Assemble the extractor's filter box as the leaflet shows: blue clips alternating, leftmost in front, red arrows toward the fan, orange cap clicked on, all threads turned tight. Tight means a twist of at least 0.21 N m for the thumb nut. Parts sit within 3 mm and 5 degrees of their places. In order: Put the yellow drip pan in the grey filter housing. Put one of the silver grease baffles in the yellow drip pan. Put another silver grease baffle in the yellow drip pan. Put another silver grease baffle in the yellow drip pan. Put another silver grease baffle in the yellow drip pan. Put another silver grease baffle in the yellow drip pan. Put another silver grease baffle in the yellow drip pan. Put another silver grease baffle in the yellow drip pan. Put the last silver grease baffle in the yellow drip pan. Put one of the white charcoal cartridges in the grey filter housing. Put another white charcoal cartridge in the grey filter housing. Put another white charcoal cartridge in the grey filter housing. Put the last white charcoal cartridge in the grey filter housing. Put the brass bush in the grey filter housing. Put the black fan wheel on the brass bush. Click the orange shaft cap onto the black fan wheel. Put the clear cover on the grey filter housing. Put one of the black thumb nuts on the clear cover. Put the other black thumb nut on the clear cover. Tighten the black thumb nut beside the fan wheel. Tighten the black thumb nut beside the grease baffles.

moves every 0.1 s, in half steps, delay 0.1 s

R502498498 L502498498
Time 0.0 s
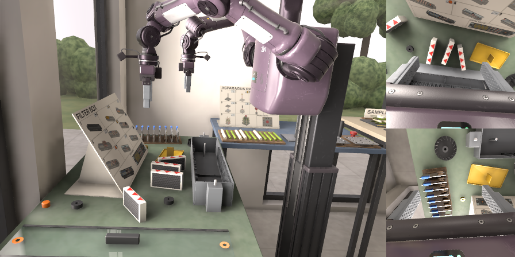C515 R494546582500600500510500401110e561457613 L464546488500600500490500600110e514465433

R502494498 L502494498
R502484498e494486499 L505486497e497488504
R504470499e494470499 L505472497e497474504
R505460497e494460499 L504460499e497464504
R505450497e496456497 L504450499e499458506
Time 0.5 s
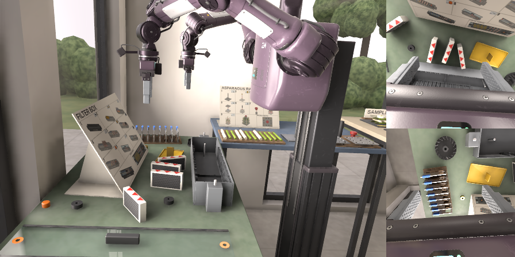C515 R494540582500600500510500401110e561451613 L464540488500600500490500600110e514460433

R502448498e497454495 L502448498e501456506
R502454498e494456497 L502454498e499460506
R504456499e494458497 L502458498e499462506
R504460499e494460499 L502460498e497462506
R502458498e494458499 L503458496e499462504
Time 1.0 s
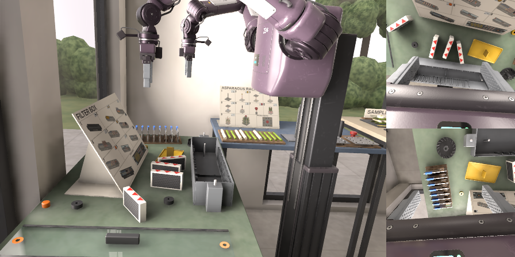C515 R494527582500600500510500401110e561440613 L464528488500600500490500600110e514448433

R502458498e494458497 L505458497e499462504
R504460499e494460497 L505460497e499464506
R504464499e494462499 L502464498e497466506
R502462498e492460499 L502462498e497464506
R502458498e492458499 L502460498e497462506
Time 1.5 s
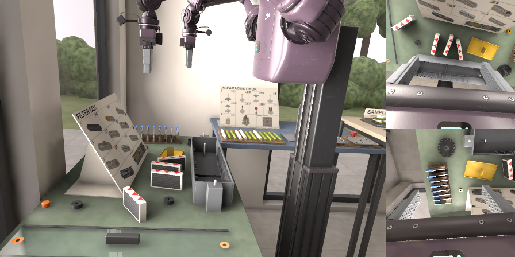C515 R494517582500600500510500401110e561429612 L464517488500600500490500600110e514437433

R502462498e492460499 L504462499e497462504
R505472497e490466501 L505474497e495470503
R505486497e492480501 L505488497e495486503
hold
hold
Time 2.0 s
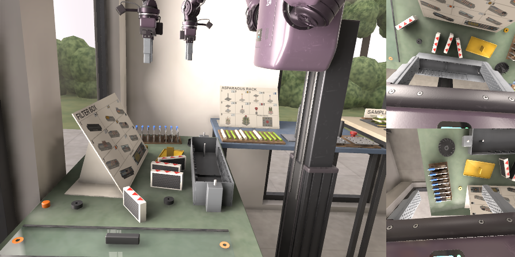C515 R494511582500600500510500401110e560422613 L464511488500600500490500600110e514431433

hold
hold
hold
B502498506
B505494519
B509490534
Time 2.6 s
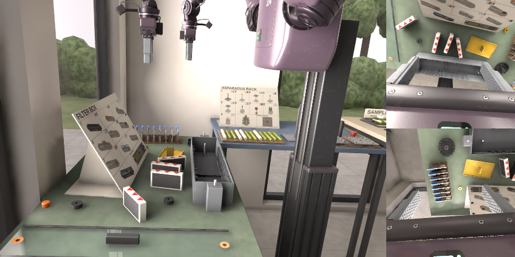C515 R493511581500600500511500401110e557422613 L464511486500600500489500599110e514431432

B512487548
B515484558
B517481565
B519480568
B518481568
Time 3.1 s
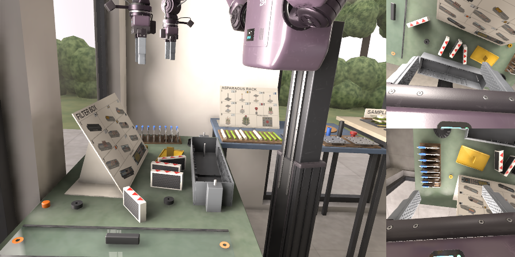C515 R468511566500600500532500405110e522422610 L459512467501600500468500595110e521431424

B517483564
B515484556
B512487546
B508491533
B504495517
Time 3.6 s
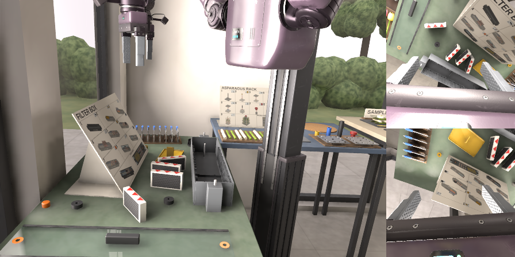C515 R447511545501600500552500414110e493422601 L460511447500600500449500586110e529430418

hold
hold
hold
hold
hold
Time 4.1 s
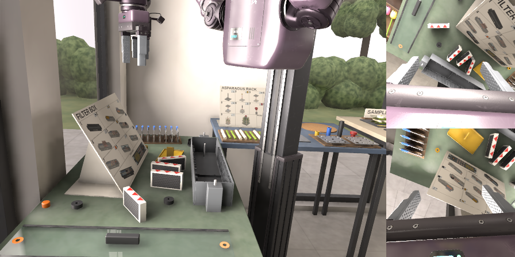C515 R446511544500600500553500415110e492422601 L461511446500600500447500585110e529430418

R500500498 L500500498
R502500500
R505504507500496502500
R504508513498492502500
R502516516498488502500
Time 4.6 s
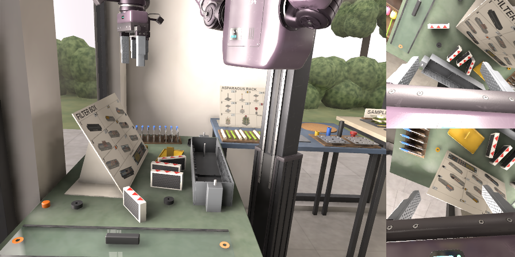C515 R445512545500600500555500416110e492423602 L460511446500600500447500585110e529430418

R499524520498482502500
R499532522498478502500e496526518
R501540522496474501500e497536524
R505546523496470501500e499538524
R509552523497466504500e497542524
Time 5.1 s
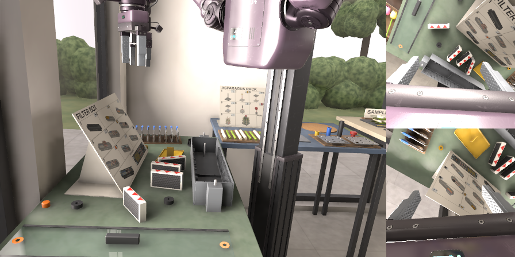C515 R445521550499600496571497429110e493431608 L460511446500600500447500585110e529431418

R516560518497460504500e495548524
R521566511498454502500e491554523
R525572505498450502500e489558521
R531574498497446504500e488560516
R536576491497442504500e486564514
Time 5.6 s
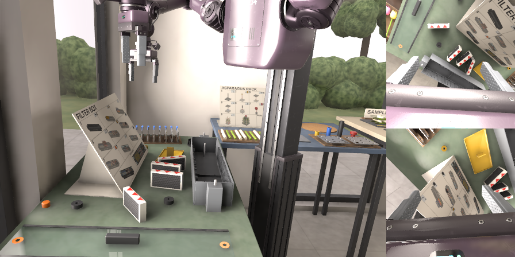C515 R449540554500600493594497465110e492445614 L460511446500600500447500585110e529430418

R541574483498440502500e481566507
R546572476498436502500e478566501
R546568472499432504500e476562499
R549564468499430504500e473558492
R551558469499430504500e470552486
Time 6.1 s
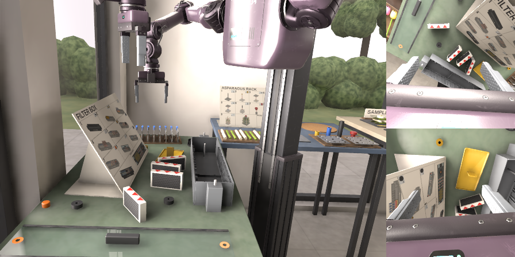C515 R460560548503600491596500526110e486461614 L460511446500600500447500585110e529430418

R550552471501430504500
R546544472501432506500
R544538476501436504500e472540482
R541532479503440505500e471532478
R535528483503442506500e471524476
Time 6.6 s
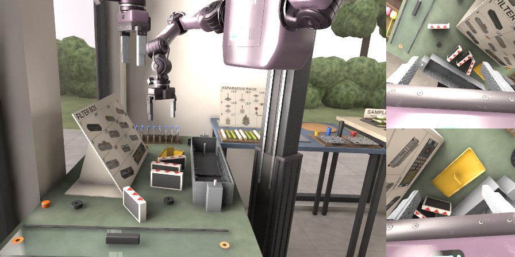C515 R472574541504600495561502579110e479472609 L460511446500600500447500585110e529430418

R530522488503448505500e475518478
R527518494503456505500e482516481
R523514495503464505500e484514482
R519510496504472503500e484510486
R512506498502480502500
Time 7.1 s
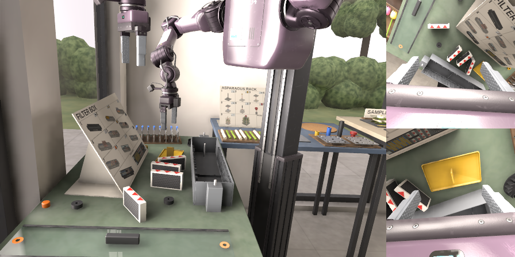C515 R479579538501600499521501598110e474476604 L460511446500600500447500585110e529430418

R508502497500488500500
R506500499
hold
R502498500500500502500
hold
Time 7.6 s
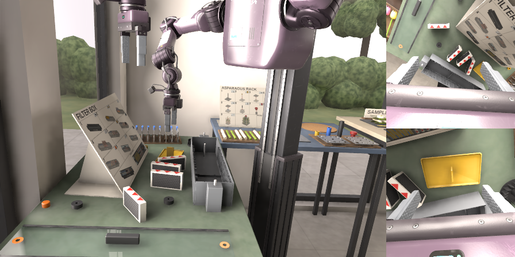C515 R480580538500600500514500599110e474476604 L460511446500600500447500585110e529430418

R504500501500500500460
R504514503500500500460
R501530504502500500460
R501542504
R502550502500500500460
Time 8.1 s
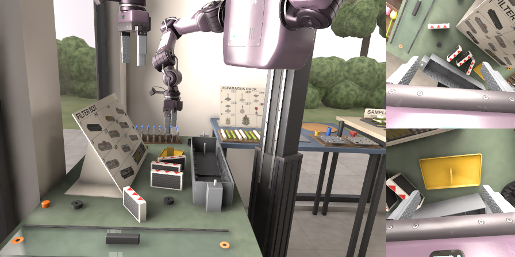C515 R480585539500600500513500599099e473478603 L460511446500600500447500585110e529430418

R504552501500500500460
R504550499500500502460
R502550498498500502470
R502550500
R502546500500500500500e487520478
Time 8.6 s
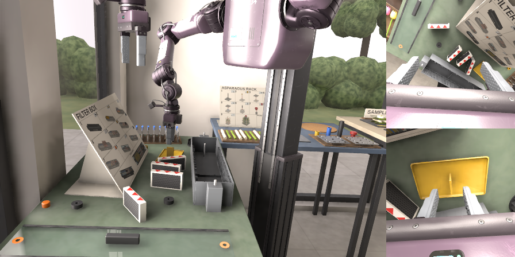C515 R480600539500600500513500599035e471485599 L460511446500600500447500585110e529430418

R504540499
R502524498
hold
R502498500
hold
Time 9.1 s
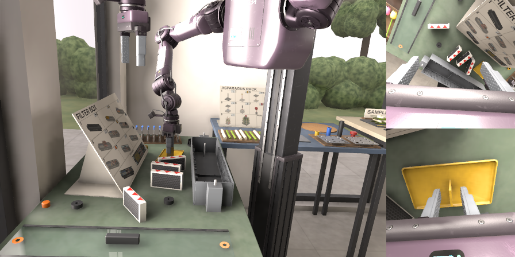C515 R480607539500600500513500599035e469487596 L460511446500600500447500585110e529430418

hold
hold
R502498498
R504496499
hold
hold
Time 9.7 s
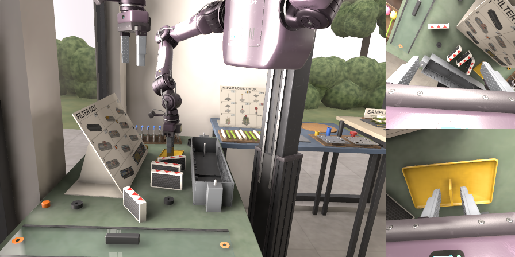C515 R480607539500600500513500599035e469487596 L460511446500600500447500585110e529430418

hold
R502500498500500500466
hold
hold
hold
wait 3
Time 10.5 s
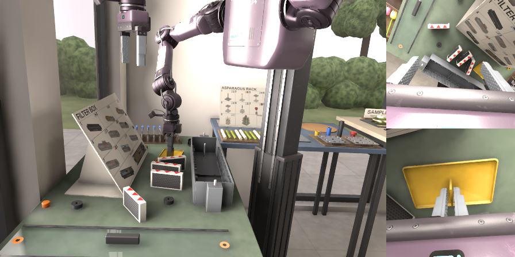C515 R480607539500600500513500599004e469488596 L460511446500600500447500585110e529430418

hold
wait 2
R502476500 L521508491500502500500e512494489
R504450501 L541520479500506500500e526490473
R507428495 L565532467500510500500e539498451
R512416486500498500500 L587542457500514500500e551508434
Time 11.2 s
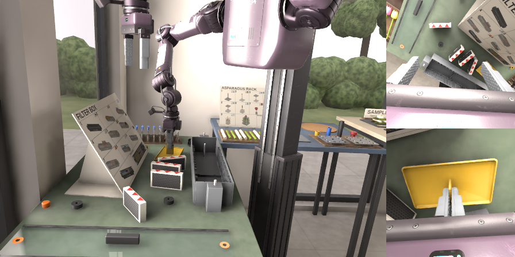C515 R480600539500600500513500599003e471483599 L465514443500600500450501587110e535429412

R523418463 L596548450500516500500e560514429
R536430440502496500500 L596550450500516500500e564518434
R545452419502494500500 L595550452500514500500e567520440
R553472406500492500500 L595552452500514500500e571530441
R560486397500492500500e444552361 L593550452500516500500
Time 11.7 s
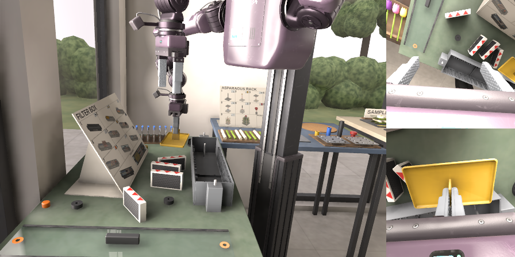C515 R489582524500600500510500600003e462488585 L491528430500600499463500593110e555435393

R565494394500494500500e446530333 L595550452500516500500
R565498394500494500500e457498314 L598550451500516500500
R565498394500492500500e476474307 L600550451500516500500
R565498394500492500500e501468316 L597548453500514500500
R565498396500492500500e525468334 L595548454500514498500e596554477
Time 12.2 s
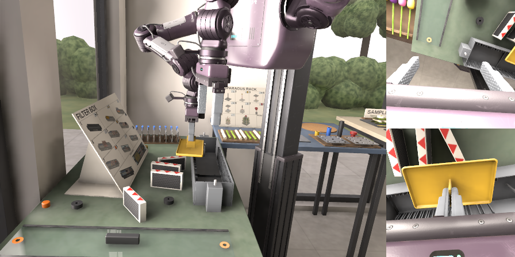C515 R506581494500600500502500600003e454487535 L517543416499600500478500598110e580444383

R562498399500492500500e541482364 L593550456500516500500e607572486
R557498407500492500500e547500395 L594550458498516500500e617582498
R546500428e541496423 L594550458498514500500e619580516
R533502452498496500500e532484442 L593550456500514500500e619572532
R516508474e518490468 L593548456500516500500
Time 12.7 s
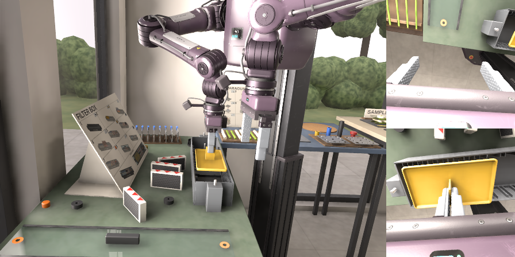C515 R521581470500600501497499600003e466484507 L544557403499600501492499600110e614465385

R505512493e508500489 L593548456498516500500
R502508500 L589546458498514500500e582514552
L582544461498514498500e559496542
L565536468498512500500
L541526479498508500500
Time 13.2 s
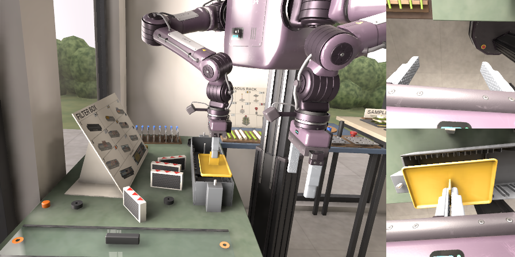C515 R522583467500600500496500600003e467484506 L568570391500600500506500600110e635469399

L521520491
L508516499
hold
L499500504
hold
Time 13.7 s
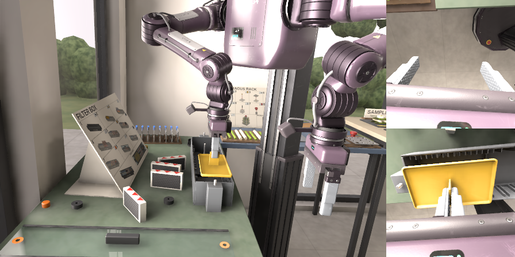C515 R522583467500600500496500600003e467484506 L572575389500600500509500600110e636469399

hold
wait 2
R499500504 L501498504
R499500506 L501496506
hold
hold
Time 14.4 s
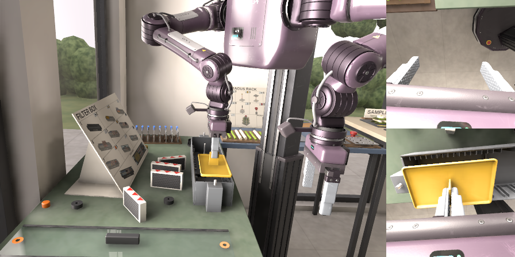C515 R522584467500600500496500600003e467484506 L572575389500600500509500600110e636469400

hold
R495510507
R493520509
R495514507
R497504506500502500500
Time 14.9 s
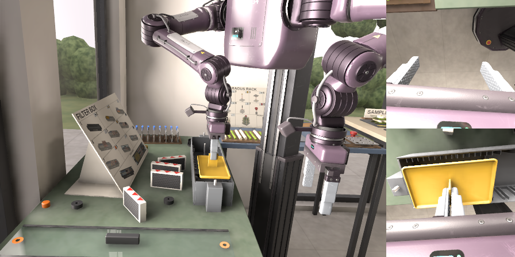C515 R521586468500600500496500600003e467486507 L572575389500600500509500600110e636469400

hold
R500498502
hold
hold
R500508502498500500505
R500518502
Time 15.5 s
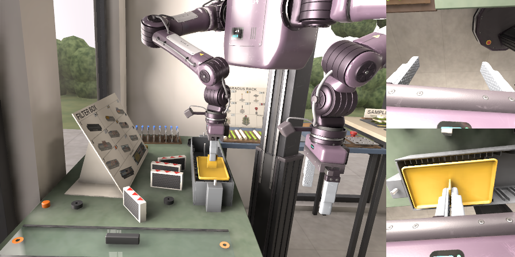C515 R521587468500600500496500600003e467486507 L572575389500600500509500600110e636469400

R502526502
R502530502
R500534502
R501536504
R502536502
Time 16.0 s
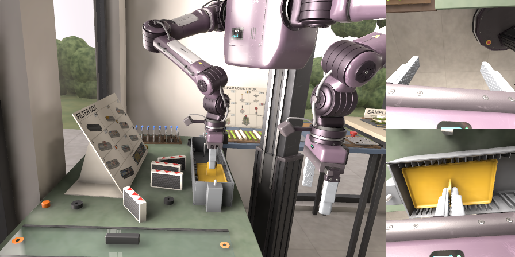C515 R520596468500600500496500600004e468491507 L572575389500600500509500600110e636469400

R499536504
R502534502
R502530502
R500516502
hold
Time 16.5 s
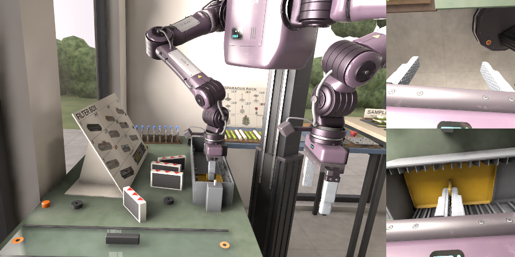C515 R521605468500600500496500600004e471496507 L572575389500600500509500600110e636469400

hold
hold
R501500504500500500517
hold
hold
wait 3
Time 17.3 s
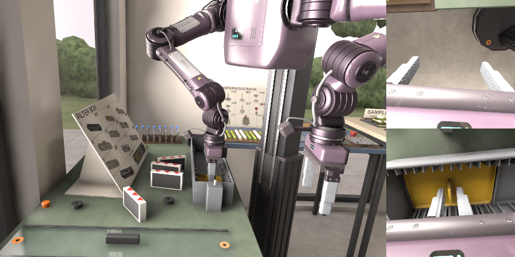C515 R521605469500600500496500600021e471496507 L572575390500600500509500600110e636469400

hold
hold
R500476502
R500452502500500500497
R499430506e482460498
R498418516500504500500e477454505
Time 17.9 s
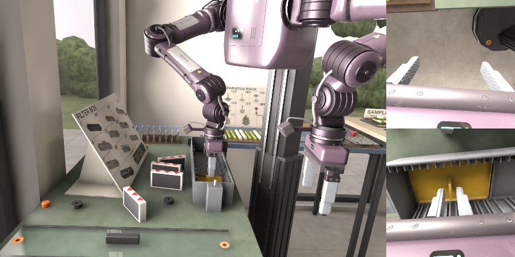C515 R521596469500600500496500600021e468491508 L572575389500600500509500600110e636469400

R491424539500512500500e468460526
R483438566500520500500
R475462592502528500500
R471482609502534500500
R470496619500536500500
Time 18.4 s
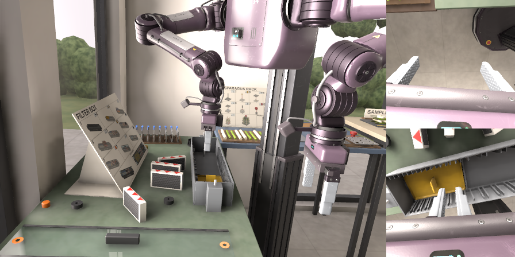C515 R515582488500600500518500598018e457484523 L572575390500600500509500600110e636469399

R470502619500538500500e466492612
R469506621502538500500e475488622
R470506619502538500500e487486640
R470506617500536500500e504478660
R468506615500536500500e525468673
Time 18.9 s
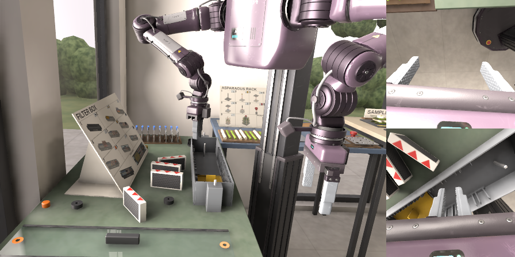C515 R506583520500600500552500586018e452480561 L572575389500600500509500600110e636469400

R471506607500534500500e548464668
R477504596500530500500e564460650
R478504588500528500500
R479504580500526500500
R482504576500524500500
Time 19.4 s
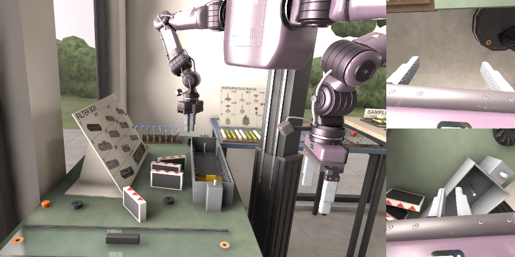C515 R499584545500600500574500567018e473471604 L572575390500600500509500600110e636469400

R481504580500526500500e642486600
R477506598500532500500e636466571
R472506617502536500500e607442543 Le498500498
R467506621502538502500e570434520
R466506618500538502500e557446510
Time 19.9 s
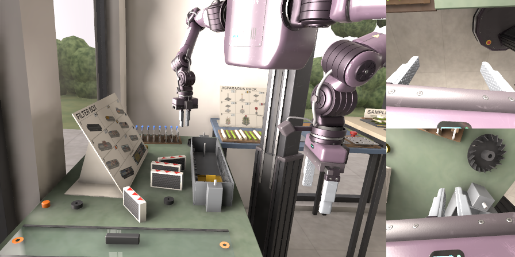C515 R491586573500600500591500541018e505460622 L572575390500600500509500600110e636469399

R466506614500536500500e552466507
R472506605500534500500
R481506582500526500500
R486506557500518500500
R494512529502510500500
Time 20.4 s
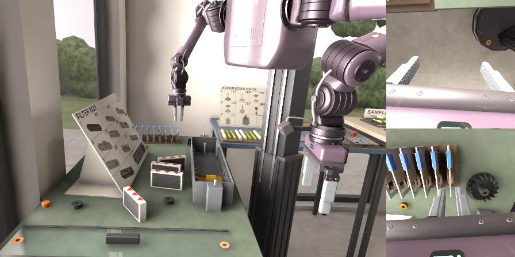C515 R484588598501600499599500515018e514454623 L572574390500600500509500600110e636469399

R498514512
R499508504
hold
hold
hold
hold
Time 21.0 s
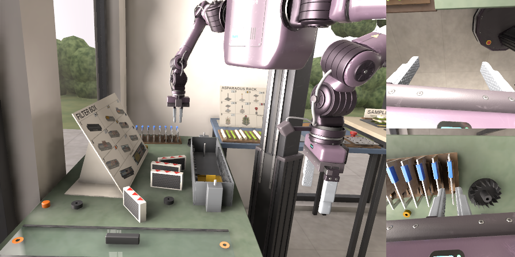C515 R484590600500600500599499513018e512455623 L572575390500600500509500600110e636469399

R502500498
R503500496
hold
hold
R502504502
R503524506
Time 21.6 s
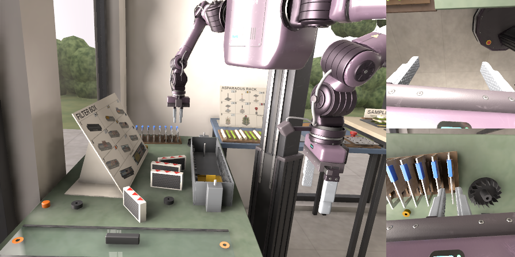C515 R484590599500600500599499514018e512455623 L572575390500600500509500600110e636469399

R503544508e454518494
R503552506e437518487
R501548504e436520483
R502528500
R502508500500500502500
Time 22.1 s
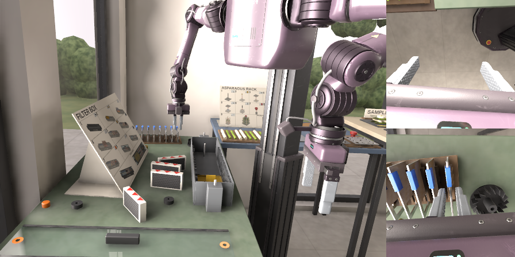C515 R484601600501600500599499514018e498461620 L572574390500600500509500600110e636469399

hold
hold
R502498500500500500483
hold
hold
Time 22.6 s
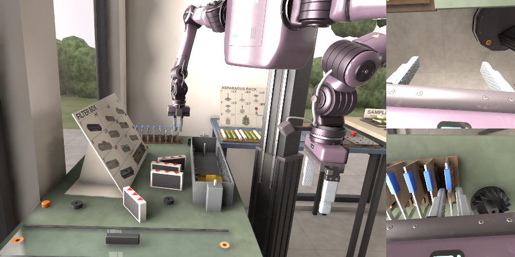C515 R484602600500600500599500514018e498460620 L572575390500600500509500600110e635469399

hold
hold
hold
hold
hold
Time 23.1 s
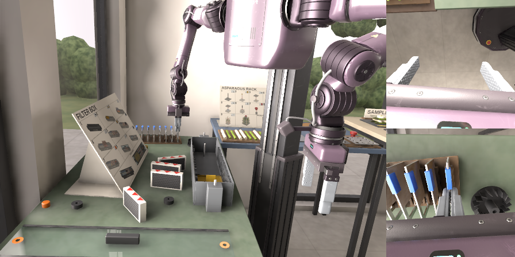C515 R484602600500600500599500514002e498461620 L572574390500600500509500600110e636469399

R502476498e516480504
R503452496500498500500e529462506
R506432487500488500500
R512422469500472500500
R518428444500450500500
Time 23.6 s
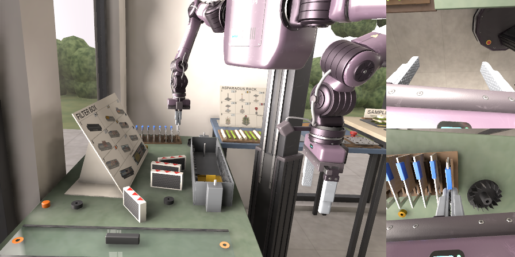C515 R485588597500600500597500524002e507451621 L572574390500600500509500600110e636469399

R521446418500428500500
R524466398500412500500
R525482388500402500500e460528497
R528494385500398500500
R528500383498398500500
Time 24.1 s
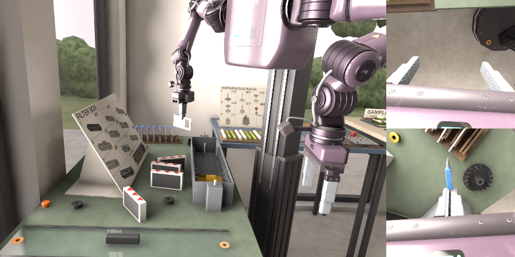C515 R492579569500600501546500589002e500454620 L572575390500600500509500600110e635469399

R530500383498396498500
R532500383500396500500
R530500385500400500500
R528498387500402500500e396614391
R527498389500404500500e398598361
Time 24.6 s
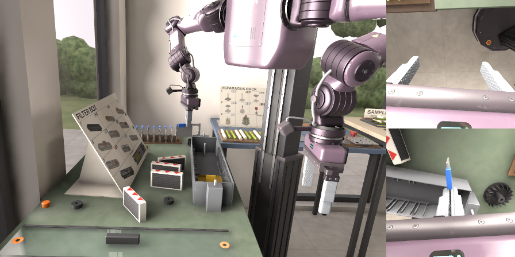C515 R500579536500600500451500587002e472482601 L572575390500600500509500600110e636469399

R529500393500404500500e414580343
R529500389500402500500e434560330
R532500383500400500500e441522310
R534498384498398500500e453470296
R532498383498396500500e475436299
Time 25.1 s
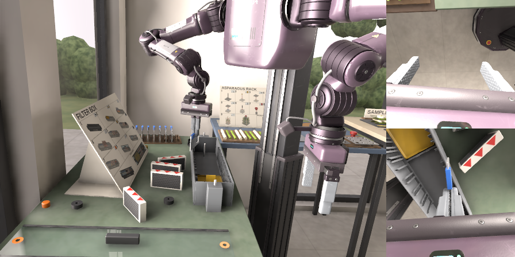C515 R507580505500600500401500510002e454491551 L572575390500600500509500600110e636469400

R530498383500396500500e505448327
R530498385500396500500e527474364
R532498387498396498500e540484386
R530498385498396498500
R530498387498398500500
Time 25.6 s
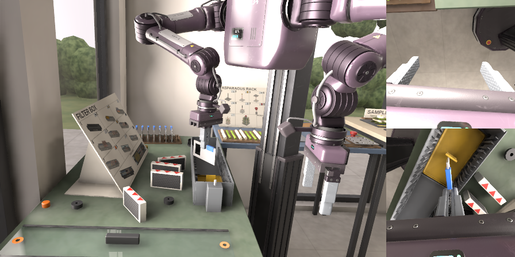C515 R516580472500600501438501421002e462482512 L572575390500600500509500600110e636469400

R529498391498400500500
R523500408498418500500e551492434
R517502436498440500500
R511508465498464500500
R504512486498484500500
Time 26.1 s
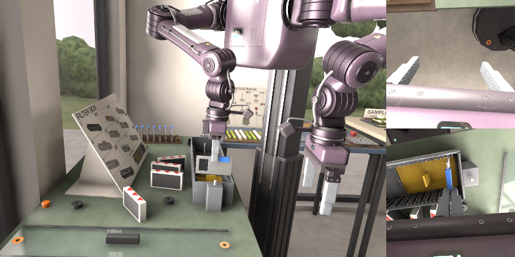C515 R521581449500600500501500400002e474479496 L572575389500600500509500600110e636469400

R500510500500494500500
hold
hold
R502498502
hold
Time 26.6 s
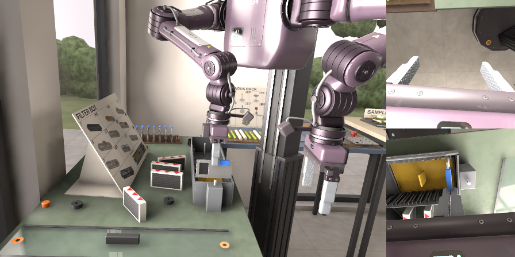C515 R521582449500600500504500400002e475480495 L572575389500600500509500600110e636469400

hold
R499498506
hold
hold
hold
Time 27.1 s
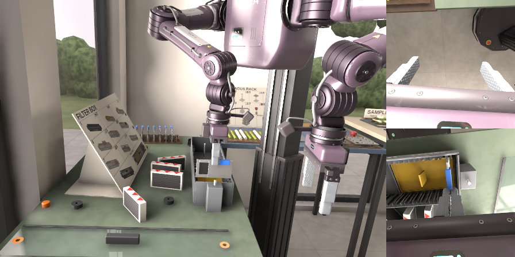C515 R521582449500600500504500400002e475480496 L572575390500600500509500600110e636469400

R502508502500500500505
R504518503
R501526504
R499532504
R501542504
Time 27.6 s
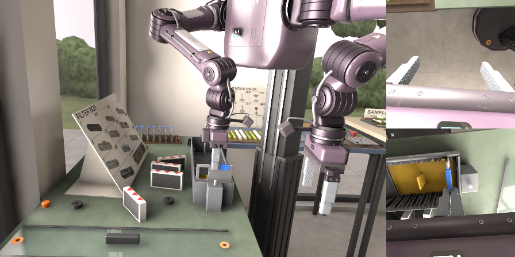C515 R521588449500600501504501400002e476483495 L572575389500600500509500600110e636469400

R502548502
R502546502498500500500
R500538502
R499522504
hold
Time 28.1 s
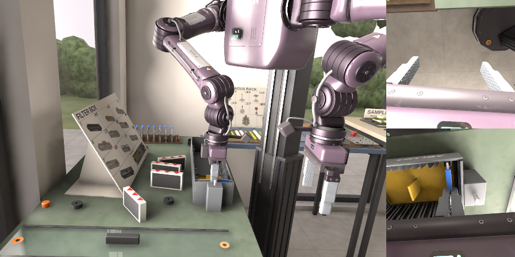C515 R521599449500600500504500400002e479489495 L572575389500600500509500600110e636469400

hold
R500500502500500500510
hold
hold
hold
hold
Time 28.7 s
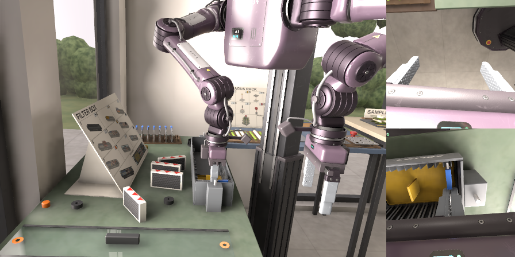C515 R521599449500600500504500400012e479489495 L572575389500600500509500600110e636469400

hold
hold
hold
R501498504
hold
R500486502500500500505
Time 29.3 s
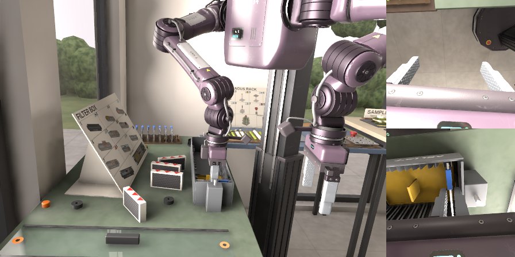C515 R521599449500600500504500400012e479489495 L572575389500600500509500600110e636469400

R500466502
R498452514500510500500
R491446533500526500500
R484456560500550500500
R476474590500576500500
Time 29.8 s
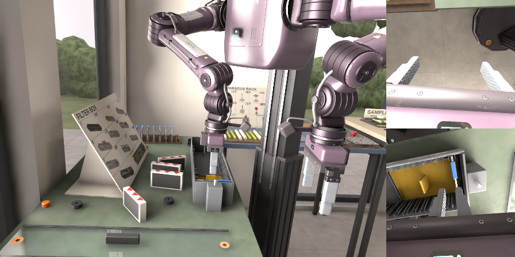C515 R519588456500600500483500401017e471484501 L572575389500600500509500600110e636469400

R471490609500592500500
R468498617500600500500
R468500619500602500500
R468500619502602500500
R468502617502602500500
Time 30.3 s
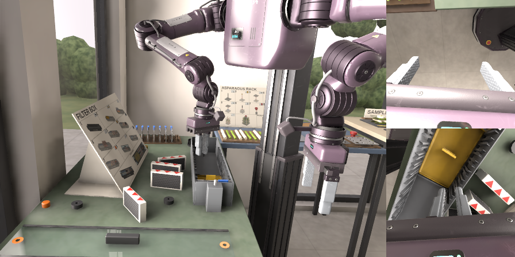C515 R510586487500600500410500456017e456489530 L572575390500600500509500600110e636469400

R468502617500602500500
R470500617500602500500
R468500619500602500500
R468502619500602500500
R468500619500602500500
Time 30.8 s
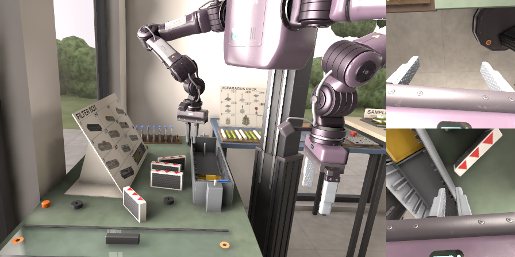C515 R501587519500600500414500551017e457487573 L572575390500600500509500600110e636469400

R468500617500602500500
R468500617502602500500
R468500619502602500500
R468500617500600500500
R466500616500600500500
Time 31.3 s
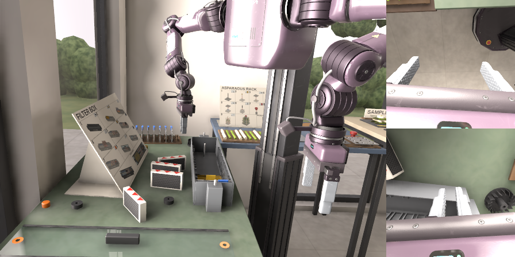C515 R491587551500600500495500600017e482471611 L572575390500600500509500600110e636469400

R466500616500600500500e605444561
R468500617500602502500e601456544
R468500615500602502500e585466528
R470500615500598500500e570472518
R471500611500596500500e561484512
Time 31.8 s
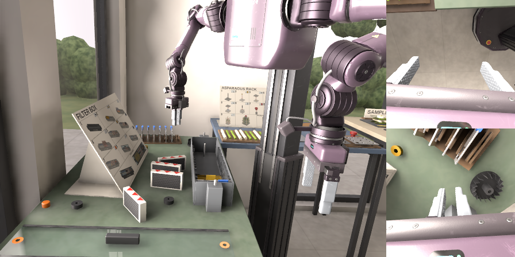C515 R482587583500600500580500560017e508459623 L572575390500600500509500600110e636469399

R475502595500582500500e543492508
R482504570500560500500e524500503
R488506543502538500500e506504501
R495512520502518500500e494506499
R499512506e490508499
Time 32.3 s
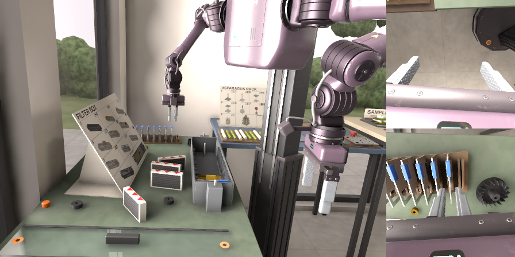C515 R477589599500600500599500513017e513458624 L572574390500600500509500600110e636469399

hold
R502500502500500500500
R502498502
hold
R502512500
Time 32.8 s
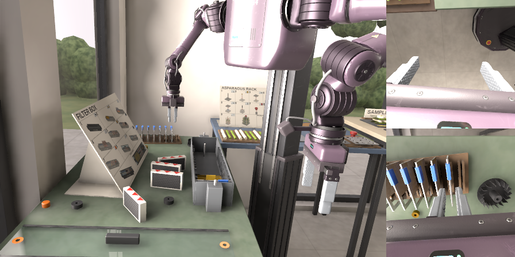C515 R477590600500600500599500513017e513459624 L572574390500600500509500600110e636470400

R502534498
R498550498500498500500e439518488
R498552500e428516482
R502540500e448512485
hold
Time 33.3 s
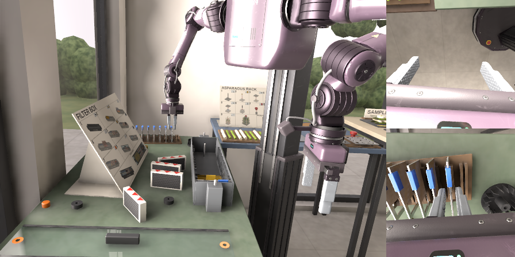C515 R476601599501600500599499513017e499463620 L572574390500600500509500600110e636469399

R504502501
hold
hold
hold
hold
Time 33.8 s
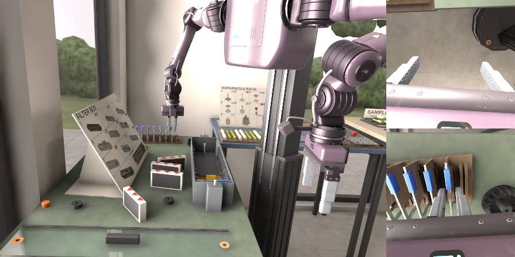C515 R477602599500600500599500513017e499463620 L572575390500600500509500600110e636469399

R500500498
R500500498
hold
hold
R502500500500500500483
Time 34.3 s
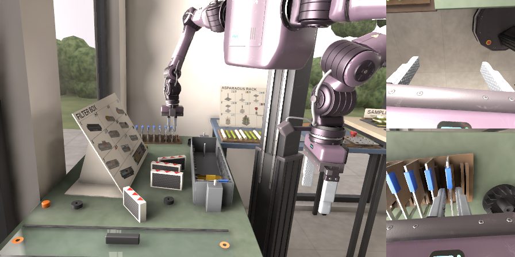C515 R476602599500600500599500513017e498463620 L572574390500600500509500600110e636469399

hold
hold
hold
hold
hold
hold
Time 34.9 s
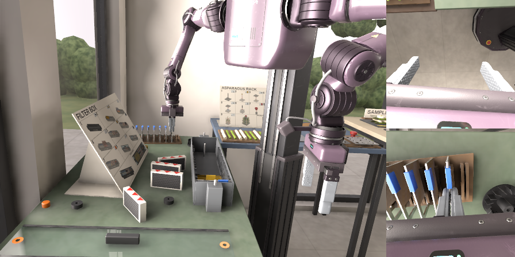C515 R476602599501600500599499513002e498463620 L572575390500600500509500600110e636469399

hold
hold
hold
R504498503
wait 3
R504480501
R505460497e527472508
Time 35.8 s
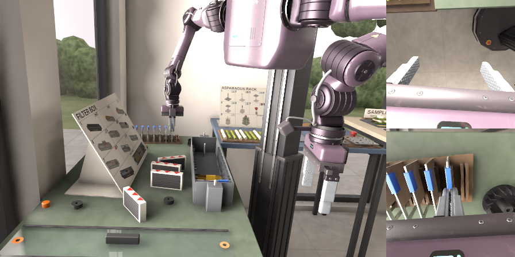C515 R477601599500600500599500514002e500462621 L572575390500600500509500600110e636469399

R509452477500494500500e524470505
R516454454500486500500e524478505
R523462422500478500500
R528470401500472502500
R533474393500468500500
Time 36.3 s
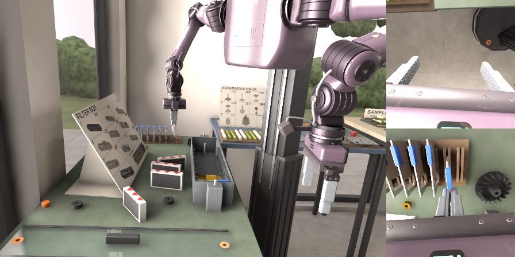C515 R481590586500600500597500526002e503458621 L572574390500600500509500600110e636469399

R533476391500468500500
R535476392500468500500
R535476392500468500500
R535476392500468500500
R535476394500468500500
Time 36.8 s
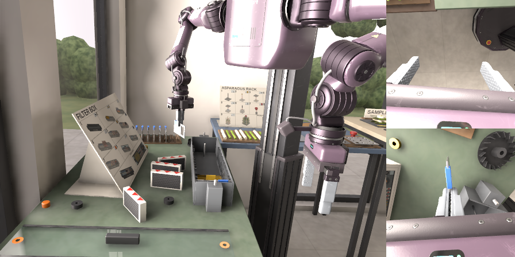C515 R490583556500600501584500555002e486468614 L572575390500600500509500600110e636469399

R533480393500468498500e391566412
R533484391500468500500e384566377
R533488393500470500500
R535490394500470500500e415550339
R537492392500468500500e434538330
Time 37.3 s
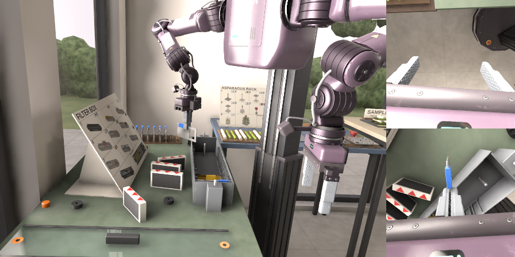C515 R499578525500600500564500577002e458485579 L572575390500600500509500600110e636469399

R539496392500468500500e454514318
R537498390500468500500e473488317
R535500390500466500500e495478332
R535502392498466498500e516480357
R535502394498468498500e528474371
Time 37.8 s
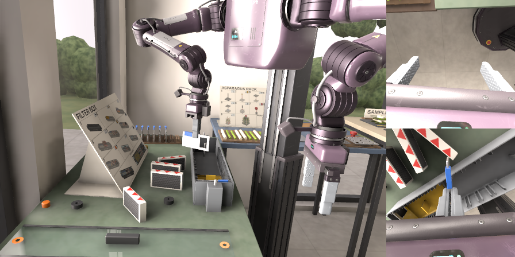C515 R509578495500600501536499593002e454484532 L572575389500600500509500600110e636469400

R535502394498468500500e538480382
R535502394498468500500
R534504396498468500500
R531504403498470500500
R524504427498478500500
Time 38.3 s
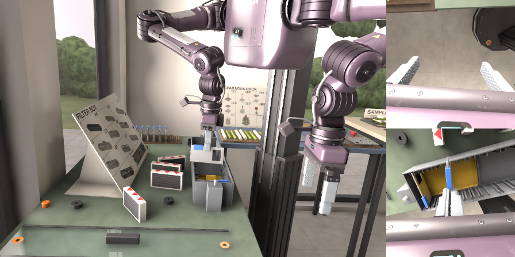C515 R518580465500600501506499600002e467482505 L572575389500600500509500600110e636469400

R517504450498486500500
R509510475498492500500
R503512492
R500508500
hold
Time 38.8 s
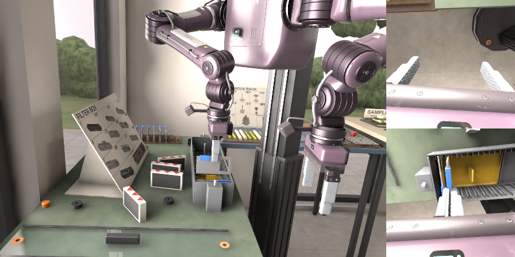C515 R521582454500600500497500600002e471483500 L572575390500600500509500600110e636469400

hold
hold
hold
R499498504
R499498506
hold
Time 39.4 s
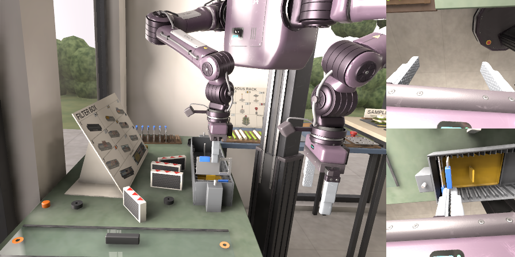C515 R521582454500600500497500600002e471483500 L572575389500600500509500600110e636469400

hold
hold
R499508504500498500505
R499518506
R499528504
R501534504
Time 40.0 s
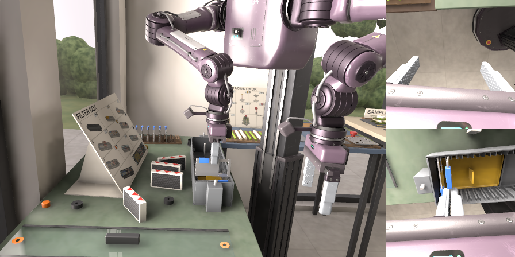C515 R521585455500600500496500600002e472485500 L572575389500600500509500600110e636469400

R500542502
R500548502
R500546502
R499538504e515516492
R499522504
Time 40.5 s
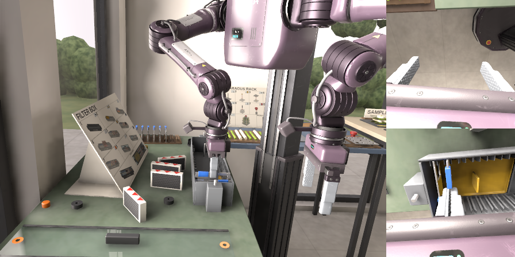C515 R521598455500600500496500600002e475491500 L572575389500600500509500600110e636469400

hold
hold
hold
hold
R500500502500502500510
hold
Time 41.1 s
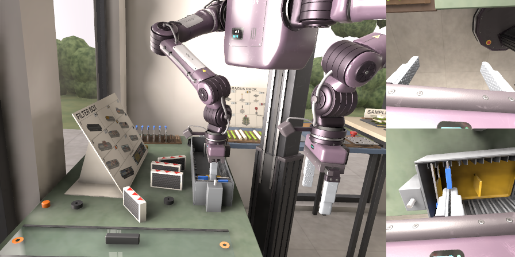C515 R521599455500600500496500600002e475492499 L572575389500600500509500600110e636469400

R499500504500500500500
hold
R502498502
hold
hold
hold
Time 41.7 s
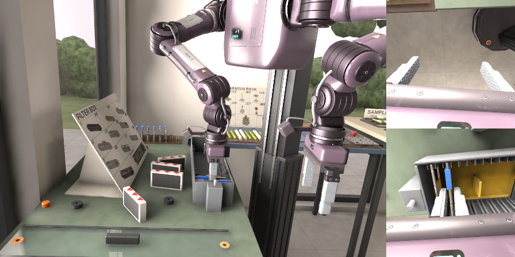C515 R521599455500600500496500600012e475492500 L572575389500600500509500600110e636469400

R502478502500500500505
R499456506
R493448519500506500500
R487450539500512500500
R476464569500520500500
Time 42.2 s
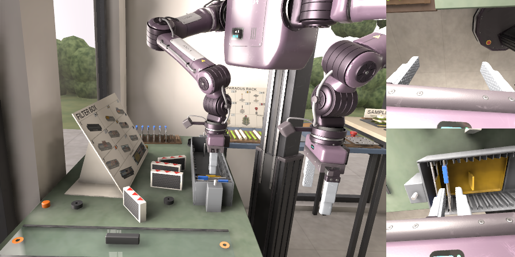C515 R519589459500600500501500600017e470487503 L572575389500600500509500600110e636469400

R469482597500526500500
R465494610500530500500e449492580
R462498614500532500500
R461500612500534500500
R463500612502534500500
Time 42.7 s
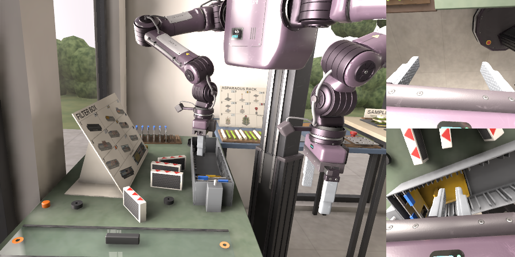C515 R509587487500600499530501596017e456485528 L572575390500600500509500600110e636469400

R464500614502532500500e473484611
R462500614500532500500
R462500614500532500500
R462500614500532500500
R462500614500532500500e530464651
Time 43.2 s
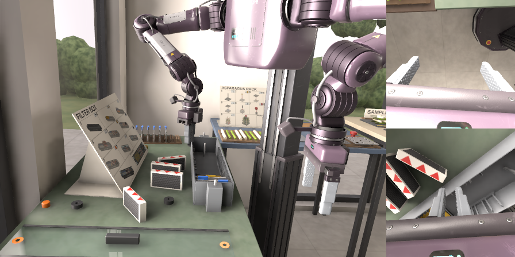C515 R498587518500600500558500582017e453479565 L572575390500600500509500600110e636469400

R463500612500532500500
R461500610500532500500
R463500608502532500500
R466500604500532500500
R468502603500532500500
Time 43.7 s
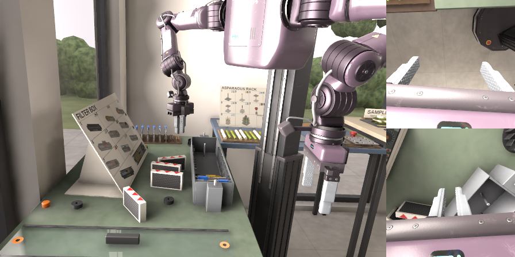C515 R487587547500600500580500560017e477471607 L572575390500600500509500600110e636469400

R465502606500532500500e618478579
R463500610500532500500e594462549 Le497498495
R460498616502532502500
R458498613502532502500
R463500608500532500500
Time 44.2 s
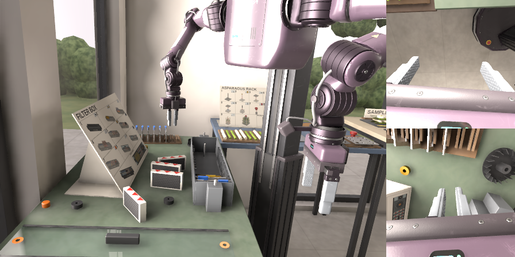C515 R476587578500600500594500533017e504462622 L572575390500600500509500600110e635469399

R468500603500530500500
R473502583500524500500e525494505
R480504560502518500500e518502504
R489508535502512502500e502504500
R498512516e494502499
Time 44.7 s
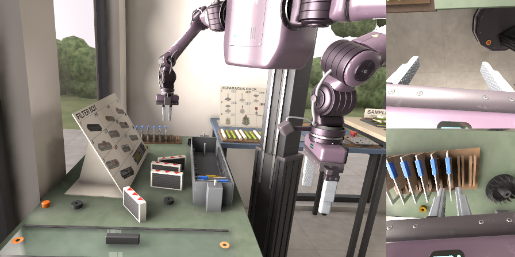C515 R469588598500600500599500513017e510461623 L572574390500600500509500600110e635469399

R499510504
R500504500500500500500
hold
hold
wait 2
R504500499
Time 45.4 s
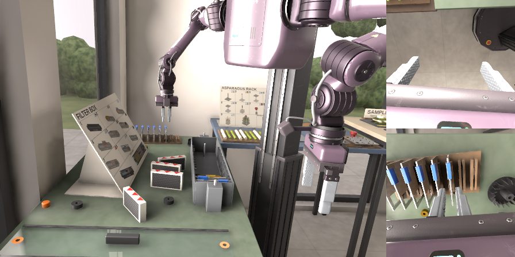C515 R469590598500600500599500512017e509461623 L572574390500600500509500600110e635469399

hold
hold
R500522502500498500500
R500546502
R500554500e440512482
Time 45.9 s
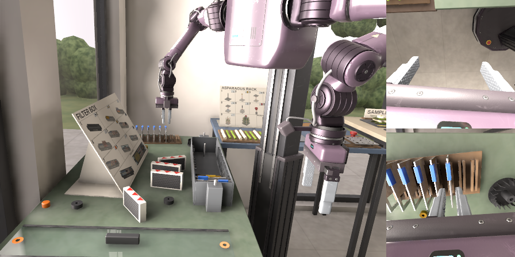C515 R469595598500600500599500513017e503463622 L572575390500600500509500600110e635469399

R500548500e442512480
R502528500e467508487
Re489502494
hold
R504498501
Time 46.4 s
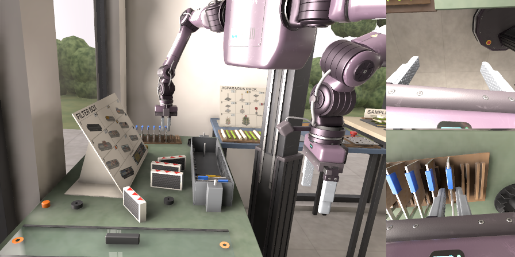C515 R469602598500600500599500513017e495464619 L572574390500600500509500600110e636469399

R502500500500500500483
L500500500
hold
hold
R502498500
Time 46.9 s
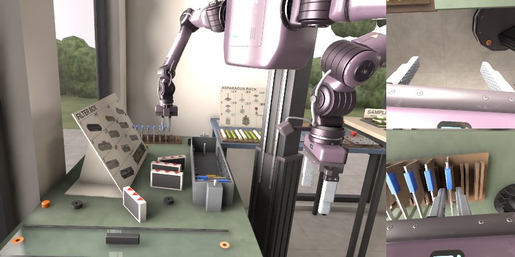C515 R469602598500600500599500513003e495465619 L572575390500600500509500600110e635469399

hold
hold
hold
R502476500
R502452498500498500500
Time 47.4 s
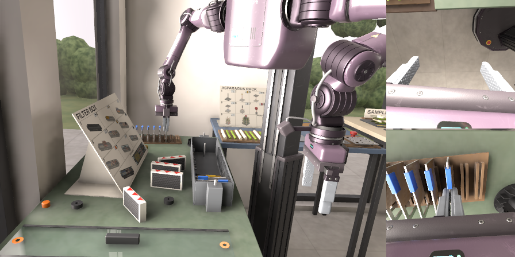C515 R469600598500600500599500513002e497464620 L572575390500600500509500600110e636469399

R508432487500486502500
R514422472500472500500
R524428445500448500500e539476507
R531446421500424500500e518490502
R533466404500408500500
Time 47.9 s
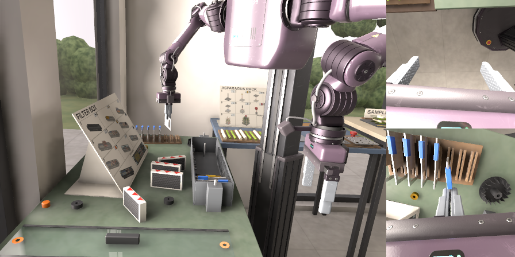C515 R474582586500600500586500550002e509457623 L572575390500600500509500600110e635469399

R538482396500402498500
R541492393500398498500
R539498392500396500500
R541500393498398500500
R543500393498398500500
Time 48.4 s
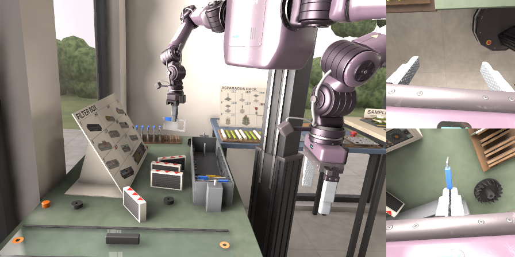C515 R484579557500600500506500600002e490464617 L572575390500600500509500600110e635469399

R543500393498396500500
R543500393500396500500e392574406
R541500393500398500500e391570380
R537498394500398500500
R541500393500398500500
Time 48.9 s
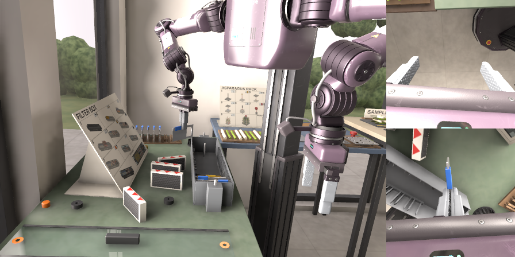C515 R496579527500600500419500559002e463483589 L572575390500600500509500600110e636469399

R543500393500396500500e440544332
R545498393500396500500e454514320
R543498393498398500500e472484319
R543498395498398500500e494466326
R541498395500396500500e511466342
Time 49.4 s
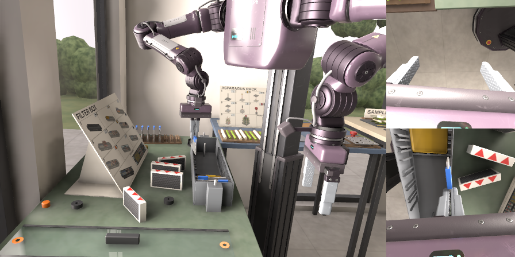C515 R507580496500600500407500463002e453485540 L572575389500600500509500600110e636469400

R541498395500396498500e529476365
R542500397498398498500e540480382
R540498398498400500500e547482395
R537498406498406500500
R530500427498426500500
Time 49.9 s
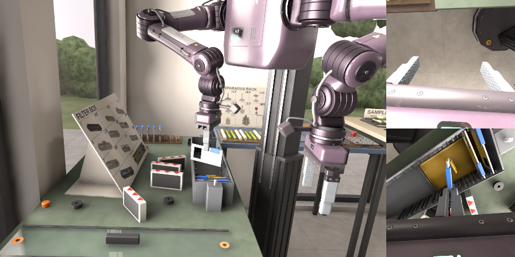C515 R518580468500600501477500403002e464480508 L572575389500600500509500600110e636469400

R521504450498448500500
R509508475500470500500
R503512492500488500500
R502508500
hold
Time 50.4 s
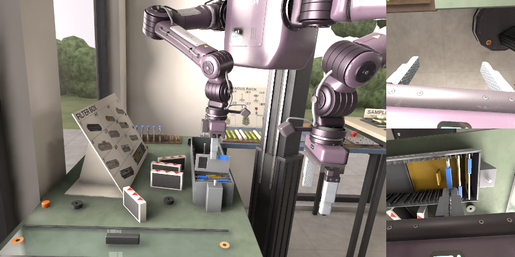C515 R521582460500600500504500400002e470479501 L572575390500600500509500600110e636469399

hold
hold
R502500502500498500500
R502500502500498500505
R499508504
R499518506
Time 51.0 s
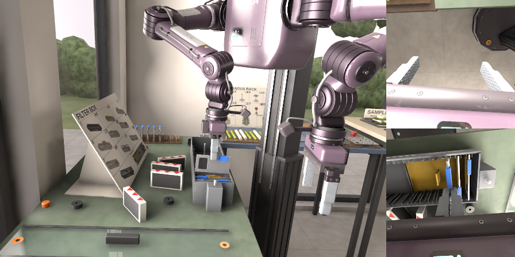C515 R521583460500600500504500400002e470480501 L572575389500600500509500600110e636469400

R499526504
R500532502
R498542502
R497548504
R498546502
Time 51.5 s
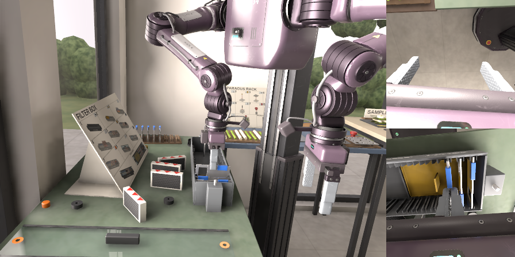C515 R521593460500600501504501400002e472485500 L572575389500600500509500600110e636469399

R498540502
R498522502
R498506502
hold
hold
R500498502500500500500
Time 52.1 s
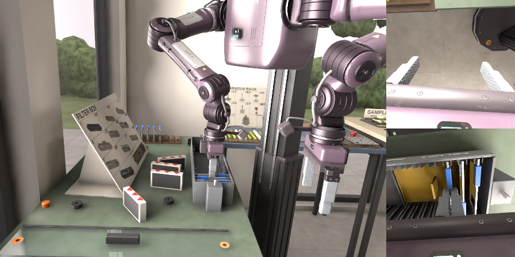C515 R521599460500600501504501400002e473488500 L572575389500600500509500600110e636469399

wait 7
R502498502500500500510
hold
hold
hold
R499500504
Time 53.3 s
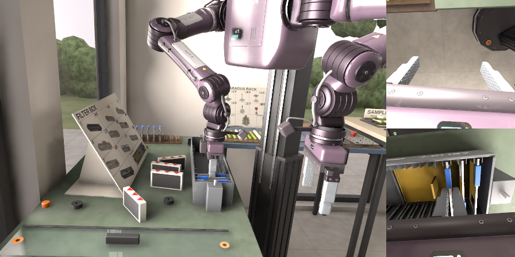C515 R521599460500600501504501400012e474488500 L572575389500600500509500600110e636469399

hold
hold
hold
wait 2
R499498504
R499498504498498500500
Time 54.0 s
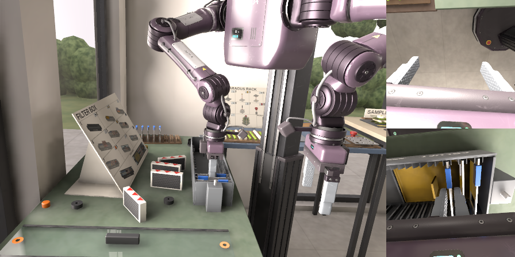C515 R520599460500600501504501400012e473488500 L572575389500600500509500600110e636469399

R499498504
hold
hold
R500496502500500500505
R500480502
R499462506500504500500
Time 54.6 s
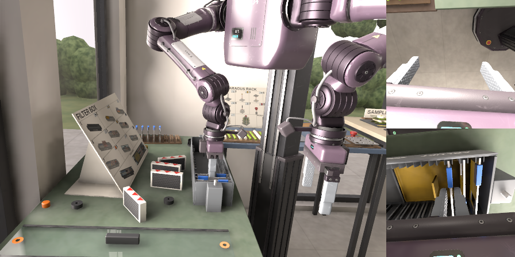C515 R520598460500600500505500400012e472487501 L572575389500600500509500600110e636469399

R495452524500520500500
R484452544500540500500
R470468573500566500500
R461484596500588500500
R457494607500600500500
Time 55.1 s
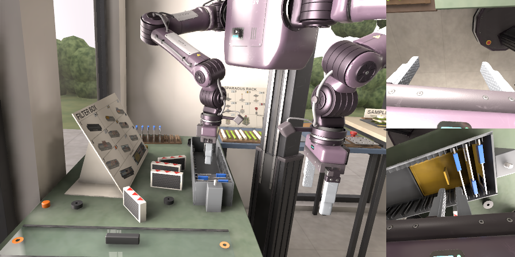C515 R515587472500600500466500406017e461485515 L572575389500600500509500600110e636469399

R459500607500602500500
R459502607502602500500
R457500607502602500500
R457500605500602500500
R457500607500602500500
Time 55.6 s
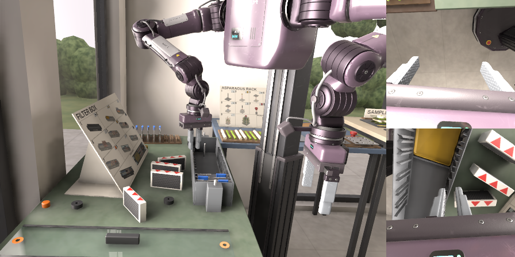C515 R503587501500600500403500476017e453486552 L572575389500600500509500600110e636469400

R457500609502600500500
R457500607502600502500
R457502605500602502500e553464644
R457502607500602500500
R457500607500600500500
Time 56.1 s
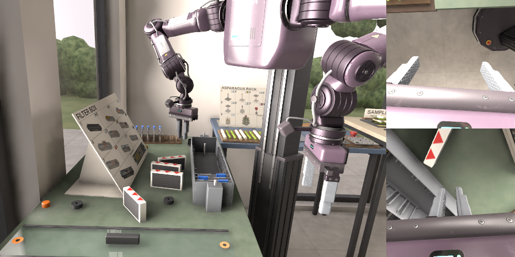C515 R490587530500600500427500568017e465478593 L572575390500600500509500600110e636469399

R457500607500600500500
R455500607500602500500
R455500605500600500500
R455500605502600500500e584468552
R457500605502600500500
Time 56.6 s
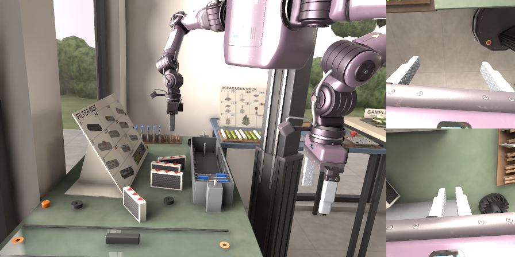C515 R478587559501600500516500599017e490467616 L572575390500600500509500600110e635469399

R458500603500600502500
R459500605500600500500
R460500603500598500500e546496516
R461500594502590500500
R472500573502570500500
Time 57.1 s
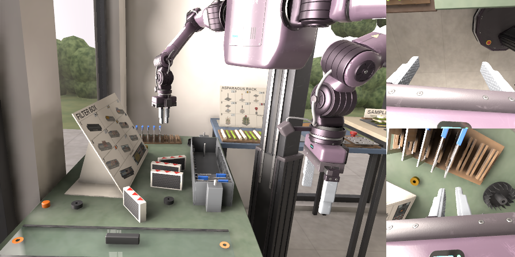C515 R466587588500600500590500544017e505464622 L572575390500600500509500600110e635469399

R481504550500548500500
R490510527500526500500
R496512512502510502500
R499508504
R504502503500500500500
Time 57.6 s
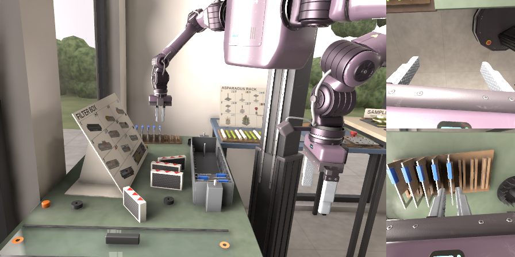C515 R461590597500600500599500513017e504464622 L572575390500600500509500600110e635469399

hold
R502498500
hold
hold
R502500498
R503500496
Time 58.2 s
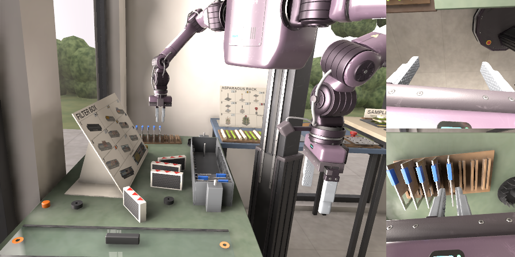C515 R461590597500600500599500513017e504464622 L572575390500600500509500600110e635469399

hold
hold
hold
R502522500
R502546500
R502552500e442510478
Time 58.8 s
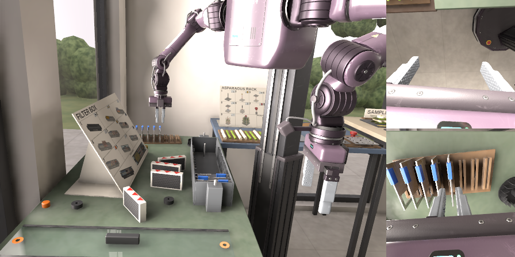C515 R462594597500600500599500513017e499465621 L572575390500600500509500600110e635469399

R502546500500498500500e444508478
R504528501
R502508500
hold
hold
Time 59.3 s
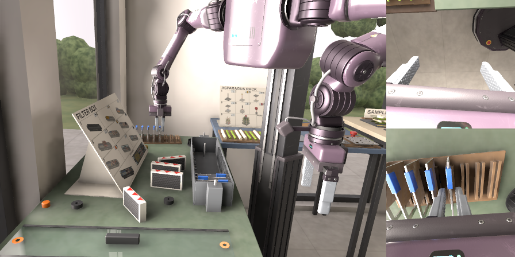C515 R461602597500600500599500514017e492466617 L572575390500600500509500600110e635468399

hold
hold
R500500500500500500483
hold
hold
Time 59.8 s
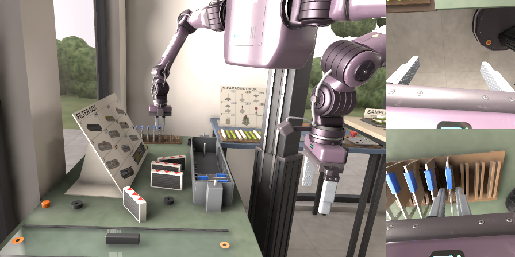C515 R461602597500600500599500514017e492467617 L572575390500600500509500600110e635468399

hold
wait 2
R502498500
hold
hold
R502478500
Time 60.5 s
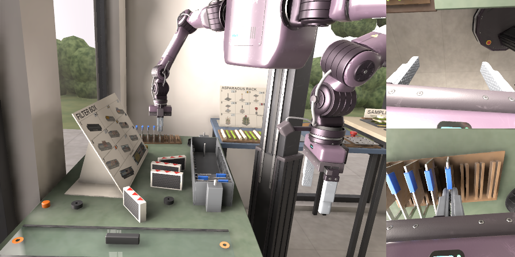C515 R462602597500600500599500514002e492466617 L572575390500600500509500600110e635468399

R505458495
R513452476500492500500
R523454451500484500500
R535460422500476500500
R546468403500468500500
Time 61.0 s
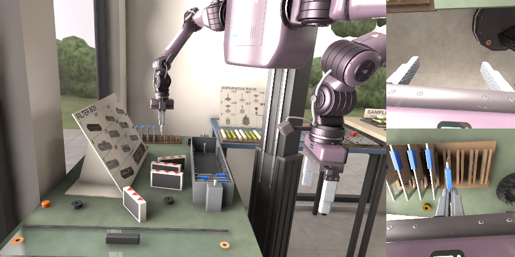C515 R466590586500600500597500525002e500463621 L572574390500600500509500600110e635468399

R549472396500466500500
R547474393500466500500
R549474394500466500500
R551474394500466500500
R549476394500466500500
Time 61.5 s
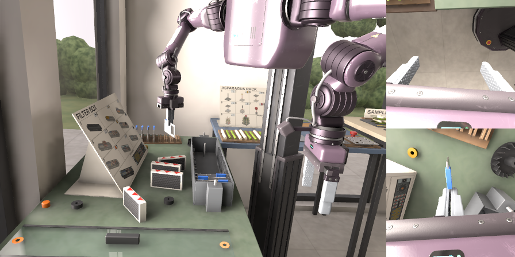C515 R480583557499600500583500555002e488467615 L572575390500600500509500600110e635468399

R549478394500466498500
R549482394500466498500
R549486394500464500500e393548382
R549490392500464500500
R547492391500464500500
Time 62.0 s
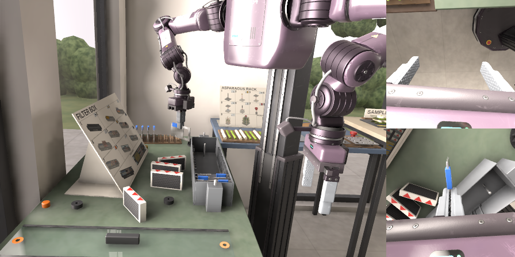C515 R493578527500600500560500580002e461480587 L572575390500600500509500600110e636469399

R551496392500466498500
R553498392498466500500e463524327
R553500390498464500500e479498317
R551502392500464500500e499488326
R549504394500464500500e521492347
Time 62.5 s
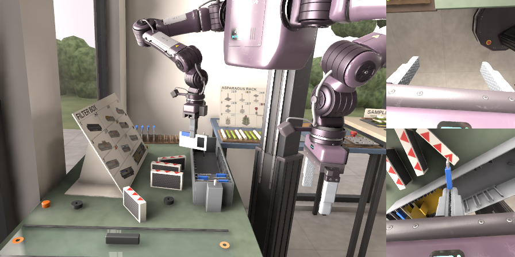C515 R507579496500600501530499595002e453484539 L572575389500600500509500600110e636469400

R551504394498464500500e533482361
R548502398498466500500e543482377
R543502407498468500500e547496404
R536504428498476498500e539504435
R525506451498484498500
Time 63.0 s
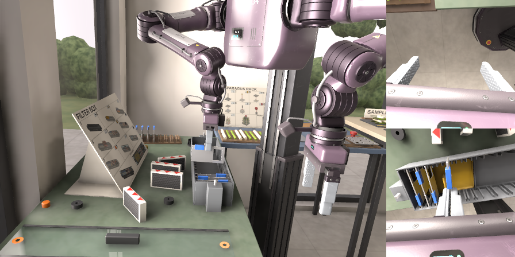C515 R519580469500600501501499600002e464482509 L572575389500600500509500600110e636469400

R511510475498490500500
R505514493
hold
R500502502
hold
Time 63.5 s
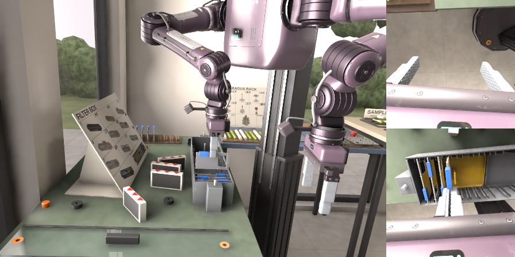C515 R520583465500600500496500600002e467484506 L572575390500600500509500600110e636469400

hold
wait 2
R499498506
hold
hold
R501498504
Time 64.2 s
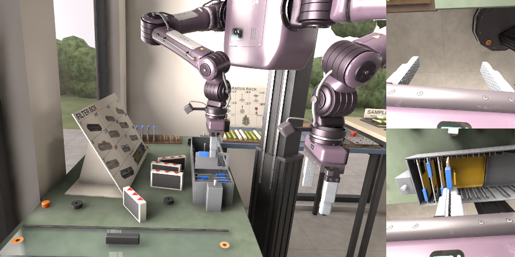C515 R520583466500600500496500600002e466484506 L572575389500600500509500600110e636469400

hold
hold
R501508504500500500505
R501518504
R502528502
R502534502
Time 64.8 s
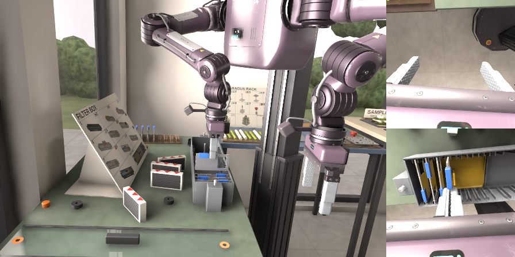C515 R521585466500600500496500600002e467486506 L572575389500600500509500600110e636469400

R501542504
R501546504
R499544504
R502538502
R502522502
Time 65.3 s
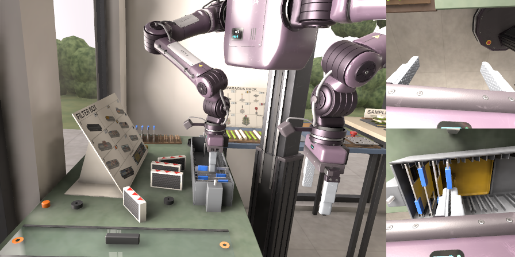C515 R521597466500600500496500600002e470493506 L572575389500600500509500600110e636469400

hold
hold
R499500504500500500510
hold
hold
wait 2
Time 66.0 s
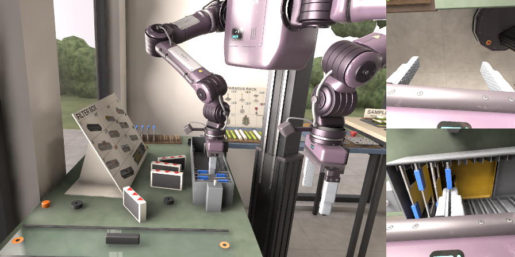C515 R521599466500600500496500600012e470493506 L572575389500600500509500600110e636469400

hold
hold
hold
R502476502500500500505
R499454506
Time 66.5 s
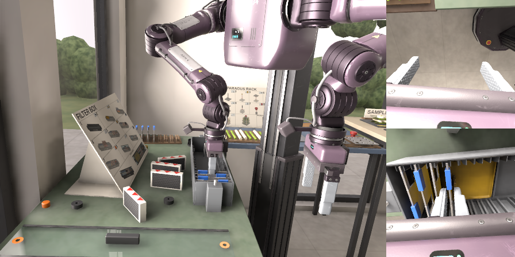C515 R521597466500600501496500600017e470492506 L572575389500600500509500600110e636469400

R491446521500506500500e478466511
R482450542500514500500
R466466572500522500500
R453484596500530500500
R447494610500534500500
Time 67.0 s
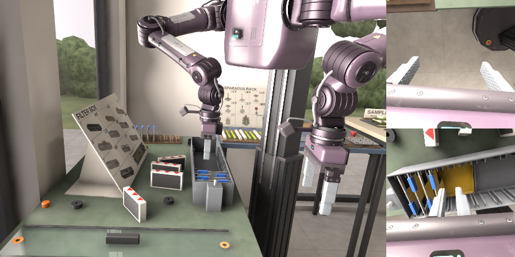C515 R513587480500600500513500599017e459485520 L572575389500600500509500600110e636469399

R446498612500536500500e458484613
R446500612500536500500e469478621
R449500610500534500500e480476634
R449500610500534500500e495472643
R446500612502536500500
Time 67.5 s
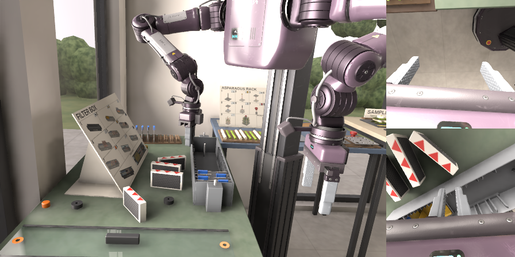C515 R498587511500600500545500589017e451479556 L572575389500600500509500600110e636469400

R446500612502536500500
R446500612500536500500
R447500610500534500500
R451502606500534500500
R449502606500534502500e612486624
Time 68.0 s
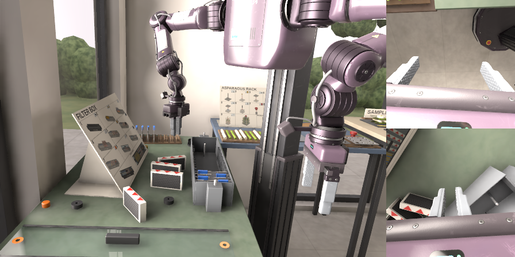C515 R483587540501600500572499569017e468472599 L572575390500600500509500600110e636469400

R447500610500536502500
R446500614502536500500
R444500612500536500500e574476546
R446500612500536500500
R447500610502536500500
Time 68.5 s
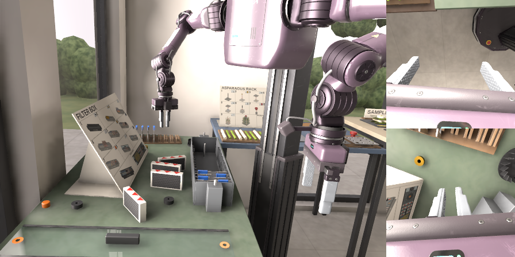C515 R468587571501600500591499541017e494466618 L572575390500600500509500600110e635469399

R445498604502534502500
R452500600500532500500
R463502582500526500500e517500506
R474502557500518502500
R485508532500510500500
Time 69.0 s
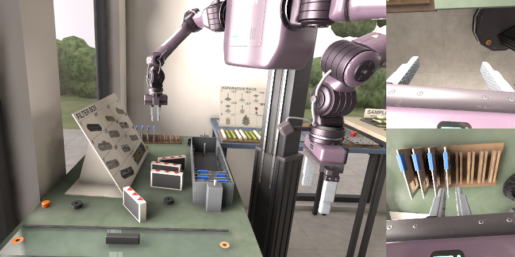C515 R455587594500600500599500515017e500464621 L572575390500600500509500600110e636469399

R494512513502504500500
R500510502
hold
hold
R504498501
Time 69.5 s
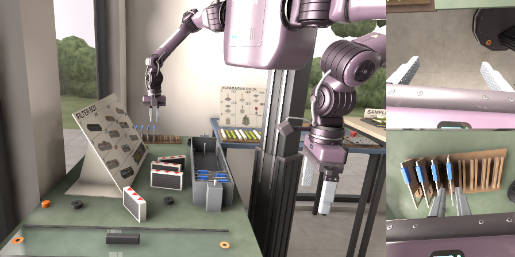C515 R454590596500600500599500513017e498465620 L572575390500600500509500600110e636469399

hold
hold
hold
R503500496
hold
hold
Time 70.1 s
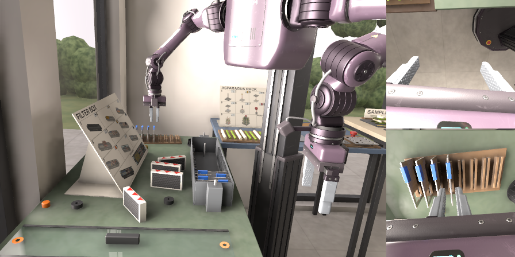C515 R454590596500600500599500513017e498465620 L572575390500600500509500600110e636469399

hold
R502522502
R502546502
R500554502
R500548502
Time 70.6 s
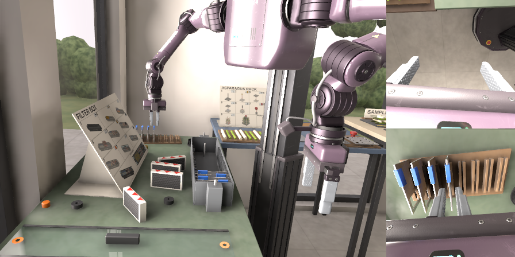C515 R454598596500600500599500513017e492467617 L572575390500600500509500600110e636469399

R502528500
hold
hold
R504498501
R502500500500500500483
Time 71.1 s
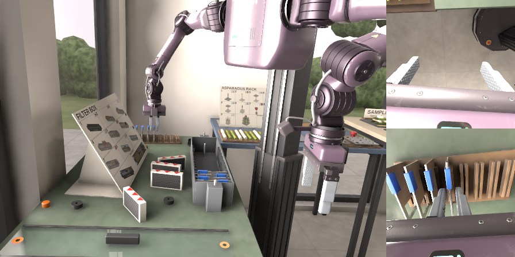C515 R455602596500600500599500513017e489468616 L572575390500600500509500600110e636469400

hold
hold
hold
hold
hold
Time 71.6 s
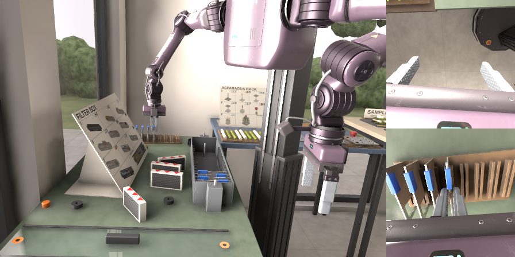C515 R454602596500600500599500513003e489468616 L572575390500600500509500600110e636469399

hold
hold
R502478500
R505458497500496500500
R515452478500476500500
R526452455500452500500
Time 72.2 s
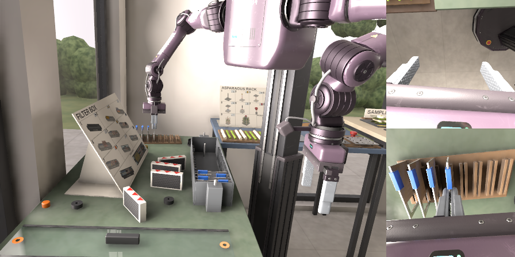C515 R455596595500600501599500517002e494466618 L572575390500600500509500600110e636469399

R538460430500428500500
R546470413500410500500
R549474406500402500500
R549476406498400500500
R551476406498400500500
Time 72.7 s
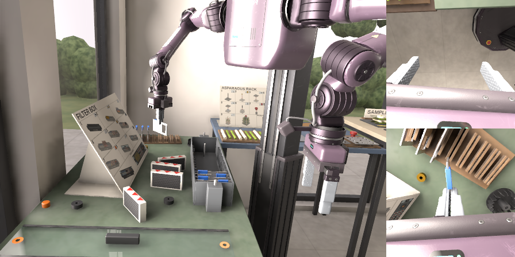C515 R466587573500600500558500582002e494464618 L572575390500600500509500600110e636469399

R553476406500400498500
R551476406500400500500
R549476406500400500500
R549480406500400500500
R551484408500400498500e417540430
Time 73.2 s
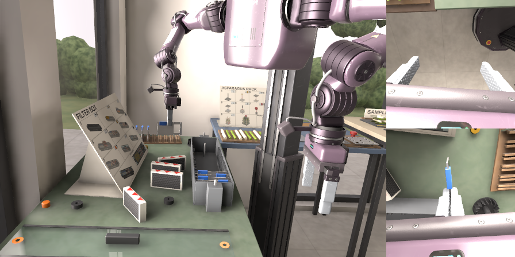C515 R480580547500600500465500594002e479472609 L572575390500600500509500600110e636469399

R551488408500400498500e410540407
R547490408500402500500e412542387
R551494408498402500500e425540373
R551496406498402500500
R551498406500400500500
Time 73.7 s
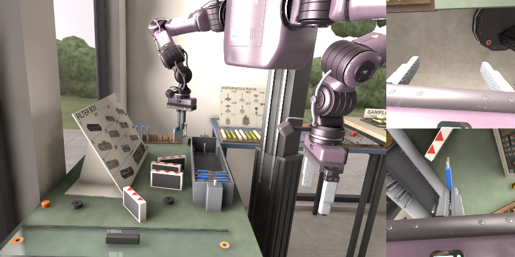C515 R494578521500600500403500524002e457483577 L572575390500600500509500600110e636469399

R551500406500400500500e466516338
R551502406498402500500e481498340
R551502408498400498500e500482340
R553502408500400498500e515476347
R551504410498402500500e528482369
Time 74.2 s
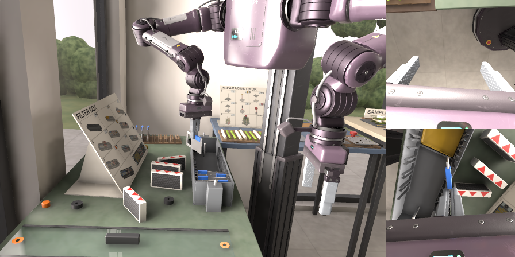C515 R508578494500600501426500433002e454483532 L572575389500600500509500600110e636469400

R548504414498404500500e537492390
R545504419498410500500
R535504438498430500500
R524506459500454500500
R513510480500474500500
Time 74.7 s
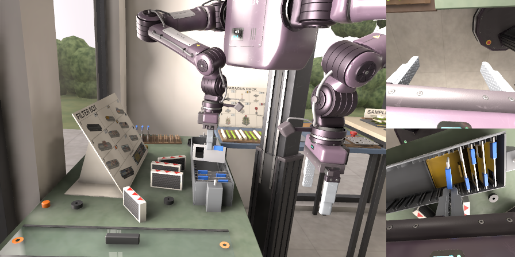C515 R519580473500600500495500400002e464481509 L572575389500600500509500600110e636469400

R505512495498488500500
R500508500
hold
hold
hold
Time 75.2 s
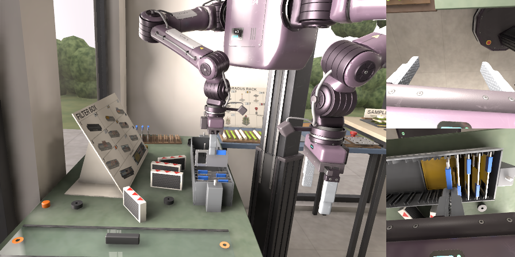C515 R520582471500600500504500400002e465482508 L572575389500600500509500600110e636469400

hold
R501498504
R501498506
hold
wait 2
R499508504502500500505
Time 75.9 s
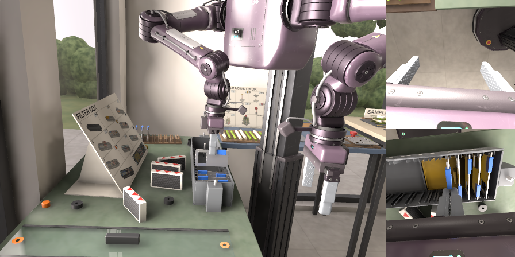C515 R520582471500600500504500400002e465482508 L572575389500600500509500600110e636469400

R501518504
R501528504
R502534502498500500500
R502542502
R501548504
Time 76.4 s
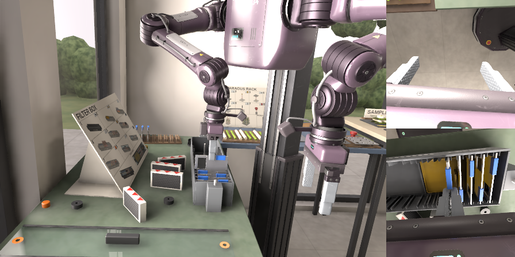C515 R520589471500600500504500400002e466486507 L572575389500600500509500600110e636469400

R500546502
R500538502
R501522504
hold
hold
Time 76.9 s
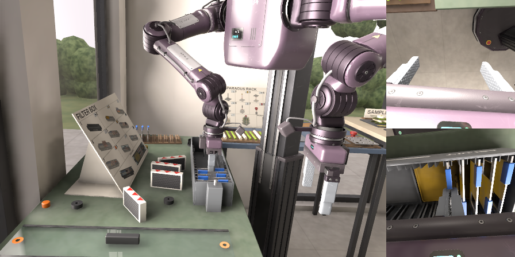C515 R520599471500600500504500400002e468491507 L572575389500600500509500600110e636469400

R500500502500500500510
hold
hold
hold
hold
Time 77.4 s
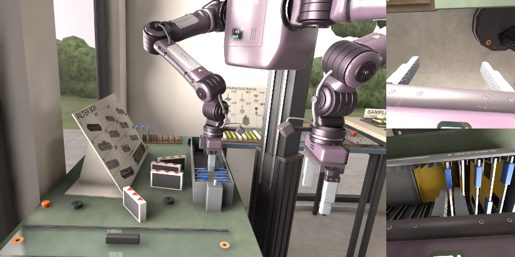C515 R520599471500600500504500400012e468491507 L572575389500600500509500600110e636469400

hold
hold
hold
R501476504500500500505
R499456506500504500500
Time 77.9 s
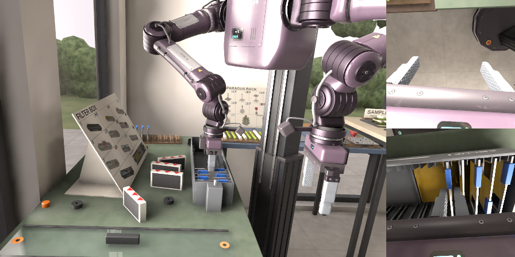C515 R520597471500600500504500400012e468490507 L572575389500600500509500600110e636469400

R489448519500518500500
R479450537500538500500
R465464564500564500500
R452482586500588500500
R446494598500600500500
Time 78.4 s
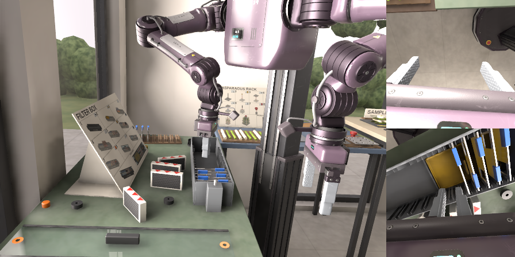C515 R513587484500600500457500410017e458486523 L572575389500600500509500600110e636469400

R444500599500602500500
R446502598502602500500
R449500596502602500500
R447500596500600502500
R446500598500600502500
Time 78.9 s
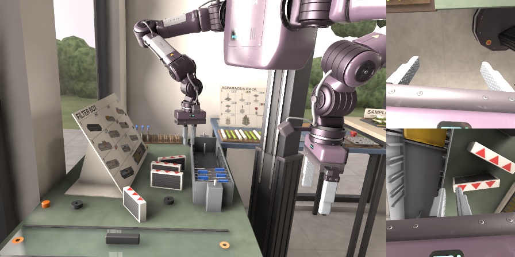C515 R497587510500600500401500486017e453485562 L572575389500600500509500600110e636469400

R446500600500602500500
R444500597500602500500
R444500597500600500500e562460620
R444500597500600500500
R445500595502600500500
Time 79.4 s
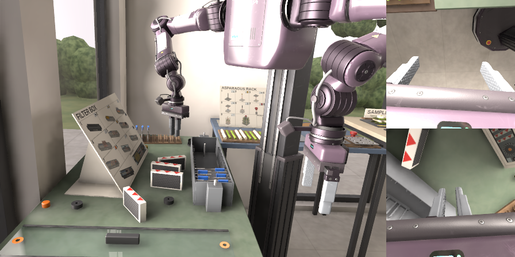C515 R481587537500600500433500574017e468475599 L572575390500600500509500600110e636469399

R447500596502602500500
R446500598500602502500
R446500598500600502500
R449500596500600500500
R445500595500600500500
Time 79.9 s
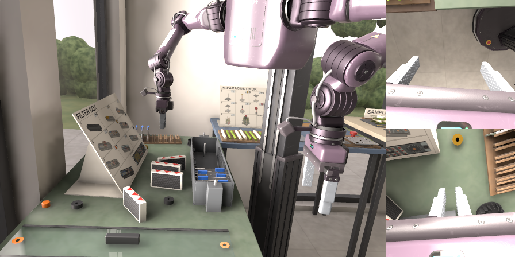C515 R466587563500600500525500597017e488468615 L572575390500600500509500600110e636469399

R445500595502600500500e542490520
R447500594502600500500e532498515
R449500590500598500500
R454500587500592500500
R463500568502570502500
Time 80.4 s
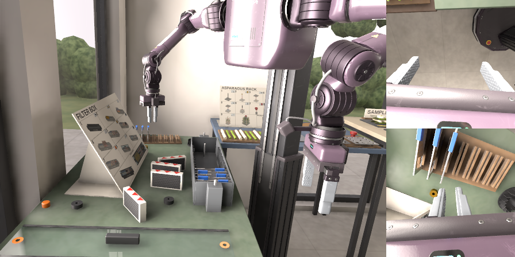C515 R451587589501600500593500537017e495466619 L572575390500600500509500600110e636469399

R476504545502548502500
R487508524500528500500
R496512512500512500500
R502508502
R502502500
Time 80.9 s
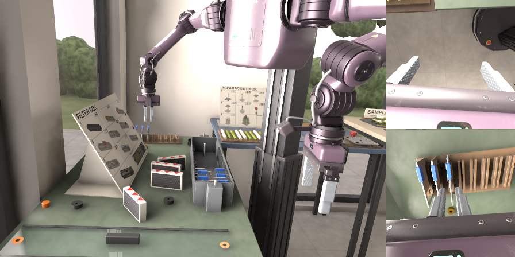C515 R447589595500600500599500512017e494466618 L572575390500600500509500600110e636469399

hold
hold
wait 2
R502498498
hold
R502500498
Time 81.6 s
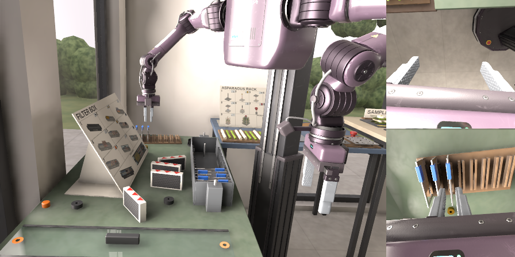C515 R447589595500600500599500513017e494466618 L572575390500600500509500600110e636469399

hold
hold
R502522502
R500546500
R500554500
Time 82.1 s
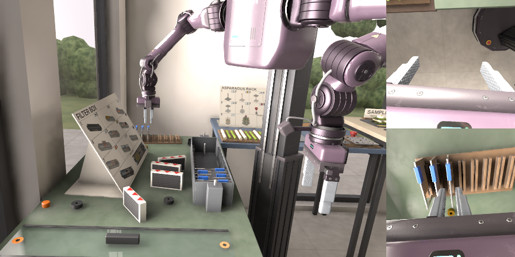C515 R447595595500600500599500513017e490468616 L572575390500600500509500600110e636469399

R502548500
R504528501
hold
hold
hold
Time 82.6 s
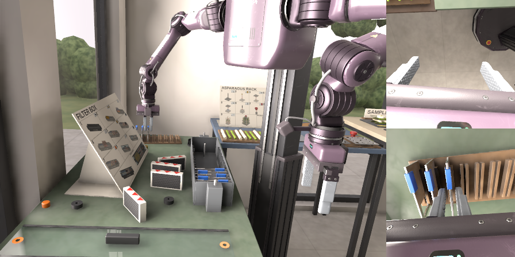C515 R447602595500600500599500513017e485469613 L572575390500600500509500600110e636469399

R502498500500498500483
R500500500
R500500500500500500500
hold
hold
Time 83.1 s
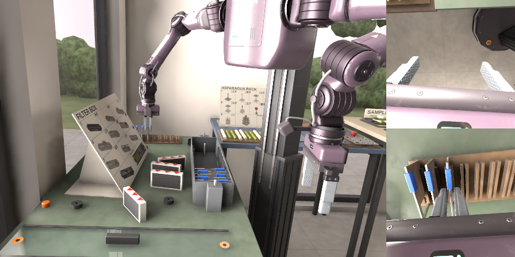C515 R447602595500600500599500513003e485470613 L572575390500600500509500600110e636469399

hold
hold
hold
R502478498
R505458495
R515452480500492500500
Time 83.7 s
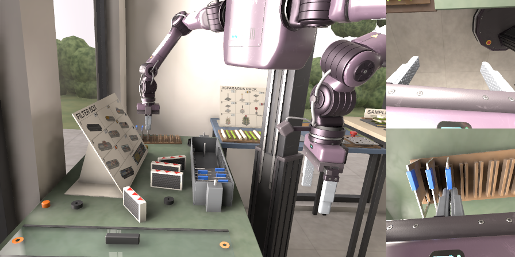C515 R447597594500600500599500513002e488468615 L572575390500600500509500600110e636469399

R528454457500484500500
R542460431500476500500
R554468413500470500500
R560472403500466500500
R560472403500466500500
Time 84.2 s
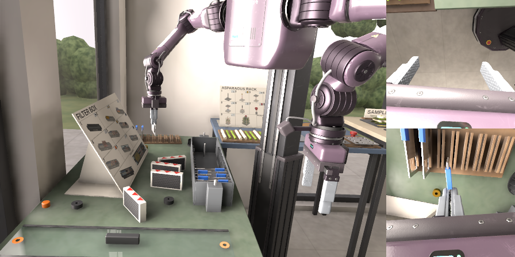C515 R459587575500600500593500537002e492466618 L572575390500600500509500600110e636469399

R562472403500466498500
R562474403500466498500
R559476405500464500500
R560478403498464500500
R562482401498466500500
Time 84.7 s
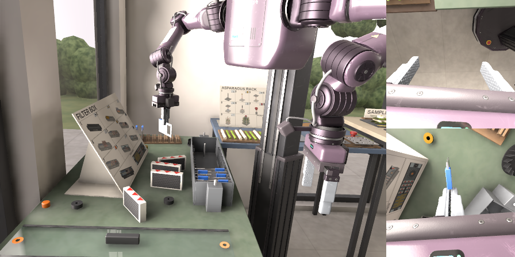C515 R476580548500600500575500566002e481470611 L572575390500600500509500600110e636469399

R562486403500466500500e412534417
R562488401500464500500e405536394
R560492401500464498500e412542373
R562496403500464498500e427544357
R564498402500464500500e440542345
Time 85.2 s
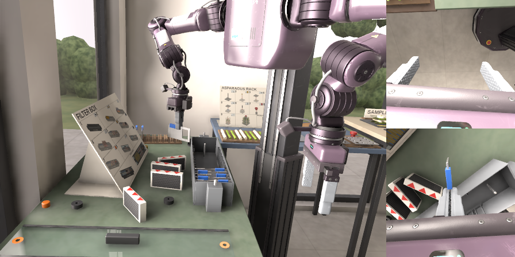C515 R493578521501600501549499587002e458481580 L572575390500600500509500600110e636469399

R564500402498466500500e462530333
R564502402498466500500e479512328
R562504401500464500500e496494326
R562504403500464500500e514492340
R561504407498466500500e529490361
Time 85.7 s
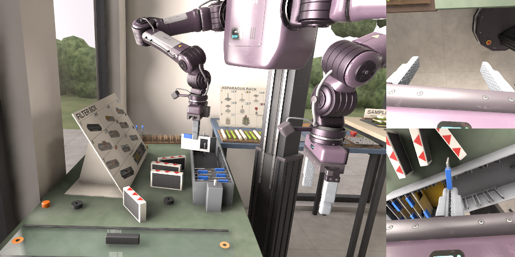C515 R510579493500600501517499599002e454484533 L572575389500600500509500600110e636469400

R556504417498468500500e539486380
R543504437498474500500e536492416
R528506459498484500500
R515510480498492498500
R505512493
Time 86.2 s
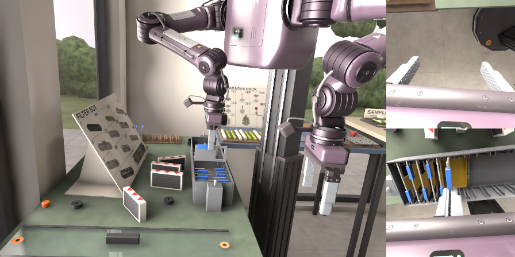C515 R520581477500600500497500600002e462483513 L572575389500600500509500600110e636469399

R502508500500498500500
hold
hold
hold
hold
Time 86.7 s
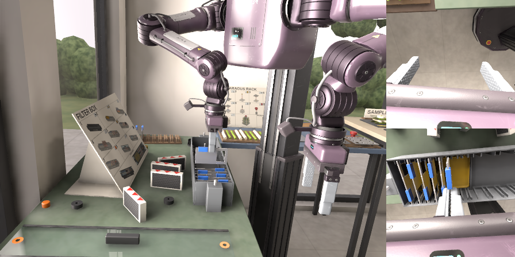C515 R520582476500600500496500600002e463484512 L572575389500600500509500600110e636469399

R499500506
R499500508
hold
hold
hold
R502508500500500500505
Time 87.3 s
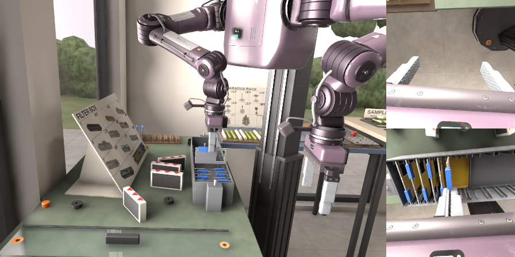C515 R520582477500600500496500600002e462484513 L572575389500600500509500600110e636469399

R500518502
R500526502
R500534502
R501542504
R502546502
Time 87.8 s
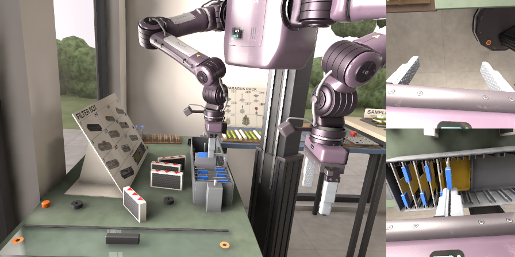C515 R520589477500600501496499600002e464489513 L572575389500600500509500600110e636469399

R502546502
R500538502
R501522504
hold
hold
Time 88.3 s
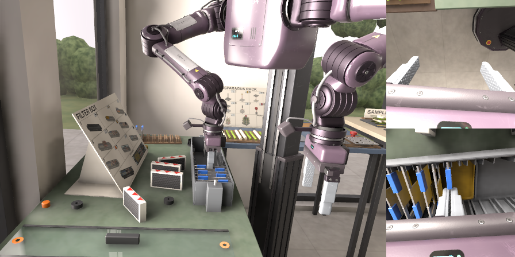C515 R520599477500600500496500600002e466494513 L572575389500600500509500600110e636469399

R500500502500500500510
hold
hold
hold
hold
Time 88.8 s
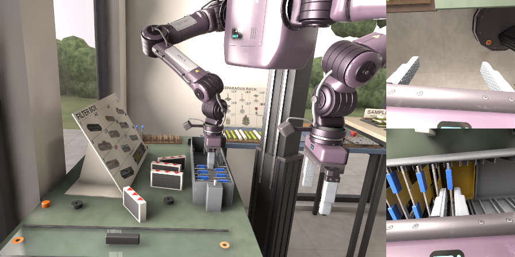C515 R520599477500600501496499600012e466494513 L572575389500600500509500600110e636469399

hold
R501476504500500500505
R499456506500502500500
R489448519500506500500e480468511
R477450537500512500500e470464530
R457466563500522500500e459472565
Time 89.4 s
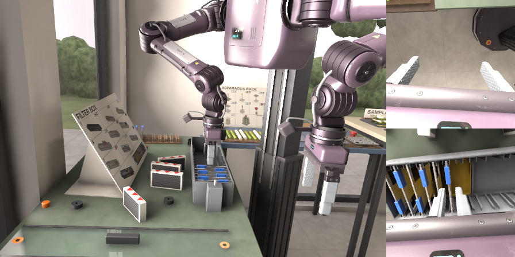C515 R518590479500600501499499600017e461487517 L572575389500600500509500600110e636469399

R444484587500530500500e454478597
R436494600500534500500e460478616
R434498602500536500500e471476627
R436500602500536500500e483474637
R436500600500536500500e496468645
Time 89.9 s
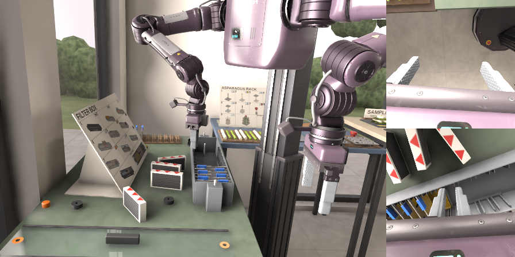C515 R501587503501600500529500596017e451480550 L572575390500600500509500600110e636469400

R436500600500536500500e514466647
R436500600500536502500e530464647
R438500599500534500500e558482651
R438500597500534500500e580496650
R436500600500534500500e593494632
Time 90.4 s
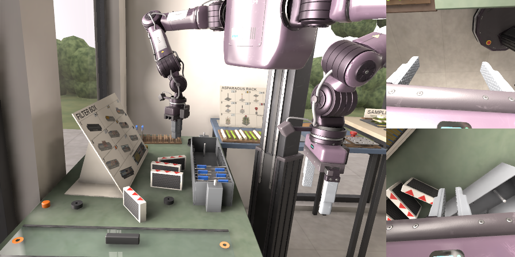C515 R483587530501600500560500580017e463474592 L572575389500600500509500600110e636469400

R433500604502536500500
R431500604502536502500
R432500600500536502500
R434500598500536500500
R436500598500536500500
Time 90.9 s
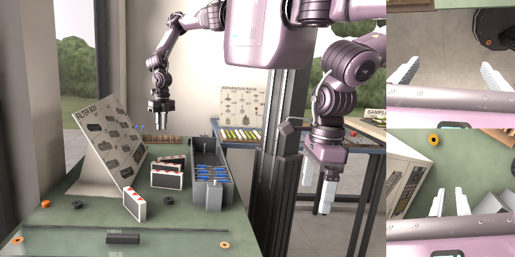C515 R464587558500600500583500555017e484469613 L572575390500600500509500600110e636469399

R436500600500536500500
R436500600500536500500
R438500597502534500500
R441498589502532502500
R454500570500526502500e502504498
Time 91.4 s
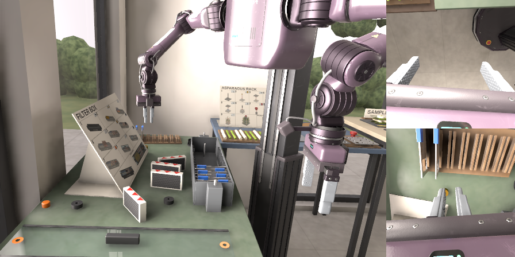C515 R446587585501600500597499524017e490467617 L572575390500600500509500600110e636469399

R469504548500518500500e497506495
R482508528502510500500e491504493
R494512511e489504492
R500510502
hold
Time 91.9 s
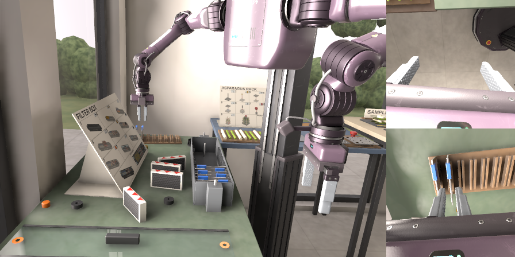C515 R440589594500600500599499513017e489468616 L572575390500600500509500600110e636469399

hold
hold
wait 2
R502498498
hold
hold
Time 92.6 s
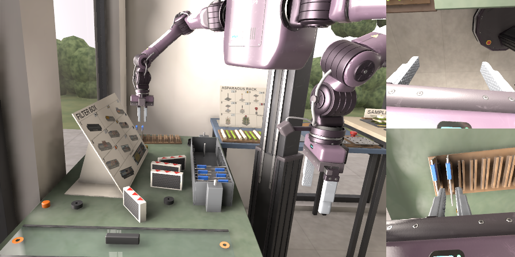C515 R440589594500600501599500513017e489468616 L572575390500600500509500600110e636469399

hold
R502522500
R502546500
R502554498
R502548498
R502528500
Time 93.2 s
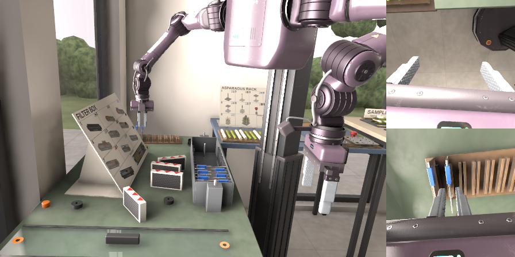C515 R440599594501600501599499513017e481471611 L572575390500600500509500600110e636469399

hold
R504498501
R504498501
R502500500500498500483
hold
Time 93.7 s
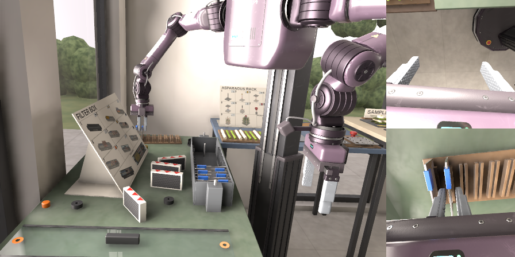C515 R440602594500600501599500513017e480471610 L572575390500600500509500600110e636469399

hold
R502498500
hold
hold
hold
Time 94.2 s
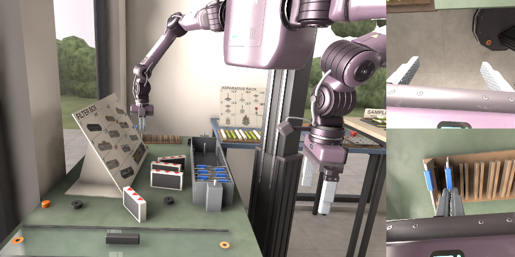C515 R440602594500600501599500514002e480471610 L572575390500600500509500600110e636469399

hold
R504478501
R506458497500496500500
R517450480500476500500
R530452460500452500500
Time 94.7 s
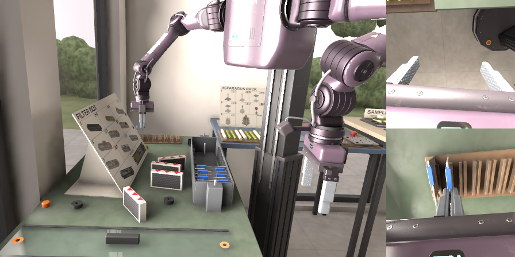C515 R441595592500600501598500521002e486469614 L572574390500600500509500600110e636469399

R545462437500428500500
R555470421500410500500
R560474415498402500500
R562474416498400500500
R562474416500400500500
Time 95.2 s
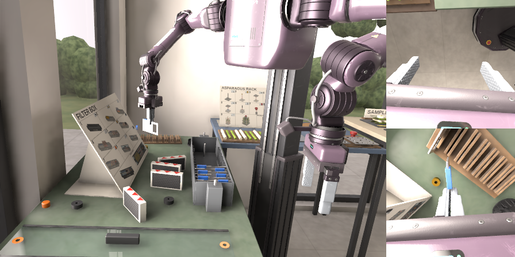C515 R456586571500600500549500587002e490467616 L572575390500600500509500600110e636469399

R562476416500400498500
R560476415500400498500
R560478415500400500500
R560482417498400500500
R562484418498400500500
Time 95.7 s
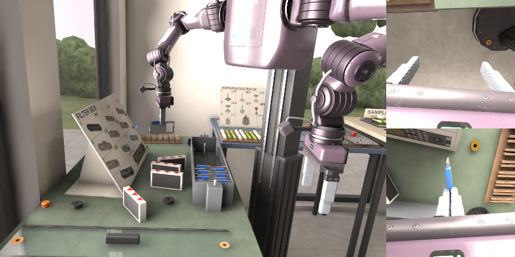C515 R472580548500600500456500590002e480470610 L572575390500600500509500600110e636469399

R562488418500400500500e426522433
R560490415500400500500e419526416
R558492417500402500500e421528398
R564496418500402498500
R560498417500402498500
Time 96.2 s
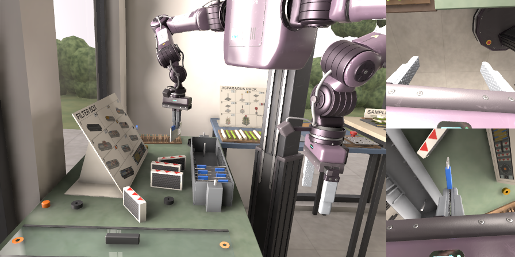C515 R489578524500600500401500514002e460478585 L572575390500600500509500600110e636469399

R562502418500402498500
R562502416498400500500
R562502416498400500500
R562504418498402500500e500514353
R562504418500402500500e507488346
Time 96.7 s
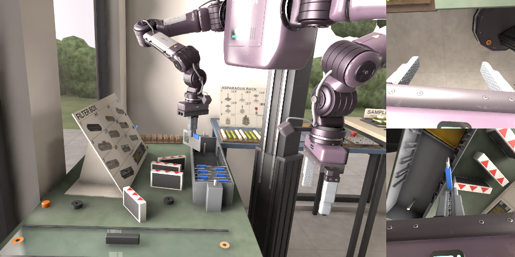C515 R506579501500600500432500427002e453486545 L572575389500600500509500600110e636469400

R559504421500404500500e519480357
R554504429500412500500
R542504445498432498500
R529504464498454498500
R515510482498474500500
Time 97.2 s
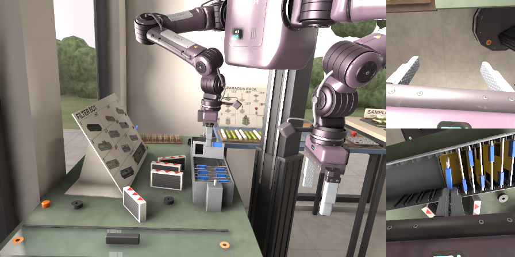C515 R519580483500600501498501400002e460483517 L572575389500600500509500600110e636469400

R507514495498488500500
hold
hold
hold
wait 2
R499500504
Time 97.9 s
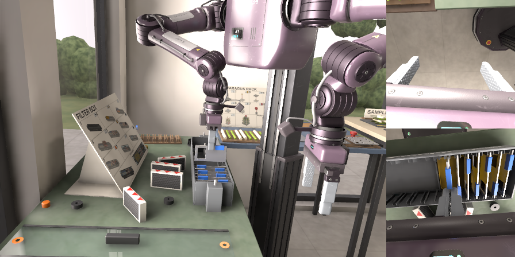C515 R520582482500600500504500400002e461484516 L572575389500600500509500600110e636469400

R499500506
hold
hold
hold
R502508502500500500505
R502518502
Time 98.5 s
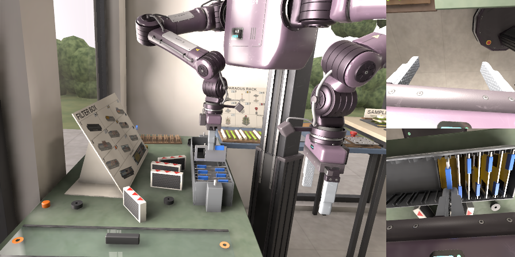C515 R520582482500600500503500400002e461485516 L572575389500600500509500600110e636469400

R501528504
R499534504
R500542502
R502546502
R502546502
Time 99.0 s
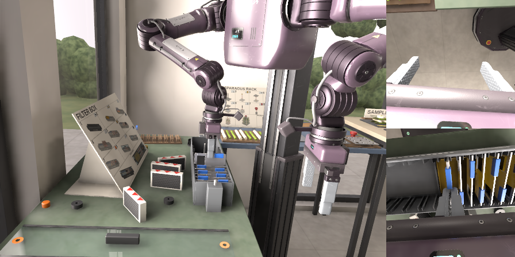C515 R520592482500600500504500400002e463490516 L572575389500600500509500600110e636469400

R500540502
R500522502
hold
hold
R502500502500500500510
hold
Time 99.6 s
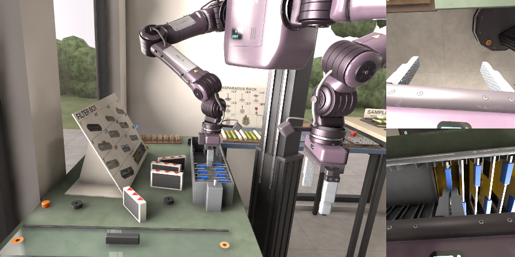C515 R520599482500600500504500400002e464493516 L572575389500600500509500600110e636469400

hold
hold
hold
hold
hold
hold
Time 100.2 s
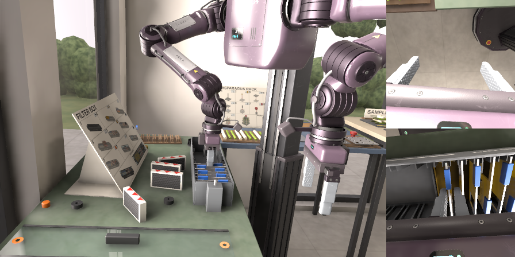C515 R520599482500600500504500400012e464493516 L572575389500600500509500600110e636469400

hold
R499478504500500500505
R497456506500504500500
R490446517500518502500
R477450535500538502500
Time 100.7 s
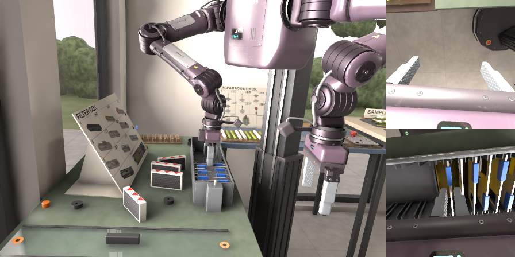C515 R519593483500600500500500400012e461490517 L572575389500600500509500600110e636469400

R458466559500564500500
R441484579500588500500
R434494586500600500500
R435498588500600500500
R435500588500600500500
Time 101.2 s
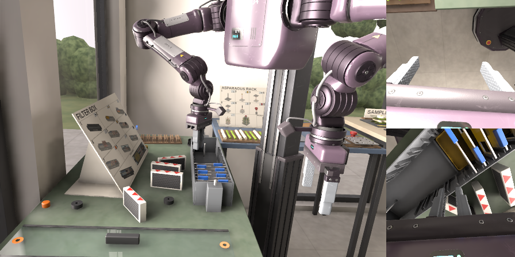C515 R505587501500600500432500426017e453486548 L572575390500600500509500600110e636469400

R436500586500602500500
R438500586500602500500
R435500588500600502500
R434500588502600502500
R434500588500600500500
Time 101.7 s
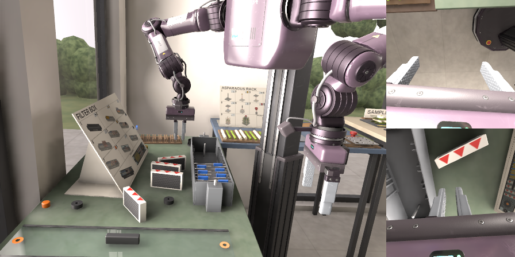C515 R486587524500600500401500515017e461479587 L572575389500600500509500600110e636469400

R434500588500600500500
R435500588500602500500
R436500586500600500500
R436500586502600500500
R436500586502602502500
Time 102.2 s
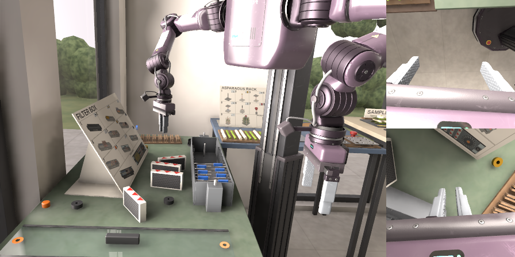C515 R468587548501600500458500591017e478471608 L572575390500600500509500600110e636469399

R434500586500600502500
R436500586500600500500
R436498586500602500500
R436498586500602500500
R436500584502600502500
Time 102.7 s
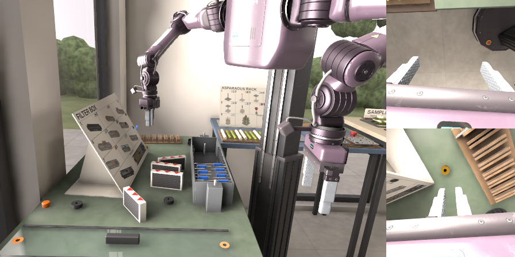C515 R449587572501600500552500585017e486468614 L572575390500600500509500600110e636469399

R439500580502596502500
R443498575500590500500
R457500561500570500500
R470504540500548500500
R485510522500528502500
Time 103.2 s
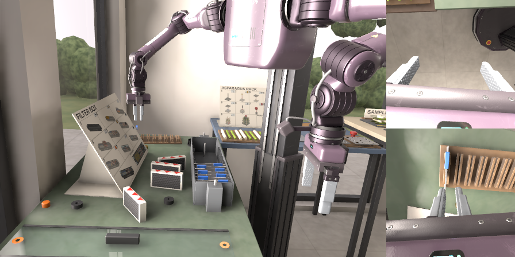C515 R434587591501600500598500522017e484468613 L572575390500600500509500600110e636469399

R495512509502512502500
hold
R502502500
hold
hold
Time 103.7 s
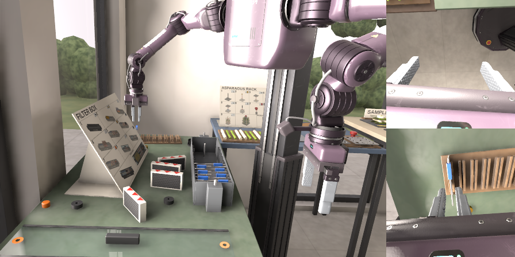C515 R432590593500600500599500513017e483469612 L572575390500600500509500600110e636469399

hold
R502498500
hold
R502498498
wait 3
R502522498
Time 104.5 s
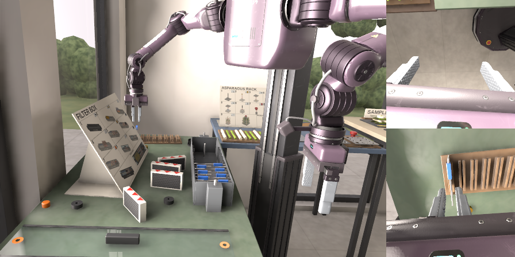C515 R432589593500600501599500513017e483469612 L572575390500600500509500600110e636469399

R504546499500498500500
R504554501
R502548500
R502528500
hold
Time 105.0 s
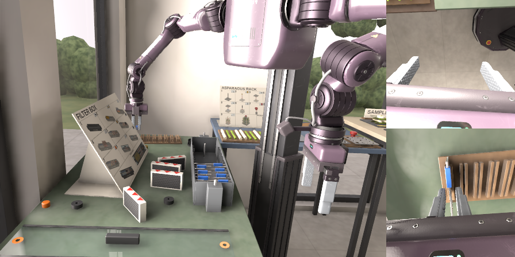C515 R432602593500600501599500514017e477473608 L571575390500600500509500600110e636469399

hold
hold
R502498500500500500483
hold
hold
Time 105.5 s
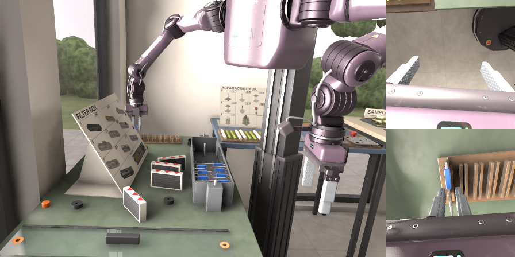C515 R433601593500600501599500514017e478473608 L572575390500600500509500600110e636469399

hold
hold
hold
hold
hold
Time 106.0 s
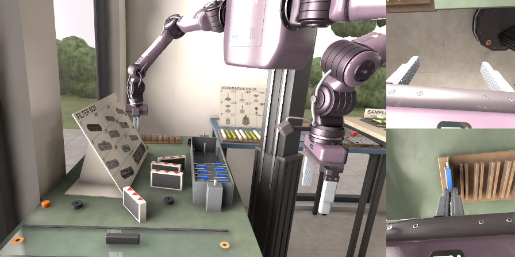C515 R432601593500600500599500514002e478473608 L572575390500600500509500600110e636469399

R502478498
R507456495500498500500
R521448477500490500500
R540450455500482500500
R558458429500472500500
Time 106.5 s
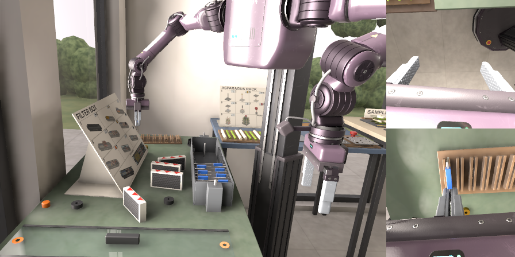C515 R437592588500600501598500521002e483469612 L572574390500600500509500600110e636469399

R570466413500466500500
R577470408500464498500
R577470406498462498500
R577472406498462500500
R577472408500464500500
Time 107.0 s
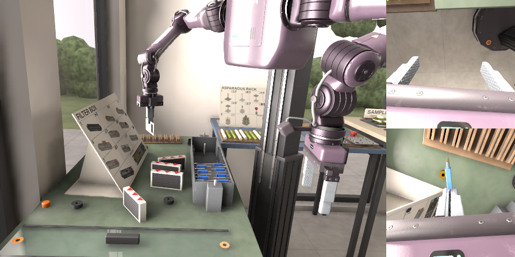C515 R457583562500600500584500554002e485467614 L572575390500600500509500600110e636469399

R579476408500464500500
R579480406500462498500
R577484406500462498500e438534451
R577488406500462500500e427538429
R577492406500462500500e420544408
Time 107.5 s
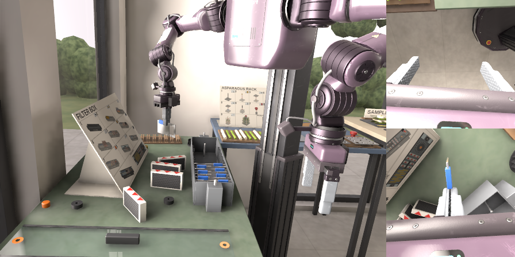C515 R479578536500600501560500580002e471475602 L572575390500600500509500600110e636469399

R579496406500462498500e420550388
R579500406498462500500e432552366
R581502406498462500500
R582504404500462498500e457540327
R582504404500462500500e474516309
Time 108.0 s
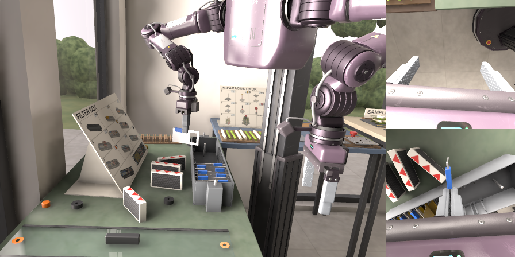C515 R501578510501600500527499596002e454489563 L572575390500600500509500600110e636469400

R579504406500462500500e493486303
R574504413498466500500e515466318
R560504433498472500500e524476370
R542506457500480498500e524498427
R523510481500490498500
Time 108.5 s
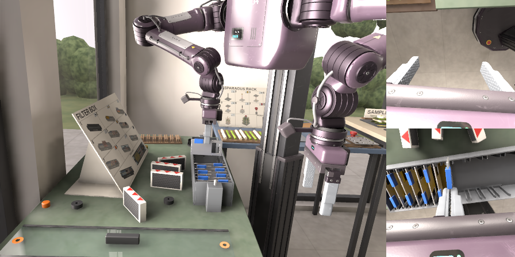C515 R518580488500600501498499600002e458485522 L572575389500600500509500600110e636469400

R509512495498496500500
R502508500
R500504500
hold
hold
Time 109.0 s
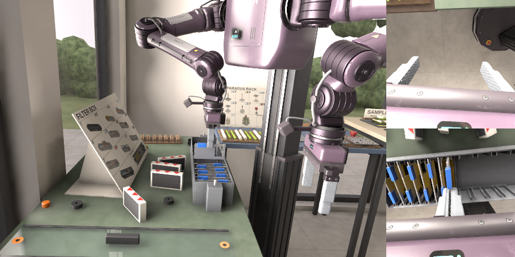C515 R519582487500600500497500600002e459487520 L572575389500600500509500600110e636469400

hold
hold
R499498506
hold
hold
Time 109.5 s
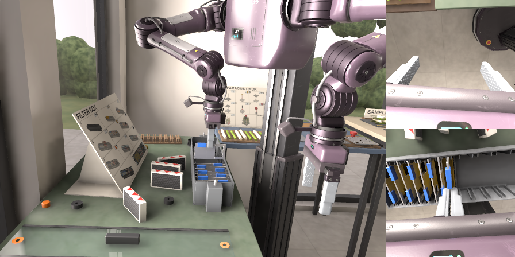C515 R519582487500600500497500600002e459487521 L572575390500600500509500600110e636469400

R501500504
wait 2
R502500502
R503502505
hold
R502500502
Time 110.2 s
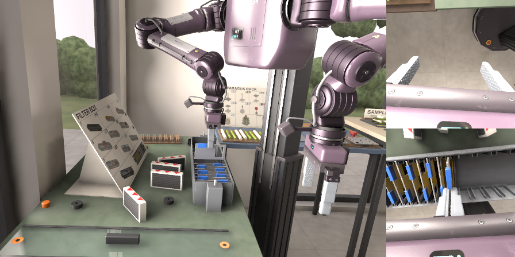C515 R520583488500600500497500600002e459487521 L572575389500600500509500600110e636469400

hold
hold
R500508502500500500505
R499518504
R501528504
R500534502
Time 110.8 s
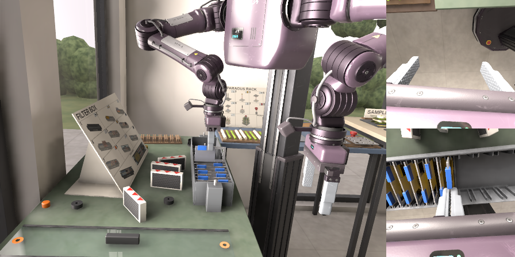C515 R520586488500600500497500600002e460489521 L572575389500600500509500600110e636469400

R500542502
R500546502
R501544504
R501536504
R502520502
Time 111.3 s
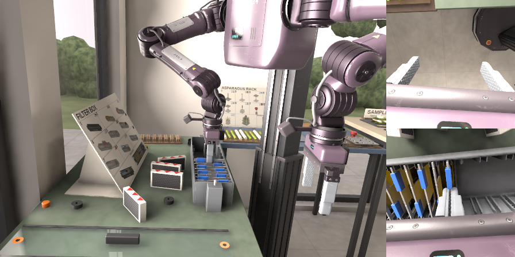C515 R520598488500600500497500600002e462496522 L572575389500600500509500600110e636469400

hold
hold
R500500502500500500510
hold
hold
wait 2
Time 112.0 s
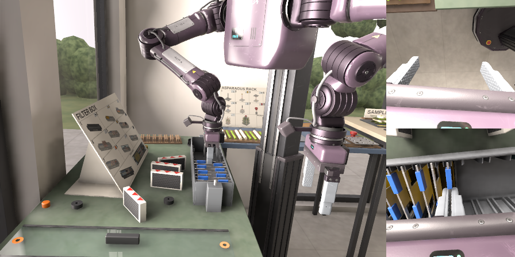C515 R520599488500600501496499600012e462496521 L572575389500600500509500600110e636469399

hold
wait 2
R501478504500500500534
R497456506500498500500
R478450513500492500500e478460513
R463454521500488500500e472452526
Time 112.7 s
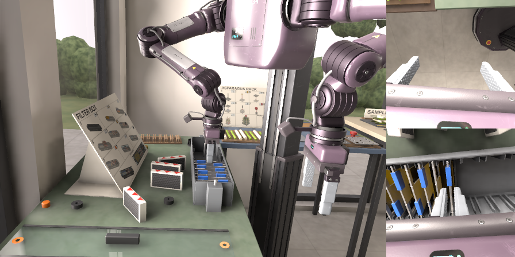C515 R519593488500600500495500600016e459491523 L572575389500600500509500600110e636469400

R461470521500490500500e475464533
R465484521500490500500e482474532
R450490527500484500500e477468547
R430492537500478500500e473456567
R413500545500474500500
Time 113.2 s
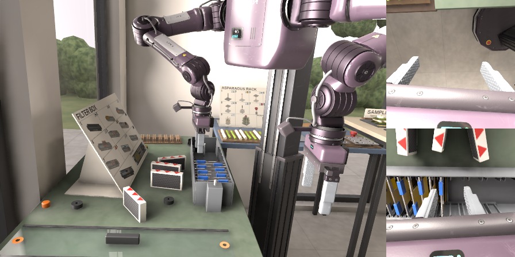C515 R506587494500600500482500598046e453481536 L572575389500600500509500600110e636469400

R407506548498472500500e486472599
R422512542498478500500e496492590
R445514533500484500500e502500557
R471516518500490500500e504508529
R489516507e504514513
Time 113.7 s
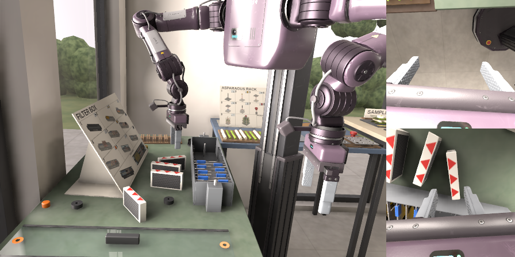C515 R485589504500600500462500593046e451478555 L572574390500600500509500600110e636469400

R498510502e504512503
Re502506500
hold
hold
R500514502
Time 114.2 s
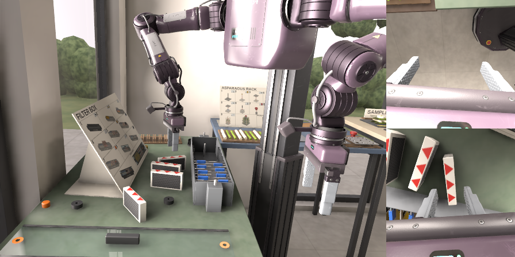C515 R485591504500600500462500592046e451479556 L572575389500600500509500600110e636469400

R500532502
R500542502
R500546502e507532495
R501542504e512540504
R501534504e510532501
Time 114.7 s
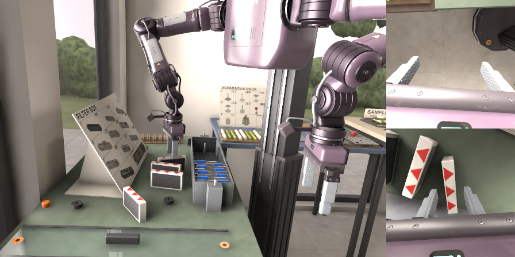C515 R485601504500600500462500592046e453487555 L572575389500600500509500600110e636469400

R499520504e505514497
Re503504496
hold
hold
hold
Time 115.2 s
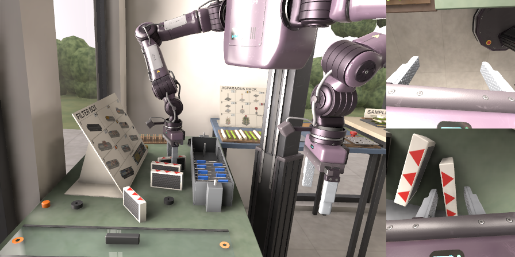C515 R485605504500600500462500592046e454489555 L572575389500600500509500600110e636469399

hold
R502498502500500500460
R502498502500500500460
R500500502500500500460
R500500502
R502500502500500500461
hold
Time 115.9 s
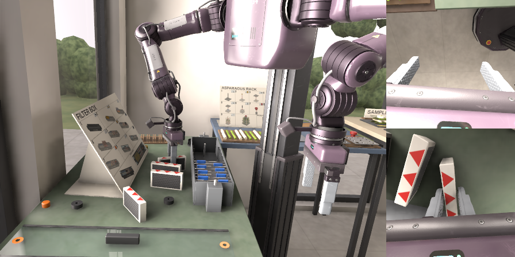C515 R485605504500600500462500592020e454489555 L572575389500600500509500600110e636469400

hold
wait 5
R500480502
R500456502
R500436502
R503422505
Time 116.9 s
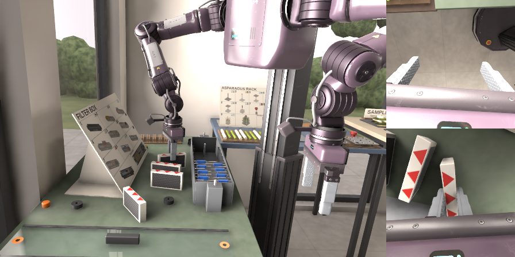C515 R485599504500600500462500592019e453484558 L572575389500600500509500600110e636469400

R511416510500502500500
R520420515500506500500
R541438526502512500500
R562458537502518500500e497492504
R578482549500524500500e502508500
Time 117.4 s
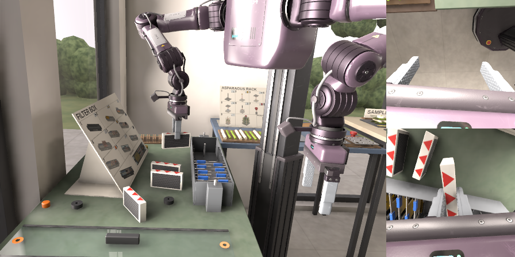C515 R491579508500600500468500595019e452477562 L572575389500600500509500600110e636469400

R589502557500526500500e505530497
R591512557500526500500e506542489
R584514552500524500500e506546483
R563514539500518498500e508538487
R543514526500512498500e509532493
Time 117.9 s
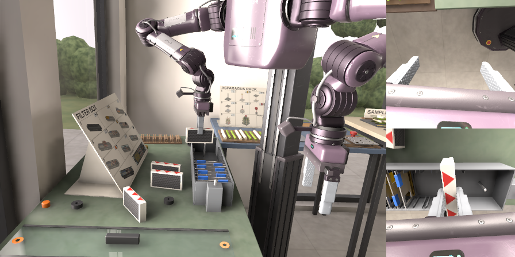C515 R514580522500600500491500600019e454488560 L572575390500600500509500600110e636469399

R522514515500508500500e510526503
R509514509e508518513
R503510506
hold
hold
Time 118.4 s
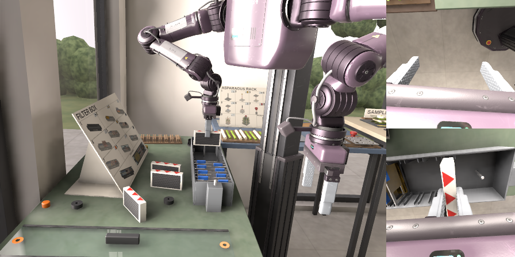C515 R518583525500600500496500600019e455492561 L572575389500600500509500600110e636469399

hold
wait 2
R502500500
hold
hold
R500498502
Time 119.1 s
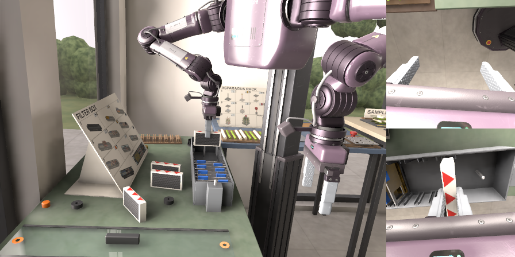C515 R518583525500600500496500600019e455492561 L572575389500600500509500600110e636469399

hold
R500500502500500500505
R499510504
R499520504
R502526502
R502532502e511518520
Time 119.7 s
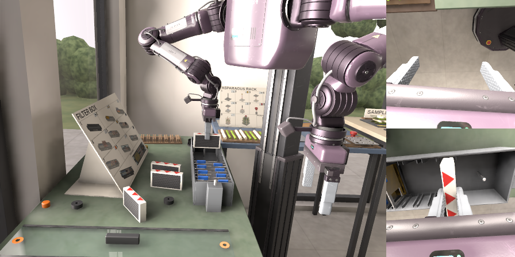C515 R518587525500600501496499600019e456493562 L572575389500600500509500600110e636469399

R502542502e516524530
R500548502
R500546502
R500540502
R502522502
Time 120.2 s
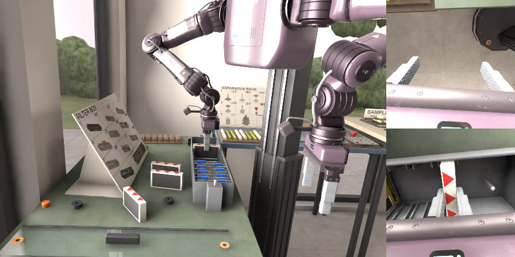C515 R518600525500600501496499600020e459499565 L572575390500600500509500600110e636469399

hold
R500500502
hold
R500500502500500500510
R500500502500500502508
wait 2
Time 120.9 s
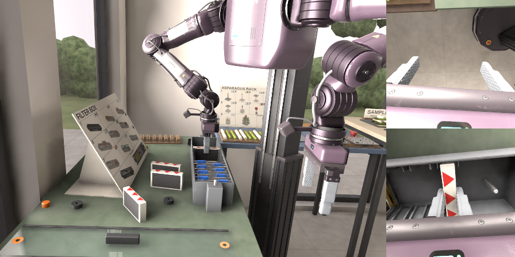C515 R518600525500600501496499600020e459499565 L572575389500600500509500600110e636469399

hold
hold
hold
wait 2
R501478504500500500519
R502456500
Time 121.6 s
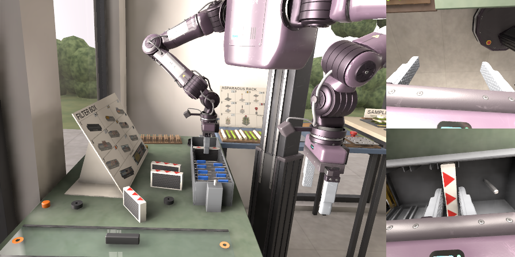C515 R518600525500600501496499600028e459499566 L572575389500600500509500600110e636469399

R497440490498502500500
R495436477
R490454466500504500500
R488476456502506500500e490500442
R490490458502506500500e491498446
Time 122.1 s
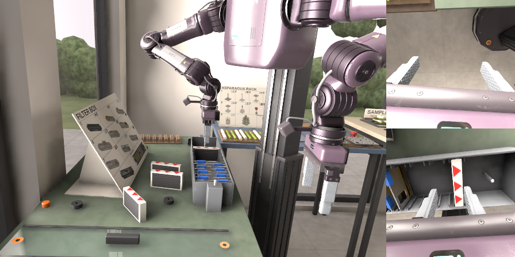C515 R517586518500600500499500600047e457497558 L572575390500600500509500600110e636469399

R485498462500504500500
R462504450500508500500
R440506437500512500500
R418506432500512500500
R406508435500512500500
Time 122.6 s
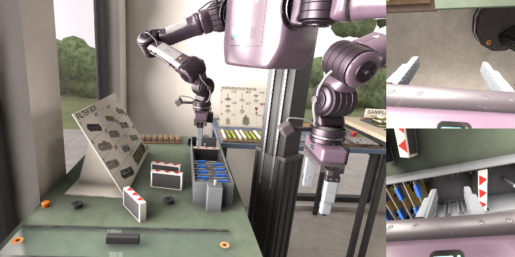C515 R506586503500600501507499600047e455494552 L572575390500600500509500600110e636469399

R405510443498512500500
R410508451498512500500
R430508464498510502500e494486487
R453508477500506502500e496492485
R475512489e501504490
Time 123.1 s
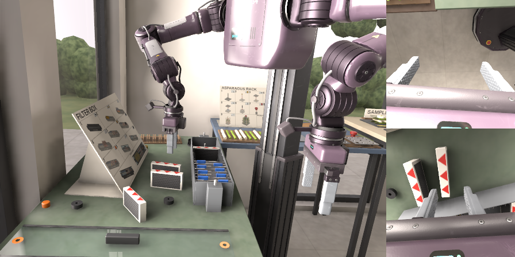C515 R483589489500600500517500599047e454490550 L572575389500600500509500600110e636469400

R490514497e503506494
Re500502498
R502502502
R502500502
hold
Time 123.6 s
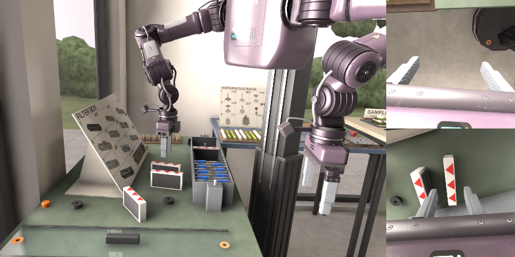C515 R481591487500600501518499598047e454491549 L572575389500600500509500600110e636469400

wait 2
R501516504
R501532504
R499542504
R500546502498500500500
R502542502
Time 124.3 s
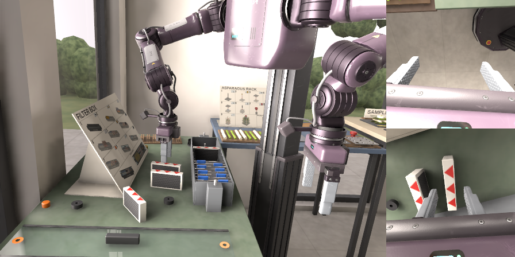C515 R481599488500600501518499598047e456495548 L572575389500600500509500600110e636469400

R502534502
R500518502
R500504502
hold
hold
R502500502500500500460
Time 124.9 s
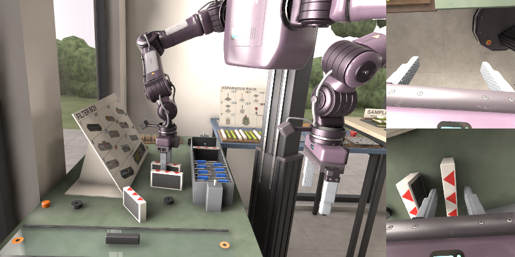C515 R481605488500600500518500598047e457498548 L572575389500600500509500600110e636469400

R502500502500500500460
R502498502500500500460
hold
R500500502500500500465
hold
hold
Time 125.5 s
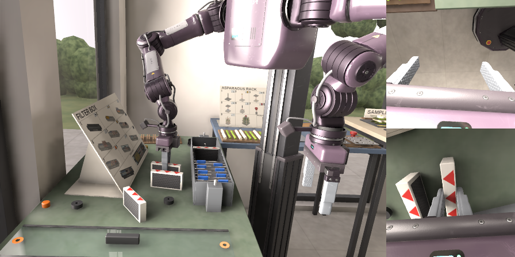C515 R481605487500600500518500598019e457498547 L572575389500600500509500600110e636469400

hold
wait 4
R503480506500492500500
R506458513500480500500
R515452522498454500500
R526454534500426500500e484460512
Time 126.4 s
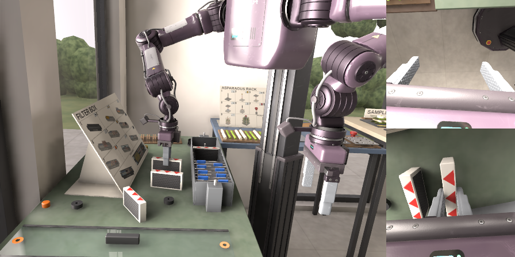C515 R482598490500600500499500600019e455493550 L572575389500600500509500600110e636469400

R531458541500410500500e485456510
R532464545500402500500
R534466547500398500500
R534466545500396500500
R534468543500396500500
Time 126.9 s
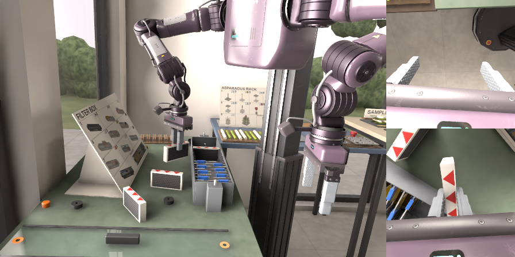C515 R491588501500600500418500558019e452483554 L572575389500600500509500600110e636469400

R536470543500398500500e494464501
R537472541502398500500e493468495
R537476537502396498500e497478494
R540480534500398498500e501496504
R542482530500398500500e501512504
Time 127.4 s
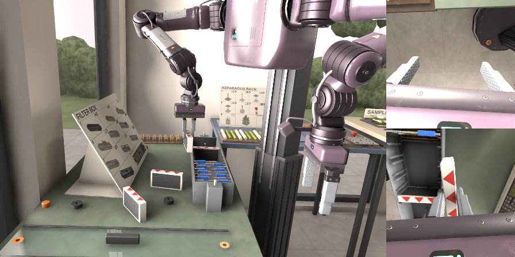C515 R501581511500600500407500463019e451477555 L572575389500600500509500600110e636469400

R545488524500396500500e503524494
R548496517500398500500e502522472
R551502509500402500500e501518448
R548508505500408500500e505514434
R540510501500426500500
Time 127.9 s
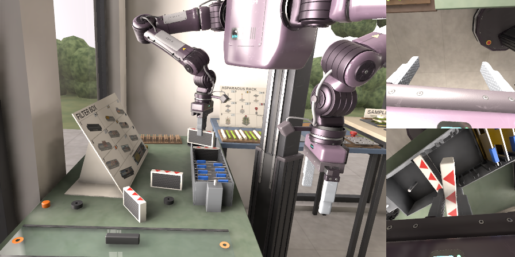C515 R514580515500600500476500403019e452482545 L572575389500600500509500600110e636469400

R528510502500448498500
R516512504500470498500
R507514505500486500500
R503510505
hold
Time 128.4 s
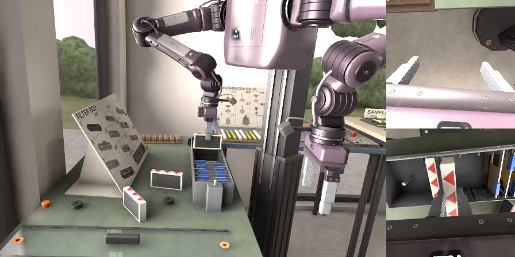C515 R518583515500600501504501400019e453485539 L572575390500600500509500600110e636469400

hold
hold
R500508502500500500505
R500518502
R502528502
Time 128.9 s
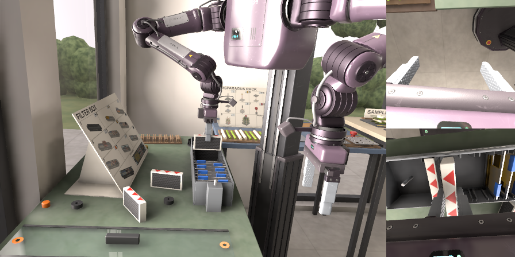C515 R518585515500600501504501400019e453486539 L572575389500600500509500600110e636469400

R502534502498500500500
R501542504
R500548502
R500546502
R502538502
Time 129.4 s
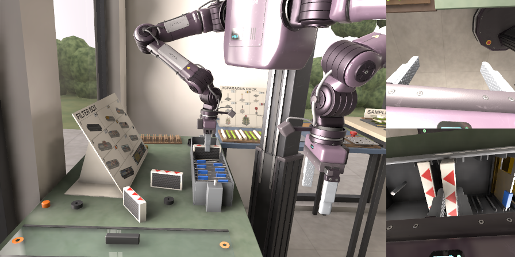C515 R519597515500600500504500400020e455492540 L572575389500600500509500600110e636469400

R500520502
R500506502
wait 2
R502498502500500500510
R502498502500500500508
hold
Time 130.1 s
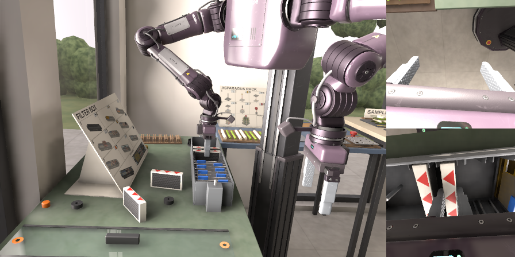C515 R518600515500600500504500400020e456494540 L572575389500600500509500600110e636469400

hold
hold
R500500502
hold
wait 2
R502480502
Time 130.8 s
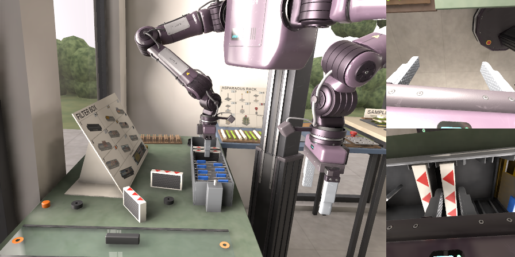C515 R518600515500600500504500400028e456494540 L572575389500600500509500600110e636469400

R500456502500502500519
R495436495500516500500
R488428486500534500500
R479440477500558500500
R470458466500580502500
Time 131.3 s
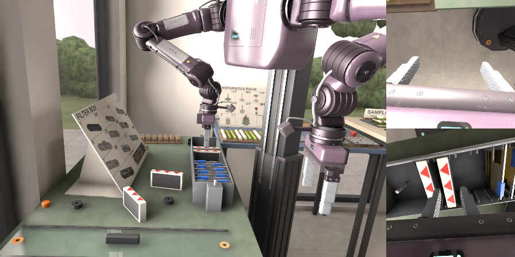C515 R517586512501600500485500401047e453486542 L572575389500600500509500600110e636469400

R465474459502592500500
R464488457500596500500
R464500457500600500500
R466506455500600500500
R464508457500598502500
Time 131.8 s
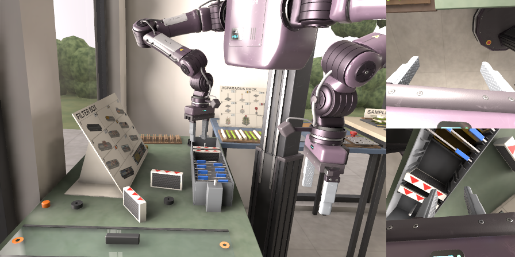C515 R507581500501600500413501451047e453487544 L572575389500600500509500600110e636469400

R464510457500600502500
R464510457500600500500e505512491
R466510455500600500500e503512490
R464510455498600502500e508516487
R464512457500598502500e503502476
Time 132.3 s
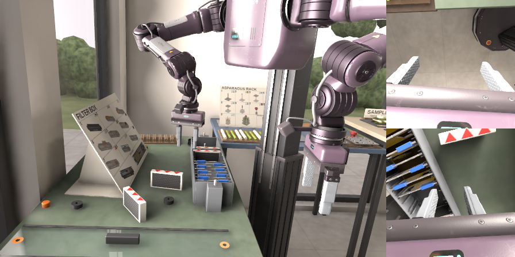C515 R497584487500600500410500543047e455491542 L572575389500600500509500600110e636469400

R464512457500598500500e502498474
R464510455498598500500e507510479
R467510459500594500500
R469508463500588502500
R476508472500570502500
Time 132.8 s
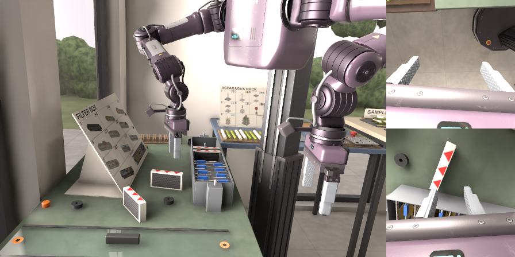C515 R487588474501600501480500598047e457494536 L572575389500600500509500600110e636469400

R482510481500548500500
R491512491498528500500
R496514497498512502500
hold
R502502502500500500500
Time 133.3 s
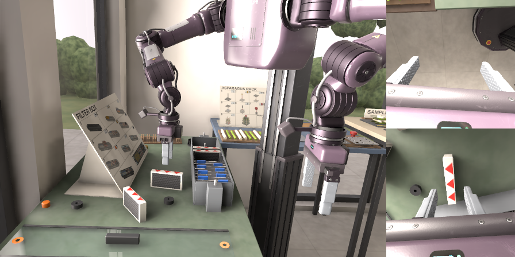C515 R483591470500600500514500599047e458497535 L572575389500600500509500600110e636469400

hold
hold
R500514502
R500532502
R502542502
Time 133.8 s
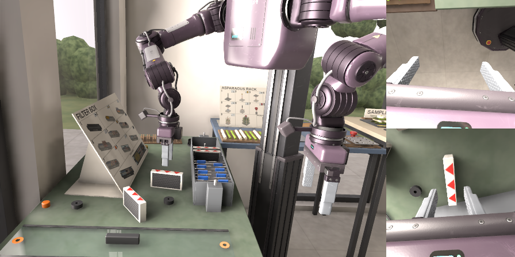C515 R483594470500600500513500599047e459499534 L572575389500600500509500600110e636469400

R500546502
R500542502
R502534502
R501518504
R499504504
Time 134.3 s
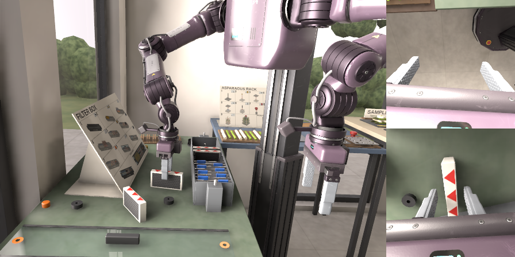C515 R483605470500600501513499599047e462503533 L572575389500600500509500600110e636469400

hold
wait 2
R502498502500500500460
R502500502500500500460
R502500502500500500460
R502498502500500500460
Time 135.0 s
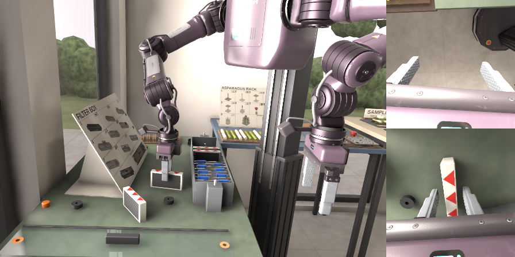C515 R483605470500600500513500599028e462503533 L572575389500600500509500600110e636469400

R500498502500500500472
hold
hold
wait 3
R503478506498492500500
R506458513498480500500
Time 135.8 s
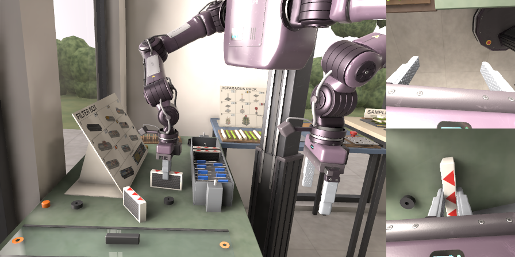C515 R483605470500600500512499599019e461502534 L572575389500600500509500600110e636469400

R515452526500454500500
R523454541502426500500e478458511
R527458550500410500500e478454515
R529464552500402500500
R531468553500400500500
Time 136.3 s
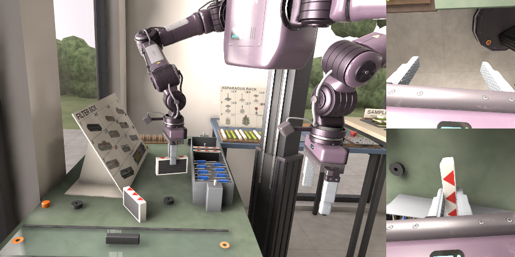C515 R488592479500600500452500588019e455492539 L572575389500600500509500600110e636469400

R529468552500400500500
R529468552500398500500
R531468551502398500500
R534472547502398500500
R536476545500398498500e494466497
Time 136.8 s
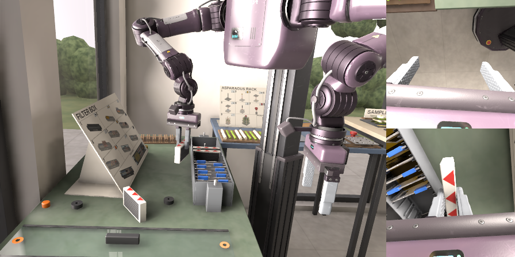C515 R497584493499600500400499509019e452483543 L572575390500600500509500600110e636469400

R539478542500398498500
R541482538500400500500
R544488534500400500500
R547496527500398500500
R552502519500402500500
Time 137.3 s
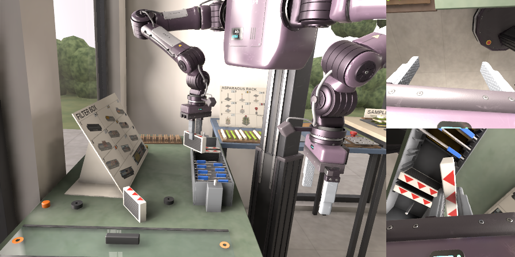C515 R508579503500600500437500423019e452477537 L572575389500600500509500600110e636469400

R552508515500410500500
R541510512500428500500
R529510508500450498500
R517512506500472498500
R507514507500486500500
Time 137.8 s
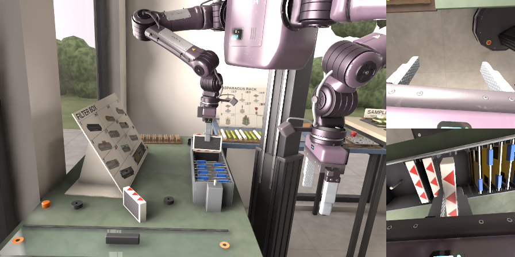C515 R519582505500600500500500400019e455480527 L572575389500600500509500600110e636469400

hold
R502502502
hold
hold
R500508502500500500505
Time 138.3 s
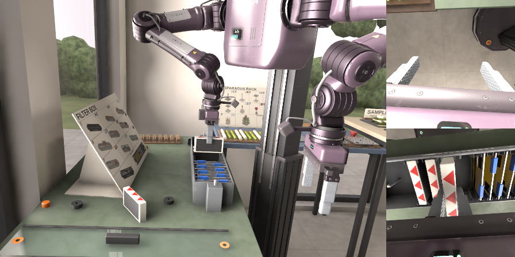C515 R519583506500600500504500400019e455481526 L572575389500600500509500600110e636469400

R497518504
R499528504
R500534502
R502542502
R502548502
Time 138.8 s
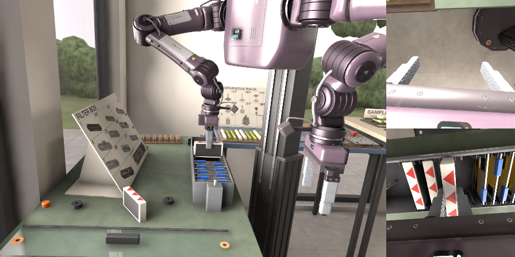C515 R519591506500600500504500400020e456486527 L572575390500600500509500600110e636469400

R500546502
R500538502
R500522502
hold
hold
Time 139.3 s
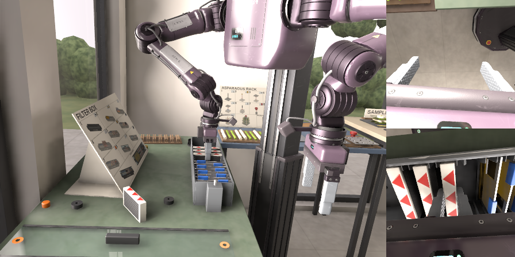C515 R519601506500600500504500400020e458491527 L572575389500600500509500600110e636469400

R502498502500500500510
R502498502500500500508
hold
hold
hold
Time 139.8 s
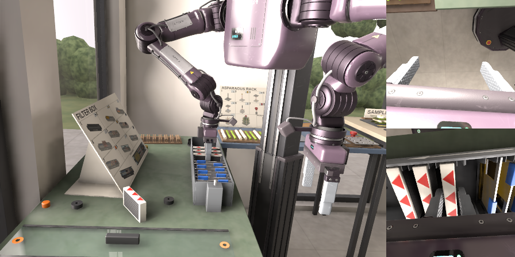C515 R519600506500600500504500400028e458491527 L572575389500600500509500600110e636469400

R500500502
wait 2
R499476504 L480496511500504502460
R497452504500502500500 L455492520500510502460
R485438510500516500500e480476540 L426490528500516500460
R472434516500530500500e477474563 L402488537500522498500
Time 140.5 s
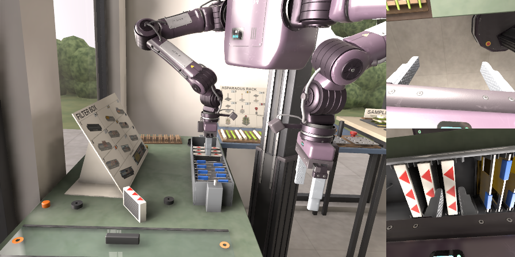C515 R518591506500600500499500400028e455487531 L562574393499600500516500599108e628469393

R467450520500530500500 L391484546500524500460
R467466520500528502500 L389486547500524500460
R462468525500540502500 L389490545500526500467
R453460534500554500500e490474602 L391492544500526500500
R441458546500568500500e501476637 L400498541500522502500e374496489
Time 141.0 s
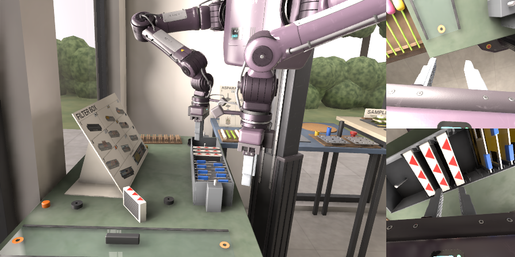C515 R506580512500600500462500408028e451479551 L531571404500600500539500592046e592468380

R434462558500578500500 L408502540500520502500
R428466569500586500500 L406506540500522500500
R425470579500598500500 L399514543500524500500
R425480589500604502500 L393522542500524502500
R429490593500606502500 L391528542500524502500e383518545
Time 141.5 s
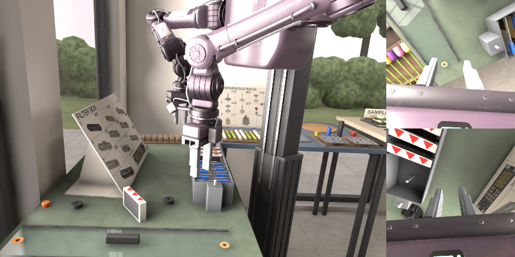C515 R486571531500600500405500470028e465470596 L503575415500600500558500582046e560470384

R430496597502606500500 L394532540500524502500e390518554
R434502600502606500500 L396536538500524502500e399524563
R436506600500604500500 L398538539500522502500
R438506599500600500500 L402536537500522500500
R450504586502586500500 L417530531500520500500
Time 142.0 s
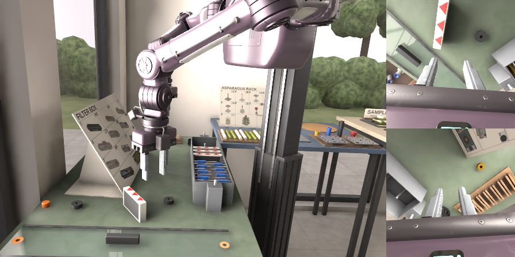C515 R467572559501600499424501565028e495468619 L473585426501600500575499567046e532477402

R463506562502564502500 L438524522500514502500
R477508537502542502500 L464520509499508504500
R492510517502520500500 L488518502
R501510504502506500500 L501514496
hold
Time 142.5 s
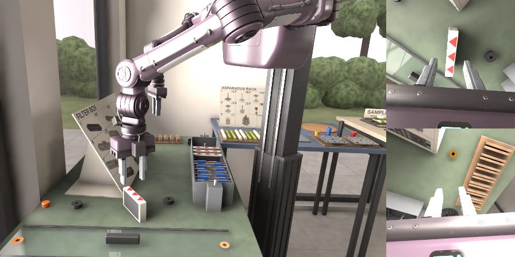C515 R461575568501600500452500588028e499468620 L463591429500600500579500561046e525482412

R502500500
L502498502
hold
hold
hold
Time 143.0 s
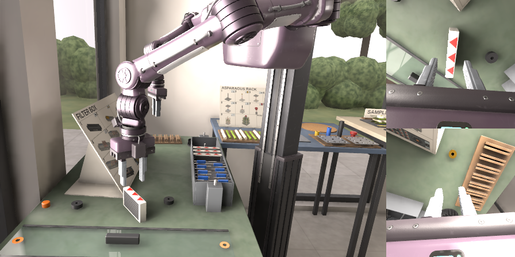C515 R460575569500600500452500588028e498468620 L463591430499600500579500561046e525482412

hold
R505496495 L507498495
L507498495
hold
hold
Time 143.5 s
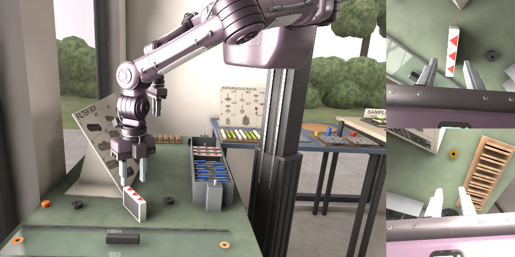C515 R461575568500600500452500588028e498468620 L464591429499600500579500561046e525482411

L506516501500502500500
L506532501
R504498499 L506542501
L504546499
L504542499
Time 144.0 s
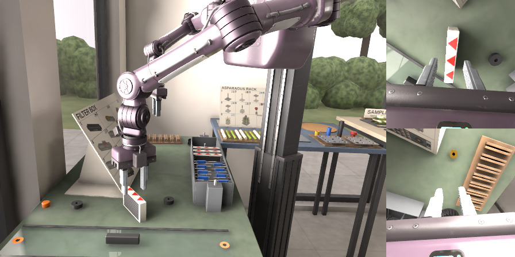C515 R461575568500600500452500588028e498468620 L464600429500600500580500561046e525488415

L504534499498500500500
L502518500
hold
L504498501
hold
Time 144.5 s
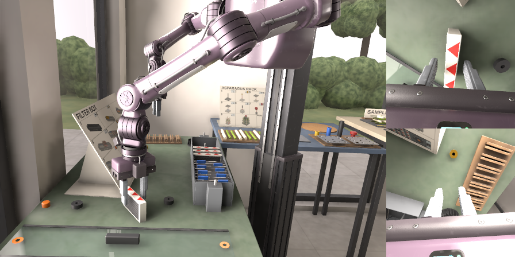C515 R461575568500600500452500588028e498468620 L464605429500600500580500561046e524491418

L504498499500500500460
L504498499500500500460
L504498501500500500460
hold
L502498500502500500461
hold
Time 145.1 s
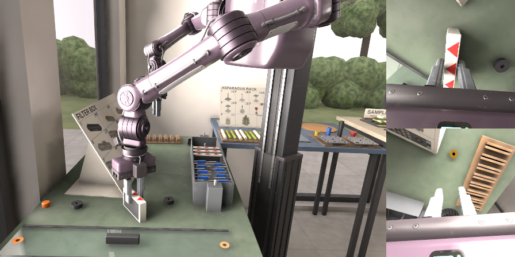C515 R461575568500600500452500588028e498468620 L464605429500600500580500561019e524491418

hold
hold
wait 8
L507480505500504502500
L513460512500510500500e499466480
L528448528500528500500
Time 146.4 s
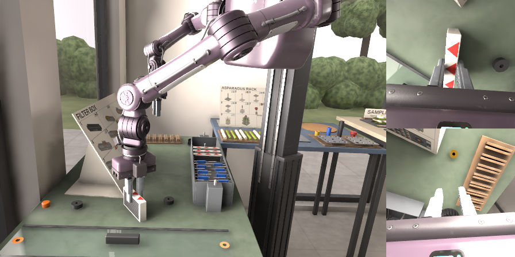C515 R461575568500600500452500588028e498468620 L465602430500600500581500559019e524487415

L548444551500548500500
L560444567500562500500
L566448576500572498500
L570452580500576498500e492448501
L570456580500576500500
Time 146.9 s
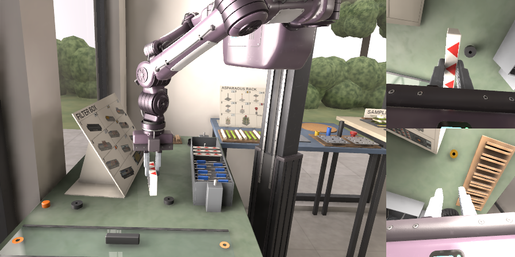C515 R461574568500600500452500588028e498468620 L479588447500600500600500508019e525473409

L572464582500578500500
L573470583500578498500
L575478583500578498500
L575486585500580500500e469480552
L575496587500582500500
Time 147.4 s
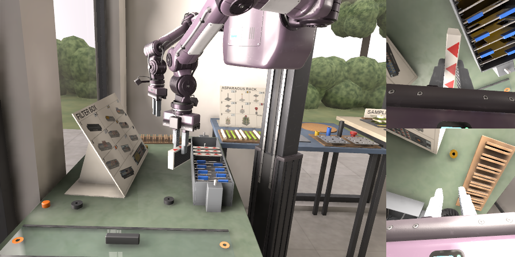C515 R461575568500600500452500588028e498468620 L498580470500600500578500437019e520465417

L575502587500580500500
L573504583500576500500e472518561
L565506573502570500500e484542544
L549508555502554500500e492548531
L536510535500536500500e497546524
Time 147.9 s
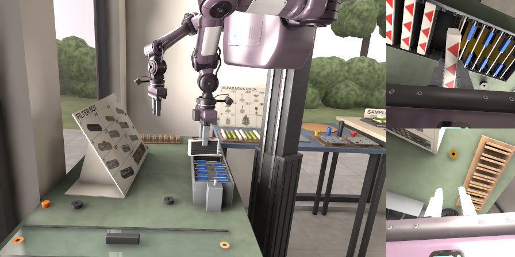C515 R461575568500600500452500588028e498468620 L516581493500600500517500401019e513471431

L520510519500520500500e501536510
L509512507e504530501
L504508503
L502502500500500500500
hold
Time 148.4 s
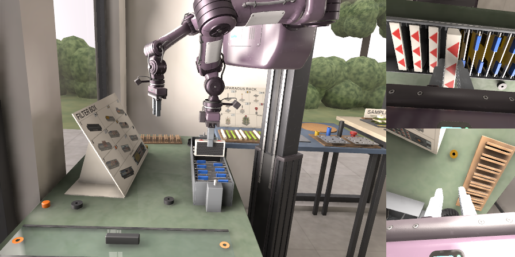C515 R461575568500600500452500588028e498468620 L520583496500600500504500400019e514478432

hold
L504508501500500500505
L504520501e504524499
L502528500e511542493
L502532500e511540495
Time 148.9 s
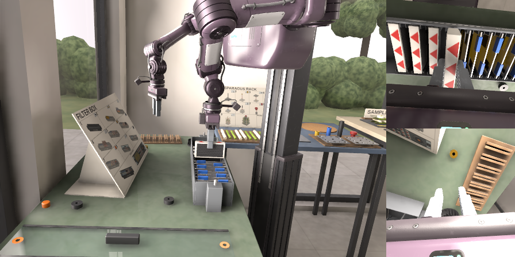C515 R461575568500600500452500588028e498468620 L520587496500600500503500400019e515483432

L502542498e512542498
L502548498e517550496
L504546499e521554495
L504538499e521548495
L502522498e512526498
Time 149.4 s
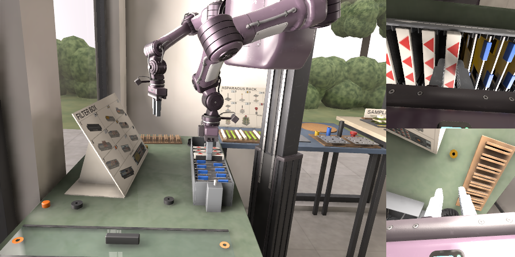C515 R461575568500600500452500588028e498468620 L520599497500600500503500400019e520496431

Le504508501
hold
hold
L502500498500500500510
L502500498500500500508
hold
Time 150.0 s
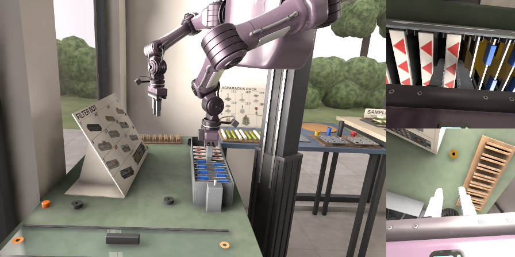C515 R461575568500600500452500588028e498468620 L520600496500600500503500400019e521497430

hold
hold
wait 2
L502500500
hold
hold
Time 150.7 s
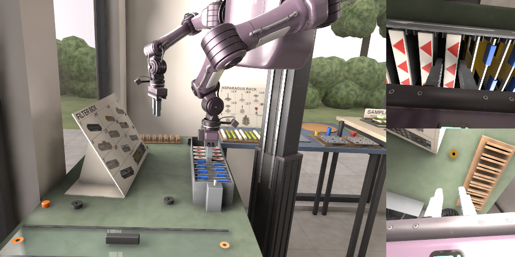C515 R461575568500600500452500588028e498468620 L519601496500600500503500400027e520497430

hold
R490520497497480504521 L504478501
R477546493495454505500 L504454499
R463574491495428505500 L503432494
R455592488493412507500 L508420487500498500500
R461582491493422505500 L517422464500494500500e495440465
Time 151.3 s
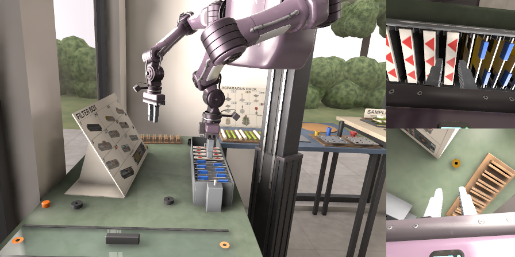C515 R454587566498600496420500561043e485469614 L520589496500600500504500400027e519490426

R473560492494444503500 L530432442500490500500e503430450
R489538494495470503500 L543450421500488500500e524444431
R500522498497488504500 L551468408500486500500
R502506498500496502500 L554484398500484498500
R504500501 L553494394498484498500e586486401
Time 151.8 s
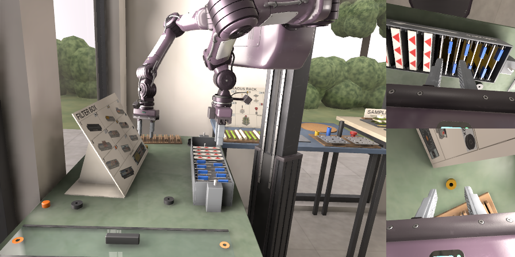C515 R449601565498600492404500528049e477472608 L529575476499600501514501401027e529477405

L553500394498484500500e606488401
Re502504500 L553500394500484500500e628476408
L553500394500484500500
L555500394500484500500
L555500394500484500500
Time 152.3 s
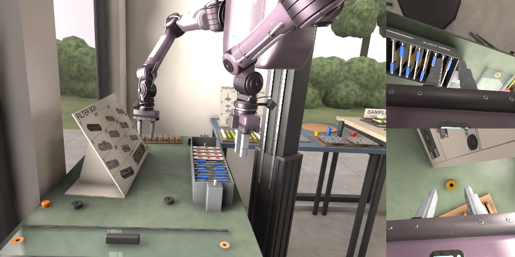C515 R449601565498600492404500527049e478472608 L543575447500600500530500404027e568470381

L555500394500484500500
L553500396498484500500
L550500400500484500500
L550500398500484500500
L553500396500484500500e627512560
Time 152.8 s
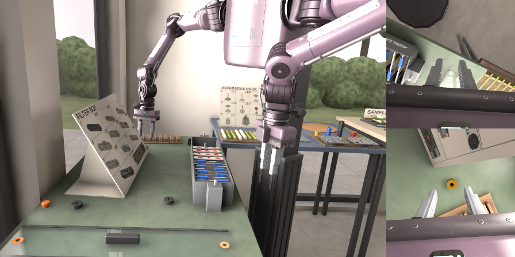C515 R449601565498600492404500528049e478472608 L558575418500600501544501410027e618469387

L552500398498484500500e590500553
L552500402498484498500
L539498423498488500500
L526498445498492500500
L519500466500494500500
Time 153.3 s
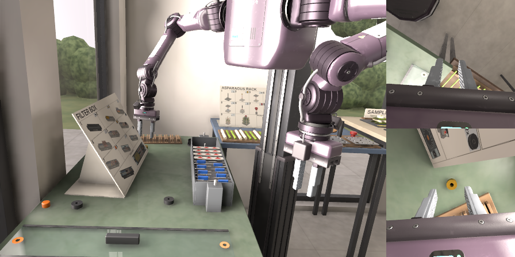C515 R449601565498600492404500528049e478472608 L570575393500600500555500417027e635468398

L513500480
hold
hold
hold
L502500500
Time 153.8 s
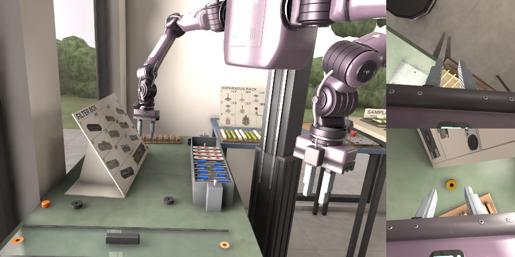C515 R449601565498600492404500528049e478472608 L572575389500600500557500418027e636468399

hold
R500500502
hold
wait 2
R502514502
R500530502
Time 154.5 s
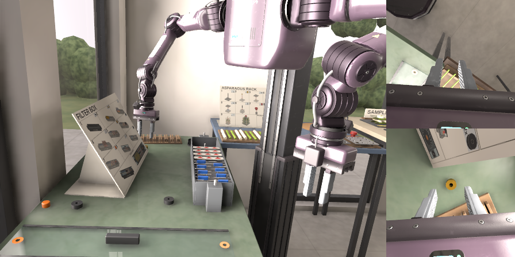C515 R448601565498600492404500528049e477473607 L572575389500600500557500418027e635468399

R500540500
R502544500
R502540502
R502532502
R502516502
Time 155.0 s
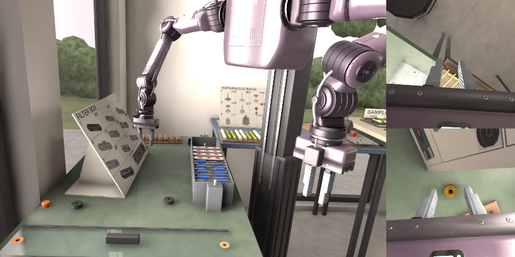C515 R448612565498600492404500528049e471478601 L572575389500600500557500418027e635468399

R502504500
hold
R502498500
R502498500500500500460
R502498500500500500460
R500500500500500500460
hold
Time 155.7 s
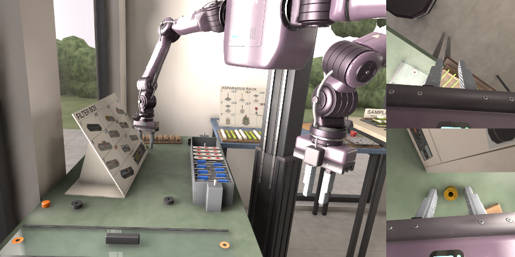C515 R448614565498600492404500528049e471479601 L572575389500600500557500418027e635468399

R502498500500500500460
R502498500500500500469
hold
hold
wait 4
R506480501500502502500
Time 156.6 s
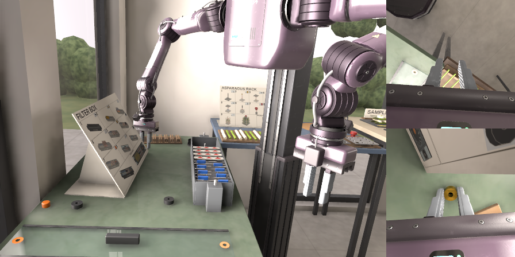C515 R448614565498600492404500528022e471479601 L572575389500600500557500418027e635468399

R514460498500506502500
R538448491500520500500
R565442481500532500500
R582442475500542500500
R593448472500548500500
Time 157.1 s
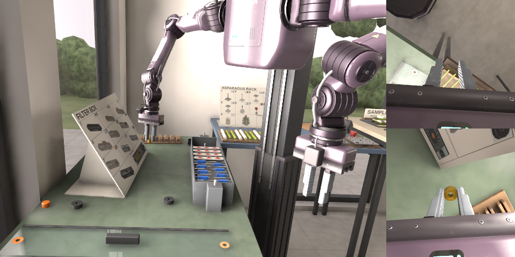C515 R459602562496600493411499545022e481471610 L572575389500600500557500418027e636468399

R599454471500550500500
R599458469500552500500
R599466467498552498500
R603472468498554498500
R605482468500554500500
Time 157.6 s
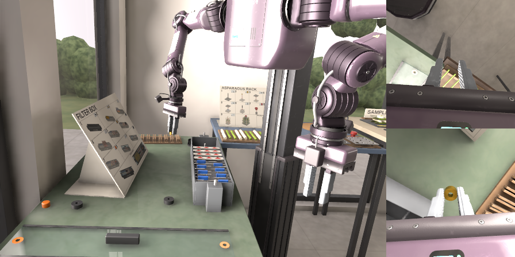C515 R486590553493600495443500582022e486469614 L572575389500600500557500418027e635468399

R605490470500554500500
R601496469500552500500e464548471
R593500472500548500500e466560465
R573504480500536500500
R548506488498524500500
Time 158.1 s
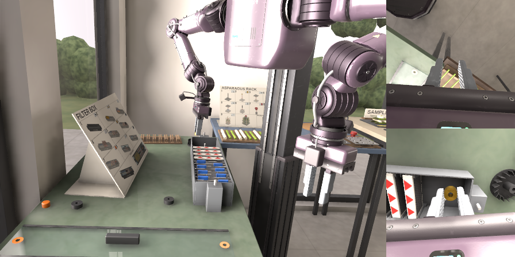C515 R513588545492600499488500599022e477482606 L572575389500600500557500418027e635468399

R527512496498514500500
R512514500
R504508501
L500498502
hold
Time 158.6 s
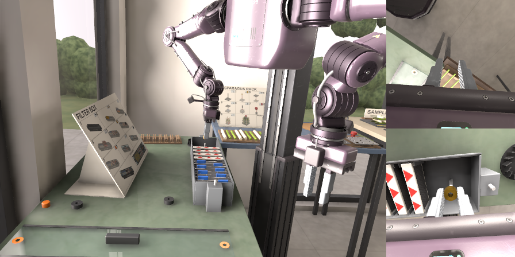C515 R518591544491600500497500600022e476486603 L572575389500600500557500418027e635468399

hold
R501514504500500500505
R501530504
R502530502
R502524502e505518495
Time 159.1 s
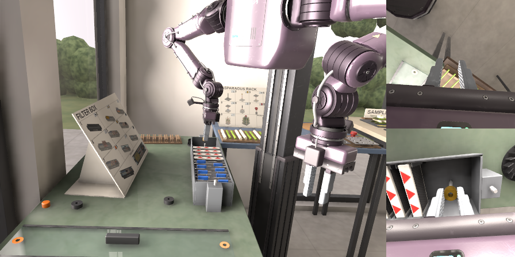C515 R517595544491600500497500600022e475489601 L572575389500600500557500418027e635468399

R502526502
R502530502
R502540502
R502548502
R500550500
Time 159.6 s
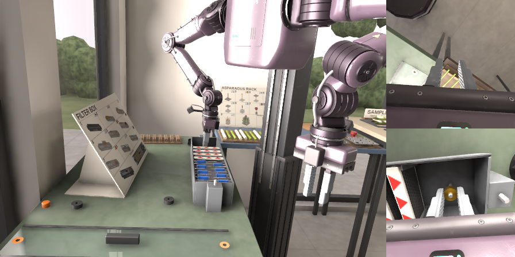C515 R518605544491600500497500600023e475496597 L572575389500600500557500418027e635468399

R500542502
R502524502
hold
hold
R502500502500500500514
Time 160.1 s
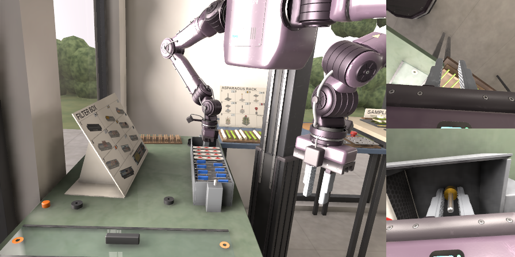C515 R518612544492600500497500600023e475500595 L572575389500600500557500418027e635468399

hold
hold
hold
hold
hold
hold
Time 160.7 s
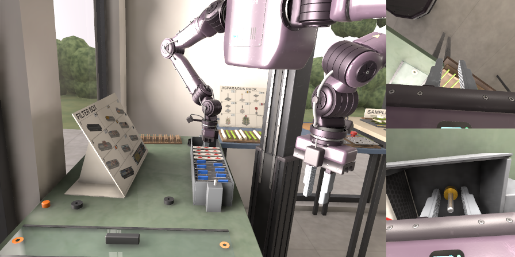C515 R518612544492600500497500600037e475500595 L572575389500600500557500418027e635468399

hold
R500478502
R500456502
R502436502
R502422502
R502416502500500498500
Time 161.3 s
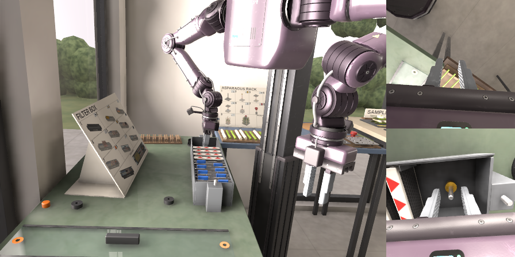C515 R518599544492600500497500600037e476491601 L572575389500600500557500418027e635468399

R502420500501500496500
R505442497499500490500
R506466503500500486500
R503484508
hold
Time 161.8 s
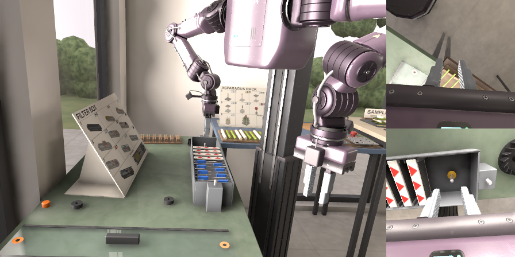C515 R518585544499600500497500600037e478482606 L572575389500600500557500418027e635468399

R501500504
hold
hold
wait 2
R500502502
hold
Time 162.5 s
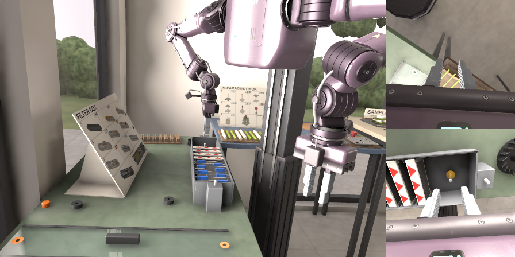C515 R518585544500600500497500600037e478482606 L572575389500600500557500418027e635468399

hold
hold
B500500498
B500501492
B501503482
R502500502 B501504473
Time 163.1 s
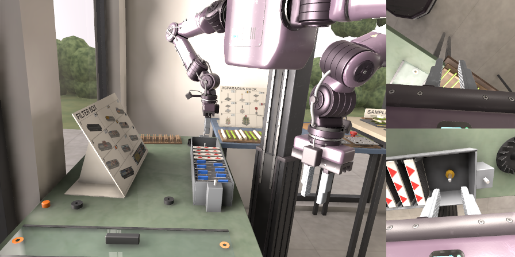C515 R519585545500600500499500600037e481482608 L569575389500600500555500416027e632468397

B501505464
B502506456
B502507448
B502507442
B503508436
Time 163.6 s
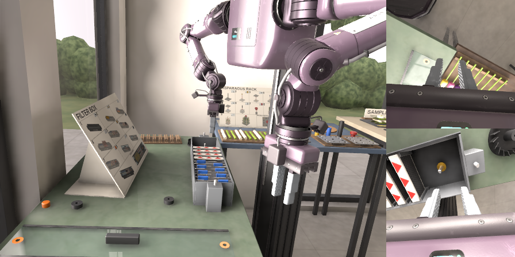C515 R527585550500600500517500599037e500482619 L548575387500600500539500408027e612468384

B503509431
B503510426
B503510423
B503510422
B504510420
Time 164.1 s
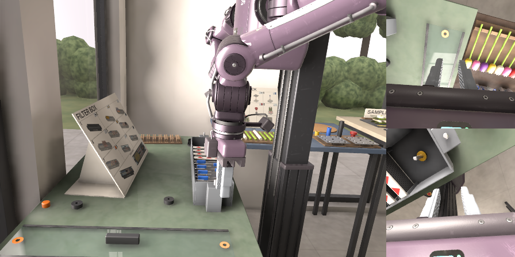C515 R540585555500600500544500590037e535482629 L514575393500600500511500401027e575468372

B504511420
B503510422
B503510425
B503510428
B503509432
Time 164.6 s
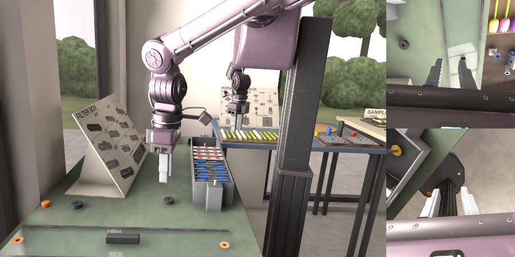C515 R555585556500600500569500573037e572482628 L483575409500600500482500402027e534468370

B503508438
B502507444
B502506451
B502505459
B501505467
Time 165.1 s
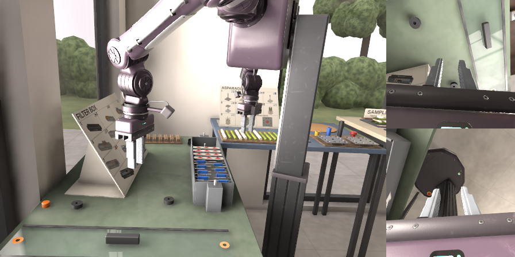C515 R565585554500600500582500557037e596482621 L464575425500600500462500408027e507468377

B500503476
B500502485
hold
hold
hold
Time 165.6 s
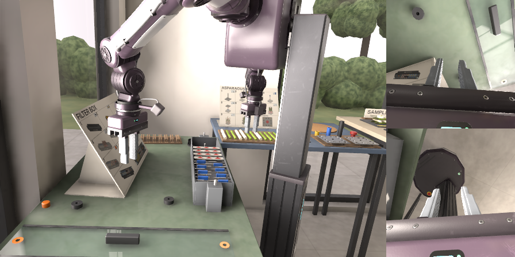C515 R568585553500600500585500553037e602482619 L461575429500600500457500410027e501468379

hold
R485496510500498500508
R465492521
R441490536500496500500
R421488548500492500500
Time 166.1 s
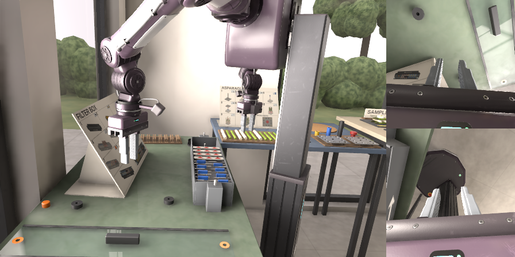C515 R560584557499600500584501555037e597484620 L461575429500600500457500410027e501468379

R412488557500492500500
R407494558500492498500
R407500558500492498500
R408508556500492500500e445504507
R408520554500492502500
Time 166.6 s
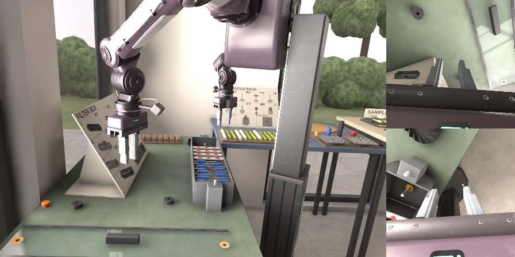C515 R534583573500600500579500561045e583487622 L461575429500600500457500410027e501468379

R408528554502492500500
R414532551500492500500
R425532546500494502500
R445528535502496502500
R465522523502496502500
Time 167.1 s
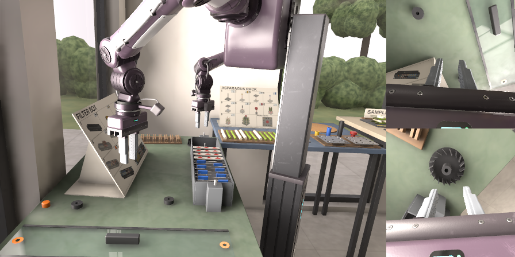C515 R511592586500600500575500566045e570492620 L461575429500600500457500410027e501468379

R482516512
R495514503
R502508500500500500500
hold
R502500502
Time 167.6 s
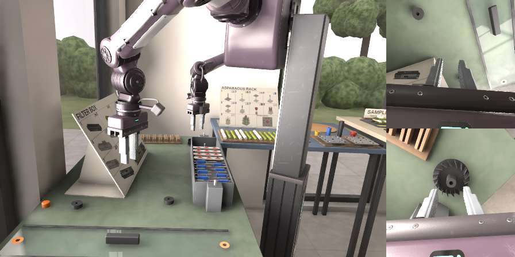C515 R509595587500600500574500567045e568493619 L461575429500600500457500410027e501468379

hold
R502502500
R504516501
R504530501
R504542501
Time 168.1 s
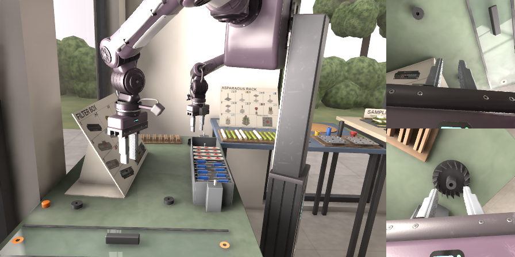C515 R509598587500600500575500567045e567495619 L461575429500600500457500410027e501468379

R502546500
R502542500
R504534501
R504520501
hold
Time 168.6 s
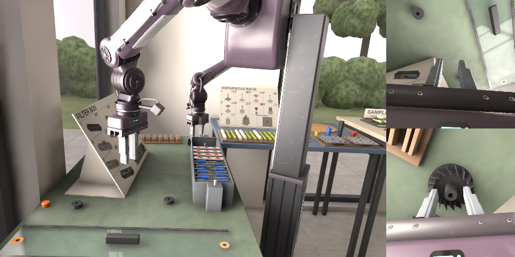C515 R509608587500600500574500567045e565499617 L461575429500600500457500410027e501468379

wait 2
R502502500500500500460
R502502500500500500460
R502502500500500500460
R504502501500500500460
hold
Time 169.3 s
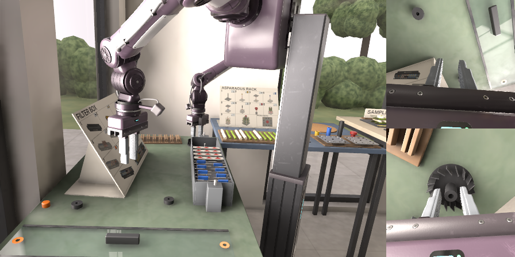C515 R509609587500600500574500567021e565499616 L461575429500600500457500410027e501468379

hold
hold
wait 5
R502498500
R502496500
hold
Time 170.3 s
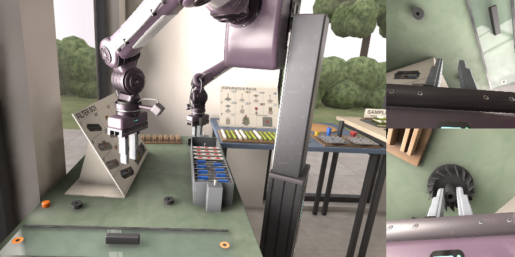C515 R509609587500600500574500567020e565499617 L461575429500600500457500410027e501468379

hold
hold
R502478500
R502454500
R502432500
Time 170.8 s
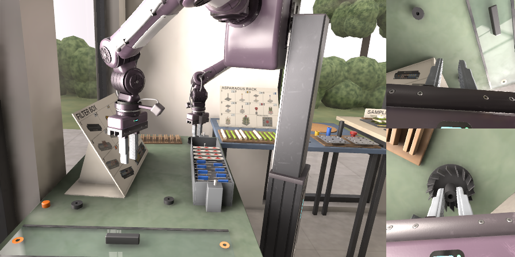C515 R509603587500600500574500567020e567497618 L461575429500600500457500410027e501468379

R503418494500498500500
R507414479500488500500e500464514
R509420461500476500500
R513438433500462498500
R518456410500448498500e454496494
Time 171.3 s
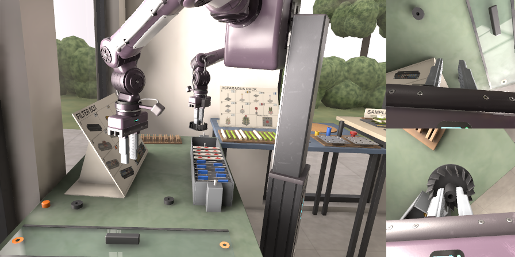C515 R511582579500600500561500579020e566489621 L461575429500600500457500410027e501468379

R519476394498438500500e429484490
R521490388498434500500e404476481
R523498392500436500500e399488468
R521504404500444500500e405494459
R515514431500460500500e430504462
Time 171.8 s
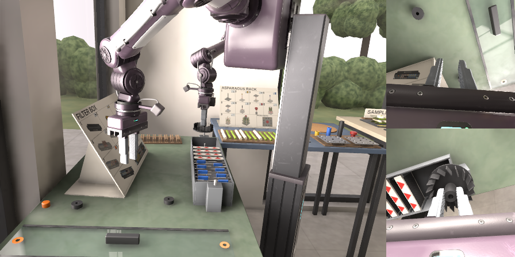C515 R516580550500600500507500600020e542486614 L461575429500600500457500410027e501468379

R511524461500476500500e463514475
R508526483498488500500e488516486
R505520497
hold
R502502500
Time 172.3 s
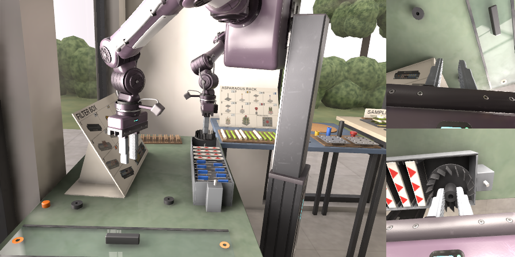C515 R517585544500600500495500600020e538489610 L461575429500600500457500410027e501468379

hold
hold
R504512501500500500505
R504526501
R504528501
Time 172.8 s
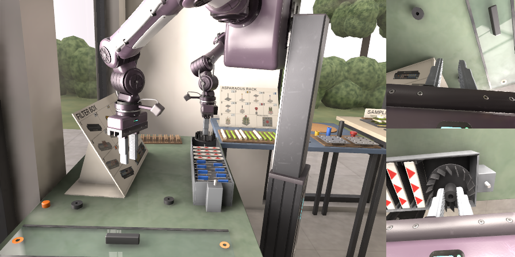C515 R517588544500600500495500600020e538491609 L461575429500600500457500410027e501468379

R504524501
R504520501
R502522500
R502532500
R502540500
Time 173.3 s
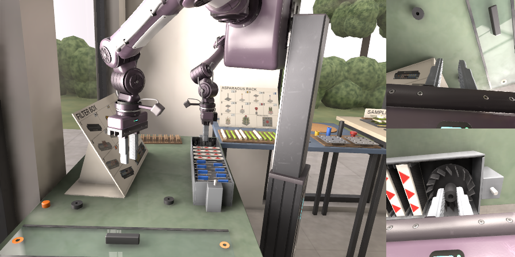C515 R517596544500600500495500600021e538494608 L461575429500600500457500410027e501468379

R502542500
R502538500
R502522500
hold
hold
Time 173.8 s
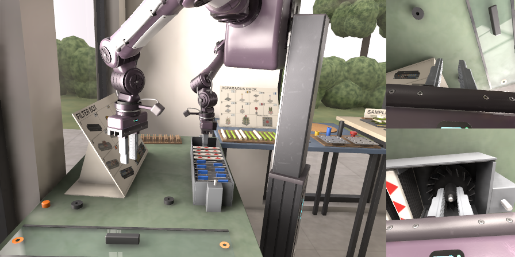C515 R517604544500600500495500600021e539498606 L461575429500600500457500410027e501468379

R502498500500500502515
hold
R502498500500500500500
hold
hold
hold
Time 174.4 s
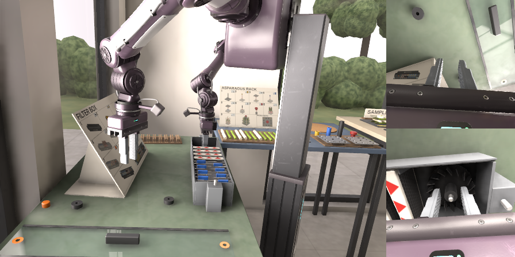C515 R517604544500600500495500600036e539498606 L461575429500600500457500410027e501468379

R504480503 L484504498500482500519
R504458503 L463510493498458498500
R501438506500502500500 L433520489499432494500
R502426514500504500500 L411526488499412494500
R506432527500504500500e515456526 L403528489501400494500
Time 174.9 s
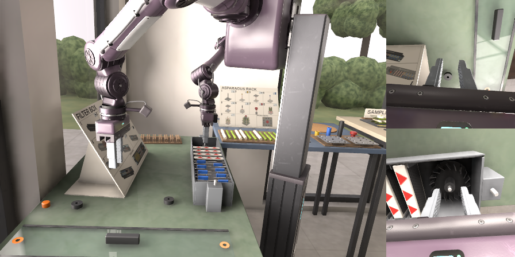C515 R517591545500600500497500600036e540492610 L446579427504600501505500400037e489469384

R509446536500506500500e521456527 L402530491501396494500
R512462534500508498500e523470523 L404530495503396494500
R512470532500508500500 L405530503505396495500
R516462549500510500500 L408532512505396497500
R523452570500514500500 L408534520504398499500
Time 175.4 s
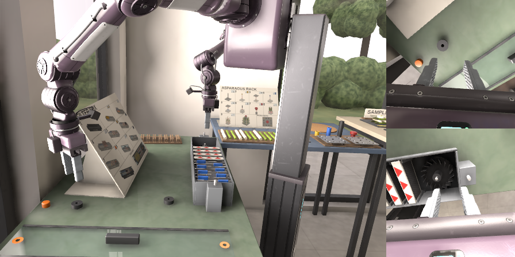C515 R520579556500600500504500600036e550482618 L419589426506599510587500450046e470472398

R537452586500518500500 L414534527504400499500e451536566
R548456593500520500500 L422534528506406501500e459536563
R556466594500522500500 L440528524504426503500e473538551
R562480593500524500500 L460522515504448503500
R568492590500524498500 L479518505502472502500
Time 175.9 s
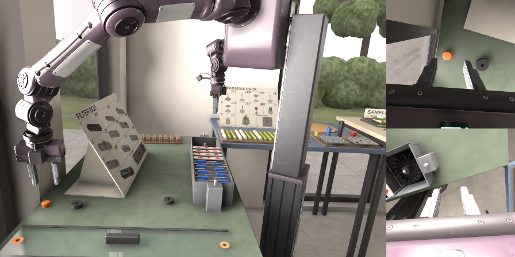C515 R532569581499600500524501597036e586471624 L399598433497599515597499525046e461482412

R573500589502522498500 L494516501500488502500
R577508587502522500500 L498508502
R577512585500524500500 L500502500
R573512583500522500500
R567512574500520500500e565492456
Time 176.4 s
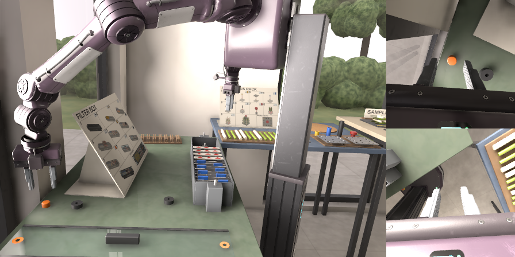C515 R552571605500600500544500590036e617467613 L398601433495599515595500530046e460484414

R551512555500516500500
R533512537502510500500
R519512521
R509514507500502498500
hold
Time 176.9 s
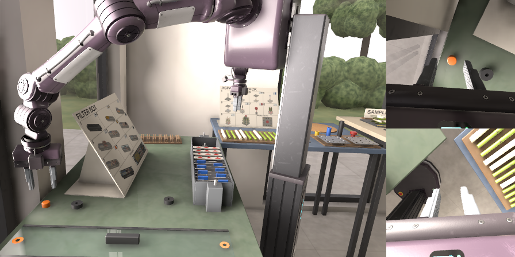C515 R560574614500600500552500585036e623466609 L398601433495599515595500530046e460484414

R502502498
hold
hold
hold
hold
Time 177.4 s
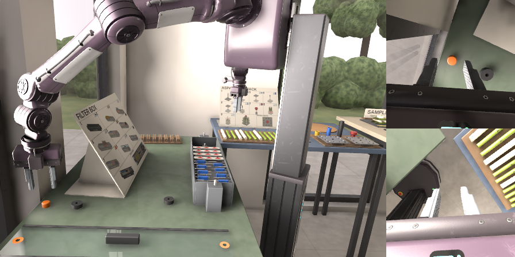C515 R560575614500600500552500585036e623466609 L398601433495599515595500530046e460484414

R502500498 L502498502
hold
hold
hold
L506512497
L509526493
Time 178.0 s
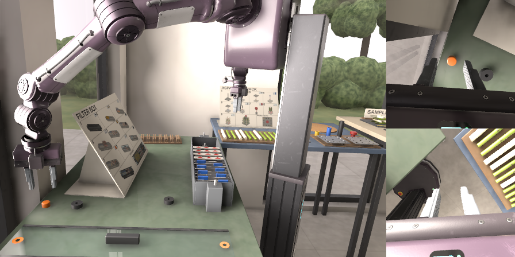C515 R560575614500600500552500585036e623466609 L398601433495599515595500530046e460485415

L509540491
L509546493
L506542497
L504530499
L502514498500500500500
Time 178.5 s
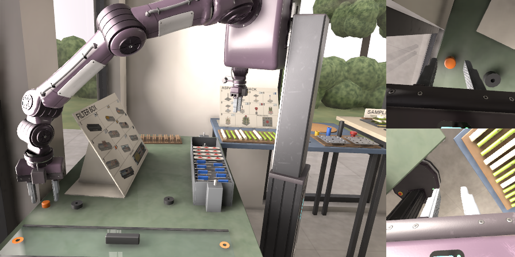C515 R560575614500600500552500585036e623466609 L400612432495599515596500530046e460493420

L502504498
hold
hold
L502496500500500500460
L502496500500500500460
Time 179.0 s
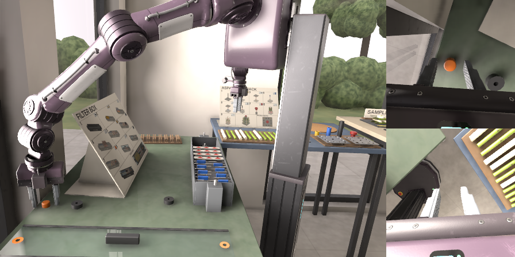C515 R560575614500600500552500585036e623466609 L400614432496599515596500530046e460494421

L502498498500500500460
L502498498500500500460
L502498500500500500471
hold
hold
hold
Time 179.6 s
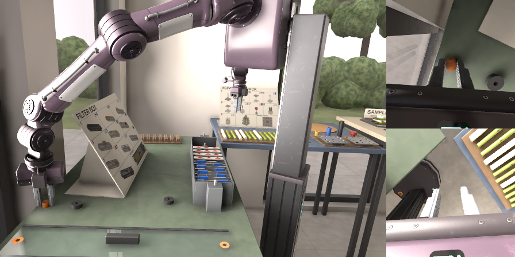C515 R560575614500600500552500585036e623466609 L400613432496599515596500530020e460494421

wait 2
L508480499
L518462498500504500500
L545456498500512500500
L577460498500520500500
L601464498502526500500e539446425
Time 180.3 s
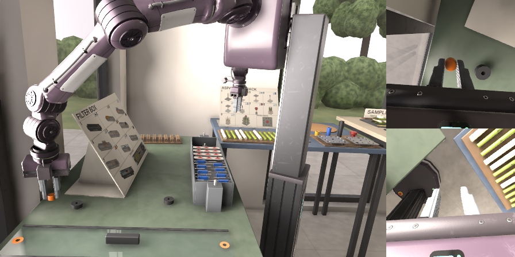C515 R560575614500600500552500585036e623466609 L409605432497599515598500521020e465484407

L613470499502530500500
L617472500500532498500
L617472500500532498500
L617472504500532498500
L616474508500532498500
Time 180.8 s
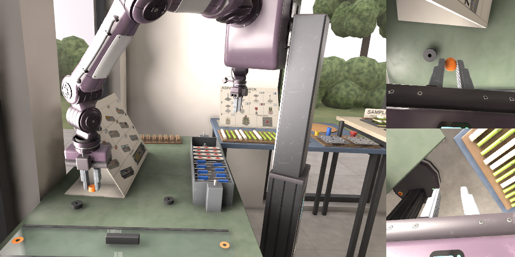C515 R560575614500600500552500585036e623466609 L440597432501599515600500492020e480473390

L614476522502534500500
L610478539502536500500
L601482556500538500500
L592486569498538498500
L581490584500536498500
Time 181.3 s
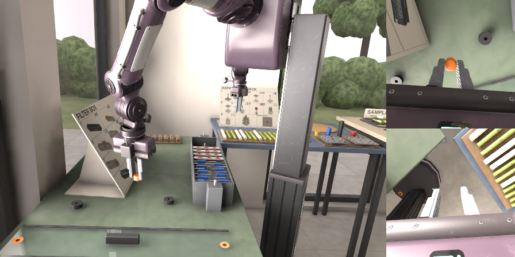C515 R560575614500600500552500585036e623466609 L469591444506599514591500458020e486470386

L572492591500536500500
L566494596500536500500e437534550
L561496599500534500500e426542571
L553498600500532500500e424546586
L553498602500532498500e428550601
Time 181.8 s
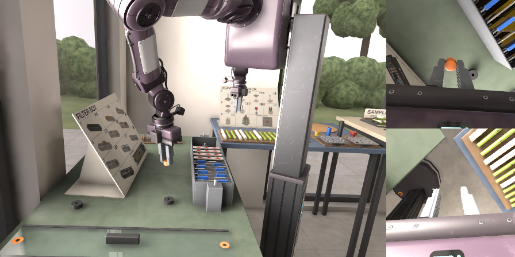C515 R560575614500600500552500585036e623466609 L486590472511599511572500430020e468480402

L550498604500532500500e434550616
L548500604500532500500e444546628
L548498604502532500500e459540636
L550498604502532500500
L550498604500532500500
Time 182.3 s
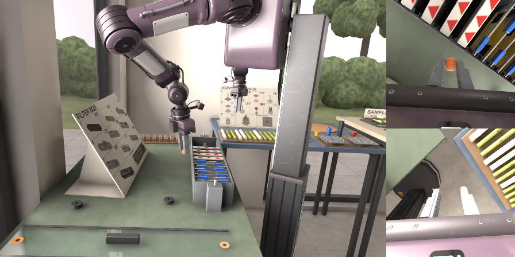C515 R560575614500600500552500585036e623466609 L500590501514599508547500412020e455492437

L550498604500532500500
L548498604502532500500
L549498602500530500500e525510631
L547498597500530500500
R501498496 L542498591502528500500
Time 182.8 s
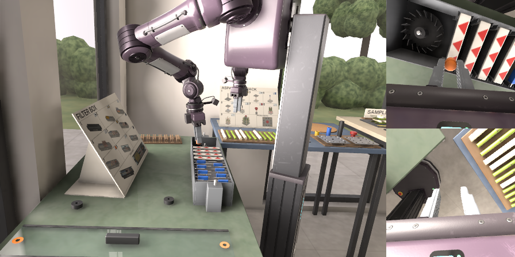C515 R560575614500600500552500585036e623466609 L513590530516599502518499402020e459498473

L533498569502522500500
L522498545502516500500
L514498528502510500500
L508498517502506500500
L505498507
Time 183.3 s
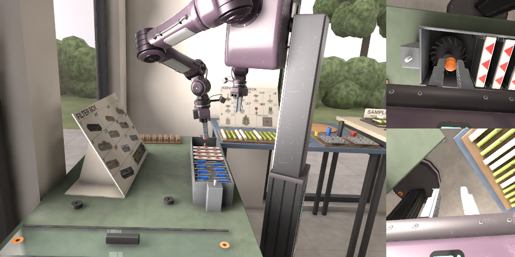C515 R560575614500600500552500585036e623466609 L519590544516599501504500400020e466498487

hold
hold
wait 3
L499500496
hold
hold
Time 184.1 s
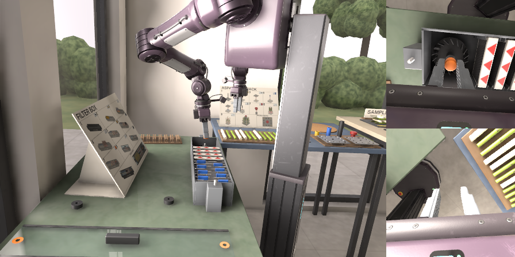C515 R560575614500600500552500585036e623466609 L519590544516599501504501400020e466498487

hold
L501512496
L499526496
L501528496
L501524496
L500520498
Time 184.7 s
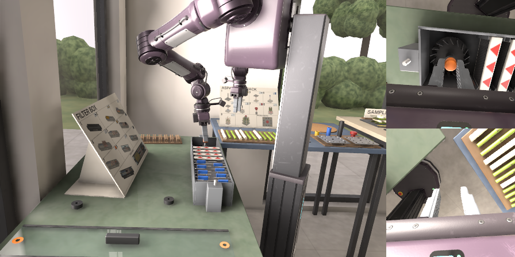C515 R560575614500600500552500585036e623466609 L518595544516599501504500400020e467500487

L500516498
L503518496
L503514496
hold
hold
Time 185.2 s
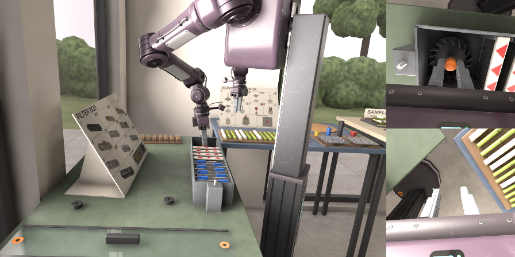C515 R560575614500600500552500585036e623466609 L518599544516599501504501400020e468501487

hold
hold
L505502497
L505496497
L505494497
hold
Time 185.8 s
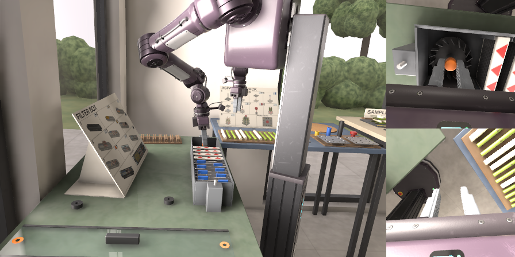C515 R560575614500600500552500585036e623466609 L518599544515599501504501400020e468502487

hold
L503498496500500500500
hold
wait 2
L500498498500500500500
hold
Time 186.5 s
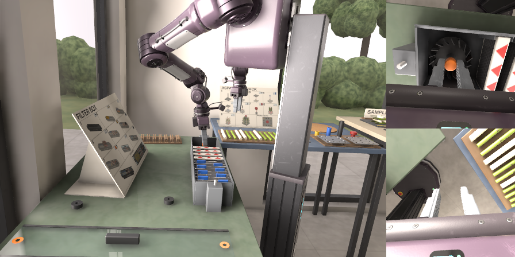C515 R560575614500600500552500585036e623466609 L518599544515599502504501400020e468501486

hold
hold
L500498498500500500516
hold
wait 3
L501500496
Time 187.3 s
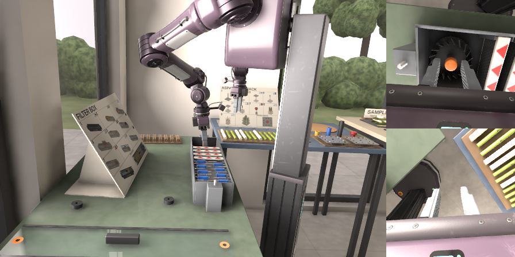C515 R560575614500600500552500585036e623466609 L518599544515599502504501400036e468501487

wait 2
L503496496
L503478496498500500500
L503458496
L503444496499500506500
L498440498500500512500
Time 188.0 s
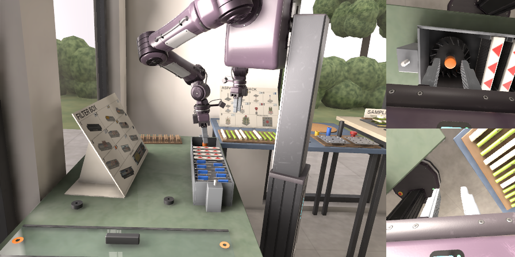C515 R560575614500600500552500585036e623466609 L518592544515599501504500400036e466498487

L498456500500500518500e505462537
L494476497499500522500e514458548
L496490497500500516500e512474532
Le506490513
hold
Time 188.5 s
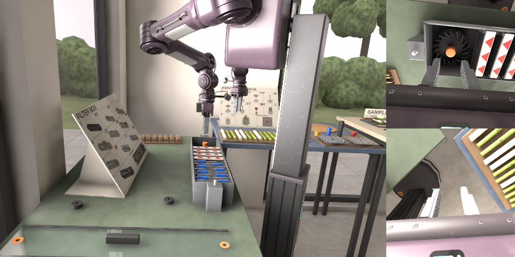C515 R560575614500600500552500585036e623466609 L517584544500600501504501400036e468491494

hold
hold
hold
B499493500
B498481501
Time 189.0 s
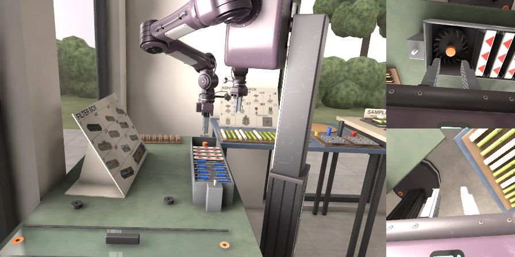C515 R560575614500600500552500585036e623466610 L517584544500600501504501400036e468491495

R504500503500500502500 B496469502
B495462502
B495460502
R504500501 B495464502
B496472501
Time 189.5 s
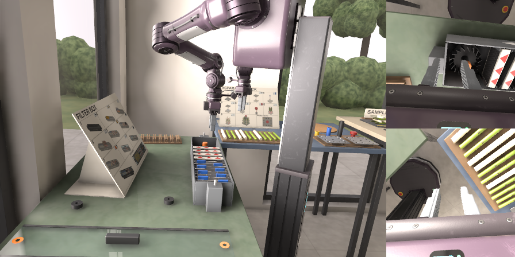C515 R571575630500600500551501586036e634466626 L528584559500600500505500400036e480491511

L494498487 B498484501
hold
hold
hold
hold
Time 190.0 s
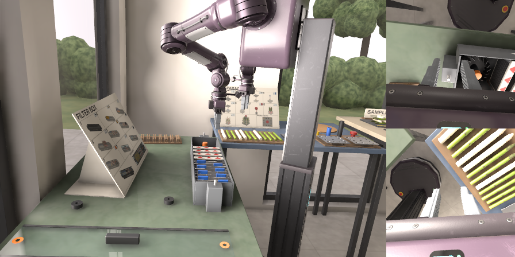C515 R572574633500600500551500586036e636466630 L530584562500600501505501400036e481491513

hold
hold
hold
hold
hold
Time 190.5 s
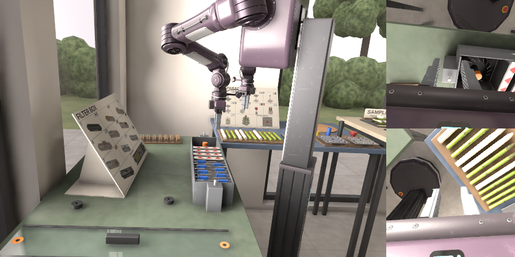C515 R574575635500600500551500586036e636466630 L531584564500600500505500400036e482491514

hold
L495498479500500500510e491486495
L486496456e476472483
L472494426e458472454
L461492400
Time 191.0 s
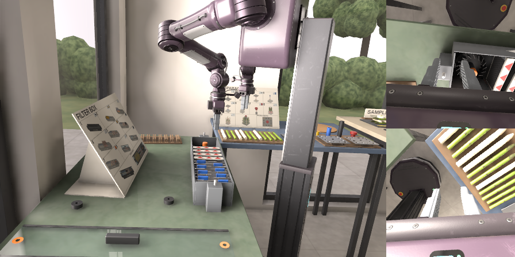C515 R573575635500600500551500586036e636466629 L528584557500600500505500400044e476486508

L457490387
L455492385
L457492387
L459492387
L459492387
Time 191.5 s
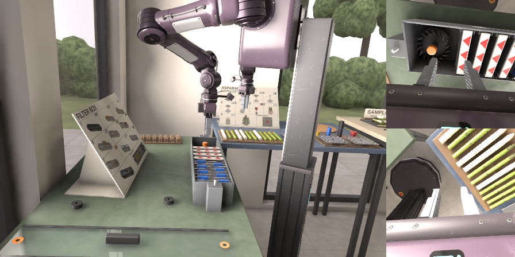C515 R573575634500600500551500586036e636466629 L516582526500600501505501400046e465481478

L459492387
L457494387
L455496385
L455498385
L457500387
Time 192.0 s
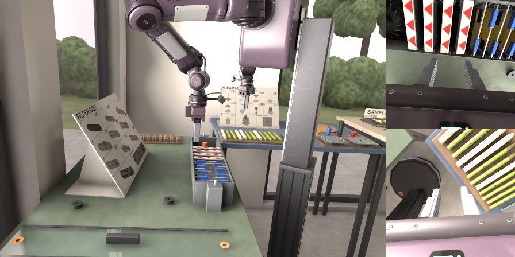C515 R573575634500600500551500586036e636466629 L504580495500600501505501400046e473472434

L459504389
L460508392
L460512392
L457514389e613488429
L455514387e587478453
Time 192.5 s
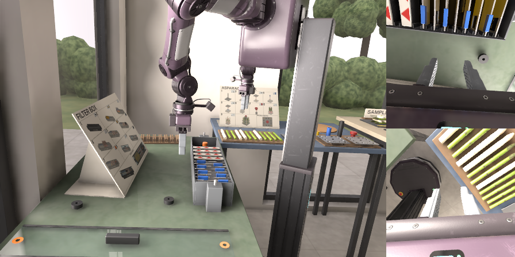C515 R573575634500600500551500586036e636465630 L493582465500600501505501400046e506469402

L457516385e569476471
L455518387e553486479
L454520391e536490489
L459522389e519494495
L459520389e508498497
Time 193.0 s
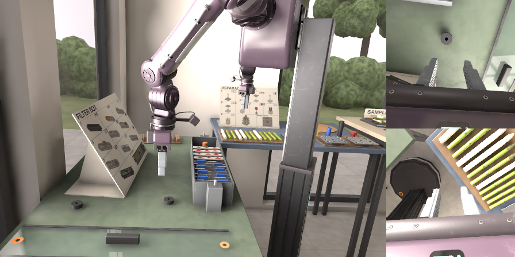C515 R573575634500600500551500586036e636466630 L480587434500600501505501400046e519464398

L459520389e498502500
L458520391e485504504
L460520396e475506507
L463518400e466506512
L468516421e464504513
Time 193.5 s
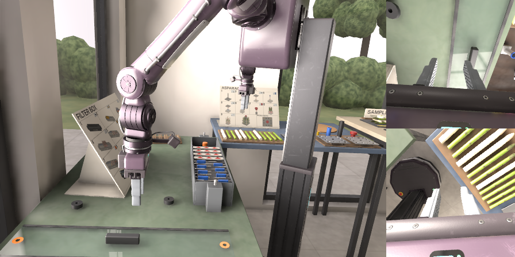C515 R573575634500600500551500586036e636466630 L469593404500600501505501400046e514466399

L479514445
L490514470
L499514490
L502508498
hold
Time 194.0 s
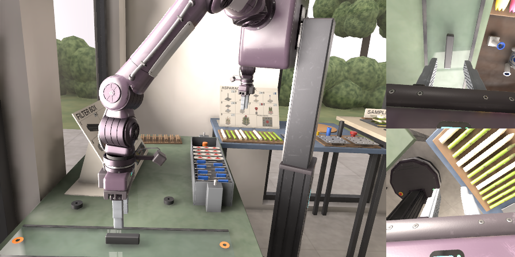C515 R573575634500600500551500586036e636466630 L464598393500600501505501400046e508467401

hold
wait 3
L503498505
hold
hold
hold
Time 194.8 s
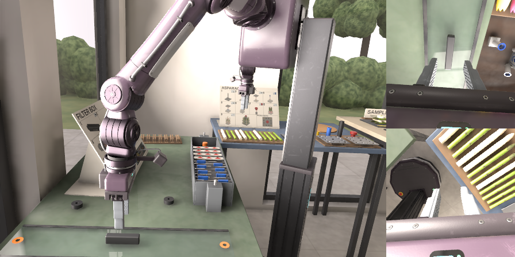C515 R573575634500600500551500586036e636466630 L464598394500600500505500400046e509467401

L502516502500502500500
L501534504
R502500500 L502546502
L502550500
L502546500
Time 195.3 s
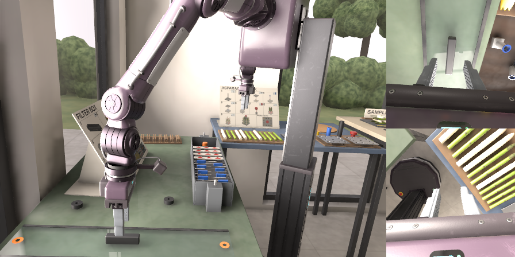C515 R573575634500600500551500586036e636466630 L464606394500600501504501400046e500472406

L502536500e481528518
L502520500
hold
hold
hold
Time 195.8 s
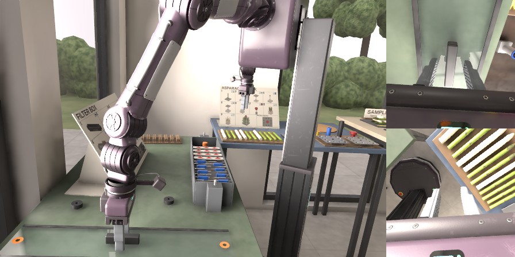C515 R573575634500600500551500586036e636466629 L464613395500600501504501400046e497475408

L502498500498500500460
L502498500500500500460
L502498500500500500460
hold
hold
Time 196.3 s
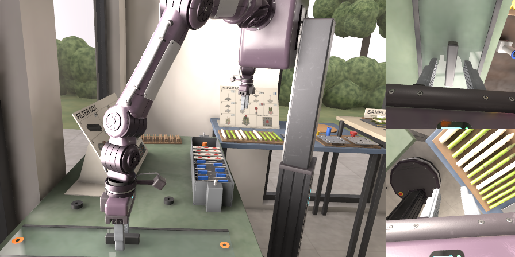C515 R573575634500600500551500586036e636466630 L464613394501600500504500400042e497475408

L502498500500500500465
hold
hold
hold
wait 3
L502476500
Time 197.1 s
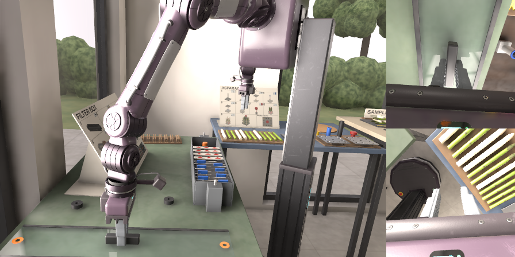C515 R573575634500600500551500586036e636466630 L464613394501600500504500400015e497475408

L502452500
L502428498
L510412501500502502500
L529410506502508502500
L551418509502514500500
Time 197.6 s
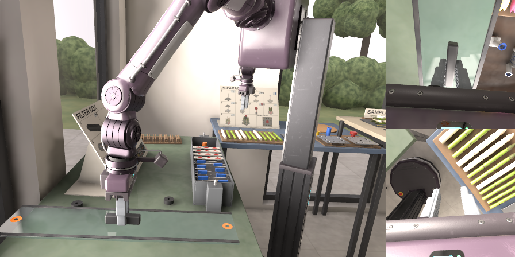C515 R573575634500600500551500586036e636466629 L467594395500600500501500400016e512463400

L575436512500520500500
L595456515500526500500
L608474519500530500500
L616486520500532498500
L617494528500534498500
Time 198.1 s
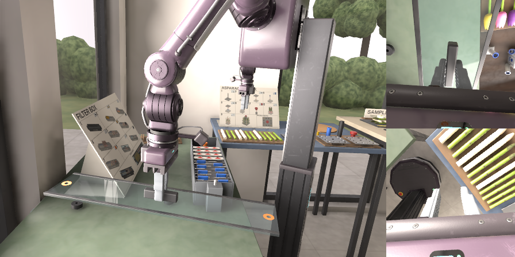C515 R573575634500600500551500586036e636466630 L493583399499600500474500403016e531448398

L614496540500536498500e533466507
L601496562500540498500e521474507
L583498584500542498500e505484505
L563498601500542498500e492498501
L543496611502540498500e476510499
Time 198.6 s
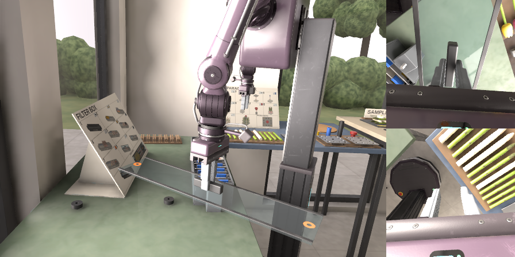C515 R573575634500600500551500586036e636466630 L517583419500600499438500421015e534443399

L529498615502538498500e464524495
L518498618502538500500e450544497
L508498620502536502500e436558499
L502498619502534500500e423572506
L500496621504534501500e407588518
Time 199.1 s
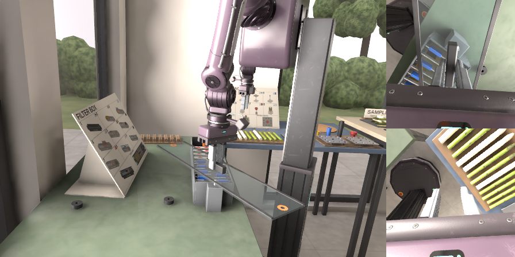C515 R573575634500600500551500586036e636466630 L521583451501600499414500449015e518457399

L498496621504534501500
L499498613502534500500
L498498607502532500500
L498496605502530500500
L498496605502530500500
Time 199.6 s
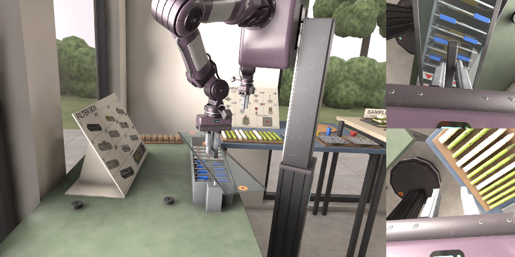C515 R573575634500600500551500586036e636466630 L520583482501600500403501478015e486484419

L500496591502526502500
L503496569500520502500
L504496545500514500500
L501498524502508500500
L501498510502504500500e493500521
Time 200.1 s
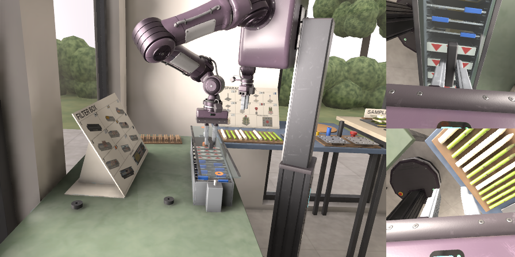C515 R573575635500600500551500586036e636466629 L520583500500600500400500495015e475495443

Le492496515
hold
hold
hold
hold
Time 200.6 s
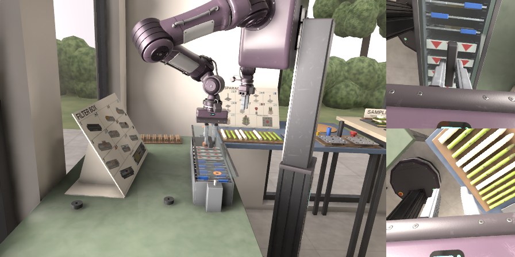C515 R573575634500600500551500586036e636466629 L520583501500600501400500496015e474495444

L501498496498500500500
L501498494
L501498496
L501498496
hold
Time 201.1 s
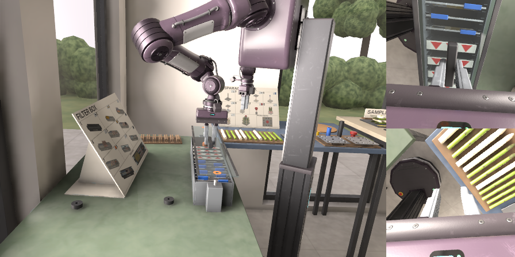C515 R573575634500600500551500586036e636466629 L520583500500600500400500496015e474495445

hold
L500506498502502500500
L500514500
L500516498500502500500
L500512498
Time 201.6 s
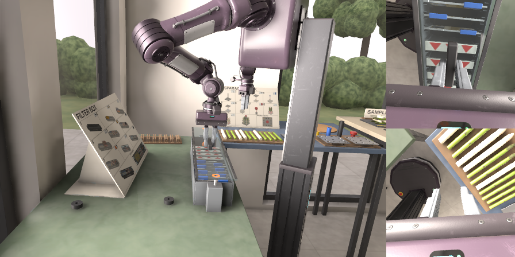C515 R573575634500600500551500586036e636466629 L519586500500600500400500497015e474496444

L500506498
hold
hold
hold
L502496498500498500500
hold
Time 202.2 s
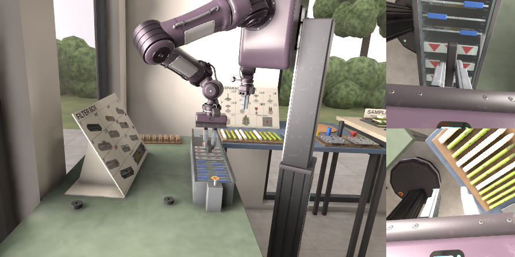C515 R573575634500600500551500586036e636466629 L519587501500600500400500497015e474496444

hold
L500498498
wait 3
L500502498
L500506498
L501508496
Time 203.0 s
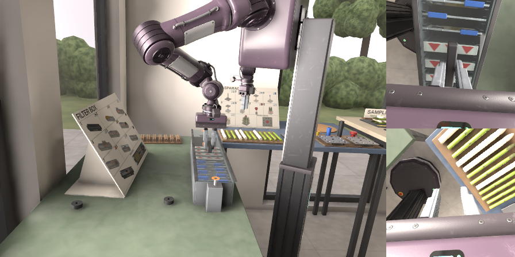C515 R573575634500600500551500586036e636466629 L519588501500600500400500496016e475497444

L503510496
L501508496
L501508496
L501508496
L501508496
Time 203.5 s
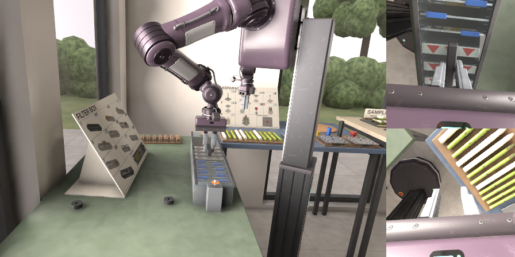C515 R573575634500600500551500586036e636466629 L519592501500600500400500496015e475498443

L503504496
hold
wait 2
L501500496500498500516
hold
hold
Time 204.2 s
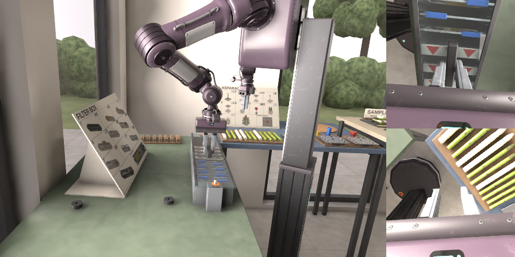C515 R573575634500600500551500586036e636466629 L519592501500600500400500496016e475498444

hold
hold
hold
hold
hold
L500480498500500500524
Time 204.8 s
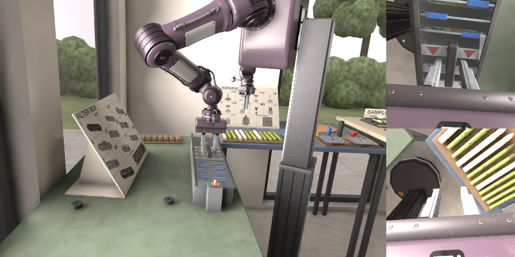C515 R573575634500600500551500586036e636466629 L519592501500600500400500496031e475498444

L499460496
L492456483500494500500
L486460470500488500500
L483472463500486500500
L481488459500484500500
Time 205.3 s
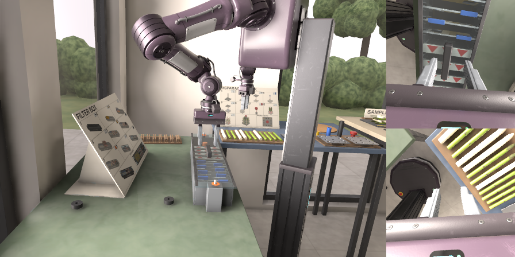C515 R573575634500600500551500586036e636466629 L516582496500600500401500488055e476491436

L478496457502482500500
L475498450500480500500
L463502430500472500500
L452508411500462500500
L449516400500458500500
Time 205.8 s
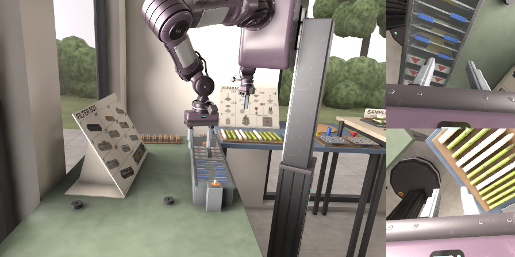C515 R573575634500600500551500586036e636466629 L507583479500600499407500464055e491478413

L449524402502458500500
L447534404502460500500
L448542408500460500500
L453546415500462500500
L458546422500468502500
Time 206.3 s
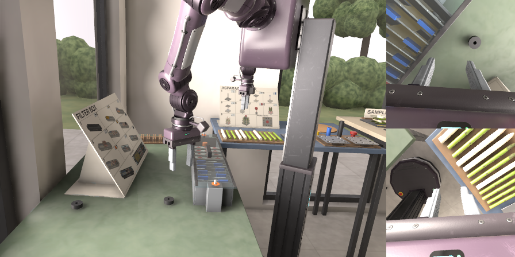C515 R573575634500600500551500586036e636466630 L493593453501600500428501431055e505467403

L470538441500476502500
L481528461500484500500
L491520481500492500500
L499516494
L502508498
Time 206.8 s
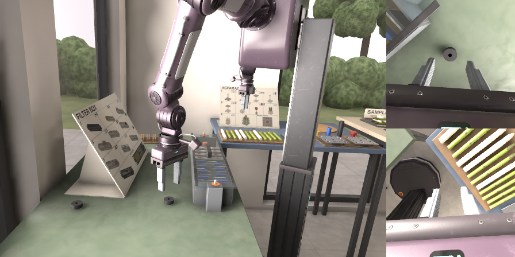C515 R573575634500600500551500586036e636466629 L488601443501600500438501422055e504469404

L502502498
hold
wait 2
L502498500500498500500
L500506502
L500522502
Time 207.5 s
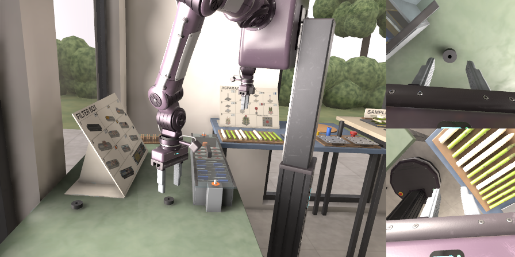C515 R573575634500600500551500586036e636466629 L488601443501600500438500421055e503469404

L502534502
L500542500
L500542500
L502538500e473522521
L502526498e482516516
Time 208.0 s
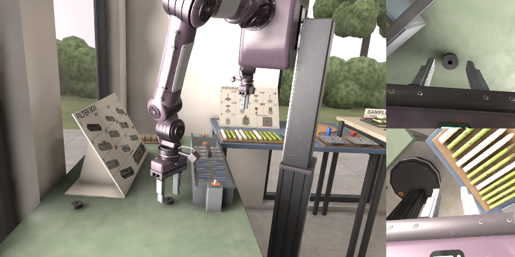C515 R573575634500600500551500586036e636466630 L488612444501600500438501421055e496476409

Le493504505
L504500499
hold
hold
hold
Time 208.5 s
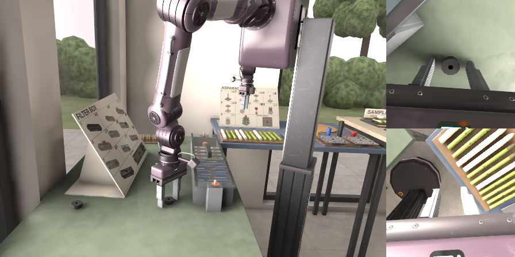C515 R573575634500600500551500586036e636466630 L488614444501600500438501421055e495477410

hold
L502498500
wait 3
L500500500500500502460
L500500500500500502460
L502500500500500500460
hold
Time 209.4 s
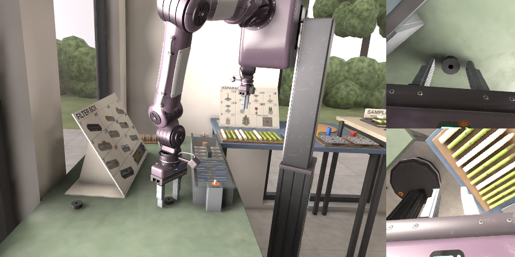C515 R573575634500600500551500586036e636466630 L488614444500600500438500421055e495477410

hold
L502498498500500500460
L502498498500500500467
hold
hold
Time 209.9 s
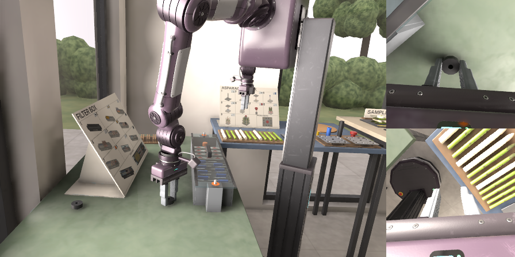C515 R573575634500600500551500586036e636466630 L488614444500600500438500421029e495477409

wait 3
L503480505500498500500
L504462513500492500500
L511452538500476500500
L517446567500460500500
L522448588500448500500
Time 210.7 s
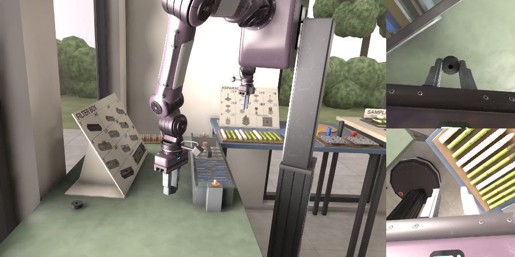C515 R573575634500600500551500586036e636466630 L490604453500600500453500412029e498473407

L525452600500442500500
L524454602500440500500
L525454600500438500500
L526454603500438498500
L526456603500438498500e437540576
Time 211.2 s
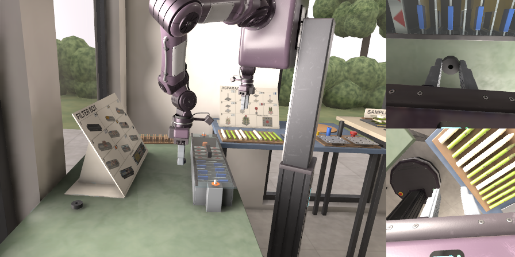C515 R573575634500600500551500586036e636466630 L496591481500600501509501400029e488481417

L526462603500436500500e433540594
L528466605498434500500
L528474607498432500500
L528480609500432500500e451528637
L529484611500432500500e453498653
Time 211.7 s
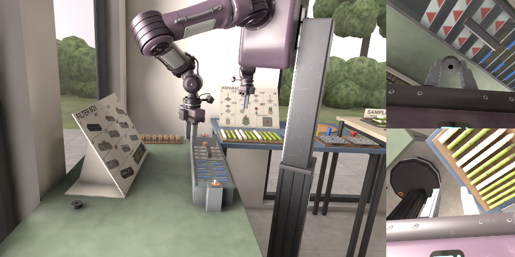C515 R573575634500600500551500586036e636466629 L503582511500600500565500424029e471492448

L530490609500432500500e464476659
L530496609500432500500e481466655
L528500609500432498500e501470641
L528502609502432500500e517488623
L528504607502434500500e530500609
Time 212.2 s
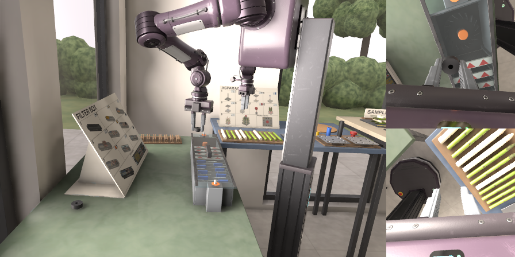C515 R573575634500600500551500586036e636466629 L510582542500600499598500479029e468486488

L528504603502436500500e537502600
L525504594502442500500e541510584
L519504571502456500500e535516557
L512506548502470498500e525512536
L507510523502484498500e517512521
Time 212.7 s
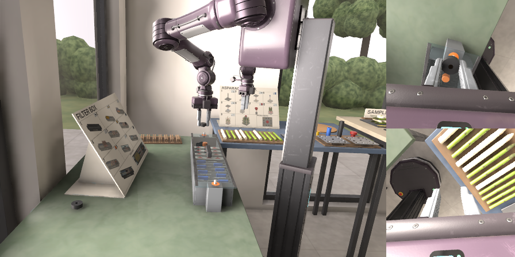C515 R573575635500600500551500586036e637466629 L516584566500600500596500526029e477488508

L503512506500494500500
L500508498
hold
L502500498502500500500
hold
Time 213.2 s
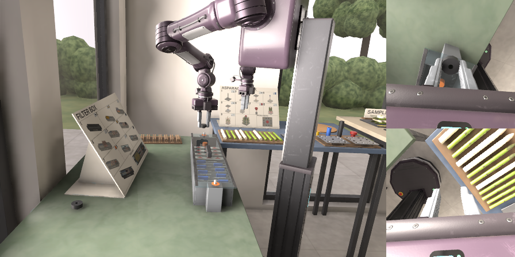C515 R573575634500600500551500586036e636466629 L516585567500600500596500529029e478490509

L501498496
L501498494
L504502482
L508506473
L505512475
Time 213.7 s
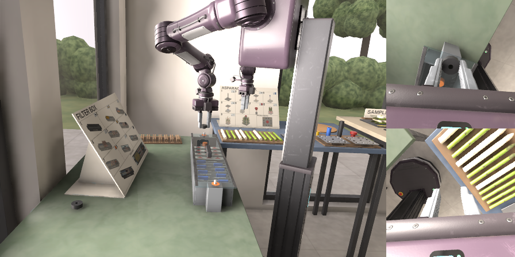C515 R573575634500600500551500586036e636466629 L517586564500600500596500529029e477490507

L504516482
L503512490
hold
hold
hold
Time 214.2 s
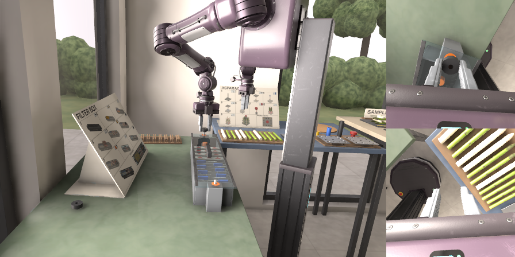C515 R573575634500600500551500586036e636466629 L517589562500600500596500529029e477492506

hold
hold
hold
L499498496
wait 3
L502502498
L502506498
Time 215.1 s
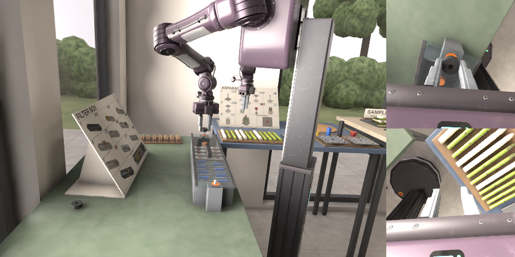C515 R573575634500600500551500586036e636466629 L517589562500600500596500529029e477492506

L503508496
L503510496
L500510498
L501510496
L503508496
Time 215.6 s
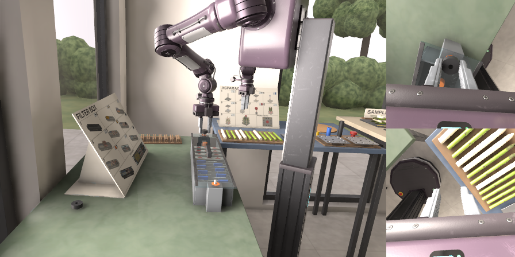C515 R573575634500600500551500586036e636466629 L517591562500600500596500529029e478493506

L501498496
hold
hold
hold
hold
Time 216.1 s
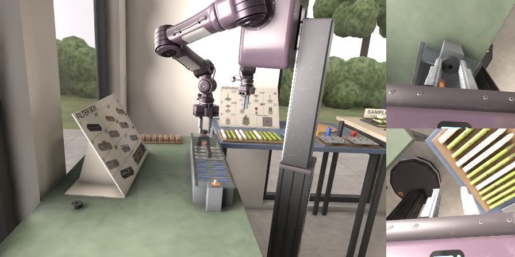C515 R573575634500600500551500586036e636466629 L517591562500600500596500529029e478493506

hold
L503498496500500500515
hold
hold
hold
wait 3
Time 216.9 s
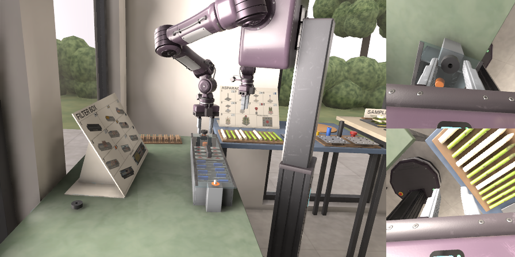C515 R573575634500600500551500586036e636466629 L517591562500600500596500529044e478493506

hold
L500480498500500500512
L499460494
L493454481e481470489
L481460463e472454480
L464474437500498500500e464458453
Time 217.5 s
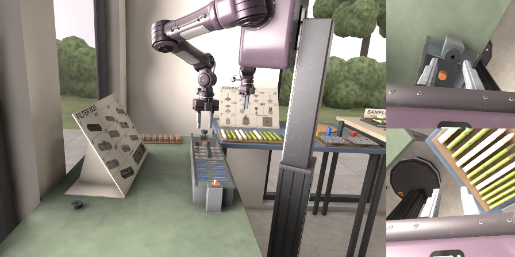C515 R573575634500600500551500586036e637466629 L515583558500600500596500529053e474486503

L451488415e458472422
L443496401500498500500e461480402
L441498397e468480393
L441498397500498500500e479486384
L443500397e490488380
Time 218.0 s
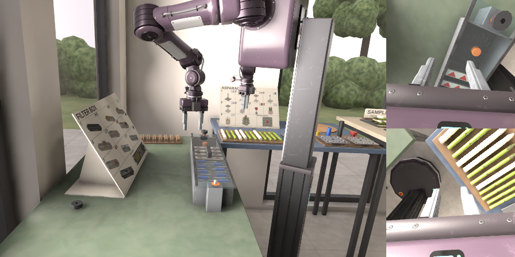C515 R573575634500600500551500586036e636466629 L500581532500600501595500531056e465480475

L445500398498498500500
L441498397500498500500
L441498397500498500500
L441498397
L441498397500498500500e542474397
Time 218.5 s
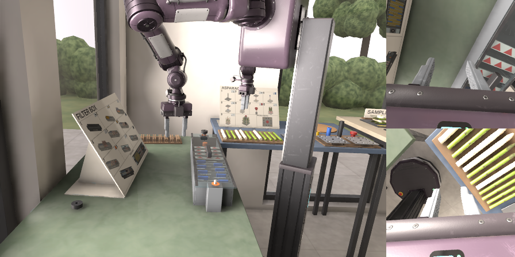C515 R573575634500600500551500586036e636466629 L484581504500600500595500533056e470475441

L441498399e547472404
L443498399500498500500
L443498397
L441498397498498502500
L441500397
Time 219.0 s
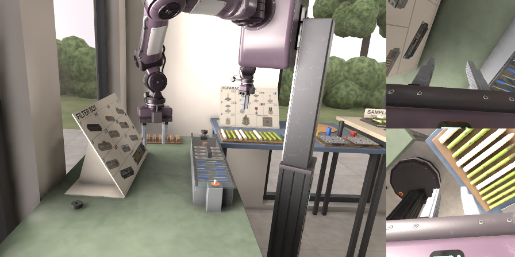C515 R573575634500600500551500586036e636466629 L467580476500600500594500534056e486470417

L441498399500498500500
L443498399500496500500
L441500399
L441502401
L436506405500498500500
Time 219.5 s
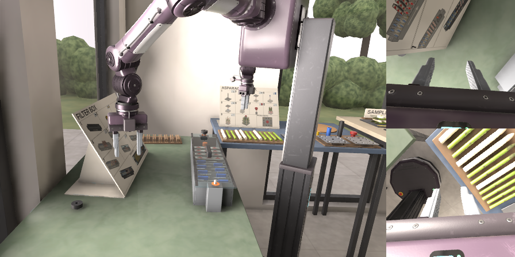C515 R573575634500600500551500586036e636466630 L451580448500600500593500536056e497469408

L432514410
L427528425500498502500
L425542445
L427554472498498502500e433520562
L434558493e432530571
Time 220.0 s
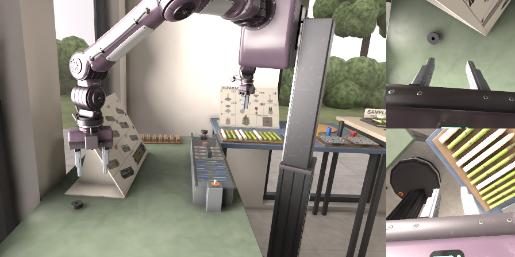C515 R573575634500600500551500586036e636466630 L431590430501600500593499538056e486472417

L451550501e449532562
L471540502
L486526500
L496516499
L500508498
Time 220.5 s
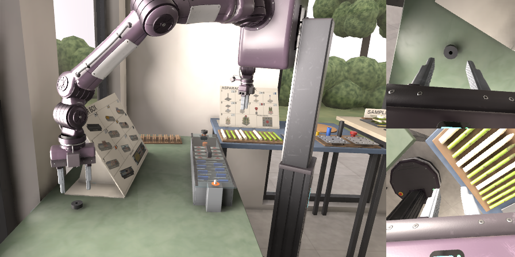C515 R573575634500600500551500586036e637466629 L422601430500600500592500538056e478479428

hold
hold
hold
hold
L504498501
hold
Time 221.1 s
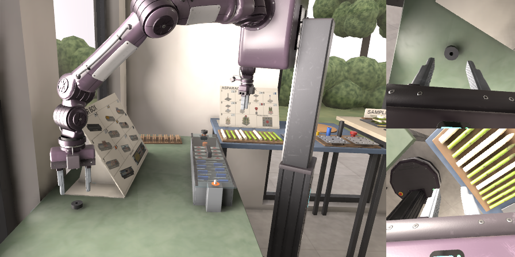C515 R573575634500600500551500586036e637466629 L422601431500600500592500538056e478479428

hold
hold
L502512502
L501528504
L501538504
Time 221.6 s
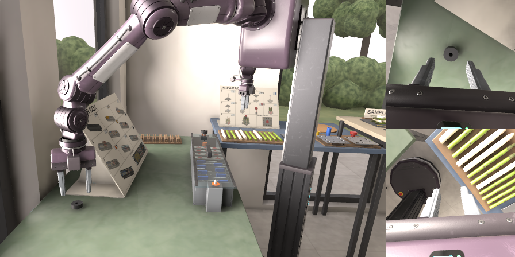C515 R573575634500600500551500586036e637466629 L422604431500600500592500538056e477481430

L502542502
L502540500
L502532500
L502516500
hold
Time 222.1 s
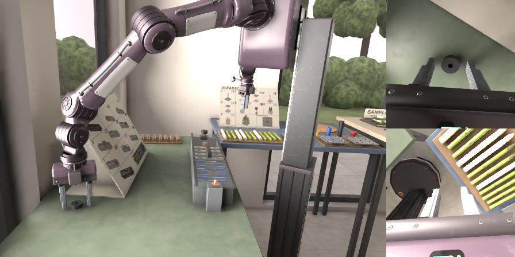C515 R573575634500600500551500586036e637466629 L422614431500600500592500538056e476489435

hold
L502498500500500500460
L502500500500500500460
L502500498500500500460
hold
hold
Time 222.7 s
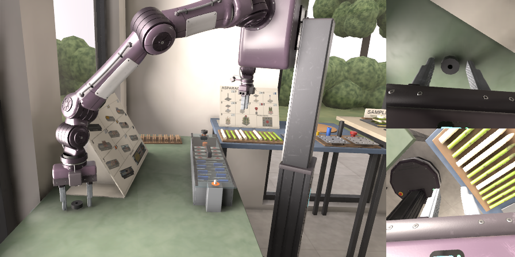C515 R573575634500600500551500586036e637466629 L422614431500600500592500538054e476489435

L502498500500500500460
L502498500500500500467
hold
hold
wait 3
L508478499502498500500
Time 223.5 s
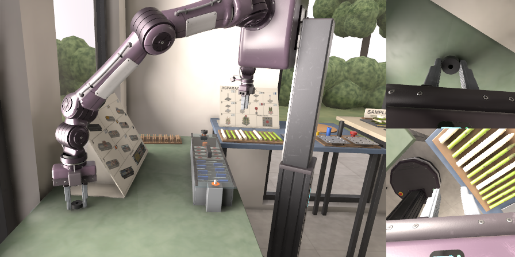C515 R573575634500600500551500586036e637466629 L422614431500600500592500538030e476489436

L518458498500492500500
L549452493500478500500
L582454491500466500500
L604456490502458500500
L614458491502452500500
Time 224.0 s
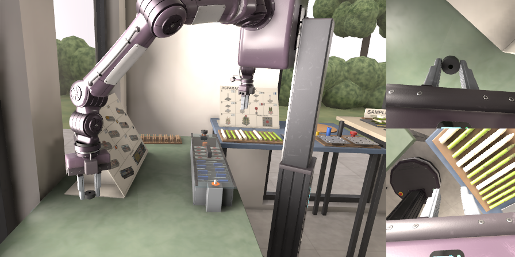C515 R573575634500600500551500586036e637466629 L438602430500600500580501559030e487476416

L618462492500450498500
L618464494500450498500
L616464494502450498500
L616466496502450500500e589466456
L619470500500450500500e590472464
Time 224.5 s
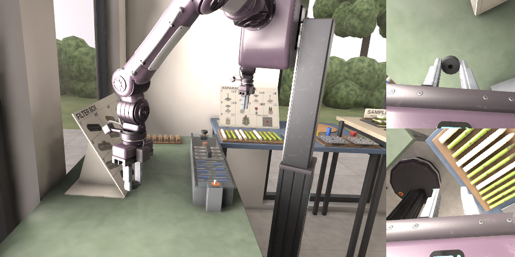C515 R573575634500600500551500586036e636466629 L470592428499600500543500590030e511466400

L620472506500450498500e588470474
L621476515502448498500e579472483
L620482520500448500500e578474488
L613488528500448500500e561472494
L605492530502452498500e532468500
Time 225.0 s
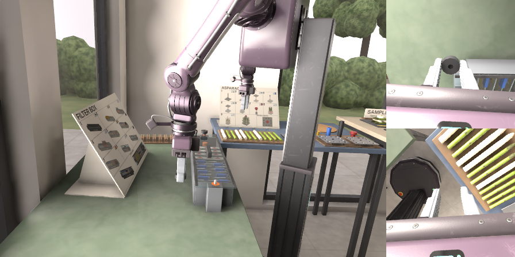C515 R573575634500600500551500586036e636466630 L503586433500600500494500600030e533458396

L581494525502462500500e503470505
L558498518500474500500e489480505
L537500513500484498500e486486502
L521500507500490500500e488494502
L512500502
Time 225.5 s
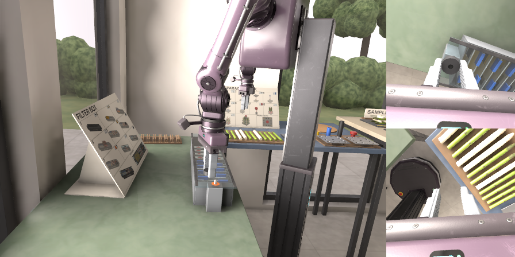C515 R573575634500600500551500586036e636466630 L518586438500600500470500596030e531453397

L506500501
hold
hold
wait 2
L500502498
hold
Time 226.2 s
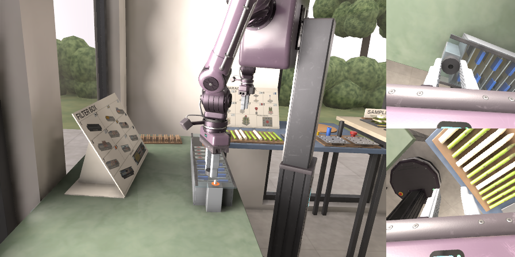C515 R573575634500600500551500586036e636466630 L518586438500600500470500596030e531453397

hold
hold
L512502502e486496502
L522508505e469498504
L522512505e465506505
L514514504e469510504
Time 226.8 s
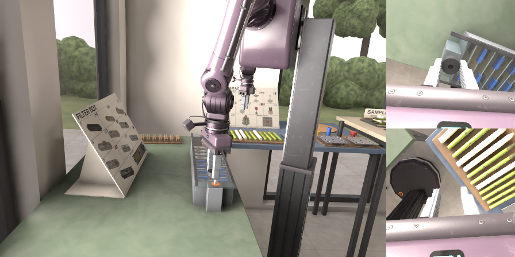C515 R573575634500600500551500586036e636466630 L521587439500600500470500596030e526453397

L508510501
hold
hold
hold
L500502498
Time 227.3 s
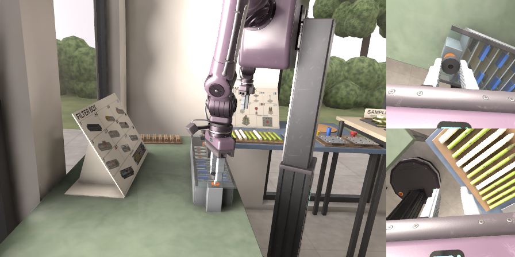C515 R573575634500600500551500586036e636466630 L522589439500600500470500596030e523454398

L500508500
L500510500e479508503
L500510498e477508505
L502512498e479508503
L502512500e481512504
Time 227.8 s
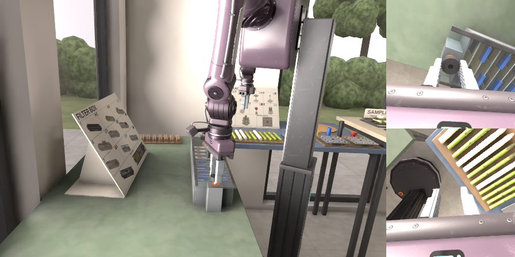C515 R573575634500600500551500586036e636466630 L522591439500600500470500596030e519456398

L502500498e500500500
hold
hold
hold
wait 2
R488496482500484500521 L500500500
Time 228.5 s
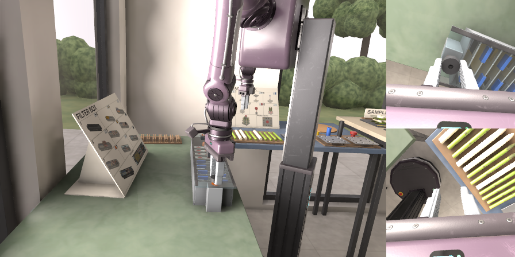C515 R573575634500600500551500586036e636466630 L522591439500600500470500596030e519456398

R471492460500466500500
R452488437500444500500
R434486418500426500500
R428486407500418500500
R426488403500416500500
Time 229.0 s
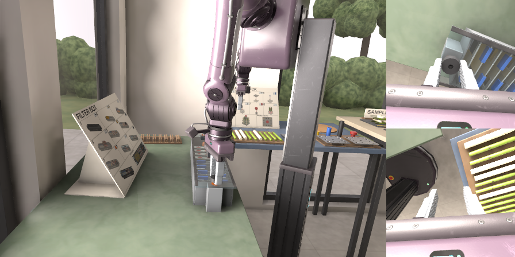C515 R561572618500600500505500600057e621469639 L522591439500600500470500596030e519456398

R426492405500416500500e367520542
R426496405500414500500e349518530
R426498405500414500500e339520510
R426504403500414500500e338522492
R428510405500416500500e343524470
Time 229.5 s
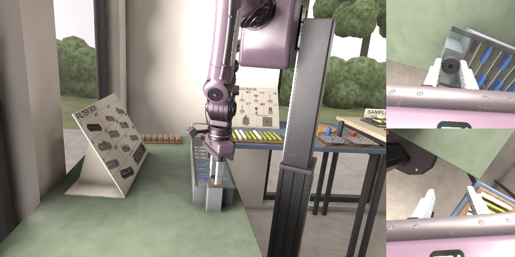C515 R540571592500600500429500571057e579475644 L522591439500600500470500596030e519456398

R428514405500416500500e353522456
R430514408498418500500e368516444
R435514414498424500500e387510438
R449514432500440502500
R466514453500460502500
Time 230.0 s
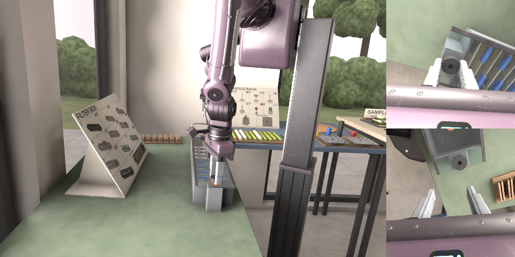C515 R521575567501600501400501502057e545479629 L522591439500600500470500596030e519456398

R485514476498478502500
R495514493498490502500
R500510500
hold
hold
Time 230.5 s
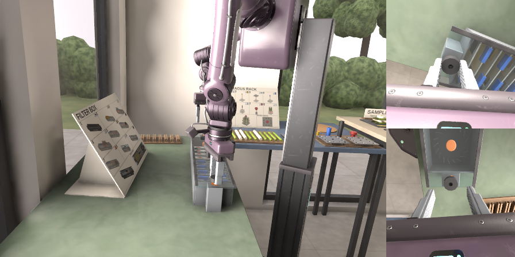C515 R517579562500600500401500486057e542481626 L522591439500600500470500596030e519456398

hold
hold
hold
R502498502
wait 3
R502514500
R502530500
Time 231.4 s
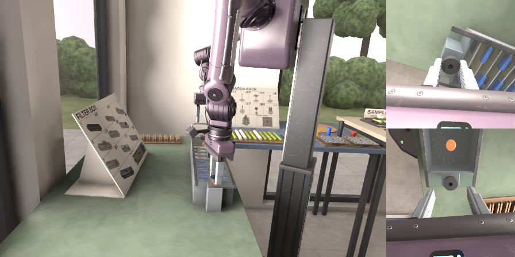C515 R517579563500600500401500487057e542482626 L522591439500600500470500596030e519456398

R502542500
R502544502
R502540500500500500500
R502532500
R502518500
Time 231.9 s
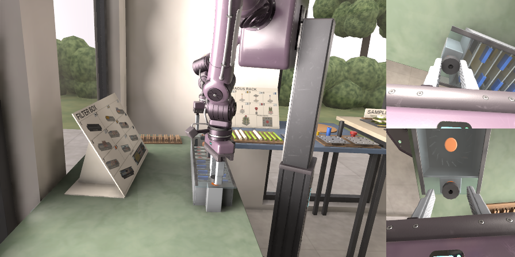C515 R517590562500600500401500487057e542487623 L522591439500600500470500596030e519456398

hold
hold
hold
R502498500500500500460
R502500500500500500460
R502500500500500500460
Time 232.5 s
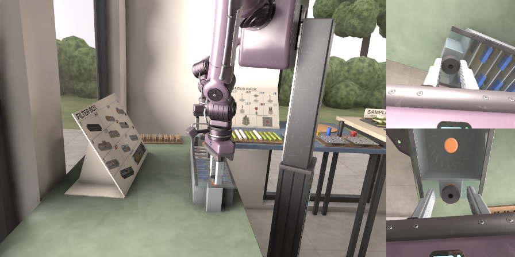C515 R517592563500600500401500487056e542488623 L522591439500600500470500596030e519456398

hold
R502498500500500500460
hold
hold
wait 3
R502500500500532500500 L500500498500534500500e477496507
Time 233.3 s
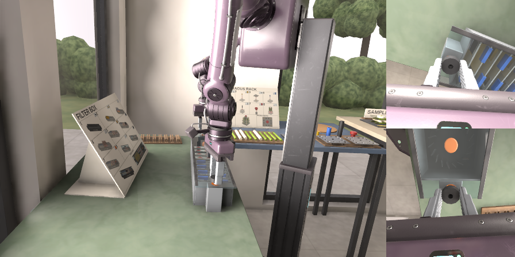C515 R517592563500600500401500487030e542488623 L522591439500600500470500596030e519456398

R502500500500566500500 L500502498500570500500
R502502500500588500500 L500502500500594500500
R502502500500602500500 L500502500500610500500
R502500500500606500500 L500502500500616500500
R502500500500608500500 L502502502500616500500
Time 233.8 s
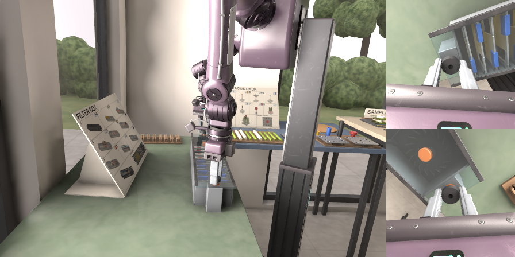C515 R517592563500600500424500565030e546494624 L522592439500600500556500583030e514456400

R502500500500608500500 L502502502500616500500
R502500500500608500500 L502502502500616500500
R502500500500608500500e510516497 L502502502500616500500
R502500500502608500500e498502498 L504502503500616500500
R502500500502606500500e496500497 L504502503500616500500
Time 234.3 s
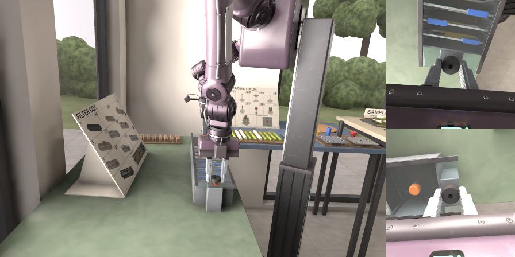C515 R517592563500600500517500599030e550499624 L522592439500600500599500488030e511455401

R502500500500606500500e494498497 L504502503500618500500
R502500500500608500500 L504500503500618500500
R502500500500608500500e496500497 L506500503500616500500
R502500500500608500500 L506500503500616500500
R502500500500608500500e494496497 L506500501500616500500
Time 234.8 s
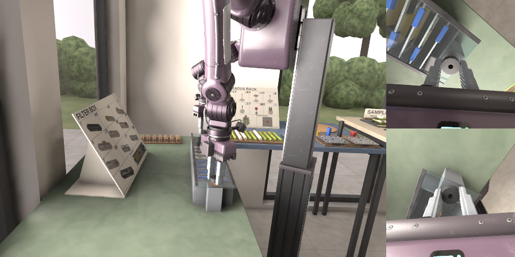C515 R517592563500600500593500536030e551500624 L521592439500600500534500406030e510455402

R502500500500608500500 L506500501500616500500
R502500500500608500500e497500495 L506500501500616500500
R502500500500608500500e496498497 L506500499500614500500
R502500500500608500500e496498497 L506500499498614500500
R502500500500608500500e498500498 L506500499498616500500
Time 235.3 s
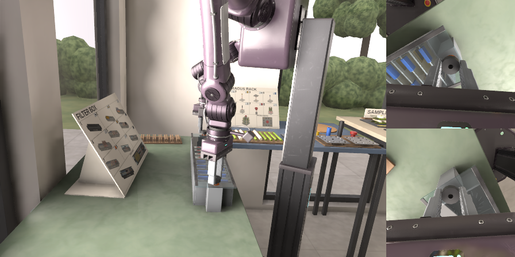C515 R517592563500600500579500438030e550499624 L521592440500600500431500427030e508455402

R502500500500608500500e496498499 L506500499500614500500
R502500500500608500500e498500500 L505500497500600500500
R502500500500604500500 L505500497498582500500
R502500500500594500500 L505500497498548502500
R502500500500578500500
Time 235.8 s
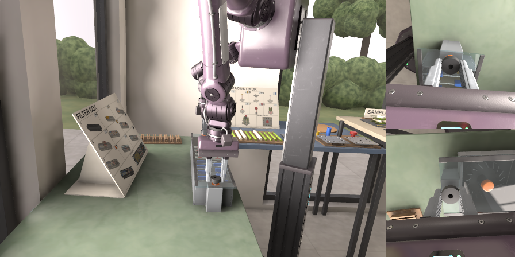C515 R517592563500600500492500400030e552502624 L522592440500600500400500501030e507456403

R502500500500544500500 L505500497500502500500
R502500500500514500500
hold
hold
L502498500500500500500
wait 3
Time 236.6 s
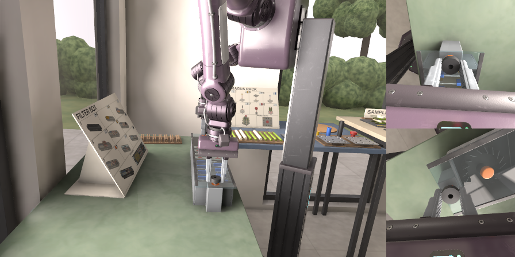C515 R517592563500600500473500404030e553503624 L522592440501600501400500502030e507456403

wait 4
R502500500500502500511 L502500498500502500510
R502500500500498500500 L503500496498498502500
R502500500500470500500 L503500496498468502500
R502498500500434500500e475468503 L503500496500432500500
R502498500500406500500e467456504 L504500501500406500500
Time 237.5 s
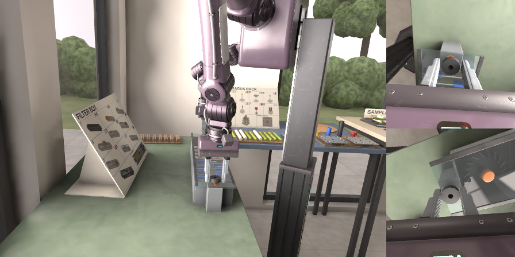C515 R517592562500600500497500400041e550500624 L522592439500600500403500477040e507456403

R502498500500392500500 L504498503500390500500
R504500503500386500500 L504498503500386500500
R504500503500384500500e478470499 L504498501500386502500
R504500501500384500500 L504498501500384502500
R502498500500384500500 L502498500500384500500
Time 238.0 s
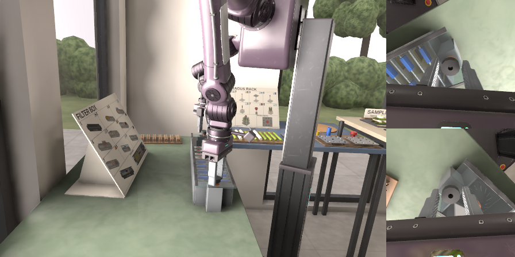C515 R517592563500600501587500450041e544492624 L522592439500600500474500403040e508456402

R502498500500384500500 L502500500500384500500
R502498500500384500500 L502500500500384500500
R504500501500384500500 L502500502500384500500e509502495
R504500503500386500500 L502498502500384500500
R502498500500386500500 L504498501500384500500
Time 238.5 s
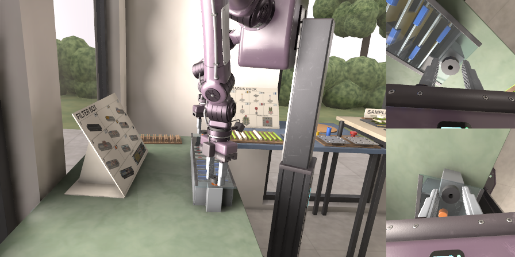C515 R517592563500600501583500556041e539484622 L522592439500600500576500434040e510456402

R502498500500384500500 L504498501500384500500
R502498500500384500500e476464485 L502500500500386500500
R502500502500386500500 L504500501500386500500
R502500500498384500500e489484490 L502498500500384500500
R504498501498384500500e498496498 L504498501500384500500
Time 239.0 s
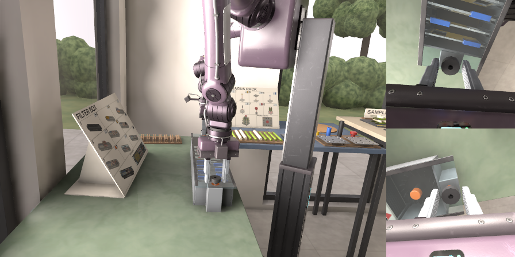C515 R517592562500600500486500599041e534476618 L522592439500600500592500538040e511456401

R506498503500384500500e502504500 L504498503500384500500
R504498501500384500500e502506500 L502498502500384500500
R502500500500386500500e496496497 L502500500500384500500
R502500500500384500500e496496497 L502500498500384500500
R502500500500384500500e498500498 L502498498500384500500
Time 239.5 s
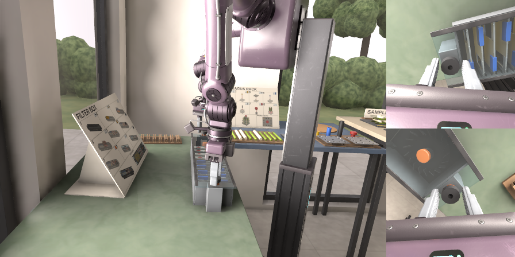C515 R517592563500600500405500532041e534476618 L522592439500600500506500600040e512456401

R502498500500386500460e498498498 L504498501500386500460
R504498503500400500500 L504500503500400500500
R504500503500418500500 L502500502500418500500e506502497
R502500500500452500500 L504498501500452500500
hold
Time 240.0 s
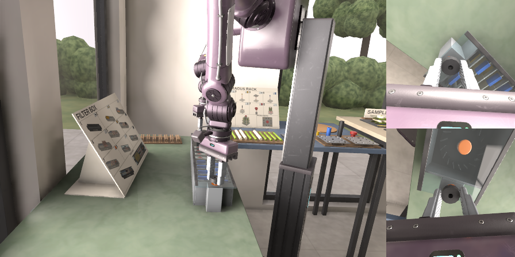C515 R517592563500600500412500452031e532473616 L522592439500600500431500572031e514456400

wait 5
L506496501
hold
hold
R502500498500534500500 L506496501500532500500
R502500498500570500500 L506498501500568500500
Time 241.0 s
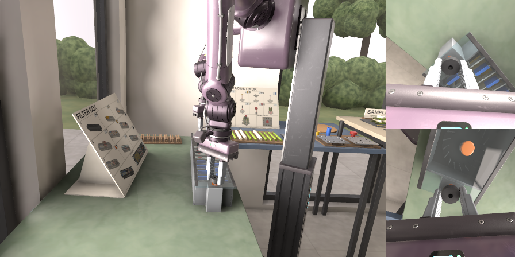C515 R517592563500600501408500460031e532474617 L522592439500600500438500578031e513456400

R502500498500594500500 L506498501500590500500
R502500498500610500500 L506498501500602500500
R502500498500616500500 L506498501500608500500
R502500498500616502500 L506498501500610500500e500500500
R502500498500616502500 L506498501500612500500
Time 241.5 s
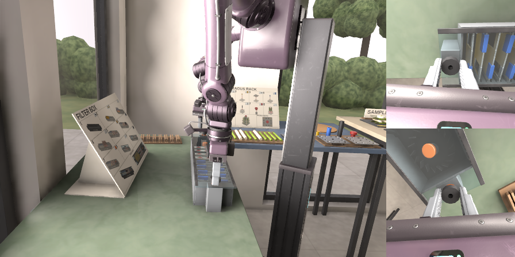C515 R517592563500600501417500556031e538483622 L522592439500600500528500596031e512456401

R500500498500616502500 L506498501500610500500
R500500498500618502500 L506496501500610500500
R500500500500618502500 L506496501500610500500
R500500500500616502500e518526502 L506496501500610500500
R500500500500616502500 L506496501500610500500
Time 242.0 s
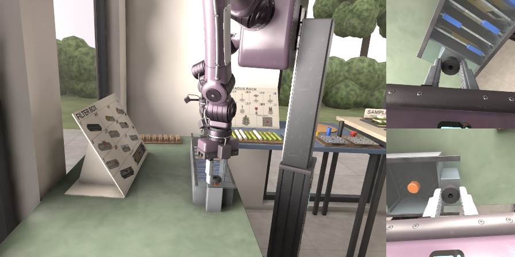C515 R517592563501600500512500599031e545492624 L522592439500600500597500524031e510456401

R500500500502618502500 L506496501500610500500
R500500500502616502500 L508496501500612500500e502500500
R500500500500616502500 L508496501500612500500
R500500502500618500500 L508496501500610500500
R502500502500618500500e503510496 L508496501500610500500
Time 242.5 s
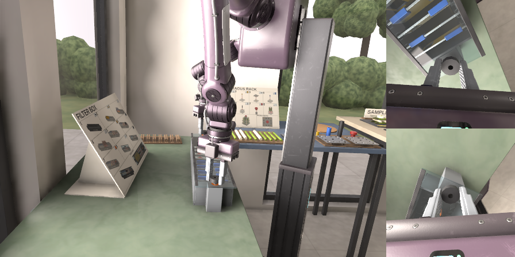C515 R517592562500600500594500534031e551500624 L522592439500600500569500428031e509456402

R502500502502618500500e496502497 L508496501500610500500
R502500502502616500500e496500497 L508496501500610500500
R502498502500614500500e500502498 L508496501500610500500
R502498502500614500500e496496499 L508496501500610500500
R502498502502614500500e496500497 L508496501500612500500
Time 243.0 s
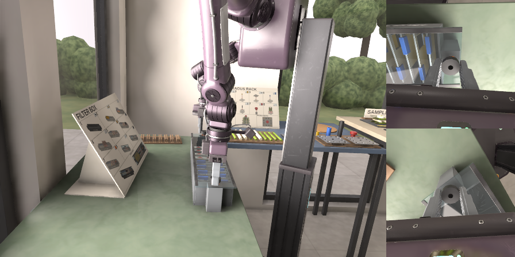C515 R517592562500600500573500431031e550500624 L522592439500600500473500404031e508456402

R502498500502616500500e496498499 L508496501500612500500
R502498500500614502500e498500498 L508496501500610500500
R504498501500600502500 L508496501500610500500
R504498501502580500500 L508496501500608500500
R504498501502546500500 L508496501500596500500
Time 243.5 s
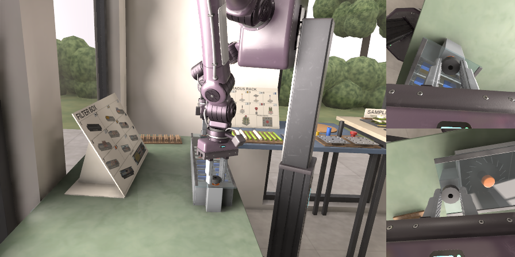C515 R517592563500600500484500401031e552502624 L522592439500600500403500475031e507456403

R504498501500516500500 L506496501500578500500
L506496501500546500500
L506496501500516500500
hold
hold
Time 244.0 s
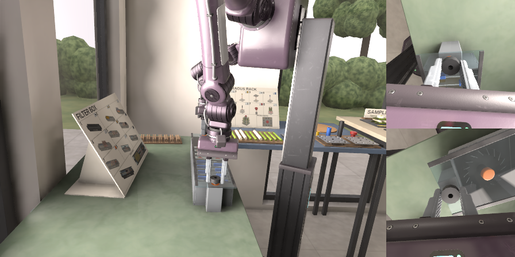C515 R517592563500600500477500403031e552502624 L522592439500600500401500512031e506456403

hold
R504498501500502500510 L506496501500504500510
R504498501500498500500 L506496501500500500500
R504498501500468500500 L506496501500468500500
R502498500500434500500e484482500 L506496501500434500500
R502498500500408500500 L506496501500406500500
R502500500500392500500 L502496500500390502500e511498495
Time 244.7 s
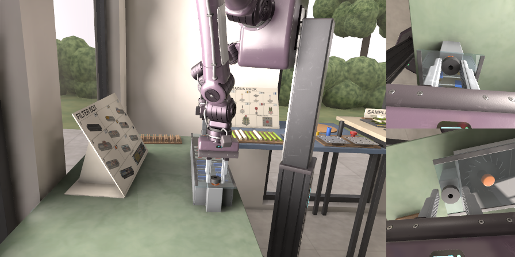C515 R517592563500600500511500401041e550499624 L522592439501600500402501479041e507456403

R502500500500384500500 L502498500500386502500
R502498502500384500500e478470501 L502498500500384500500
R502498502500384500500 L502498500500384500500
R502500500500384500500 L502500502500384500500
R504500501500384500500e478468497 L504500503500384500500
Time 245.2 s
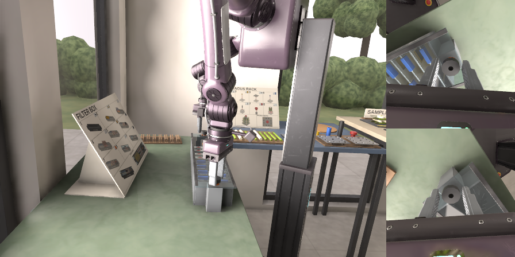C515 R517592563500600500594500465041e544492624 L522592439500600500474500403041e508456402

R504498501500384500500 L502498500500384500500
R502498500500384500500 L502498500500384500500
R504498501498386500500e477464491 L504498501500384500500
R502498500498386500500 L504498501500386500500
R502498502500384500500 L502500500500384500500
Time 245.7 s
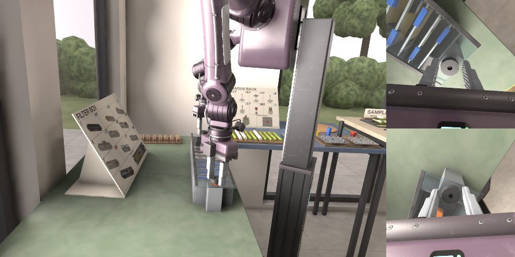C515 R517592562500600500573500568041e538483621 L522592439500600500576500434041e509456402

R504500503500384500500 L502500500500384500500e511502495
R502500500500384500500 L504498501500384500500
R502498500500384500500e486482488 L504498501500384500500
R504498501500384500500e498496500 L502498500500384500500
R504498501498386500500e500498500 L502498502500384500500
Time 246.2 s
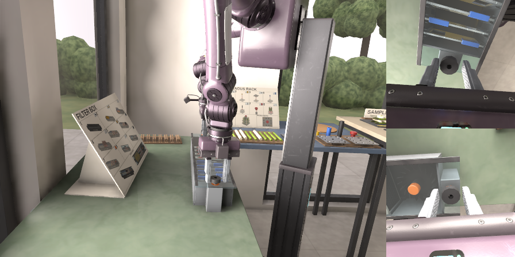C515 R517592562500600501471499596041e534477618 L522592439500600500592500539041e511456401

R502498500498386500500e500498500 L502498502500384500500
R502500502500384500500e500502500 L504500501500386500500
R504500501500384500500e500502500 L502500500500386500500
R504500501500384500500e497498495 L502498500500384500500
R502498500500386500460e495496493 L504498501500386500460
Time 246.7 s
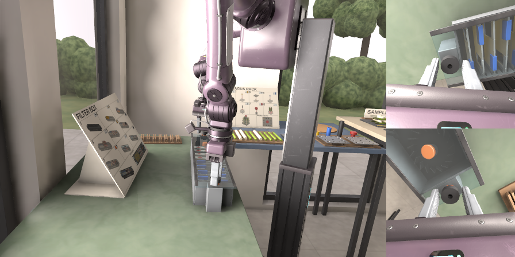C515 R517592562500600500401500516041e534476618 L522592439500600500506500600041e513456400

R502498500500400500500 L504500501500400500500
R502498500500418500500 L502500500500418500500
R502500500500452500500 L502498500500452500500
L504498501500484500500
hold
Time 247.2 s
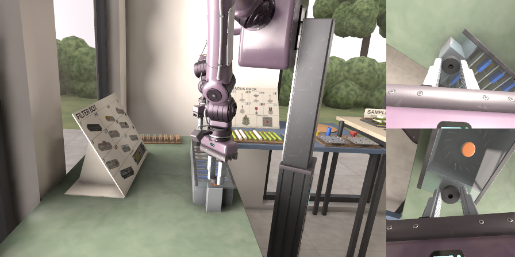C515 R517592563500600501415501447031e531473616 L522592440500600500439500579030e514456400

hold
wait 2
R502500500498532500500 L504500499500534500500
R502502500500568502500 L504500499500572500500
R502502500500590502500 L504500501500596500500
R502502500500604500500 L504500501500610500500
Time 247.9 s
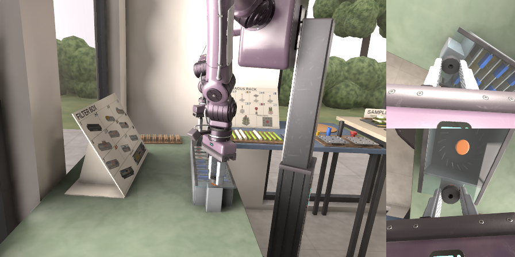C515 R517592563500600501402500478031e534477619 L522592439500600500470500595030e513456400

R502502500500610502500 L504500501500614500500
R502502500500610502500 L504500501500614500500e500502500
R502502500500610502500 L504500503500614500500
R502500500500610502500 L504500503500614500500
R502500500500612502500 L504500503500616500500
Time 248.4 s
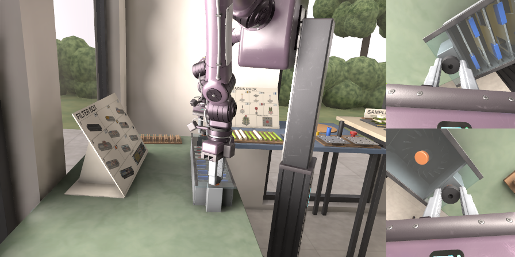C515 R517592563501600500431500573031e541487623 L522592439500600500571500571030e511456401

R502500500500612502500 L506500503500616500500
R502500500502610502500 L506500503500616500500
R502500500502608502500e514526500 L506500503500616500500
R502500500502610502500 L508500503500614500500
R502500500502610500500 L508500503500614500500
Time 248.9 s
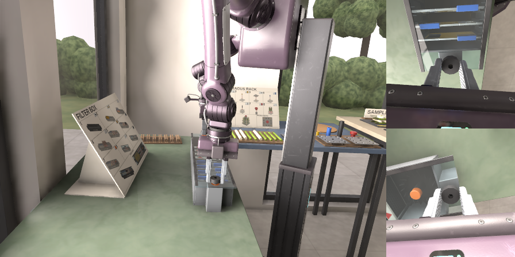C515 R517592563500600500529500596031e547495624 L522592439500600500595500468030e509456402

R502500500500610500500 L508500503500616500500
R502500500500608500500 L508500503500616500500e498502500
R502500500500610500500 L510498503500616500500e504504499
R502500500500610500500e499504496 L510498503500616500500e498502500
R502500500500610500500 L510498501500616498500e494500503
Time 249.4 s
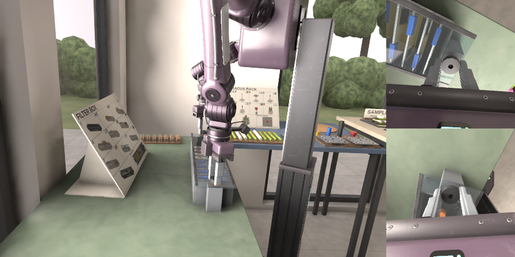C515 R517592563500600500598500521031e551500624 L521592439499600500514500401030e509456402

R502500500500610500500e494498497 L510498501500616498500e496500501
R502500500500608500500e494498497 L510498501500614498500
R502500500500604500500e492494497 L510498499498610498500
R502500500500580500500 L510498499498584500500
R502500500500550500500 L508498499498554500500
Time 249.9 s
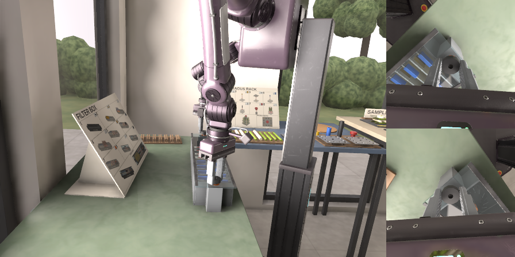C515 R517592563500600500571500430031e551500624 L522592440500600501421500439030e508456402

R502500500500538500500e499504496 L508498499498540498500
R502500500500536500500 L508498499498538500500
R502500500500536500500 L508498499498538500500
R502500500500542500500e494496499 L508498499498540500500
R502500500500568500500e492494499 L508498499498554500500
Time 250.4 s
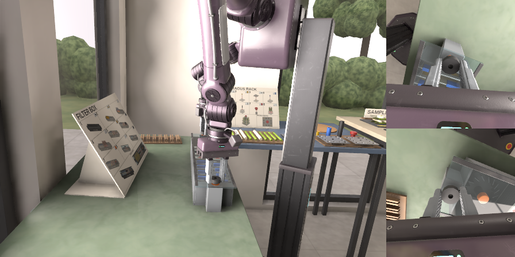C515 R517592563500600500539500408031e551500624 L522592440500600500403500474030e507456403

R500500500500588500500 L508498499498566500500
R500500500500570500500 L506498499498546500500
R500500500500542500500
R500500500500528500500
R502500500500526500500
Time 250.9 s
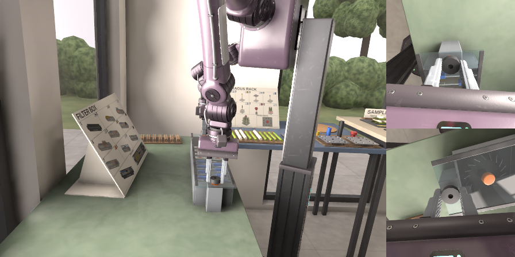C515 R517592563500600500483500401031e553503624 L522592440500600500401500511030e507456403

R502500500500526500500
R502500500500524500500
hold
R502500500500504500500
hold
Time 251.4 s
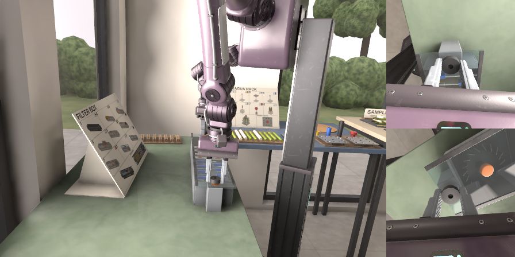C515 R517592563500600500465500406031e554504624 L522592440500600500401500511030e507456403

hold
R502500500500502500510 L506498499500502500511
R502500500500498500500 L506498499500498500500
R502500500500468500500e488488500 L506498499500466500500
R502500500500432500500 L506498499500432498500
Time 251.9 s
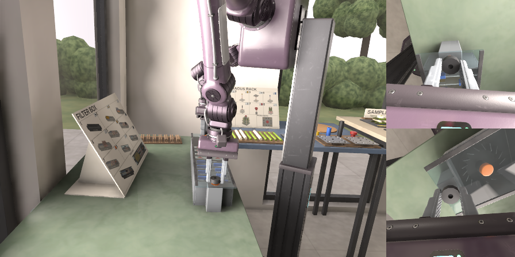C515 R517592562500600500468500405041e553503624 L522592440500600500400500507030e507456403

R502498500500406500500 L504498499500406500500
R504498501500390500500 L502498500500390500500
R504498501500384500500e480472501 L502498502500384500500
R504500503500384500500 L502500502500384500500
R502500502500386500500 L502500500500384500500
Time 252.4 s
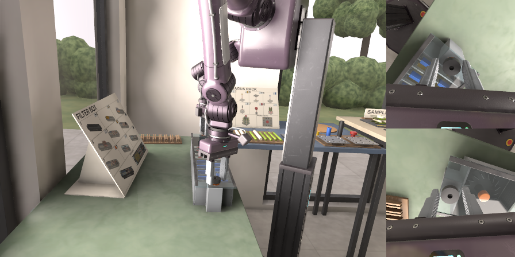C515 R517592562500600500560500420041e548497624 L522592439500600500437500422041e507456402

R502498500500386500500e476470499 L502498500500384500500e511500495
R502498500500384500500 L502498500500384500500
R504498501500384500500 L502498500500384500500
R504498501500384500500e479470493 L504498501498386500500
R502498500500384500500 L504500503500386500500
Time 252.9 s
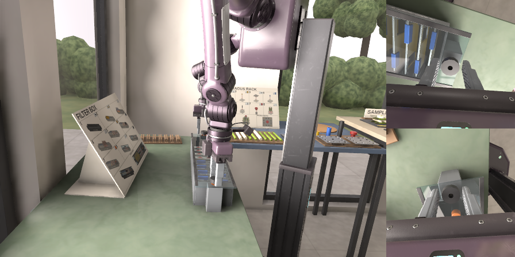C515 R517592563500600501598500518041e542488623 L522592439500600500542500409041e509456402

R502500500500384500500e475464491 L504500503500384500500
R502500500500384500500 L504500501500384500500
R502498502500384500500 L502498500500384500500
R502498502498384500500e476462485 L502498500500384500500e511500495
R504498501498386500500 L504498501500384500500
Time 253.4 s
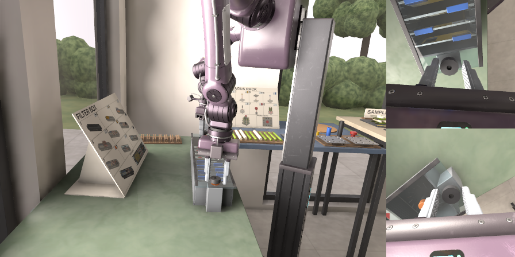C515 R517592563500600500527500596041e535479620 L522592439500600500600500497041e510456401

R504498501500386500500e487482490 L502500500500384500500
R504500501500384500500e500502500 L504500501500384500500
R502500500500384500500e502504502 L502498500500384500500
R502498502500384500500e498500498 L504498501500384500500
R502498502500384500500e500500500 L502498500500384500500
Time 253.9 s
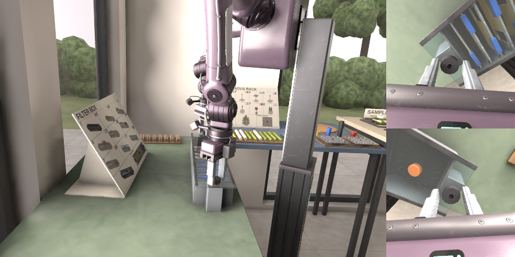C515 R517592563500600500426500567041e534476618 L522592439500600500546500589041e512456401

R504500501500384500500e500504498 L502498500500384500500
R504500501500386500460e498500498 L502500500500388500460
R502500500500400500500 L504500501500400500500
R502498500500418500500 L504498501500418500500
R502498500500452500500 L502498502500452500500
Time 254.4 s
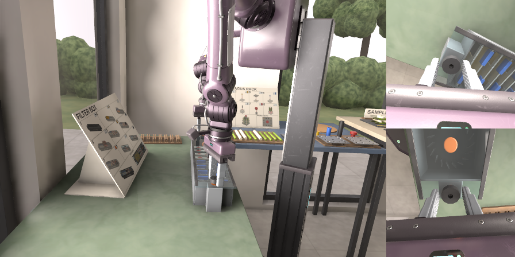C515 R517592563500600500404500472034e532474617 L522592439500600500448500586041e514456400

hold
L504500499500498500500
R502498500500500500500
hold
hold
R502500500500536500500 L504500499500534500500
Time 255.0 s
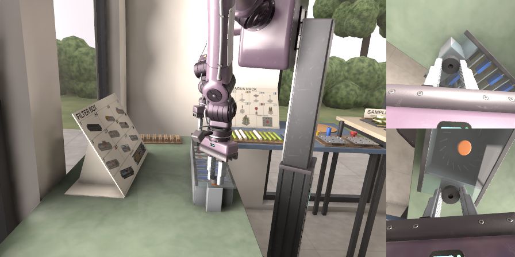C515 R517592563500600500409500458031e532474616 L522592440500600500437500578029e514456400

R502500500500572500500 L504500499500572500500
R502500500500596500500 L504502499500596500500
R502500500500610500500 L504500501500610500500
R502500500500614500500 L504500501500616500500
R502500500500616500500 L504500501500616500500
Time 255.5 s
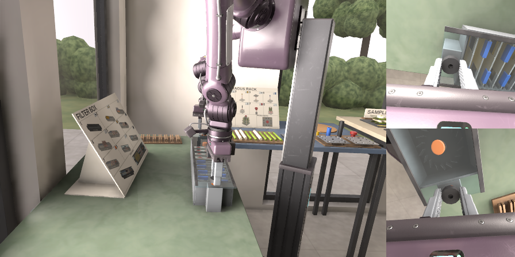C515 R517592563500600500407500536031e537482621 L522592439500600500511500599029e512456401

R502500500500616502500 L504500503500616500500
R502500500500616502500 L504500503500616500500e498502500
R502500500500616502500 L504500503500614500500
R502500500500616502500 L506500503500614500500
R502500500500614500500 L506500503500616500500
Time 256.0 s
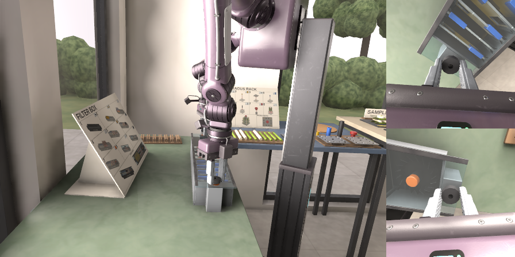C515 R517593563500600500491500600031e545492624 L522592439500600500594500535029e510456401

R502500500500616500500e514526498 L505500505500616500500
R502500500502616500500 L507500505500616500500
R502500500502616500500 L508500503500616500500
R502500500502616500500 L508500503502616500500
R502500500502616500500 L508500503502616500500e500502500
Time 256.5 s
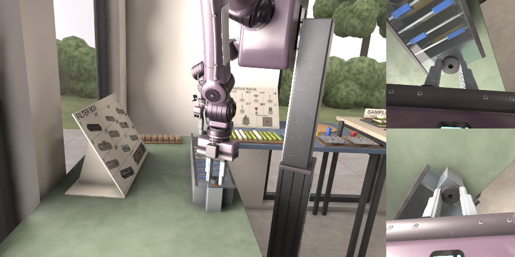C515 R517593563500600500585500552031e550500624 L522592439500600500573500432029e509456402

R502500500502616500500e499504496 L508500501500616500500e502502498
R502500500500616500500 L508500501500616500500
R502500500500616500500e494498497 L508500501500616500500
R502498500500616500500e494498497 L508500501498616500500
R502498500500616500500e494498497 L508500501498614500500
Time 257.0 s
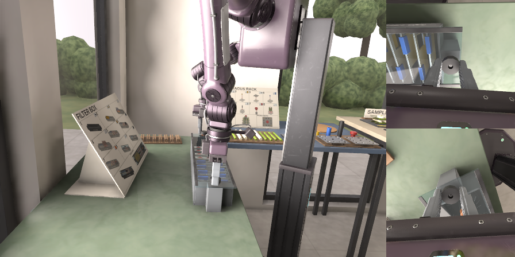C515 R517593563500600500585500447031e551501624 L522592439500600500472500404029e508456402

R502498500500616500500e498502498 L508500501498614500500
R502498500500616500500e494498497 L508500499498616500500
R502498500500614500500 L508500499498614500500
R502498500500600500500e505512495 L508500499498602500500
R502498500500582500500 L508500499498582500500
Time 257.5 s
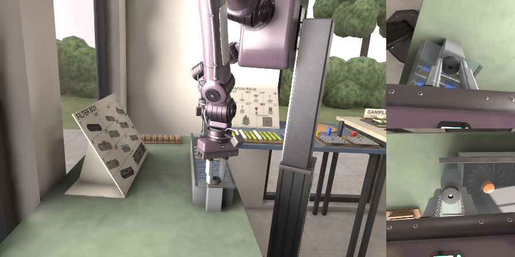C515 R517593563500600500492500400031e552502624 L522592440500600501402500480029e507456403

R502498500500548500500 L506500499498546500500
L506498499498516500500
hold
hold
R502498500500502500510 L506498499498500502512
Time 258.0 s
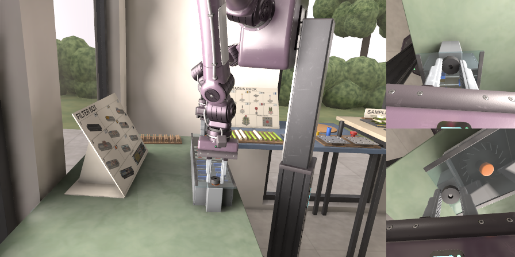C515 R517593563500600500463500407031e553503624 L522592440500600501401500510029e507456403

R502498500500498500500 L506498499498498502500
R502498500500470500500 L506498499500470500500
R502498500500436500500 L506498501500436500500
R504500501500412500500 L502500500498412502500
R502500500500398500500e478474501 L502500502498398502500
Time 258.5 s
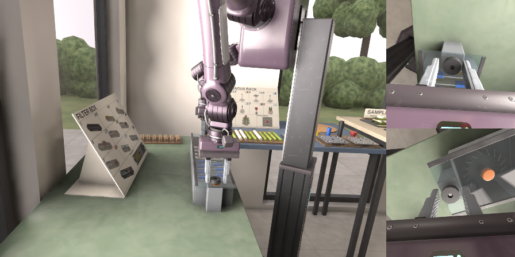C515 R517593563500600500494500400041e551501624 L523592439501600500402501478041e507456403

R502500500500392500500 L500498502500394500500
R502498500500392500500 L500498500500392500500
R504498501500392500500 L502500498500392500500
R504500501500392500500e478470497 L504500501500392502500
R504500503500392500500 L504498503500392502500e509502495
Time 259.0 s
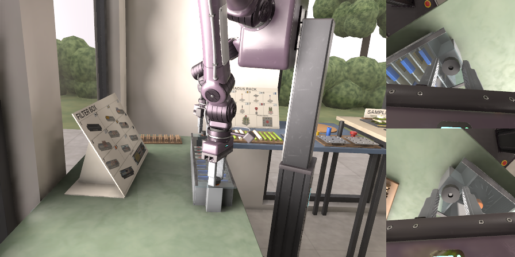C515 R517593562500600500582500443041e546494624 L522592439500600500468500405041e508456402

R502498502500392500500 L502498500500392500500
R502498500500392500500 L502498500500392500500
R502498500500392500500e477470493 L504498501500392500500
R504500501500390500500 L504500501500392500500
R504500501500390500500 L502500500500392500500
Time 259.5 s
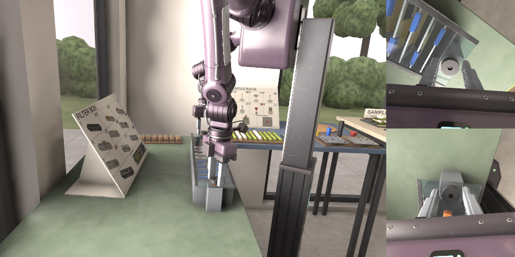C515 R517593563500600500591500543041e540486622 L522592439500600500565500424041e509456402

R504498501500392500500e475464489 L502498502500392500500
R502498500500392500500 L504498501500392500500
R502498500498392500500 L504498501500392500500
R502498502498392500500e487478490 L502500500500392500500
R502498502500392500500e491486493 L502500500500392500500
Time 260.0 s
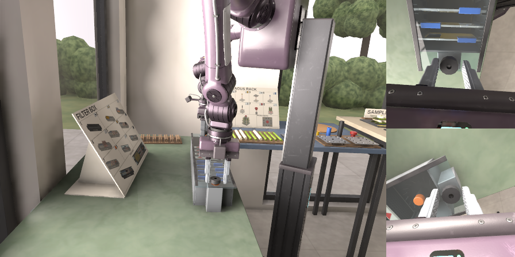C515 R517593563500600500509500600041e534477619 L522592439500600500598500518041e510456401

R504500501500394500500e498500498 L504498501500392500500e508500497
R504500501500406500500 L504498501500392500500
R504500501500424500460e504508503 L504498503500394500460
R502498500500456500500 L502498500500406500500
R502500502500486500500 L502500500500424500500
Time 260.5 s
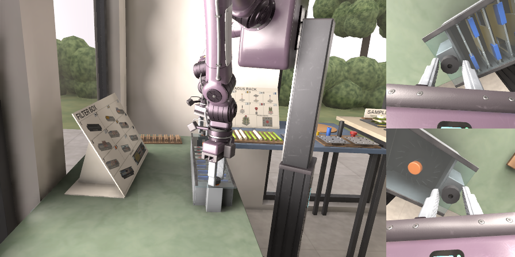C515 R517593562501600501430500572041e534478619 L522592439500600500536500593041e511456401

L502500500500456500500
hold
hold
hold
hold
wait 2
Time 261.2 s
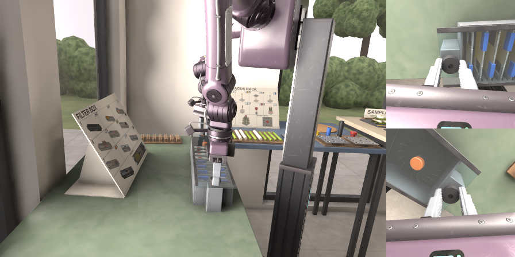C515 R517593563500600501429500570029e534478619 L522592439500600500510500600029e512456401

hold
L502500502
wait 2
R502500500500534502500 L502502502500532500500
R502500500500572502500 L502502502500566500500
R502500500500596502500 L502502502500586500500e502504498
R502500500500608502500 L502502502500600500500
R502500500500614502500 L501502504500606500500
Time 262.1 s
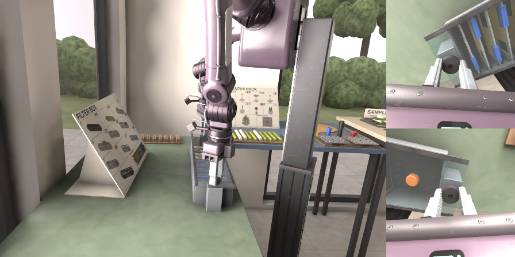C515 R517593563501600500488500599029e539484622 L522592439500600500565500576029e512456401

R502500500500616502500 L503502505500608500500
R502500500500618502500 L503502505500608500500
R502500500500616502500e520528505 L503502505500606500500
R502500500502616502500 L505502507500606500500
R502500500502616502500 L505502507500608500500
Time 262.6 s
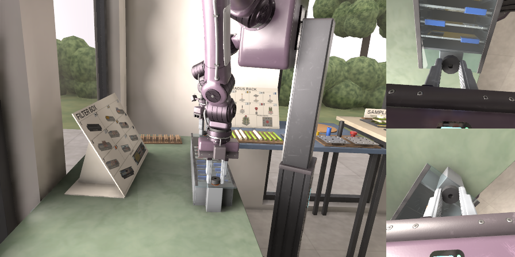C515 R517593563500600500584500554029e545493624 L522592439500600500599500485029e510456401

R502500500500616502500 L505502507500608500500
R502500500500616500500 L507502505500608500500
R502500500500616500500e515526496 L507502505500608500500
R502500500502614500500 L507502505500608500500
R502500500502602500500e501506496 L507502505500608500500
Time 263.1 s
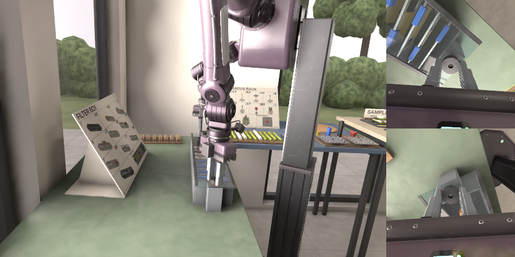C515 R517593563500600500586500449029e551501624 L521592439500600500538500408029e508456402

R502500500502586500500e494496499 L510502503500604500500
R502500500502566500500 L510500503500592500500
R502500500502552500500 L510500501500580500500
R502500500502546500500e492494499 L510500501500566500500
R502500500502546500500e486488498 L510500501500554498500
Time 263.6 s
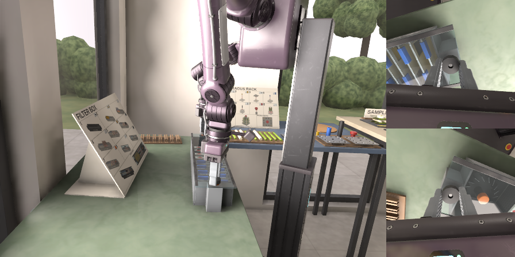C515 R517593563500600500539500408029e551501624 L521592440499600500459500409029e507456403

R502500500502546500500 L508500501500550498500
R502500500502546500500 L508500499500550500500
R502500500502546500500 L508500499500548500500e502500498
R502500500502546500500 L508500499500548500500e506502497
R502500500502546500500 L508500499500548500500
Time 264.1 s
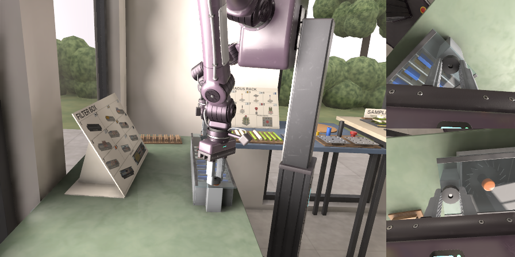C515 R517593563500600500497500400029e552502624 L521592440500600500423500437029e508456402

R502500500502544500500 L508500499500546500500
R502498500500498500500 L502498500500498500500
hold
hold
hold
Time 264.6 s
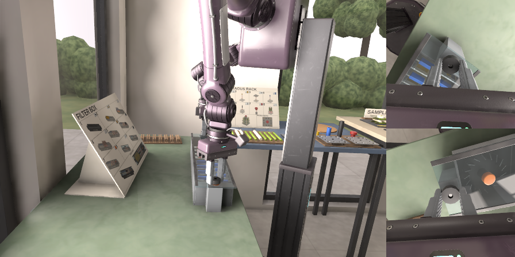C515 R517593563500600500488500401029e553503624 L521593440500600500418500443029e508456402

hold
R502498500500508500500 L502498500500518500500
R502498500500516500500 L502498500500532500500
R502498500500514500500 L502498500500524500500
hold
hold
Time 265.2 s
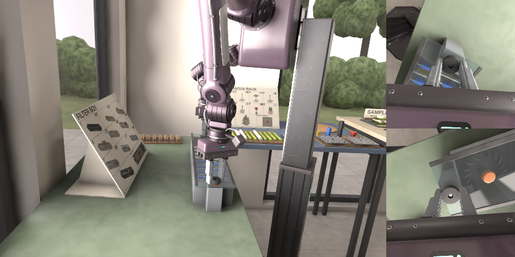C515 R517593563500600500482500402029e553504624 L522593440500600501410500456029e508456402

R502498500500514502500 L502498500500512500500
R502498500500520502500 L502498500500520500500
R502498500500516500500 L502498500500514500500
hold
hold
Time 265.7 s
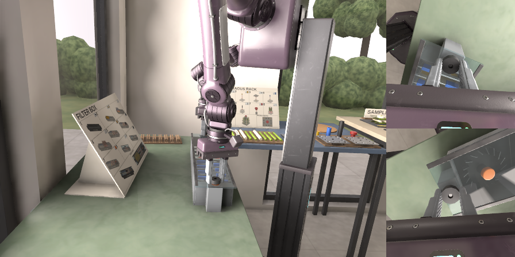C515 R517593563500600500473500404029e554504623 L522593440500600501406500465029e507456402

L502498500500512500500
L502498500500520500500
L502498500500514500500
hold
hold
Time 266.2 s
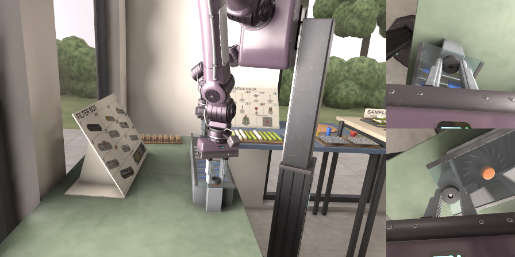C515 R517593563500600500472500404029e554504623 L522593440500600501404500473029e507456403

L502498500500512502500
L502498500500520502500
L502498500500516500500
hold
hold
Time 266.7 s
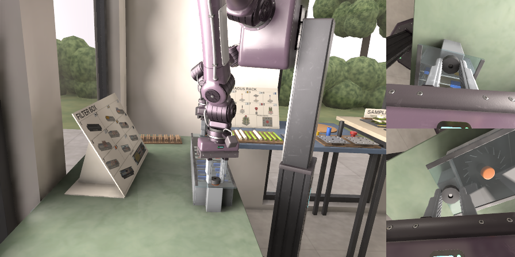C515 R517593563500600500472500404029e554504623 L522593440500600501402500481029e507456403

L502498500500512502500
L502498500500520502500
L500498500500516500500
hold
hold
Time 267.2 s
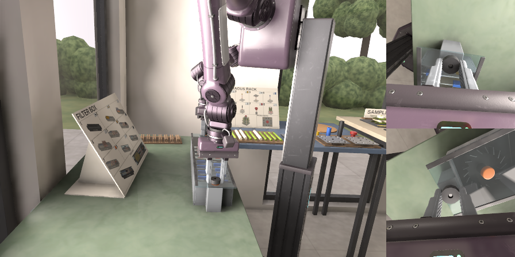C515 R517593563501600500472500404029e554504623 L522593440500600501401500490029e507456403

L500498500500514502500
L500498500500522502500
L500498500500516502500
hold
hold
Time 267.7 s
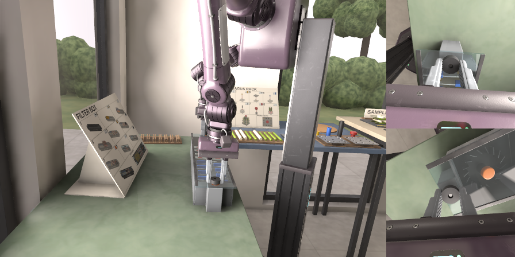C515 R517593563500600500472500404029e554504623 L522593440500600501400500499029e507456403

L500498500498514502500
L500498500498522502500
L500498500500518500500
hold
hold
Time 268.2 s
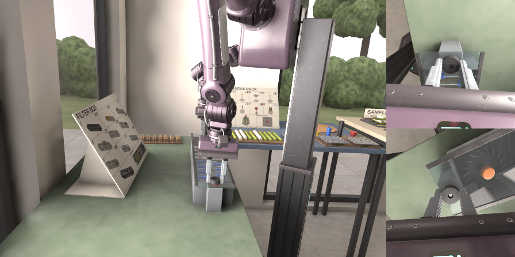C515 R517593563500600500472500404029e554504623 L522593440500600501400500507029e507456403

L502498500500500500500
hold
hold
hold
R502500500500502502521 L502498500500500500521
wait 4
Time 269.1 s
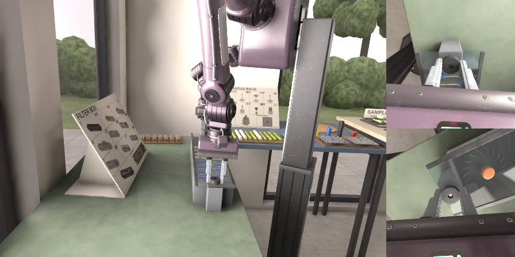C515 R517593563500600500472500404044e554505623 L522593440500600501400500508029e507456403

R504498501500500500500
hold
hold
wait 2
R502488500500480500500e483476506 L502486500500480502500
R502472502500456500500e470454510 L500470500500452502500
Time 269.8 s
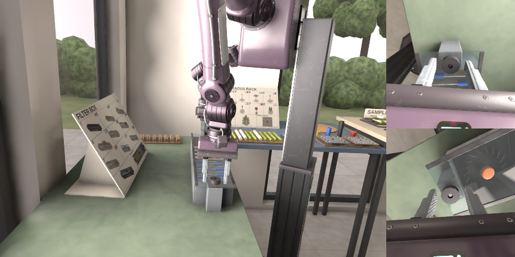C515 R517593562500600500473500404050e553502624 L522592440500600501400500505050e507455403

R501454504500434500500e462430513 L498456498500426502500
R505444509500418500500e462414515 L493448493500410500500
R505436523500416500500e477410519 L474446482502412500500
R505434535500422500500e496410526 L455448472502422500500
R503446535500440500500e509434523 L455460472500442500500
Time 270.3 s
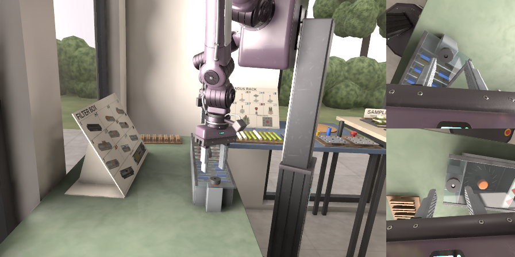C515 R517578566500600500541500409050e546480629 L517579437499600501422500437050e515438404

R504464529500462500500e514462516 L463474475500462500500
R504482517500482500500 L474484482500476500500
R501494504 L486488488500486500500
L495494495500494502500
hold
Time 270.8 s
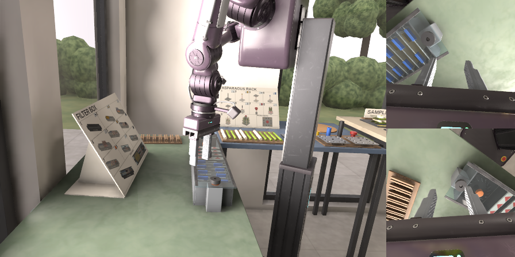C515 R517572571500600500563500422050e548475632 L508574431499600501443500418050e519433405

L504500501500500500500
hold
L502498502
hold
hold
hold
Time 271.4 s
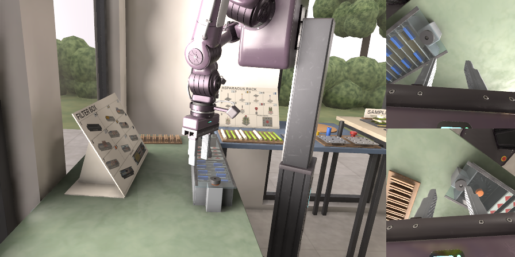C515 R517572571500600500562500422050e548475632 L508574431499600500444500417050e519433405

hold
hold
hold
hold
hold
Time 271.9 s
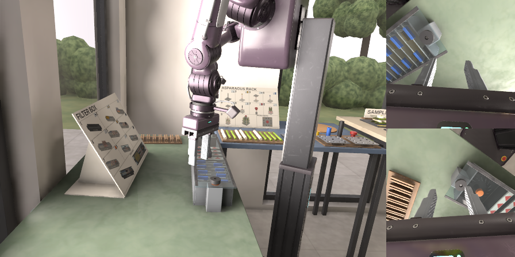C515 R517572571500600500562500422050e548475632 L508574431499600500444500417050e519433405

hold
hold
hold
hold
hold
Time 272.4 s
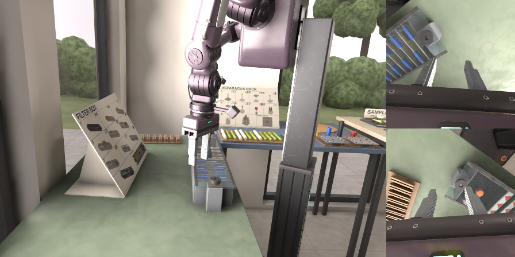C515 R517572571500600500562500422050e548475632 L508574431499600500444500417050e519433405

done
